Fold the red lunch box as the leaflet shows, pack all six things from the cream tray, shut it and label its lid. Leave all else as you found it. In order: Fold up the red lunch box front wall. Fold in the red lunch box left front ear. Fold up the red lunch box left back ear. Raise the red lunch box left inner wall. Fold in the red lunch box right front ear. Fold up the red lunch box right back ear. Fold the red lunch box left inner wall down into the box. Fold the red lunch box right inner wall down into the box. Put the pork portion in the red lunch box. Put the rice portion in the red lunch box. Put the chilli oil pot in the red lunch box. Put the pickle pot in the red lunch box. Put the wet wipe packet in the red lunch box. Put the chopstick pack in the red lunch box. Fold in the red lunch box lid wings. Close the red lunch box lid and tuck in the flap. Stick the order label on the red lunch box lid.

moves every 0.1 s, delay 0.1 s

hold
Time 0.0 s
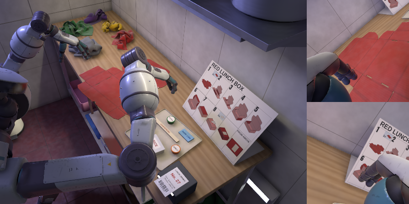C544 R508699475500600500596500528119t521487652i530630654m506630655e489670356 L389697545501600500404501472119t521513652i530370654m506370654e285725538

B499501505
B497504517
B495507527
B496507526
hold
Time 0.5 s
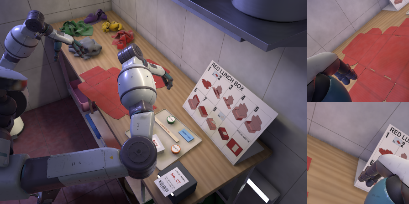C544 R500699487500600500594500534119t521487652i530630654m506630655e489671367 L377698550501600500406501466119t521514652i530370654m506370654e274725537

B499501504
B499500501
B500500503
B499501505
B499502508
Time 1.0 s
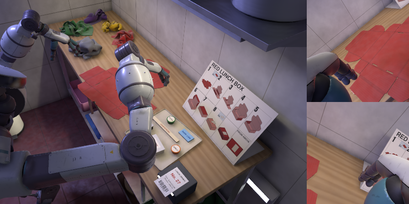C544 R498699490500600500594500535119t521487652i530630654m506630655e489670369 L375697550501600501406501465119t521514652i530370654m506370654e271725536

B498503509
B498503510
B498503511
B498503513
B498503514
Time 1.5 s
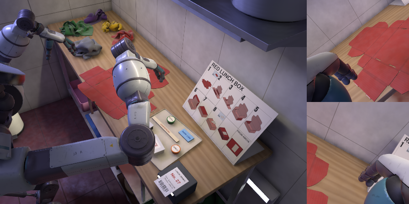C544 R493699497500600500592500539119t521487652i530630654m506630655e488670376 L367697553501600501408501461119t521514652i530370654m506370654e264725535

B497504515
B497504516
B497504517
B497504517
B497504517
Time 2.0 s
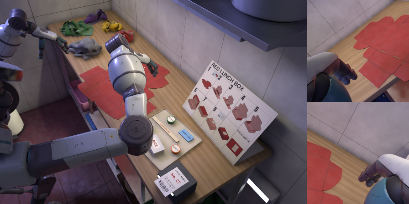C544 R484699508500600500590500544119t521487652i530630654m506630655e486670387 L355697556501600501410501456119t521514652i530370654m506370654e253725532

B497505518
B497505519
B497505519
B497504518
B497504518
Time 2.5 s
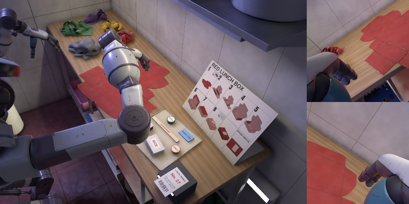C544 R473699520500600500587500550119t521487652i530630654m506630655e484670399 L341698560501600501413501450119t521514652i530370654m506370654e242725529

B497504518
B497505518
B497505517
B497504516
B497504515
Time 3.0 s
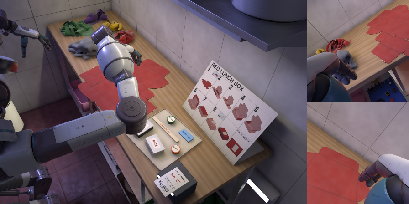C544 R462699530500600500583500555119t521487652i530630654m506630655e480670411 L328698562501600501417501445119t521514652i530370654m506370654e231725524

B498503514
B498503513
B498503512
B498503511
B498503510
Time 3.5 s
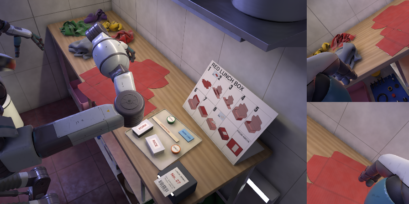C544 R454699537500600500581500559119t521487652i530630654m506630655e477670419 L319697562501600501419501441119t521514652i530370654m506370654e223725521

B498502508
B499501506
B499501505
B500501504
hold
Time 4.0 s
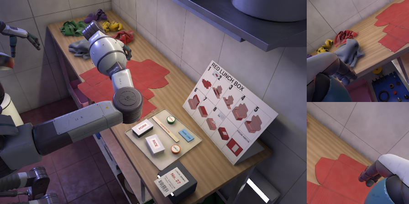C544 R450699541500600500579500561119t521487652i530630654m506630655e476670422 L314697563501600501421501439119t521514652i530370654m506370654e219725519

hold
hold
hold
hold
hold
hold
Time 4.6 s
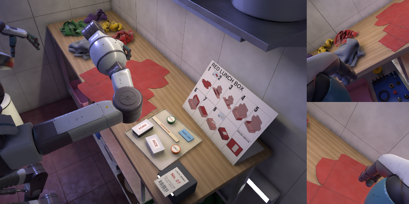C544 R450699541500600500579500561119t521487652i530630654m506630655e476670423 L314697563501600501421501439119t521514652i530370654m506370654e219725519

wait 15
R500496500e500493499 L500497500e501498501
R500490500e499484498 L500491500e502494501
R500484500e498476497 L500485500e502489502
R499480499e497472496 L499481499e502484502
R500477499e497470496 L500477499e502481503
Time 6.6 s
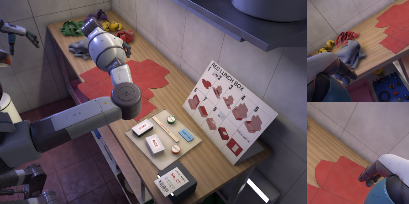C544 R449693541500600500579500561119t521487652i530630654m506630655e475662422 L314692562501600501421501439119t521514652i530370654m506370654e220721520

R500471500e496466496 L500472500e502477505
R500471500e496467497 L500472501e502476505
R500473500501500499500e497469497 L500474500e502477504
R500476500e497472497 L500476500e501479502
R500476500500500500500e497472497 L500475500501500499500e501478502
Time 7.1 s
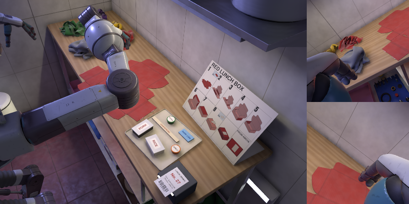C544 R449679541501600501579499561119t521487652i530630654m506630655e473645420 L314678562501600501421501439119t521514652i530370654m506370654e221708522

R500477500e497474498 L501477500e501480502
R500479500e497476498 L500480500e501482502
R500482500e497479498 L500483500e501484501
R500482500e497479498 L500482500e502483501
R500479500e497476498 L500479500e502481502
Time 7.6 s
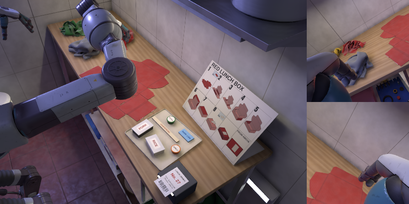C544 R449668541500600500579499561119t521487652i530630654m506630655e472633419 L314667563501600501421502439119t521514652i530370654m506370654e222699523

R500478500e497475498 L500479500e502480502
R500480500e497476497 L500481500e501482501
R500481500e497477497 L500482500e501482500
R500480500e496476497 L500481500e501481500
R500479500e496474497 L500479500e502480501
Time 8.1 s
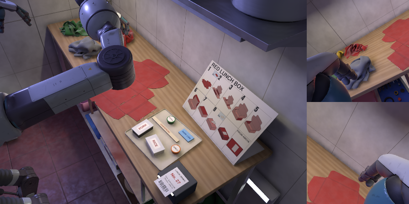C544 R449657541500600500579499561119t521487652i530630654m506630655e470620418 L314657563501600501421502439119t521514652i530370654m506370654e222689523

R500478500e495473497 L500478500e502480501
R500479500e495473497 L500478500e501480500
R500480500e494473496 L500479500e501480499
R500483500e494474496 L500482500e501481498
R500487500e494476496 L500486500e500484496
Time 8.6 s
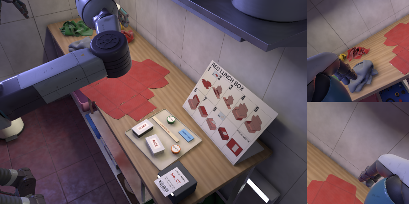C544 R449646541501600501579499561119t521487652i530630654m506630655e467606416 L314646563501600501421502439119t521514652i530370654m506370654e223679524

Re495484497 L500492500499500501500e500489496
R500500501 L501497500e500496498
R501503501 L501501500e501500500
hold
R500496500500500500500
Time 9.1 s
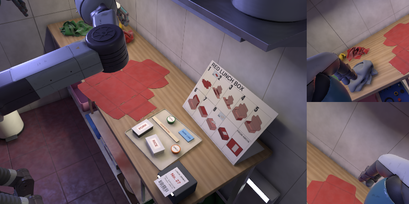C544 R450647541500600500579500561119t521487652i530630654m506630655e466603416 L314645563500600500421500439119t521514652i530370654m506370654e223676522

hold
hold
Ri499500500m500495500
Ri497500500m500471496
Ri494500499m501438475
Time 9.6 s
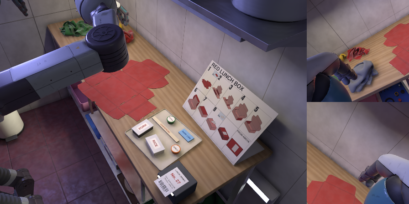C544 R449646541500600500579500561119t521486652i529630654m506622654e466602416 L314644563501600501421501439119t521514652i530370654m506370654e223676523

Ri493500499m502436452
Rm502458448 L500499500
R500499500m502483467
Rm501495488
Rm501498493
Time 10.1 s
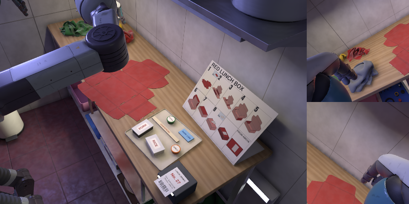C544 R450646541500600500579500561085t521486652i522629653m508555599e466602416 L314644563501600501421501439119t521514652i530370654m506370654e223676523

hold
hold
Li498500500m500510500
Li496500500m500537493
Li493500499m501565468
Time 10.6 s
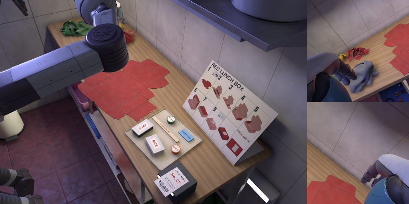C544 R450646541500600500579500561085t521486652i522629653m509555594e466602416 L314644563501600501421501439116t521514652i528371654m506383654e223676523

Li494500499m502562450
Lm503537448
hold
Li499500500
Lm500501496
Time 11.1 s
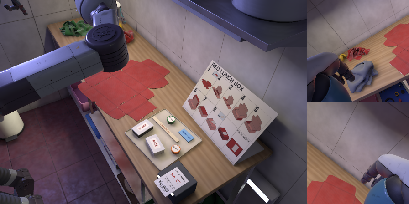C544 R450646541500600500579500561085t521486652i522629653m509555594e466602416 L314644563501600501421501439085t521514652i522371653m508445595e223676523

hold
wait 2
R498501501501500502500
R493504503502501505500e501502498
R489506504504501509500e502504498
R484507506505501512500e503507496
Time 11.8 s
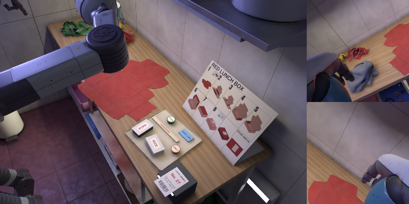C544 R447647542495600502580503560085t521486652i522629653m509555594e466603415 L314644563501600501421501439085t521514652i521371653m508446593e223676523

R479509507507502515500e504512496
R474509508508504519500e504514495
R471509509509505524500e505518494
R468505510510506527500e506520492
R465503510510507531500e506523492
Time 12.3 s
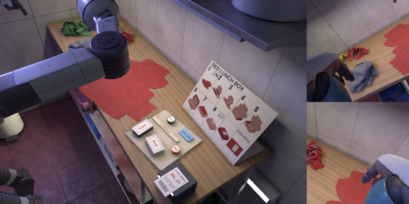C544 R433651546464592516579521557085t521486652i522629653m509555594e468610413 L314644563501600501421501439085t521514652i521371653m508446593e223676522

R462497510510509535500e506525491
R463490509509511539500e506527490
R466484508508513543500e506530488
R470477508507514547500e505532487
R477470507506516550500e504533486
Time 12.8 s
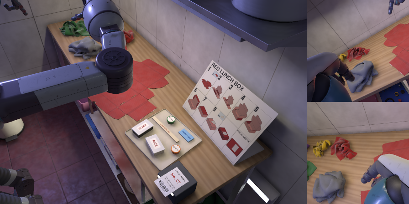C544 R413645552421548539562562549085t521486652i522629653m509555594e471624408 L314644563501600501421501439085t521514652i521371653m508446593e223676523

R487467506504517553500e504535484
R498462504502517556500e504537483
R509461502499517559500e502538482
R522461500498517561500e501537481
R530462498497515562500e499535481
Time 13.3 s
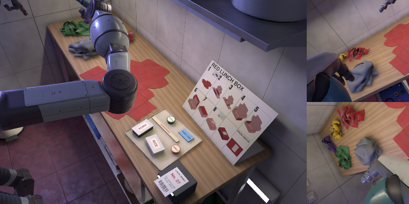C544 R410623556431469565496591540085t521486652i522629653m509555594e472640400 L314644563501600501421501439085t521514652i521371653m508446593e223676523

R537468495496514562500e499535482
R543472493496513562500e498532482
R546481491496511562500e497531483
R550490489496510561500
R552503487495510561500
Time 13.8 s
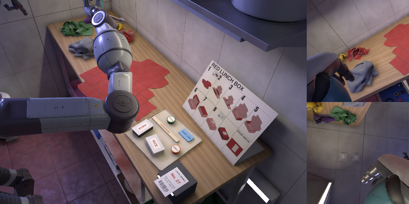C544 R434607554507438578423546543085t521486652i522629653m509555593e472654391 L314644563501600501421501439085t521514652i521371653m508446593e223676523

R553513485494509561500
R550524483494509561500
R545534481494509560500e494526482
R540543479494510558500e494524482
R533548477494510556500e494523482
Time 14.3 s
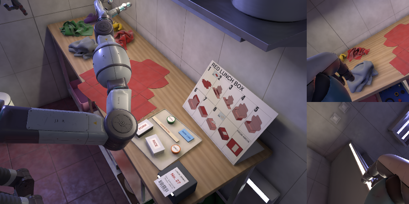C544 R462620545563491577426463556085t521486652i522630653m509555593e470665381 L314644563501600501421501439085t521514652i521371653m508446593e223676523

R525554476493510554500e493522483
R518556474493511551500e493520483
R510556472492511549500e494518483
R503556470492512546500e494517484
R496553470491512543500e494514485
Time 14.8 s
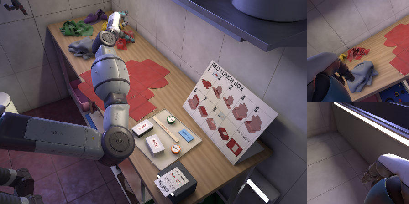C544 R471651531551559563492431572085t521486652i522630653m509555593e467676372 L314644563501600500421501439085t521514652i521371653m508446593e223676523

R492549469490512539500e494512486
R488545469490512536500e495511487
R485543469489511533500e496510488
R483537470490510529500e496508489
R483531472490510526500e496506490
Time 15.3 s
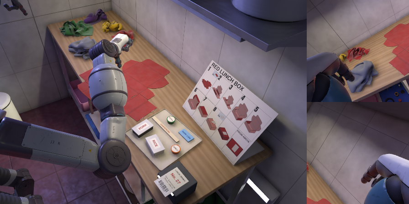C544 R464676515512589543547457577085t521486652i522629653m509555593e464682365 L314644563501600501421501439085t521514652i521371653m508446593e223676523

R483527473490509523500e497505492
R485522476490508519500
R486520479491507516500
R488514482493505513500
R490511485494504510500
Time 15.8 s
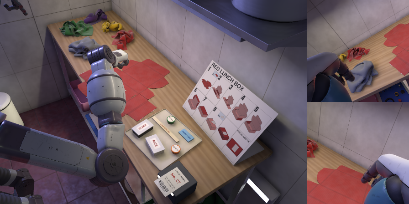C544 R455689501484594529568489573085t521486652i522630653m509555593e462685360 L314644563501600501421501439085t521514652i521371653m508446593e223676523

R493507489495503507500
R495506493496502505500
hold
R499501499
hold
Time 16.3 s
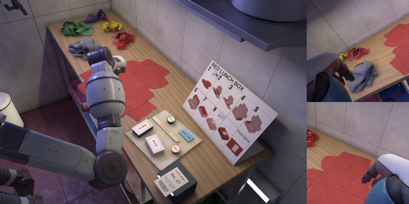C544 R451692497476594524571500570085t521486652i522630653m509555593e462686360 L314644563501600501421501439085t521514652i521371653m508446593e223676523

hold
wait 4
L501501501
L503504501500499500500
L507508502e503503500
L511512502499498501500e505505501
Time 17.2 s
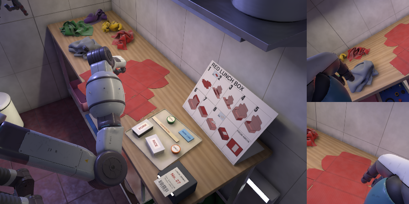C544 R451692497476594524571500570085t521486652i522630653m509555593e462686360 L315646563501600501422501438085t521514652i521371653m508446593e223676523

L514515503499497501500e507506502
L517518503499496500500e507507501
L521522502499496500500e508509501
L524524502500496500500e510509501
L527527501500495501500e511511501
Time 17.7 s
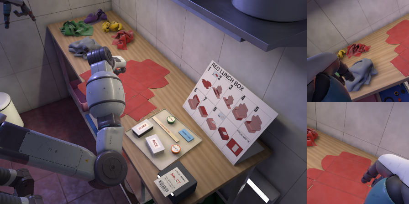C544 R451692497476594524571500570085t521486652i522630653m509555593e462686360 L325655565499600498426498433085t521514652i521371653m508446593e227680524

L529530499500495500500e512512500
L532532497500495500500e513513501
L534534495501496500500e514514501
L536533493502496499500e516515500
L538534490502497498500e516516499
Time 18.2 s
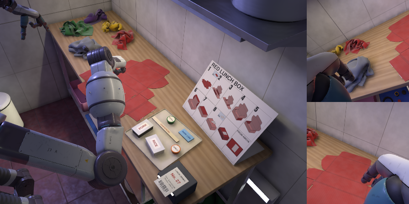C544 R451692497476594524571500570085t521486652i522630653m509555593e462686360 L342672563498600499432498427085t521514652i521371653m508446593e234685525

L539534486502497498500e517515500
L540534483503497498500e518515500
L540532480503498497500e518515499
L540531477503499497500e518514499
L539529474503500496500e517513499
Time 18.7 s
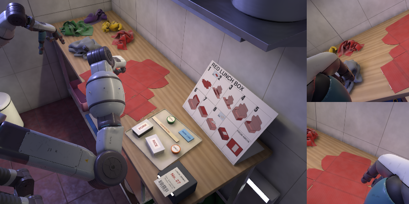C544 R451692497476594524571500570085t521486652i522630653m509555593e462686360 L362689555501600502435502424085t521514652i521371653m508446593e244692526

L538527472504501495500e517513498
L536525470503501495500e516513498
L534522468503502495500e516511499
L532519468503502495500e515509500
L529518467503503494500e514509499
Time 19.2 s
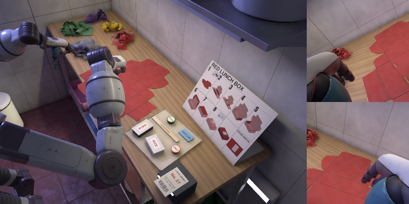C544 R451692497476594524571500570085t521486652i522630653m509555593e462686360 L381701540508599508434512426085t521514652i521371653m508446593e253698526

L526514468502503494500e513507499
L523513469502503495500e512506499
L520510471502503495500e511504500
L517510473501503495500e509504500
L514507477500503496500e508504500
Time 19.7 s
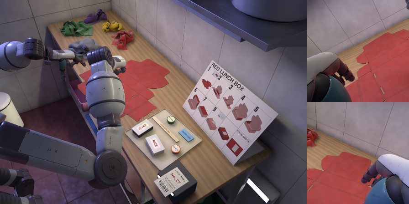C544 R451692497476594524571500570085t521486652i522630653m509555593e462686360 L393708525517598512432521430085t521514652i521371653m508446593e260701526

L512505481500502496500e507502500
L509504484500502497500e505501500
L506503488500502498500e503501500
L504501493e502501500
L502501497
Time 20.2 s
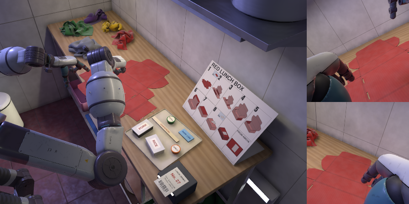C544 R451692497476594524571500570085t521486652i522630653m509555593e462686360 L398709518522597512431524432085t521514652i521371653m508446593e263702526

L500501499
hold
hold
hold
R495514505t500501500i499492502 L504510494t500499500i500508502
R490529511t500504501i500488502 L508521487501500499500t500496501i500511502
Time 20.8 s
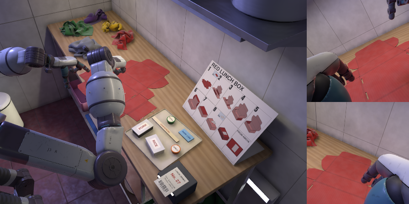C544 R451692497476594524571500570085t521486652i522629653m509555593e461686360 L398710517522597512431524432085t521514652i521371653m508446593e263703525

R487538514t500505501e489518506 L511528484t500493501i500513501
R489533513t500507501i500493500e490515505 L510525486t500490501i500511500
R492522508t500507501i500495500e493509502 L506516491t500489501i500510500
Rt500506500i500495500 Lt500489500i500510500
Rt500505500i500494500 Lt500489500i500511495
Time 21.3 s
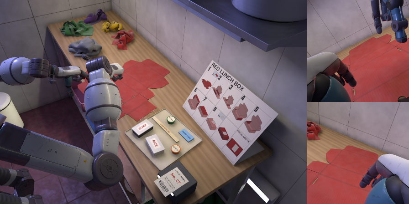C544 R446707502476594524571500570069t522495653i522615654m509555593e457692362 L402721511522597513431525432063t522501653i522390654m508446593e265710519

Rt500504500i500494500 Lt500489500i501511489
Rt500505500i500494500 Lt500491498i502510484
Rt500505500i500494500 Lt500490492i501503492
Rt500505500i500494500 Lt502489485i502503492
Rt500504500i500495500 Lt502490483i500502497
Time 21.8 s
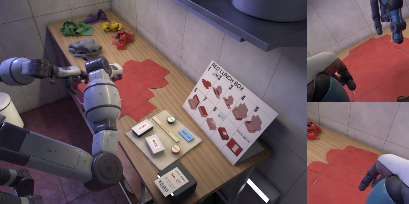C544 R446707502476594524571500570057t522503653i522605654m509555593e457692362 L402721511523597512431525432038t522484649i523405640m508446593e265709519

Rt500504500i500495500 Lt501490497i502508495m501500498
Rt500505500i500495500 Lt499503503i500501498m501500500
Rt500505500i500495500 Lt500500496
Rt500505500i500495500 Lt501501493m500500501
Rt500505500i500495500
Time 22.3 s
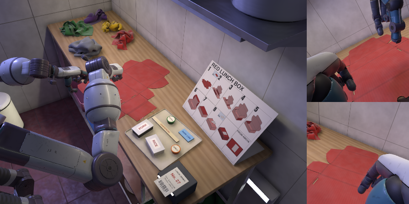C544 R446707502476594524571500570046t522509653i522598655m509555593e457692362 L402721511523597512431525432030t524477638i524408635m509446593e265709519

Rt500505500i500495500 Lt500500497
Rt499505500i500495500
Rt499505500i500495500 Lt500500499
Rt500505500i501495500
Rt500505500i500496500
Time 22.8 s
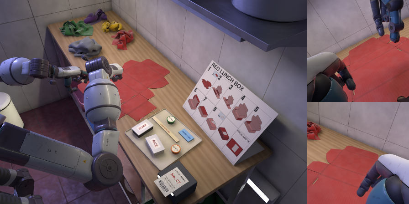C544 R446707502476594524571500570036t521516653i522590655m509555593e457692362 L402721511523597512431525432029t524477633i524408635m509446593e265709519

Rt500505500i500496500
Rt500505500i500496500
Rt500505500i500496500
Rt500505500i500496500
Rt500505500i500496500
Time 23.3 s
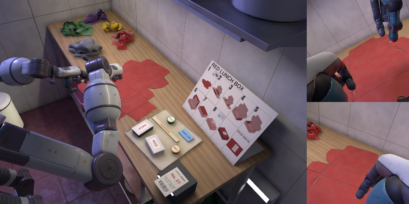C544 R446707502476594524571500570025t521524653i523584655m509555593e457692362 L402721511523597512431525432029t524477633i524408635m509446593e265709519

Rt500505500i500496500
Rt500505500i500495500
Rt500505500i500495500
Rt500505500i501495500
Rt500505500i501495500
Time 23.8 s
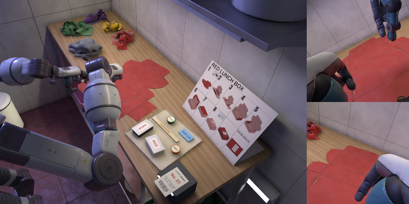C544 R446707502476594524571500570015t521531653i523578655m509555593e457692362 L402721511523597512431525432029t524477633i524408635m509446593e265709519

Rt500506500i501495500
Rt500505500i500495500
Rt500506500i500495500
Rt500506500i500495500
Rt500506500i501495500
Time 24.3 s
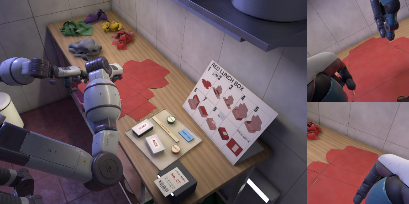C544 R446707502476594524571500570003t522539654i524570655m509555593e457692362 L402721511523597512431525432029t524477633i524408635m509446593e265709519

Rt500506500i501495500
Rt500506500
R504508509t500506500 L502506502503500497500
R509522526t500506500 L504516504507500493500
R513534539t500502499i500498499 L504524506510500489500e477504485
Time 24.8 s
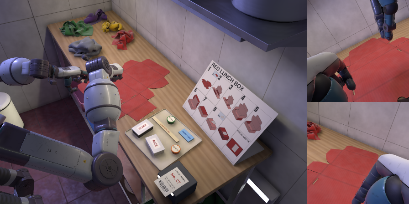C544 R447709505476594524571500570000t522547654i525565655m509555593e456694365 L403722512525596515432529433029t524477633i524407635m509446593e263710517

R515537543t500510497i501490497m500500498 L504526506512500488500e475505482
R514536538t502520492i503480492m500499496 L504527505511500489500e479506481
R510534529t504532486i506468485 L503527502508501491500e484507481
R507532518t504530487i506470486m500500496 L501526501505501494500e487507484
R503530508t505533484i507467483m500500496 L500525501503500496500e491506486
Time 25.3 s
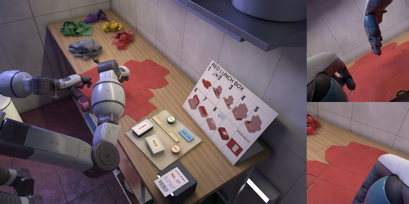C544 R453727523475594523571501570000t521550653i525563655m509554590e451698379 L406735515540586530438550440029t524477633i524407635m509446593e254713508

R501522502t503520493i504481492m500500496 L500519501502500497500
R500512500t503518493i503483493m500500496 L500511500
Rt504525490i505476489m500500496
Rt505532485i506469484
Rt506534484i507467483m500500497
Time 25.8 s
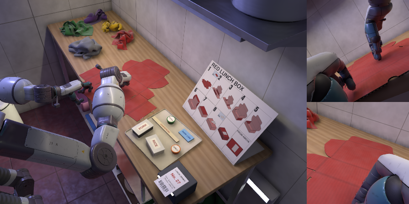C544 R454735524476594524571500570000t520550653i525563655m509554584e449700378 L406741515543584532440554441029t524477633i524407635m509446593e252714506

R500502500t506534484m500501497
R500504500m500501497
R500507500
R500508500m500501498
R500511499
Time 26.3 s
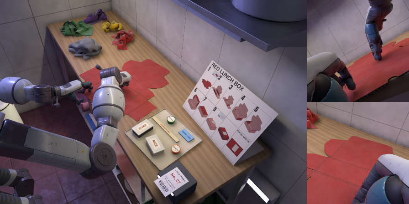C544 R454735524476594525571500570000t520551652i525563655m509555580e448701378 L406741515543584532440554441029t524477633i524407635m509446593e252714506

R500514499t506533485
R499517499
R499519499
R499520499
Rt505531486i506467483
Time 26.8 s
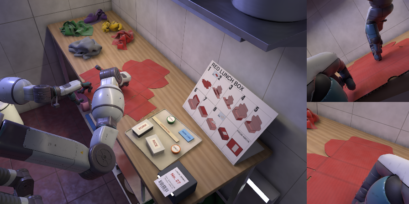C544 R454736524476594525571499570000t520552652i525564655m509556578e448701378 L405741515543584532440554441029t524477633i524407635m509446593e252714506

Rt505530486i506468484
Ri506467483
R500520500t505531486i506466483
R500521500t505531485i506466482
R500522500 L506500506
Rt505529487i506468484 L511500511
Rt505531485i506466482 L514497514
L514494513499500501500
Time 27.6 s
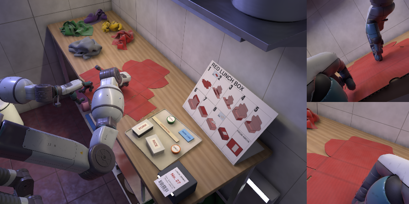C544 R453736524476594525571499570000t520553652i525565655m509556578e448701378 L408740518543584532440554441029t524477633i524407635m509446593e255715507

R500523500 L513487510497500503500e516496515
L513480507494500506500
L515477506491500508500
Rt505530486i506465482 L519478506490501509500
L523480507489501509500t500498499
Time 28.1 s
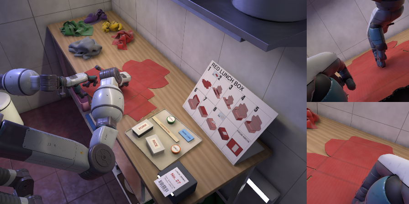C544 R453736524476594525571499570000t520553652i526565655m509556578e448701378 L414732520535591523435541436030t523478634i524407635m509446593e266713515

L525482509488501509500t501498499
L526487511488501508500t501497499e540493519
L528491513488501508500e539493517
L529496514490500507500t502498499e537495512
L529499516492500505500
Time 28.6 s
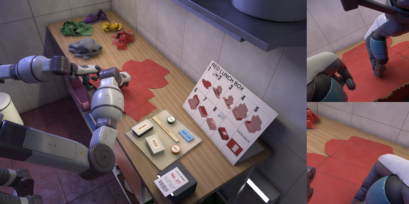C544 R453736524476594525571499570000t520553652i526565655m509556578e448701378 L425726524523597504430519432029t523476634i524407635m509446593e284710524

L527506518495500503500
L525511520t502499499
R500524501 L518511517
L510507510
hold
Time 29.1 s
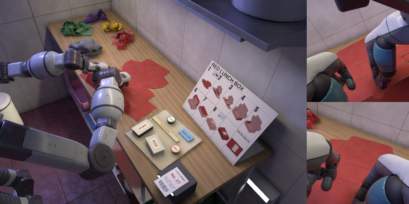C544 R453736524476594525571499570000t520553652i526565655m509556578e448701378 L434728530520598500429515431029t525476633i524407635m509446593e293710525

Lt500499499
hold
L503505504
L504506504t499499500
L504507504
L503507504t499499501
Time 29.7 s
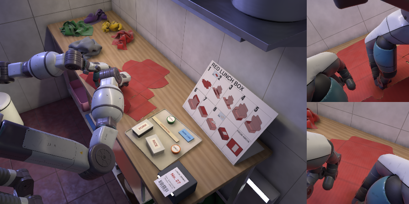C544 R453736524476594525571499570000t520553652i526565655m509556578e448701378 L435729530521598500429515431028t525475632i524407635m509446593e293710525

L503507504t499500501
L503507504
L503507504
L502507504t499501501
L502508504
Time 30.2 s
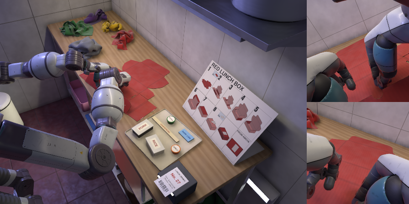C544 R453736524476594525571499570000t520553652i526565655m509556578e448701378 L435729531520598500429515431027t525475632i524407635m509446593e293710524

L503508504t498502501
L503508504
hold
L502509505t499502502
hold
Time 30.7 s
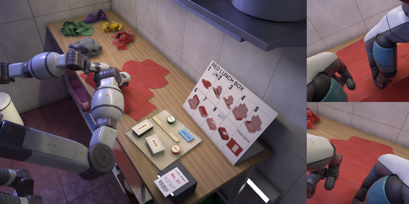C544 R453736524476594525571499570000t520553652i526565655m509556578e448701378 L435730531520598500429515431029t524476632i524407635m509446593e294710524

hold
L502509504t499501502
hold
L503510504
hold
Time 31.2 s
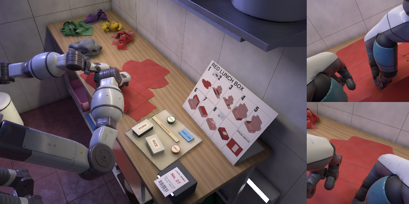C544 R453736524476594525571499570000t520553652i526565655m509556578e448701378 L435730531520598500429515431029t524477633i524407635m509446593e294710524

Lt499501503
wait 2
Lt499501502
hold
R501525501
hold
Lt500501502
hold
L503511505
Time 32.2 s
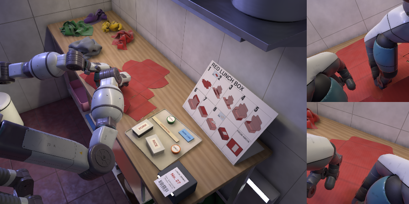C544 R453736524476594525571499570000t520553652i526565655m509556578e448701378 L435730531520598500429514431029t524476633i524407635m509446593e294710524

hold
L502510504
hold
L503511504
hold
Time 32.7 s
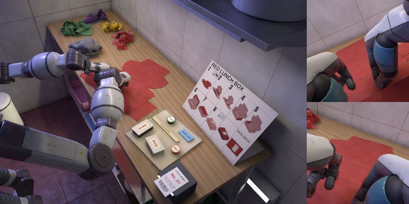C544 R453736524476594525571499570000t520553652i526565655m509556578e448701378 L435730531520598500429514431029t524476633i524407635m509446593e294710524

Lt500501501
hold
hold
hold
Lt501501502
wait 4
L503511504
hold
hold
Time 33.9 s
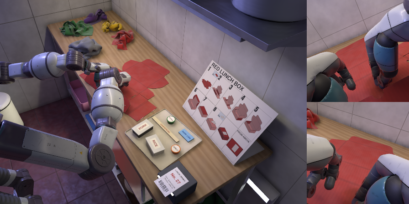C544 R453736524477594525571499570000t520553652i526565655m509556578e448701378 L435730531520598500429515431029t525476633i524407635m509446593e294710524

hold
Lt500502502
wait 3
L494499496
L485494488500499501500
R500525500 L478495481
L477501480500501501500
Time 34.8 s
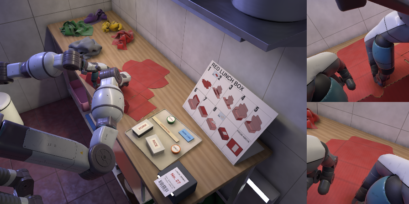C544 R453736524476594525571499570000t520553652i526565655m509556578e448701378 L430727526520598500430514430031t525478635i524407635m509446593e290711524

L479503488501506501500t500499499
L483502498501512501500e473483515
L486502506501516501500
L487501509501518502500t499499499
L487500510501519502500
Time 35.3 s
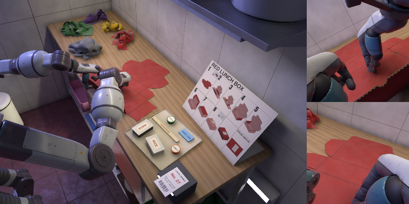C544 R453736524476594525571499570000t520553652i526565655m509556578e448701378 L420727524518598500416515447030t525477634i524407635m509446593e277703530

L488500509501519502500
L487502509501519501500
L488501509500518501500
L493502507500511501500
hold
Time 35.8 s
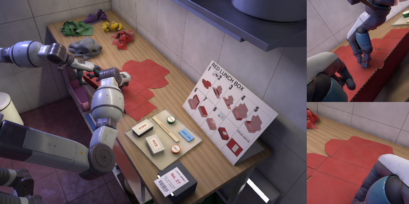C544 R453736524476594525571499570000t520553652i526565655m509556578e448701378 L413726527515599498404514474029t524477633i524407635m509446593e267689538

L502504502
hold
hold
hold
L503504503
L503505504
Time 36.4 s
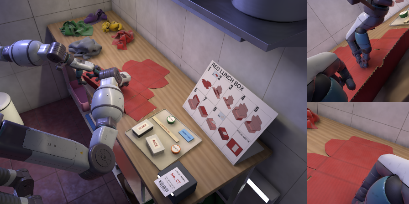C544 R453736524476594525571499570000t520553652i526565655m509556578e448701378 L413726527515599498404514475029t524477633i524407635m509446593e267689538

L504506504
hold
hold
hold
L498504506500508500500
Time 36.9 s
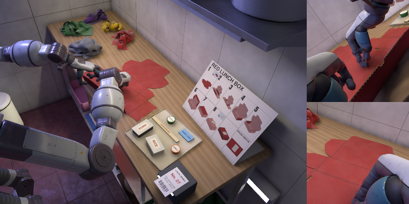C544 R453736524476594525571499570000t520553652i526565655m509556578e448701378 L414727527515599498404514475029t524477633i524407635m509446593e267690538

L495505509501516500500
L493505512502520500500
L493506511501520500500
L494506511501520500500
L494506511501520500500
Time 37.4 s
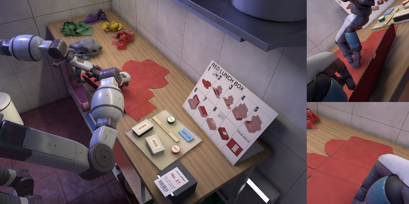C544 R453736524476594525571499570000t520553652i526565655m509556578e448701378 L409728531514599497401515507029t524477633i524407635m509446593e263678544

L495506511501520500500
L496505510501520501500
L500504508500520501500
L505502507499520500500
L508502506499520500500
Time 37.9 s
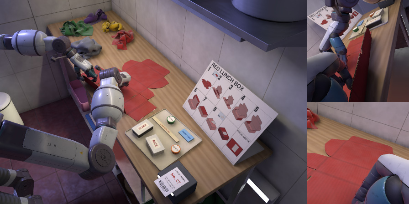C544 R453736524476594525571499570000t520553652i526565655m509556578e448701378 L407729534513599494410514541029t524477633i524407635m509446593e266675547

L509501506499520501500
L510501506499520501500
L513500506499519501500
L520499505499514501500
L528499504500509501500
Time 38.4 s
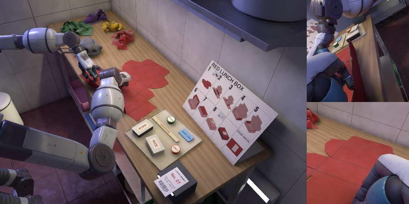C544 R453736524477594525571499570000t520553652i526565655m509556578e448701378 L412728536511599490428515568030t524477634i524407635m509446593e280679548

L533500498500505501500
L534501491t499499499
L529502483e526504498
L523503477
L515504471
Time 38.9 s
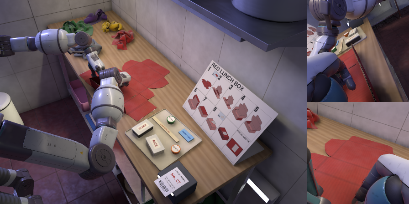C544 R453736524476594525571499570000t520553652i526565655m509556578e448701378 L426726529510599490431514571029t524477633i524407635m509446593e295682547

L507506470t500499500
L503505482
L502503495t501499500
hold
Lt501500500
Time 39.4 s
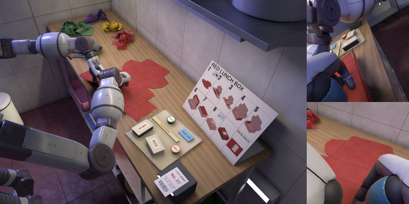C544 R453736524476594525571499570000t520553652i526565655m509556578e448701378 L427727520510599490431514571028t524475633i524407635m509446593e296684546

hold
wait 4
L502502518500498500500t501501501
L500501533500495500500
L492500539499493501500
L484501536499493501500
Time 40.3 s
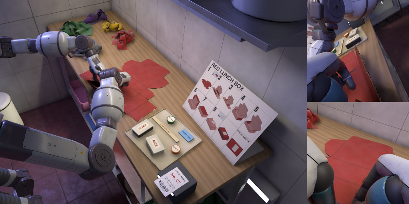C544 R453736524476594525571499570000t520553652i526565655m509556578e448701378 L427727528510599490428514568029t525476634i524407635m509446593e293682547

L482498534500493500500t499500500e475488506
L485492533500492500500e477485507
L495482536500493500500
L504475540500495501500
L513479543500497501500
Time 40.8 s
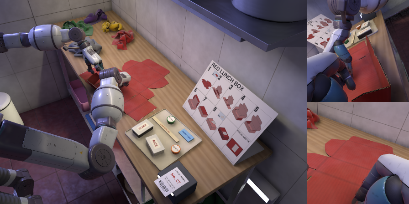C544 R453736524476594525571499570000t520553652i526565655m509556578e448701378 L419720545512599491420515558029t524476634i524407635m509446593e286676550

L520489543
L526504543500502501500
L531513543500505500500
L532521542500506500500
L531526538501505501500
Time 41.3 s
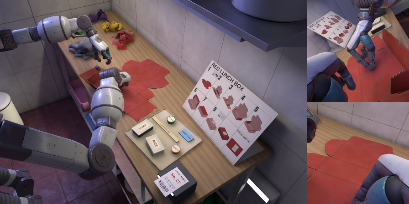C544 R453736524477594525571499570000t520553652i526565655m509556578e448701378 L430717567511599490422515560029t524476634i524407635m509446593e306675550

L524536528501503501500e541501494
L517543518e528505492
L508533510
L505514505
hold
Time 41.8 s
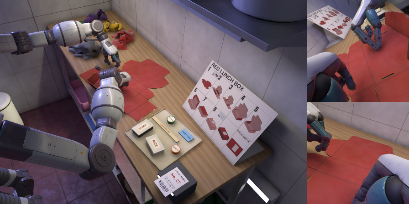C544 R453736524476594525571499570000t520553652i526565655m509556578e448701378 L438732577510599490424515563029t524476634i524407635m509446593e320677548

hold
R501524500
hold
L502505502
hold
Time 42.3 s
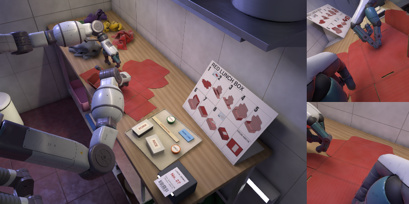C544 R453736524476594525571499570000t520553652i526565655m509556578e448701378 L438732577510599491424514563029t524476634i524407635m509446593e319677548

hold
hold
L499512503
L496519504
L496522504
L499518503
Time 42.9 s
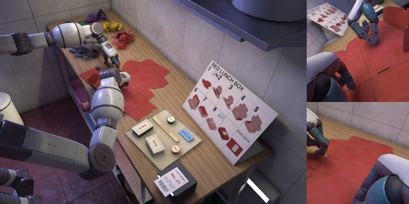C544 R453736524476594525571499570000t520553652i526565655m509556578e448701378 L436737578511599491424514563029t524476634i524407635m509446593e319679547

L501513502
hold
L502507501
R500525500
Lt501501500
hold
L503506502
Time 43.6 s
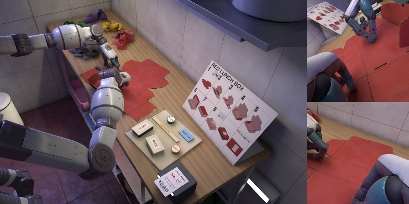C544 R453736524476594525571499570000t520553652i526565655m509556578e448701378 L436738578510599491424514563029t523476632i524407635m509446593e319679546

R501525500 L502505502t501501501
L502505501t501501501
L503505500
L505505499t501501501
L506506498
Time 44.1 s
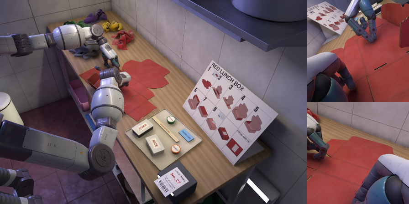C544 R453736524476594525571499570000t520553652i526565655m509556578e448701378 L436738577510599491424514563029t524477633i524407635m509446593e319679546

L506506498t501500501
L505506498
L505505498
L506506498
L507506497
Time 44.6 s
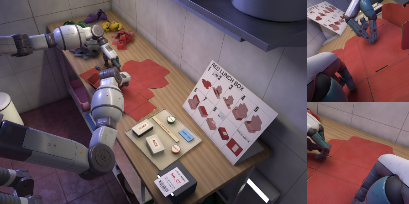C544 R453736524476594525571499570000t520553652i526565655m509556578e448701378 L437738576510599491424513563030t525477634i524407635m509446593e320680546

hold
Lt500498500
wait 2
Lt500497499
hold
L506507497
Lt500497498
L506506497t500496498
L506505497
L506503497t500496498
L507501497
L507499497
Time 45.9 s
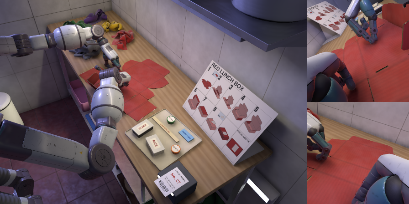C544 R453736524477594525571499570000t520553652i526565655m509556578e448701378 L437738576510599491424513563030t524477634i524407635m509446593e320680546

R501525500 L507496497
L507494497t500495497
L508493496
L508492496
L508490495t500495497
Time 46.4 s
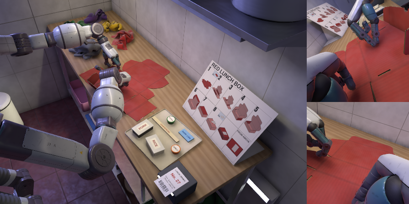C544 R453736524477594525571499570000t520553652i526565655m509556578e448701378 L438734576510599491424514563029t524477634i524407635m509446593e319678547

L509489494t500495497
L510490494t501496497
L509494495
Lt501499499
Lt501500501
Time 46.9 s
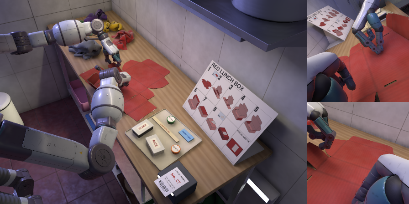C544 R453736524476594525571499570000t520553652i526565655m509556578e448701378 L440727573510599491424514563025t524473630i524407635m509446593e319677548

L504505501t501501502
Lt501502502
L505505500t501502502
L510504493
L518502484
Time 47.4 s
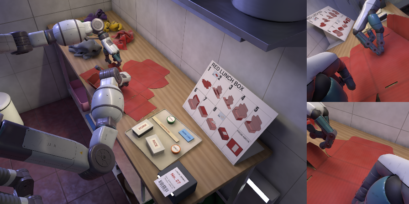C544 R453736524476594525571499570000t520553652i526565655m509556578e448701378 L440727573510599491424514563028t525476632i524407635m509446593e320677548

L524502477t501500501
L528507474
L529516473
R501526501 L527525475e514510491
R502527501 L523531479498500500500t501506506e512512490
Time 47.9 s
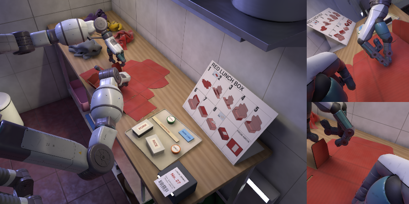C544 R453736524477594525571499570000t520554651i526566655m509556578e448701378 L450722562510599492424513563021t524469629i524407635m509446593e327677546

L522527483t500507505e512512489
R502526500 L520517485499500498500e512508490
R501525500 L517521485e511508490
R501524500 L512519491t499500500
Lt500500499
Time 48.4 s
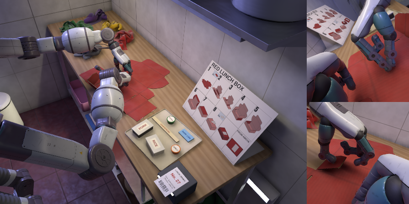C544 R453736524476594525571499570000t520554651i526565655m509556578e448701378 L459733553511599491424514563031t525478636i524407635m509446593e332682541

R501525500 L503505502t500500498
Lt500499498
L502504502
Lt500499499
hold
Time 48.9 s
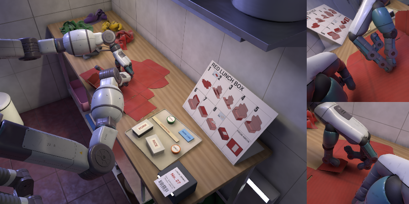C544 R453736524476594525571499570000t520554651i526565655m509556578e448701378 L460734553511599491424515563030t525477633i524407635m509446593e332682541

Lt501499500
hold
hold
L493494512500500501500
L483484522
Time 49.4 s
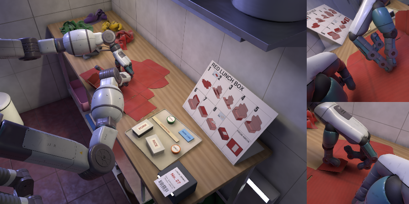C544 R453736524476594525571499570000t520554651i526565655m509556578e448701378 L460734553511599491424514563029t525476633i524407635m509446593e331681541

L476483531
L474490530t499500500
L475490528
L476484524499502501500e481488512
L475478518499503501500
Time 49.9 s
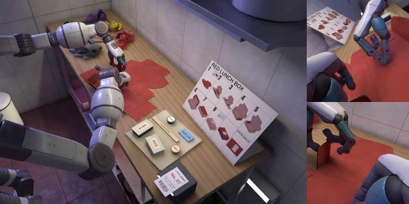C544 R453736524476594525571499570000t520554651i526565655m509556578e448701378 L446724566511599491424514563029t525476633i524407635m509446593e321677547

L472476513500503501500
L464489511500503501500
L456502511499504501500
L451511512498504501500
L451513511499503501500
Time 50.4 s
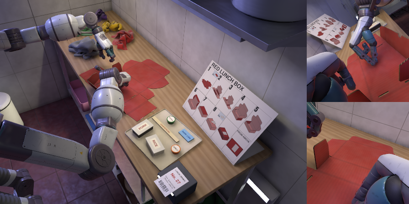C544 R453736524476594525571499570000t520554651i526565655m509556578e448701378 L426717571510599491428513568029t525476633i524407635m509446593e303674551

L454518510499503501500e458498502
L459524508
L469535506
L479544503499501501500
L490542501
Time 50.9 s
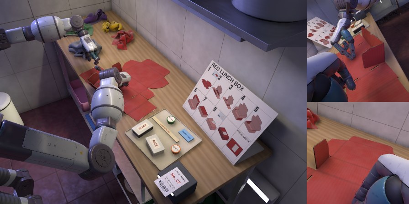C544 R453736524476594525571499570000t520554651i526565655m509556578e448701378 L405728574510599491430514570029t525476633i524407635m509446593e286676550

L497533501
L502520501
hold
hold
hold
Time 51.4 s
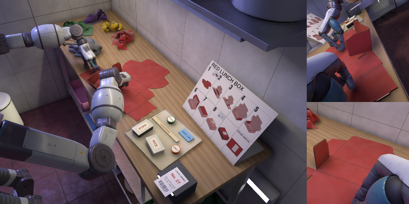C544 R453736524476594525571499570000t520554651i526565655m509556578e448701378 L403738573509599490431514571029t525476633i524407635m509446593e286679549

L502504503
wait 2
L502504502
L502505502
L502506502
L503506501
L504506500
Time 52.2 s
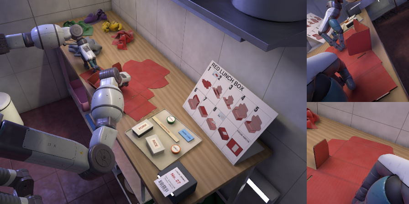C544 R453736524476594525571499570000t520554651i526565655m509556578e448701378 L403739574509599490431513571028t524476633i524407635m509446593e286680548

L505506498
L506506498t499501501
L506506498
L506505498
L506506498
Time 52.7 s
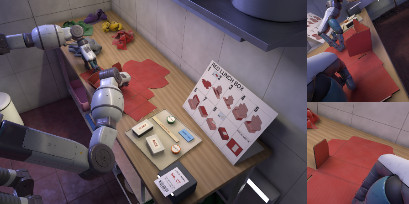C544 R453736524476594525571499570000t520554651i526565655m509556578e448701378 L404739572509599491431513571029t524476633i524407635m509446593e287680548

L506506498
L505506499
hold
hold
L504506500t500499500
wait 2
L505505499t500498500
L505503499
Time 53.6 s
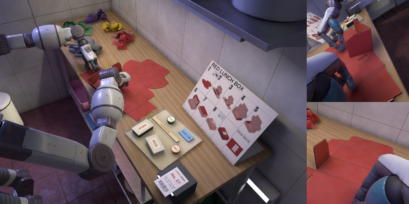C544 R453736524477594525571499570000t519554651i526565655m509556578e448701378 L405738571509599491430513571030t524478634i524407635m509446593e287680548

L505502499
L505500499t500497499
L505497499
L506495498t500496498
L506495497t500496497
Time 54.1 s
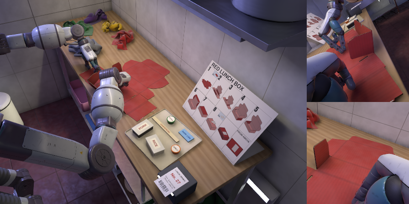C544 R453736524477594525571499570000t519554651i526565655m509556578e448701378 L405736571509599491431513571031t524478635i524407635m509446593e287680549

L507495497
L507496497t500495496
L507496497
L507496497
L507498496t500495497
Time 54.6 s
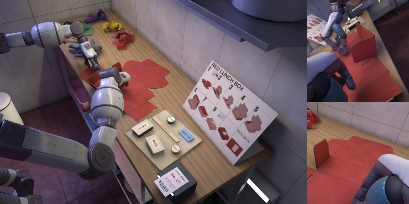C544 R453736524477594525571499570000t519554651i526565655m509556578e448701378 L405732571509599491431513571029t525477633i524407635m509446593e287678549

L506501497
hold
hold
hold
L503513499
L499520501498500499500t499497499
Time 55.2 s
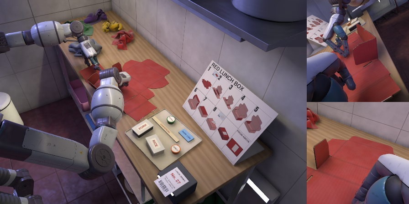C544 R453736524477594525571499570000t519554651i526565655m509556578e448701378 L406731571509599491431513571028t525475632i524407635m509446593e287678549

L498524501t499498499
L500521501
L504514499t501499500
L507507497
L508504495
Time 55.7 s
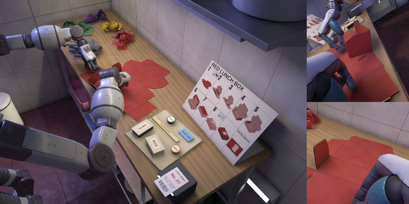C544 R453736524477594525571499570000t519554651i526565655m509556578e448701378 L404739571510599490431515571028t523475633i524407635m509446593e286681548

L509504493t501499500
L509501493t501498499
L509498493t502497498
L510494492
L512490491t502494496
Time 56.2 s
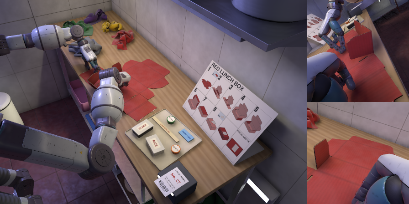C544 R453736524477594525571499570000t519554651i526565655m509556578e448701378 L405737570510599490430514570032t524480635i524407635m509446593e287681548

L514487489
L516486487t501492495
L516485487t499497498e505495503
L514482490t498502501
L514481490t498503502
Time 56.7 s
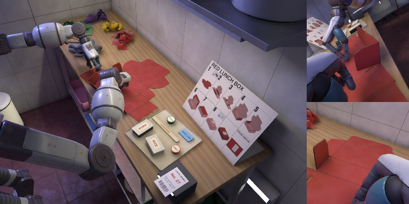C544 R454736524477594525571499570000t519555651i526565655m509556578e448701378 L411728564510599490431514571026t526473631i524407635m509446593e289678549

L514484489
L511490494
hold
hold
L502504503
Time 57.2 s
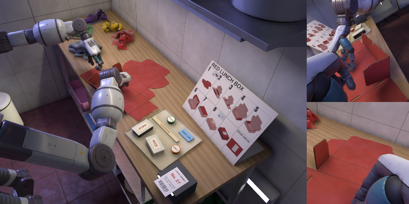C544 R454736524477594525571499570000t518555651i526565655m509556578e448701378 L415721560510599490431514571029t524476633i524407635m509446593e291678550

L500505505
L488512517
L476521530
L472529534500499501500
L478532528
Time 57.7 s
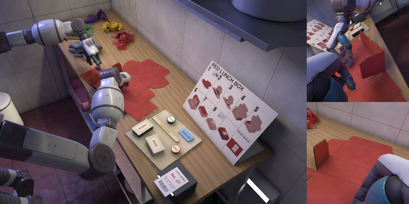C544 R454736524477594525571499570000t518555651i526565655m509556578e448701378 L408726567510599489431515571029t524476633i524407635m509446593e286678549

L489533516e496504498
L498530506
L502520502
hold
L502503503
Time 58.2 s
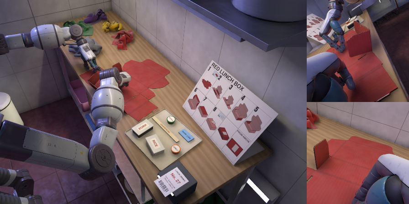C544 R454736524477594525571499570000t518555651i526565655m509556578e448701378 L403738572510599490430514570029t524476633i524407635m509446593e285680548

L502504502
hold
hold
L502505502
L502506502
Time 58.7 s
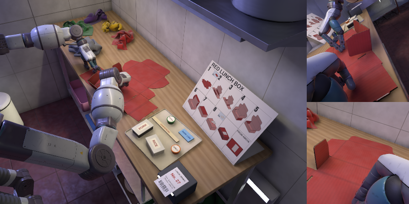C544 R454736524477594525571499570000t518555651i526565655m509556578e448701378 L403738572510599490430514570029t524476633i524407635m509446593e285680548

L502506502
L504506501
L505506499
L506505498
L506505498t500501501
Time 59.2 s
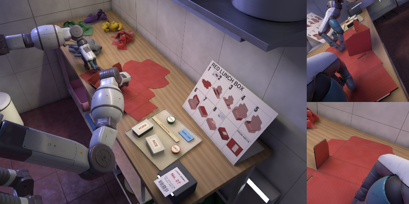C544 R454736524477594525571499570000t518555651i526565655m509556578e448701378 L404739571509599490430514570029t524476633i524407635m509446593e286681548

L506505498
L506505498
L506506498
L506506498
hold
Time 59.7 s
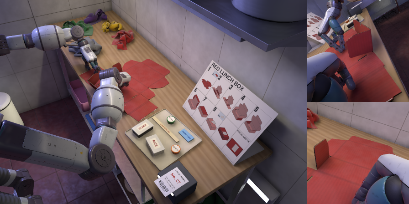C544 R453736524477594525571499570000t518555651i526565655m509556578e448701378 L405738570509599491430513570030t524478634i524407635m509446593e287681548

L505506499
Lt500498500
hold
Lt500497500
Lt500497499
hold
L504506499t499497499
L504505499t499496499
L504503499t499496498
L505501499t500496498
L505498499
L505496499t500496497
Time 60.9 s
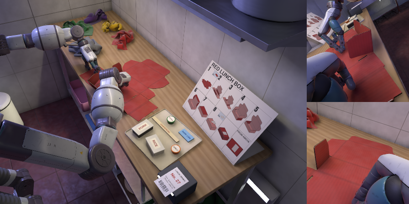C544 R453736524477594525571499570000t518555651i526565655m509556578e448701378 L405738570509599490430513570030t524477634i524407635m509446593e286681548

L506495498
R500525501 L506496498
L506496498t500496497
L506496498
L507495497
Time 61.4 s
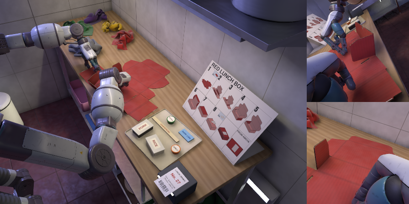C544 R453736524477594525571499570000t518555651i526565655m509556578e448701378 L405734570510599490430514570029t524477633i524407635m509446593e286679549

L507496497
L507496498
L506498498
L506500499
Lt499497499
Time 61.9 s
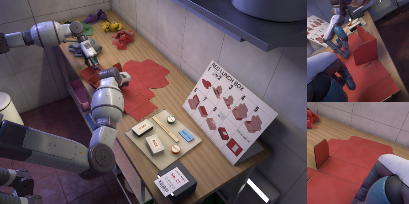C544 R453736524477594525571499570000t518555651i526565655m509556578e448701378 L406730569509599490430514570028t524475632i524407635m509446593e286679549

Lt499498499
hold
L505503499t499499500
L506501499
L506499499
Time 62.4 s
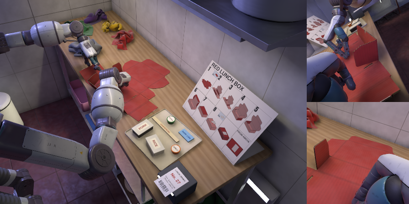C544 R453736524477594525571499570000t518555651i526565655m509556578e448701378 L406730569509599490430514570028t524475633i524407635m509446593e286679549

L507498498
L507498498
L507497498t500499500
L506498499
L506500499
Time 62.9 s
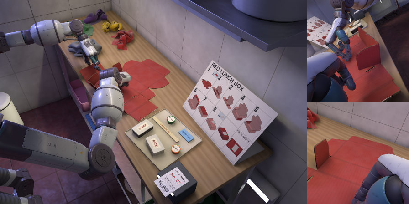C544 R453736524477594525571499570000t518555651i526565655m509556578e448701378 L407727568510599490430514570028t524476633i524407635m509446593e287678550

L505503500
Lt500500499
hold
L503505502
L498511505
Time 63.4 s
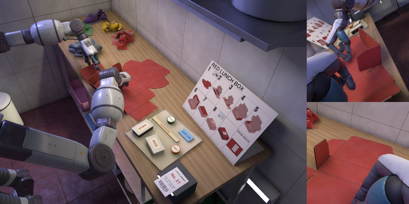C544 R453736524477594525571499570000t518555651i526565655m509556578e448701378 L408726568510599490430514570029t525476633i524407635m509446593e287678550

L494518509
L493522509
L495522509
L497522507t500500501
L499521504
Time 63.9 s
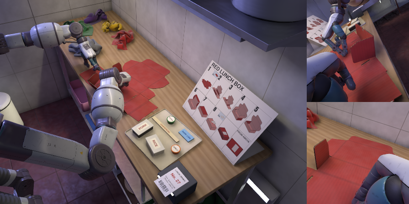C544 R453736524477594525571499570000t518555651i526565655m509556578e448701378 L404735571510599490430514570028t524476633i524407635m509446593e285680548

L501515503500500500500
hold
hold
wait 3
L501503502
hold
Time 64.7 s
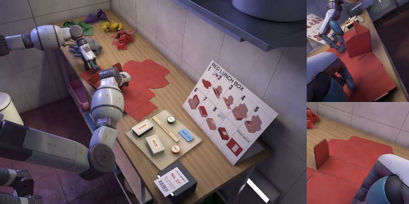C544 R453736524477594525571499570000t518555651i526565655m509556578e448701378 L404738571510599490430514570028t524476634i524407635m509446593e285681547

hold
hold
L504503501
L506504498
L508504497
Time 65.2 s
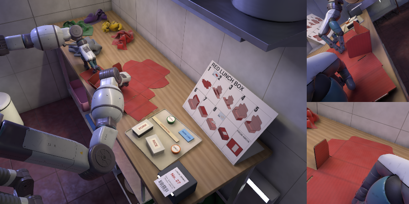C544 R453736524477594525571499570000t518555651i526565655m509556578e448701378 L404738570510599490430514570028t524476634i524407635m509446593e286682547

L507505497
L506503498
L505502499
L505500500t499499499
L505497500
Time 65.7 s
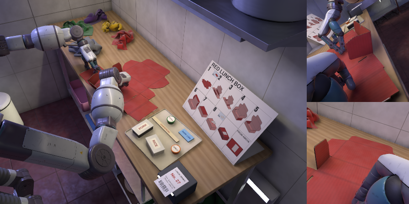C544 R453736524477594525571499570000t518555651i526565655m509556578e448701378 L405737569510599490430514570030t525478634i524407635m509446593e286682547

L505495499
L506493499t499498499
L506493499
L507492498t499497499
L507493498
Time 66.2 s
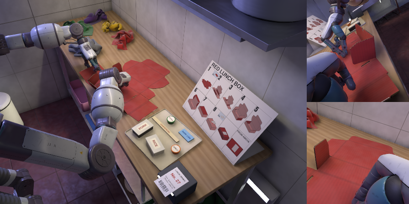C544 R453736524477594525571499570000t518555651i526565655m509556578e448701378 L406732568510599490430514570030t524477634i524407635m509446593e286680548

L507493498t499497499
L508494497t499498499
L509495496
L509496496
L508497497
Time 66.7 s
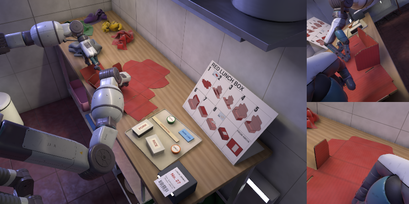C544 R453736524477594525571499570000t518555651i526565655m509556578e448701378 L408727566510599490430514570028t524476633i524407635m509446593e287679549

L507498498
hold
hold
hold
L507506499
L510508497
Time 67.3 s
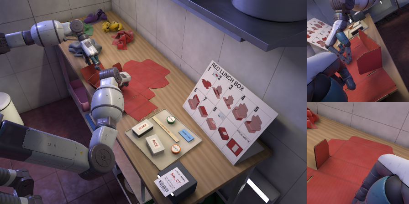C544 R453736524477594525571499570000t518555651i526565655m509556578e448701378 L409726565510599490430514570028t524475633i524407635m509446593e287679549

L512504494t499500500
L513497493
L513489493
L512487493
L508492497t500500501
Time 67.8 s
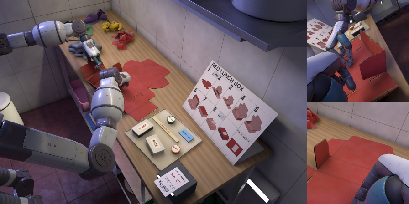C544 R453736524477594525571499570000t518555651i526565655m509556578e448701378 L414723561510599490430514570028t523476633i524407635m509446593e290680549

hold
Lt501500500
hold
hold
L503503502
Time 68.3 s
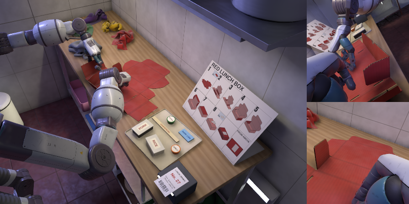C544 R453736524477594525571499570000t518555651i526565655m509556578e448701378 L415721560510599490430514570029t524476633i524407635m509446593e291679549

Lt500500501i500503500
L501504504i501505500
L499506506
L499506506i501505500
L499506506i500505500
L499505506i500505500
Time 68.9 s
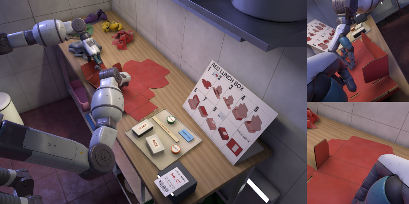C544 R453736524477594525571499570000t518555651i526565655m509556578e448701378 L413722562510599490430514570026t524477634i525414635m509446593e290679549

L499506506i501505500
L499505506i501505500
L499506506i501505500
L499505507i500505500
L501507504501500502500i500505500
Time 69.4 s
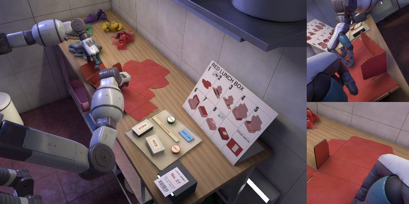C544 R453736524477594525571499570000t518555651i526565655m509556578e448701378 L412723564510599490430514570022t524477634i526422635m509446593e289679549

L507508498506500507500i500505500
L512510492510500510500i501505500
L515511490511500511500i501505500
L514512490510500511500i501505500
L514512491510500510500i501505500e520494503
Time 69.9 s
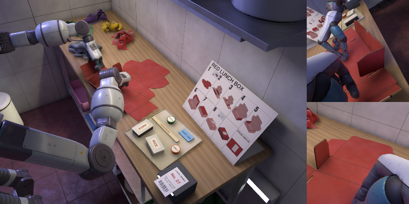C544 R453736524477594525571499570000t518555651i526565655m509556578e448701378 L415727560495600505429493571018t524477634i527430635m509446593e296678550

L512511492508501508500i500505500
L508508496t500497499i500502498m500500499
L504506500501500502500t500489498i501507495m500500497
Lt501481495i503512491m500501496
Lt501480494i503514491m500500496
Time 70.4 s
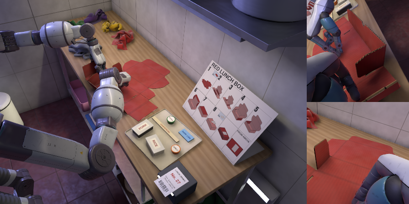C544 R453736524477594525571499570000t518555651i526565655m509556578e448701378 L417729558488599512431483570006t525469633i529439631m509446590e300676551

Li502509495m500500496
L504504501t502481493i502511496m500500496
Li502512495m500500496
Lt502481491m500500496
Li503512492m500500496
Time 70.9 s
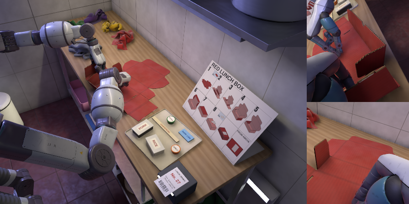C544 R453736524477594525571499570000t518555651i526565655m509556578e448701378 L417729558488599512431483570000t524463634i530444631m509445585e300676551

Li503512491m500500496
Lm500500496
L505497501
L506486500501500501500m500499497
L508478497502500502500
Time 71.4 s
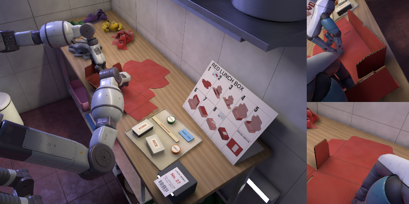C544 R453736524477594525571499570000t518555651i526565655m509556578e448701378 L417726557487598512431482570000t524463634i529443631m509445580e301676551

L510477496503500503500
L513479493503500503500
L516482489503500503500i503515489
L519485486502500503500
L521487484502500502500t502483490i504516487
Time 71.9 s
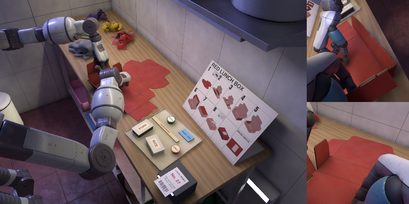C544 R453736524477594525571499570000t518555651i526565655m509556578e448701378 L424718551483597517432476569000t524461634i529441633m509444579e309673551

L523485482t502481489i504516486
L523486481t502480488i503515488
L518490485
R500527500 L510495493500499501500
R499525500
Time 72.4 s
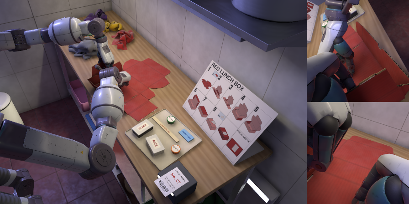C544 R454735524477594525571499570000t518555651i526565655m509556578e448701378 L431715544482597518432474569000t524462635i529443633m509443580e317674550

hold
L502497501
hold
L503496500
R500524499
hold
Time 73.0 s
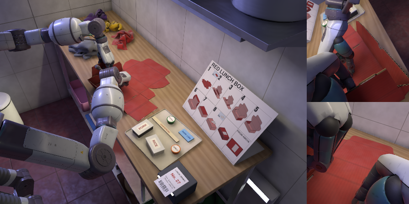C544 R454735524477594525571499570000t518555651i526565655m509556578e448701378 L431716545482597518432474569000t524462635i529443633m509443580e317674550

hold
L504500500t502486493i502509493
L505499499t500496498i500502498m500501500
R500523499 L505496498t500501500i500499500m500500501
R500522499 L505494498m500499500
Lt500500499i500498501m500500499
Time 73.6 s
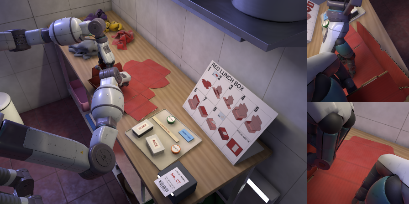C544 R454736524477594525571499570000t518556651i526565655m509556578e448701378 L432714544482597518432474568001t524465636i529443633m509443581e318673550

R500523499 Li500498501m500500499
R501524499 Lt500502498i499496501
Lt500504498i498489502m500502504
Lt501506498i498482502m500501506
Lt501508499i498482501m500504509
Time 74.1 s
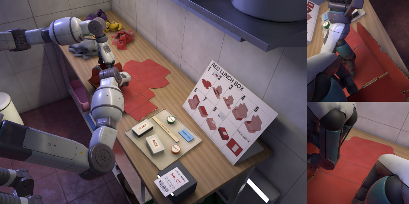C544 R453736524477594525571499570000t518556650i526565655m509556578e448701378 L432714543482597518432474568011t524470635i528432635m509444584e318674550

Lt501510499i498483501m500501508
Lt500511501i498486500m500501507
Lt499512507i498488500m500499503
Lt498509509i499492500
Lt497505507i499496500
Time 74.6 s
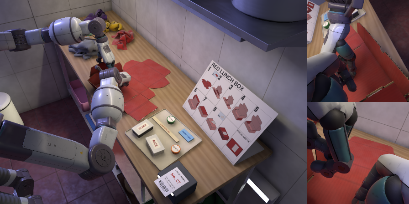C544 R453736524477594525571499570000t518556650i526565655m509556578e448701378 L432714543482597518432474568038t524486640i525409635m509445593e318674550

Lt501502504
Lt498498502
Lt500496501
L502501502498500499500t498495500
L500496504493500494500t497494499
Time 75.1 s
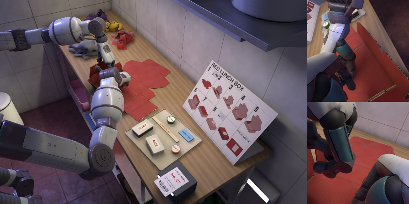C544 R453736524477594525571499570000t518556650i526565655m509556578e448701378 L432714543482597517432475569039t522486644i524408635m509445592e317674550

L497491507489500490500t497495499
L496489509487500488500t497495498
L497491508488500489500t499496498
L500496505492500493500t502498499
L502501503t503501501
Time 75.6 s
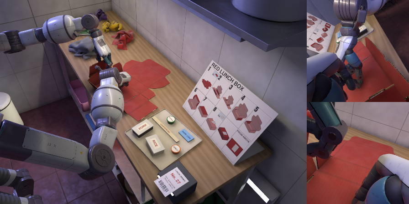C544 R453736524477594525571499570000t518556650i526565655m509556578e448701378 L430708545500600500430500571033t519480642i524408635m509445592e308677550

Lt503501501
hold
Lt501500500
L500497505498500499500
R500523499 L494483512494500495500
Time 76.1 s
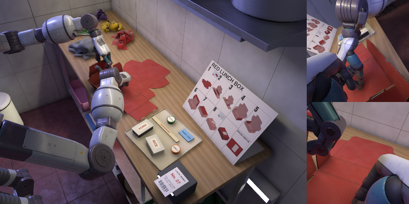C544 R453736524477594525571499570000t518556650i526565655m509556578e448701378 L430708545501600499430502571035t522482643i524408635m509445592e307677550

R500522499 L489471517492498492500
L490467518494494494500
L495473513496492497500
L500485507t501499499
R501518499 Lt501499497
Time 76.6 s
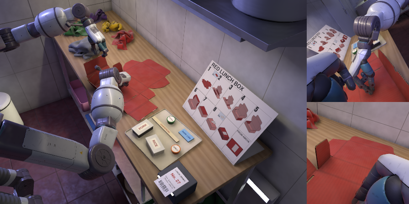C544 R453736524477594525571499570000t517556650i526565655m509556578e448701378 L426693550511599491425514565034t522481643i524408635m509445592e299674552

R501508499 Lt501498496
R501496500 Lt501498496
R501484500 Lt501497496
R502471496500499500500 Lt501497495
R506462487498495498500e518479493
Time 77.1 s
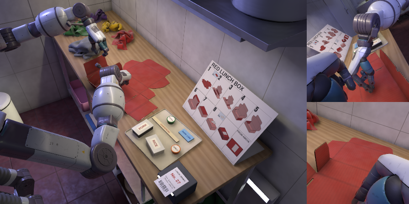C544 R454730524476594524571500570000t516555651i526564655m509556578e450700378 L426694551510599491425514565030t524477636i524408635m509445592e299674552

R510459480497491497500e524472488 Lt500499497
R512461477496489497500
R510468476496488497500
R506477475497487496500
R503488474499485495500 L500502500
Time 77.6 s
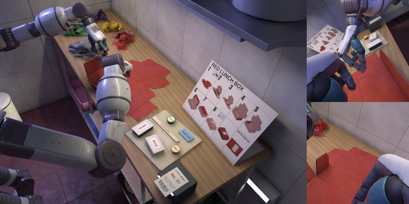C544 R459711512480597515557499582000t516555651i526564655m509556578e460687371 L426694551510599491425514565029t524476633i524408635m509445592e299674552

R499500474500484494500
R497507473501484494500
R497510473501484494500
R497509474501484494500
R496509474501483494500
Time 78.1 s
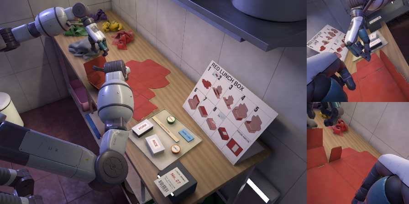C544 R458712498488599512531492595000t516555651i526564655m509556578e463684355 L426694551510599491425514565029t524476633i524408635m509445592e299674552

R496510473502483494500
R496510473502484494500
R496509473501484494500e502488471
R496509474501483494500e502487473
R497507478501486495500e501489477
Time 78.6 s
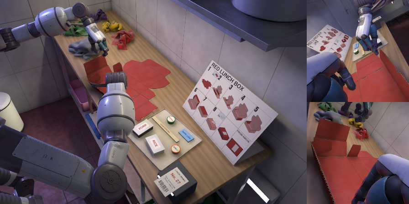C544 R456716485497599513500487599000t516555651i526564655m509556578e464679340 L426694551510599491425514565029t524476633i524408635m509445592e299674552

R498506487501492498500
hold
hold
R501501501499500500500
hold
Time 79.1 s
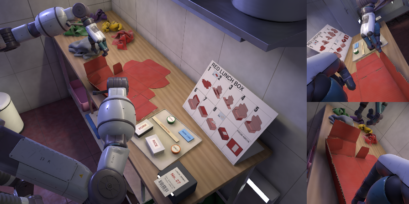C544 R456718481498599513493487599000t516555651i526564655m509556578e464677336 L426694551510599491425514565029t524476633i524408635m509445592e299674552

hold
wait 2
L499500499
R499501500 L498499498
R499501500 L498498499
hold
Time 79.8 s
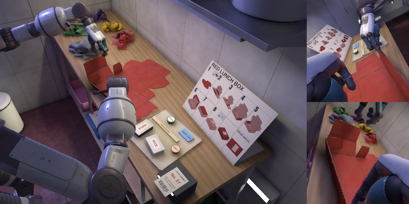C544 R456718481498599513493487599000t516555651i526564655m509556578e464677337 L426694550510599491425514565029t524476633i524408635m509445592e299674552

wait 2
Li500499500
Lt501503506i499494508
Lt501514516i497481517
Lt499527519i497470517
Lt499531513i499475510
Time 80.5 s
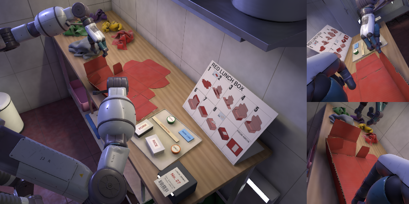C544 R456718481498599513493487599000t516555651i526564655m509556578e464677337 L426693551510599491425514565044t525484645i522394649m509445592e299674552

Lt498524504i500483501
Lt498512499
hold
hold
Lt499501500
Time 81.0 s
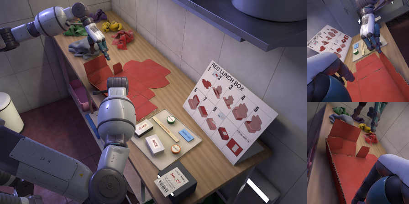C544 R456718481498599513493487599000t516555651i526564655m509556578e464677337 L426693551510599491425514565085t522514652i521371653m509445592e299674552

Rt507518492i504476489
Rt506507499i500494498m500499502
Rt505474506i497530504m500499506
Rt500447504i496557500m500498509
Rt501442502m500500507
Rt503459498i500532496m499501508
Rt504475495i501517495m499500506
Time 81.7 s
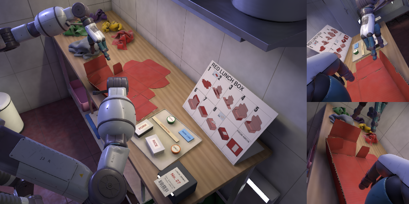C544 R456718481498599513493487599068t519499655i521620656m509555588e464677337 L426693551510599491425514565085t521514652i521371653m509445592e299674552

Ri500510497
Rt500493498
hold
hold
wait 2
R500504501i500493502 L505504495t500498501i500505502
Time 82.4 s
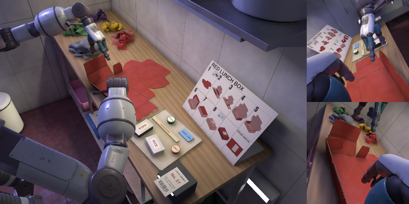C544 R456718481498599513493487599085t521486652i521630653m508554592e464677337 L426693551510599491425514565085t521514652i521371653m509445592e299674552

R499508502t500504501i500489502 L510508491t500494501i500510502e506502499
R499511503501500499500t500507501i500487501 L513510489i500510501
R500509503t500510501i500489500 L513509490t500495501
R499506502t500510501i500490500 L513509489t500494500i500504500
Rt500511500i500490500 L513509489t500494500i500506500
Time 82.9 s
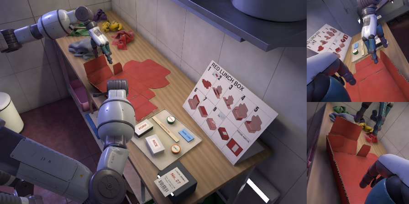C544 R456722483499599514492486599066t521496653i521612654m508554592e463679337 L432698545510599491425514565072t521506653i521382654m509445592e303676551

Rt500511500i500489496 L513509489i500507500
Rt500511500i501489490 L513509489t500495500
Rt500509499i502490485 L513510489t500494500i500506500
Rt500509493i501495490 L512509490t500494500i500506500
Rt501511486i501497492 L511511490t500495500i500506500
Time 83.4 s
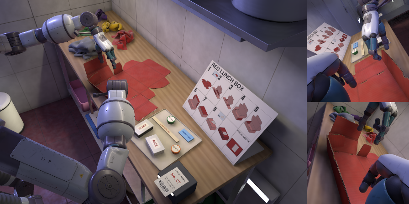C544 R456722483499599514492486599041t522513652i523595641m508554592e463680337 L439703540510599490425514565057t522497653i522392654m509445592e309679548

Rt502511482i501498495 L510513491t500495500i500506500
Rt501509494i501495496 L508517493t500495500i500506500
Rt500508503i502490495m501500497 L506519494t500495500i500506500
Rt500499499i500500499m500500501 L505521495t500495500i500505500
Rt502499493m500500501 L504522496t500495500i500505500
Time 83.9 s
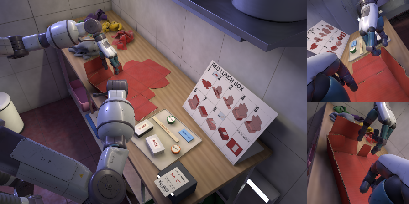C544 R455722483499599514492486599024t523526642i525587634m509554591e463680337 L443711536510599490425514565046t522490653i522401654m509445592e312683545

Rt501498491 L503523496t500495500i500505500
Rt501499496 L503523495t500495500i500504500
Rt500499499 L504522495t500495500i500504500
L504522496t500495500i500504500e500506496
L502522498t500495500i501504500
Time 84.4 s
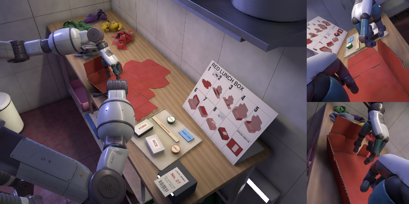C544 R455722483499599514492486599029t525524633i524592635m508554593e463680337 L445723534510599490425514565036t522483653i522407654m509445592e313688542

L500520499t500496500i501504500
L500519499t500496500i500504500
L500518499t500496500i500504500
L500511500t500496500i500504500
L500504500t500496500i500504500
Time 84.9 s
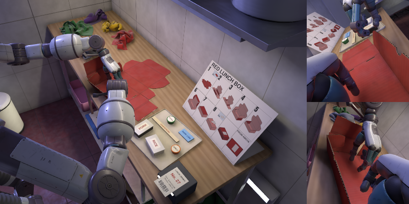C544 R455722483499599514492486599029t525524633i524592635m508554593e463680337 L445732534510599490425514565027t521477653i522413654m509445592e313691540

Lt500496500i500504500
Lt500496500i501504500
Lt500495500i500504500
L500501500t500495500i501504500
L500504500t500495500i500504500
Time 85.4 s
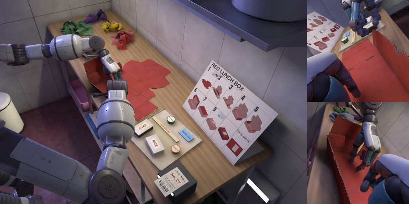C544 R455722483499599514492486599029t525524633i524592635m508554593e463680337 L445732534510599491425514565018t522471653i523419655m509445592e313691540

L500507500t500495500i501504500
L500509499i500504500
L500512499t499495500i500504500
L501515498t500495500i500504500
L501518498t500495500i501504500
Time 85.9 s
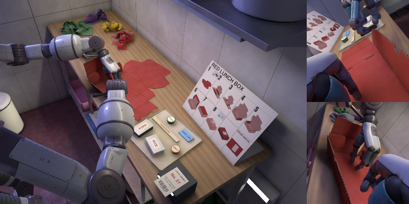C544 R455722483499599514492486599029t525524633i524592635m508554593e463680337 L444733535510599492425513565012t522467653i524425655m509445592e313691540

R502501501 L500519497t500495500i501504500
L500520497t500495500i501504500
Lt500495500i500504500
Lt501495500i500504500
Lt501495500i500504500
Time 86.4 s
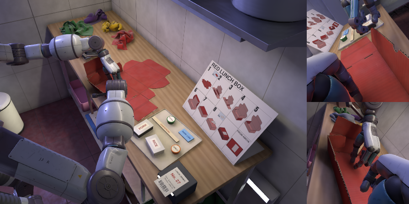C544 R455722482499599514492486599029t525524633i524592635m508554593e463680337 L444733535509599493425511565006t521465653i524431655m509445592e313690541

Lt501494500i501504500
L503521496
Lt501494500i500502500
Lt501493500
Lt501492500
Lt501491499
R502510502500494500500 Lt501490499
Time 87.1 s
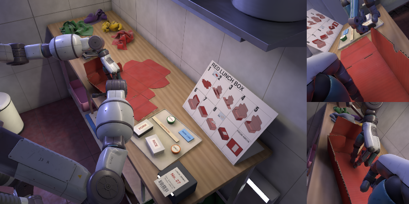C544 R455722482499599514492486599029t525524633i524592635m508554593e463680337 L444733535508599493424511565003t521464654i525435655m509445592e313690541

R500522503500487500500 Lt501489499
R500527503500483501500
R502522504500482501500 Lt501488499
R504512505500481501500 L503522496t501487498
R504504506499481500500 Lt501486498
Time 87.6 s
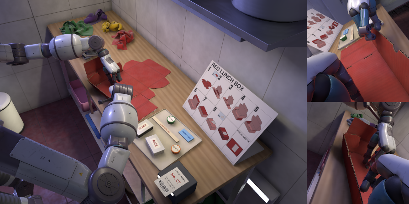C544 R454731483496599514468486594029t525523633i524592635m508554593e463681342 L444732535508599493424510565002t521462655i525435655m509445592e313690541

R505498507499481500500 Lt501485497i501505499
R506497508499482501500 Lt502475492i503516494m500500497
R506496509500482501500 Lt504462486i505527488m500501496
R507495511500482501500t499501500 Lt505458482i506529484
R505494517499486500500e505494532 L503521497t505463484m500500496
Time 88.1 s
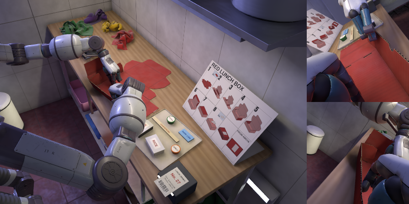C544 R455729486492599512439486578030t525523634i524592635m508554593e465680353 L444733535508599493425511565000t520454654i526441653m509446589e313691541

R503493526499492500500e505493535 Lm500500496
R499494531499496500500t498501499 Lm500500496
R493496532 L503522497m500500496
R485499529 Lm500500496
R479502525t499502498 Lm500500496
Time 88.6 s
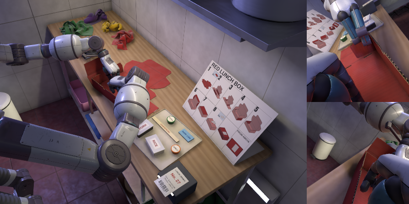C544 R453726498490599510430486570030t524523634i524592635m508554593e465679369 L444733534509599492425512565000t520454653i526442653m509446583e312691540

R474506517 Lm500500497
R472508510 Lm500499497
R481508504
R492505502t501500500 Lm500499499
Rt501500501 L504522497
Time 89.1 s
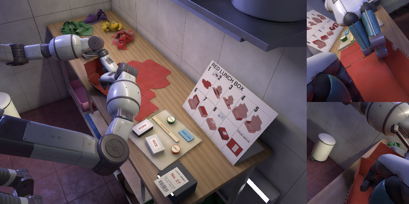C544 R440728503491599510430486570028t523525632i524592635m508554593e463682372 L443733534509599492425512565000t520454653i526442653m509445579e312691540

R503503502
hold
Rt501499501
hold
hold
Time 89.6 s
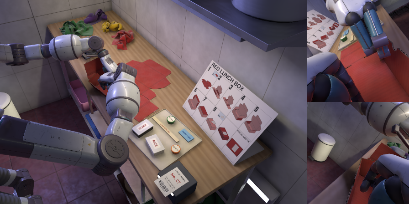C544 R440728504491599510430486570029t524524633i524592635m508554593e463682372 L444733534509599492425512564000t520454653i526442653m509445579e312691540

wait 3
R504504502
R505504503 Lt506463484
R505504503
Rt500499500
hold
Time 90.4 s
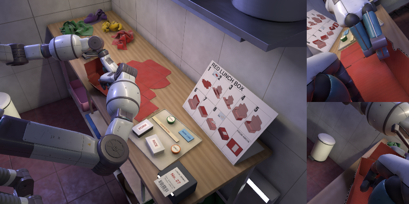C544 R441728504491599510430486570029t524524634i524592635m508554593e463682373 L444733534509599492425512565000t520454653i526442653m509445579e312691540

hold
R518500500500502500500e504494496
R533497497500505501500t500500499e506491492
R540496489500507501500
R535500482500507501500t500501500
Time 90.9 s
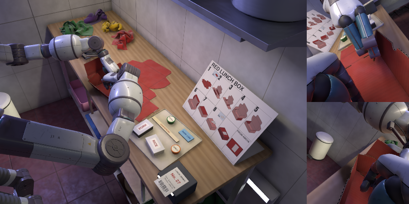C544 R449726503491599511434486573030t524523633i524592635m508554593e465679369 L444733534509599492425512565000t520454653i526442653m509445579e312691540

R528502479500510500500 L503523497
R520502481499513500500
R511501489499516500500
R505500496500518500500
R495500495500518500500e500497476
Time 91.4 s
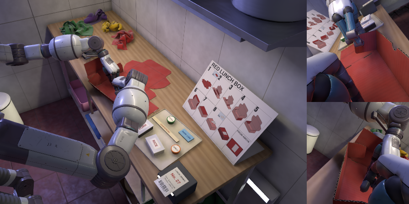C544 R459725494493599512452486587029t524524633i524592635m508554593e466678356 L443733534509599492425512565000t520454653i526442653m509445579e312691540

R486501491500518500500e499498473
R478504489500518500500e496502473
R475507491500518501500
R476510505501517501500
R478514520500515501500
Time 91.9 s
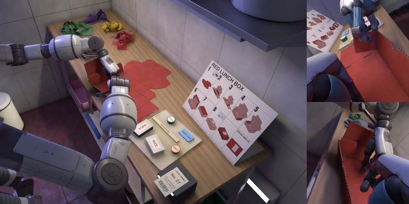C544 R449726489498599514482486597029t524524633i524592635m508554593e463681345 L443733534509599492425512565000t520454653i526442653m509445579e312691540

R488513527500510500500 L504523497
R500507525500506500500
R510502519
R514500515
R511500510
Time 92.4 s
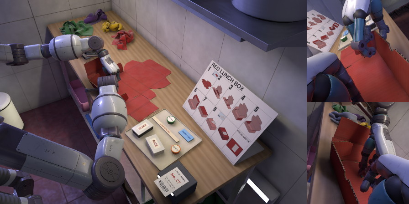C544 R445729499499599514496486599029t524524633i524592635m508554593e461686355 L443733534509599492425512564000t520454653i526442653m509445579e312691540

hold
hold
hold
R499495495
R497485489t499500500
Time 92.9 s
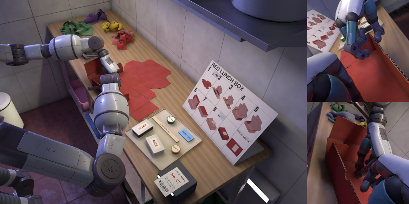C544 R446727500499599514495486599029t524524633i524592635m508554593e461686355 L444733534509599492424512564000t520454653i526442653m509445579e312691540

R505475490500498500500
R517473495499494500500
R530481500499488501500
R538493503499484501500
R542500504499482501500
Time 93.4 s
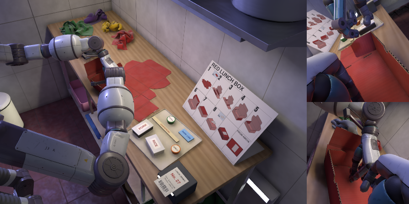C544 R454716497498599514481486597029t524524633i524592635m508554593e466677353 L443733534509599492425512564000t519454653i526442653m509445579e312691540

R543500505500481501500
R542500505500481501500t501500500
R542500506500482501500
R542504510499484500500e504492531
R544507516499487500500e503491539
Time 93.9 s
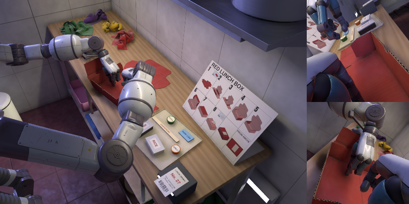C544 R474714499493599513451485586029t524524633i524592635m508554593e469672364 L443733534509599492424512564000t519454653i526442653m509445579e312691540

R545513523499490500500e500493547
R546516528499493500500e496493553
R544520530499494499500e494492558
R541524529499496499500e491490559
R531536523499497499500e487495550
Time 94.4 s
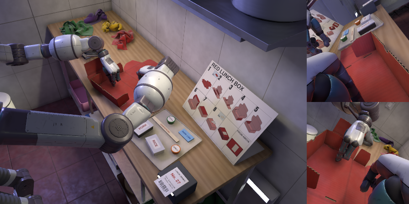C544 R496722511490599512439485578029t524524633i524592635m508554593e466668392 L443733534509599492424512564000t519454653i526442653m509445579e312691540

R520543516e486501539
R510534508
R506516503
R504505501
R503505501
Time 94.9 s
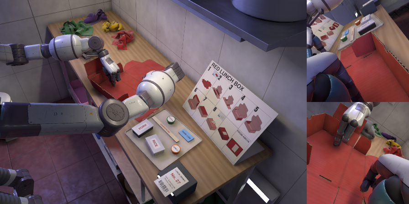C544 R500732515491599511438486577029t524524633i524592635m508554593e462669403 L444733534509599492424512564000t519454653i526442653m509445579e312691540

R502507501
R503512498
R504519493
R504521494
R503519498
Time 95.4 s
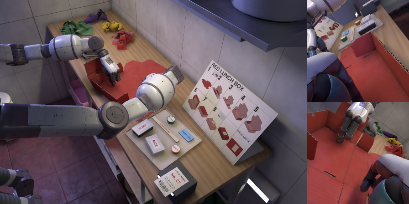C544 R501737513492599511438486577029t524524633i524592635m508554593e462671401 L444733534509599492424512564000t519454653i526442653m509445579e312691540

R502513501
hold
R503504502500501500500
hold
hold
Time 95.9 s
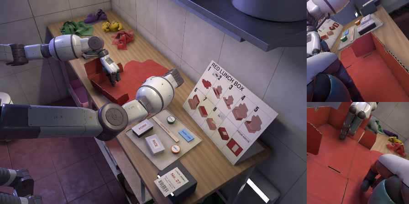C544 R500740512492599511439486578029t524524633i524592635m508554593e461672401 L444733534509599492424512564000t519454653i526442653m509445579e312691540

hold
hold
hold
R503505502
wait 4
R503505502
R503506502
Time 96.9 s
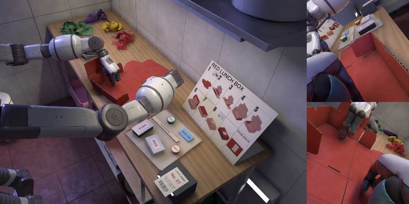C544 R501740513492599511439486578029t524524633i524592635m508554593e461672402 L444733534509599492425512564000t519454653i526442653m509445579e312691540

R502506502
R502506502
R501506503t499500500
R500506505
R499506506
R499506505
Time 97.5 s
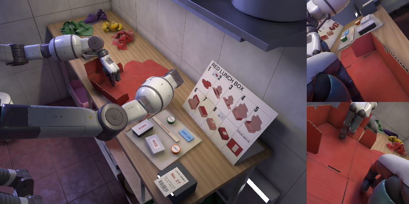C544 R500740513492599511439486578029t524524633i524592635m508554593e461673402 L443733534509599492425512564000t519453653i526442653m509445579e312691540

R499505505
R499506505
R498506506t501500500
R498506506
hold
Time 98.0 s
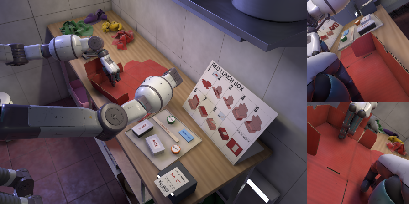C544 R499740514493599511439487578031t523522634i524592635m508554593e460673403 L444733534509599493425512565000t519454653i526442653m509445579e312691540

hold
Rt501503499
Rt502503499
Rt502504499
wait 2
Rt502504498
R498506505
R499505505t502504498
R498503505
R498501505t502504498
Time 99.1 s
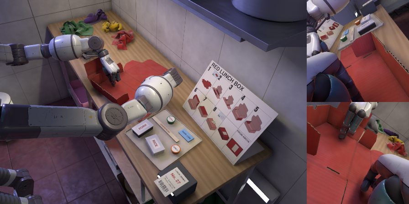C544 R499740514492599511439487578030t524523634i524592635m508554593e461673403 L444733534509599492424512564000t519454653i526442653m509445579e312691540

R498499505t502504497
R498497505
R498495506500500501500
R497493507
R497491507t502503498
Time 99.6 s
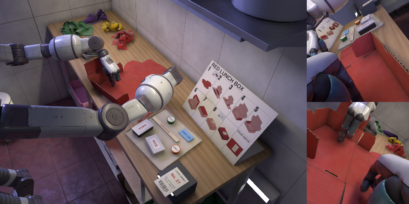C544 R499736514492599511438486578028t524524633i524592635m508554593e461672402 L444733534509599492424512564000t519454653i526442653m509445579e312691540

R497491507
R496491508
R496490508
R497493507t501501500
R500498505t501500501
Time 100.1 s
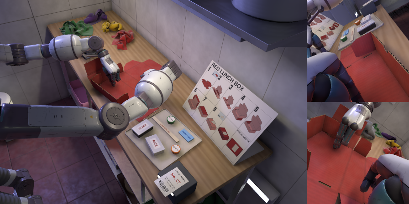C544 R497729517492599511438486578026t525527631i524592635m508554593e462670401 L443733534509599492424512564000t519453653i526442653m509445579e312691540

Rt500499501
R502504502t500498501
hold
Rt500499501
Rt500499501
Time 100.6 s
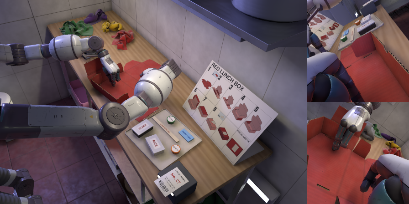C544 R496729517492599511439486578028t525524633i524592635m508554593e462670401 L444733534509599492424512564000t519453653i526442653m509445579e312691540

R496502508t499499501
R488500517
R481499524
R477503527
R476512529 L504524498
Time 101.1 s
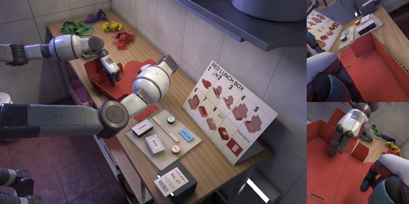C544 R490725523492599511439487578030t524523633i524592635m508554593e461669404 L444733534509599493425512565000t518453653i526442653m509445579e313691540

R479517527t500501501e491505515
R483511524e493501515 L503524499498500499500i506528485
R484513521t501501500
R484520520500500501500t501501499
R487523519
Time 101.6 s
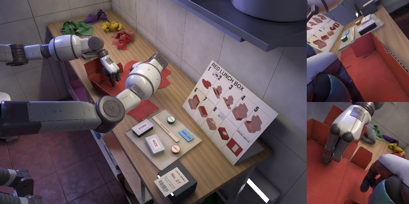C544 R479732534491599511439486578029t525524634i524592635m508554593e456672412 L444733534510599492424512564000t518452653i526441653m509445579e312691540

R493519513
L503523498
Rt500499500 Lt507466485i506528485
R503504501 Li506527485
hold
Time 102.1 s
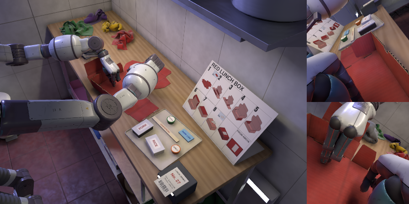C544 R476735537491599511439486578029t525524633i524592635m508554593e454673415 L444733534510599492424512564000t518452653i526441653m509445579e312691540

Rt501499500 Lt507464484i506528484
Li506528485
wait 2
R511493493
R520482484
R529481476
R530489474t499500500e514492479
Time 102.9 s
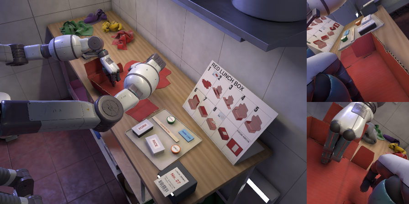C544 R481730532492599511439486578030t526523633i524592635m508554593e458671409 L444733534510599492424512564000t518452653i526441653m509445579e312691540

R528491473
R524487476499499501500
R516479479500497499500
R510472484501497497500
R503478491503497493500
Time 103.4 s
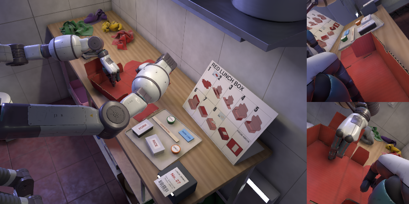C544 R491720519493599512437487576030t525523633i524592635m508554593e465668397 L444733534510599492424512564000t518452653i526441653m509445579e312691540

R499489497504498488500
R496498500505498485500e507501474
R497497501506498484500e507500474
R497498502507498485500
R497499502507498486500
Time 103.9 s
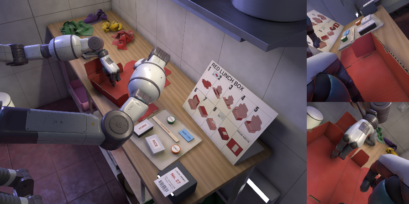C544 R490713517517596521432496573030t525523633i524592635m508554593e468668384 L444733534510599492424512564000t518452653i526441653m509445579e312691540

R499500502504498491500
hold
hold
hold
hold
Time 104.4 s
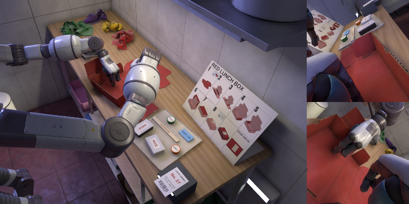C544 R489711517527593526430500572030t525523633i524592635m508554593e469668381 L444733534510599492424512564000t518452653i526441653m509445579e312691540

R503504502500500500500
Rt500498505i499504506
Rt500489515i497515516
Rt501475520i497528518
Rt498469514i499527511
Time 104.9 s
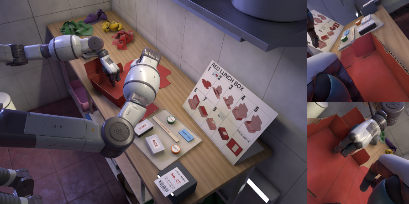C544 R489711517527593526430500572049t525512648i521609651m508554593e469669381 L444733534510599492424512564000t518452653i526441653m509445579e312691540

Rt498476505i501520502
Rt497488499i501509499
Rt498494498i500504499
hold
Rt499504501i500498501
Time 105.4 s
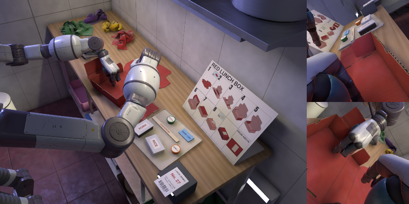C544 R489711517527593526430500572084t522487652i522629653m508554593e469669381 L444733534510599492424512564000t518452653i526441653m509445579e312691540

R504507503t500509501i500496501
R505510503t500513501i500493501
R505511503t500512500i500491501
R505511504t499511500i499490500
R505511504t499511500i499490500
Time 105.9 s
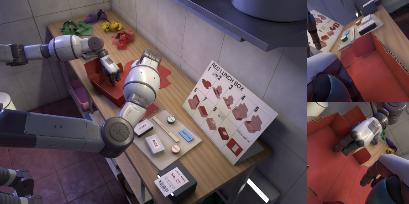C544 R490714518527593526430500571063t522502653i522617655m508554593e468670382 L444733534510599492424512564000t518452653i526441653m509445579e312691540

R505511504t500511500i500490500
R505510503t500512500i500490500
R505510504t500512500i500489500
R505511504t500511500i500489500
R505511504t500509500i500489500
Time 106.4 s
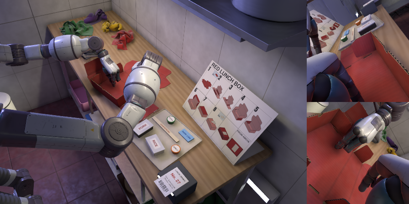C544 R491718519527593526430500571037t521520653i521601655m508554593e467671383 L444733534510599492424512564000t518452653i526441653m509445579e312691540

R504511504t500508500i500489500
R504511504t500499500i500497500
R505512504t501511498i502487498m500500497
R505512504t500499500i500498500m500501500
R505513504t500502500i500497500m500500501e499500502
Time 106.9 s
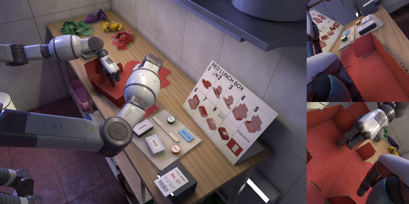C544 R492722520527593526430500571020t522530652i523587654m508554591e466673385 L444733534510599492424512564000t518452653i526441653m509445579e312691540

R506515504t501508499i501491499m501500500
R507516504t500499500i500500501m500500501
R506516504t500504500i500496500m500500499
R504511504t499495501i499505501m500500501
hold
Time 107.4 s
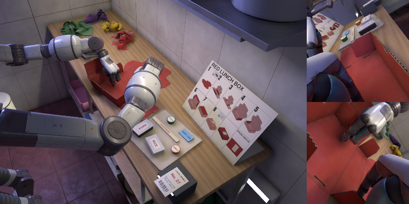C544 R493727521527593526430500572019t522531653i522585655m509554592e465674387 L444733534510599492424512564000t518452653i526441653m509445579e312691540

Rm500500501
hold
Rt500502500i500498500
Rt500505500i500494500
Ri501494500
Rt500505500i501494500
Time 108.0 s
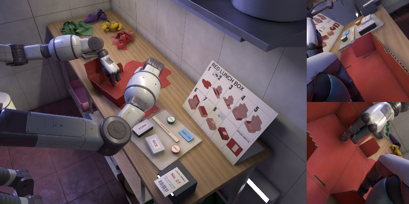C544 R493727521527593526430500572017t521532653i523583655m509554593e465674387 L444733534510599492424512564000t518452653i526441653m509445579e312691540

Rt500504500i501494500
Rt500504500i500495500
Rt500504500i500495500
Rt500504500i501495500
Rt500504500i501494500
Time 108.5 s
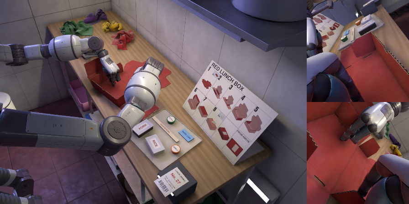C544 R493727521527593526430500572007t521537653i524576655m509554593e465674387 L444733534510599492424512564000t518452653i526441653m509445579e312691540

Rt500504500i501494500
Rt500504500i501495500
Rt500504500i501494500
Rt500504500i501494500
Rt500504500
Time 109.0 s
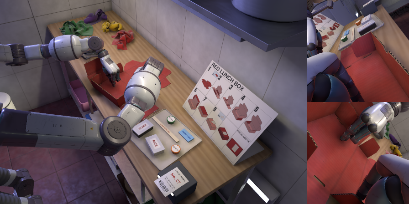C544 R493727521527593526430500572000t522543653i525567656m509554593e465674387 L444733534510599492424512564000t518452653i526441653m509445579e312691540

Rt500505500
R504504502t500506498i500493497m500500499
Rt502518493i503480492m500500497
Rt503529487i506468485m500499496
Rt504532486i507466483m500500496
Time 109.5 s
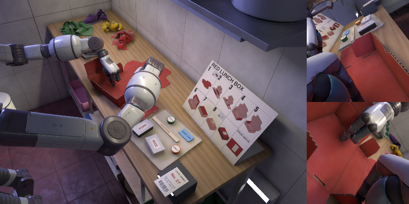C544 R493727521527593526430500572000t522547652i525565655m509554590e465674387 L444733534510599492424512564000t518452653i526441653m509445579e312691540

Ri507466482m500500496
R503503501i507466483m500500496
R499500497m500500496
R495496492m500500496
R492495489
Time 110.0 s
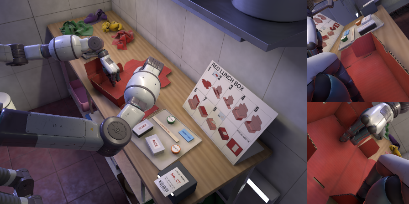C544 R491726520527593526430500572000t522547652i525564655m509554584e466674384 L444733534510599492424513564000t518451653i526440654m509445579e312691540

R490495488t503531486m500500496
R488496488 Li506530484
R487497488 Lt508467485
R486499488i507465482m500501498
R486502488e503500483 Li506530484
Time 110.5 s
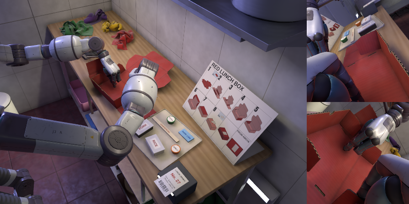C544 R486724513528592527431500572000t522548652i525565655m509554580e467675375 L444733533510599491425513564000t518449652i526439654m509445579e312691540

R486506488e502501484 Lt507468486
R485511488e500503485 Lt508468485
R486516488 Lt508468485
R487520489
R492520493 L502523503
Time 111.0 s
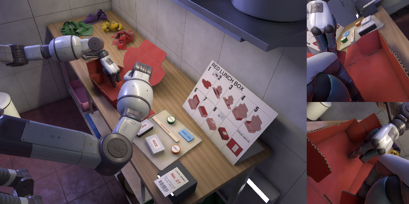C544 R479724507528592528431500572000t520548652i525565655m509555579e467676367 L444733533510599491425514564000t517449652i526439654m509445579e312692540

L502523503
hold
hold
R501515501
R500516500 Lt508469486
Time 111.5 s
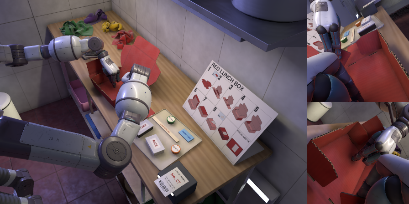C544 R478725506528592528431499572000t520548652i525565655m509555579e467676366 L444734533511599491425514564000t517448652i526438654m509445579e312692540

R500515500
R499515499
R499515499
R499515499
R500514500
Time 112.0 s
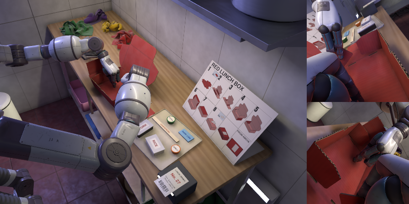C544 R477725505528592528431499572000t520548652i525565655m509555579e467677365 L444733533510599491425514564000t517448652i526438654m509445579e312692540

R500513500
hold
R501513501
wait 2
R502514501498500502500
R501515500498501502500
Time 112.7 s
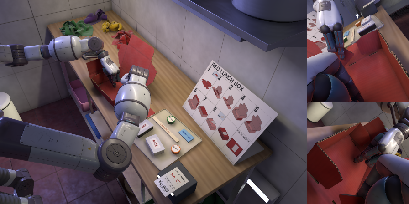C544 R476726505528592528431499572000t520548652i525565655m509555579e467677365 L444733533510599491425514564000t517448652i526438654m509445579e312692540

R500517498497502501500
R499517497497503501500
R500517497497503502500 L502524503
R500517497497502502500
R500516497497502501500
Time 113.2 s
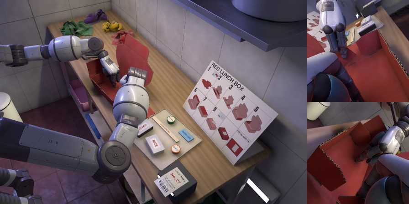C544 R475727503528593526434499575000t520549652i525565655m509555579e466678362 L444734533511599491425514564000t517448652i526438654m509445579e312692540

R500516497497503501500
R500516498498503502500
R501515498498503502500
R501515499
R501514500
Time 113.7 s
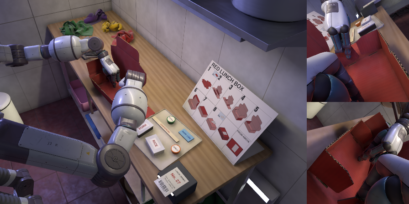C544 R474730501529593523438499579000t520549652i525565655m509555579e466679360 L444734533511599491425514564000t517448652i526438654m509445579e312692540

R501514500
R502513501
R502514501
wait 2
L503502503t507474489i505526487m500500501
R502515501 L502497504t505495497i501505496m500501506
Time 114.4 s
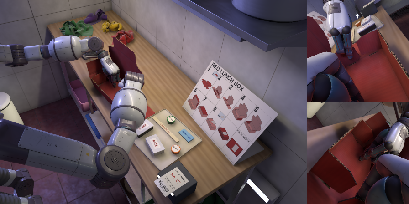C544 R473730500529593523438499579000t519549652i525565655m509555579e466679359 L444733533510599491425513564000t517448652i526438654m509445579e312692540

L503487504t505517501i497479501m500499509
L500477501t505523501i496471501m500501512
R502513500 L497461501499503499500t503524502i496474502
L492453503499505500500t501514501i498485500
L490448505499506500500m500500502
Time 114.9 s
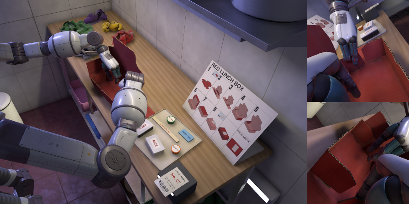C544 R474730500528593523438499579000t520548652i525564655m509555579e466679359 L443720533511599490426515566022t521472653i522412655m509446592e311687544

R502514500498500500500 L489450505499507501500e500477514
L485456511498507500500
L480465520497506499500
L474478531495505498500
L469487541494505496500
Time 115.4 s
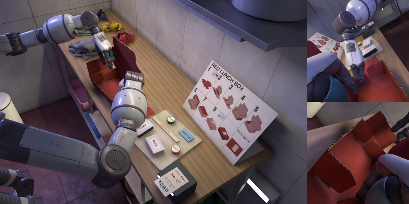C544 R474730500529593523438500579000t520548652i525564655m509555579e466679359 L434696539512598487434517573027t521475653i522409654m509446593e307678549

L466494546493505496500
L465498547492504495500
L466505546491503494500e478498502
L466513546489502493500e480501500
L468520544488501492500
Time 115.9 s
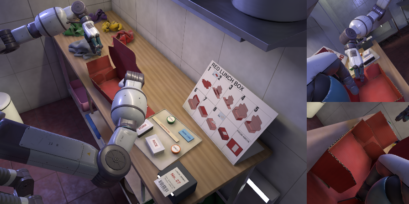C544 R474730500529593523438500579000t520548652i525564655m509555579e466679359 L416693560521594473443534574027t521475653i522409654m509446593e295677551

L472525541487500491500
L477531535486500491500
L481533528486500491500
L490524516491500494500
L497512506
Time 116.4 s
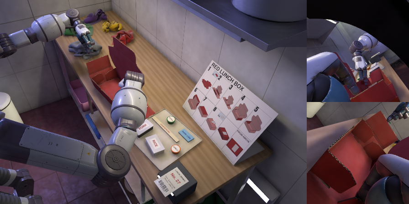C544 R474730500529593523438500579000t520548652i525564655m509555579e466679359 L403705577537580452451560563027t521475653i522409654m509446593e295683547

L502503501500500501500
hold
R501502501500500500500
R501504500499500500500
R501506500498500501500
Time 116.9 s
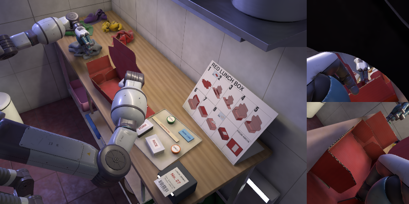C544 R474730501529593523438499579000t520548652i525564655m509555579e466679359 L403706577537579452451561563027t521475654i522409654m509446593e295683547

R500505498
R499501498
R499501499
hold
hold
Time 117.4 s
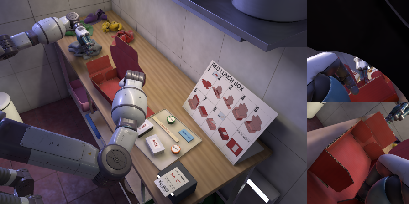C544 R474729500528593522439500579000t519548652i525564655m509555579e466678359 L403706578537580452451561563027t521475654i522409654m509446593e295683547

L507517491498500499500
L514530482497500498500
L519532475497501499500
L519519476
R500503499 L519508475
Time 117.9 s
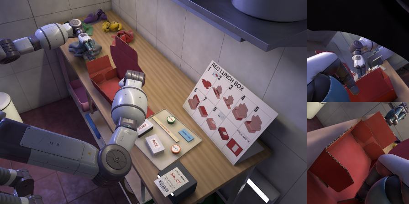C544 R474729500528593522439500579000t519548652i525564655m509555579e466678359 L409715570538577449453564561027t521475654i522409654m509446593e299690542

L518501474e500508494
L519495474500500499500e500506496
L519494475e502505496
L519495475
L519497475
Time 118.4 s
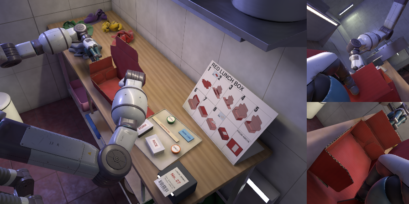C544 R474729500528593522439500579000t519548652i525564655m509555579e466678359 L419714557538577449453563562027t521475654i522409654m509446593e300693540

L519501474500500501500
L518505476502500502500
L515509480508500505500
L512511483513500509500
L509511487515500511500i500499501e501487510
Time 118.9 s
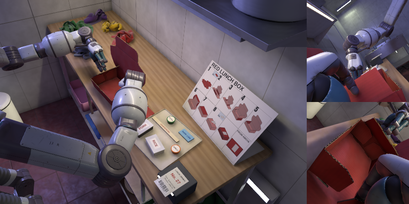C544 R474729500528593522439500579000t519548652i525564655m509555579e466678359 L428716546533583455450556566026t521475654i522410654m509446593e303694539

L507512490516500511500e502485511
L505513494516500512500
L505513495516500512500
L504512495516500512500
L503512495516500512500
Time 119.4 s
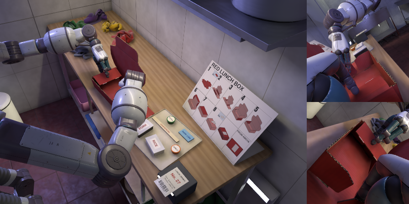C544 R474729500528593522439500579000t519548652i525564655m509555579e466678359 L430722543514597480441524577027t521475654i522409655m509446593e306687544

L503511496516500512500
L503510497515501511500i500501500
L502507498510501507500
L501503500
hold
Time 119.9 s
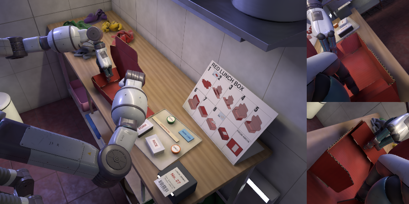C544 R474729500528593522439500579000t519548652i525564655m509555579e466678359 L431727542497600502440496580027t521475653i522409655m509446593e311683546

Li500501499
Li500502499
hold
hold
hold
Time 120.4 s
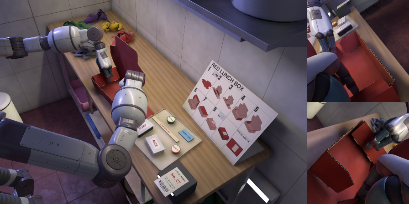C544 R474729500528593522439500579000t519548652i525564655m509555579e466678359 L431727542497600502440496580027t521475653i522410654m509446593e311683546

L497495503499500499500t500504500i499497500
L493490505498499498500t500507500i499492500
L491490508498499497500t500510500i499488500
L491495509t500508500i499489500
L491499511i500493500
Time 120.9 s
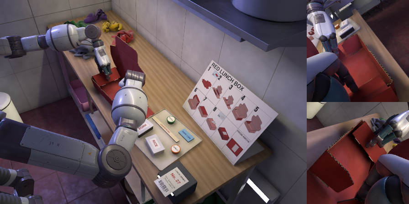C544 R474729500528593522439500579000t519548652i525564655m509555579e466678359 L428723544500600500439500579040t521482654i521398654m509446593e307682547

L492500511
L495501508t500501500i501502500
Li501505500
Rt507530487i507467483m500501499 Li501507500
Li501508501
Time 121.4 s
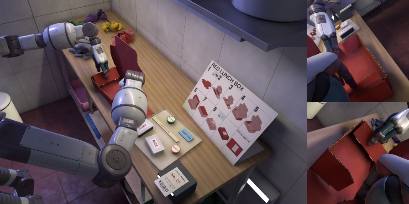C544 R473729500528593522438500579000t519548652i525564655m509555579e466678359 L425723547500600500439500579047t521486654i521391654m509446593e305682547

Li501508501
L499502501i501508501
L499507501i501508500
L500512501
L500514500i501506500
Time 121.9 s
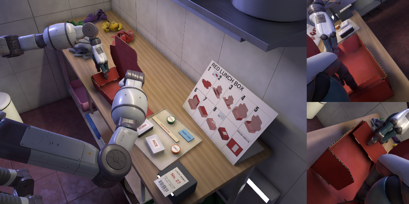C544 R473729500528593522438500579000t519548652i525563655m509556578e466678359 L425725547500600500439500579044t521486654i521398655m509446593e305682547

L500513500
L499516501
L499518501i500501500m499500503
L498520502i500500499
L498521502i500499500m499500507
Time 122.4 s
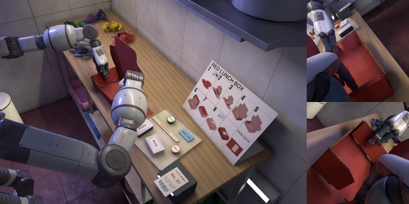C544 R473730500528593522438500579000t519548652i525563655m509556578e466678359 L426727547502600500439501580042t521486654i522401655m509446587e305683546

L497521502i500498500
L497521503m500501509
L497522503m500501510
Li499499500m500501511
Lm500500512
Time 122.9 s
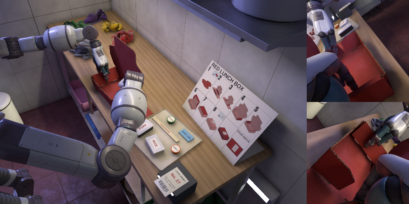C544 R473730500528593522438500579000t519548652i525563655m509556578e466678359 L426727547503600501439501580043t521486654i522399654m508446586e305684546

L496522503m500500513
Rt508531486 Lm500500513
Lm500500514
L496523503m500499513
Li500501500m499498514
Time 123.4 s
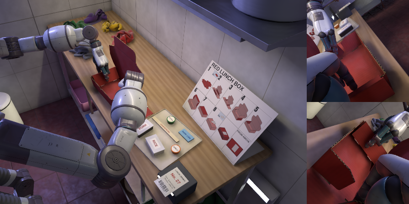C544 R473730500528593522438500579000t519548652i525563655m509556578e466679359 L426727547503600501439501580043t521486654i521397654m509448587e305684546

Lm499498514
L500505503499500501500t500497500i500501500m499498509
L499511504499501503500t500496500i500501500m500498506
L498515504498501504500t500495500m500498502
L499511505t500496500
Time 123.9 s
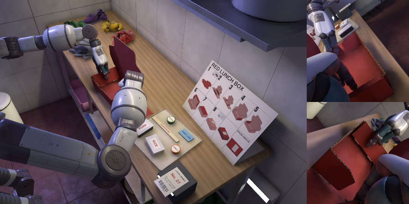C544 R473729500528593522438500579000t519548652i525563655m509556578e466678359 L426726547502600501440501580041t522483654i521397654m509446590e305684546

L499506506499500504500t500496500
L500502506499500504500
L501499505t500497500i501501500
L502498502499501502500t500497500i501501500
L503498498t500497500
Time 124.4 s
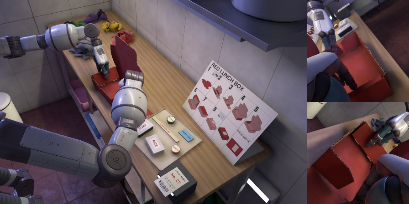C544 R473729500528593522438500579000t519548652i525563655m509556578e466678359 L426725549499600499441500581037t522479654i521395654m509446593e308682547

L504499495t500497499i500501500
L503501496t500497499
Lt500497500
hold
Rt509531486i506468484 L500502499
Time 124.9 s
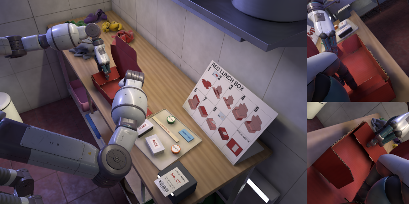C544 R473729500528593522438500579000t519548652i525563655m509556578e466678359 L427725547498600499441500581033t522474653i521396654m509446593e309682546

Lt500498500
Lt500497500
hold
Lt500498500
Lt500498500
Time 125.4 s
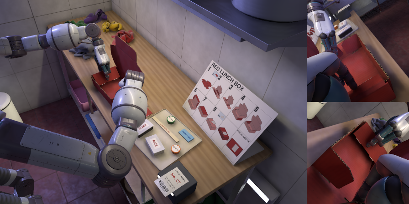C544 R473729500528593522438500579000t519548652i526563655m509556578e466678359 L427725547498600499441500581029t521471653i521396654m509446593e309682546

Lt500498500
Lt500498500
Lt500497500
hold
Lt500497500
Lt500497500
hold
Lt500498500
Lt500498500
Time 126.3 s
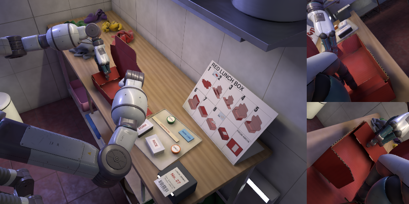C544 R473729500528593522438500579000t519548652i526563655m509556578e466678359 L427725547498600499441500581022t522464653i521396654m509446593e309682546

hold
Lt500498500
hold
Rt510532486i506469484 Lt499498500
Lt499498500
Lt500498500
Lt500497500
hold
Lt500498500
Lt500497500
hold
Lt500498499i500506500
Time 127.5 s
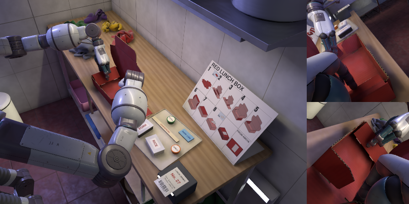C544 R473730500528593522438500579000t519548652i525563655m509556578e466678359 L427725547498600499441500581017t522458654i521396654m509446593e309682546

Lt500497498i500507500m500500498
Lt501496498i501508500m500500497
Lm500500497
Lt501495499i501505500m500500497
Lt500494499i500505500
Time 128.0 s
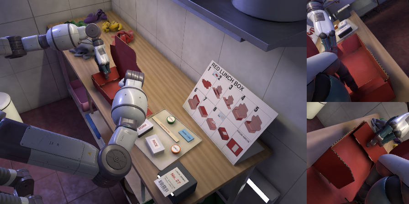C544 R473730500528593522438500579000t519548652i525563655m509556578e466678359 L427725547498600499441500581013t522457652i522401654m509446590e309682546

Lt500492498i500506500m500500498
Lt500491498i500507500m500500498
Lt501490497i501508499
Lt501489497i501509499
Lt500489497i501509499m500500499
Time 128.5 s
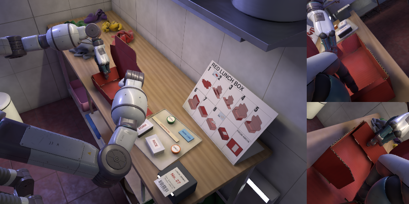C544 R473730500528593522438500579000t519547652i525563655m509556578e466678359 L427725547498600499441499581006t522453652i522406654m509445587e309682546

Lt500489497i501509499
Lt500488497i501510499m500500499
Lt501487496i502510498m500500499
Lt501486496i502511498m500500498
Lt501486495i502512498
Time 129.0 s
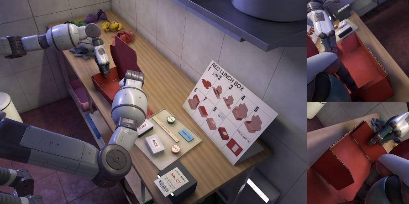C544 R474730500528593522439500579000t519547652i525563655m509556578e466678359 L427725547498600499441499581000t523448651i523411654m509445585e309682546

Lt500486495i501512498
Lt500486495i501513498m500500499
Lt501484494i502514497
Lt501483494i502515497m500500499
Lt501483493i502516496
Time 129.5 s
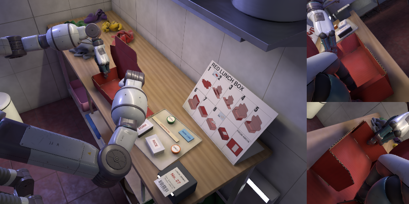C544 R474730500528593522439500579000t520547652i525563655m509556578e466678359 L427725547498600499441499581000t523445651i523413654m509445584e309682546

Lt501482493i502517496m500500499
Li503519496
Lt502481492i503519495m500500499
Rt509532485i506470485 Lt502480492i503520495
Li503521494m500499499
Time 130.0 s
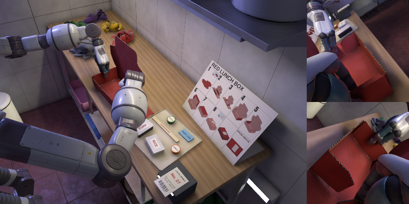C544 R474730500528593522439500579000t520547652i525563655m509556578e466678359 L427725547498600499441499581000t523444651i523414654m509445583e309682546

Lt502479491m500499499
Lt502479490i504522493m500500499
Lt502478490i504523493m500500499
Lt502477490i504524493m500500499
Lt502477489i503525492m500500499
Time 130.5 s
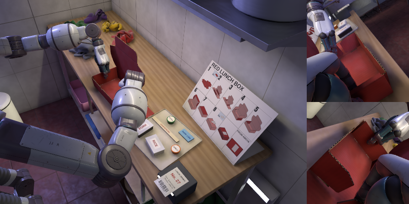C544 R474730500528593522439500579000t520547652i525563655m509556578e466678359 L427725547498600499441499581000t523443651i523414654m509445581e309682546

hold
Lt502476488i504527491m500500499
hold
L501502500t503475488i505528491m500499499
L501506500
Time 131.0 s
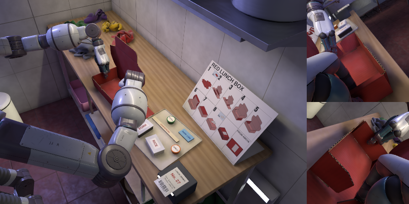C544 R474730500528593522439500579000t520547652i525563655m509556578e466678359 L427725547498600499441499581000t523442651i523414654m509444580e309682546

L501509499
L501511499
L500515499
L500517499500500501500t503474487m500500499
L501517499
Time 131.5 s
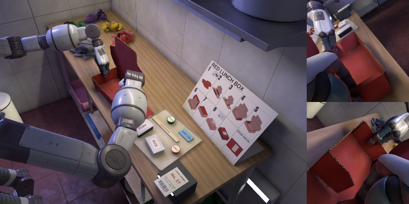C544 R473730500528593522439500579000t520547652i525563655m509556578e466678359 L427726548499600499441500581000t523442651i524416653m509444579e309683546

L501517499
hold
L500517498
hold
hold
L501502501
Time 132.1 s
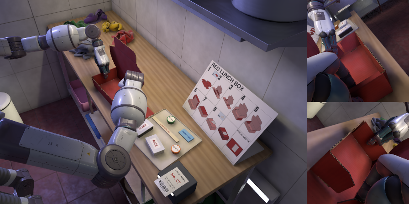C544 R473730500528593522439500579000t520547652i525563655m509556578e466678359 L427727548499600498441501581000t523442651i524416653m509444579e309683546

L500502501
L500502501
L499500502
L498500503
L498499504
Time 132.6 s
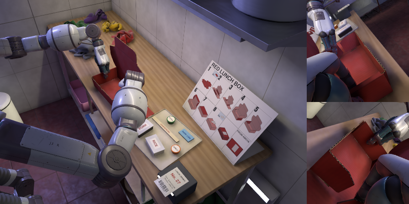C544 R474730500528593522439500579000t520547652i525563655m509556578e466678359 L427726548498600499441500581000t523442651i524416654m509444579e309683546

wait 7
Rt509533485
hold
hold
Lt501480491i502521494
L500501500501500501500t500487494i501514496m500500499
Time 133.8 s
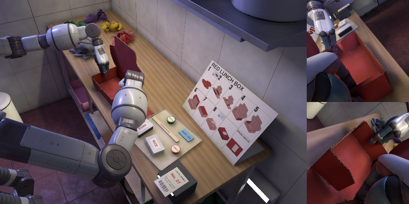C544 R473730500528593522438500579000t520548652i525563655m509556578e466678359 L426726549498600499441500581000t523442651i523415654m509444579e309683546

L500501499505500504500t500492497i501509498
L501502498509500507500t501495498i501506499
L502503497512501508500t500497499i500504500
L502505497512501508500t500498499i500503500m500500501
L502507498512501509500t500498499i500502500
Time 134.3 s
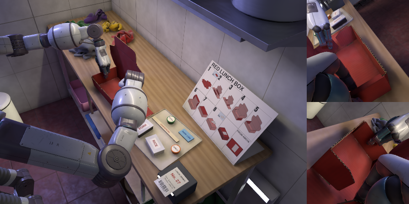C544 R474730500528593522438500579000t519548652i525563655m509556578e466678359 L426726548487598513443482580000t522444652i522413654m509444578e313680547

L502507498512500509500i500502500
L501507498509500507500t500498500i500501500
L501506499506500504500t500498500m500500501
Li500501500
Lt500498499m500501502
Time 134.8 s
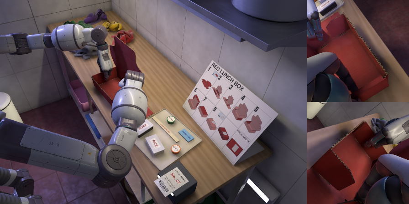C544 R473730500528593522438500579000t519548652i525563655m509556578e466678359 L427728548478594526445466576000t522446653i522412654m509444579e318678547

L499503501501500501500i500501500m500501502
hold
Lm500500502
hold
Lt501495498i501504499m500500503
L500502501t502485494i502515497
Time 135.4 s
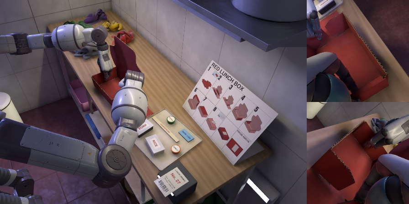C544 R473730500528593522438500579000t519548652i525563655m509556578e466678359 L427728548478594527445465576000t522446652i522411654m509445581e318678547

L500501501t503474488i504526493m500500502
Lt504470486i505530491m500500501
Lt504469485m500500499
Lt504469485i504525491m500500499
hold
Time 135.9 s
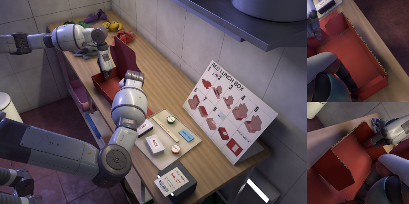C544 R473730500528593522438500579000t519548652i525563655m509556578e466678359 L427728548478594527445465576000t522443651i523417653m509444580e318678548

Li504526491m500501499
hold
hold
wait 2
L500503500
L500507500
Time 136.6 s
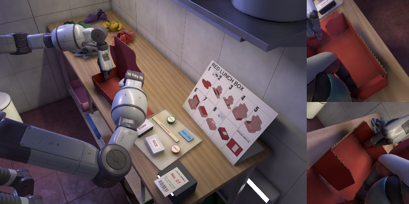C544 R473730500528593522438500579000t519548652i525563655m509556578e466678359 L427728548478594526445466576000t522443651i523417653m509444579e318678547

L500510500
L500514500
L499516500t504471486
L499517500
hold
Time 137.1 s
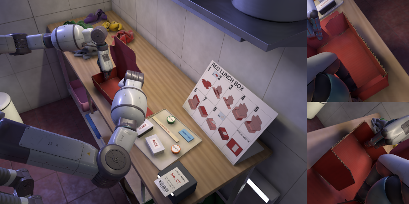C544 R473730500528593522438500579000t519548652i525563655m509556578e466678359 L427728548479594526445466576000t522444652i523419653m509444577e318678547

Rt510533484i506471485
L499516501
hold
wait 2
L501501500t502484494i502512497m500500501
L501499499t500499500i500501500
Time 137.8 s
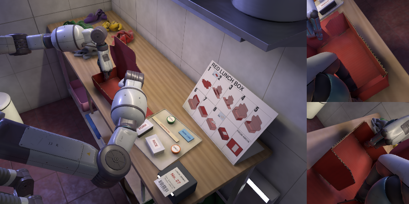C544 R473730500528593522438500579000t519548652i525564655m509556578e466679359 L427728548479594526445467576000t522445652i523419653m509444577e318679547

L501500499t500501500i500500499
L500499499500500501500i500499500
L498496501496500497500t500500499
L497492503491500493500i500499500
L495492504489500491500t500504499i499496500
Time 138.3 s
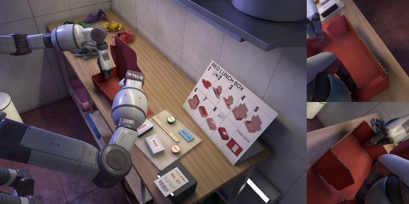C544 R474730500528594522438500579000t520548652i525564655m509556578e466678359 L427726548483596520444473578000t522448652i523415653m509444577e315679547

L496493504488500490500t500514500i499490501m500501507
L496495504487500490500t500520500i499488501m500499509
L498496504488500491500t499518501i499490501m500499509
L499499502492500495500i499493501m500500508
L500501501
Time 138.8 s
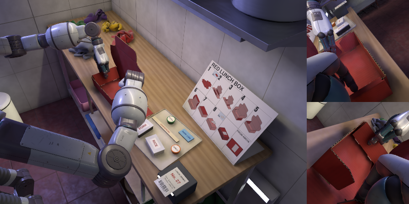C544 R473730500528594522438500579000t520548652i525564655m509556578e466678359 L426723548498600501442498581025t521468653i521400655m509444588e308682547

Lm500501505
Li500501500
Li500502500
Li500503500
Li500504499
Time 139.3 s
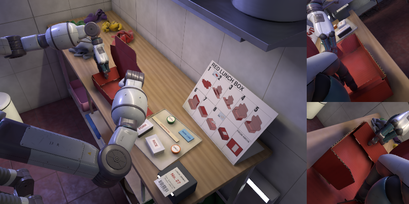C544 R473730500528594522438500579000t520548652i525564655m509556578e466678359 L426724548498600501442498581027t521470653i521399655m509445592e308682546

L500502500i500505499
Li501505499
Li501505500
Li501505500
hold
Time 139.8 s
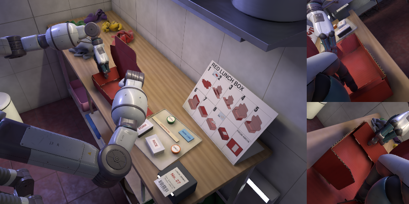C544 R473730500528594522438500579000t520548652i525564655m509556578e466678359 L426724548498600501442498581026t521470653i521402654m509445592e308682546

Li501505500
hold
hold
Li500504500
hold
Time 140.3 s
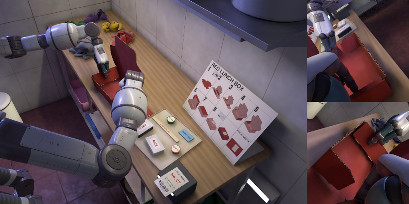C544 R473730500528594522438500579000t520548652i525564655m509556578e466678359 L426724548498600501442498581025t521470653i522403654m509445592e308682546

hold
hold
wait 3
L500502501505500503500t500501500i500502500
L501504501510500506500t500497500i500501500
L502504499512500507500i501500500
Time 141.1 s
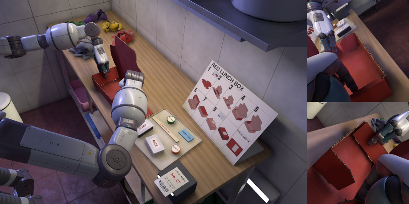C544 R473730500528594522438500579000t520548652i525564655m509556578e466678359 L426724548495600505442493581025t521470653i521403655m509445592e309681547

L502504498513500508500i500499500
L502504498513500509500t500497500
L502505498512500509500
L502505498508501506500t500497500
hold
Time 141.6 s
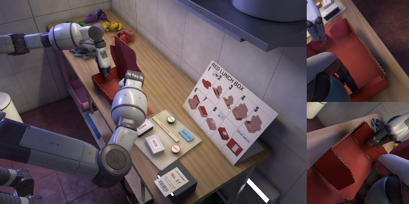C544 R473730500528593522438500579000t520548652i525564655m509556578e466678359 L426725548481595526444468577021t521466653i521402654m509446590e316678548

L499503501501500501500t500498500
L499503501t500498500
Lt500498500
Lt500498500
Lt500498500
Lt500498500
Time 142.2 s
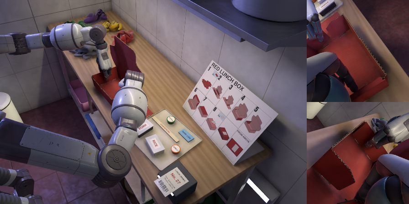C544 R473730500528593522438500579000t520548652i525564655m509556578e466678359 L426726548480594528445466576016t522461653i521402655m509446591e316678548

hold
Lt499498500
hold
Lt500498500
Lt500498500
Lt500498500
Lt500498500
Lt500498500
Lt500498500
Lt500498500
Lt500498500
Lt500498500
Lt500498500
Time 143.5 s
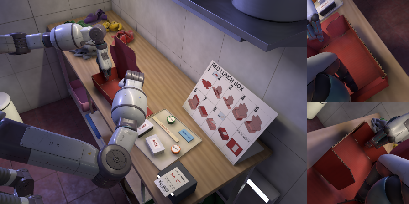C544 R473730500528593522438500579000t520548652i525564655m509556578e466678359 L426726548480594528445466576010t522454653i521402655m509446591e316678548

Lt500498500
hold
Lt499498500
hold
Lt500498500
Lt500498500
Lt500498500
Lt500498500
Lt501497499i501506500m500500501
Lm499500500
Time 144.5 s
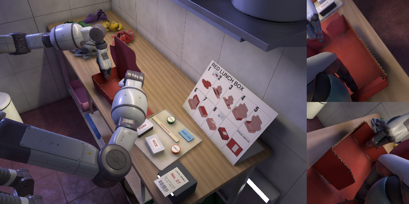C544 R473730500528593522438500579000t520548652i525564655m509556578e466678359 L426726548480594528445466576004t521449653i521402655m509446591e316678548

Lt501497499i501507500m500500499
Lt500498499m500500499
hold
Lt500498499i500505499
Lt500497499i500505499
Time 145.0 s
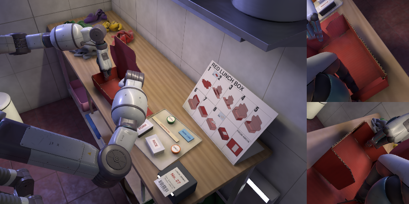C544 R473730500528594522438500579000t520548652i525564655m509556578e466678359 L426726548480594528445466576000t522447652i522406655m509445589e316678548

Lt500496499i501506499m500500499
Lt500495499i501506500
Lt501494498i501506499
Lt501493498i501507499m500500499
Lt501492498i501508499
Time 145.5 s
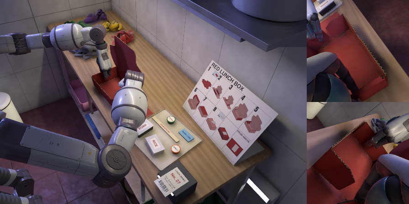C544 R473730500528594522438500579000t520548652i525564655m509556578e466678359 L426726548480594528445466576000t522445651i522411654m509445587e316678548

Lt501491497i501508499m500500499
Lt501490497i501508499
Lt501488496i501509498m500500499
Lt501488496i501509498
Lt502487495i501510498m500500499
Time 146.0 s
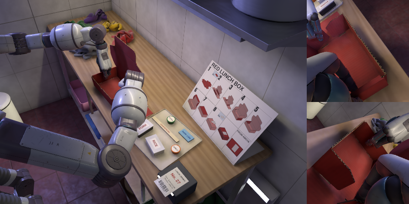C544 R473730500528594522438500579000t520548652i525564655m509556578e466678359 L426726549480594528445466576000t522442651i523415654m509445586e316678548

Lt502486495i501511498
Lt502485495m500500499
Lt502484494i502513497m500500499
Lt502483493i502514497
Lt502483493i502516497m500500499
Lt503482492i503517496m500500499
hold
Lt503480491i503518495m500500498
hold
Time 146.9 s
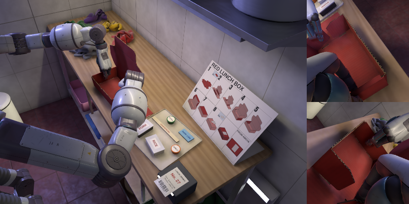C544 R473730500528594522438500579000t520548652i525564655m509556578e466678359 L426726549480594527445467576000t522441652i523415654m509445584e316678548

Lt503478490i502520494
hold
Lt503476489i503521494m500500499
hold
L500504500498500499500t504475488i503523493m500500499
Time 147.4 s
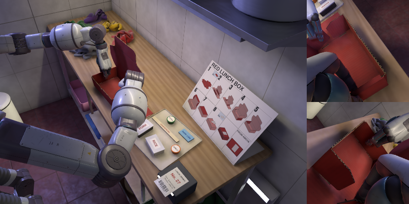C544 R473730500528594522438500579000t520548652i525564655m509556578e466678359 L426726549480594527445467576000t522441652i523415654m509445582e316678548

L500507500495500496500
L499510501493500495500t505473487i504524493m500500499
L499513501493500495500
L499514501493500495500t503472487i504526492m500500499
L499516501492500495500t503471485i504526491m500500499
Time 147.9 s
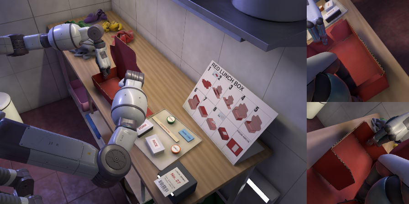C544 R473730500528593522438500579000t519548652i525564655m509556578e466678359 L426727549489598517443479579000t522442652i523418653m509444580e311681547

L498517502492500496500
L498517503492500496500
L498518503493500497500
L498519503495500498500
hold
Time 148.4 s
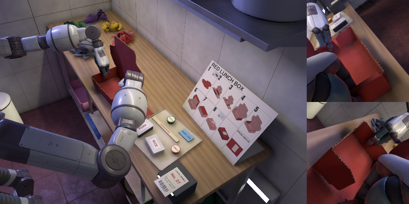C544 R473730500528593522438500579000t519548651i525564655m509556578e466678359 L426727548497600507442493581000t522444653i523421653m509441579e309683546

L498520502497499500500
hold
hold
L498520502498499502500
L498522503500499502500
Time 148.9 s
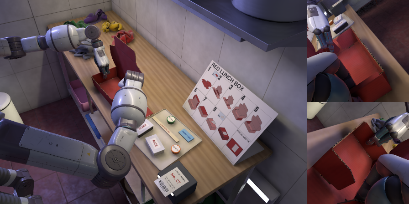C544 R473730500528593522438500579000t519548651i525564655m509556578e466678359 L426727548498600506442494582000t522444653i524421653m509441579e309683546

L498523503501499503500
L497523503501499504500
L497524503501499504500
L497524504502499504500
L497524504503499504500
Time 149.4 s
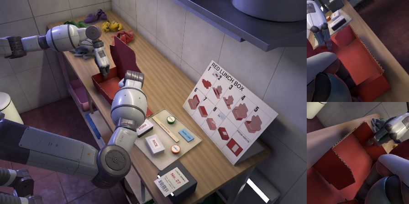C544 R473730500528593522438500579000t519548651i525564655m509556578e466678359 L426728548494599511442487581000t522444653i523421653m509442578e310682546

L496524504503499505500
L496524505502499504500
hold
L496524505500500502500
hold
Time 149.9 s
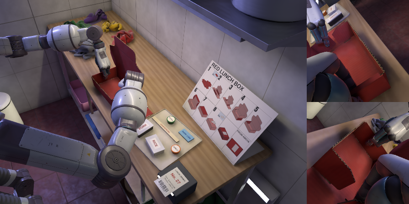C544 R473730499528593522438500579000t519548651i525564655m509556578e466678359 L426728548491598516443482580000t522443652i523420652m509443577e311682546

hold
Lt503472487i503519494m500501501
L496525505t502478491i502513497
L495526506499499502500t501482493i501509498
L495526506497499500500t501484494i501507499
L495526507494500499500t501485494i501505499m500502502
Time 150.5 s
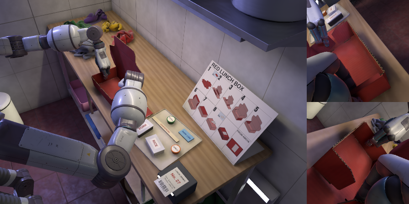C544 R473729499528593522438500579000t519548651i525564655m509556578e466678359 L426728548492599515442484580000t522445653i524421652m509442576e311682546

L494526507493500498500t500486495i500503500
L494527508493499498500t500486495i500502500
L494528508492498498500t501486495i500501500
L493528508492499498500t501486495
L494529508493499499500t501486495
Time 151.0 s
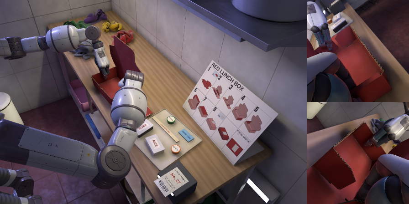C544 R473729499528593522438500579000t519549651i525564655m509556578e466678359 L427728548499600506443495582000t522448654i524421653m509442577e309684545

L494529508495498500500t500486495i499500500
hold
L494530508
hold
Lt500486496
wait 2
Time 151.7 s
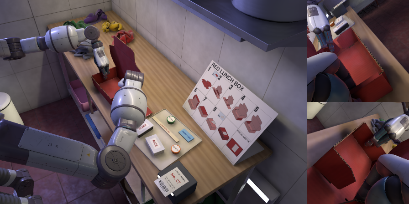C544 R473729499528593522438500579000t519549651i525564655m509556578e466678359 L427728548500600505442496582000t522448654i523421653m509442578e308684545

L495522507t501483494i501503499m500503502
L495513506t502472488i502513496m500503503
L497505505496499501500t504464482i504522492m500503502
R501503504 L497499505t504464482i504522492m500503501
R499502508 L497498508t504463482i504523491m500503500
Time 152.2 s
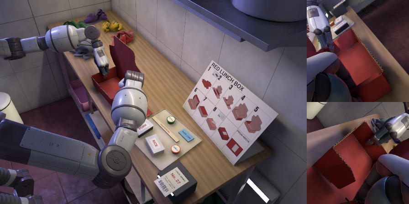C544 R473730500528594522438500579000t519548651i525564655m509556578e466679360 L426728549499600504442496582000t522447654i524423652m509442579e307684546

R496501513 L497498512
R494502516 L496501515
R494503518 L495502516i504522492
R494503518 L495503516
R493503518 L496502516
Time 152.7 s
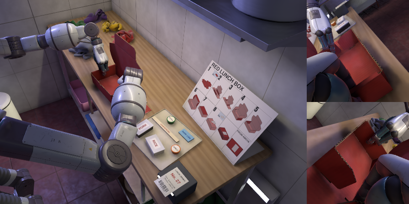C544 R471729507528594522438500579000t519548652i525564655m509556578e465679367 L424727556499600502442497581000t522446654i524423653m509443579e307683547

R494503518 L496503515
R494503517 L496503514
R496503511 L497503509
R498503504
hold
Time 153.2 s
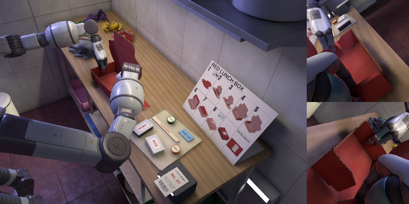C544 R469729515528594521439500579000t520548652i525564655m509556578e464680374 L422727562500600502442498581000t522446654i525423653m509443579e307681547

hold
L500503499
L500504499
L500508499
L500513499
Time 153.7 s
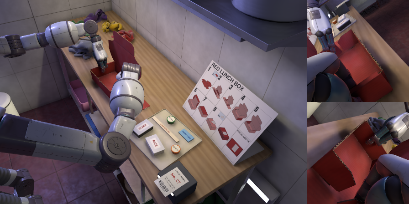C544 R469730515528593522439500579000t520548652i525564655m509556578e464680374 L422727562500600503442498581000t522446654i525423653m509443578e307682547

L501517499
L501520499
L501524499
L501525499
hold
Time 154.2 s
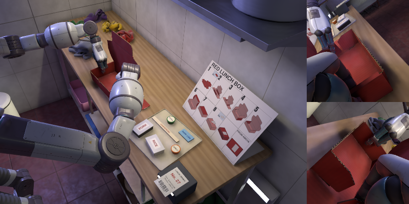C544 R468729514528593522439500579000t520548652i525564655m509556578e464680374 L422728562501600503442498581000t523447654i525424653m509443577e307682546

hold
L500524500
R501502502
hold
hold
R502503503
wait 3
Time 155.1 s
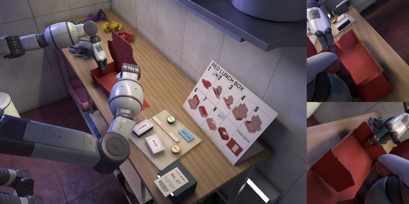C544 R468730514528593522439500579000t520548652i525564655m509556578e464680374 L422728561501600503442498581000t523447654i525424652m509443577e307682547

R502503503
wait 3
Rt507523491i504478491
R502502502t502507498i501494498
R501501502t500499500i500501500 L500523500
hold
Rt501499500
Ri500500499
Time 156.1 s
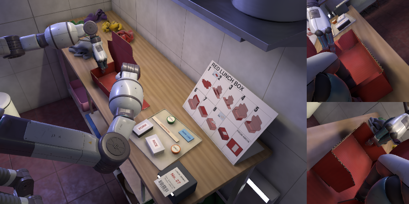C544 R468729514528593522438500579000t519546652i525566655m509556578e464680374 L422728562501600503442498581000t523447654i525424653m509443577e307682547

Rt501497499i500503499
Rt502492500i499510499m500499505
Rt502487501i498516499m500500506
Rt501487501i498515500m500499505
Rt500488501i498512501m500497506
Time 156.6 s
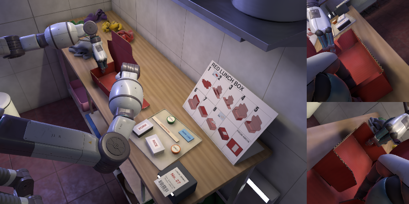C544 R468729514528593522438500579013t521534653i523580654m509556584e464680374 L422728562501600503442498581000t523447654i525424652m509443576e307683547

Rt500492501i499508501m500498506
Rm500500504
Rt501499500m500500503
Rm500500503
Rt500501500m500500503
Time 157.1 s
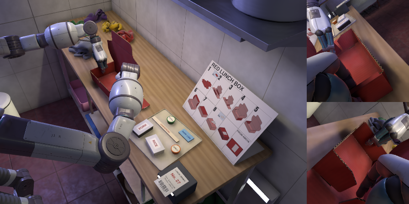C544 R468729514528593522438500579023t521527653i522588655m509553590e464680374 L422728562501600503442498581000t523447654i525424652m509443576e307683547

R502501501m500501503
R500492499
R498480498
R497467496
R500463493499500502500
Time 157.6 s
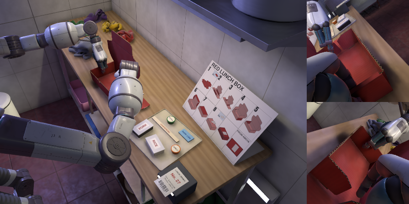C544 R466721512529593522438500579023t521527653i522588655m509554593e466677372 L422728562501600503442498581000t523447654i525424652m509443576e307683547

R510471487497500507500
R520486480496500512500
R528497475495500517500
R532503472494500519500
R532506472494500520500e502496493
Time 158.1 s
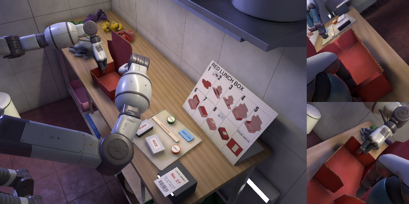C544 R475712501509598516439493579023t521527653i522589655m509554593e468673366 L422728562501600503442498581000t523447654i525424652m509443576e307683547

R529507475494501518500
R519505485496501512500
hold
hold
hold
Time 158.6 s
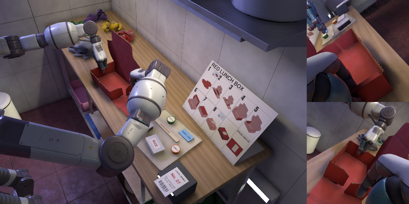C544 R481713493492599511442486580023t521527653i522589655m509554593e469672365 L422728562501600503442498581000t523447654i525424652m509443576e307682546

R503504503
hold
R503503502t500495501i499507501
Rt500482502i499521502
Rt500469501i499529501
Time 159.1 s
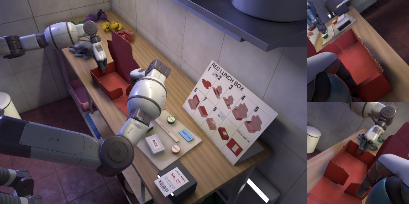C544 R481713493492599511442486580033t521522654i522597656m509554593e469672365 L422728562501600503442498581000t523447654i525424652m509443576e307682546

Rt500466498i500529498
Rt500475496i500521496
hold
hold
hold
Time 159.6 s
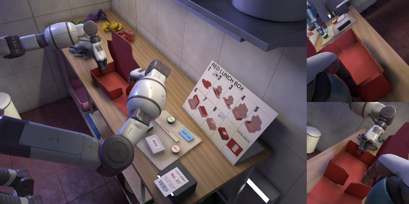C544 R481713493492599511442486580084t521487652i521629653m509554593e469672365 L422728562501600503442498581000t523447654i525424652m509443576e307682546

hold
R503506502t500508502i500497501
R504508501t500512502i500494502
R505510501t500514501i500490501
R505509501t500512500i500489501
R505510501t500510500i500489500
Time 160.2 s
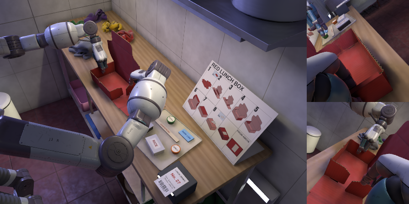C544 R482715493492599511442486580067t521499654i521620655m509554593e468673365 L422728562501600503442498581000t523447654i525424652m509443576e307682546

R504509500t500510500i500491500
R504509500t500509499i500490500
R505509501t501510493i500489496
R505509501t502511485i501489490
R504509501t502510482i502490485
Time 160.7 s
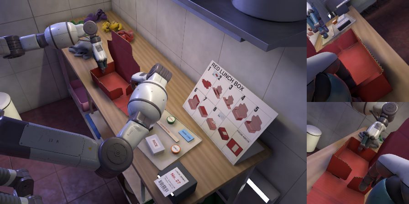C544 R483718492492599511442486580042t522515650i521602653m509554593e468674365 L422728562501600503442498581000t523447654i525424652m509443576e307682546

R504509500t501504489
R505509500t501503493i502497492
R504507501t501502497i500501502
Rt501505497i500498502m500500498
Rt500500501i500499499m499500500
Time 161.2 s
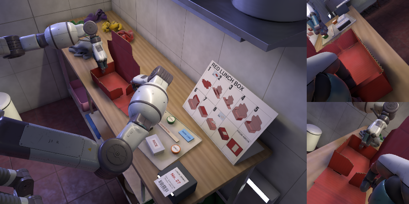C544 R484720491492599511442486580030t524524634i524595640m509554593e467675365 L422728562501600503442498581000t523447654i525424652m509443576e307682546

Rt500503502i501494496m500500499
Rt500508500i502489495m500500496
Rt501513498i502486496
Rt500510497i501491497m500500496
R502502502t500492499i499509499m500500504
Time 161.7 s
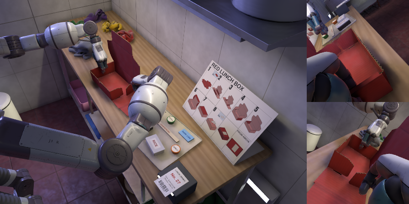C544 R484720491492599511442486580013t525534633i526581635m509554588e467675364 L422728562501600503442498581000t523447654i525424652m509443576e307682546

hold
hold
hold
hold
R502519497
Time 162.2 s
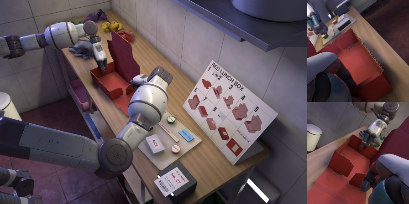C544 R484720491492599511442486580028t524525633i524592635m509554593e467675364 L422728562501600503442498581000t523447654i525424652m509443576e307682546

R502535492500499500500
R502543490e494513492
R502537493
R502531497
R501525501
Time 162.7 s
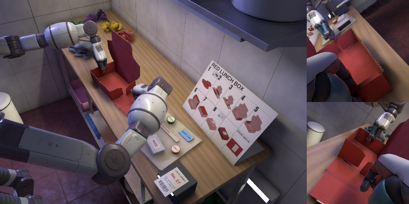C544 R484736486492599511441486579028t524524633i524593635m509554593e464681361 L422728562501600503442498581000t523447654i525424652m509443576e307683547

R502515502
hold
hold
hold
hold
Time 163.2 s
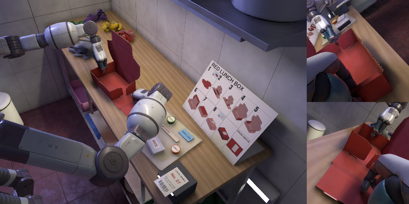C544 R484740486492599511441486579028t524524633i524593635m509554593e463682362 L422728562501600503442498581000t523447654i525424653m509443576e307682547

R502504503
hold
R502505502
hold
R500504504
R499505506t500499501
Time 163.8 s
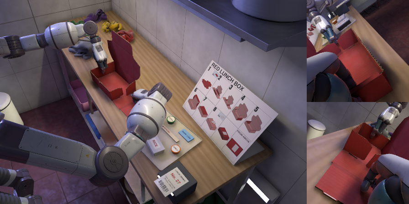C544 R484740486492599511441486580029t524524633i524593635m509554593e463683362 L422728562501600503442498581000t523447654i525424652m509443576e307682547

R498505507
R498504507
R498505507
R498505508
R498505508t499499501
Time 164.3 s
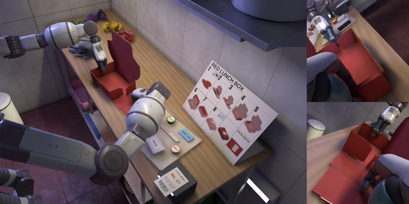C544 R483740488493599511441487580029t525523633i524593635m509554593e463683364 L422728562501600503442498581000t523447654i525424652m509443576e307682547

R497505508
R497505507
Rt499502500
Rt499503499
hold
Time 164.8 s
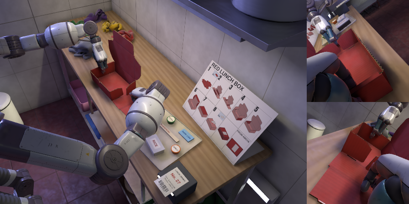C544 R482740489493599510441487580032t525521634i524593635m509554593e463683364 L422728562501600503442498581000t523447654i525424652m509443576e307682546

Rt499504498
hold
R499505505t499505498
R499504505
R498502506
R498499506t498504498
R498496506
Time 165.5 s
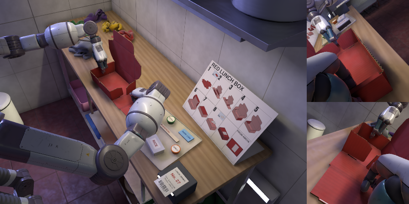C544 R483740489493599511441487580030t524523634i524593635m509554593e463683364 L422728562501600503442498581000t523447654i525424652m509443576e307683547

R498494507
R498493508t499504497
R497492508t499505497
R497492508
R496493508
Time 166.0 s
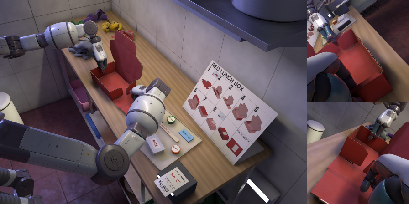C544 R482735489492599511441487580028t524525633i524593635m509554593e464681363 L422728561501600503442498581000t523447654i525424652m509443577e307682546

R497494508
R497493508
R497493508t500502499
R497494508t500501499
R497495508t500500499
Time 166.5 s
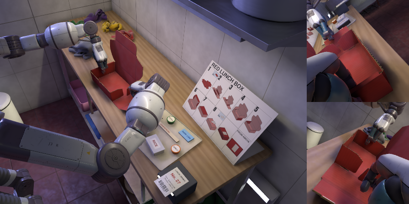C544 R481730491492599511441487580027t524526632i524593635m509554593e465680364 L422728561501600503442498581000t523447654i525424653m509443577e307682547

R496495509
R496495509t500499500
R496496509
R497497508t500500501
R498500507
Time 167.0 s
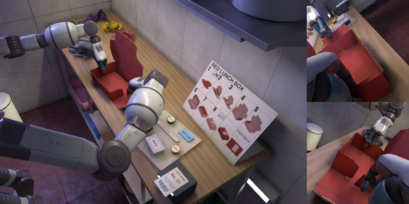C544 R480726493492599511441487580029t524524632i524593635m509554593e466679366 L422728561501600503442498581000t523447654i525424653m509443577e307682547

hold
Rt500501500
hold
R500505503
R502509497
R505514490t501501500
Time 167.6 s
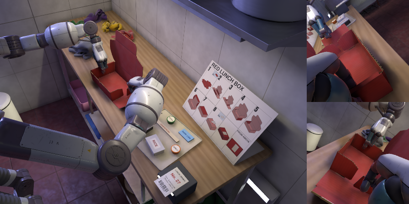C544 R480726492492599511441487580029t523524633i524593635m509554593e465679365 L422728561501600503442498581000t523447654i525424653m509443577e307682547

R506518487
R506519488500500501500
R506521492
R506523495
R503522500t500499500
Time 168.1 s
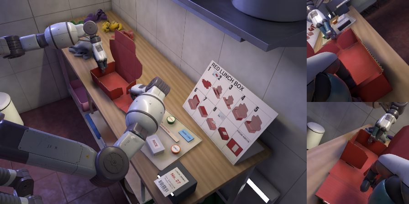C544 R482735486492599511441486580028t525525633i524593635m509554593e464682361 L422728562501600503442498581000t523447654i525424653m509443576e307682547

R502519502
R501513503
hold
hold
hold
R502504504
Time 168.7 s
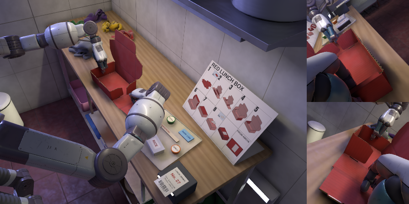C544 R482739486492599511441486580029t525524633i524593635m509554593e462684361 L422728562501600503442498581000t523447654i525424653m509443576e307682547

R502505509
R501505511
R500504509
R499502507t499501500
R499500506
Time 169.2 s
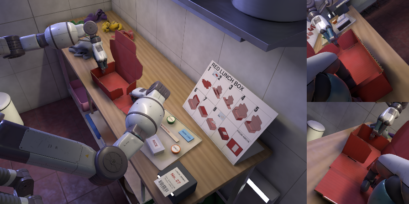C544 R482740489492599511441486580031t525522634i524593635m509554593e462684364 L422728562501600503442498581000t523447654i525424652m509443576e307682547

R499497506t498502499
R501495504
R500492504
R499490506
R498490508
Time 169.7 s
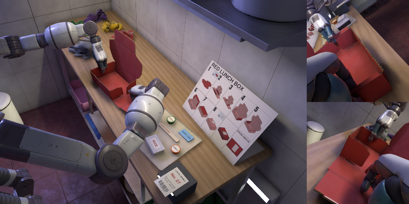C544 R480735491492599511441486580029t524524633i524593635m509554593e463683364 L422728562501600503442498581000t523447654i525424653m509443576e307683547

R497491510t501500500
R495492511
R494492512t501499500
R494494512
R494496513
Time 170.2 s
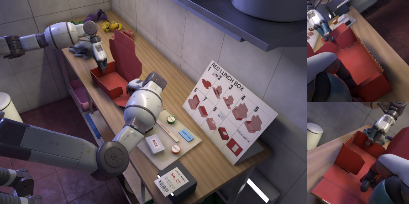C544 R477730495492599511441486580030t525523633i524593635m509554593e464682367 L422728562501600502442499581000t523447654i525424652m509443576e307683546

R496498511
R499500507t500501500
hold
Rt499501500
Rt499501500
R503503501
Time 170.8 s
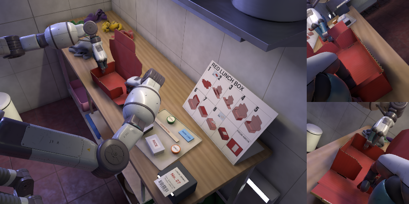C544 R476728497492599511441486580030t524523633i524593635m509554593e464682369 L422728562501600503442499581000t523447654i525424652m509443576e307683546

R505505498499499500500
R504504499
R500499505
R497492510
R495486512
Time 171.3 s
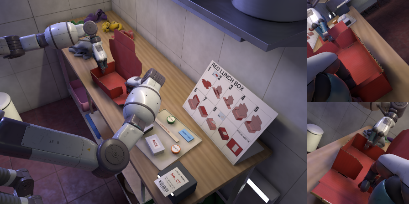C544 R475727498492599511440486579029t524524634i524593635m509554593e464681370 L422728562501600502442499581000t523447654i525424652m509443576e307683546

R495488511
R498495507
hold
Rt500501499
hold
R502502502t500500501i500497500
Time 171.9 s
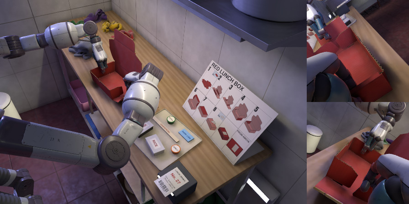C544 R474723500492599511440486579029t524524633i524593635m509554593e464680371 L422728562501600502442499581000t523447654i525424652m509443576e307683546

R503501500t500500501i501495500
R503501499
R504501498i500495500
R504501498i500495501
R504500498
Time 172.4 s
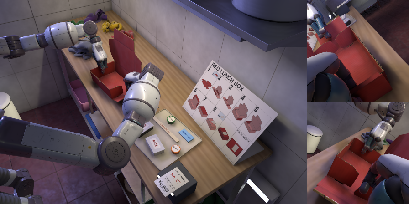C544 R474722498492599511440486579026t524524634i525586635m509554593e465680370 L422728562501600502441499581000t523447654i525424652m509443576e307683546

R504500498i500495500
R504500499i501494500
R504500499i501494500
R503500499i501495500
R503500498i500495500
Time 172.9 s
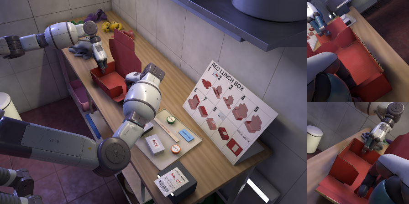C544 R475721497492599511440486579022t524524634i526578636m509554593e465679368 L422728562501600502441499581000t522447654i525424652m509443576e307683546

R503501498i500495500
R503505501499501499500i500495500
R500511505496501497500i501495500
R497516508493500496500i501495500
R496517510492500495500i501495500
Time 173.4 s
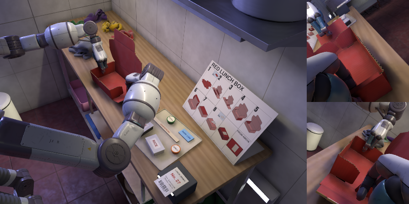C544 R475723496495600506441492580018t524524634i527570636m509554593e465679370 L422728562501600502442499581000t522447654i525424652m509443576e307683546

R495516511492500494500i500497500
R495515512491500494500t500505499i500496497m500500499
R493514514490500493500t501512497i502491493m500500496
R491513516489500492500t501519495i503486490e502489526
R493511514491500493500t502518495i503487492m500500496
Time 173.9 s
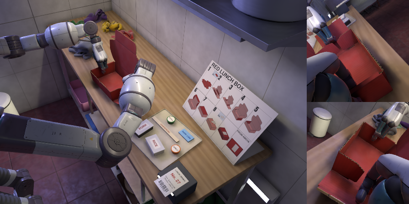C544 R472730500507599490441512580003t525533632i530559629m509554589e466676380 L423728561501600503442498581000t523447654i525424653m509443577e307682546

Rt501518494i502487495m500500496
R499506505498500499500t501519493i502489496m500500496
Rt501519492i502488494m500500496
Ri503488492m500500496
Rt502519490m500500496
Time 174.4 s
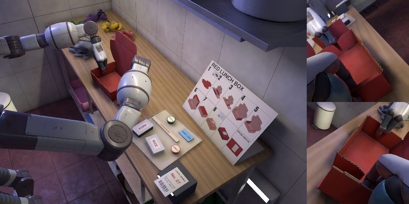C544 R471730502511598486442517579000t525537634i530556631m509555584e466674383 L423728561501600504442498581000t523447654i525424653m509443577e307682546

Ri503488491m500500496
hold
Rm500500497
hold
hold
R498496508
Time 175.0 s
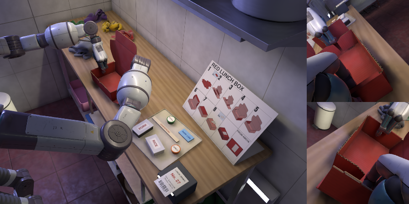C544 R471730502511598486441518579000t525537634i529556631m509556581e466674383 L423728561501600504442498581000t523447654i525424653m509443577e307682546

R495489513
R492485517498500499500
R491488518496500498500
R490491519493500496500
R489494521491500494500
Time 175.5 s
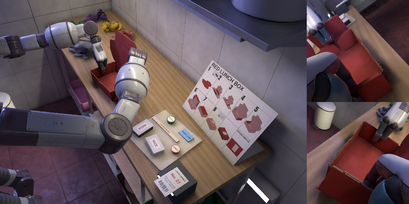C544 R467723507514597481442523578000t525537633i529556631m509556581e466670391 L422728561501600503442498581000t523447654i525424653m509443576e307682547

R488497523489500492500
R488499522488500491500
R493501515491500494500i503487490
hold
hold
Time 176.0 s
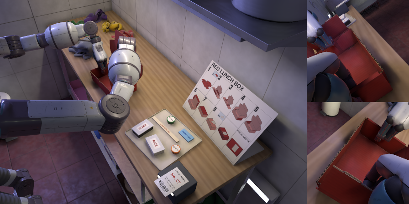C544 R462721514524591467445541573000t525537633i529556631m509556580e463664405 L422728561501600503442498581000t523447654i525424653m509443576e307682546

hold
R502503503
Rt501515493i502489492
Rt500506497i501496497m500500499
Rt500499500i500500501m500500499
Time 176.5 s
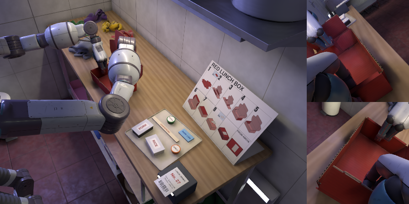C544 R462721514524591467445540573000t525537634i530556631m509556581e463664405 L422728561501600503442498581000t523447654i525424653m509443576e307682546

Ri500501500m500500499
Ri500501500m500499500
Rt500499499m500500501
Rt500497499i499503501
Rt500494500i499509502m500500503
Rt500492500i498517503m500498505
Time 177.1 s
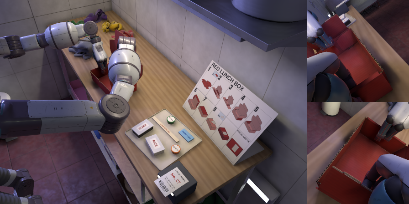C544 R462721514524591467445540573004t525533633i529559632m509556581e463665405 L422728562501600503442498581000t523447654i525424653m509443576e307682546

Rt499490500i497518502m500499504
Rt499488501i497520502m500499508
Rt497487507i498517501m500500507
Rt498486513i498514501
Rt499489512i499508500m500500503
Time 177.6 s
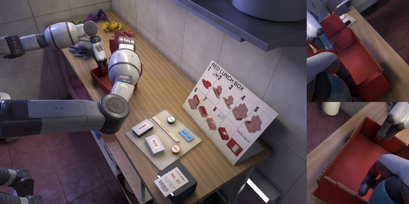C544 R462721514524591467445540573034t523516638i525587635m509555591e463665405 L422728562501600503442499581000t523447654i525424653m509443576e307683546

Rt501494508
Rt498499502
R502502502t501503500
R502497500503500503500t498506498
R503491498508500506500t496509497
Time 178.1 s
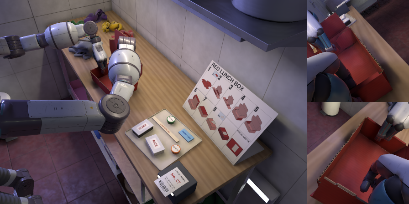C544 R462721514524592468445540573044t522509647i525592635m509555593e463665404 L422728562501600503442499581000t523447654i525424653m509443576e307683546

R504487496511500508500t494509497e508504474
R505486495511500508500t499505499
R507483494511500509500
R509480492511500510500t503501500
R513479488512501510500t503499501
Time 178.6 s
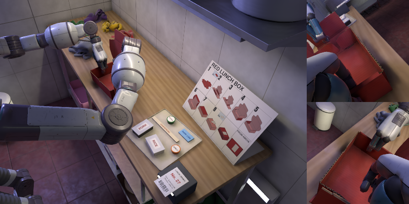C544 R463712511511599486441517579035t519518645i525592635m509555593e467667390 L422728562501600502442499581000t523447654i525424653m509443576e307682546

R515480484512501510500
R521483477513500511500
R526487471514500511500
R531494464514500511500t500500499
R533499462513500511500t501501498e496513454
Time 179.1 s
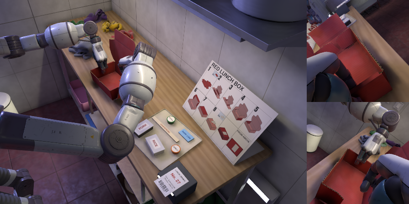C544 R471701500493599510441488580036t522517646i525592635m509555593e468674369 L422728562501600503442499581000t523447654i525424653m509443576e307682546

R524503474508500508500t501502496
R511503491503500504500t501502496
Rt501503495 L500523500
Rt501503495
hold
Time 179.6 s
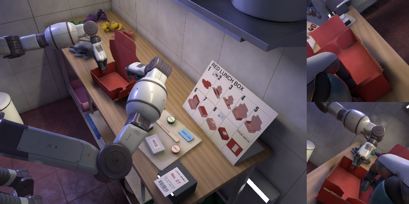C544 R478700491485597521442474577033t523520640i525592635m509555593e467676361 L422728562501600503442498581000t523447654i525424653m509443576e307682546

R503504502t501502496
R503504502t501502495
R503504503t500502496
hold
hold
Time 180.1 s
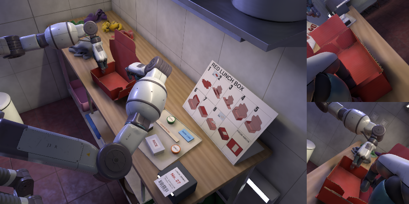C544 R478700491485597520442474578029t524524633i525592635m509555593e467676361 L422728562501600503442498581000t523447654i525424653m509443576e307682546

hold
Rt500499501i499501502
Rt500495508i498508510
Rt502483518i497521518
Rt500471518i498527516
Rt499469510i499527506
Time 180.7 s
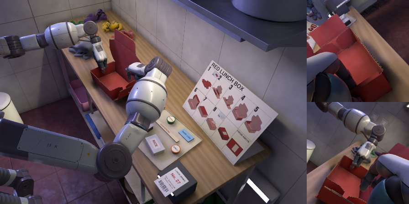C544 R478700491485597520442474578056t525508650i521614653m509555593e467676361 L422728562501600503442499581000t523447654i525424653m509443576e307682546

Rt497479502
Rt497491499
Rt498496499
hold
Rt500502501i501498501
R504504499501500501500t500509501i500489502
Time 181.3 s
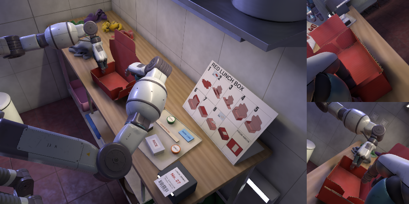C544 R478700491485597520442474578085t521486652i521629652m509555593e467676361 L422728562501600503442499581000t523447654i525424653m509443576e307682546

R506504493504500503500t500512501i500485502
R508505489506500504500t500511501i500485501
R509505487506500505500t500509500i500488500
R508505488505500505500i500489500
R508505489505500505500i500489500
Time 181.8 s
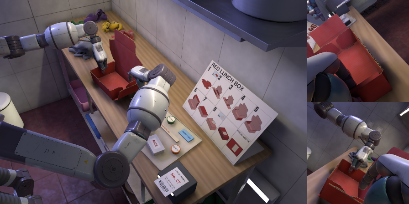C544 R480701485479593529444464575058t521503655i521608654m509555593e465680354 L422728562501600503442498581000t523447654i525424653m509443576e307682546

R507506490506500505500t500501498i500489500
R507508491506500505500t500505500i500489500
R506510493505500505500t500508500i500494500
R506512495505500505500t500510500i500495500
R504515498505500505500t500511500i500496500e494510495
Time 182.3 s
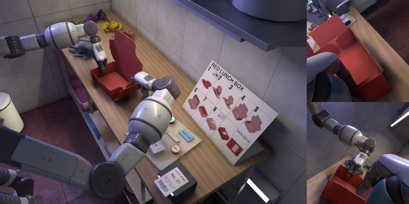C544 R482703480471588539448452570045t521509653i521594654m509555593e461685349 L422728562501600503442499581000t523447654i525424653m509443576e307682546

R502517501505500504500t500512500
R502519502505500504500t500512500
R502519503506500504500t500503500i500496500
R501520503506500505500t501512498i502484497m500500497
R501520504505500505500t499500500i500500501m499500500
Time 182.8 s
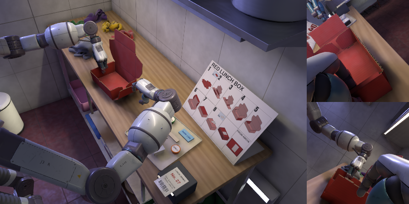C544 R482711480465581548452441565027t522523653i522587654m509555592e457692349 L422728562501600503442499581000t523447654i525424653m509443576e307683546

R501516503503500504500t500503500i500504500m500500501
R502509503i499509501
R502504503500500500500
hold
R502503502500500500500
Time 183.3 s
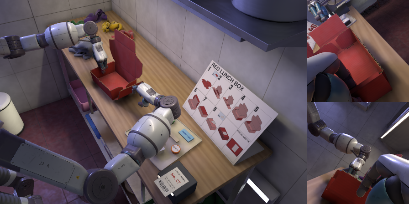C544 R482714481462578550453437563027t521525653i522591654m509555593e455695351 L422728562501600503442499581000t523447654i525424653m509443576e307683546

hold
R501503504
R494504513
R487505523500500501500
R483506527501500501500e497505514
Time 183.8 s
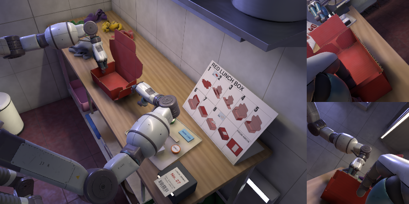C544 R479715485462577551454437562027t521526653i522591654m509555593e454696353 L422728562501600503442498581000t523447654i525424653m509443576e307683546

R484505527
R484501527
R484498526
R484496527
R485497527
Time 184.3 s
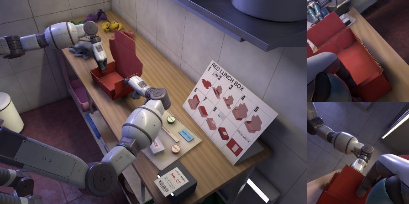C544 R469714497462577551454436562026t521526653i522591654m509555593e452698360 L422728562501600503442499581000t523447654i525424653m509443576e307682546

R485500527e499501515
R484503526e500501514
R485507525497500498500i499501500
R486511523493500496500i499501501
R489512521490500493500
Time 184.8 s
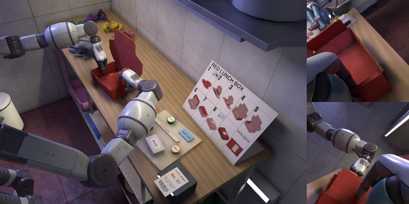C544 R461715509464580548452440564026t521526653i522590654m509555593e453697368 L422728561501600503442498581000t523447654i525424653m509443576e307683546

R491515517487500490500
R494516513485500489500
R497515510484500489500
R498514508484500489500
R498514507485500489500
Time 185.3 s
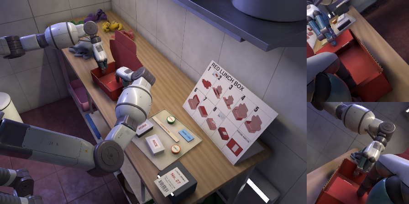C544 R458722513480595526443468576027t521525653i522591655m509555593e459688376 L423728561501600503442498581000t523447654i525424653m509443576e307683546

R498514507485500489500e511478517
R498514507484500489500i500500499
R499514507484500488500i500499499
R499514506486500489500
R501510505491500494500
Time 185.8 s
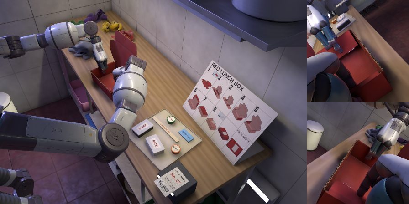C544 R457728514500600500440500580027t521525653i522590654m509555593e463678386 L423728561501600504442498581000t523447654i525424653m509443577e307682546

R502505503496500498500
R502504502t500504500i500498500m500500499
Rt500507500i500496500m500500497
R502504502t500506499m500499496
R504503500498500499500t501507499i501495499m500500496
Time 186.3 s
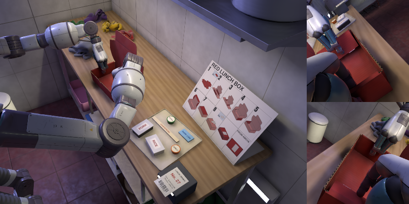C544 R457728514502600497440504580025t521526653i522589655m509554591e463677388 L423728561501600504442498581000t523447654i525424653m509443577e307682546

R506503498497500498500t501508499i501493499
R506503497496500498500i501492499
R507503496496499498500t500502500i501494500m500500499
R507502496496499497500t500502500
R507501496495500497500t500502500i501495500m500499500
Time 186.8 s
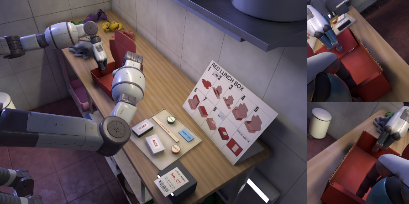C544 R459728511507599491440511579018t522533653i523587655m509555588e464675388 L422728561501600503442498581000t523447654i525424653m509443576e307682546

R502503503500500501500t500503500m500500501
R500503505t500503500i501493499
Rt499503500i500493499
Rt499503500
Ri501494499
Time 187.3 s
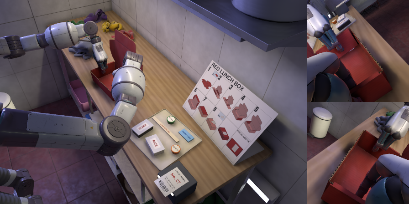C544 R459728511506599492440510579011t522537653i523583655m509555589e464675388 L422728561501600503442498581000t523447654i525424653m509443576e307682546

Rt500502499i501494499
R503503501499500499500t500502499i501494499
R505503499496500497500t500503499
R506503497492500495500i500493499
R507503496490501494500i501493499m500499499
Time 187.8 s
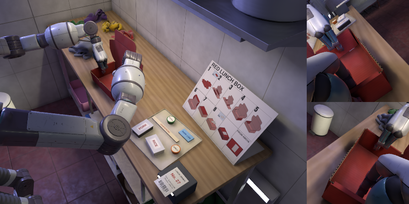C544 R460728510510599486441517579008t522540652i523582655m509555589e465673390 L423728561501600503442498581000t523447654i525424653m509443576e307682546

R507504496490501493500i501494499
R502503503500500501500
R501503504
Rm500500501
hold
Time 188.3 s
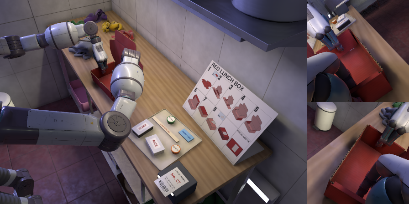C544 R460728510512598484441520578008t522541652i523583655m509554588e465672391 L423728561501600503442498581000t523447654i525424653m509443576e307682546

hold
hold
R506505497494500495500
R508506495488500491500
R507505496490500492500
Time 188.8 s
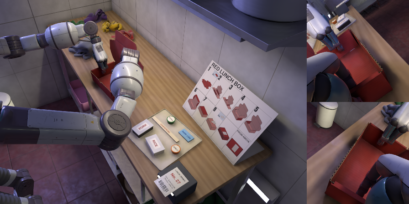C544 R460728509518596477443529576010t522541652i522589656m509554589e465670394 L423728561501600503442498581000t523447654i525424653m509443577e307682546

hold
hold
R507506498498500500500
R506506498
hold
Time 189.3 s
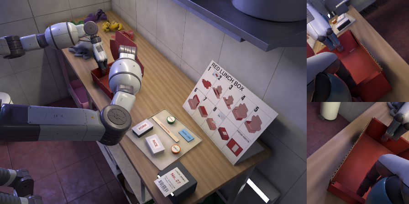C544 R461727509520594474443533575011t522541652i522590656m509554589e465669396 L423728561501600503442498581000t523447654i525424653m509443577e307682546

hold
hold
hold
hold
hold
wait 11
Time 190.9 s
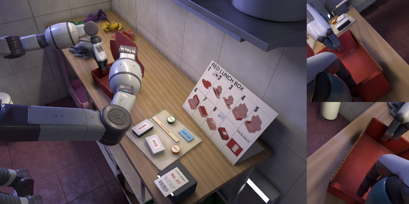C544 R461727508521594474443533575011t522541652i522589656m509554589e465669395 L423728560501600503442498582000t523447654i525423653m509443577e308683546

hold
hold
hold
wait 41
R507506498
R509505497
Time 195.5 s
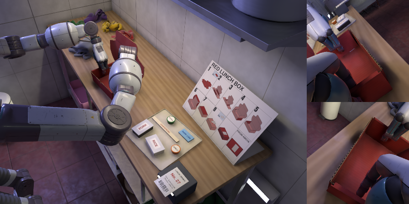C544 R461727508521594474443533575011t522541652i522589656m509554589e465668395 L423728560501600503442498582000t523447654i525423653m509442577e308683546

hold
hold
hold
hold
hold
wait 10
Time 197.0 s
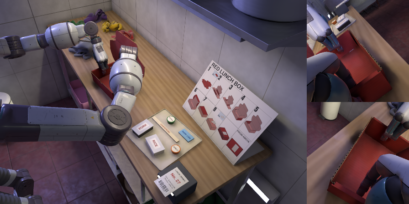C544 R462727508520594474443533575011t522541652i522591656m509554589e465668395 L423728560501600503442498582000t523446654i525423653m509442577e308683546

hold
hold
hold
hold
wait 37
R503506501
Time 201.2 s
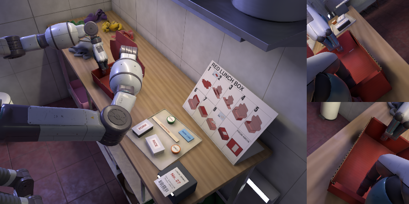C544 R462727508521594474443533575011t522541652i522591656m509554589e465668395 L423728560501600503442498582000t523446654i525423653m509442577e308683546

R502506503
R500506505
R500505505
R500505504499499500500
hold
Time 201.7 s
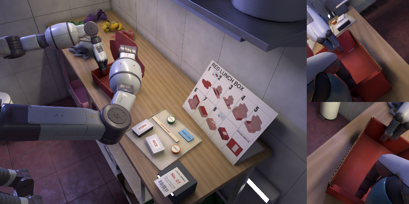C544 R461727509521594474443534575008t522541652i523584655m509554589e464668397 L423728560501600503442498582000t523446654i525423653m509443577e307683546

hold
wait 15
R504505500
R504505499t500498501i501495499
R504505499t500494501i500498499m500500502
Rt500490502i500501500m500500503
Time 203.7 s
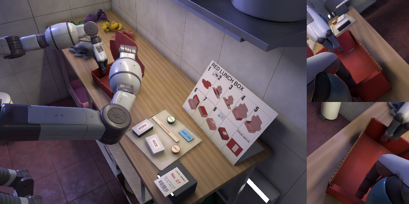C544 R461727509521594474443534575010t522539652i523585655m509554589e465669396 L423728560501600503442498582000t523446654i525423653m509443577e307683546

R503505500t500491501i500501500
Rm500500503
Rt500503500i500498500
Rt500506500
hold
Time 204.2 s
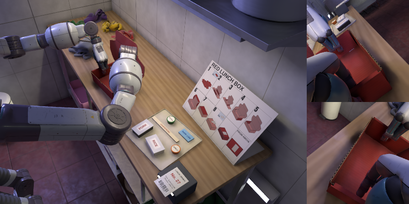C544 R462728509521594474443534575017t522534653i522588655m509554593e465669396 L423728560501600503442498582000t523446654i525423653m509443577e308683546

Rt500505500
Rt500504500
Rt500504500
Rt500504500
Rt500504500
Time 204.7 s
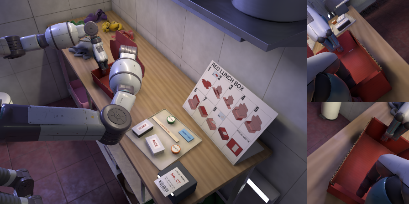C544 R462728509521594474443534575010t522540653i522588655m509554593e465669396 L423728560501600503442498582000t523446654i525423653m509443577e308683546

Rt499504500
Rt499504500
Rt500504500
Rt500504500
Rt500504500
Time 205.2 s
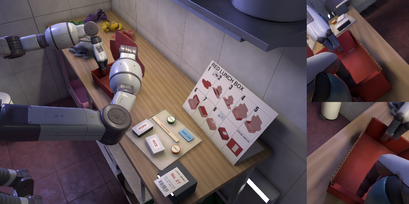C544 R462728509521594474443534575005t521546653i522588655m509554593e465669396 L423728560501600503442498582000t523446654i525423653m509443577e308683546

Rt500504500
Rt500504500
Rt500504498i501491498m500501499
Rt500505498i501490498m500500498
Ri502489498m500500497
Rt501506498m500500497
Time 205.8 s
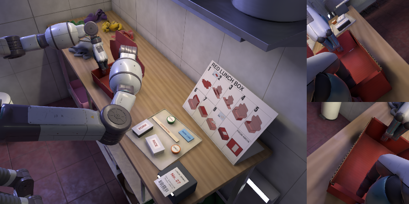C544 R461728509521594474443534575001t521549653i522587655m509554592e465669396 L423728560501600503442498582000t523446654i525423653m509443577e307683546

Rt501507497i502489498m500500497
Rt501508497i502488498m500500497
Rt501509497i502487497
hold
Rt501510497i502485497m500500499
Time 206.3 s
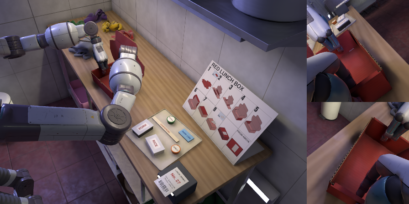C544 R461728509521594474443533575001t522549652i523587655m509554587e465669396 L423728560501600503442498582000t523446654i525423653m509443577e307683546

Rt501511496i502485497m500500498
hold
Rt501512496i502484497
Rt501513495i502483496
hold
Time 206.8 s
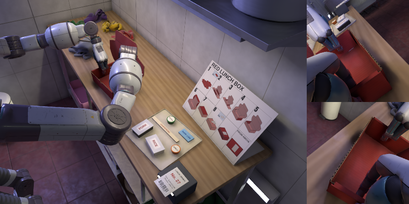C544 R462728509521594474443533575000t522551652i523585655m509554586e465669396 L423728560501600503442498582000t523446654i525423653m509443577e307683546

Rt502514495i503482496m500501499
Rt502515495
Ri503482495m500500498
Rt501515494i502485495
Rt501516494i502483495
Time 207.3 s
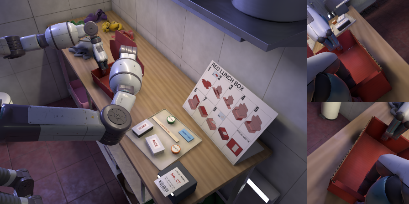C544 R462728508521594473443534575000t522553651i523580654m509555584e465669396 L423728560501600503442498582000t523446654i525423653m509443577e307683546

R501506503501500502500t502517493i503483495
R502509502505500504500t502518493i503482495m500501499
R502511501508500507500t502519492i503481494
R502512501510500508500t502520491i503480493
R502514501511500509500t502521491i503479493m500500499
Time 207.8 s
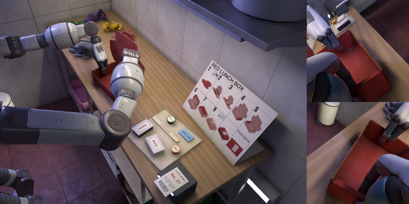C544 R462729508513598484441521578000t522553651i524578654m509555582e464673390 L423728560501600503442498582000t523447654i525423653m509443577e307683546

R503515501511500509500t503523490
R503517500510500509500i504479493m500499499
R503518500509500509500 L497524504
R502519501506500507500t503526489i504478492
hold
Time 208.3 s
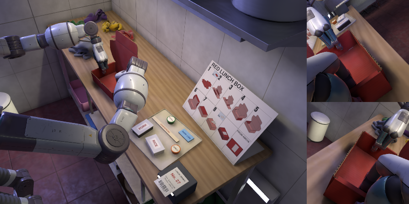C544 R462729508501600501439500579000t522552652i525575654m509557580e463679382 L423728560501600503442498581000t523447654i525423653m509443577e308683546

R501519502501501503500t503528487i503477490m500498499
hold
Rt503530486i504476489
R502521502t503526489i504480492m500498499
R501525502t502521492i503485495
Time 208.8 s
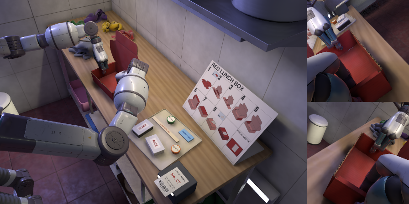C544 R462730508501600502439499579000t522552652i524575653m509558580e463680381 L423728560501600503442498581000t523447654i525423653m509443577e308683546

R501528502t501517494i502489496
R501529501t501516495i501491497
R502529501t501515495i501493498 L497525504
R502530500t501515495i501495498
R502530499t501515495i500497499m500498501
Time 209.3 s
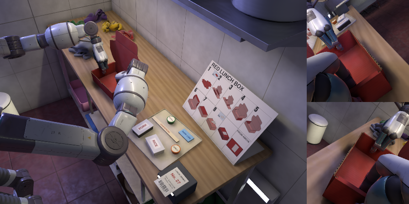C544 R462731509501600503439499579000t522548653i525573653m509558577e462681382 L423728560501600503442498581000t523447654i525423653m509443577e308683546

Rt501514495
R503529499i500498499
hold
Rt501514496i500499500
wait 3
Rt500511497 L497521504t503470487i502518493m500501501
Rt500504499i500499500m500500501 L497517503t501488496i501507498m500500501
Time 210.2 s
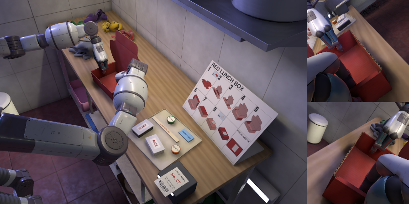C544 R461731509502600503439499579000t522547654i524573653m509558577e462681382 L423728560501600503442498581000t522447654i525423653m509443577e308683546

Rt500500499i500501500 L498513503t500501500i501500500
Rt500500499 L499509502i501500500
R504523497t500501499i500502500 L499505502t500501500i500499500
R504518496t500501500i500502500m500500502 L500500501
R504514497t500499500i499504501m500500503 L501492502t500503499i499497500m500501502
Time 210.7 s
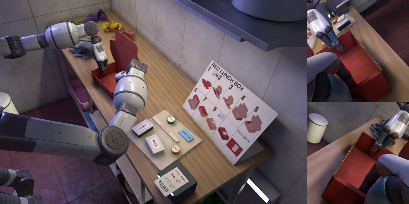C544 R461731510502600503439499579002t522543654i524574653m509557575e462681381 L423728560500600502442498581000t522449654i525420653m509442578e308683546

R503510497t500494499i499509501m500499509 L501481502t500508499i498492500m500501503
R503505498t500485499i498514502m499499514 L501467503t500514500i497485501m500502507
R501500499t500485499i498515501m499499518 L499457504t500519500i497480501m500503511
R500495500499500502500t500490500m499500518 L488455508498498501500t499517500i498487501m500500508
R500488500i499504500 L476462513497496502500i499497500m500500507
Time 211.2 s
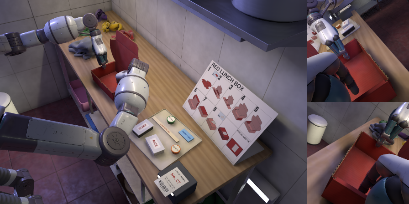C544 R462729509500600502440498580023t522529653i522590655m508555588e463680380 L422711561500600502442498581020t522464654i522402655m509445587e307676550

R500473501m500501511 L474470517495493502500i500503500m500500504e479485509
R501460499i500498500m500500502 L480477517494491502500t500502500i500504500e483487507
R506465488i500497500m500499498 L491484516492488502500i500503500
R511482475i500497500m500498496 L500491515491485503500i500503500
R518497461500499502500i500497500m500499497e506496466 L506493514490483504500i500503500
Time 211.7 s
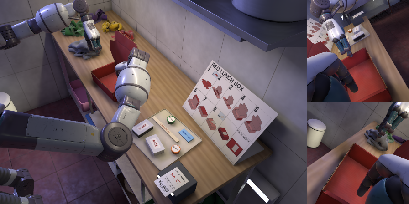C544 R464713506500600502439498580025t522527653i522590654m508555597e467674377 L413696569498600491429505570027t521472653i521403655m509445592e300671553

R521505454m500499497e504499459 L507493514491483503500i500503500
R523508450500498502500e502500456 L506492515491483503500i500503500m500500501
R521510449500498503500m500500498e500501457 L504493515491483503500i500503500
R521509450e499499457 L504492516491483503500i500504500
R522509450500499502500t500501500e498498458 L505493516492483502500
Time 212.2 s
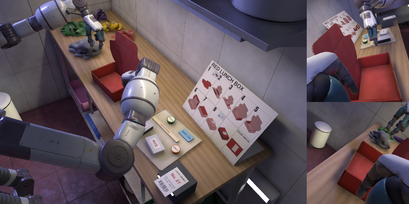C544 R475714482497600503438496578023t522527653i522588654m508554593e468673354 L416691576498596473411510544025t521472653i522407655m509445593e301669554

R522509450500499502500e497497460 L506493515492483502500i500503500
R522508450500499502500e496496462 L505493515491483503500i500503500
R522508451500499502500e495495464 L505492515491483503500i500502500
R522509451500498502500e495494465 L505493515491483502500
R522509450 L504493515492483502500
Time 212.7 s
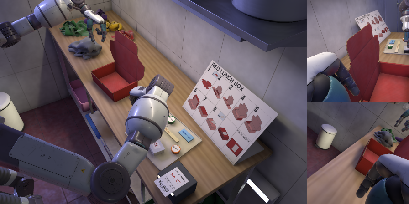C544 R486717457494600504436493577023t522528653i522588654m508554593e466670334 L419685583504591458401510513023t521472653i522411655m509445593e300668554

R520508454500499501500 L504492514492483503500
R513504471 L505491514491483503500
R504503489 L505492514491483502500
L504494516491483502500
L504493516492483503500
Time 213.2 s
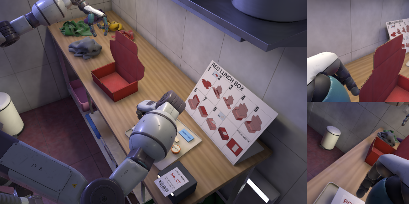C544 R493719441493600505435492576023t522528653i522588654m508554593e465669325 L422679590515583447402506482023t521472653i522411655m509445593e299667555

L504491515492483503500
L504490513492483502500
L504491513491483502500
L504492514491483502500
R500501500 L504492514491483503500e493493502
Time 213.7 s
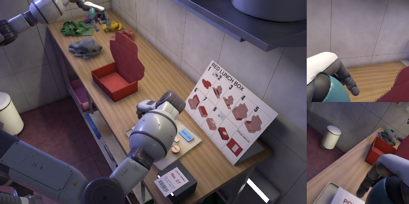C544 R493719441493600504435492576023t522528653i522588654m508554593e465669325 L424674598528575440412496453023t521472653i522411655m509445593e297666555

L504492513492484503500
L503494508495489501500
hold
hold
hold
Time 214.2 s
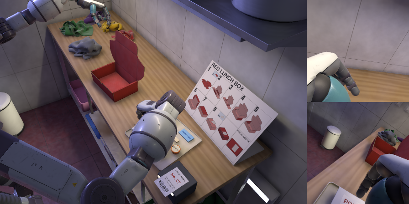C544 R493719441493600504435492576023t522528653i522588654m508554593e464669325 L426671602538569439422489438023t521472653i522411655m509445593e295664556

hold
hold
R499500500
R498499499
R498498498
R498498499
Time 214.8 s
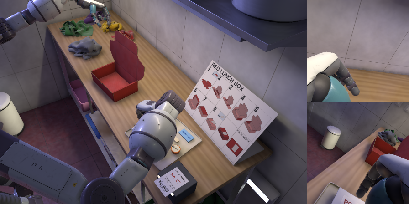C544 R492719441493600504435492576023t522528653i522588654m508554593e464668325 L426671602538570439422489438023t521472653i522411655m509445593e295664556

hold
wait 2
Rt500499501i500503501m500500501
Rt499490502i501512503m499501514
Rt499476502i503525502m498512538
Rt500465499i506533499m497547556
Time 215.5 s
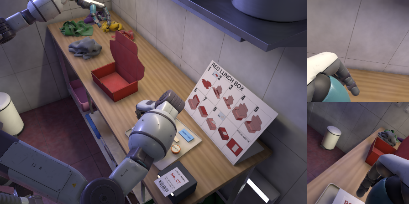C544 R492719441493600504435492576032t521523655i523596657m508554601e464668324 L426671602538570439422489438023t521472653i522411655m509445593e295664556

Rt501471497i503528496m498572545
Rt501480496i505518496m499563522
Rm501535504
Rm500512500
hold
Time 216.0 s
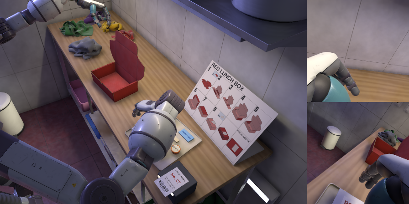C544 R492719441493600504435492576119t522487652i529630653m506628655e464668324 L426671602538570439422489438023t521472653i522411655m509445593e295664556

Rt500502501i500498501m500500499
R499503502t499509502i500491502m500496500
R497508506t500512501i500488501m500492500
R496512508500500499500t500514500i500487500m500490500
R496512509t500511500i500490500m500489500
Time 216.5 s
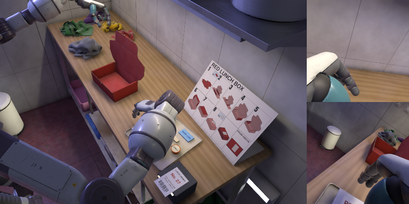C544 R491721443493600504435492576105t522496654i530619655m506624654e464670326 L426671602538570439422489438023t521472653i522411655m509445593e295664556

R496513508t500510500i500490500m500489500
R496515507501500499500t500505500i500494500m500489500
R497520505t500504500i500496500m500495500
R498525502i500498500m500495500
R499522500t500504500i500497500m501500500
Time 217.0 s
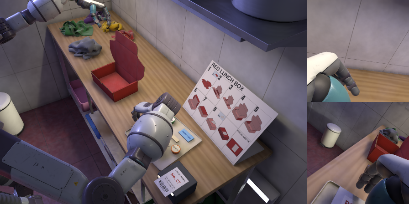C544 R489729446495600505435493576081t522508653i530608655m506610654e463674328 L426671602538570439422489438023t521472653i522411655m509445593e295664556

Rt500501500i500499500m500498500
Rt500503500i500498500
Rt500499500i500501500
Rt499500500i500499500
Rt500503500i500497500m500496500
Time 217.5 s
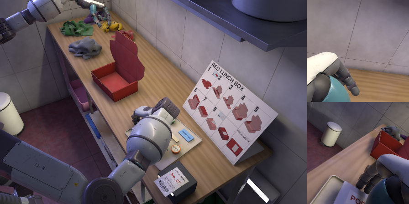C544 R489733446495600505435493576077t522510653i530606655m506608654e462675328 L426671602538570439422489438023t521472653i522411655m509445593e295664556

Rt500505500i500495500m500495500
Ri500495500m500495500
Rt500504500i500495500m500495500
Rt500504500i500495500m500495500
Rt500504500i500495500m500495500
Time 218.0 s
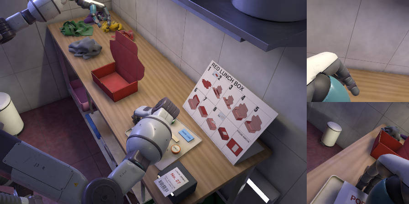C544 R489733446495600505435493576064t522516653i529599655m506601654e462675328 L426671602538570439422489438023t521472653i522411655m509445593e295664556

Rt500504500i500495500m500495500
Rt500504500i500495500m500495500
Rt500504500i500495500m500495500
Rt500504500i500495500m500495500
Rt500499500i501500500m500495500
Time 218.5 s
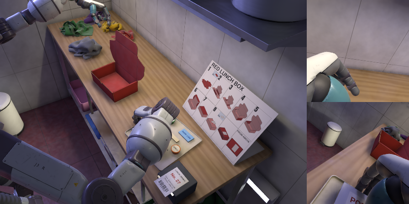C544 R489733446495600505435493576053t522520653i529593655m506594655e462675328 L426671602538570439422489438023t521472653i522411655m509445593e295664556

Rt500503500i500498500m500499500
Rt500510499i500494499m500499499
Rt501517497i500490498m500497498
Rt501517497i500490498m500495498
Rt501517497i500489498m500493499
hold
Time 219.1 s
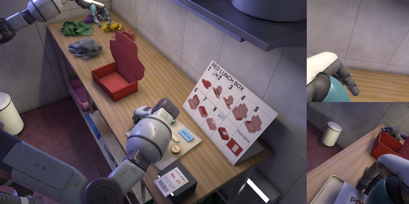C544 R489733446495600505435493576049t522522653i530591654m506592654e462675328 L426671602538570439422489438023t521472653i522411655m509445593e295664556

Rm500494499
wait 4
R500499501
hold
hold
R500497500
R500483500500501500500e504491497
R500467500e506485495
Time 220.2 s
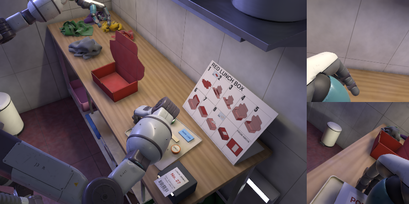C544 R489731446495600505436493576049t522522653i530591654m506592654e463674328 L426671602538570439422489438023t521472653i522411655m509445593e295664556

R498457504500504500500e506483494
R496456509500509500500
R493456516500514500500
R491456519500517500500
R490457521500519500500
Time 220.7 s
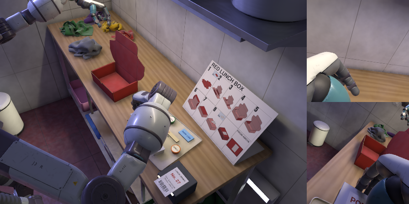C544 R487708452496600505450494587049t522522653i530591654m506592654e466667326 L426671602538570439422489438023t521472653i522411655m509445593e295664556

R490460522500519500500
R489470522501519500500
R489482522501519500500e504494502
R489496521501519500500e502498503
R489504521501519500500
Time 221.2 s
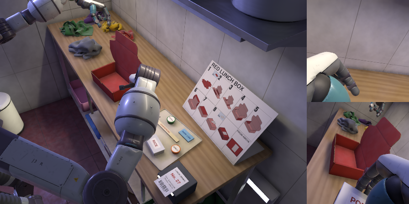C544 R481696463499600506483494598049t522522653i530591654m506592654e468663327 L426671602538570439422489438023t521472653i522411655m509445593e295664556

R489509521500519500500
R489512521500519500500
R489512522500519500500
R488512522501519499500
R489512521500519499500
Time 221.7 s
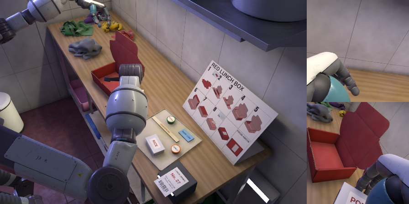C544 R476701475500600506518494598049t522522653i530591654m506592654e467668334 L426671602538570439422489438023t521472653i522411655m509445593e295664556

R488513521500519499500
R489512522500519499500
R489512522500519499500
R488511523500519499500e496518532
R486511525499518499500
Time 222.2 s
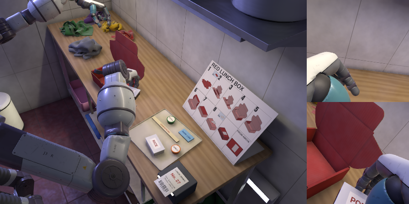C544 R470706486502600506550493586049t522522653i530591654m506592654e465678348 L426671602538570439422489438023t521472653i522411655m509445593e295664556

R482509530499515499500
R478507537500512499500
R474505543499509499500
R472504546499507499500e489510558
R470502548499506499500e488506558
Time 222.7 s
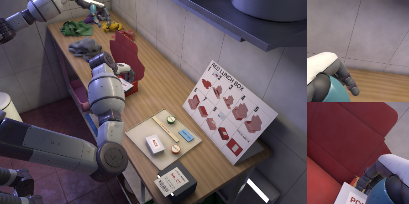C544 R459710505504600505567494574049t522522653i530591654m506592654e460686373 L426671602538570439422489438023t521472653i522411655m509445593e295664556

R470502549500506499500e485505558
R470503549500506500500e482505558
R470502548500506500500e480503557
R471501548500506499500e477501556
R471503547500505499500e475499553
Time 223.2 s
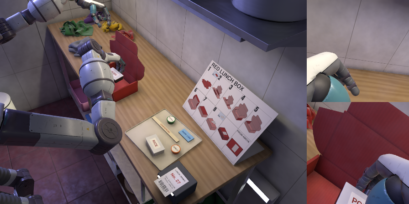C544 R444710530504600505575494566049t522522653i530591654m506592654e451688403 L426671602538570439422489438023t521472653i522411655m509445593e295664556

R474508541500505499500e476500544
R480515532500504499500e479502533
R489526519e485508516
R497534508e489512502
R501538502e491514495
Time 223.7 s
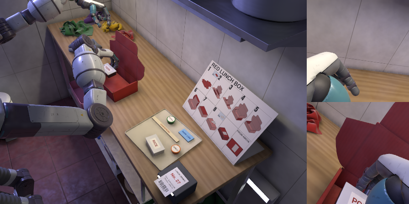C544 R435720545505600504578494562049t522522653i530591654m506592654e441690417 L426671602538570439422489438023t521472653i522411655m509445593e295664556

R501536501e492512495
R499530501e494510496
R499520501
R500510500
hold
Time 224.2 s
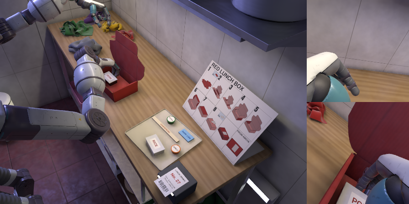C544 R435733546505600504578493562049t522522653i530591654m506592654e438694415 L426671602538570439422489438023t521472653i522411655m509445593e295664556

hold
hold
R500501500t500512498i500492499m500496499
Rt500504500i500497500m500499500
R500500500t500499500i500501500m500501500
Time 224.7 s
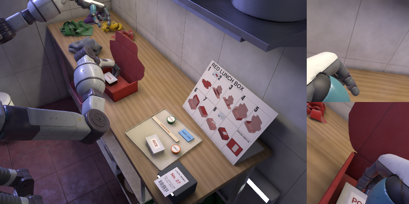C544 R436734545505600504578493562049t522522653i530592655m506592654e438694415 L426671602538570439422489438023t521472653i522411655m509445593e295664556

hold
Ri500501500m500501500
Rt500499500i500501500m500501500
Rt500497500i500503500m500503500
Rt500493500i500508500m500508500
Rt500493500i500509500m500508500
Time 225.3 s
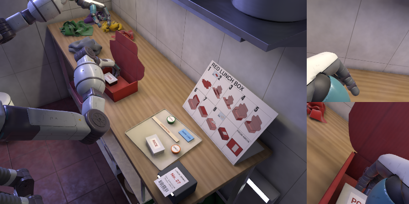C544 R436733545505600504578493562059t521517653i530596655m506597654e438694415 L426671602538570439422489438023t521472653i522411655m509445593e295664556

Rt500496500
hold
hold
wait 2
R499481499t500497500i500502500m500503500
R499462499t500495500i500504500m500505500
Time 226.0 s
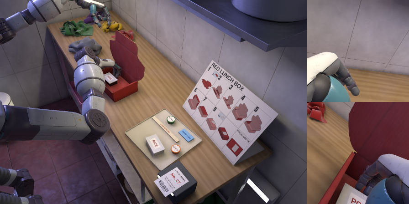C544 R435733545505600504578493562069t521513653i530603655m506602654e438694415 L426671602538570439422489438023t521472653i522411655m509445593e295664556

R499451499e510482508
R500456496e511482506
R508466484e515488492
R518480469e519496475
R526490457e522501461
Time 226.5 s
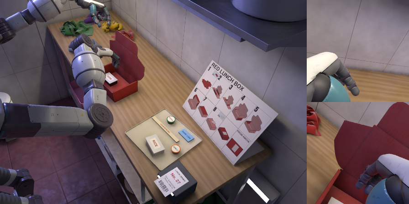C544 R437712541506600504578493562078t521509653i530607655m506607654e446688412 L426671602538570439422489438023t521472653i522411655m509445593e295664556

R530494452e522502455
R530496450e521502451
R530497450e519500450
R529498451e517498449
R530497451e515496449
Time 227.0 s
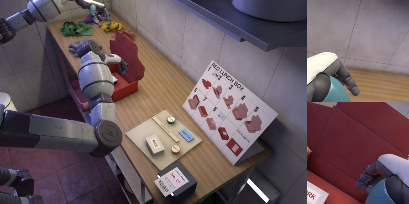C544 R452709516506600505578493562078t521509653i530607655m506607654e456688387 L426671602538570439422489438023t521472653i522411655m509445593e295664556

R530498450499501501500e513495448
R530498450e511494447
R528499450e508493447
R526502449500502501500e505493446
R525504449500504500500e503493446
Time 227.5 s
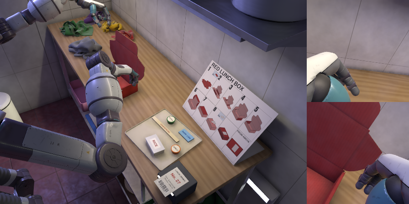C544 R467708490505600504579493561078t521509653i530607655m506607654e461685359 L426671602538570439422489438023t521472653i522411655m509445593e295664556

R524506448499505500500e500492447
R522509447499505500500e498491447
R522508448500505500500e496488446
R521509447500505501500
R522508447500505501500
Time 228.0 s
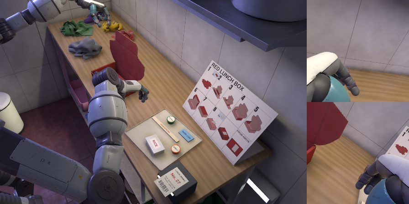C544 R479712463506600504584493554078t521509653i530607655m506607654e460680330 L426671602538570439422489438023t521472653i522411655m509445593e295664556

R521510447499505500500
R522510448499505500500e491477450
R522509448500505500500e490473451
R522508447500505500500e488471452
R521509447500506500500e487469456
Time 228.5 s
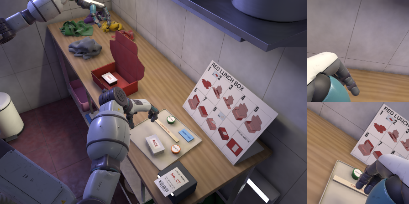C544 R491716436506600503588493547078t521509653i530607655m506607654e455668304 L426671602538570439422489438023t521472653i522411655m509445593e295664556

R520508450500505500500
R513505468
R505503488499501500500
hold
R500500502
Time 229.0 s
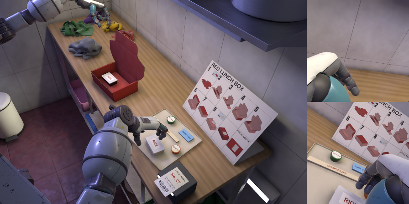C544 R497719419506600503591493542078t521509653i530607655m506607654e451659293 L426671602538570439422489438023t521472653i522411655m509445593e295664556

hold
hold
R511515505
R522530510
R518537509
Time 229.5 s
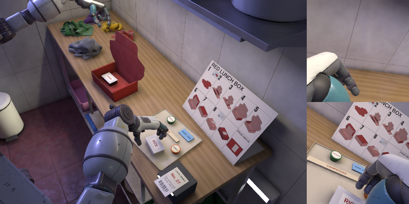C544 R500723421506600502591493542078t521509653i530607655m506607654e452664296 L426671602538570439422489438023t521472653i522411655m509445593e295664556

R508531504
R500519501
R498507499
hold
hold
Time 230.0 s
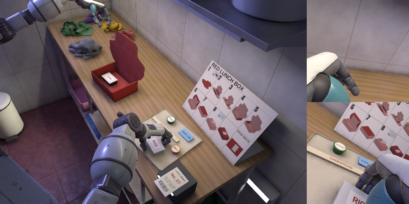C544 R503733422506600502591493542078t521509653i530607655m506607654e451668297 L426671602538570439422489438023t521472653i522411655m509445593e295664556

hold
hold
R501500501
hold
hold
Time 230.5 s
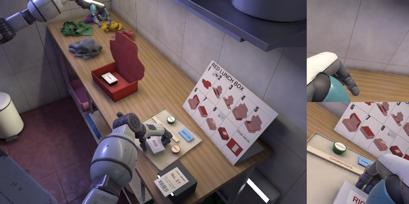C544 R503733422506600502591493542078t521509653i530607655m506607654e451668298 L426671602538570439422489438023t521472653i522411655m509445593e295664556

hold
Rt500505500i500497500m500496500
Rt500506500i500495500m500495500
Rt500506500m500495500
Rt500505500i500495500m500495500
Rt500504500i500495500m500495500
Rt500504500i500495500m500495500
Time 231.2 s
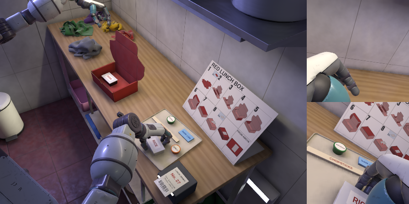C544 R503733423506600502591493542065t521515653i530601655m506601655e451668298 L426671602538570439422489438023t521472653i522411655m509445593e295664556

Rt500504500i500495500m500495500
Rt500504500i500495500m500495500
Rt500504500i500495500m500495500
Rt500504500i500495500m500495500
Rt500504500i500495500m500495500
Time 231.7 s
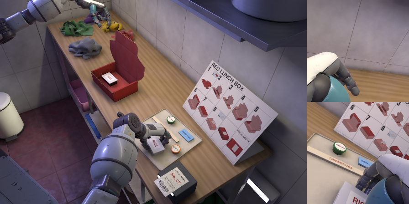C544 R504733423506600502591493542052t522521653i530593655m506593655e451668298 L426671602538570439422489438023t521472653i522411655m509445593e295664556

Rt500503500i500498500m500499500
Rt500510499i500495499m500498499
Rt501516497i499491498m500497498
Rt501517497m500496498
Rt501518497i500489498m500493499
Rt501517497i500488498
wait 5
R499499500
hold
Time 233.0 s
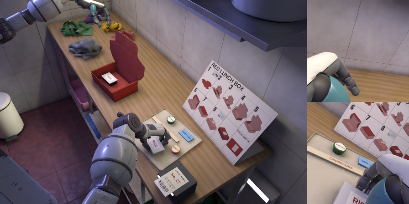C544 R504733423506600502591493542049t521522653i530591655m505592655e451668298 L426671602538570439422489438023t521472653i522411655m509445593e295664556

hold
R500500499
R500497499
R500483500
R500468502
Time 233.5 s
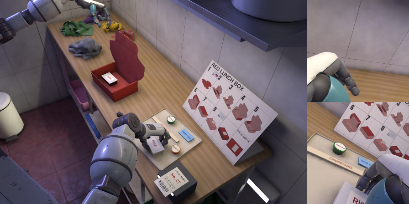C544 R503731422506600502591493542049t522522653i530591655m505592655e451667297 L426671602538570439422489438023t521472653i522411655m509445593e295664556

R497459507e508486502
R493458514500499501500
R489457522500498501500
R486458529500497501500
R484458533500497500500
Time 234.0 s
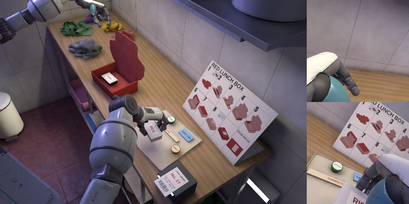C544 R499709431506600503590494544049t522522653i530591655m505592655e456664303 L426671602538570439422489438023t521472653i522411655m509445593e295664556

R484459533499497500500
R482468535499497500500
R481479538500497500500e514510539
R478495542500496500500e511514542
R478506545500496500500e508519544
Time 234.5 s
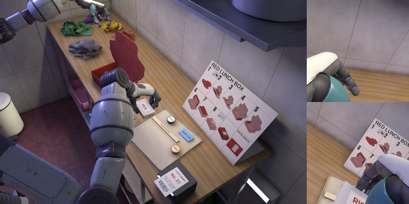C544 R489696450506600503587493549049t522522653i530591655m505592655e463669322 L426671602538570439422489438023t521472653i522411655m509445593e295664556

R476514547500496500500e504522546
R476515548500496500500e502521546
R475515548500496500500e500519546
R475515547500496500500e498518545
R476515547501496499500e497517544
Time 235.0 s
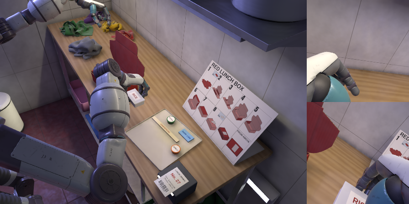C544 R477704474505600503583494555049t522522653i530591655m505592655e464680347 L426671602538570439422489438023t521472653i522411655m509445593e295664556

R476514547501496499500e496515544
R475513547500496500500e494514546
R476508548500497500500e493510548
R475506549501497500500e492508549
R475505549e491506549
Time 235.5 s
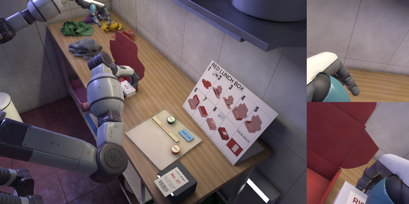C544 R464710499505600503580494560049t522522653i530591655m505592655e460686372 L426671602538570439422489438023t521472653i522411655m509445593e295664556

R476503550501498500500e489504550
R477502549e487502548
R479509541500499500500e487504539
R484516531500499499500
R492526518
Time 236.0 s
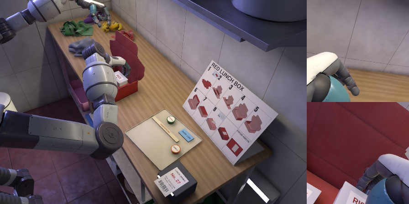C544 R453714522505600503579494562049t522522653i530591655m505592655e454688394 L426671602538570439422489438023t521472653i522411655m509445593e295664556

R498533508
R500537502
R500536501e493512493
R500528501e495508494
R500520500e497506495
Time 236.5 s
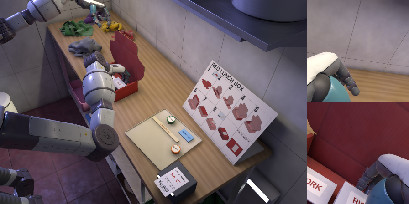C544 R452731524505600503578494562049t522522653i530591655m505592655e450694393 L426671602538570439422489438023t521472653i522411655m509445593e295664556

R500510500
hold
hold
hold
Rt500513498i500492498m500495498
Rt500504500i500497500m500498500
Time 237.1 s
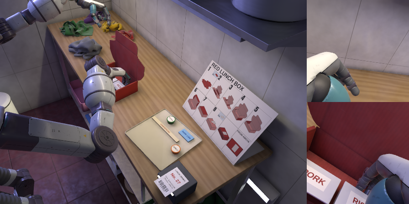C544 R453734524505600504578494562049t522522653i530591655m505592655e449695393 L426671602538570439422489438023t521472653i522411655m509445593e295664556

Rt500499500i500501500m500501500
hold
Ri500501500m500501500
Rt500500499i500501500m500501500
Rt500498500i500503500m500503500
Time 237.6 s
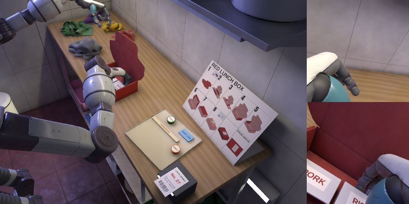C544 R452734524505600504578494562053t521520653i530593655m505593655e449695393 L426671602538570439422489438023t521472653i522411655m509445593e295664556

Rt500493500i500508500m500507500
Rt500491501i500511500m500509500
Rt500495500i500507499
Ri500502500
hold
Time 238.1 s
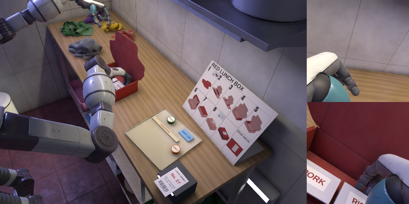C544 R452734524505600504578494562070t521513653i530603654m505603655e449695393 L426671602538570439422489438023t521472653i522411655m509445593e295664556

hold
hold
R499482499t500502500m501499499
R499464499t500506500i500497500m501498499
R499453499t500502500i500499500e510483506
R499458496t500504500i500498500e511483504
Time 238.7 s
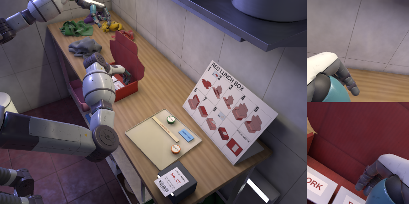C544 R452724524505600504578493562065t521516653i530601655m506602654e451692394 L426671602538570439422489438023t521472653i522411655m509445593e295664556

R505465487t500498500e512486493
R512477474e513492479
R519486462t500498500e515495464
R523491454500500501500e514496455
R525493451e513495450
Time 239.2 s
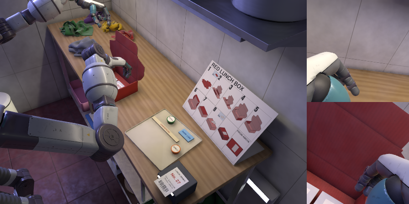C544 R457710512506600504578493562065t521516653i530600655m506601654e458687382 L426671602538570439422489438023t521472653i522411655m509445593e295664556

R525495451e511493449
R525498452e509493449
R527499453e507491449
R529502454499500501500e505490449
R530504454e503489450
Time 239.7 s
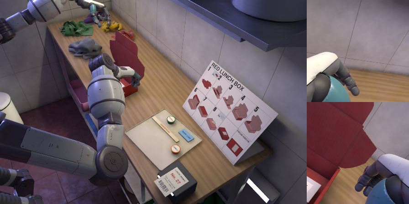C544 R471709487505600504578493562065t521515653i530600655m506601654e463683355 L426671602538570439422489438023t521472653i522411655m509445593e295664556

R531506455499500501500e501488451 L500500500
R530507455499500501500e499487451
R531506455e498484452
R531507455499500502500e496483454
R531507455e495482456
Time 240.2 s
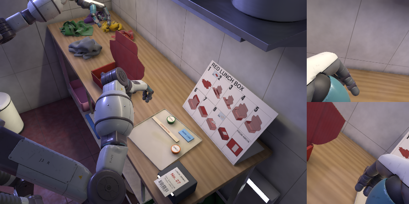C544 R487712464504600503578495562065t521515653i530600655m506601654e462676329 L426671602538570439422489438023t521472653i522411655m509445593e295664556

R531507455e493481457
R530508455499500501500e493481459
R531506456e492479462
R531507455499500501500e492478464
R531506455e491477466
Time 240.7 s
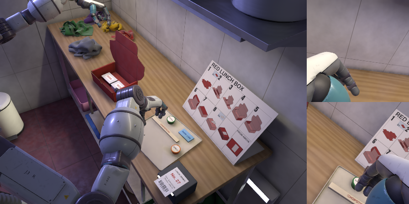C544 R503715441502600501578498562065t521515653i530600655m506601654e459665308 L426671602538570439422489438023t521472653i522411655m509445593e295664556

R530508455499501501500
R531507455
R531507455500500502500
R529506458
R518503473
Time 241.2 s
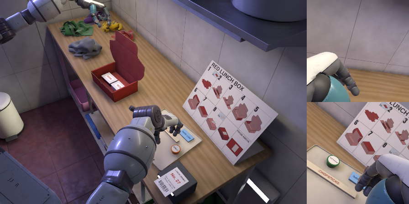C544 R519718417500600500578500562065t521515653i530600655m506601654e454655294 L426671602538570439422489438023t521472653i522411655m509445593e295664556

R506502490
hold
R500500501
R501502501499500500500
R509511506
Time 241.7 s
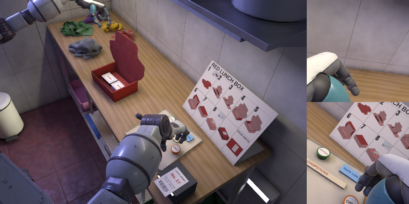C544 R522719413499600500578500562065t521515653i530600655m506601654e454654293 L426671602538570439422489438023t521472653i522411655m509445593e295664556

R516520512
R515525512
R509524507e503511510
R503522502
R500519500
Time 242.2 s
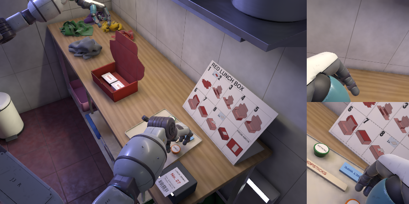C544 R528730417499600499578501562065t521515653i530600655m506601654e456661299 L426671602538570439422489438023t521472653i522411655m509445593e295664556

R499512499
hold
hold
hold
Rt500502500i500498500m500499500
Rt500505500i500495500m500496500
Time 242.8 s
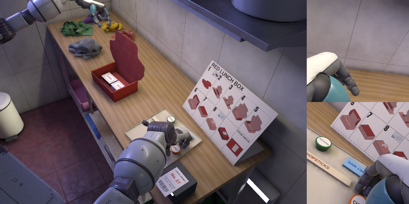C544 R527734417499600500578501562065t521515653i530600655m506601654e455662300 L426671602538570439422489438023t521472653i522411655m509445593e295664556

Ri500495500
Rt500505500i500495500m500496500
Rt500504500i500494500m500496500
Ri500494500m500496500
Rt500503500i500494499m500496500
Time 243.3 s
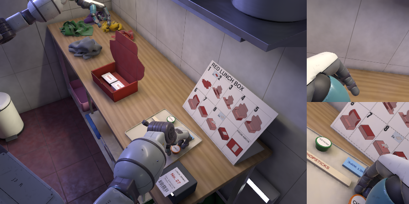C544 R527734417499600500578501562052t522522653i530592655m506595654e455662300 L426671602538570439422489438023t521472653i522411655m509445593e295664556

Rt500503500i500494500m500496501
Rt500504500i500495500m500496500
Rt500504500i500496500m500496500
Rt500504500i500495500m499495500
Rt500499500i500499500m499495500
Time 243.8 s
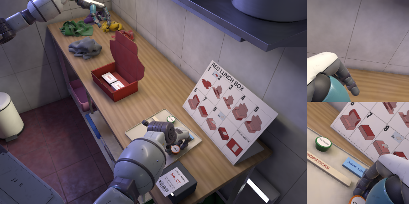C544 R527734417499600500578501562042t522525653i530586655m506589654e455662300 L426671602538570439422489438023t521472653i522411655m509445593e295664556

Rm500495500
Rm500495500
Rm500495500
Rm500499500
Rt500506499i500496499
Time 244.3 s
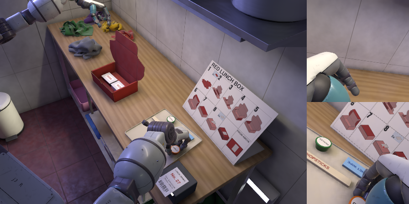C544 R527734417499600500578501562040t522523653i530585655m506583655e455662300 L426671602538570439422489438023t521472653i522411655m509445593e295664556

R500498500t500510499i500494499m500500499
R500484500t500512499i500493499m500498499
R500468502t500508499i500495499
R496459507t501508499i500494499m500496499
R488460514t501507499
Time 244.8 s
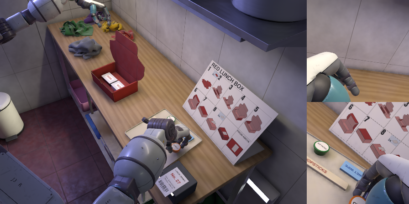C544 R527725417500600500578500562037t521526653i530584655m506584654e456659299 L426671602538570439422489438023t521472653i522411655m509445593e295664556

R483460523t501508499
R478461529t501509498i499494498
R475461532t501511498i499493498e511499518
R475462532e512499521
R474467533e512502524
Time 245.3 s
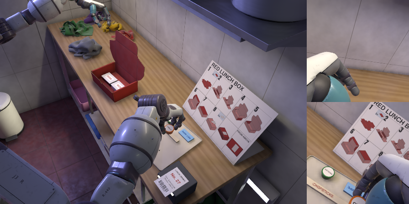C544 R517705430500600500578500562037t521526653i530583654m505583654e461658306 L426671602538570439422489438023t521472653i522411655m509445593e295664556

R472476535
R471488537
R469499540
R467508542
R467510543e506519538
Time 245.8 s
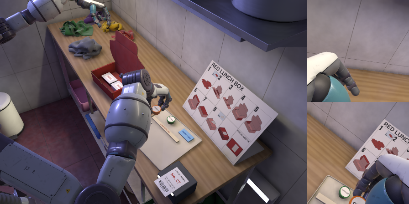C544 R502697449499600500578501562037t521526653i530583654m505583654e465665323 L426671602538570439422489438023t521472653i522411655m509445593e295664556

R466512542e505518539
R466513542e503519541
R465514542e501520543
R466512542e499519544
R466512542e498518544
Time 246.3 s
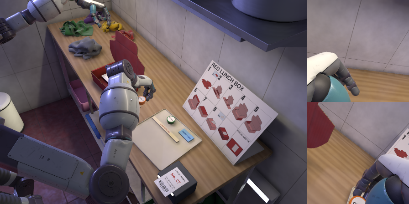C544 R484704471499600500578501562037t521526653i530583654m505583654e466675344 L426671602538570439422489438023t521472653i522411655m509445593e295664556

R467513543e496517545
R468511544t500508499i500495499m501498499e495515547
R469509545e493513549
R472508547m501497499e492511550
R474506549e491508552
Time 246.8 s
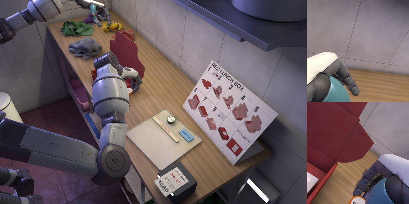C544 R467710493499600499578501562037t521526653i530583655m506583654e463682369 L426671602538570439422489438023t521472653i522411655m509445593e295664556

R477503550e490505552
R478504549t500510499i500494499e488504550
R482510541t500511498e487505540
R486518531i500493498e488507528
R493526518m500496499e490510513
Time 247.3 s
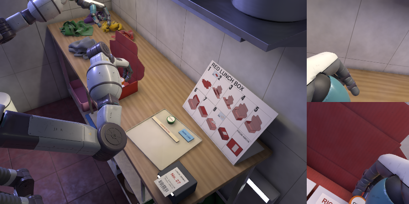C544 R456714517499600499578502562037t521526653i530583655m506583654e457685392 L426671602538570439422489438023t521472653i522411655m509445593e295664556

R498532509e491512503
R501529502t501511498e493511497
R500520500e495508496
R500509499
R500503500t501508499i499496499m500497499
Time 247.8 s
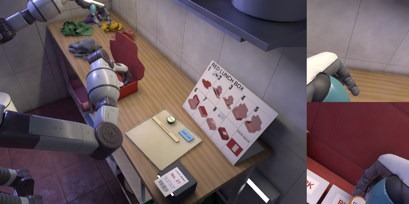C544 R455726521499600499578501562036t521526653i530583654m506583654e454689392 L426671602538570439422489438023t521472653i522411655m509445593e295664556

hold
hold
Rt500506499i500496499m500498499
Rt500502500i500499500m500499500
Rt500499500i501500500m500501500
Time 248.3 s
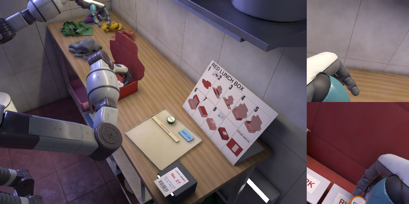C544 R455727521499600500578501562037t521526653i530584654m506583654e454689392 L426671602538570439422489438023t521472653i522411655m509445593e295664556

Ri500501500
Rt500499500i500501500m500501500
Ri500501500m500501500
Rt500497500i500503500m500504500
Rt500494500i500509500m500509500
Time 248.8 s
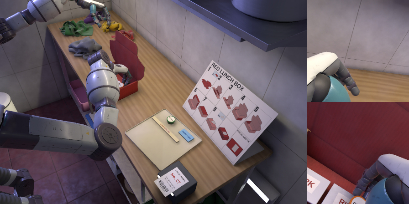C544 R455727521499600500578501562042t521524653i530586655m506586654e454689392 L426671602538570439422489438023t521472653i522411655m509445593e295664556

Rt500494500i500510500m500511500
Rt500497500m500508500
hold
Rt500501500
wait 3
R499482499t500499500i499502500m500501500
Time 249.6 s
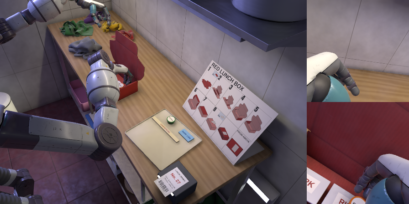C544 R455726521499600500578501562056t521519653i530596655m505596654e454689392 L426671602538570439422489438023t521472653i522411655m509445593e295664556

R499464497t500496500i499505500m500504500
R503459489i500505500e512484497
R507469478e513486485
R515481465e514492469
R521488455e514494457
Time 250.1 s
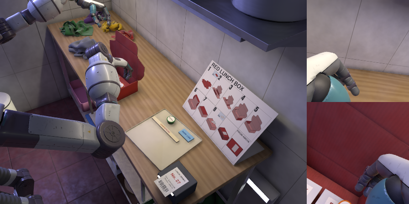C544 R456711515500600500578500562064t521516653i530600655m505600654e459684386 L426671602538570439422489438023t521472653i522411655m509445593e295664556

R525495450499501500500e512496451
R527495452500503500500e510494452
R529498457500506501500
R533502462499509501500
R537505468499513500500
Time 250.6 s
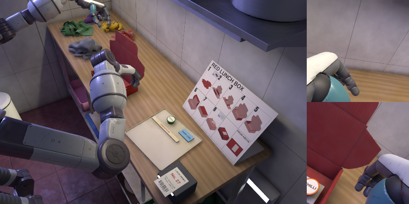C544 R470709491499600501582500557064t521516653i530601655m505600654e464682363 L426671602538570439422489438023t521472653i522411655m509445593e295664556

R540508473499517500500e501497482
R542510476499519500500e501498488
R543510477499519500500e500499491
R543512476499519500500e499501493
R543510476499520499500e500500494
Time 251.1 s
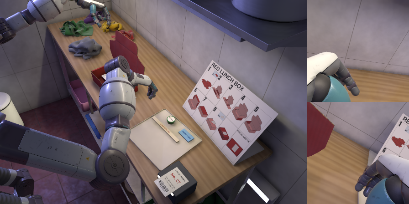C544 R492713477499600500595501530064t521516653i530601655m505600654e464681356 L426671602538570439422489438023t521472653i522411655m509445593e295664556

R542510477499519499500e500500496
R542511477500519499500e500500498
R542510477500519499500e500499500
R539510478499518499500e500500502
R525506486499512499500e500500503
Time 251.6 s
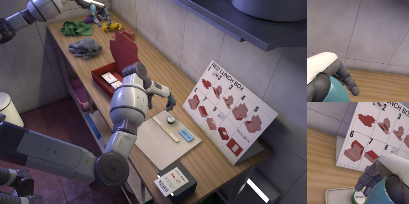C544 R514718465499600500600501495064t521516653i530601655m505600654e464681355 L426671602538570439422489438023t521472653i522411655m509445593e295664556

hold
hold
R499500501
hold
hold
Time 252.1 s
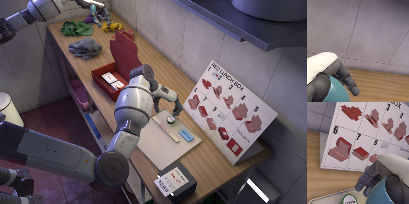C544 R518719463500600500599500488064t521516653i530601655m505600654e464681356 L426671602538570439422489438023t521472653i522411655m509445593e295664556

hold
R500501500
hold
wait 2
R511511500
R521521500
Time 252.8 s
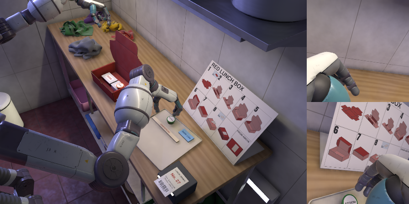C544 R518720463500600500599500488064t521516653i530601655m505600654e464681356 L426671602538570439422489438023t521472653i522411655m509445593e295664556

R519526499
R510523499
R503522499
R500519499e497505499
R500512500e499502499
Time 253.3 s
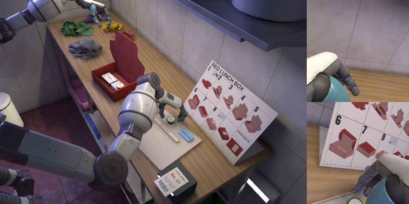C544 R525732463499600499599501488064t521516653i530601655m505600654e462685357 L426671602538570439422489438023t521472653i522411655m509445593e295664556

hold
R500502500
hold
Rt501503500i500498500m500498500
Rt501506500i500495500m500495500
hold
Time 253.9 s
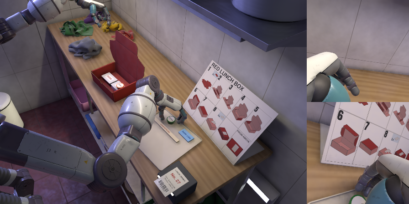C544 R525733463500600500599500488061t521518653i530600654m505598654e462685357 L426671602538570439422489438023t521472653i522411655m509445593e295664556

Rt500505500i500495500m500495500
Rt500504500i500495500m500495500
Ri500495500m500495500
Rt500503500i500495500m500495500
Rt500504500i500495500m500495500
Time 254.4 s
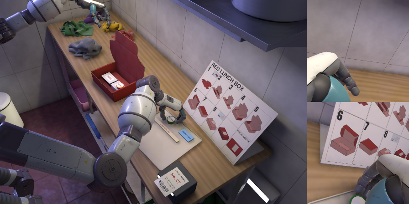C544 R525733463500600500599499488048t522524653i530595655m506591654e462685356 L426671602538570439422489438023t521472653i522411655m509445593e295664556

Rt500504500i500495500m500495500
Rt500504500i500495500m500495500
Rt500504500i500495500m500495500
Rt499499500i500495500m501500500
Ri500495500m500501500
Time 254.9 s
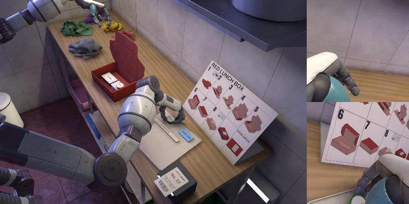C544 R525734463500600500599500488039t522527654i530588655m506585655e462685357 L426671602538570439422489438023t521472653i522411655m509445593e295664556

Ri500495500
Rt500503500i500499500m500499500
Rt501508498i500499499m500497499
Rt501509498i500498499
R500497500
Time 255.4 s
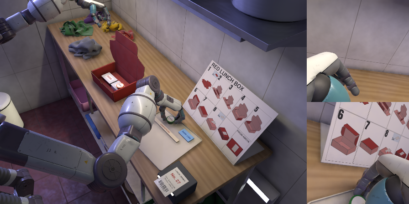C544 R525734463500600500599500488037t522528653i530586654m506586655e462685357 L426671602538570439422489438023t521472653i522411655m509445593e295664556

R500483500t500507499i500495499m500497499
R499467501
R493456504500498500500
R486454507500495500500e509484500
R479453511500492500500t501508499i499495499e510483501
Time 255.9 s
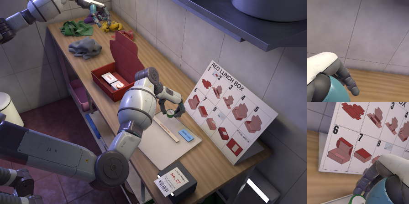C544 R522718464500600500600500491037t521528653i530586654m506585654e465680357 L426671602538570439422489438023t521472653i522411655m509445593e295664556

R474453513500491501500t501510499i499494499m500496499e509485503
R469456515500490501500e507488507
R468460517500489501500i500493499e506489508
R463475519499487501500e503494508
R459492520499486501500t500510498e499502508
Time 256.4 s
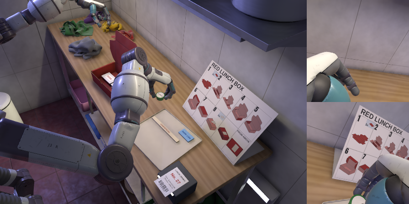C544 R506697472500600500599500510036t522529653i530586655m505585654e468674359 L426671602538570439422489438023t521472653i522411655m509445593e295664556

R454507523500485501500e496509507
R453515524500484501500e494512506
R451520524500483500500e493513507
R451519524501483500500e493513508
R451519525500484501500e492513512
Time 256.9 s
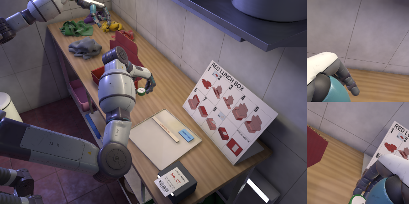C544 R481704484500600500592500538036t521529653i530586655m505585654e465680363 L426671602538570439422489438023t521472653i522411655m509445593e295664556

R455516528500486501500e492512518
R459511535501489501500t500508498i500494499e492510528
R463509541500493501500t500509498e491509537
R467504546500495500500t500508499i500495499e490506545
R469502549500496500500t500507499i500496499m501497499e489503548
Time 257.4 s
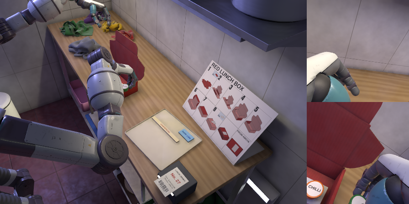C544 R461710503500600499584501554036t521528653i530585655m505585654e460684379 L426671602538570439422489438023t521472653i522411655m509445593e295664556

R469502549501497500500e487502549
R470501550501497500500t501509498i499495499e485501549
R470501549501497500500t501510498i499494499e483499548
R470502549500497500500t501511498m500496499e482498548
R469501549501497500500t501510498e480496547
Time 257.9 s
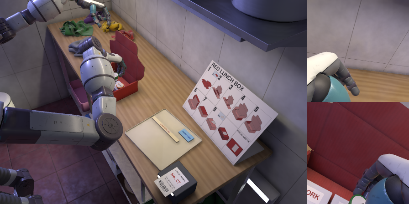C544 R445711528499600499581501559036t521529653i530586655m506585654e452684405 L426671602538570439422489438023t521472653i522411655m509445593e295664556

R471502549501497500500e479496545
R475506543e479497537
R480515534501498499500e481501528
R489525521e486506513
R497533510
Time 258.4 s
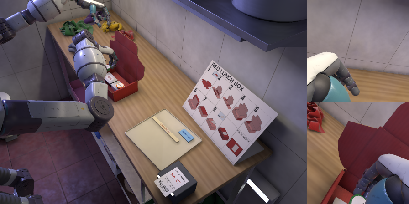C544 R433717548500600499579501562036t522529653i530586655m506585654e442683423 L426671602538570439422489438023t521472653i522411655m509445593e295664556

R501530502
R501522500
R501511499
R500504499t500506499i500495499m500497499
hold
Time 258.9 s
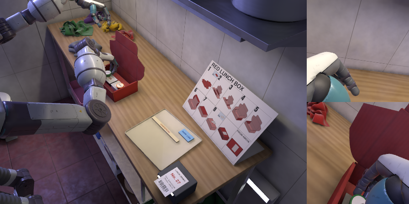C544 R433726549500600500579500562036t522529653i530586655m506585654e439688421 L426671602538570439422489438023t521472653i522411655m509445593e295664556

hold
Rt500507499
hold
Rt500504500i500498500m500499500
Rt500501500i500501500m500500501
Rt500499500m500501500
Ri500501500
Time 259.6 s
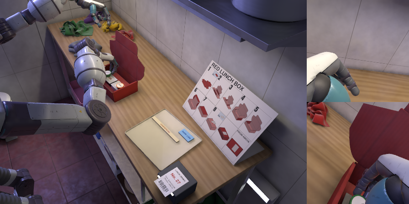C544 R433726549500600500579500562039t521527653i530587655m505586655e439688421 L426671602538570439422489438023t521472653i522411655m509445593e295664556

Rt500499500i500501500m500501499
Rt500499500m500502500
Rt500495500i500505500m500506500
Rt500492500i500509500m500509500
hold
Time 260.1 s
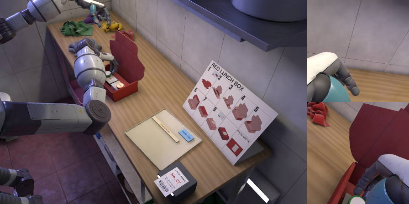C544 R433726549500600500579500562049t521523653i530592655m505592654e440688421 L426671602538570439422489438023t521472653i522411655m509445593e295664556

Rt500497500
Ri500501500
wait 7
R499481499
R499464497e509486504
R504460488e514485496
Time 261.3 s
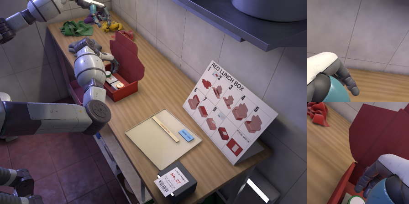C544 R433721549500600500579500562056t521519653i530596655m505596654e441685422 L426671602538570439422489438023t521472653i522411655m509445593e295664556

R512471477e517491484
R521484464e521499470
R528492456e524502459
R531498450499500501500e523504452
R531496450e521502451
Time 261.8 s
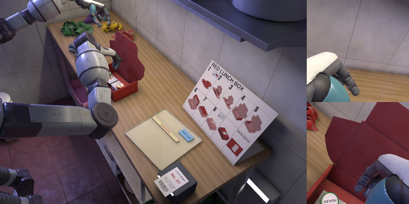C544 R442711533500600500579500562056t521519653i530596655m505596654e452684406 L426671602538570439422489438023t521472653i522411655m509445593e295664556

R530497450e520500450
R530497451e518499449
R531496451e516497449
R531497450e514496448
R532498451e512494448
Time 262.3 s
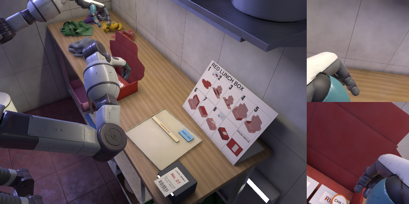C544 R458708507500600500579500562056t521519653i530596655m505596654e461683379 L426671602538570439422489438023t521472653i522411655m509445593e295664556

R533499453e510493448
R536500456e507491450
R538503458500501501500e505491452
R541505460e504490455
R542508462500501500500e502490458
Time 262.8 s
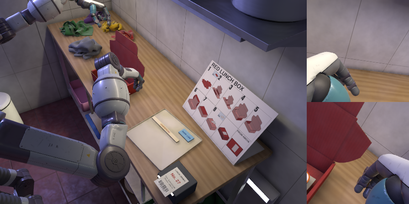C544 R476709484499600500579500561056t521519653i530596655m505596654e465679353 L426671602538570439422489438023t521472653i522411655m509445593e295664556

R544507463500501500500e501489461
R544507463500501500500e499488463
R544509462e498489464
R544507463500501500500e498488467
R544508463500502500500e498488469
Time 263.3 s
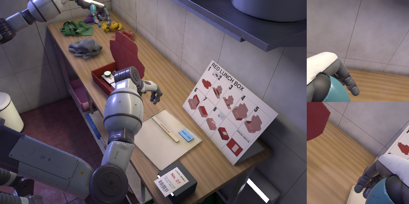C544 R499713465499600500580501561056t521519653i530596655m505596654e465673334 L426671602538570439422489438023t521472653i522411655m509445593e295664556

R543507463e497488471
R543508463e497488473
R544507463500501499500e497488476
R544508463
R544507463500501500500
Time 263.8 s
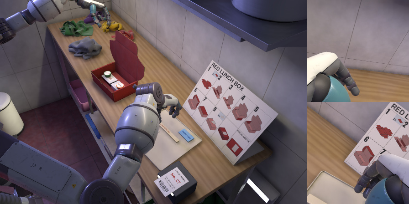C544 R521716445499600499581501559056t521519653i530596655m505596654e464667320 L426671602538570439422489438023t521472653i522411655m509445593e295664556

R544508463500502500500
R541507465
R526504478
hold
R500500500
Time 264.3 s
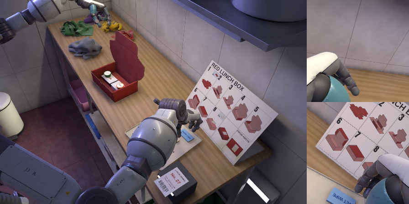C544 R540719430499600500582501558056t521519653i530596655m505596654e463665315 L426671602538570439422489438023t521472653i522411655m509445593e295664556

hold
hold
hold
Rt500499500i499502500
Rt500492501i498510501m500489496
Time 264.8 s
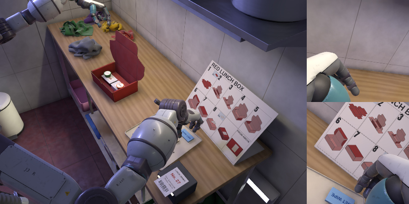C544 R540719430500600499582501557056t521519653i530596655m505596654e463665315 L426671602538570439422489438023t521472653i522411655m509445593e295664556

Rt500481501i495519501m501469476
R500500500t500474500i493527499m502460452
Rt501477499i494523497m503473452
Rt500484497m502488467
Rm501499485
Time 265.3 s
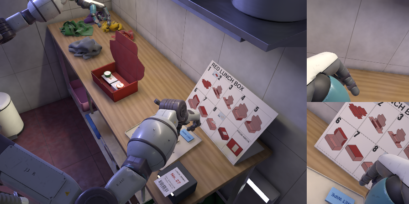C544 R540719430500600499582501557080t521491653i523627654m508556605e463665315 L426671602538570439422489438023t521472653i522411655m509445593e295664556

Rm500499491
Rm500500495
R501502500t500506501i499497501
R502504501t500510501i499493501
R503507502t500512501i499490501
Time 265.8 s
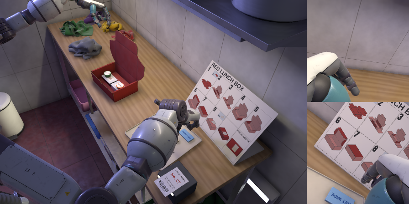C544 R540720430500600499582501557081t521490653i522628653m508554593e463665316 L426671602538570439422489438023t521472653i522411655m509445593e295664556

R503507503t500511500i500490500
R503507503t500511500i500490500
R504507503t500511500i500490500
R504508503t500510499i500489500
R503507503500499500500t501510494i501489496
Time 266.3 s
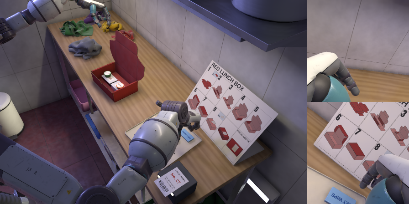C544 R542723432499600499582501557054t521508653i521610654m508554593e463667318 L426671602538570439422489438023t521472653i522411655m509445593e295664556

R503507502t502511486i501489490e501499502
R504507502t502511483i502490485
R504507502t501507492i500498496
R503508502t499503494i502497491
R503507502t499501497
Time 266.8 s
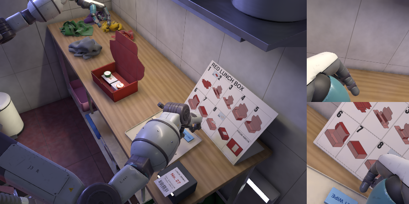C544 R544727433499600499581501558032t523523638i523596643m508554593e463668320 L426671602538570439422489438023t521472653i522411655m509445593e295664556

R503507503t501500496
R503509503
R503513502t502499499
R502519500
R500525500t500499500
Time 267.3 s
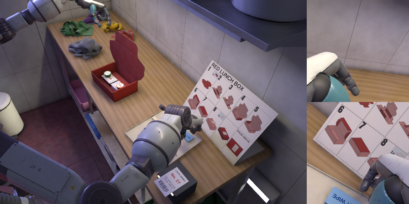C544 R545732434499600499581501558030t524523634i525593636m508554593e463670323 L426671602538570439422489438023t521472653i522411655m509445593e295664556

R499522500t499500500
R500512500
hold
hold
hold
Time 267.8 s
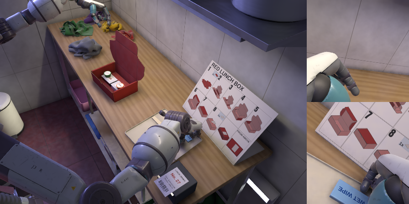C544 R545739434500600499581501558030t524523634i525593635m508554593e462673324 L426671602538570439422489438023t521472653i522411655m509445593e295664556

R500501500
R500502500i499500501
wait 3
R500503500
hold
hold
R500503500500500500500t500503499i500497499
R500503500501500499500t500505499i500496499
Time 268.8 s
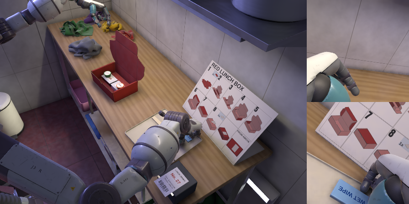C544 R545740434500600500581500558029t524524634i524592636m508554593e462673323 L426671602538570439422489438023t521472653i522411655m509445593e295664556

R500503500502500498500
Rt500504500i500495500
R500502500501499499500t500503500i500495500
R500502500t500503500
Rt500499500i500499500
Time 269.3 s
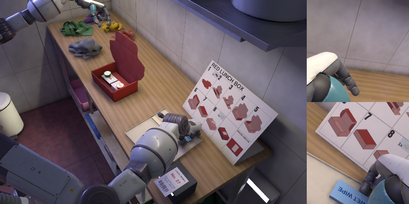C544 R545740434503600503581496559021t524529633i525586635m508554593e461674322 L426671602538570439422489438023t521472653i522411655m509445593e295664556

Rt501500500i500498499m500500498
Rt501502499i501496498m500499496
Rt501504499
Rt501505500i501495499m500500496
R500498500t500504500i501494499m500500496
R500494501m500500496
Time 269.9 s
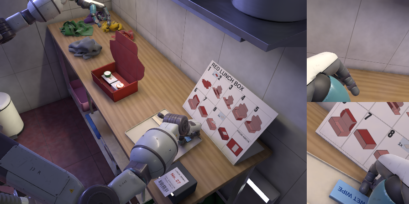C544 R545740434503600502581496559019t524530633i526585635m508554588e461673322 L426671602538570439422489438023t521472653i522411655m509445593e295664556

R500488501t500505499m500500496
R500481500t500506498m500500496
R500481500
Rm500500496
hold
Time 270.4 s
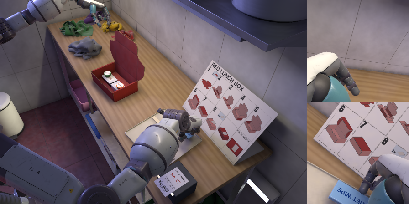C544 R545733434503600502581496559019t524530633i526585635m509554582e462671321 L426671602538570439422489438023t521472653i522411655m509445593e295664556

hold
Rm500502498
hold
R497497502
R485488511
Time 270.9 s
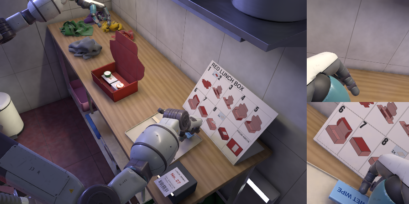C544 R545733434503600502581496559020t524530633i526585635m509556579e462671321 L426671602538570439422489438023t521472653i522411655m509445593e295664556

R471478521
R463472528
R461472529e504498507
R461475529499499500500e505499510
R460480529e504502513
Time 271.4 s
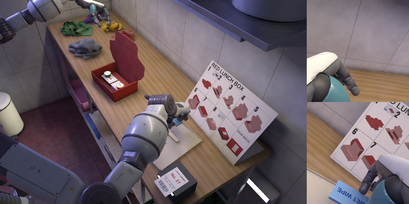C544 R527720447504600502581496559020t524530633i526585635m509556579e463671323 L426671602538570439422489438023t521472653i522411655m509445593e295664556

R458487531e503507517
R458492532e502509520
R456498533e501512523
R456499533
R455501533500499501500
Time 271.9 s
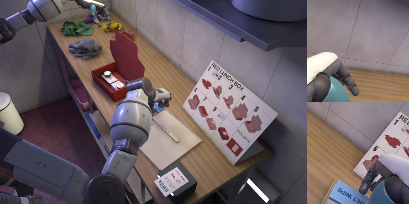C544 R505716463503600502580496559020t524530633i526585635m509556579e464676333 L426671602538570439422489438023t521472653i522411655m509445593e295664556

R456501533
R456500533500499500500e499513531
R455500533e499512532
R456500533499499500500
R456501533
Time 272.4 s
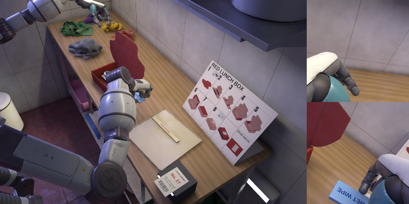C544 R482717480503600502580496560020t524530633i526585635m509556579e462684349 L426671602538570439422489438023t521472653i522411655m509445593e295664556

R459500536
R462501538e494511543
R467501543500499500500e494508546
R471502546e492506549
R472503547e489506550
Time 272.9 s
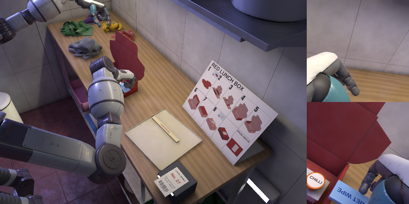C544 R463717501503600502579497561020t524530633i526585635m509556579e458689373 L426671602538570439422489438023t521472653i522411655m509445593e295664556

R474502548e488504550
R474502548e486503550
R474504547e484502548
R478507541e484502540
R483514533e485504530
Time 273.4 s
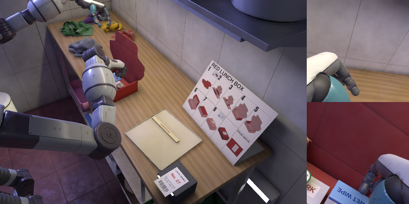C544 R450719525503600501579497561020t524530633i526585635m509556579e451690398 L426671602538570439422489438023t521472653i522411655m509445593e295664556

R490525520e488509515
R497532510e490511503
R501530503
R501521500
R500511499
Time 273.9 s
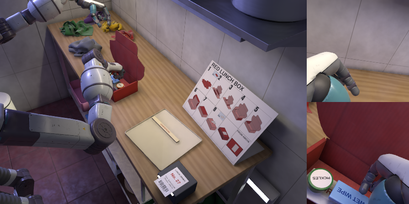C544 R447732531503600501579497561020t524530633i526585635m509556579e446695402 L426671602538570439422489438023t521472653i522411655m509445593e295664556

hold
hold
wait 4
R501500500
hold
hold
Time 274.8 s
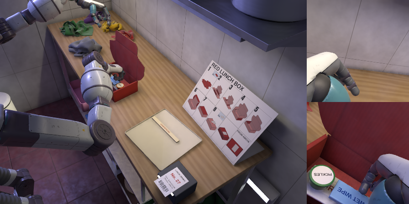C544 R447733531503600502579497561020t524530633i526585635m509556579e446695401 L426671602538570439422489438023t521472653i522411655m509445593e295664556

hold
Rt501503499i500497499
Rt499500500i500499500
Rt500499500i500501500
hold
Rt500498500i500501500
Ri500501500
Rt500494500i499505500m500500501
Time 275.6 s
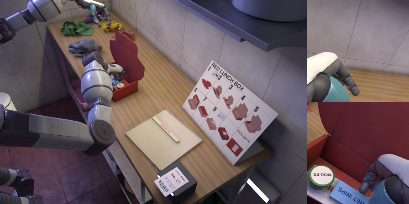C544 R448733531503600502579497561023t524528633i525587635m509556579e446695401 L426671602538570439422489438023t521472653i522411655m509445593e295664556

Rt500493503i499508502m500499506
Rt500495502i499506502m500500507
Rm500500507
Rm500500507
Rt500498501m500499506
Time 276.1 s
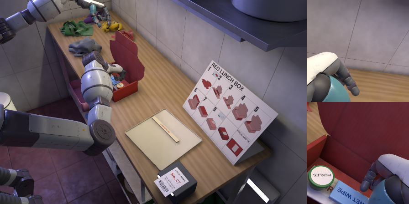C544 R447733531503600502579497561031t524523635i524594637m508555587e446695401 L426671602538570439422489438023t521472653i522411655m509445593e295664556

Rm500499505
Rt500498502
Rm500500502
R499492499t500503499i500496498
R498475498t501504498i501495498
R500462495e511487501
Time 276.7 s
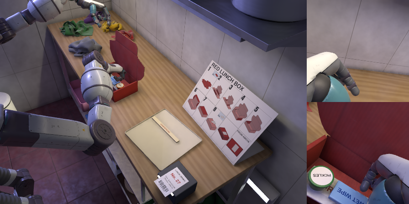C544 R447731531503600502579497561029t524524635i524592636m508554593e446694401 L426671602538570439422489438023t521472653i522411655m509445593e295664556

R504462489i500497499e514485496
R511473476t500501499e515490482
R520485463i500498500e516496466
R526493454i500499500e517498455
R528496451t500503499i500497499m500500498e516498451
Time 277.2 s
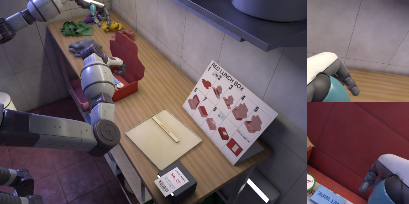C544 R453716519503600502579496561023t524527633i525588635m508554593e454690389 L426671602538570439422489438023t521472653i522411655m509445593e295664556

R527495451t500501500i500499500m500499500e514495450
R527496451i500501500m500500501e512494449
R528496452i500501501m500500501e511492450
R530499453i500501500e509491450
R532500456e507490452
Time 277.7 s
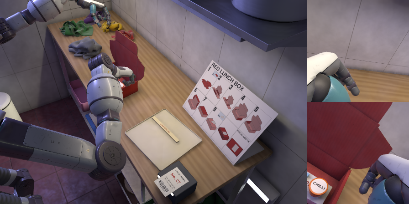C544 R467714494503600502579496561022t524529633i525588635m508554593e461687363 L426671602538570439422489438023t521472653i522411655m509445593e295664556

R535502457e505488454
R536505458499501501500e503488455
R538506459e501487457
R538506460499501501500e500486459
R538507460e499485460
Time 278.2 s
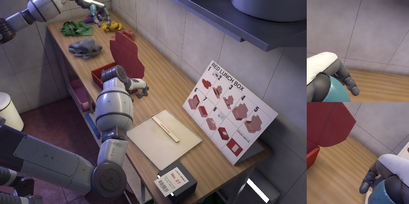C544 R486715472503600501579497561022t524528633i525588635m508554593e462680339 L426671602538570439422489438023t521472653i522411655m509445593e295664556

R538506460500501501500e499485462
R538505459500501501500e498485463
R538506459499501501500e497485466
R538505460e496483468
R530504469
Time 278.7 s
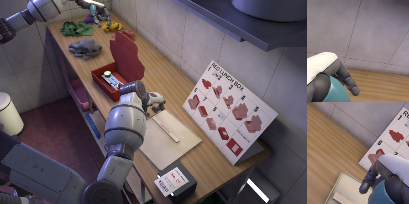C544 R506718451501600500580499560022t524528633i525588635m508554593e461672321 L426671602538570439422489438023t521472653i522411655m509445593e295664556

R515503484
hold
hold
hold
hold
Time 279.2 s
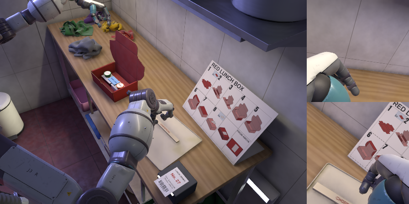C544 R511719445501600500580499560022t524528633i525588635m508554593e461670318 L426671602538570439422489438023t521472653i522411655m509445593e295664556

R509517504
R517532508
R516539509500500501500
R511533506
R505529503
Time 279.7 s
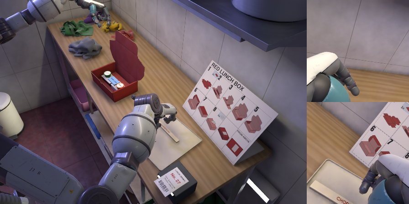C544 R517731448500600500580500560022t524528633i525588635m508554593e460676323 L426671602538570439422489438023t521472653i522411655m509445593e295664556

R501525500
R499516499
hold
hold
hold
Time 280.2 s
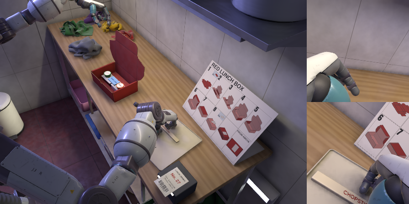C544 R518740448500600500580500560022t524528633i525588635m508554593e459679324 L426671602538570439422489438023t521472653i522411655m509445593e295664556

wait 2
R500501500
R500502500
R500502500
R500502500
hold
R500502500
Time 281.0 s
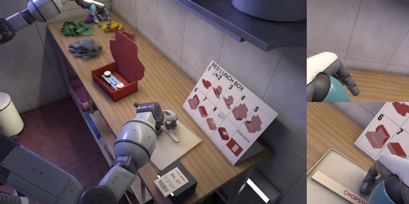C544 R518740448501600500580500559022t524528633i525587634m508554593e458679324 L426671602538570439422489438023t521472653i522411655m509445593e295664556

hold
Ri500500501
hold
Rt500501500i500499501
Rt500505500i500496501
hold
Ri501495500
Rt500502500i501495500
hold
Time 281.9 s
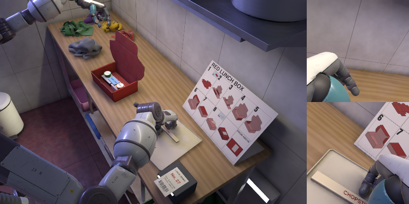C544 R518740448501600500580499559014t524533633i526582635m508554593e458679324 L426671602538570439422489438023t521472653i522411655m509445593e295664556

Rt500502500i500496501
Rt500503500i500496501
Ri500496501
Rt500503500i501496500
Rt500503500i501495500
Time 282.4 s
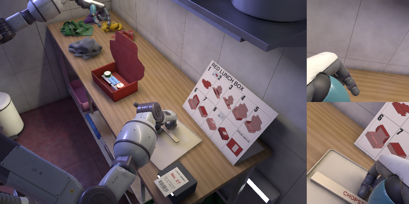C544 R518740448500600500580500559008t524537633i527576635m508554593e458679324 L426671602538570439422489438023t521472653i522411655m509445593e295664556

Rt500501500i500499500
Rt500500499m500500499
Rt500502498i500498499m500500496
Rt500504498i500496498
Rm500500496
Rt501505499i501495499m500500496
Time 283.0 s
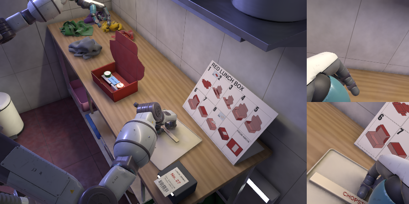C544 R518740448500600500580500560006t524538632i527574634m509554589e458679324 L426671602538570439422489438023t521472653i522411655m509445593e295664556

Rm500500496
R500502500m500500496
Rt500505498m500500496
Rm500500496
hold
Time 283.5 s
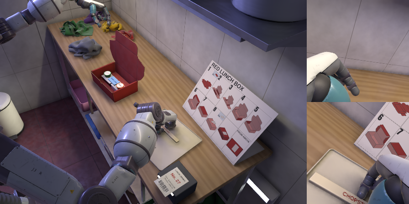C544 R518740448500600500580500559005t524538633i527573635m509555583e458679324 L426671602538570439422489438023t521472653i522411655m509445593e295664556

Rm500500497
R500500500
R500496500m500501498
R499489500
R499476501
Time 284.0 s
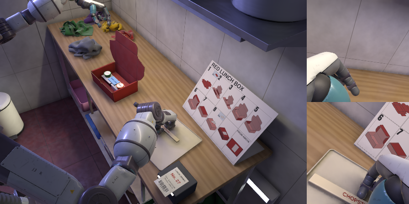C544 R517738448500600500580500560006t524538632i527574635m509555579e459679324 L426671602538570439422489438023t521472653i522411655m509445593e295664556

R498465502
R492457508
R485455514
R480454519e510489513
R477454521e511489516
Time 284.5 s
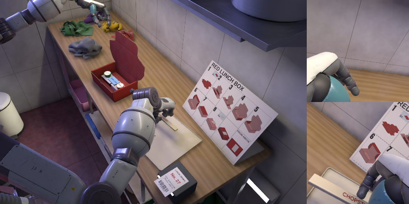C544 R512717453501600500580499559006t524538632i527574635m509556579e462674326 L426671602538570439422489438023t521472653i522411655m509445593e295664556

R475458522
R473466523
R470480526
R466495531499499501500
R463510533e500514531
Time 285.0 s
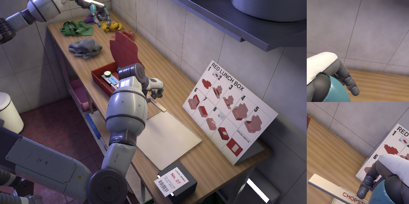C544 R497704466500600500580500560006t524538632i527574635m509556579e465674338 L426671602538570439422489438023t521472653i522411655m509445593e295664556

R461515535500499500500e498516531
R460518535t502505499e496518532
R460519535500499500500e494519534
R461518535e492518536
R462517537500499500500e491517538
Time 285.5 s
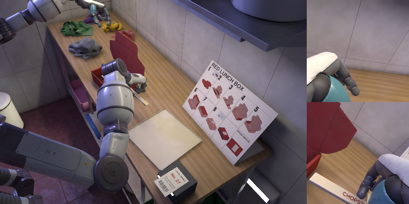C544 R476712484500600500579500561006t525538633i527574635m509556579e463683355 L426671602538570439422489438023t521472653i522411655m509445593e295664556

R465513540e491515542
R467510543e491512546
R470505547
R472503549
R472502549
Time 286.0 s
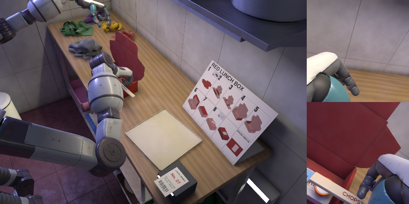C544 R460717506500600499579501561006t525538633i527574635m509556579e457689380 L426671602538570439422489438023t521472653i522411655m509445593e295664556

R473502548e486501550
R473502549e486498549
R474503547e484498547
R479512538e483502535
R487519527
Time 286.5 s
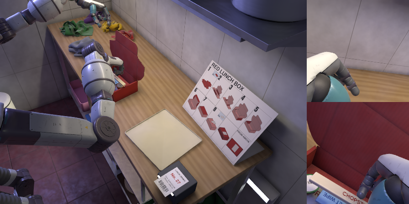C544 R446720530500600499579501561006t525538633i527574635m509556579e449689404 L426671602538570439422489438023t521472653i522411655m509445593e295664556

R495522514
R499520504501499500500
R502511499i501494497
hold
hold
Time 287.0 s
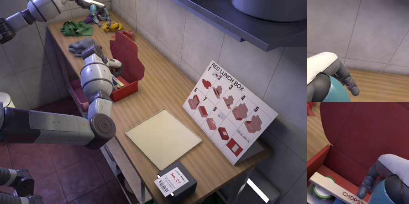C544 R445727534500600500579500562006t525538633i527573635m509556579e446692406 L426671602538570439422489438023t521472653i522411655m509445593e295664556

R499501500
hold
hold
Rt500502500i500497499
Rt499500500i500499500
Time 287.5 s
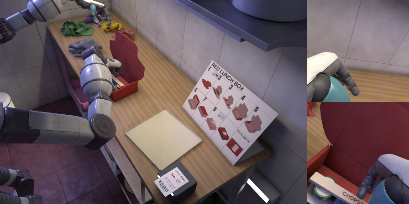C544 R445727534500600500579500562006t525538633i527573635m509556579e446692406 L426671602538570439422489438023t521472653i522411655m509445593e295664556

Rt500499500i500501500
hold
Rt501499499i500501499
Ri500502500
Rt500495500i499506500m500500501
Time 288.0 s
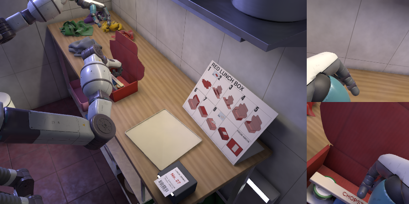C544 R445727534500600500579500562009t525536633i527575635m509556579e446692406 L426671602538570439422489438023t521472653i522411655m509445593e295664556

Rt500493501i499510500m500499506
Rt499496500i499508500m500500507
Rt499500500i499504500m500500507
Rm500500507
Rm500499506
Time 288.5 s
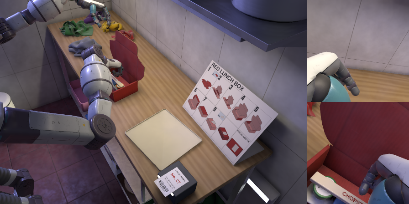C544 R445727534500600500579500562017t524532633i525584635m509555588e446692406 L426671602538570439422489438023t521472653i522411655m509445593e295664556

Rm500499505
hold
hold
R499486499
R498471498
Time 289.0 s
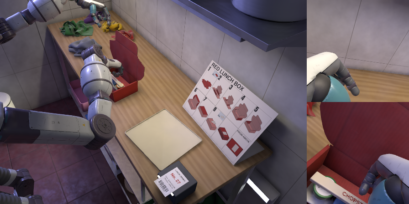C544 R445726534500600500579500562016t524532633i525584635m509554593e446692406 L426671602538570439422489438023t521472653i522411655m509445593e295664556

R496461497501500499500e509486506
R493461496501500498500e509486506
R491459496501500497500e507486506
R490460497502500497500e505487507
R493474498
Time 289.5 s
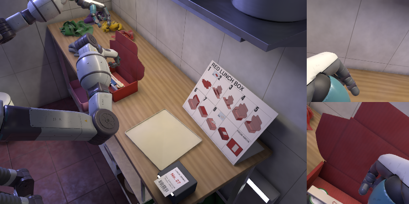C544 R442705532504600503579495562016t524532633i525584635m509554593e450685408 L426671602538570439422489438023t521472653i522411655m509445593e295664556

hold
R500500500
hold
hold
Rt501497505i499505507
Rt500485515i497518516
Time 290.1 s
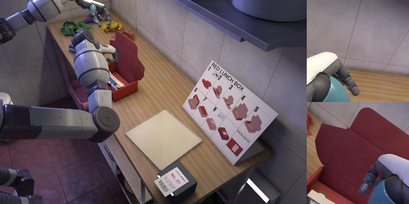C544 R441703532504600503579495562016t524532633i525585635m509554593e450684409 L426671602538570439422489438023t521472653i522411655m509445593e295664556

Rt501469520i496534518
Rt501462514i498534511
Rt499469504i500526501
Rt496483498
hold
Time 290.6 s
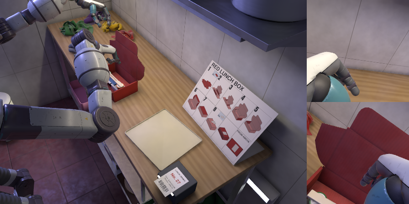C544 R441703532504600503579495562079t525491653i522627654m509554593e450684409 L426671602538570439422489438023t521472653i522411655m509445593e295664556

hold
hold
Rt500499500
hold
hold
hold
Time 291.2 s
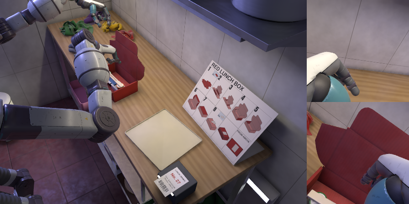C544 R441703532504600503579495562084t521486652i522626654m509554593e450684409 L426671602538570439422489438023t521472653i522411655m509445593e295664556

hold
R502481502t500503501i499497501 L503508492501500500500
R504463504t500506502i499493501 L507515485
R505452505t500509501i499490500e510473515 L509519481501501499500
R505455504t500511501i500490500e519458511 L509518481501501499500
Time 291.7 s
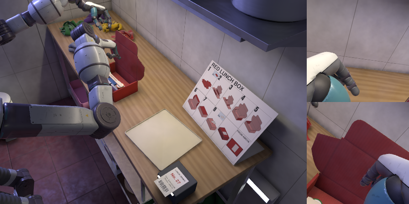C544 R442691533504600503578495562074t521492653i521618656m509554593e452678413 L429676597538570440422490438023t521472653i522411655m509445593e294667555

R506453504t500511500e525444508 L509520481501500499500
R507454505t500510500i500495499e523441507 L509518481501500499500
R510459507t500510500i500493500e517449507 L508519482501500499500
R515464512t500511500i500491500e509462509 L509517484
R523470518t500510500i500489500e502474512 L509517485
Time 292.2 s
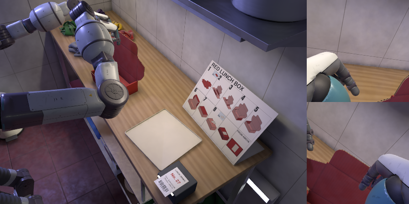C544 R447668537504600503579495562051t521508654i521606655m509554593e462652417 L433685588539571441422492438023t521472653i522411655m509445593e292673552

R529477523t500510500i500490500e498480514 L509517486
R533482525t500509500i500490500e497482514 L509517486
R533484525t500509500i501490500e496482514 L509515487
R528490521t500509500i500494500 L505510491
R521499515501501499500t500499500i500498500
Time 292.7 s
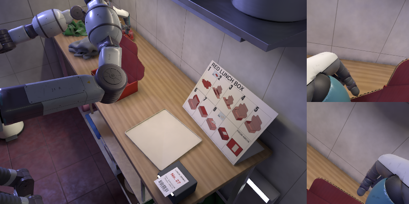C544 R462659549503600502579496562030t521522654i522591655m509554593e460643424 L438693581539571441422492439023t521472653i522411655m509445593e293677550

R510511508t500502499i500494499m500500499
R502521502i500497500m500501500 L500500501
R500526499t500505500i500498500
R500525498t500504500m500500501
R499515499t500502500i500497499
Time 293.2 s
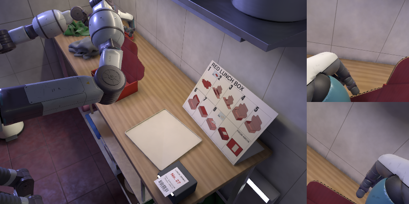C544 R465668550504600503579495561025t521526653i522588655m509554592e459648424 L438693581539571441422492438023t521472653i522411655m509445593e293677550

Rt500502500i500500499
Ri500501500
hold
R500501500
hold
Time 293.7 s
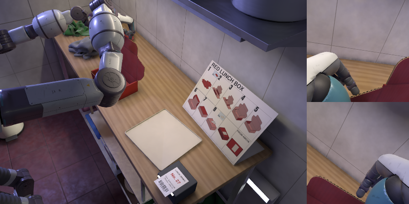C544 R464670550504600503579495561023t522528653i522589655m509554593e459649423 L438693581539571441422492438023t521472653i522411655m509445593e293677550

hold
L501499499
hold
L500499500
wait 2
Rt499503500i500496500 Lt500496500i500504500
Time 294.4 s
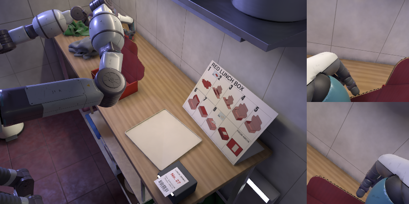C544 R465670550504600503579495561023t522528653i522589655m509554593e459649423 L438693581539571441422492438023t521472653i522411655m509445593e293677550

Rt500505500i501495500 Lt500495500i500505500
Ri501495500 Lt500495500i501505500
Rt500504500i500495500 Lt500495500i501505500
Rt500504500i500495500 Lt500496500i501505500
Ri500495500 Lt500496500i500505500
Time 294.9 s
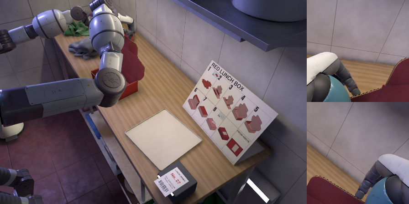C544 R465670550504600503579495561014t522534653i523582655m509554593e459649423 L438693581539571441422492438013t521465653i523418655m509445593e293677550

Rt500504500i501495500 Lt500495500i500505500
Rt500504500i501495500 Lt500495500i500505500
Rt500504500i501495500 Lt500495500i501505500
Rt500504500i501495500 Lt500495500i501505500
Rt499504500i500495500 Lt500495500i501505500
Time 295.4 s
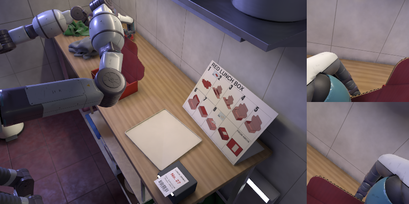C544 R465670550504600503579495561005t522539653i524574655m509554593e459649423 L438693581539571441422492438002t522459653i524426655m509445593e293677550

Rt499504500i500495500 Lt500495500i501505500
Rt500504500i500495500 Lt500495500i501505500
Rt500504500i501495500 Lt499495500i500505500
Rt500505500i501495500 Lt500495500i500505500
Rt500504500 Lt500497499i500503499
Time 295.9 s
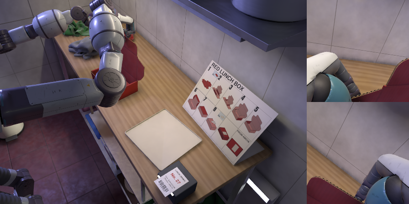C544 R465670550504600503579495561000t521545653i525567655m509554593e459649423 L438693581539571441422492438000t521453654i524432656m509445593e293676550

Rt500505500i500498500 Lt501491496i502509496m500500497
Rt500503499i500495498 Lt502485494i503516493m500501496
Rt501510497i502488496m500500497 Lt502482493i503517492
Rt502515494i503482493m500499496 Lm500500496
Rt502517494i503482493 Lm500500496
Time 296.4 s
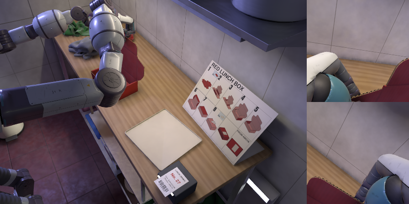C544 R465670550504600503579495561000t521547653i525565655m509554591e459649423 L438693581539571441422492438000t522451652i525433655m509446589e293677550

Rt502518494i503482493m500500496 Lm500500496
Rm500500496 Lm500500496
Rm500500496
Rm500500496 Lm500500496
hold
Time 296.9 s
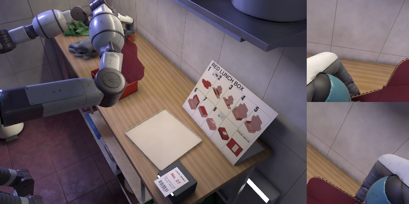C544 R465670550504600503579495561000t522548653i525565655m509553585e459649423 L438693581539571441422492438000t522451652i525433655m509446583e293677550

R498500498502500497500m500500496 L499500500501501499500m500500496
R493500495507500491500e507505486 L499499499
R490501492510500487500m500501497 L498499498501500498500
R488501490511499485500 L497499498501500498500i503518493m500498499
R488502490511499485500 L497500498502500498500
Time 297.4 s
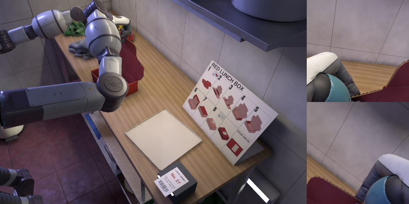C544 R462670548520597515577475559000t521548653i525565655m509554580e461652417 L437693581540571442421495439000t521450652i525433655m509445579e292677550

R488504491511500485500m500501498 L498499499502500498500
R488505491512500486500 L498499499501500498500
R488506491512500485500e503513485 L498499499501500498500
R488508490511500485500 L498499499501500498500
R489510491511500485500
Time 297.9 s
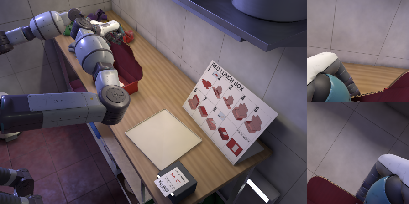C544 R456671544544583534566445551000t521548653i525566655m509555578e463659409 L436693580543571444421499439000t521451652i525433655m509444579e289678549

R490512492511500485500
R491514492511500485500e498516490
R491516493511500485500e498515491
R492518493511500484500e496517492
R493521494511500484500t502515494e494519493
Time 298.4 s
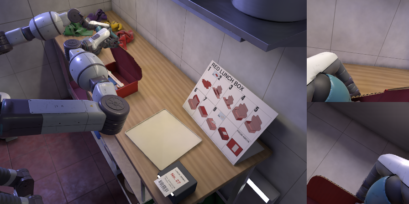C544 R452674540563561549548421537000t521550653i525567656m509555578e462667404 L436693580543571444421500439000t521451652i525433655m509444579e289678549

R494524495511500485500e493519495
R496528496511500485500e492519497
R499531498511500485500e490519499
R500527500508500488500e491515501
R501516501504500494500
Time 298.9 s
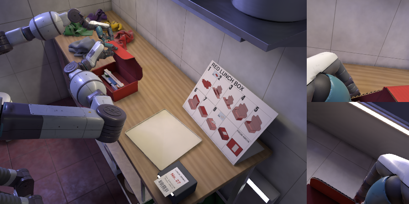C544 R449684539575532558525405520000t521548653i525567656m509555578e458676403 L436693580543571444421500438000t521451652i525433655m509444579e289678549

hold
hold
R500509499t501513496i503485495
R498513497t500504499i501495499
R497515496t500499500i500500499
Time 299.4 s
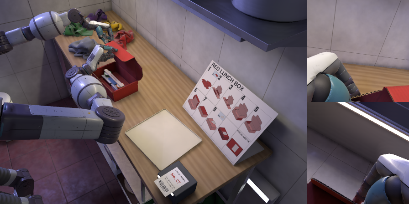C544 R449686538575530559524405518000t521547653i525570656m509555578e457678402 L436693580543571444421500438000t521451652i525433655m509444579e289678549

R497514497i500498499
R499515497t500499500i500497499
R500517498i500500499e497505499
R502521500t500500499i500501499e497505501
R505522502t500497498i499507498m500499504e496506501
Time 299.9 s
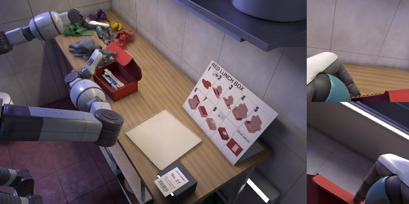C544 R447692537575530559524405518003t521541654i524574657m509555578e456680402 L436693580543571444421500439000t521451652i525434655m509444579e289678549

R505517502t500493498i499509496m500499507
Rt500489500i499515494m500500507
Rt500489501i498518495m500500505
Rt500490501i498517497
R501501500t500494500m500500507
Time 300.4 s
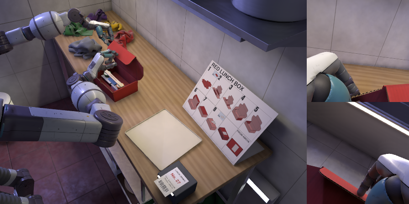C544 R448697538575531559524405519025t521530653i522596651m509554586e455682402 L436693580543571444421500438000t521451653i525433655m509444579e289678549

R501497499t500498500i499504501
R498481498i500498502
R495467494i500494502e509487498
R491466484i500492502m500500501e511486492
R489475473i500492502e511491484
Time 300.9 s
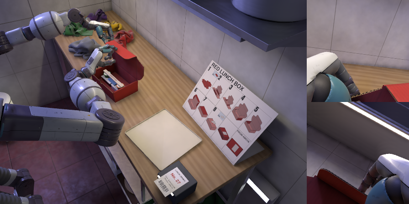C544 R446686535575531558524405519028t521527653i521597653m509555592e458678400 L436693580543571444421500438000t521451653i525433655m509444579e289678549

R489484465499499502500i500492501e511496475
R495490462499498505500i500494501e513496468
R506492467498495510500i500496500e516491462
R517491475497493514500e518485458
R523489479496492516500e518480455
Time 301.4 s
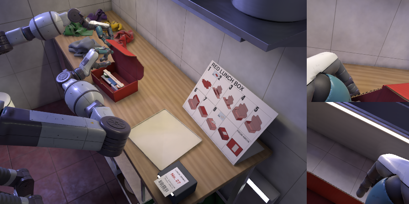C544 R446680518566542562535410524023t521528653i522588655m509554593e466673383 L436693580543571444421500438000t521451653i525433655m509444579e289678549

R523491479495491516500e517477454
R522491479495491516500e516475453
R522490479496491517500e514473453
R523489480496491517500e512471453
R523491480496491517500e509470454 L500500500
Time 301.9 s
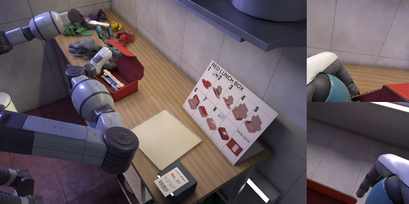C544 R457676508540563566555425538023t521528653i522588655m509554593e474660360 L436693580543571444421500438000t521451653i525433655m509444579e289678549

R523491480496491517500e507469456
R524492482496491517500
R525496488496493517500
R527499495496494518500
R528504502496495519500
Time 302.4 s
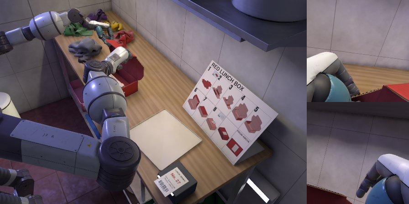C544 R468674501510576564568448551023t521528653i522588655m509554593e476647342 L436693580543571444421500438000t521451653i525433655m509444579e289679549

R530507505497497519500e503479495
R530509507497497519500
R531508507497497518500
R530510507496497518500
R530509507497498518500
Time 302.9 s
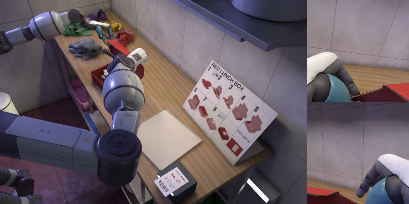C544 R482679504480578559578476558023t521528653i522588655m509554593e478637342 L436693580543571444421500438000t521451653i525433655m509444579e289678549

R529509507497498518500
R527510507497498518500e505476517
R520512510498498515500
R510517514498499511500
R497521516 Lt503484495
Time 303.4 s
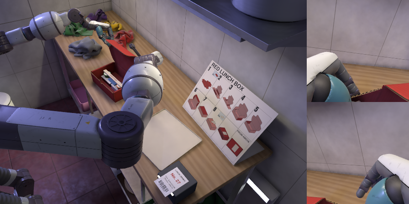C544 R492685509457571555579501561023t521528653i522588655m509554593e480629351 L436693580543571444421500438000t521451653i525433655m509444579e289679549

R490521517
R487520515500500500500e500510516
R488517513e499508514
R493511507
R498504503
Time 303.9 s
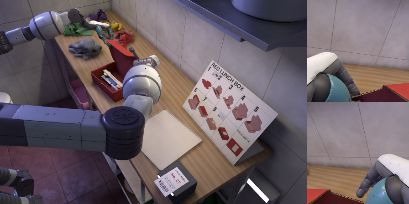C544 R487694517455571555579502562023t521528653i522588655m509554593e480634359 L436693580543571444421500438000t522451653i525433655m509444579e289678549

hold
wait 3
Rt500503500i500497500
Rt500505500i500495500
hold
Rt500505500i500495500
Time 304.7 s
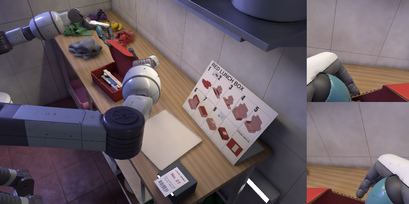C544 R487694517455571555579502561019t521531653i522585655m509554593e480634359 L436693580543571444421500438000t522451653i525433655m509444579e289678549

Rt500504500i500495500
Rt500504500i500495500
Rt500504500i501495500
Rt500505500i501495500
Rt500505500i501495500
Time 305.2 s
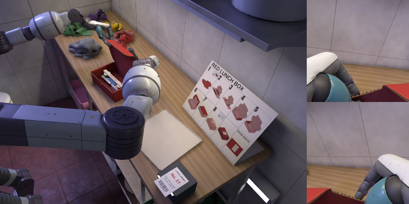C544 R487694517455571555579502561009t521537653i523578655m509555593e480634359 L436693580543571444421500438000t522451653i525433655m509444579e289678549

Rt500505500i500495500
Rt500505500i500495500
Rt500505500i500495500
Rt500505500i501495500
Rt500505500i501495500
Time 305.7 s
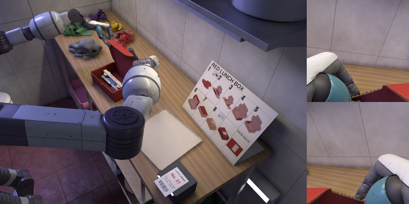C544 R487694517455571555579502561000t522544653i524571655m509555593e480634359 L436693580543571444421500438000t522451653i525433655m509444579e289678549

Rt500505500i501496500
Rt500505500i500500499
Rt500504498i500495498m500500499
Rt501510496i502488496m500500496
Rt501515494i503481493
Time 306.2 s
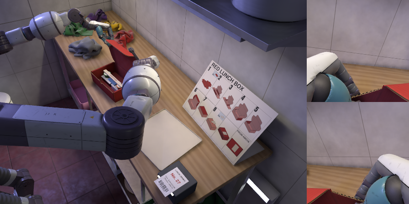C544 R487694517455571555579502561000t522549653i524569655m509555593e480634359 L436693580543571444421500438000t522451653i525433655m509444579e289678549

Rt501516494i503481493m500500496
Rt502516494m500500496
Rm500500496
R498500499500504500500m500500496 L499500499500497500500
R496501498500510500500m500500496 L497500498500490500500
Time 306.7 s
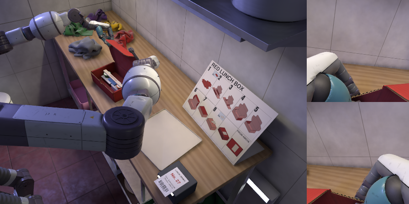C544 R487694517456571555579502561000t522549653i525566655m509555586e479635358 L436693580543571444421500438000t522451653i525433655m509444579e288678549

R494501497500515499500 L494500496500485500500
R493500496501518499500m500500496 L493500495501483500500
R493500497501519499500 L494500495501482500500
R493500498501520499500e496523503 L494500495500481500500
R492500498501521499500m500501498e496519508 L494500495500481500500
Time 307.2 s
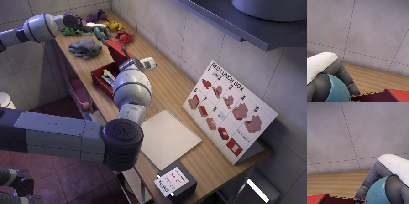C544 R485694515474571565593501536000t521549653i525566655m509555580e477647356 L434693578557571459441500419000t521450653i525433655m509444579e278679548

R490501497501521498500e496519512 L494500493501481500500
R489501497501520498500e496518516 L495500492501481499500e496514491
R488501497501520499500e495518520 L495501490501481499500
R487500498501521499500e495516524 L496500489501482499500
R486501499501521499500e494516529 L496501488501482499500
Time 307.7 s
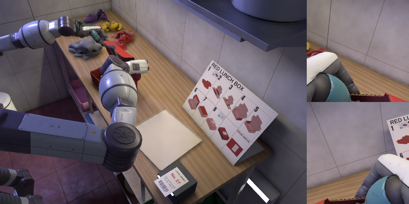C544 R482694514500570572600499501000t520550652i525567655m509556579e475656364 L432693576568570481472501404000t520450653i525433655m509444579e276687542

R485502500501520498500e493516532 L496502488501481499500
R483502501501520498500e491516536 L497502486501481499500
R481502503502520498500e489517540 L498502484501481499500t506486495
R478503505502520498500e487517543 L499503482501481498500
R475504508503517497500t505514495e486518543 L501503480501482498500
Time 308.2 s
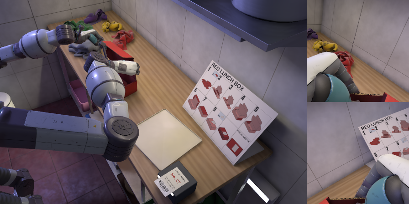C544 R475694513527567569594497466000t520551652i525567655m509556579e470664380 L429693571573568506506503400000t520449652i525432655m509444579e283699534

R470507512505512494500e482524537 L503503476501484497500
R469511512507507491500e476538527 L505506472502486496500
R473516504509503488500e473548509 L506509469505491493500
R478522495510501485500e472552493 L504513469509496490500
R480526490511500483500t499517494e471551485 L497515475511499488500
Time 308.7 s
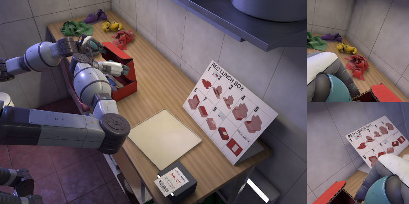C544 R464697515547553571586490450000t525548653i524568655m509556579e459683389 L429695560575560528530506405000t523451653i524431655m509444579e290711523

R481530490511500482500e468550483 L491519481512501487500
R483533492510500482500e466549483 L489523485513502487500t501486495i504522492
R485535493510501483500e463546484 L489525486514501487500
R488537494510501483500e461543486 L490528487513500487500
R491534496509501484500e463537489 L492529488513500487500
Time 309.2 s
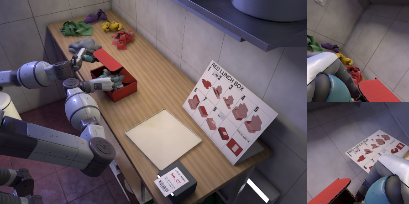C544 R456708509562521576578474444000t526548653i524569656m509556579e442706380 L423703553585533541536521409000t524451653i525430656m509444579e275718511

R494524499505500490500e476522494 L493531490514500487500
Re491508498 L494529491513500489500t499485495
L498520493508500493500
R499503502
Lt498484494i503521492
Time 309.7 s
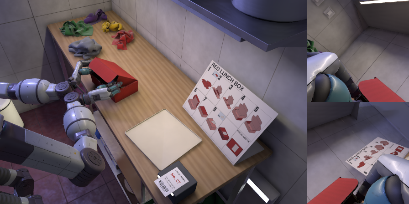C544 R455716507564508576574469441000t525548653i524569655m509556579e436712378 L420713550588508547543531415000t525450653i525430656m509444579e271722503

hold
Lt499489496i502515495
Lt500497499i501505499
Lt500501500i501500500
Li501500500
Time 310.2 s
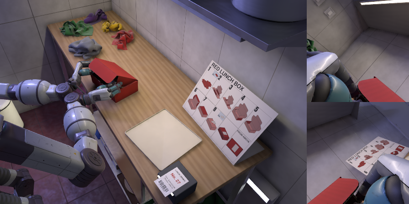C544 R455716507564508577575469441000t525548653i524569655m509556579e436712378 L420713549588508546542530415000t525450653i524427657m509444579e271722503

Lt499502500i500501499
Li500501499
Lt500504500i500499499
Lt499507500i500497498m500500502
Lt498511500i499494498m500502508
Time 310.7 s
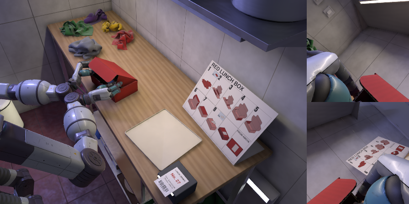C544 R455715508564508577575469441000t525549653i524569655m509556579e436712378 L420714549589508546541531414001t525455653i524422656m509444579e271722503

Lt497512500i498492497m500501506
Lt498509500i499493498m500501508
Li499496498m500499505
Lt499502500m500499504
Li499501500m500500503
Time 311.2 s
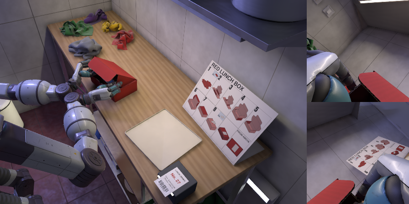C544 R455715508563508577575469441000t525549653i524568655m509556579e436712378 L420714549589508545541531414017t522466653i522412653m509445589e271722503

Li500503501m500500502
Li500504501m500500502
L498500499i500505501m500500502
L488500494i500505500
L478499489i500506500m500501501
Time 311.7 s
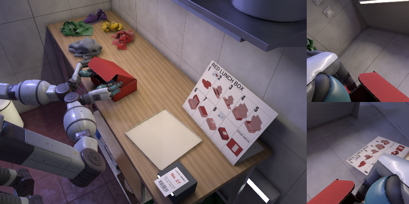C544 R455715508564509577575469441000t525549653i524568655m509556579e436712379 L418714548588508546542531414017t521467653i522413655m509445592e269722502

L472498486
L472496486500500500500i500505500e473492500
L476495490500502502500i500502500
L481494496500504505500i500499500
L486492505500506510500i500498500
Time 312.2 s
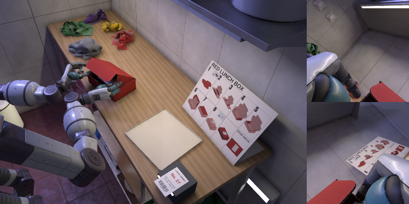C544 R454715508564509577575469441000t524549653i524568655m509556579e436712379 L405712542589512544538532413014t521467653i523419655m509446592e255717503

L491490512500509514500
L494489515500510516500
L495489515500510516500
L495489514500511516500e483451541
L495488514500511516500e485446542
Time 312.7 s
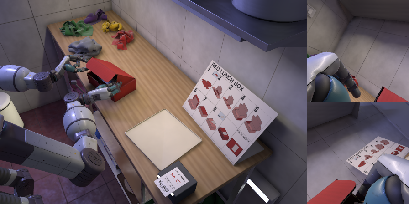C544 R454715508564509577575469441000t524549653i524568655m509556579e436712379 L402708548589536529514539409015t521467653i523417655m509446592e244697521

L495488515500511517500
L495489515500511517500
L495488515499511516500
L496488514499510516500
L497489514500510516500
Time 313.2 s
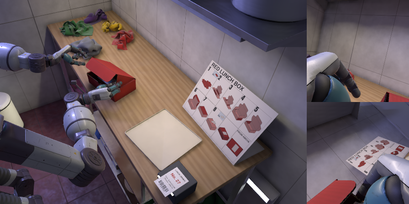C544 R454715508564509576575469441000t524549653i524568655m509556579e436712379 L399703555579560513485539409015t521467653i523417655m509446592e239670538

L499490514500511516500
L501490515500512516500
L504491516500512515500
L507492516501513514500
L511494516501514514500
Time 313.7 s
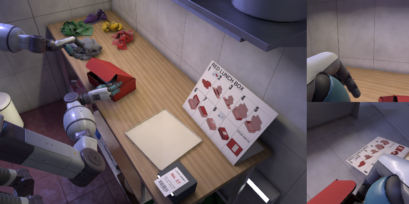C544 R454715508564509576575469441000t525549653i524568655m509556579e436712379 L399700561561580499457532415015t521467653i523417655m509446592e240652546

L514495517501514513500
L518496517500514512500
L520496516501515512500
Rt500516494 L521497516501515512500
L521498516501515512500
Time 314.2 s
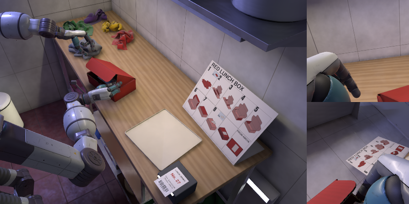C544 R454715508564509576575469441000t525549653i524568655m509556579e436712379 L407698570539591488431520430015t521467653i523417655m509446592e252651552

L520498514501514510500
L512498508501509506500
L504499503
hold
hold
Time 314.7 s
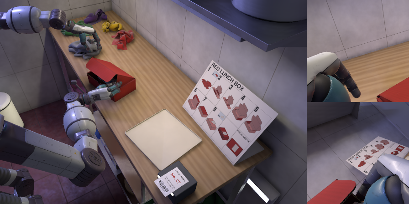C544 R454716508564509577575469441000t525550653i524568655m509556579e436712379 L412697573528595484421514440015t521467653i523417655m509446592e261652555

hold
Rt500515495i503482493 L502501501500501500500
Rt500507498i501491497e497503498 L511501505500507503500t500496500i500504500
Rt500499500i500501500e493506497 L521501510499514506500t500495500i500505500
R500501501e491507496 L527501513499518507500i500505500
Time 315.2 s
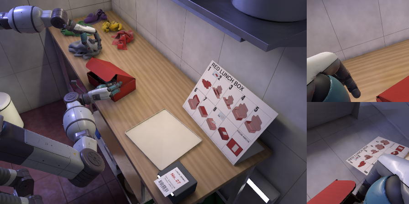C544 R454715508564509576575469441000t525549653i524569656m509556579e435713378 L416698575523596481415510448011t522464653i523420655m509446592e267653556

R499500499e490508494 L528501513500519507500t500496500i501505500
R492500490t500499500i500500499e483515485 L528501512500519508500t500496500i501505500
R484499481t500498500i500501500e474522476 L527501511500518508500i501505500
R479497475t499494500i499505500m500500501e472522472 L527500510500518507500t500496500i501505500
R480495474t498491500i499509499m500498505 L527501509501518507500t499496500i500505500
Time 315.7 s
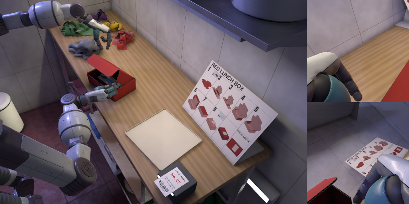C544 R449715502564510577575469442000t525546653i524572655m509556579e425722370 L429698581503597476402498480002t522459653i524427655m509446592e294656559

R482494478498499500500t498488500i499510499m500499505 L528503505501519506500t499496500i500505500
R486491483495497501500t498490500i499509499m500499509 L528507500500519505500t500496500i500505500
R491485489490495502500i499506500m500501506 L528510493500519503500t500496500i500505500
R494480495486493502500t499497500m500500504e518489487 L528512486500519502500t500496500i500504500
R495478497483492503500t499499500m500500503e522485491 L528514480500519501500t500496500
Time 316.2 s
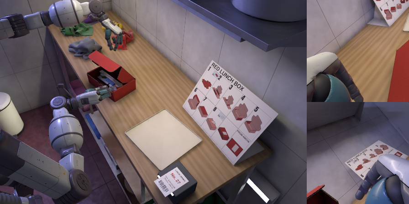C544 R442709494558522578579464451015t522533653i523584654m509555588e426721360 L443702580488597478401491514000t521453653i525434656m509446592e322657556

R495478498482492504500m500500503e521485493 L528517475499519500500t500495500
R496478498482492504500e520485495 L528518473499519500500t501496498i501506498
R496478498483491504500m500500503e520485498 L527519472499520499500t501490496i502512496m500500497
R496478498483491503500e520485501 L527519473499519499500t502485494i503517494m500501496
R496478500483492503500e520484506 L525520473500517499500t502482494i503518493
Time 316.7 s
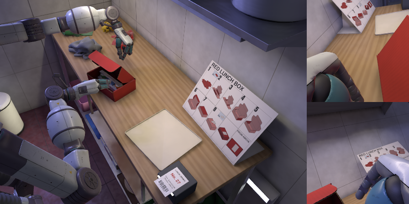C544 R439699493545550574587457476016t522533653i523584654m509554592e437713359 L457711567481596481412492547000t521451653i525436655m509446590e345659547

R497479502483492504500e520483511 L521520474500513499500m500500496
R498480505482491504500e520482515 L515523476500509500500m500500496
R499482510482491504500e519481519 L510527477m500500496
R501482515483491503500e519479524 L507525479500501500500m500500496
R504484520483490503500e518478527 L503516488m500500496
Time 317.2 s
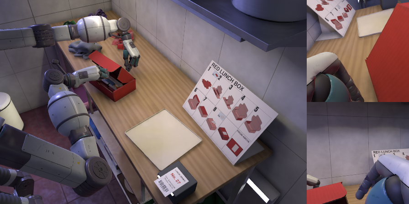C544 R438690496531573561591459503016t522533653i523584654m509554593e447704368 L465723555479596484420493559000t521450653i525436655m509446584e356662539

R505487525483490504500e517479530 Lm500500496
R507487529484490504500e516476534 Lm500499497
R508488532484489504500e515475535 L500499500m500499498
R509489533484489503500e516469535 Lm500498498
R509488534484489503500e516464535
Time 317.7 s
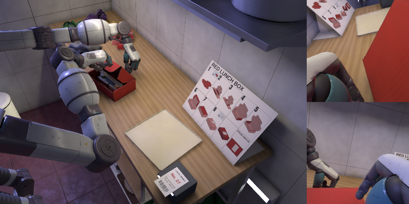C544 R440685510517590541590469531016t522533653i523584654m509554593e455691386 L465725554479596484420493559000t521450653i525436655m509445580e355664539

R509488534484489503500e513465536
R509490535485489504500e508470537
R509491535485490504500e504472538
R509489535485490503500e501470539
R508490535484489503500e498468539
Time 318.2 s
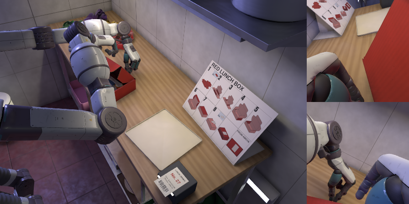C544 R444680527506599515583487554016t522533653i523584654m509554593e458674406 L465725554479597484420493559000t521450653i525436655m509444579e355664539

R508492533485490503500e500464535
R505494521491494502500e502473521
R503498508
hold
hold
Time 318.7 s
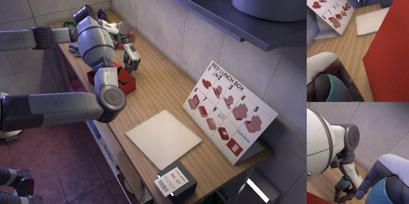C544 R446678536502600501578498563016t522533653i523584654m509554593e458663416 L465725554479596484420493559000t521450653i525436655m509444579e355664539

R500500499501500500500
hold
L499501501
hold
hold
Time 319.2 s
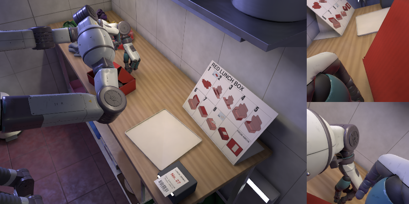C544 R446678536502600502578497563016t522533653i523584654m509554593e458664416 L465725554479597484420493559000t521450653i525436655m509444579e355664539

hold
R496510497500499500500t500495500i500504500 L496500500500499500500
R491519495500497500500t500492500i499507500 L491500501500497500500
R488524493500497500500t500489500i499510500 L488501501500496500500
R488522493500497500500t500488500i499511500 L489499501500496500500
R488523493500497500500t500491500i499509500 L489500500500496500500
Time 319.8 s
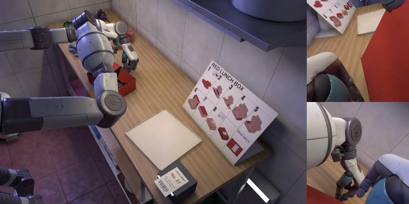C544 R443685534502600502576497565028t521524653i522592655m509554593e458669412 L462725554480597483417493556000t521450653i525436655m509444579e348666542

R489524493500497500500e499511490 L489500500500497500500
R489524493500497500500t500497500 L489500500500497500500
R488523494500497500500 L490499500499497500500e484500508
R488524493500497501500 L493501500499497500500e489500505
R489522494500497500500t501499500
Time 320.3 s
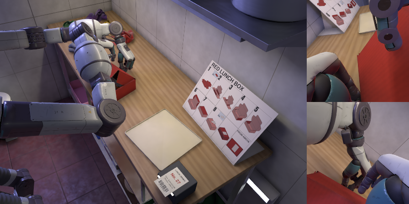C544 R437697530502600502572497569040t521517653i521599655m509554593e457676407 L456725554481597482414492551000t521450653i525436655m509444579e340667545

R494514496 Lt502489496i502512495
Lt502490497i502510496
Lt501493498i501508498
Lt502492498i502509497
R500501500501500499500i500498500 Li502510497
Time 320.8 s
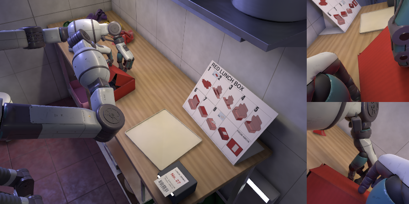C544 R434702528502600502570497571041t522516653i521599655m509554593e456678405 L456725554481596482414493550000t521450653i525435655m509444579e340667545

R498504499505500495500i500495500 Lt502491497
R496508498510500490500 Li502511496
R495511497514500487500t500505500i501497500 Lt502490497i502512496
R495511497515500486500t500507500i501497500m500500497e499514480 Lt502489496
R497511498514500485500t501508500i501496500m500500496 Lt502488496i501514495
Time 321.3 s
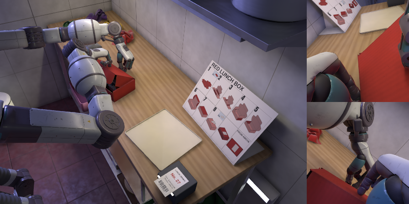C544 R434705528518596519568474568036t521518653i522595655m509554592e456683398 L456725554481596482414493550000t521450653i526436655m509444579e340667545

R498511499514500485500t500507500i500495500 Lt501490497i500511496
R496515497513499487500t500506500i500495500m500500497 Lt502489496i501512495m500500501
R495517495511499490500t501506500i500495500 Li502512496m500501502
R494517495507500493500t501506499i501495499 Lt503483494i503518493
R495516496503500497500i501494499e497508494 Lm500501500
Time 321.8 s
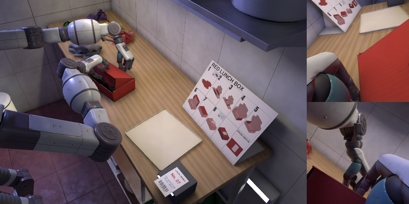C544 R432710527536586537560448561027t521525653i522591655m509554588e453690391 L456725554481596482414493550000t520450653i525436655m509445580e340667545

R496511497496500504500m500500499e501499501 Lt503486495i503515494m500499499
R498506499489500510500t500504500i501493499 Li503516494
R500501501486500514500 Lt503483494i503517493
R500502501486500515500t500504500
R500501501486500514500e503489514
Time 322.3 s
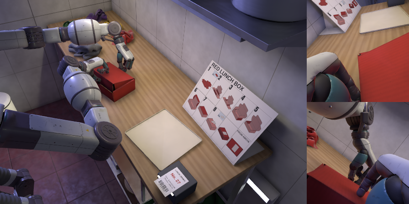C544 R431714526522595522567469567026t521525653i522590654m509554587e454688394 L456725554481596482414493550000t520449653i525436655m509444579e340667545

R500502501486500514500 Lm500500499
R501502501486500514500t501505499m500500499
R501504501485499515500 Lt503486495i502515494
R502503502485499514500t500504500i500496500m500500497 Lt503492498i502510497
R502504502487500513500t499496501i499504501m499500507e499491517 Lt502493498i501508497
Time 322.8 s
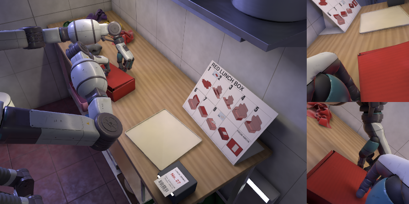C544 R430715525498600497570504571019t522531652i523586654m509554585e453684402 L456725554481596482414493550000t520449653i525436655m509444578e340667545

R500500500501500499500i499506501e500500499
Ri499507501 Lt502497499i500502499m500500502
Ri500503500 Lt502497499i500499500m500501506
Rt500499500i500499500 Li500499500m500502509
Lt502495499i500501500m500501508
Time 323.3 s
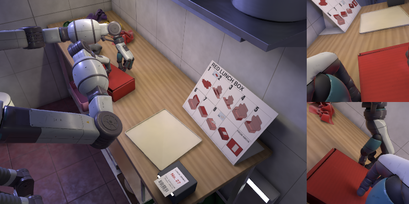C544 R430715525498600498570503571026t521526653i522592655m508554593e453684402 L456725554481597482414493550000t520453653i525438654m509445584e340667545

Lt502494499
R501501500497500504500 Lm500500502
R501503500492500508500 Lt502491498i501506498
R501503501493500507500 Lm500500497
R500502501496500503500 Lt502491497i501509497
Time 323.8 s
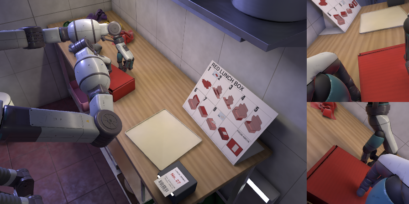C544 R431716525491599491569513571026t521526653i522591655m508554593e453683404 L456725554481597482414493550000t520450653i525435655m509446588e340667545

R499502500499500501500 Lt502487495i502513495m500500496
Ri500499500 Lt503485495i503515495m500500496
Lt503482494i503518493m500500496
R500502500i500498500 Lm500500496
R500504500 Lt503489497i502511496m500499497
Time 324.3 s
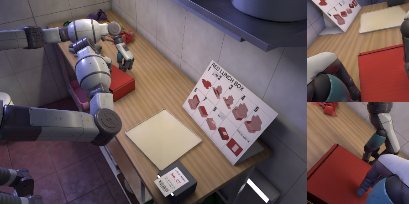C544 R430716525490599490569514571026t521526653i522591655m508554593e453683405 L456725554481596482414493550000t519449653i525436655m509446582e340667545

R500505500 Lt503490497m500499499
Ri500498499 Lt503487496i502513496m500500501
R499504499 Lt503485495i502515495m500500501
Lt503487496i502514495
R499505499i500499500 Lt502500500i500499500m500500503
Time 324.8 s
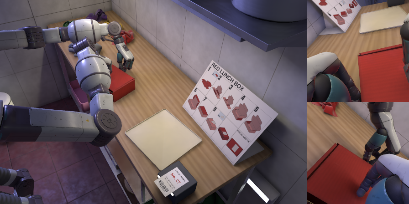C544 R430717525490599490569514571026t521526653i522590654m508554593e452684404 L456725554481596482414493550000t519449653i526436655m509445581e340667545

Lt502497499i500503499m500501506
Lt503490496i501510496
R500505500 Lt504482494i503519493m500500501
Lt504482494m500500496
Ri500499501 Lt504482494i503518493m500500496
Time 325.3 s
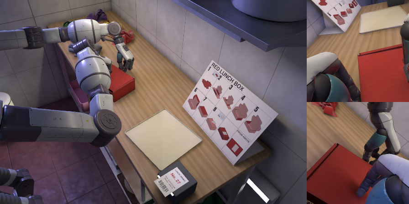C544 R431717525491599491569513571025t521526653i522589654m508554593e452684404 L456725554481596482414493550000t519449653i526436655m509446585e340667545

Lt503487496i502513495m500500496
Ri500500501 Lt503491497i501509497m500499498
Lt504486495i503514495m500499499
Lt504485495i503515495
Ri500501500 Lt504489496i502513495
Lt502495499i499506498m500500501
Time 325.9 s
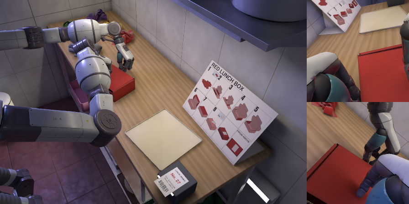C544 R431717525491599491569513571025t521526653i522589655m508554593e452684404 L456725554481597482414493550000t520449653i527436655m509445581e340667545

Lt502500500i498499500m500501505
Lm500501507
Lm500501508
Rt501501500 Lm500500506
R499495500t500503500i500498500
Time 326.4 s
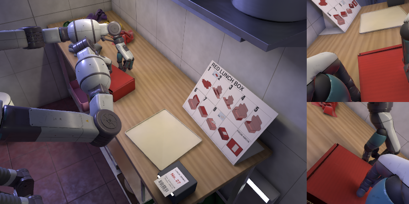C544 R431717525491599491569513571025t521526653i522589654m508554593e452684404 L456725554481597482414493550000t519452654i525436655m509446589e340667545

R500481499t501508499i501493499m500500497 Lm500499502
R506468488503500497500t501514497i502486497m501499496
R514464471508500491500t500499500i500501500m500500501 Lm500500501
R520471456511501489500i499505501e523494450 L499494502
R522477451511501490500m500501503e521495444 L499484507
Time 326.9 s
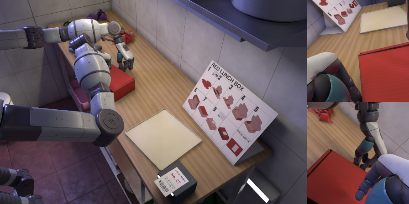C544 R434705518498600498570503571014t522534652i523583654m509554591e459681394 L456725554481596481414493550000t519452654i525436655m509446592e340667546

R521486449508502492500e516497442 L498478512
R520494448505503494500e511499441 L496479513
R520499446504504496500e508499439 L493481512500500498500
R520500445504505497500e505498438 L491483511500501497500
R520500445504505496500e502495437 L486485510501502496500
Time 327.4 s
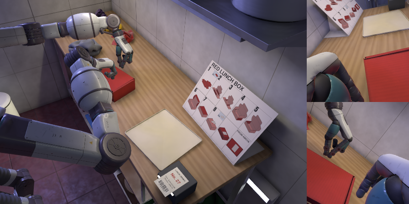C544 R446699492511599511573485567022t521528653i522588655m509554593e465680362 L454714560483597482414494550000t519452654i525436655m509446592e337663549

R520500445504505496500e499492436 L482486509501503494500
R520500445503505496500e497488434 L478489508501503493500
R519500445503504497500e494485433 L476492508501503492500
R519500446504504497500e491481432 L476490509501504491500
R520501445504505496500e488478432 L475492509501504491500
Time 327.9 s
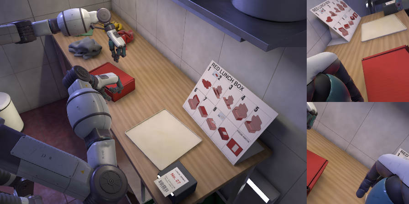C544 R456698464518597517577475559022t521528653i522588655m509554593e463673327 L444708564494599486416503555000t519452654i525436655m509446592e321663553

R520500445504505496500e485472433 L476491508501504491500
R520500445504505496500e482466433 L476492508501504492500
R520500445504505496500e479460435 L476492508501504492500
R520500446504504497500 L476491509501504492500
R520501446504504497500 L483494506501503494500
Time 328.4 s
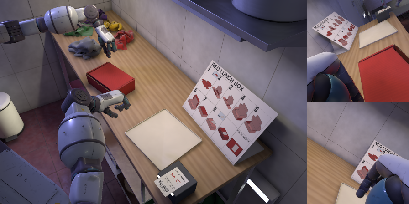C544 R467698435527593523579465550022t521528653i522588655m509554593e454654293 L432703568509599489422514561000t519452654i525436655m509446593e304664556

R520501446504505496500 L492498503
R521501445504505496500
R521501445504505496500 L501501500
R519500445504504497500
R518500446504504497500 L500501500500500500500
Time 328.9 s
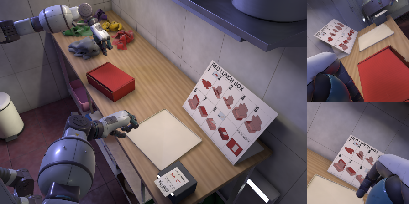C544 R478698407535589528580456541022t521528653i522588655m509554593e439623270 L429702569513599489424517563000t519452654i525436655m509446593e302665556

R519500446504505496500e473445481
R520500446504505496500e473452485
R520500446504505496500e474457487 L500500500
R520501445504505497500e475462490
R519500446504504496500
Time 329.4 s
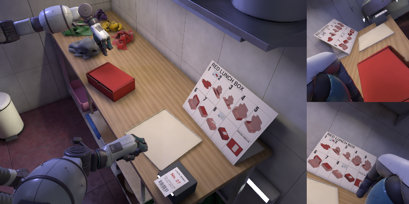C544 R489697380544584531580448531022t521528653i522588655m509554593e425598262 L429702570513599489424517562000t519452654i525436655m509446593e301665556

R519501446504504496500
R518507454505504494500
R515516465506504492500
R512529480508503489500
R509539494509501486500
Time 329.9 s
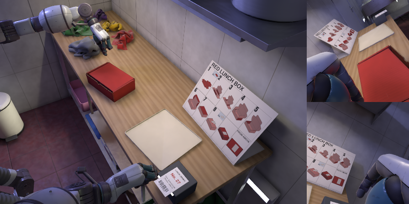C544 R498701357554576536575437520023t521528653i522588655m509554593e422597260 L429702569513599489424517562000t519452654i525436655m509446593e301665556

R505533502507500489500
R502516503
hold
hold
hold
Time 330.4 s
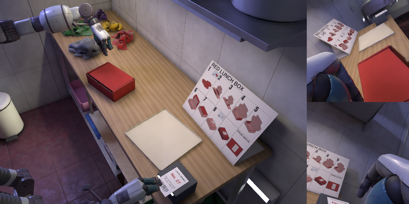C544 R500710356563566542567427514023t521528653i522588655m509555593e428608262 L429702569513599489424517563000t519452654i525436655m509446593e301665556

R500501500
hold
R500501500 L502501499
hold
hold
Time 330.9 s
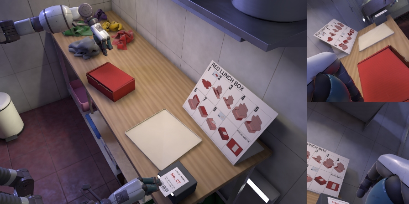C544 R500710356563566542567427514023t521528653i522588655m509555593e428608262 L429702569513599489424517563000t519452654i525436655m509446593e302665555

hold
hold
R501501500 Li500500501
Lt502497499
R500500500 Lt503485496i502512496m500500498
Lt504480493i503519493m500501496
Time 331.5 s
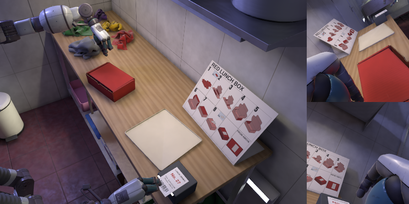C544 R500711357563566542567427514023t521528653i522588655m509555593e428608262 L429702569513599489424517563000t520451653i525434655m509446592e302665555

R503504502
R509510505501500499500 Lt503491497i502509497m500500496
R513514508 L500500500m500500496
R514515509 Lt504490497i502510497m500500496
R514515508501500500500 Lt504484495i502516494m500500496
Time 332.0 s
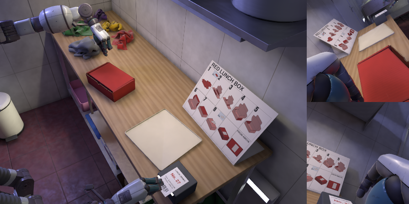C544 R504715359563565542566426513023t521528653i522588655m509555593e431614264 L429702569513599489424517563000t519449653i526435655m509446586e302665556

R513515508 Li502516494m500500497
R510511506 Lt503490497i501510497m500499497
R505505503500501499500 Lt503493498i501507498m500499499
Lm500499501
R499499500500500500500 Lt503496499i501505499m500500503
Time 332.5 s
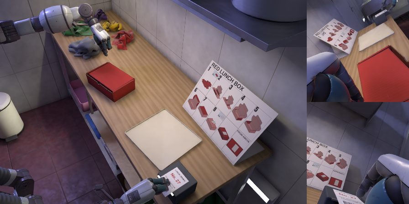C544 R509720362564564543566426512023t521528653i522588655m509555593e434620266 L429702569513599489424517563000t519449653i525435655m509445582e302665556

Lt503497499i501503499m500500505
Lm500501505
Lt503485495i502514495m500500502
Lt504481494i503519493m500500497
Rt500502500 Lt504482494m500500496
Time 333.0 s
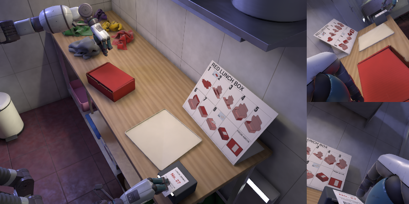C544 R509720362564564543566426513023t521528653i522588655m509555593e434620266 L429702569513599489424517563000t519449653i525435655m509446587e302665556

Rt500505500i500496500 Lt504487496i502514495m500500496
Rt500505500 Lt502501500i498499500m500500499
Rt500504500i501496500 Lm500500504
Rt500504500i501496500 Lt503495499i500505499m500500506
Ri501496500 Lt504482494i503517494m500500502
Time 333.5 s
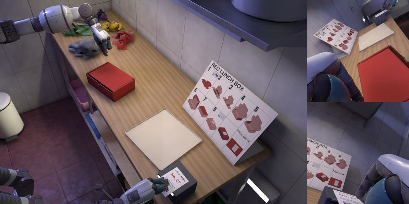C544 R509720362564564543566426513016t522533653i523584655m509554593e434620266 L429702569513599489424517563000t519451653i525434655m509446586e302665556

Rt500503500i500496500 Lt504483494m500500497
Rt500503500i500496500 Lt502499500i499500500m500500497
Rt500504500i500496500 Lm500500502
Ri500496500 Li499499500m500500505
Rt499504500i500496500 Lt503495499i501504499m500500505
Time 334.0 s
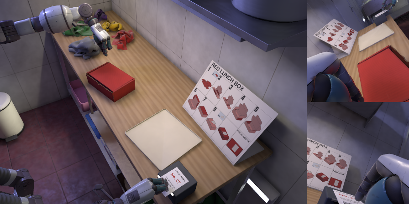C544 R509720362564564543566426513007t522538653i523578655m509555593e434620266 L429702569513599489424517563000t519451654i525435655m509446587e302665556

Rt499504500i500496500 Lt503489497i502510497m500500502
Rt500504500i501496500 Lt503486495i502513495m500500497
Rt500504500i500496500 Lt502496499i500503499
Rt500504500i500496500 Lt502496499i500504499m500500499
Rt500504500i500496500 Lt504485495i503515495m500500498
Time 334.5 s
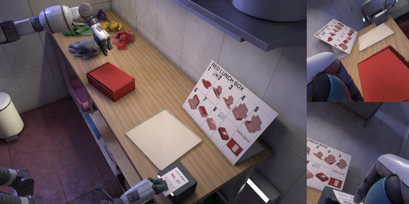C544 R509720362564564543566426513000t521544653i524572655m509555593e434620266 L429702569513599489424517563000t519449653i525434655m509446587e302665556

Rt500504500i501495500 Lt503487496i502514496m500500497
Rt500504500i500499500 Lt502498499i500502499m500500498
Rt500505500i500501500 Lt502499500i499499500m500500503
R501501500t500502499i500497499 Lm500500505
Rt500504498i501492498m500500499 Lm500500506
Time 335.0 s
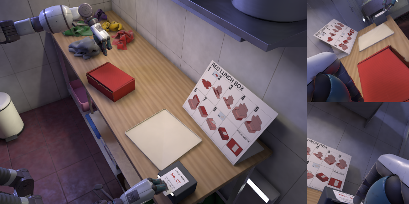C544 R508720362564564543566426513000t521548654i524572656m509555593e434620266 L429702569513599489424517563000t519452654i525437655m509446587e302665556

Rt500506498i502488497m500499496
Rt501509497i502488496 Lm500500503
Rm500500496
Rm500500496
Rt500507498m500500496
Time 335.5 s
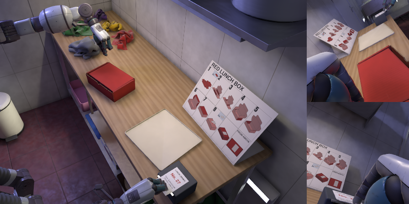C544 R509719362564564543566425512000t522549653i524569655m509554589e434620266 L429702569513599489424517562000t519452654i525436655m509446592e302665556

R500501500m500500496
R503492501m500500496
R506481503m500500496
R510474506m500500496
R511473507t500503499i501495499
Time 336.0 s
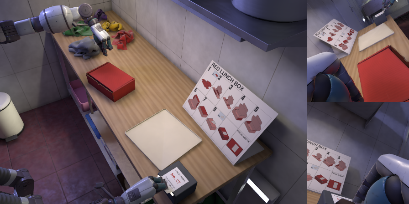C544 R511714363564564543566426512000t522550652i525566654m509554582e433616265 L429702569513599489424517563000t519452654i525436655m509446593e302665556

R514473509t499501500i500498500m500501498
R515475510m500501501
R516476511t500502499m500501502
R516476510m500500503
R514474508
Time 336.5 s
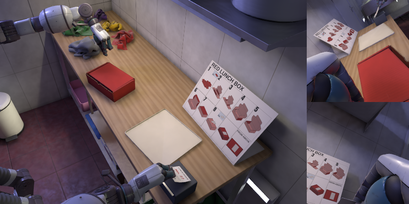C544 R518701368564564543566426513000t521549653i525566655m509555582e431612264 L429702569513599489424517563000t519452654i525436655m509446593e302665556

R511472506
R507471504m500500501
R504471503
R502479502
hold
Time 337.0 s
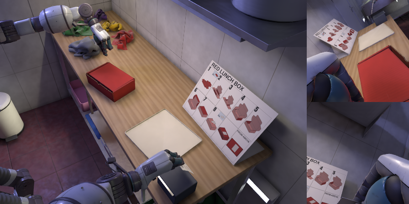C544 R522687370564564543566426513000t521549652i525566655m509555583e427607262 L429702569513599489424517563000t519452654i525436655m509446593e302665556

R500499500
hold
hold
hold
hold
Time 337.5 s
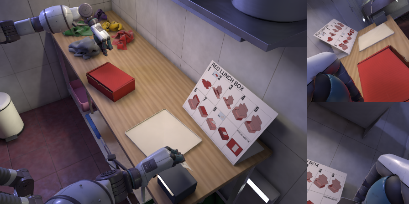C544 R522686371564564543566426513000t521549652i525566655m509555584e427606262 L429702569513599489424517563000t519452654i525436655m509446593e302665556

R500499500
hold
hold
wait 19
Rt501502500i500497499
hold
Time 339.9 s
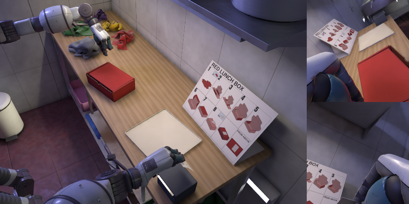C544 R522686371564564543566426513000t521549652i525566655m509555584e427606262 L429702569513599489424517563000t519452654i525436655m509446593e302665556

hold
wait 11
Rt501503499
R499500500
R493500515
R485501535500499500500
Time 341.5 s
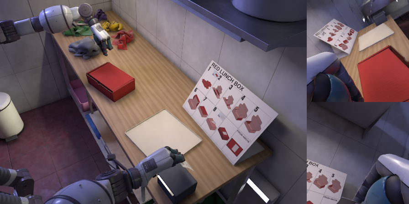C544 R522686371564564543566426513000t522549653i525566655m509555584e428607262 L429702569513599489424517563000t519452654i525436655m509446593e302665556

R480501550500498500500
R479501554500498500500
R479500554500498500500i501496499
R478500552500497500500i500497499
R478500552500497499500
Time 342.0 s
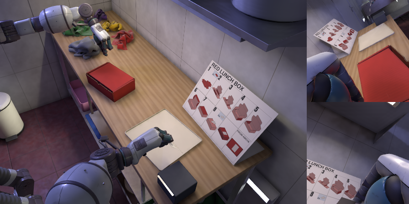C544 R511686396562564545566426515000t522549653i525566655m509555584e438623269 L429702569513599489424517563000t519452654i525436655m509446593e302665556

R478501552500498499500
R479501553500498500500e525538528
R479500552500497500500e523537531
R479499553e523538534
R478502552500498500500e522540538
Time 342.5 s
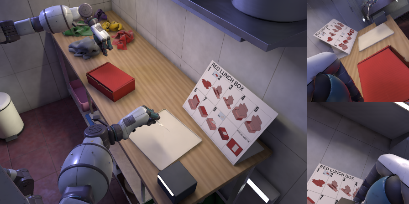C544 R500686423561564547564426518000t522549653i525566655m509555584e450643284 L429702569513599489424517563000t519452654i525436655m509446593e302665555

R478500553501497500500e521539542
R478501552e519538544
R478499552500498500500e518536547
R478500552500498500500e516534550
R478501552500497500500e513532551
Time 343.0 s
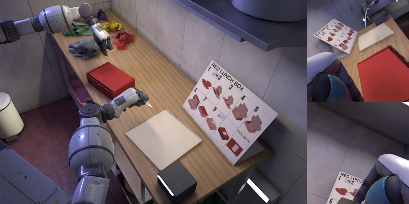C544 R488687450559564549564426520000t522549653i525566655m509555584e460662308 L429702569513599489424517563000t519452654i525436655m509446593e302665556

R479500552e511529553
R478501552500498500500e509528555
R478500553500498500500e507525556
R478500552500497500500e504523555
R479500552e502520555
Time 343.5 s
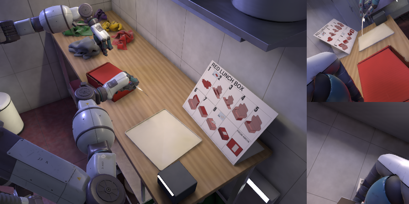C544 R477687478557564551563426522000t522549653i525566655m509555584e464676337 L429702569512599489424516563000t519452654i525436655m509446593e302665556

R478501552500498499500e500518556
R478499552501497499500e497515556
R478501552500497500500e495513554
R478501552t502504499i501496499e493511554
R478500551500498500500t502505498i501495498m500500499e492509553
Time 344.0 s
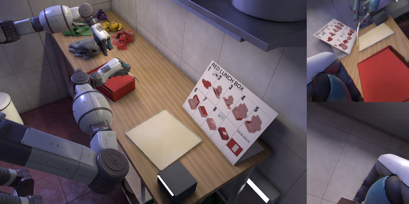C544 R466687505555564554562426525000t522549653i525566655m509555584e462684366 L429702569513599489424516563000t519452654i525436655m509446593e302665555

R478501550500497500500t502506498i501494498m500500497e490508550
R477504544t502507498i501493498e489508545
R477504538t502508498i501492498m500501497e487507540
R476509529501499500500i501493497m500501498e486508533
R475511524t501505499i500496499e486509527
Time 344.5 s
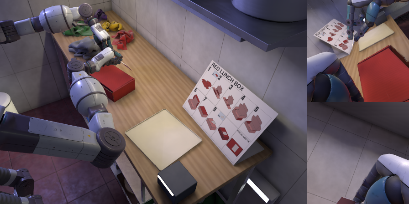C544 R454689528554564555561426526000t522549653i525565655m509555580e456688389 L429702569513599489424517563000t519452654i525436655m509446593e302665556

R475514519t501503499i500498499m500500501e485511523
R476513518m500499502e485510522
R482514512m500499503
R488516505m500499503
R493516497
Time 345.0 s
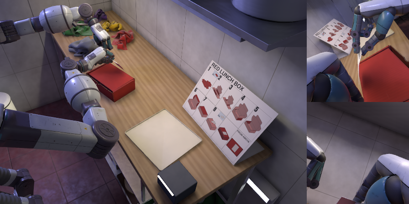C544 R443696537554564556561425526000t522549653i525566655m509555582e449693397 L429702569513599489424517563000t519452654i525436655m509446593e302665556

R493515492
R492513491e497505494 L503501494
R491514491e497505494 L507503487
R492515492e497506494 L510504481
R493517492 L510505480500499500500
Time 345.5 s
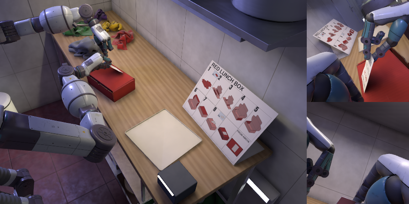C544 R438704533553564556561425526000t522549653i525566655m509555583e447697394 L431703566513599489424517563000t519452654i525436655m509446593e303666555

R494515493 L511504480
R494515494 L510504480
R494517494 L510504480
R495517495e497505496 L510505481
R497513497 L507503487
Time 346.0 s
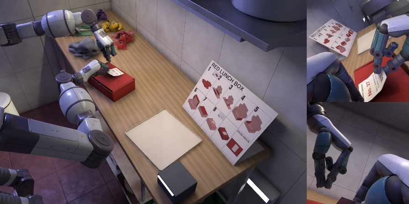C544 R435712530553564556561426526000t522549653i525566655m509555583e444701391 L437705556513599490423516562000t519452654i525436655m509446593e305669554

R499505499 L503502494
hold
hold
L500500500
hold
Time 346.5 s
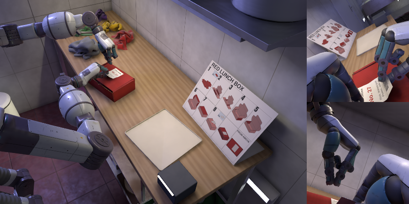C544 R434715529553564556561425526000t522549653i525566655m509555583e444701391 L438706553513599489423517562000t519452654i525436655m509446593e305669554

hold
L500499500
hold
hold
hold
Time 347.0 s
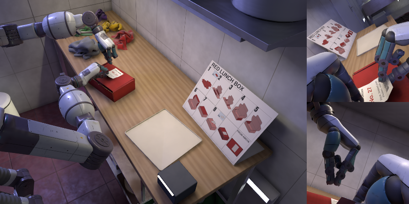C544 R435715529553564556561426526000t522549653i525566655m509555583e444701391 L438706553513599489423517562000t519452654i525436655m509446593e305669554

hold
hold
hold
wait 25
R499500498 L503502495
R497500497 L506505489
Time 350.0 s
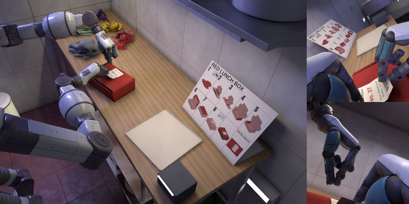C544 R435715529553564556561426526000t522549653i525566655m509555583e444701391 L438706553513599489423517562000t519452654i525436655m509446593e306669553

R497501496 L508506485e504502499
R497500497 L508505486e504501499
Rt500503499 L508504487e505502498
R498499499 L507504487e505503497
L504504492
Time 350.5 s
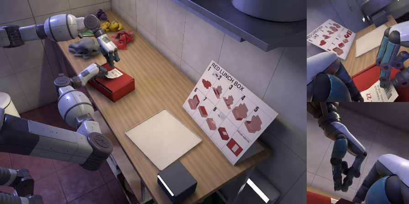C544 R433715528553564556561425526000t522549653i525566655m509555583e444702390 L442708546513599489423517562000t519452654i525435655m509446593e308670552

L502501497
hold
hold
hold
hold
hold
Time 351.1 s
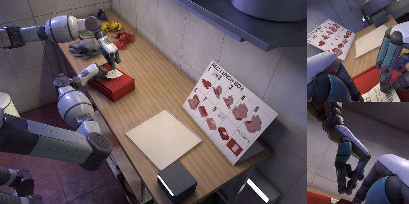C544 R433715528553564556561425526000t522549653i525566655m509555583e444702390 L443709545513599489423517562000t519452654i525435655m509446593e309671552

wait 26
L502506498
L504512496500499500500
L505516494
L504513495
L503508497
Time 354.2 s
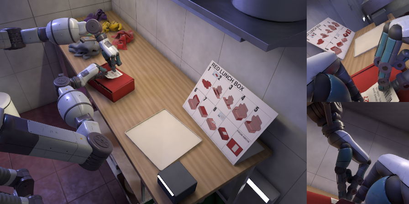C544 R433715528553564556561426526000t522549653i525566655m509555583e444702390 L445714543513599489423517561000t519452654i525435655m509446593e310673551

hold
hold
hold
hold
L500502500
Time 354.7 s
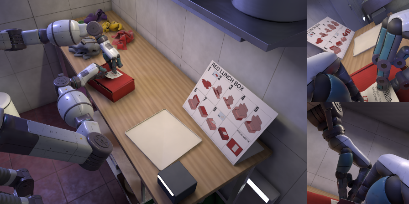C544 R433715528553564556561425526000t522549653i525566655m509555583e444702390 L445715543513599489423517561000t520451654i525435655m509446593e310674551

L500505500
L500507500
L500509500
L500510500
L500511500t502497499i500501499
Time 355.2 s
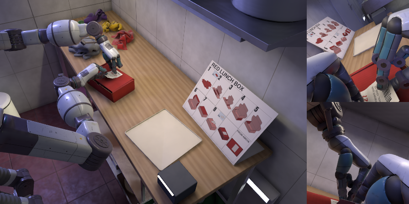C544 R433715528553564556561425526000t522549653i525566655m509555583e444701390 L445715543513599490423517561000t519450654i525435655m509446593e310674550

hold
Lt502498500
L501512500t502499500
hold
hold
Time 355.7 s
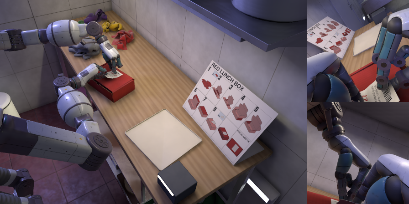C544 R433715527553564556561425526000t522549653i525566655m509555583e444702390 L445715543513599490423516561000t520450653i525436655m509446593e310674550

hold
hold
Rt500501500i500498500
Rt501500500i500499500
Rt500499500i500501500
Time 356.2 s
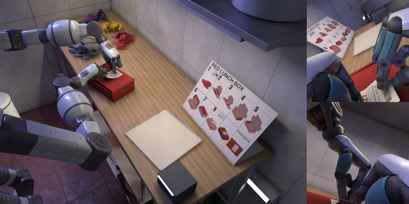C544 R433715527553564556561425526000t522548653i525566655m509555583e444702390 L445715543513599490423516561000t520450653i525436655m509446593e310674550

hold
Rt500499500i500502500
Rt500499500i500502500
Rt500494500i499505500
Rt500489500i499510500m500500505
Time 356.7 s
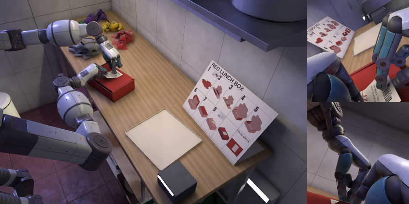C544 R433714527553564556561425526000t521547653i525568655m509555583e444702390 L445715543513599490423516561000t520450653i525436655m509446593e310674550

Rt500484500i498512500m500500507
Rt501481499i499513500
Rt501480499i498512500m500499504
Rt500483499m500500503
Rt499485499
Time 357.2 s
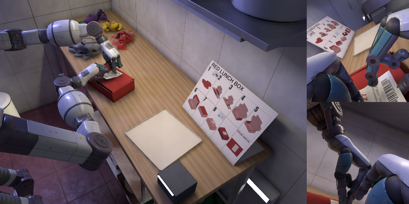C544 R434714528554563556561425526020t522529652i523585655m509554591e444701390 L445715543513599490423516561000t520450653i525436655m509446593e310674551

Rt499486500
R498501499 L500512500
R501501501t499489502
R502500501t498491502
R501499501t498493502
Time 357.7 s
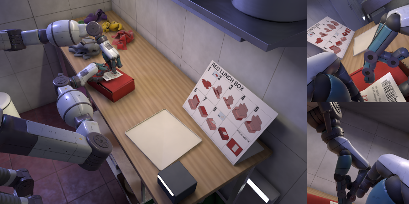C544 R433713527553563556561425526029t522522651i522588655m509554592e444701390 L445715543513599490423516561000t519450653i525436655m509446593e310674550

R501499501
R501498501t498497502
R502497501t499499501
R502497501t499502501
R501498502t500506500
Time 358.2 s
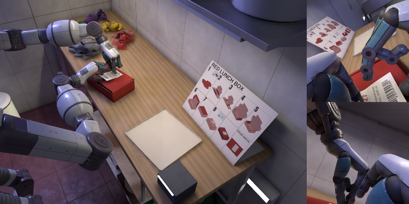C544 R433711527553564556561425526033t520518654i522588655m509554592e444701390 L445715543513599490423516561000t520450653i525436655m509446593e310674550

R501499502t501508500
Rt501507499
hold
hold
R501502501t500501500
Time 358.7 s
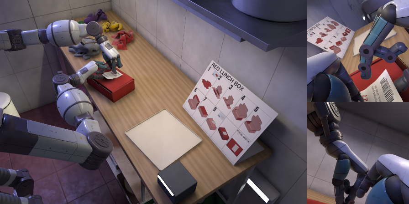C544 R433710527553563556561425526024t521527653i522588655m509554592e444701390 L445715543513599490423516561000t520450653i525436655m509446593e310674550

L500513500
R502503502
hold
R502503502
hold
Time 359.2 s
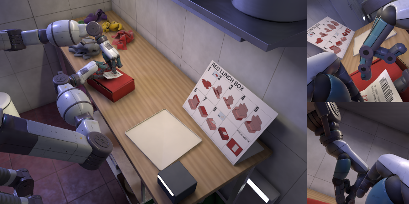C544 R433711528553563556561425526023t521528653i522588655m509554592e444701390 L445715543513599490423516561000t519450653i525436655m509446593e310674550

hold
hold
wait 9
R500501500
R499501499e502499500
R499502498e502499500 Lt504481493i504521492
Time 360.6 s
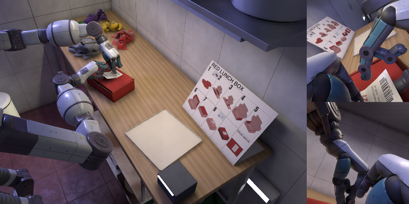C544 R433711527553563556561425526023t521528653i522588655m509554592e444701390 L445715543513599490423516561000t519450653i525436655m509446593e310674550

R499501498 Lt503486495i503516494m500501496
R499501498 Lt503491497i502511496
R498501498 Lt503493498i502508497m500500496
R499502498 Lm500499497
R499502498
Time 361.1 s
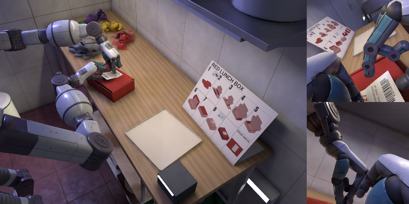C544 R431711526553563556561425526023t521528653i522588655m509554592e445701389 L445715542513599490423516561000t519450653i526437654m509446588e310674551

R499501498
R498501499
R498501499
R498501498
R497501496
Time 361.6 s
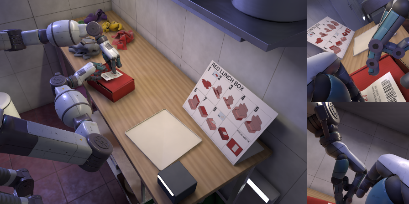C544 R430711524553563556561425526023t521528653i522588655m509554592e444702389 L445715543513599490423516561000t519450653i526437655m509446587e310674551

R495501494
R493500493e500500498
R494498490e502499496
R497488479e507497487
R499478466e512494476
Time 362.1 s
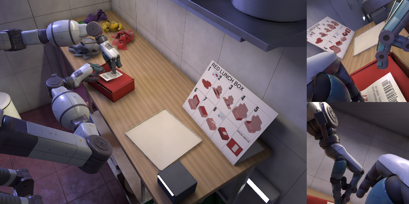C544 R427709520553563556561425526023t521528653i522588655m509554592e445702385 L445715543513599490423517561000t519450653i526437655m509446587e310674551

R501469458e515490470 Li500508497
R502470459499499500500e515490469
R502482474e510494480
R502494491e504498493
hold
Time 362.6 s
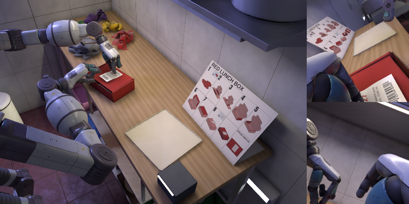C544 R426697502553564556561426528023t521528653i522588655m509554592e451698374 L445715542513599490423516561000t519450653i525437654m509446587e310674551

hold
hold
hold
hold
hold
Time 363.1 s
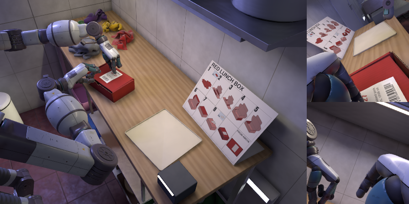C544 R427697502553564556561425528023t521528653i522588655m509554592e451698374 L445715542513599490423516561000t519450653i525437654m509446587e310674551

hold
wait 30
L501503501
L500503501499500500500
L500500501499499499500
L498496501
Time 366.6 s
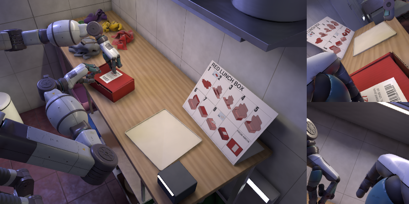C544 R427697502553564556561426528023t521528653i522588655m509554592e451698374 L445715542513599489423517561000t519451653i525438654m509446587e310674551

L498492501t502497500i500498501
R500500500 L498490498m500500503
L491494490m500500504
L483499483m500500504
L482504482m500500503
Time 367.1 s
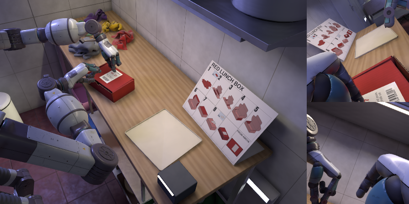C544 R427697502553564556561426528023t521528653i522588655m509554592e451698374 L442711540514599489422517560000t519451654i525435655m509446590e305674551

L487507487
L494511493
L498515497m500500501
L500511500
L500504500
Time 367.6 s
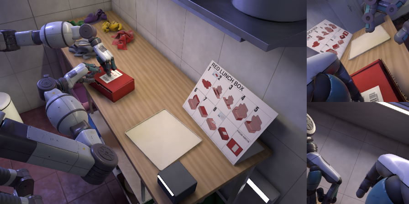C544 R427697502553564556561426528023t521528653i522588655m509554592e451698374 L438715535514598489422517560000t520450654i525435655m509446592e301675551

L500500500i500501500
L501495500e500495502
L501490501t502496499i500503499e500494503
L499488499t503489496i501511496m500500498e499494503
L491494490m500501496e490498502
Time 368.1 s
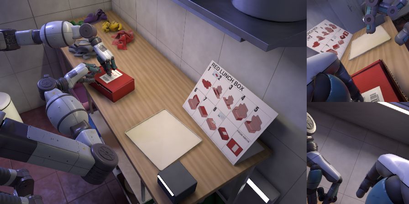C544 R427697502553564556561426528023t521528653i522588655m509554592e451698374 L438712536514598489422517560000t519450654i525434655m509446593e301674552

L484498484t503487496i502513496e483499501
L484504484t504482494i503518494m500500496e483501500
L490508490m500500496
L496513495t502498499i500502499m500500496
L499514498t503499500i500498501m500499499
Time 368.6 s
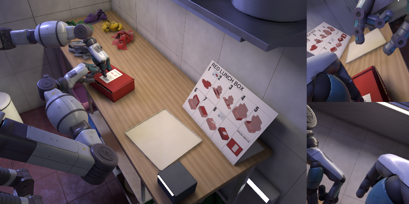C544 R427697502553564556561426528023t521528653i522588655m509554592e451698374 L432713529514598489422517560000t519450653i525437655m509446586e295674552

L500509500m500499503
Lt504482494i503517494m500499501
L500504500t503485495i502516494m500500498
Lt503488496i502513495m500500496
Lt503496499i501504499m500500499
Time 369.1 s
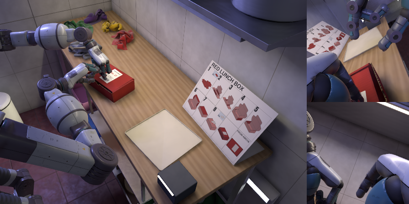C544 R427697502553564556561426528023t521528653i522588655m509554592e451698374 L432716529514598489422517560000t519449653i525435655m509445585e295675551

Lt504486495i503514495m500500499
Lt504485495i503516494m500500499
R503500496t500499500i500502500 L501501500t503488496i501513495m500500498
R511496482497496500500t500495500i500505500 L501493499t502502499i499499499m500500501
R519493467493492500500t500492500i499508500e524474453 L500484500499500499500t502522501i496476502m500500506
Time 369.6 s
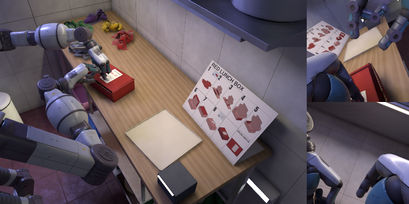C544 R428696500552565556560426530025t521526653i522590655m509554592e453697370 L432715529513598489422517560000t519449653i525435655m509445583e295675551

R524490458491490499500t500489500i499510500e528462441 L495472502499498499500t503537501i497467501m500500508
R524492456491490499500t500489500i499511500e524459437 L486469506500494499500t501535501i497466500m500500507
R523491457491491499500e519456435 L472473513499489497500
R522492458491491500500e514454434 L459482518498484496500i499492498m500500502
R522490459491490500500e509451434 L454485520498482496500
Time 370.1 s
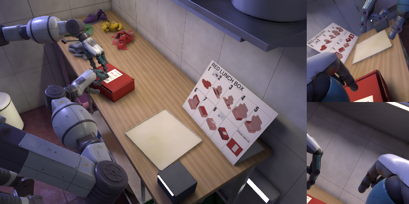C544 R441692478544572553552431551045t521513653i521603655m509554592e464676338 L422702534519598490415521548044t521486654i522398655m509446592e279667554

R521493462492491500500e504454439 L454485519498482496500
R514495476495495500500 L455485518499482496500i500499500
L456485519499482496500
L456486520498482496500
R500501502500500500500 L455486521498482495500
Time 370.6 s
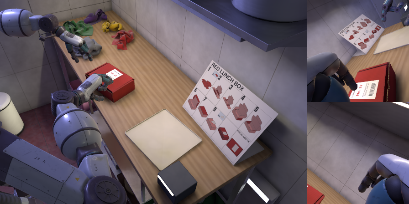C544 R446690467540576551547435560045t521513653i521603655m509554592e466663322 L399694543529596496406529517046t521488654i521397655m509446592e246647550

L455486520499482495500
L459486516499484496500
R500500499 L476491509499491498500
L492497503
hold
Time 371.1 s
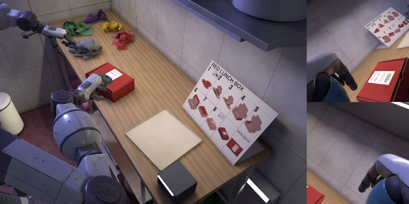C544 R446690467540576551547435560045t521513653i521603655m509554592e465663321 L383688550535594501406535497046t521488654i521397655m509446593e229624544

hold
hold
hold
R499499498
R498499498 L499500500
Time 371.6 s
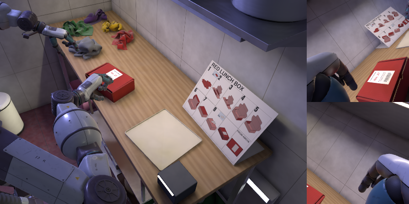C544 R446690467540576551547435560045t521513653i521603655m509554592e466663321 L383689550534594501406534497046t521488654i521397655m509446593e229624544

hold
hold
hold
hold
hold
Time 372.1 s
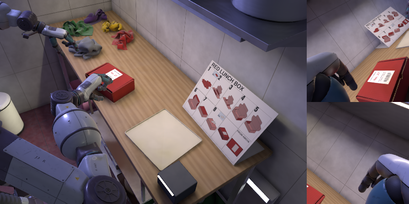C544 R445690467540576551547435560045t521513653i521603655m509554592e465663321 L383689550534594501406534497046t521488654i521397655m509446593e229624544

hold
hold
hold
hold
hold
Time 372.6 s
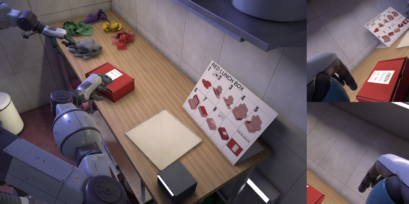C544 R445690467540576551547435560045t521513653i521603655m509554592e465663321 L383689550534594501406534497046t521488654i521397655m509446593e229624544

done
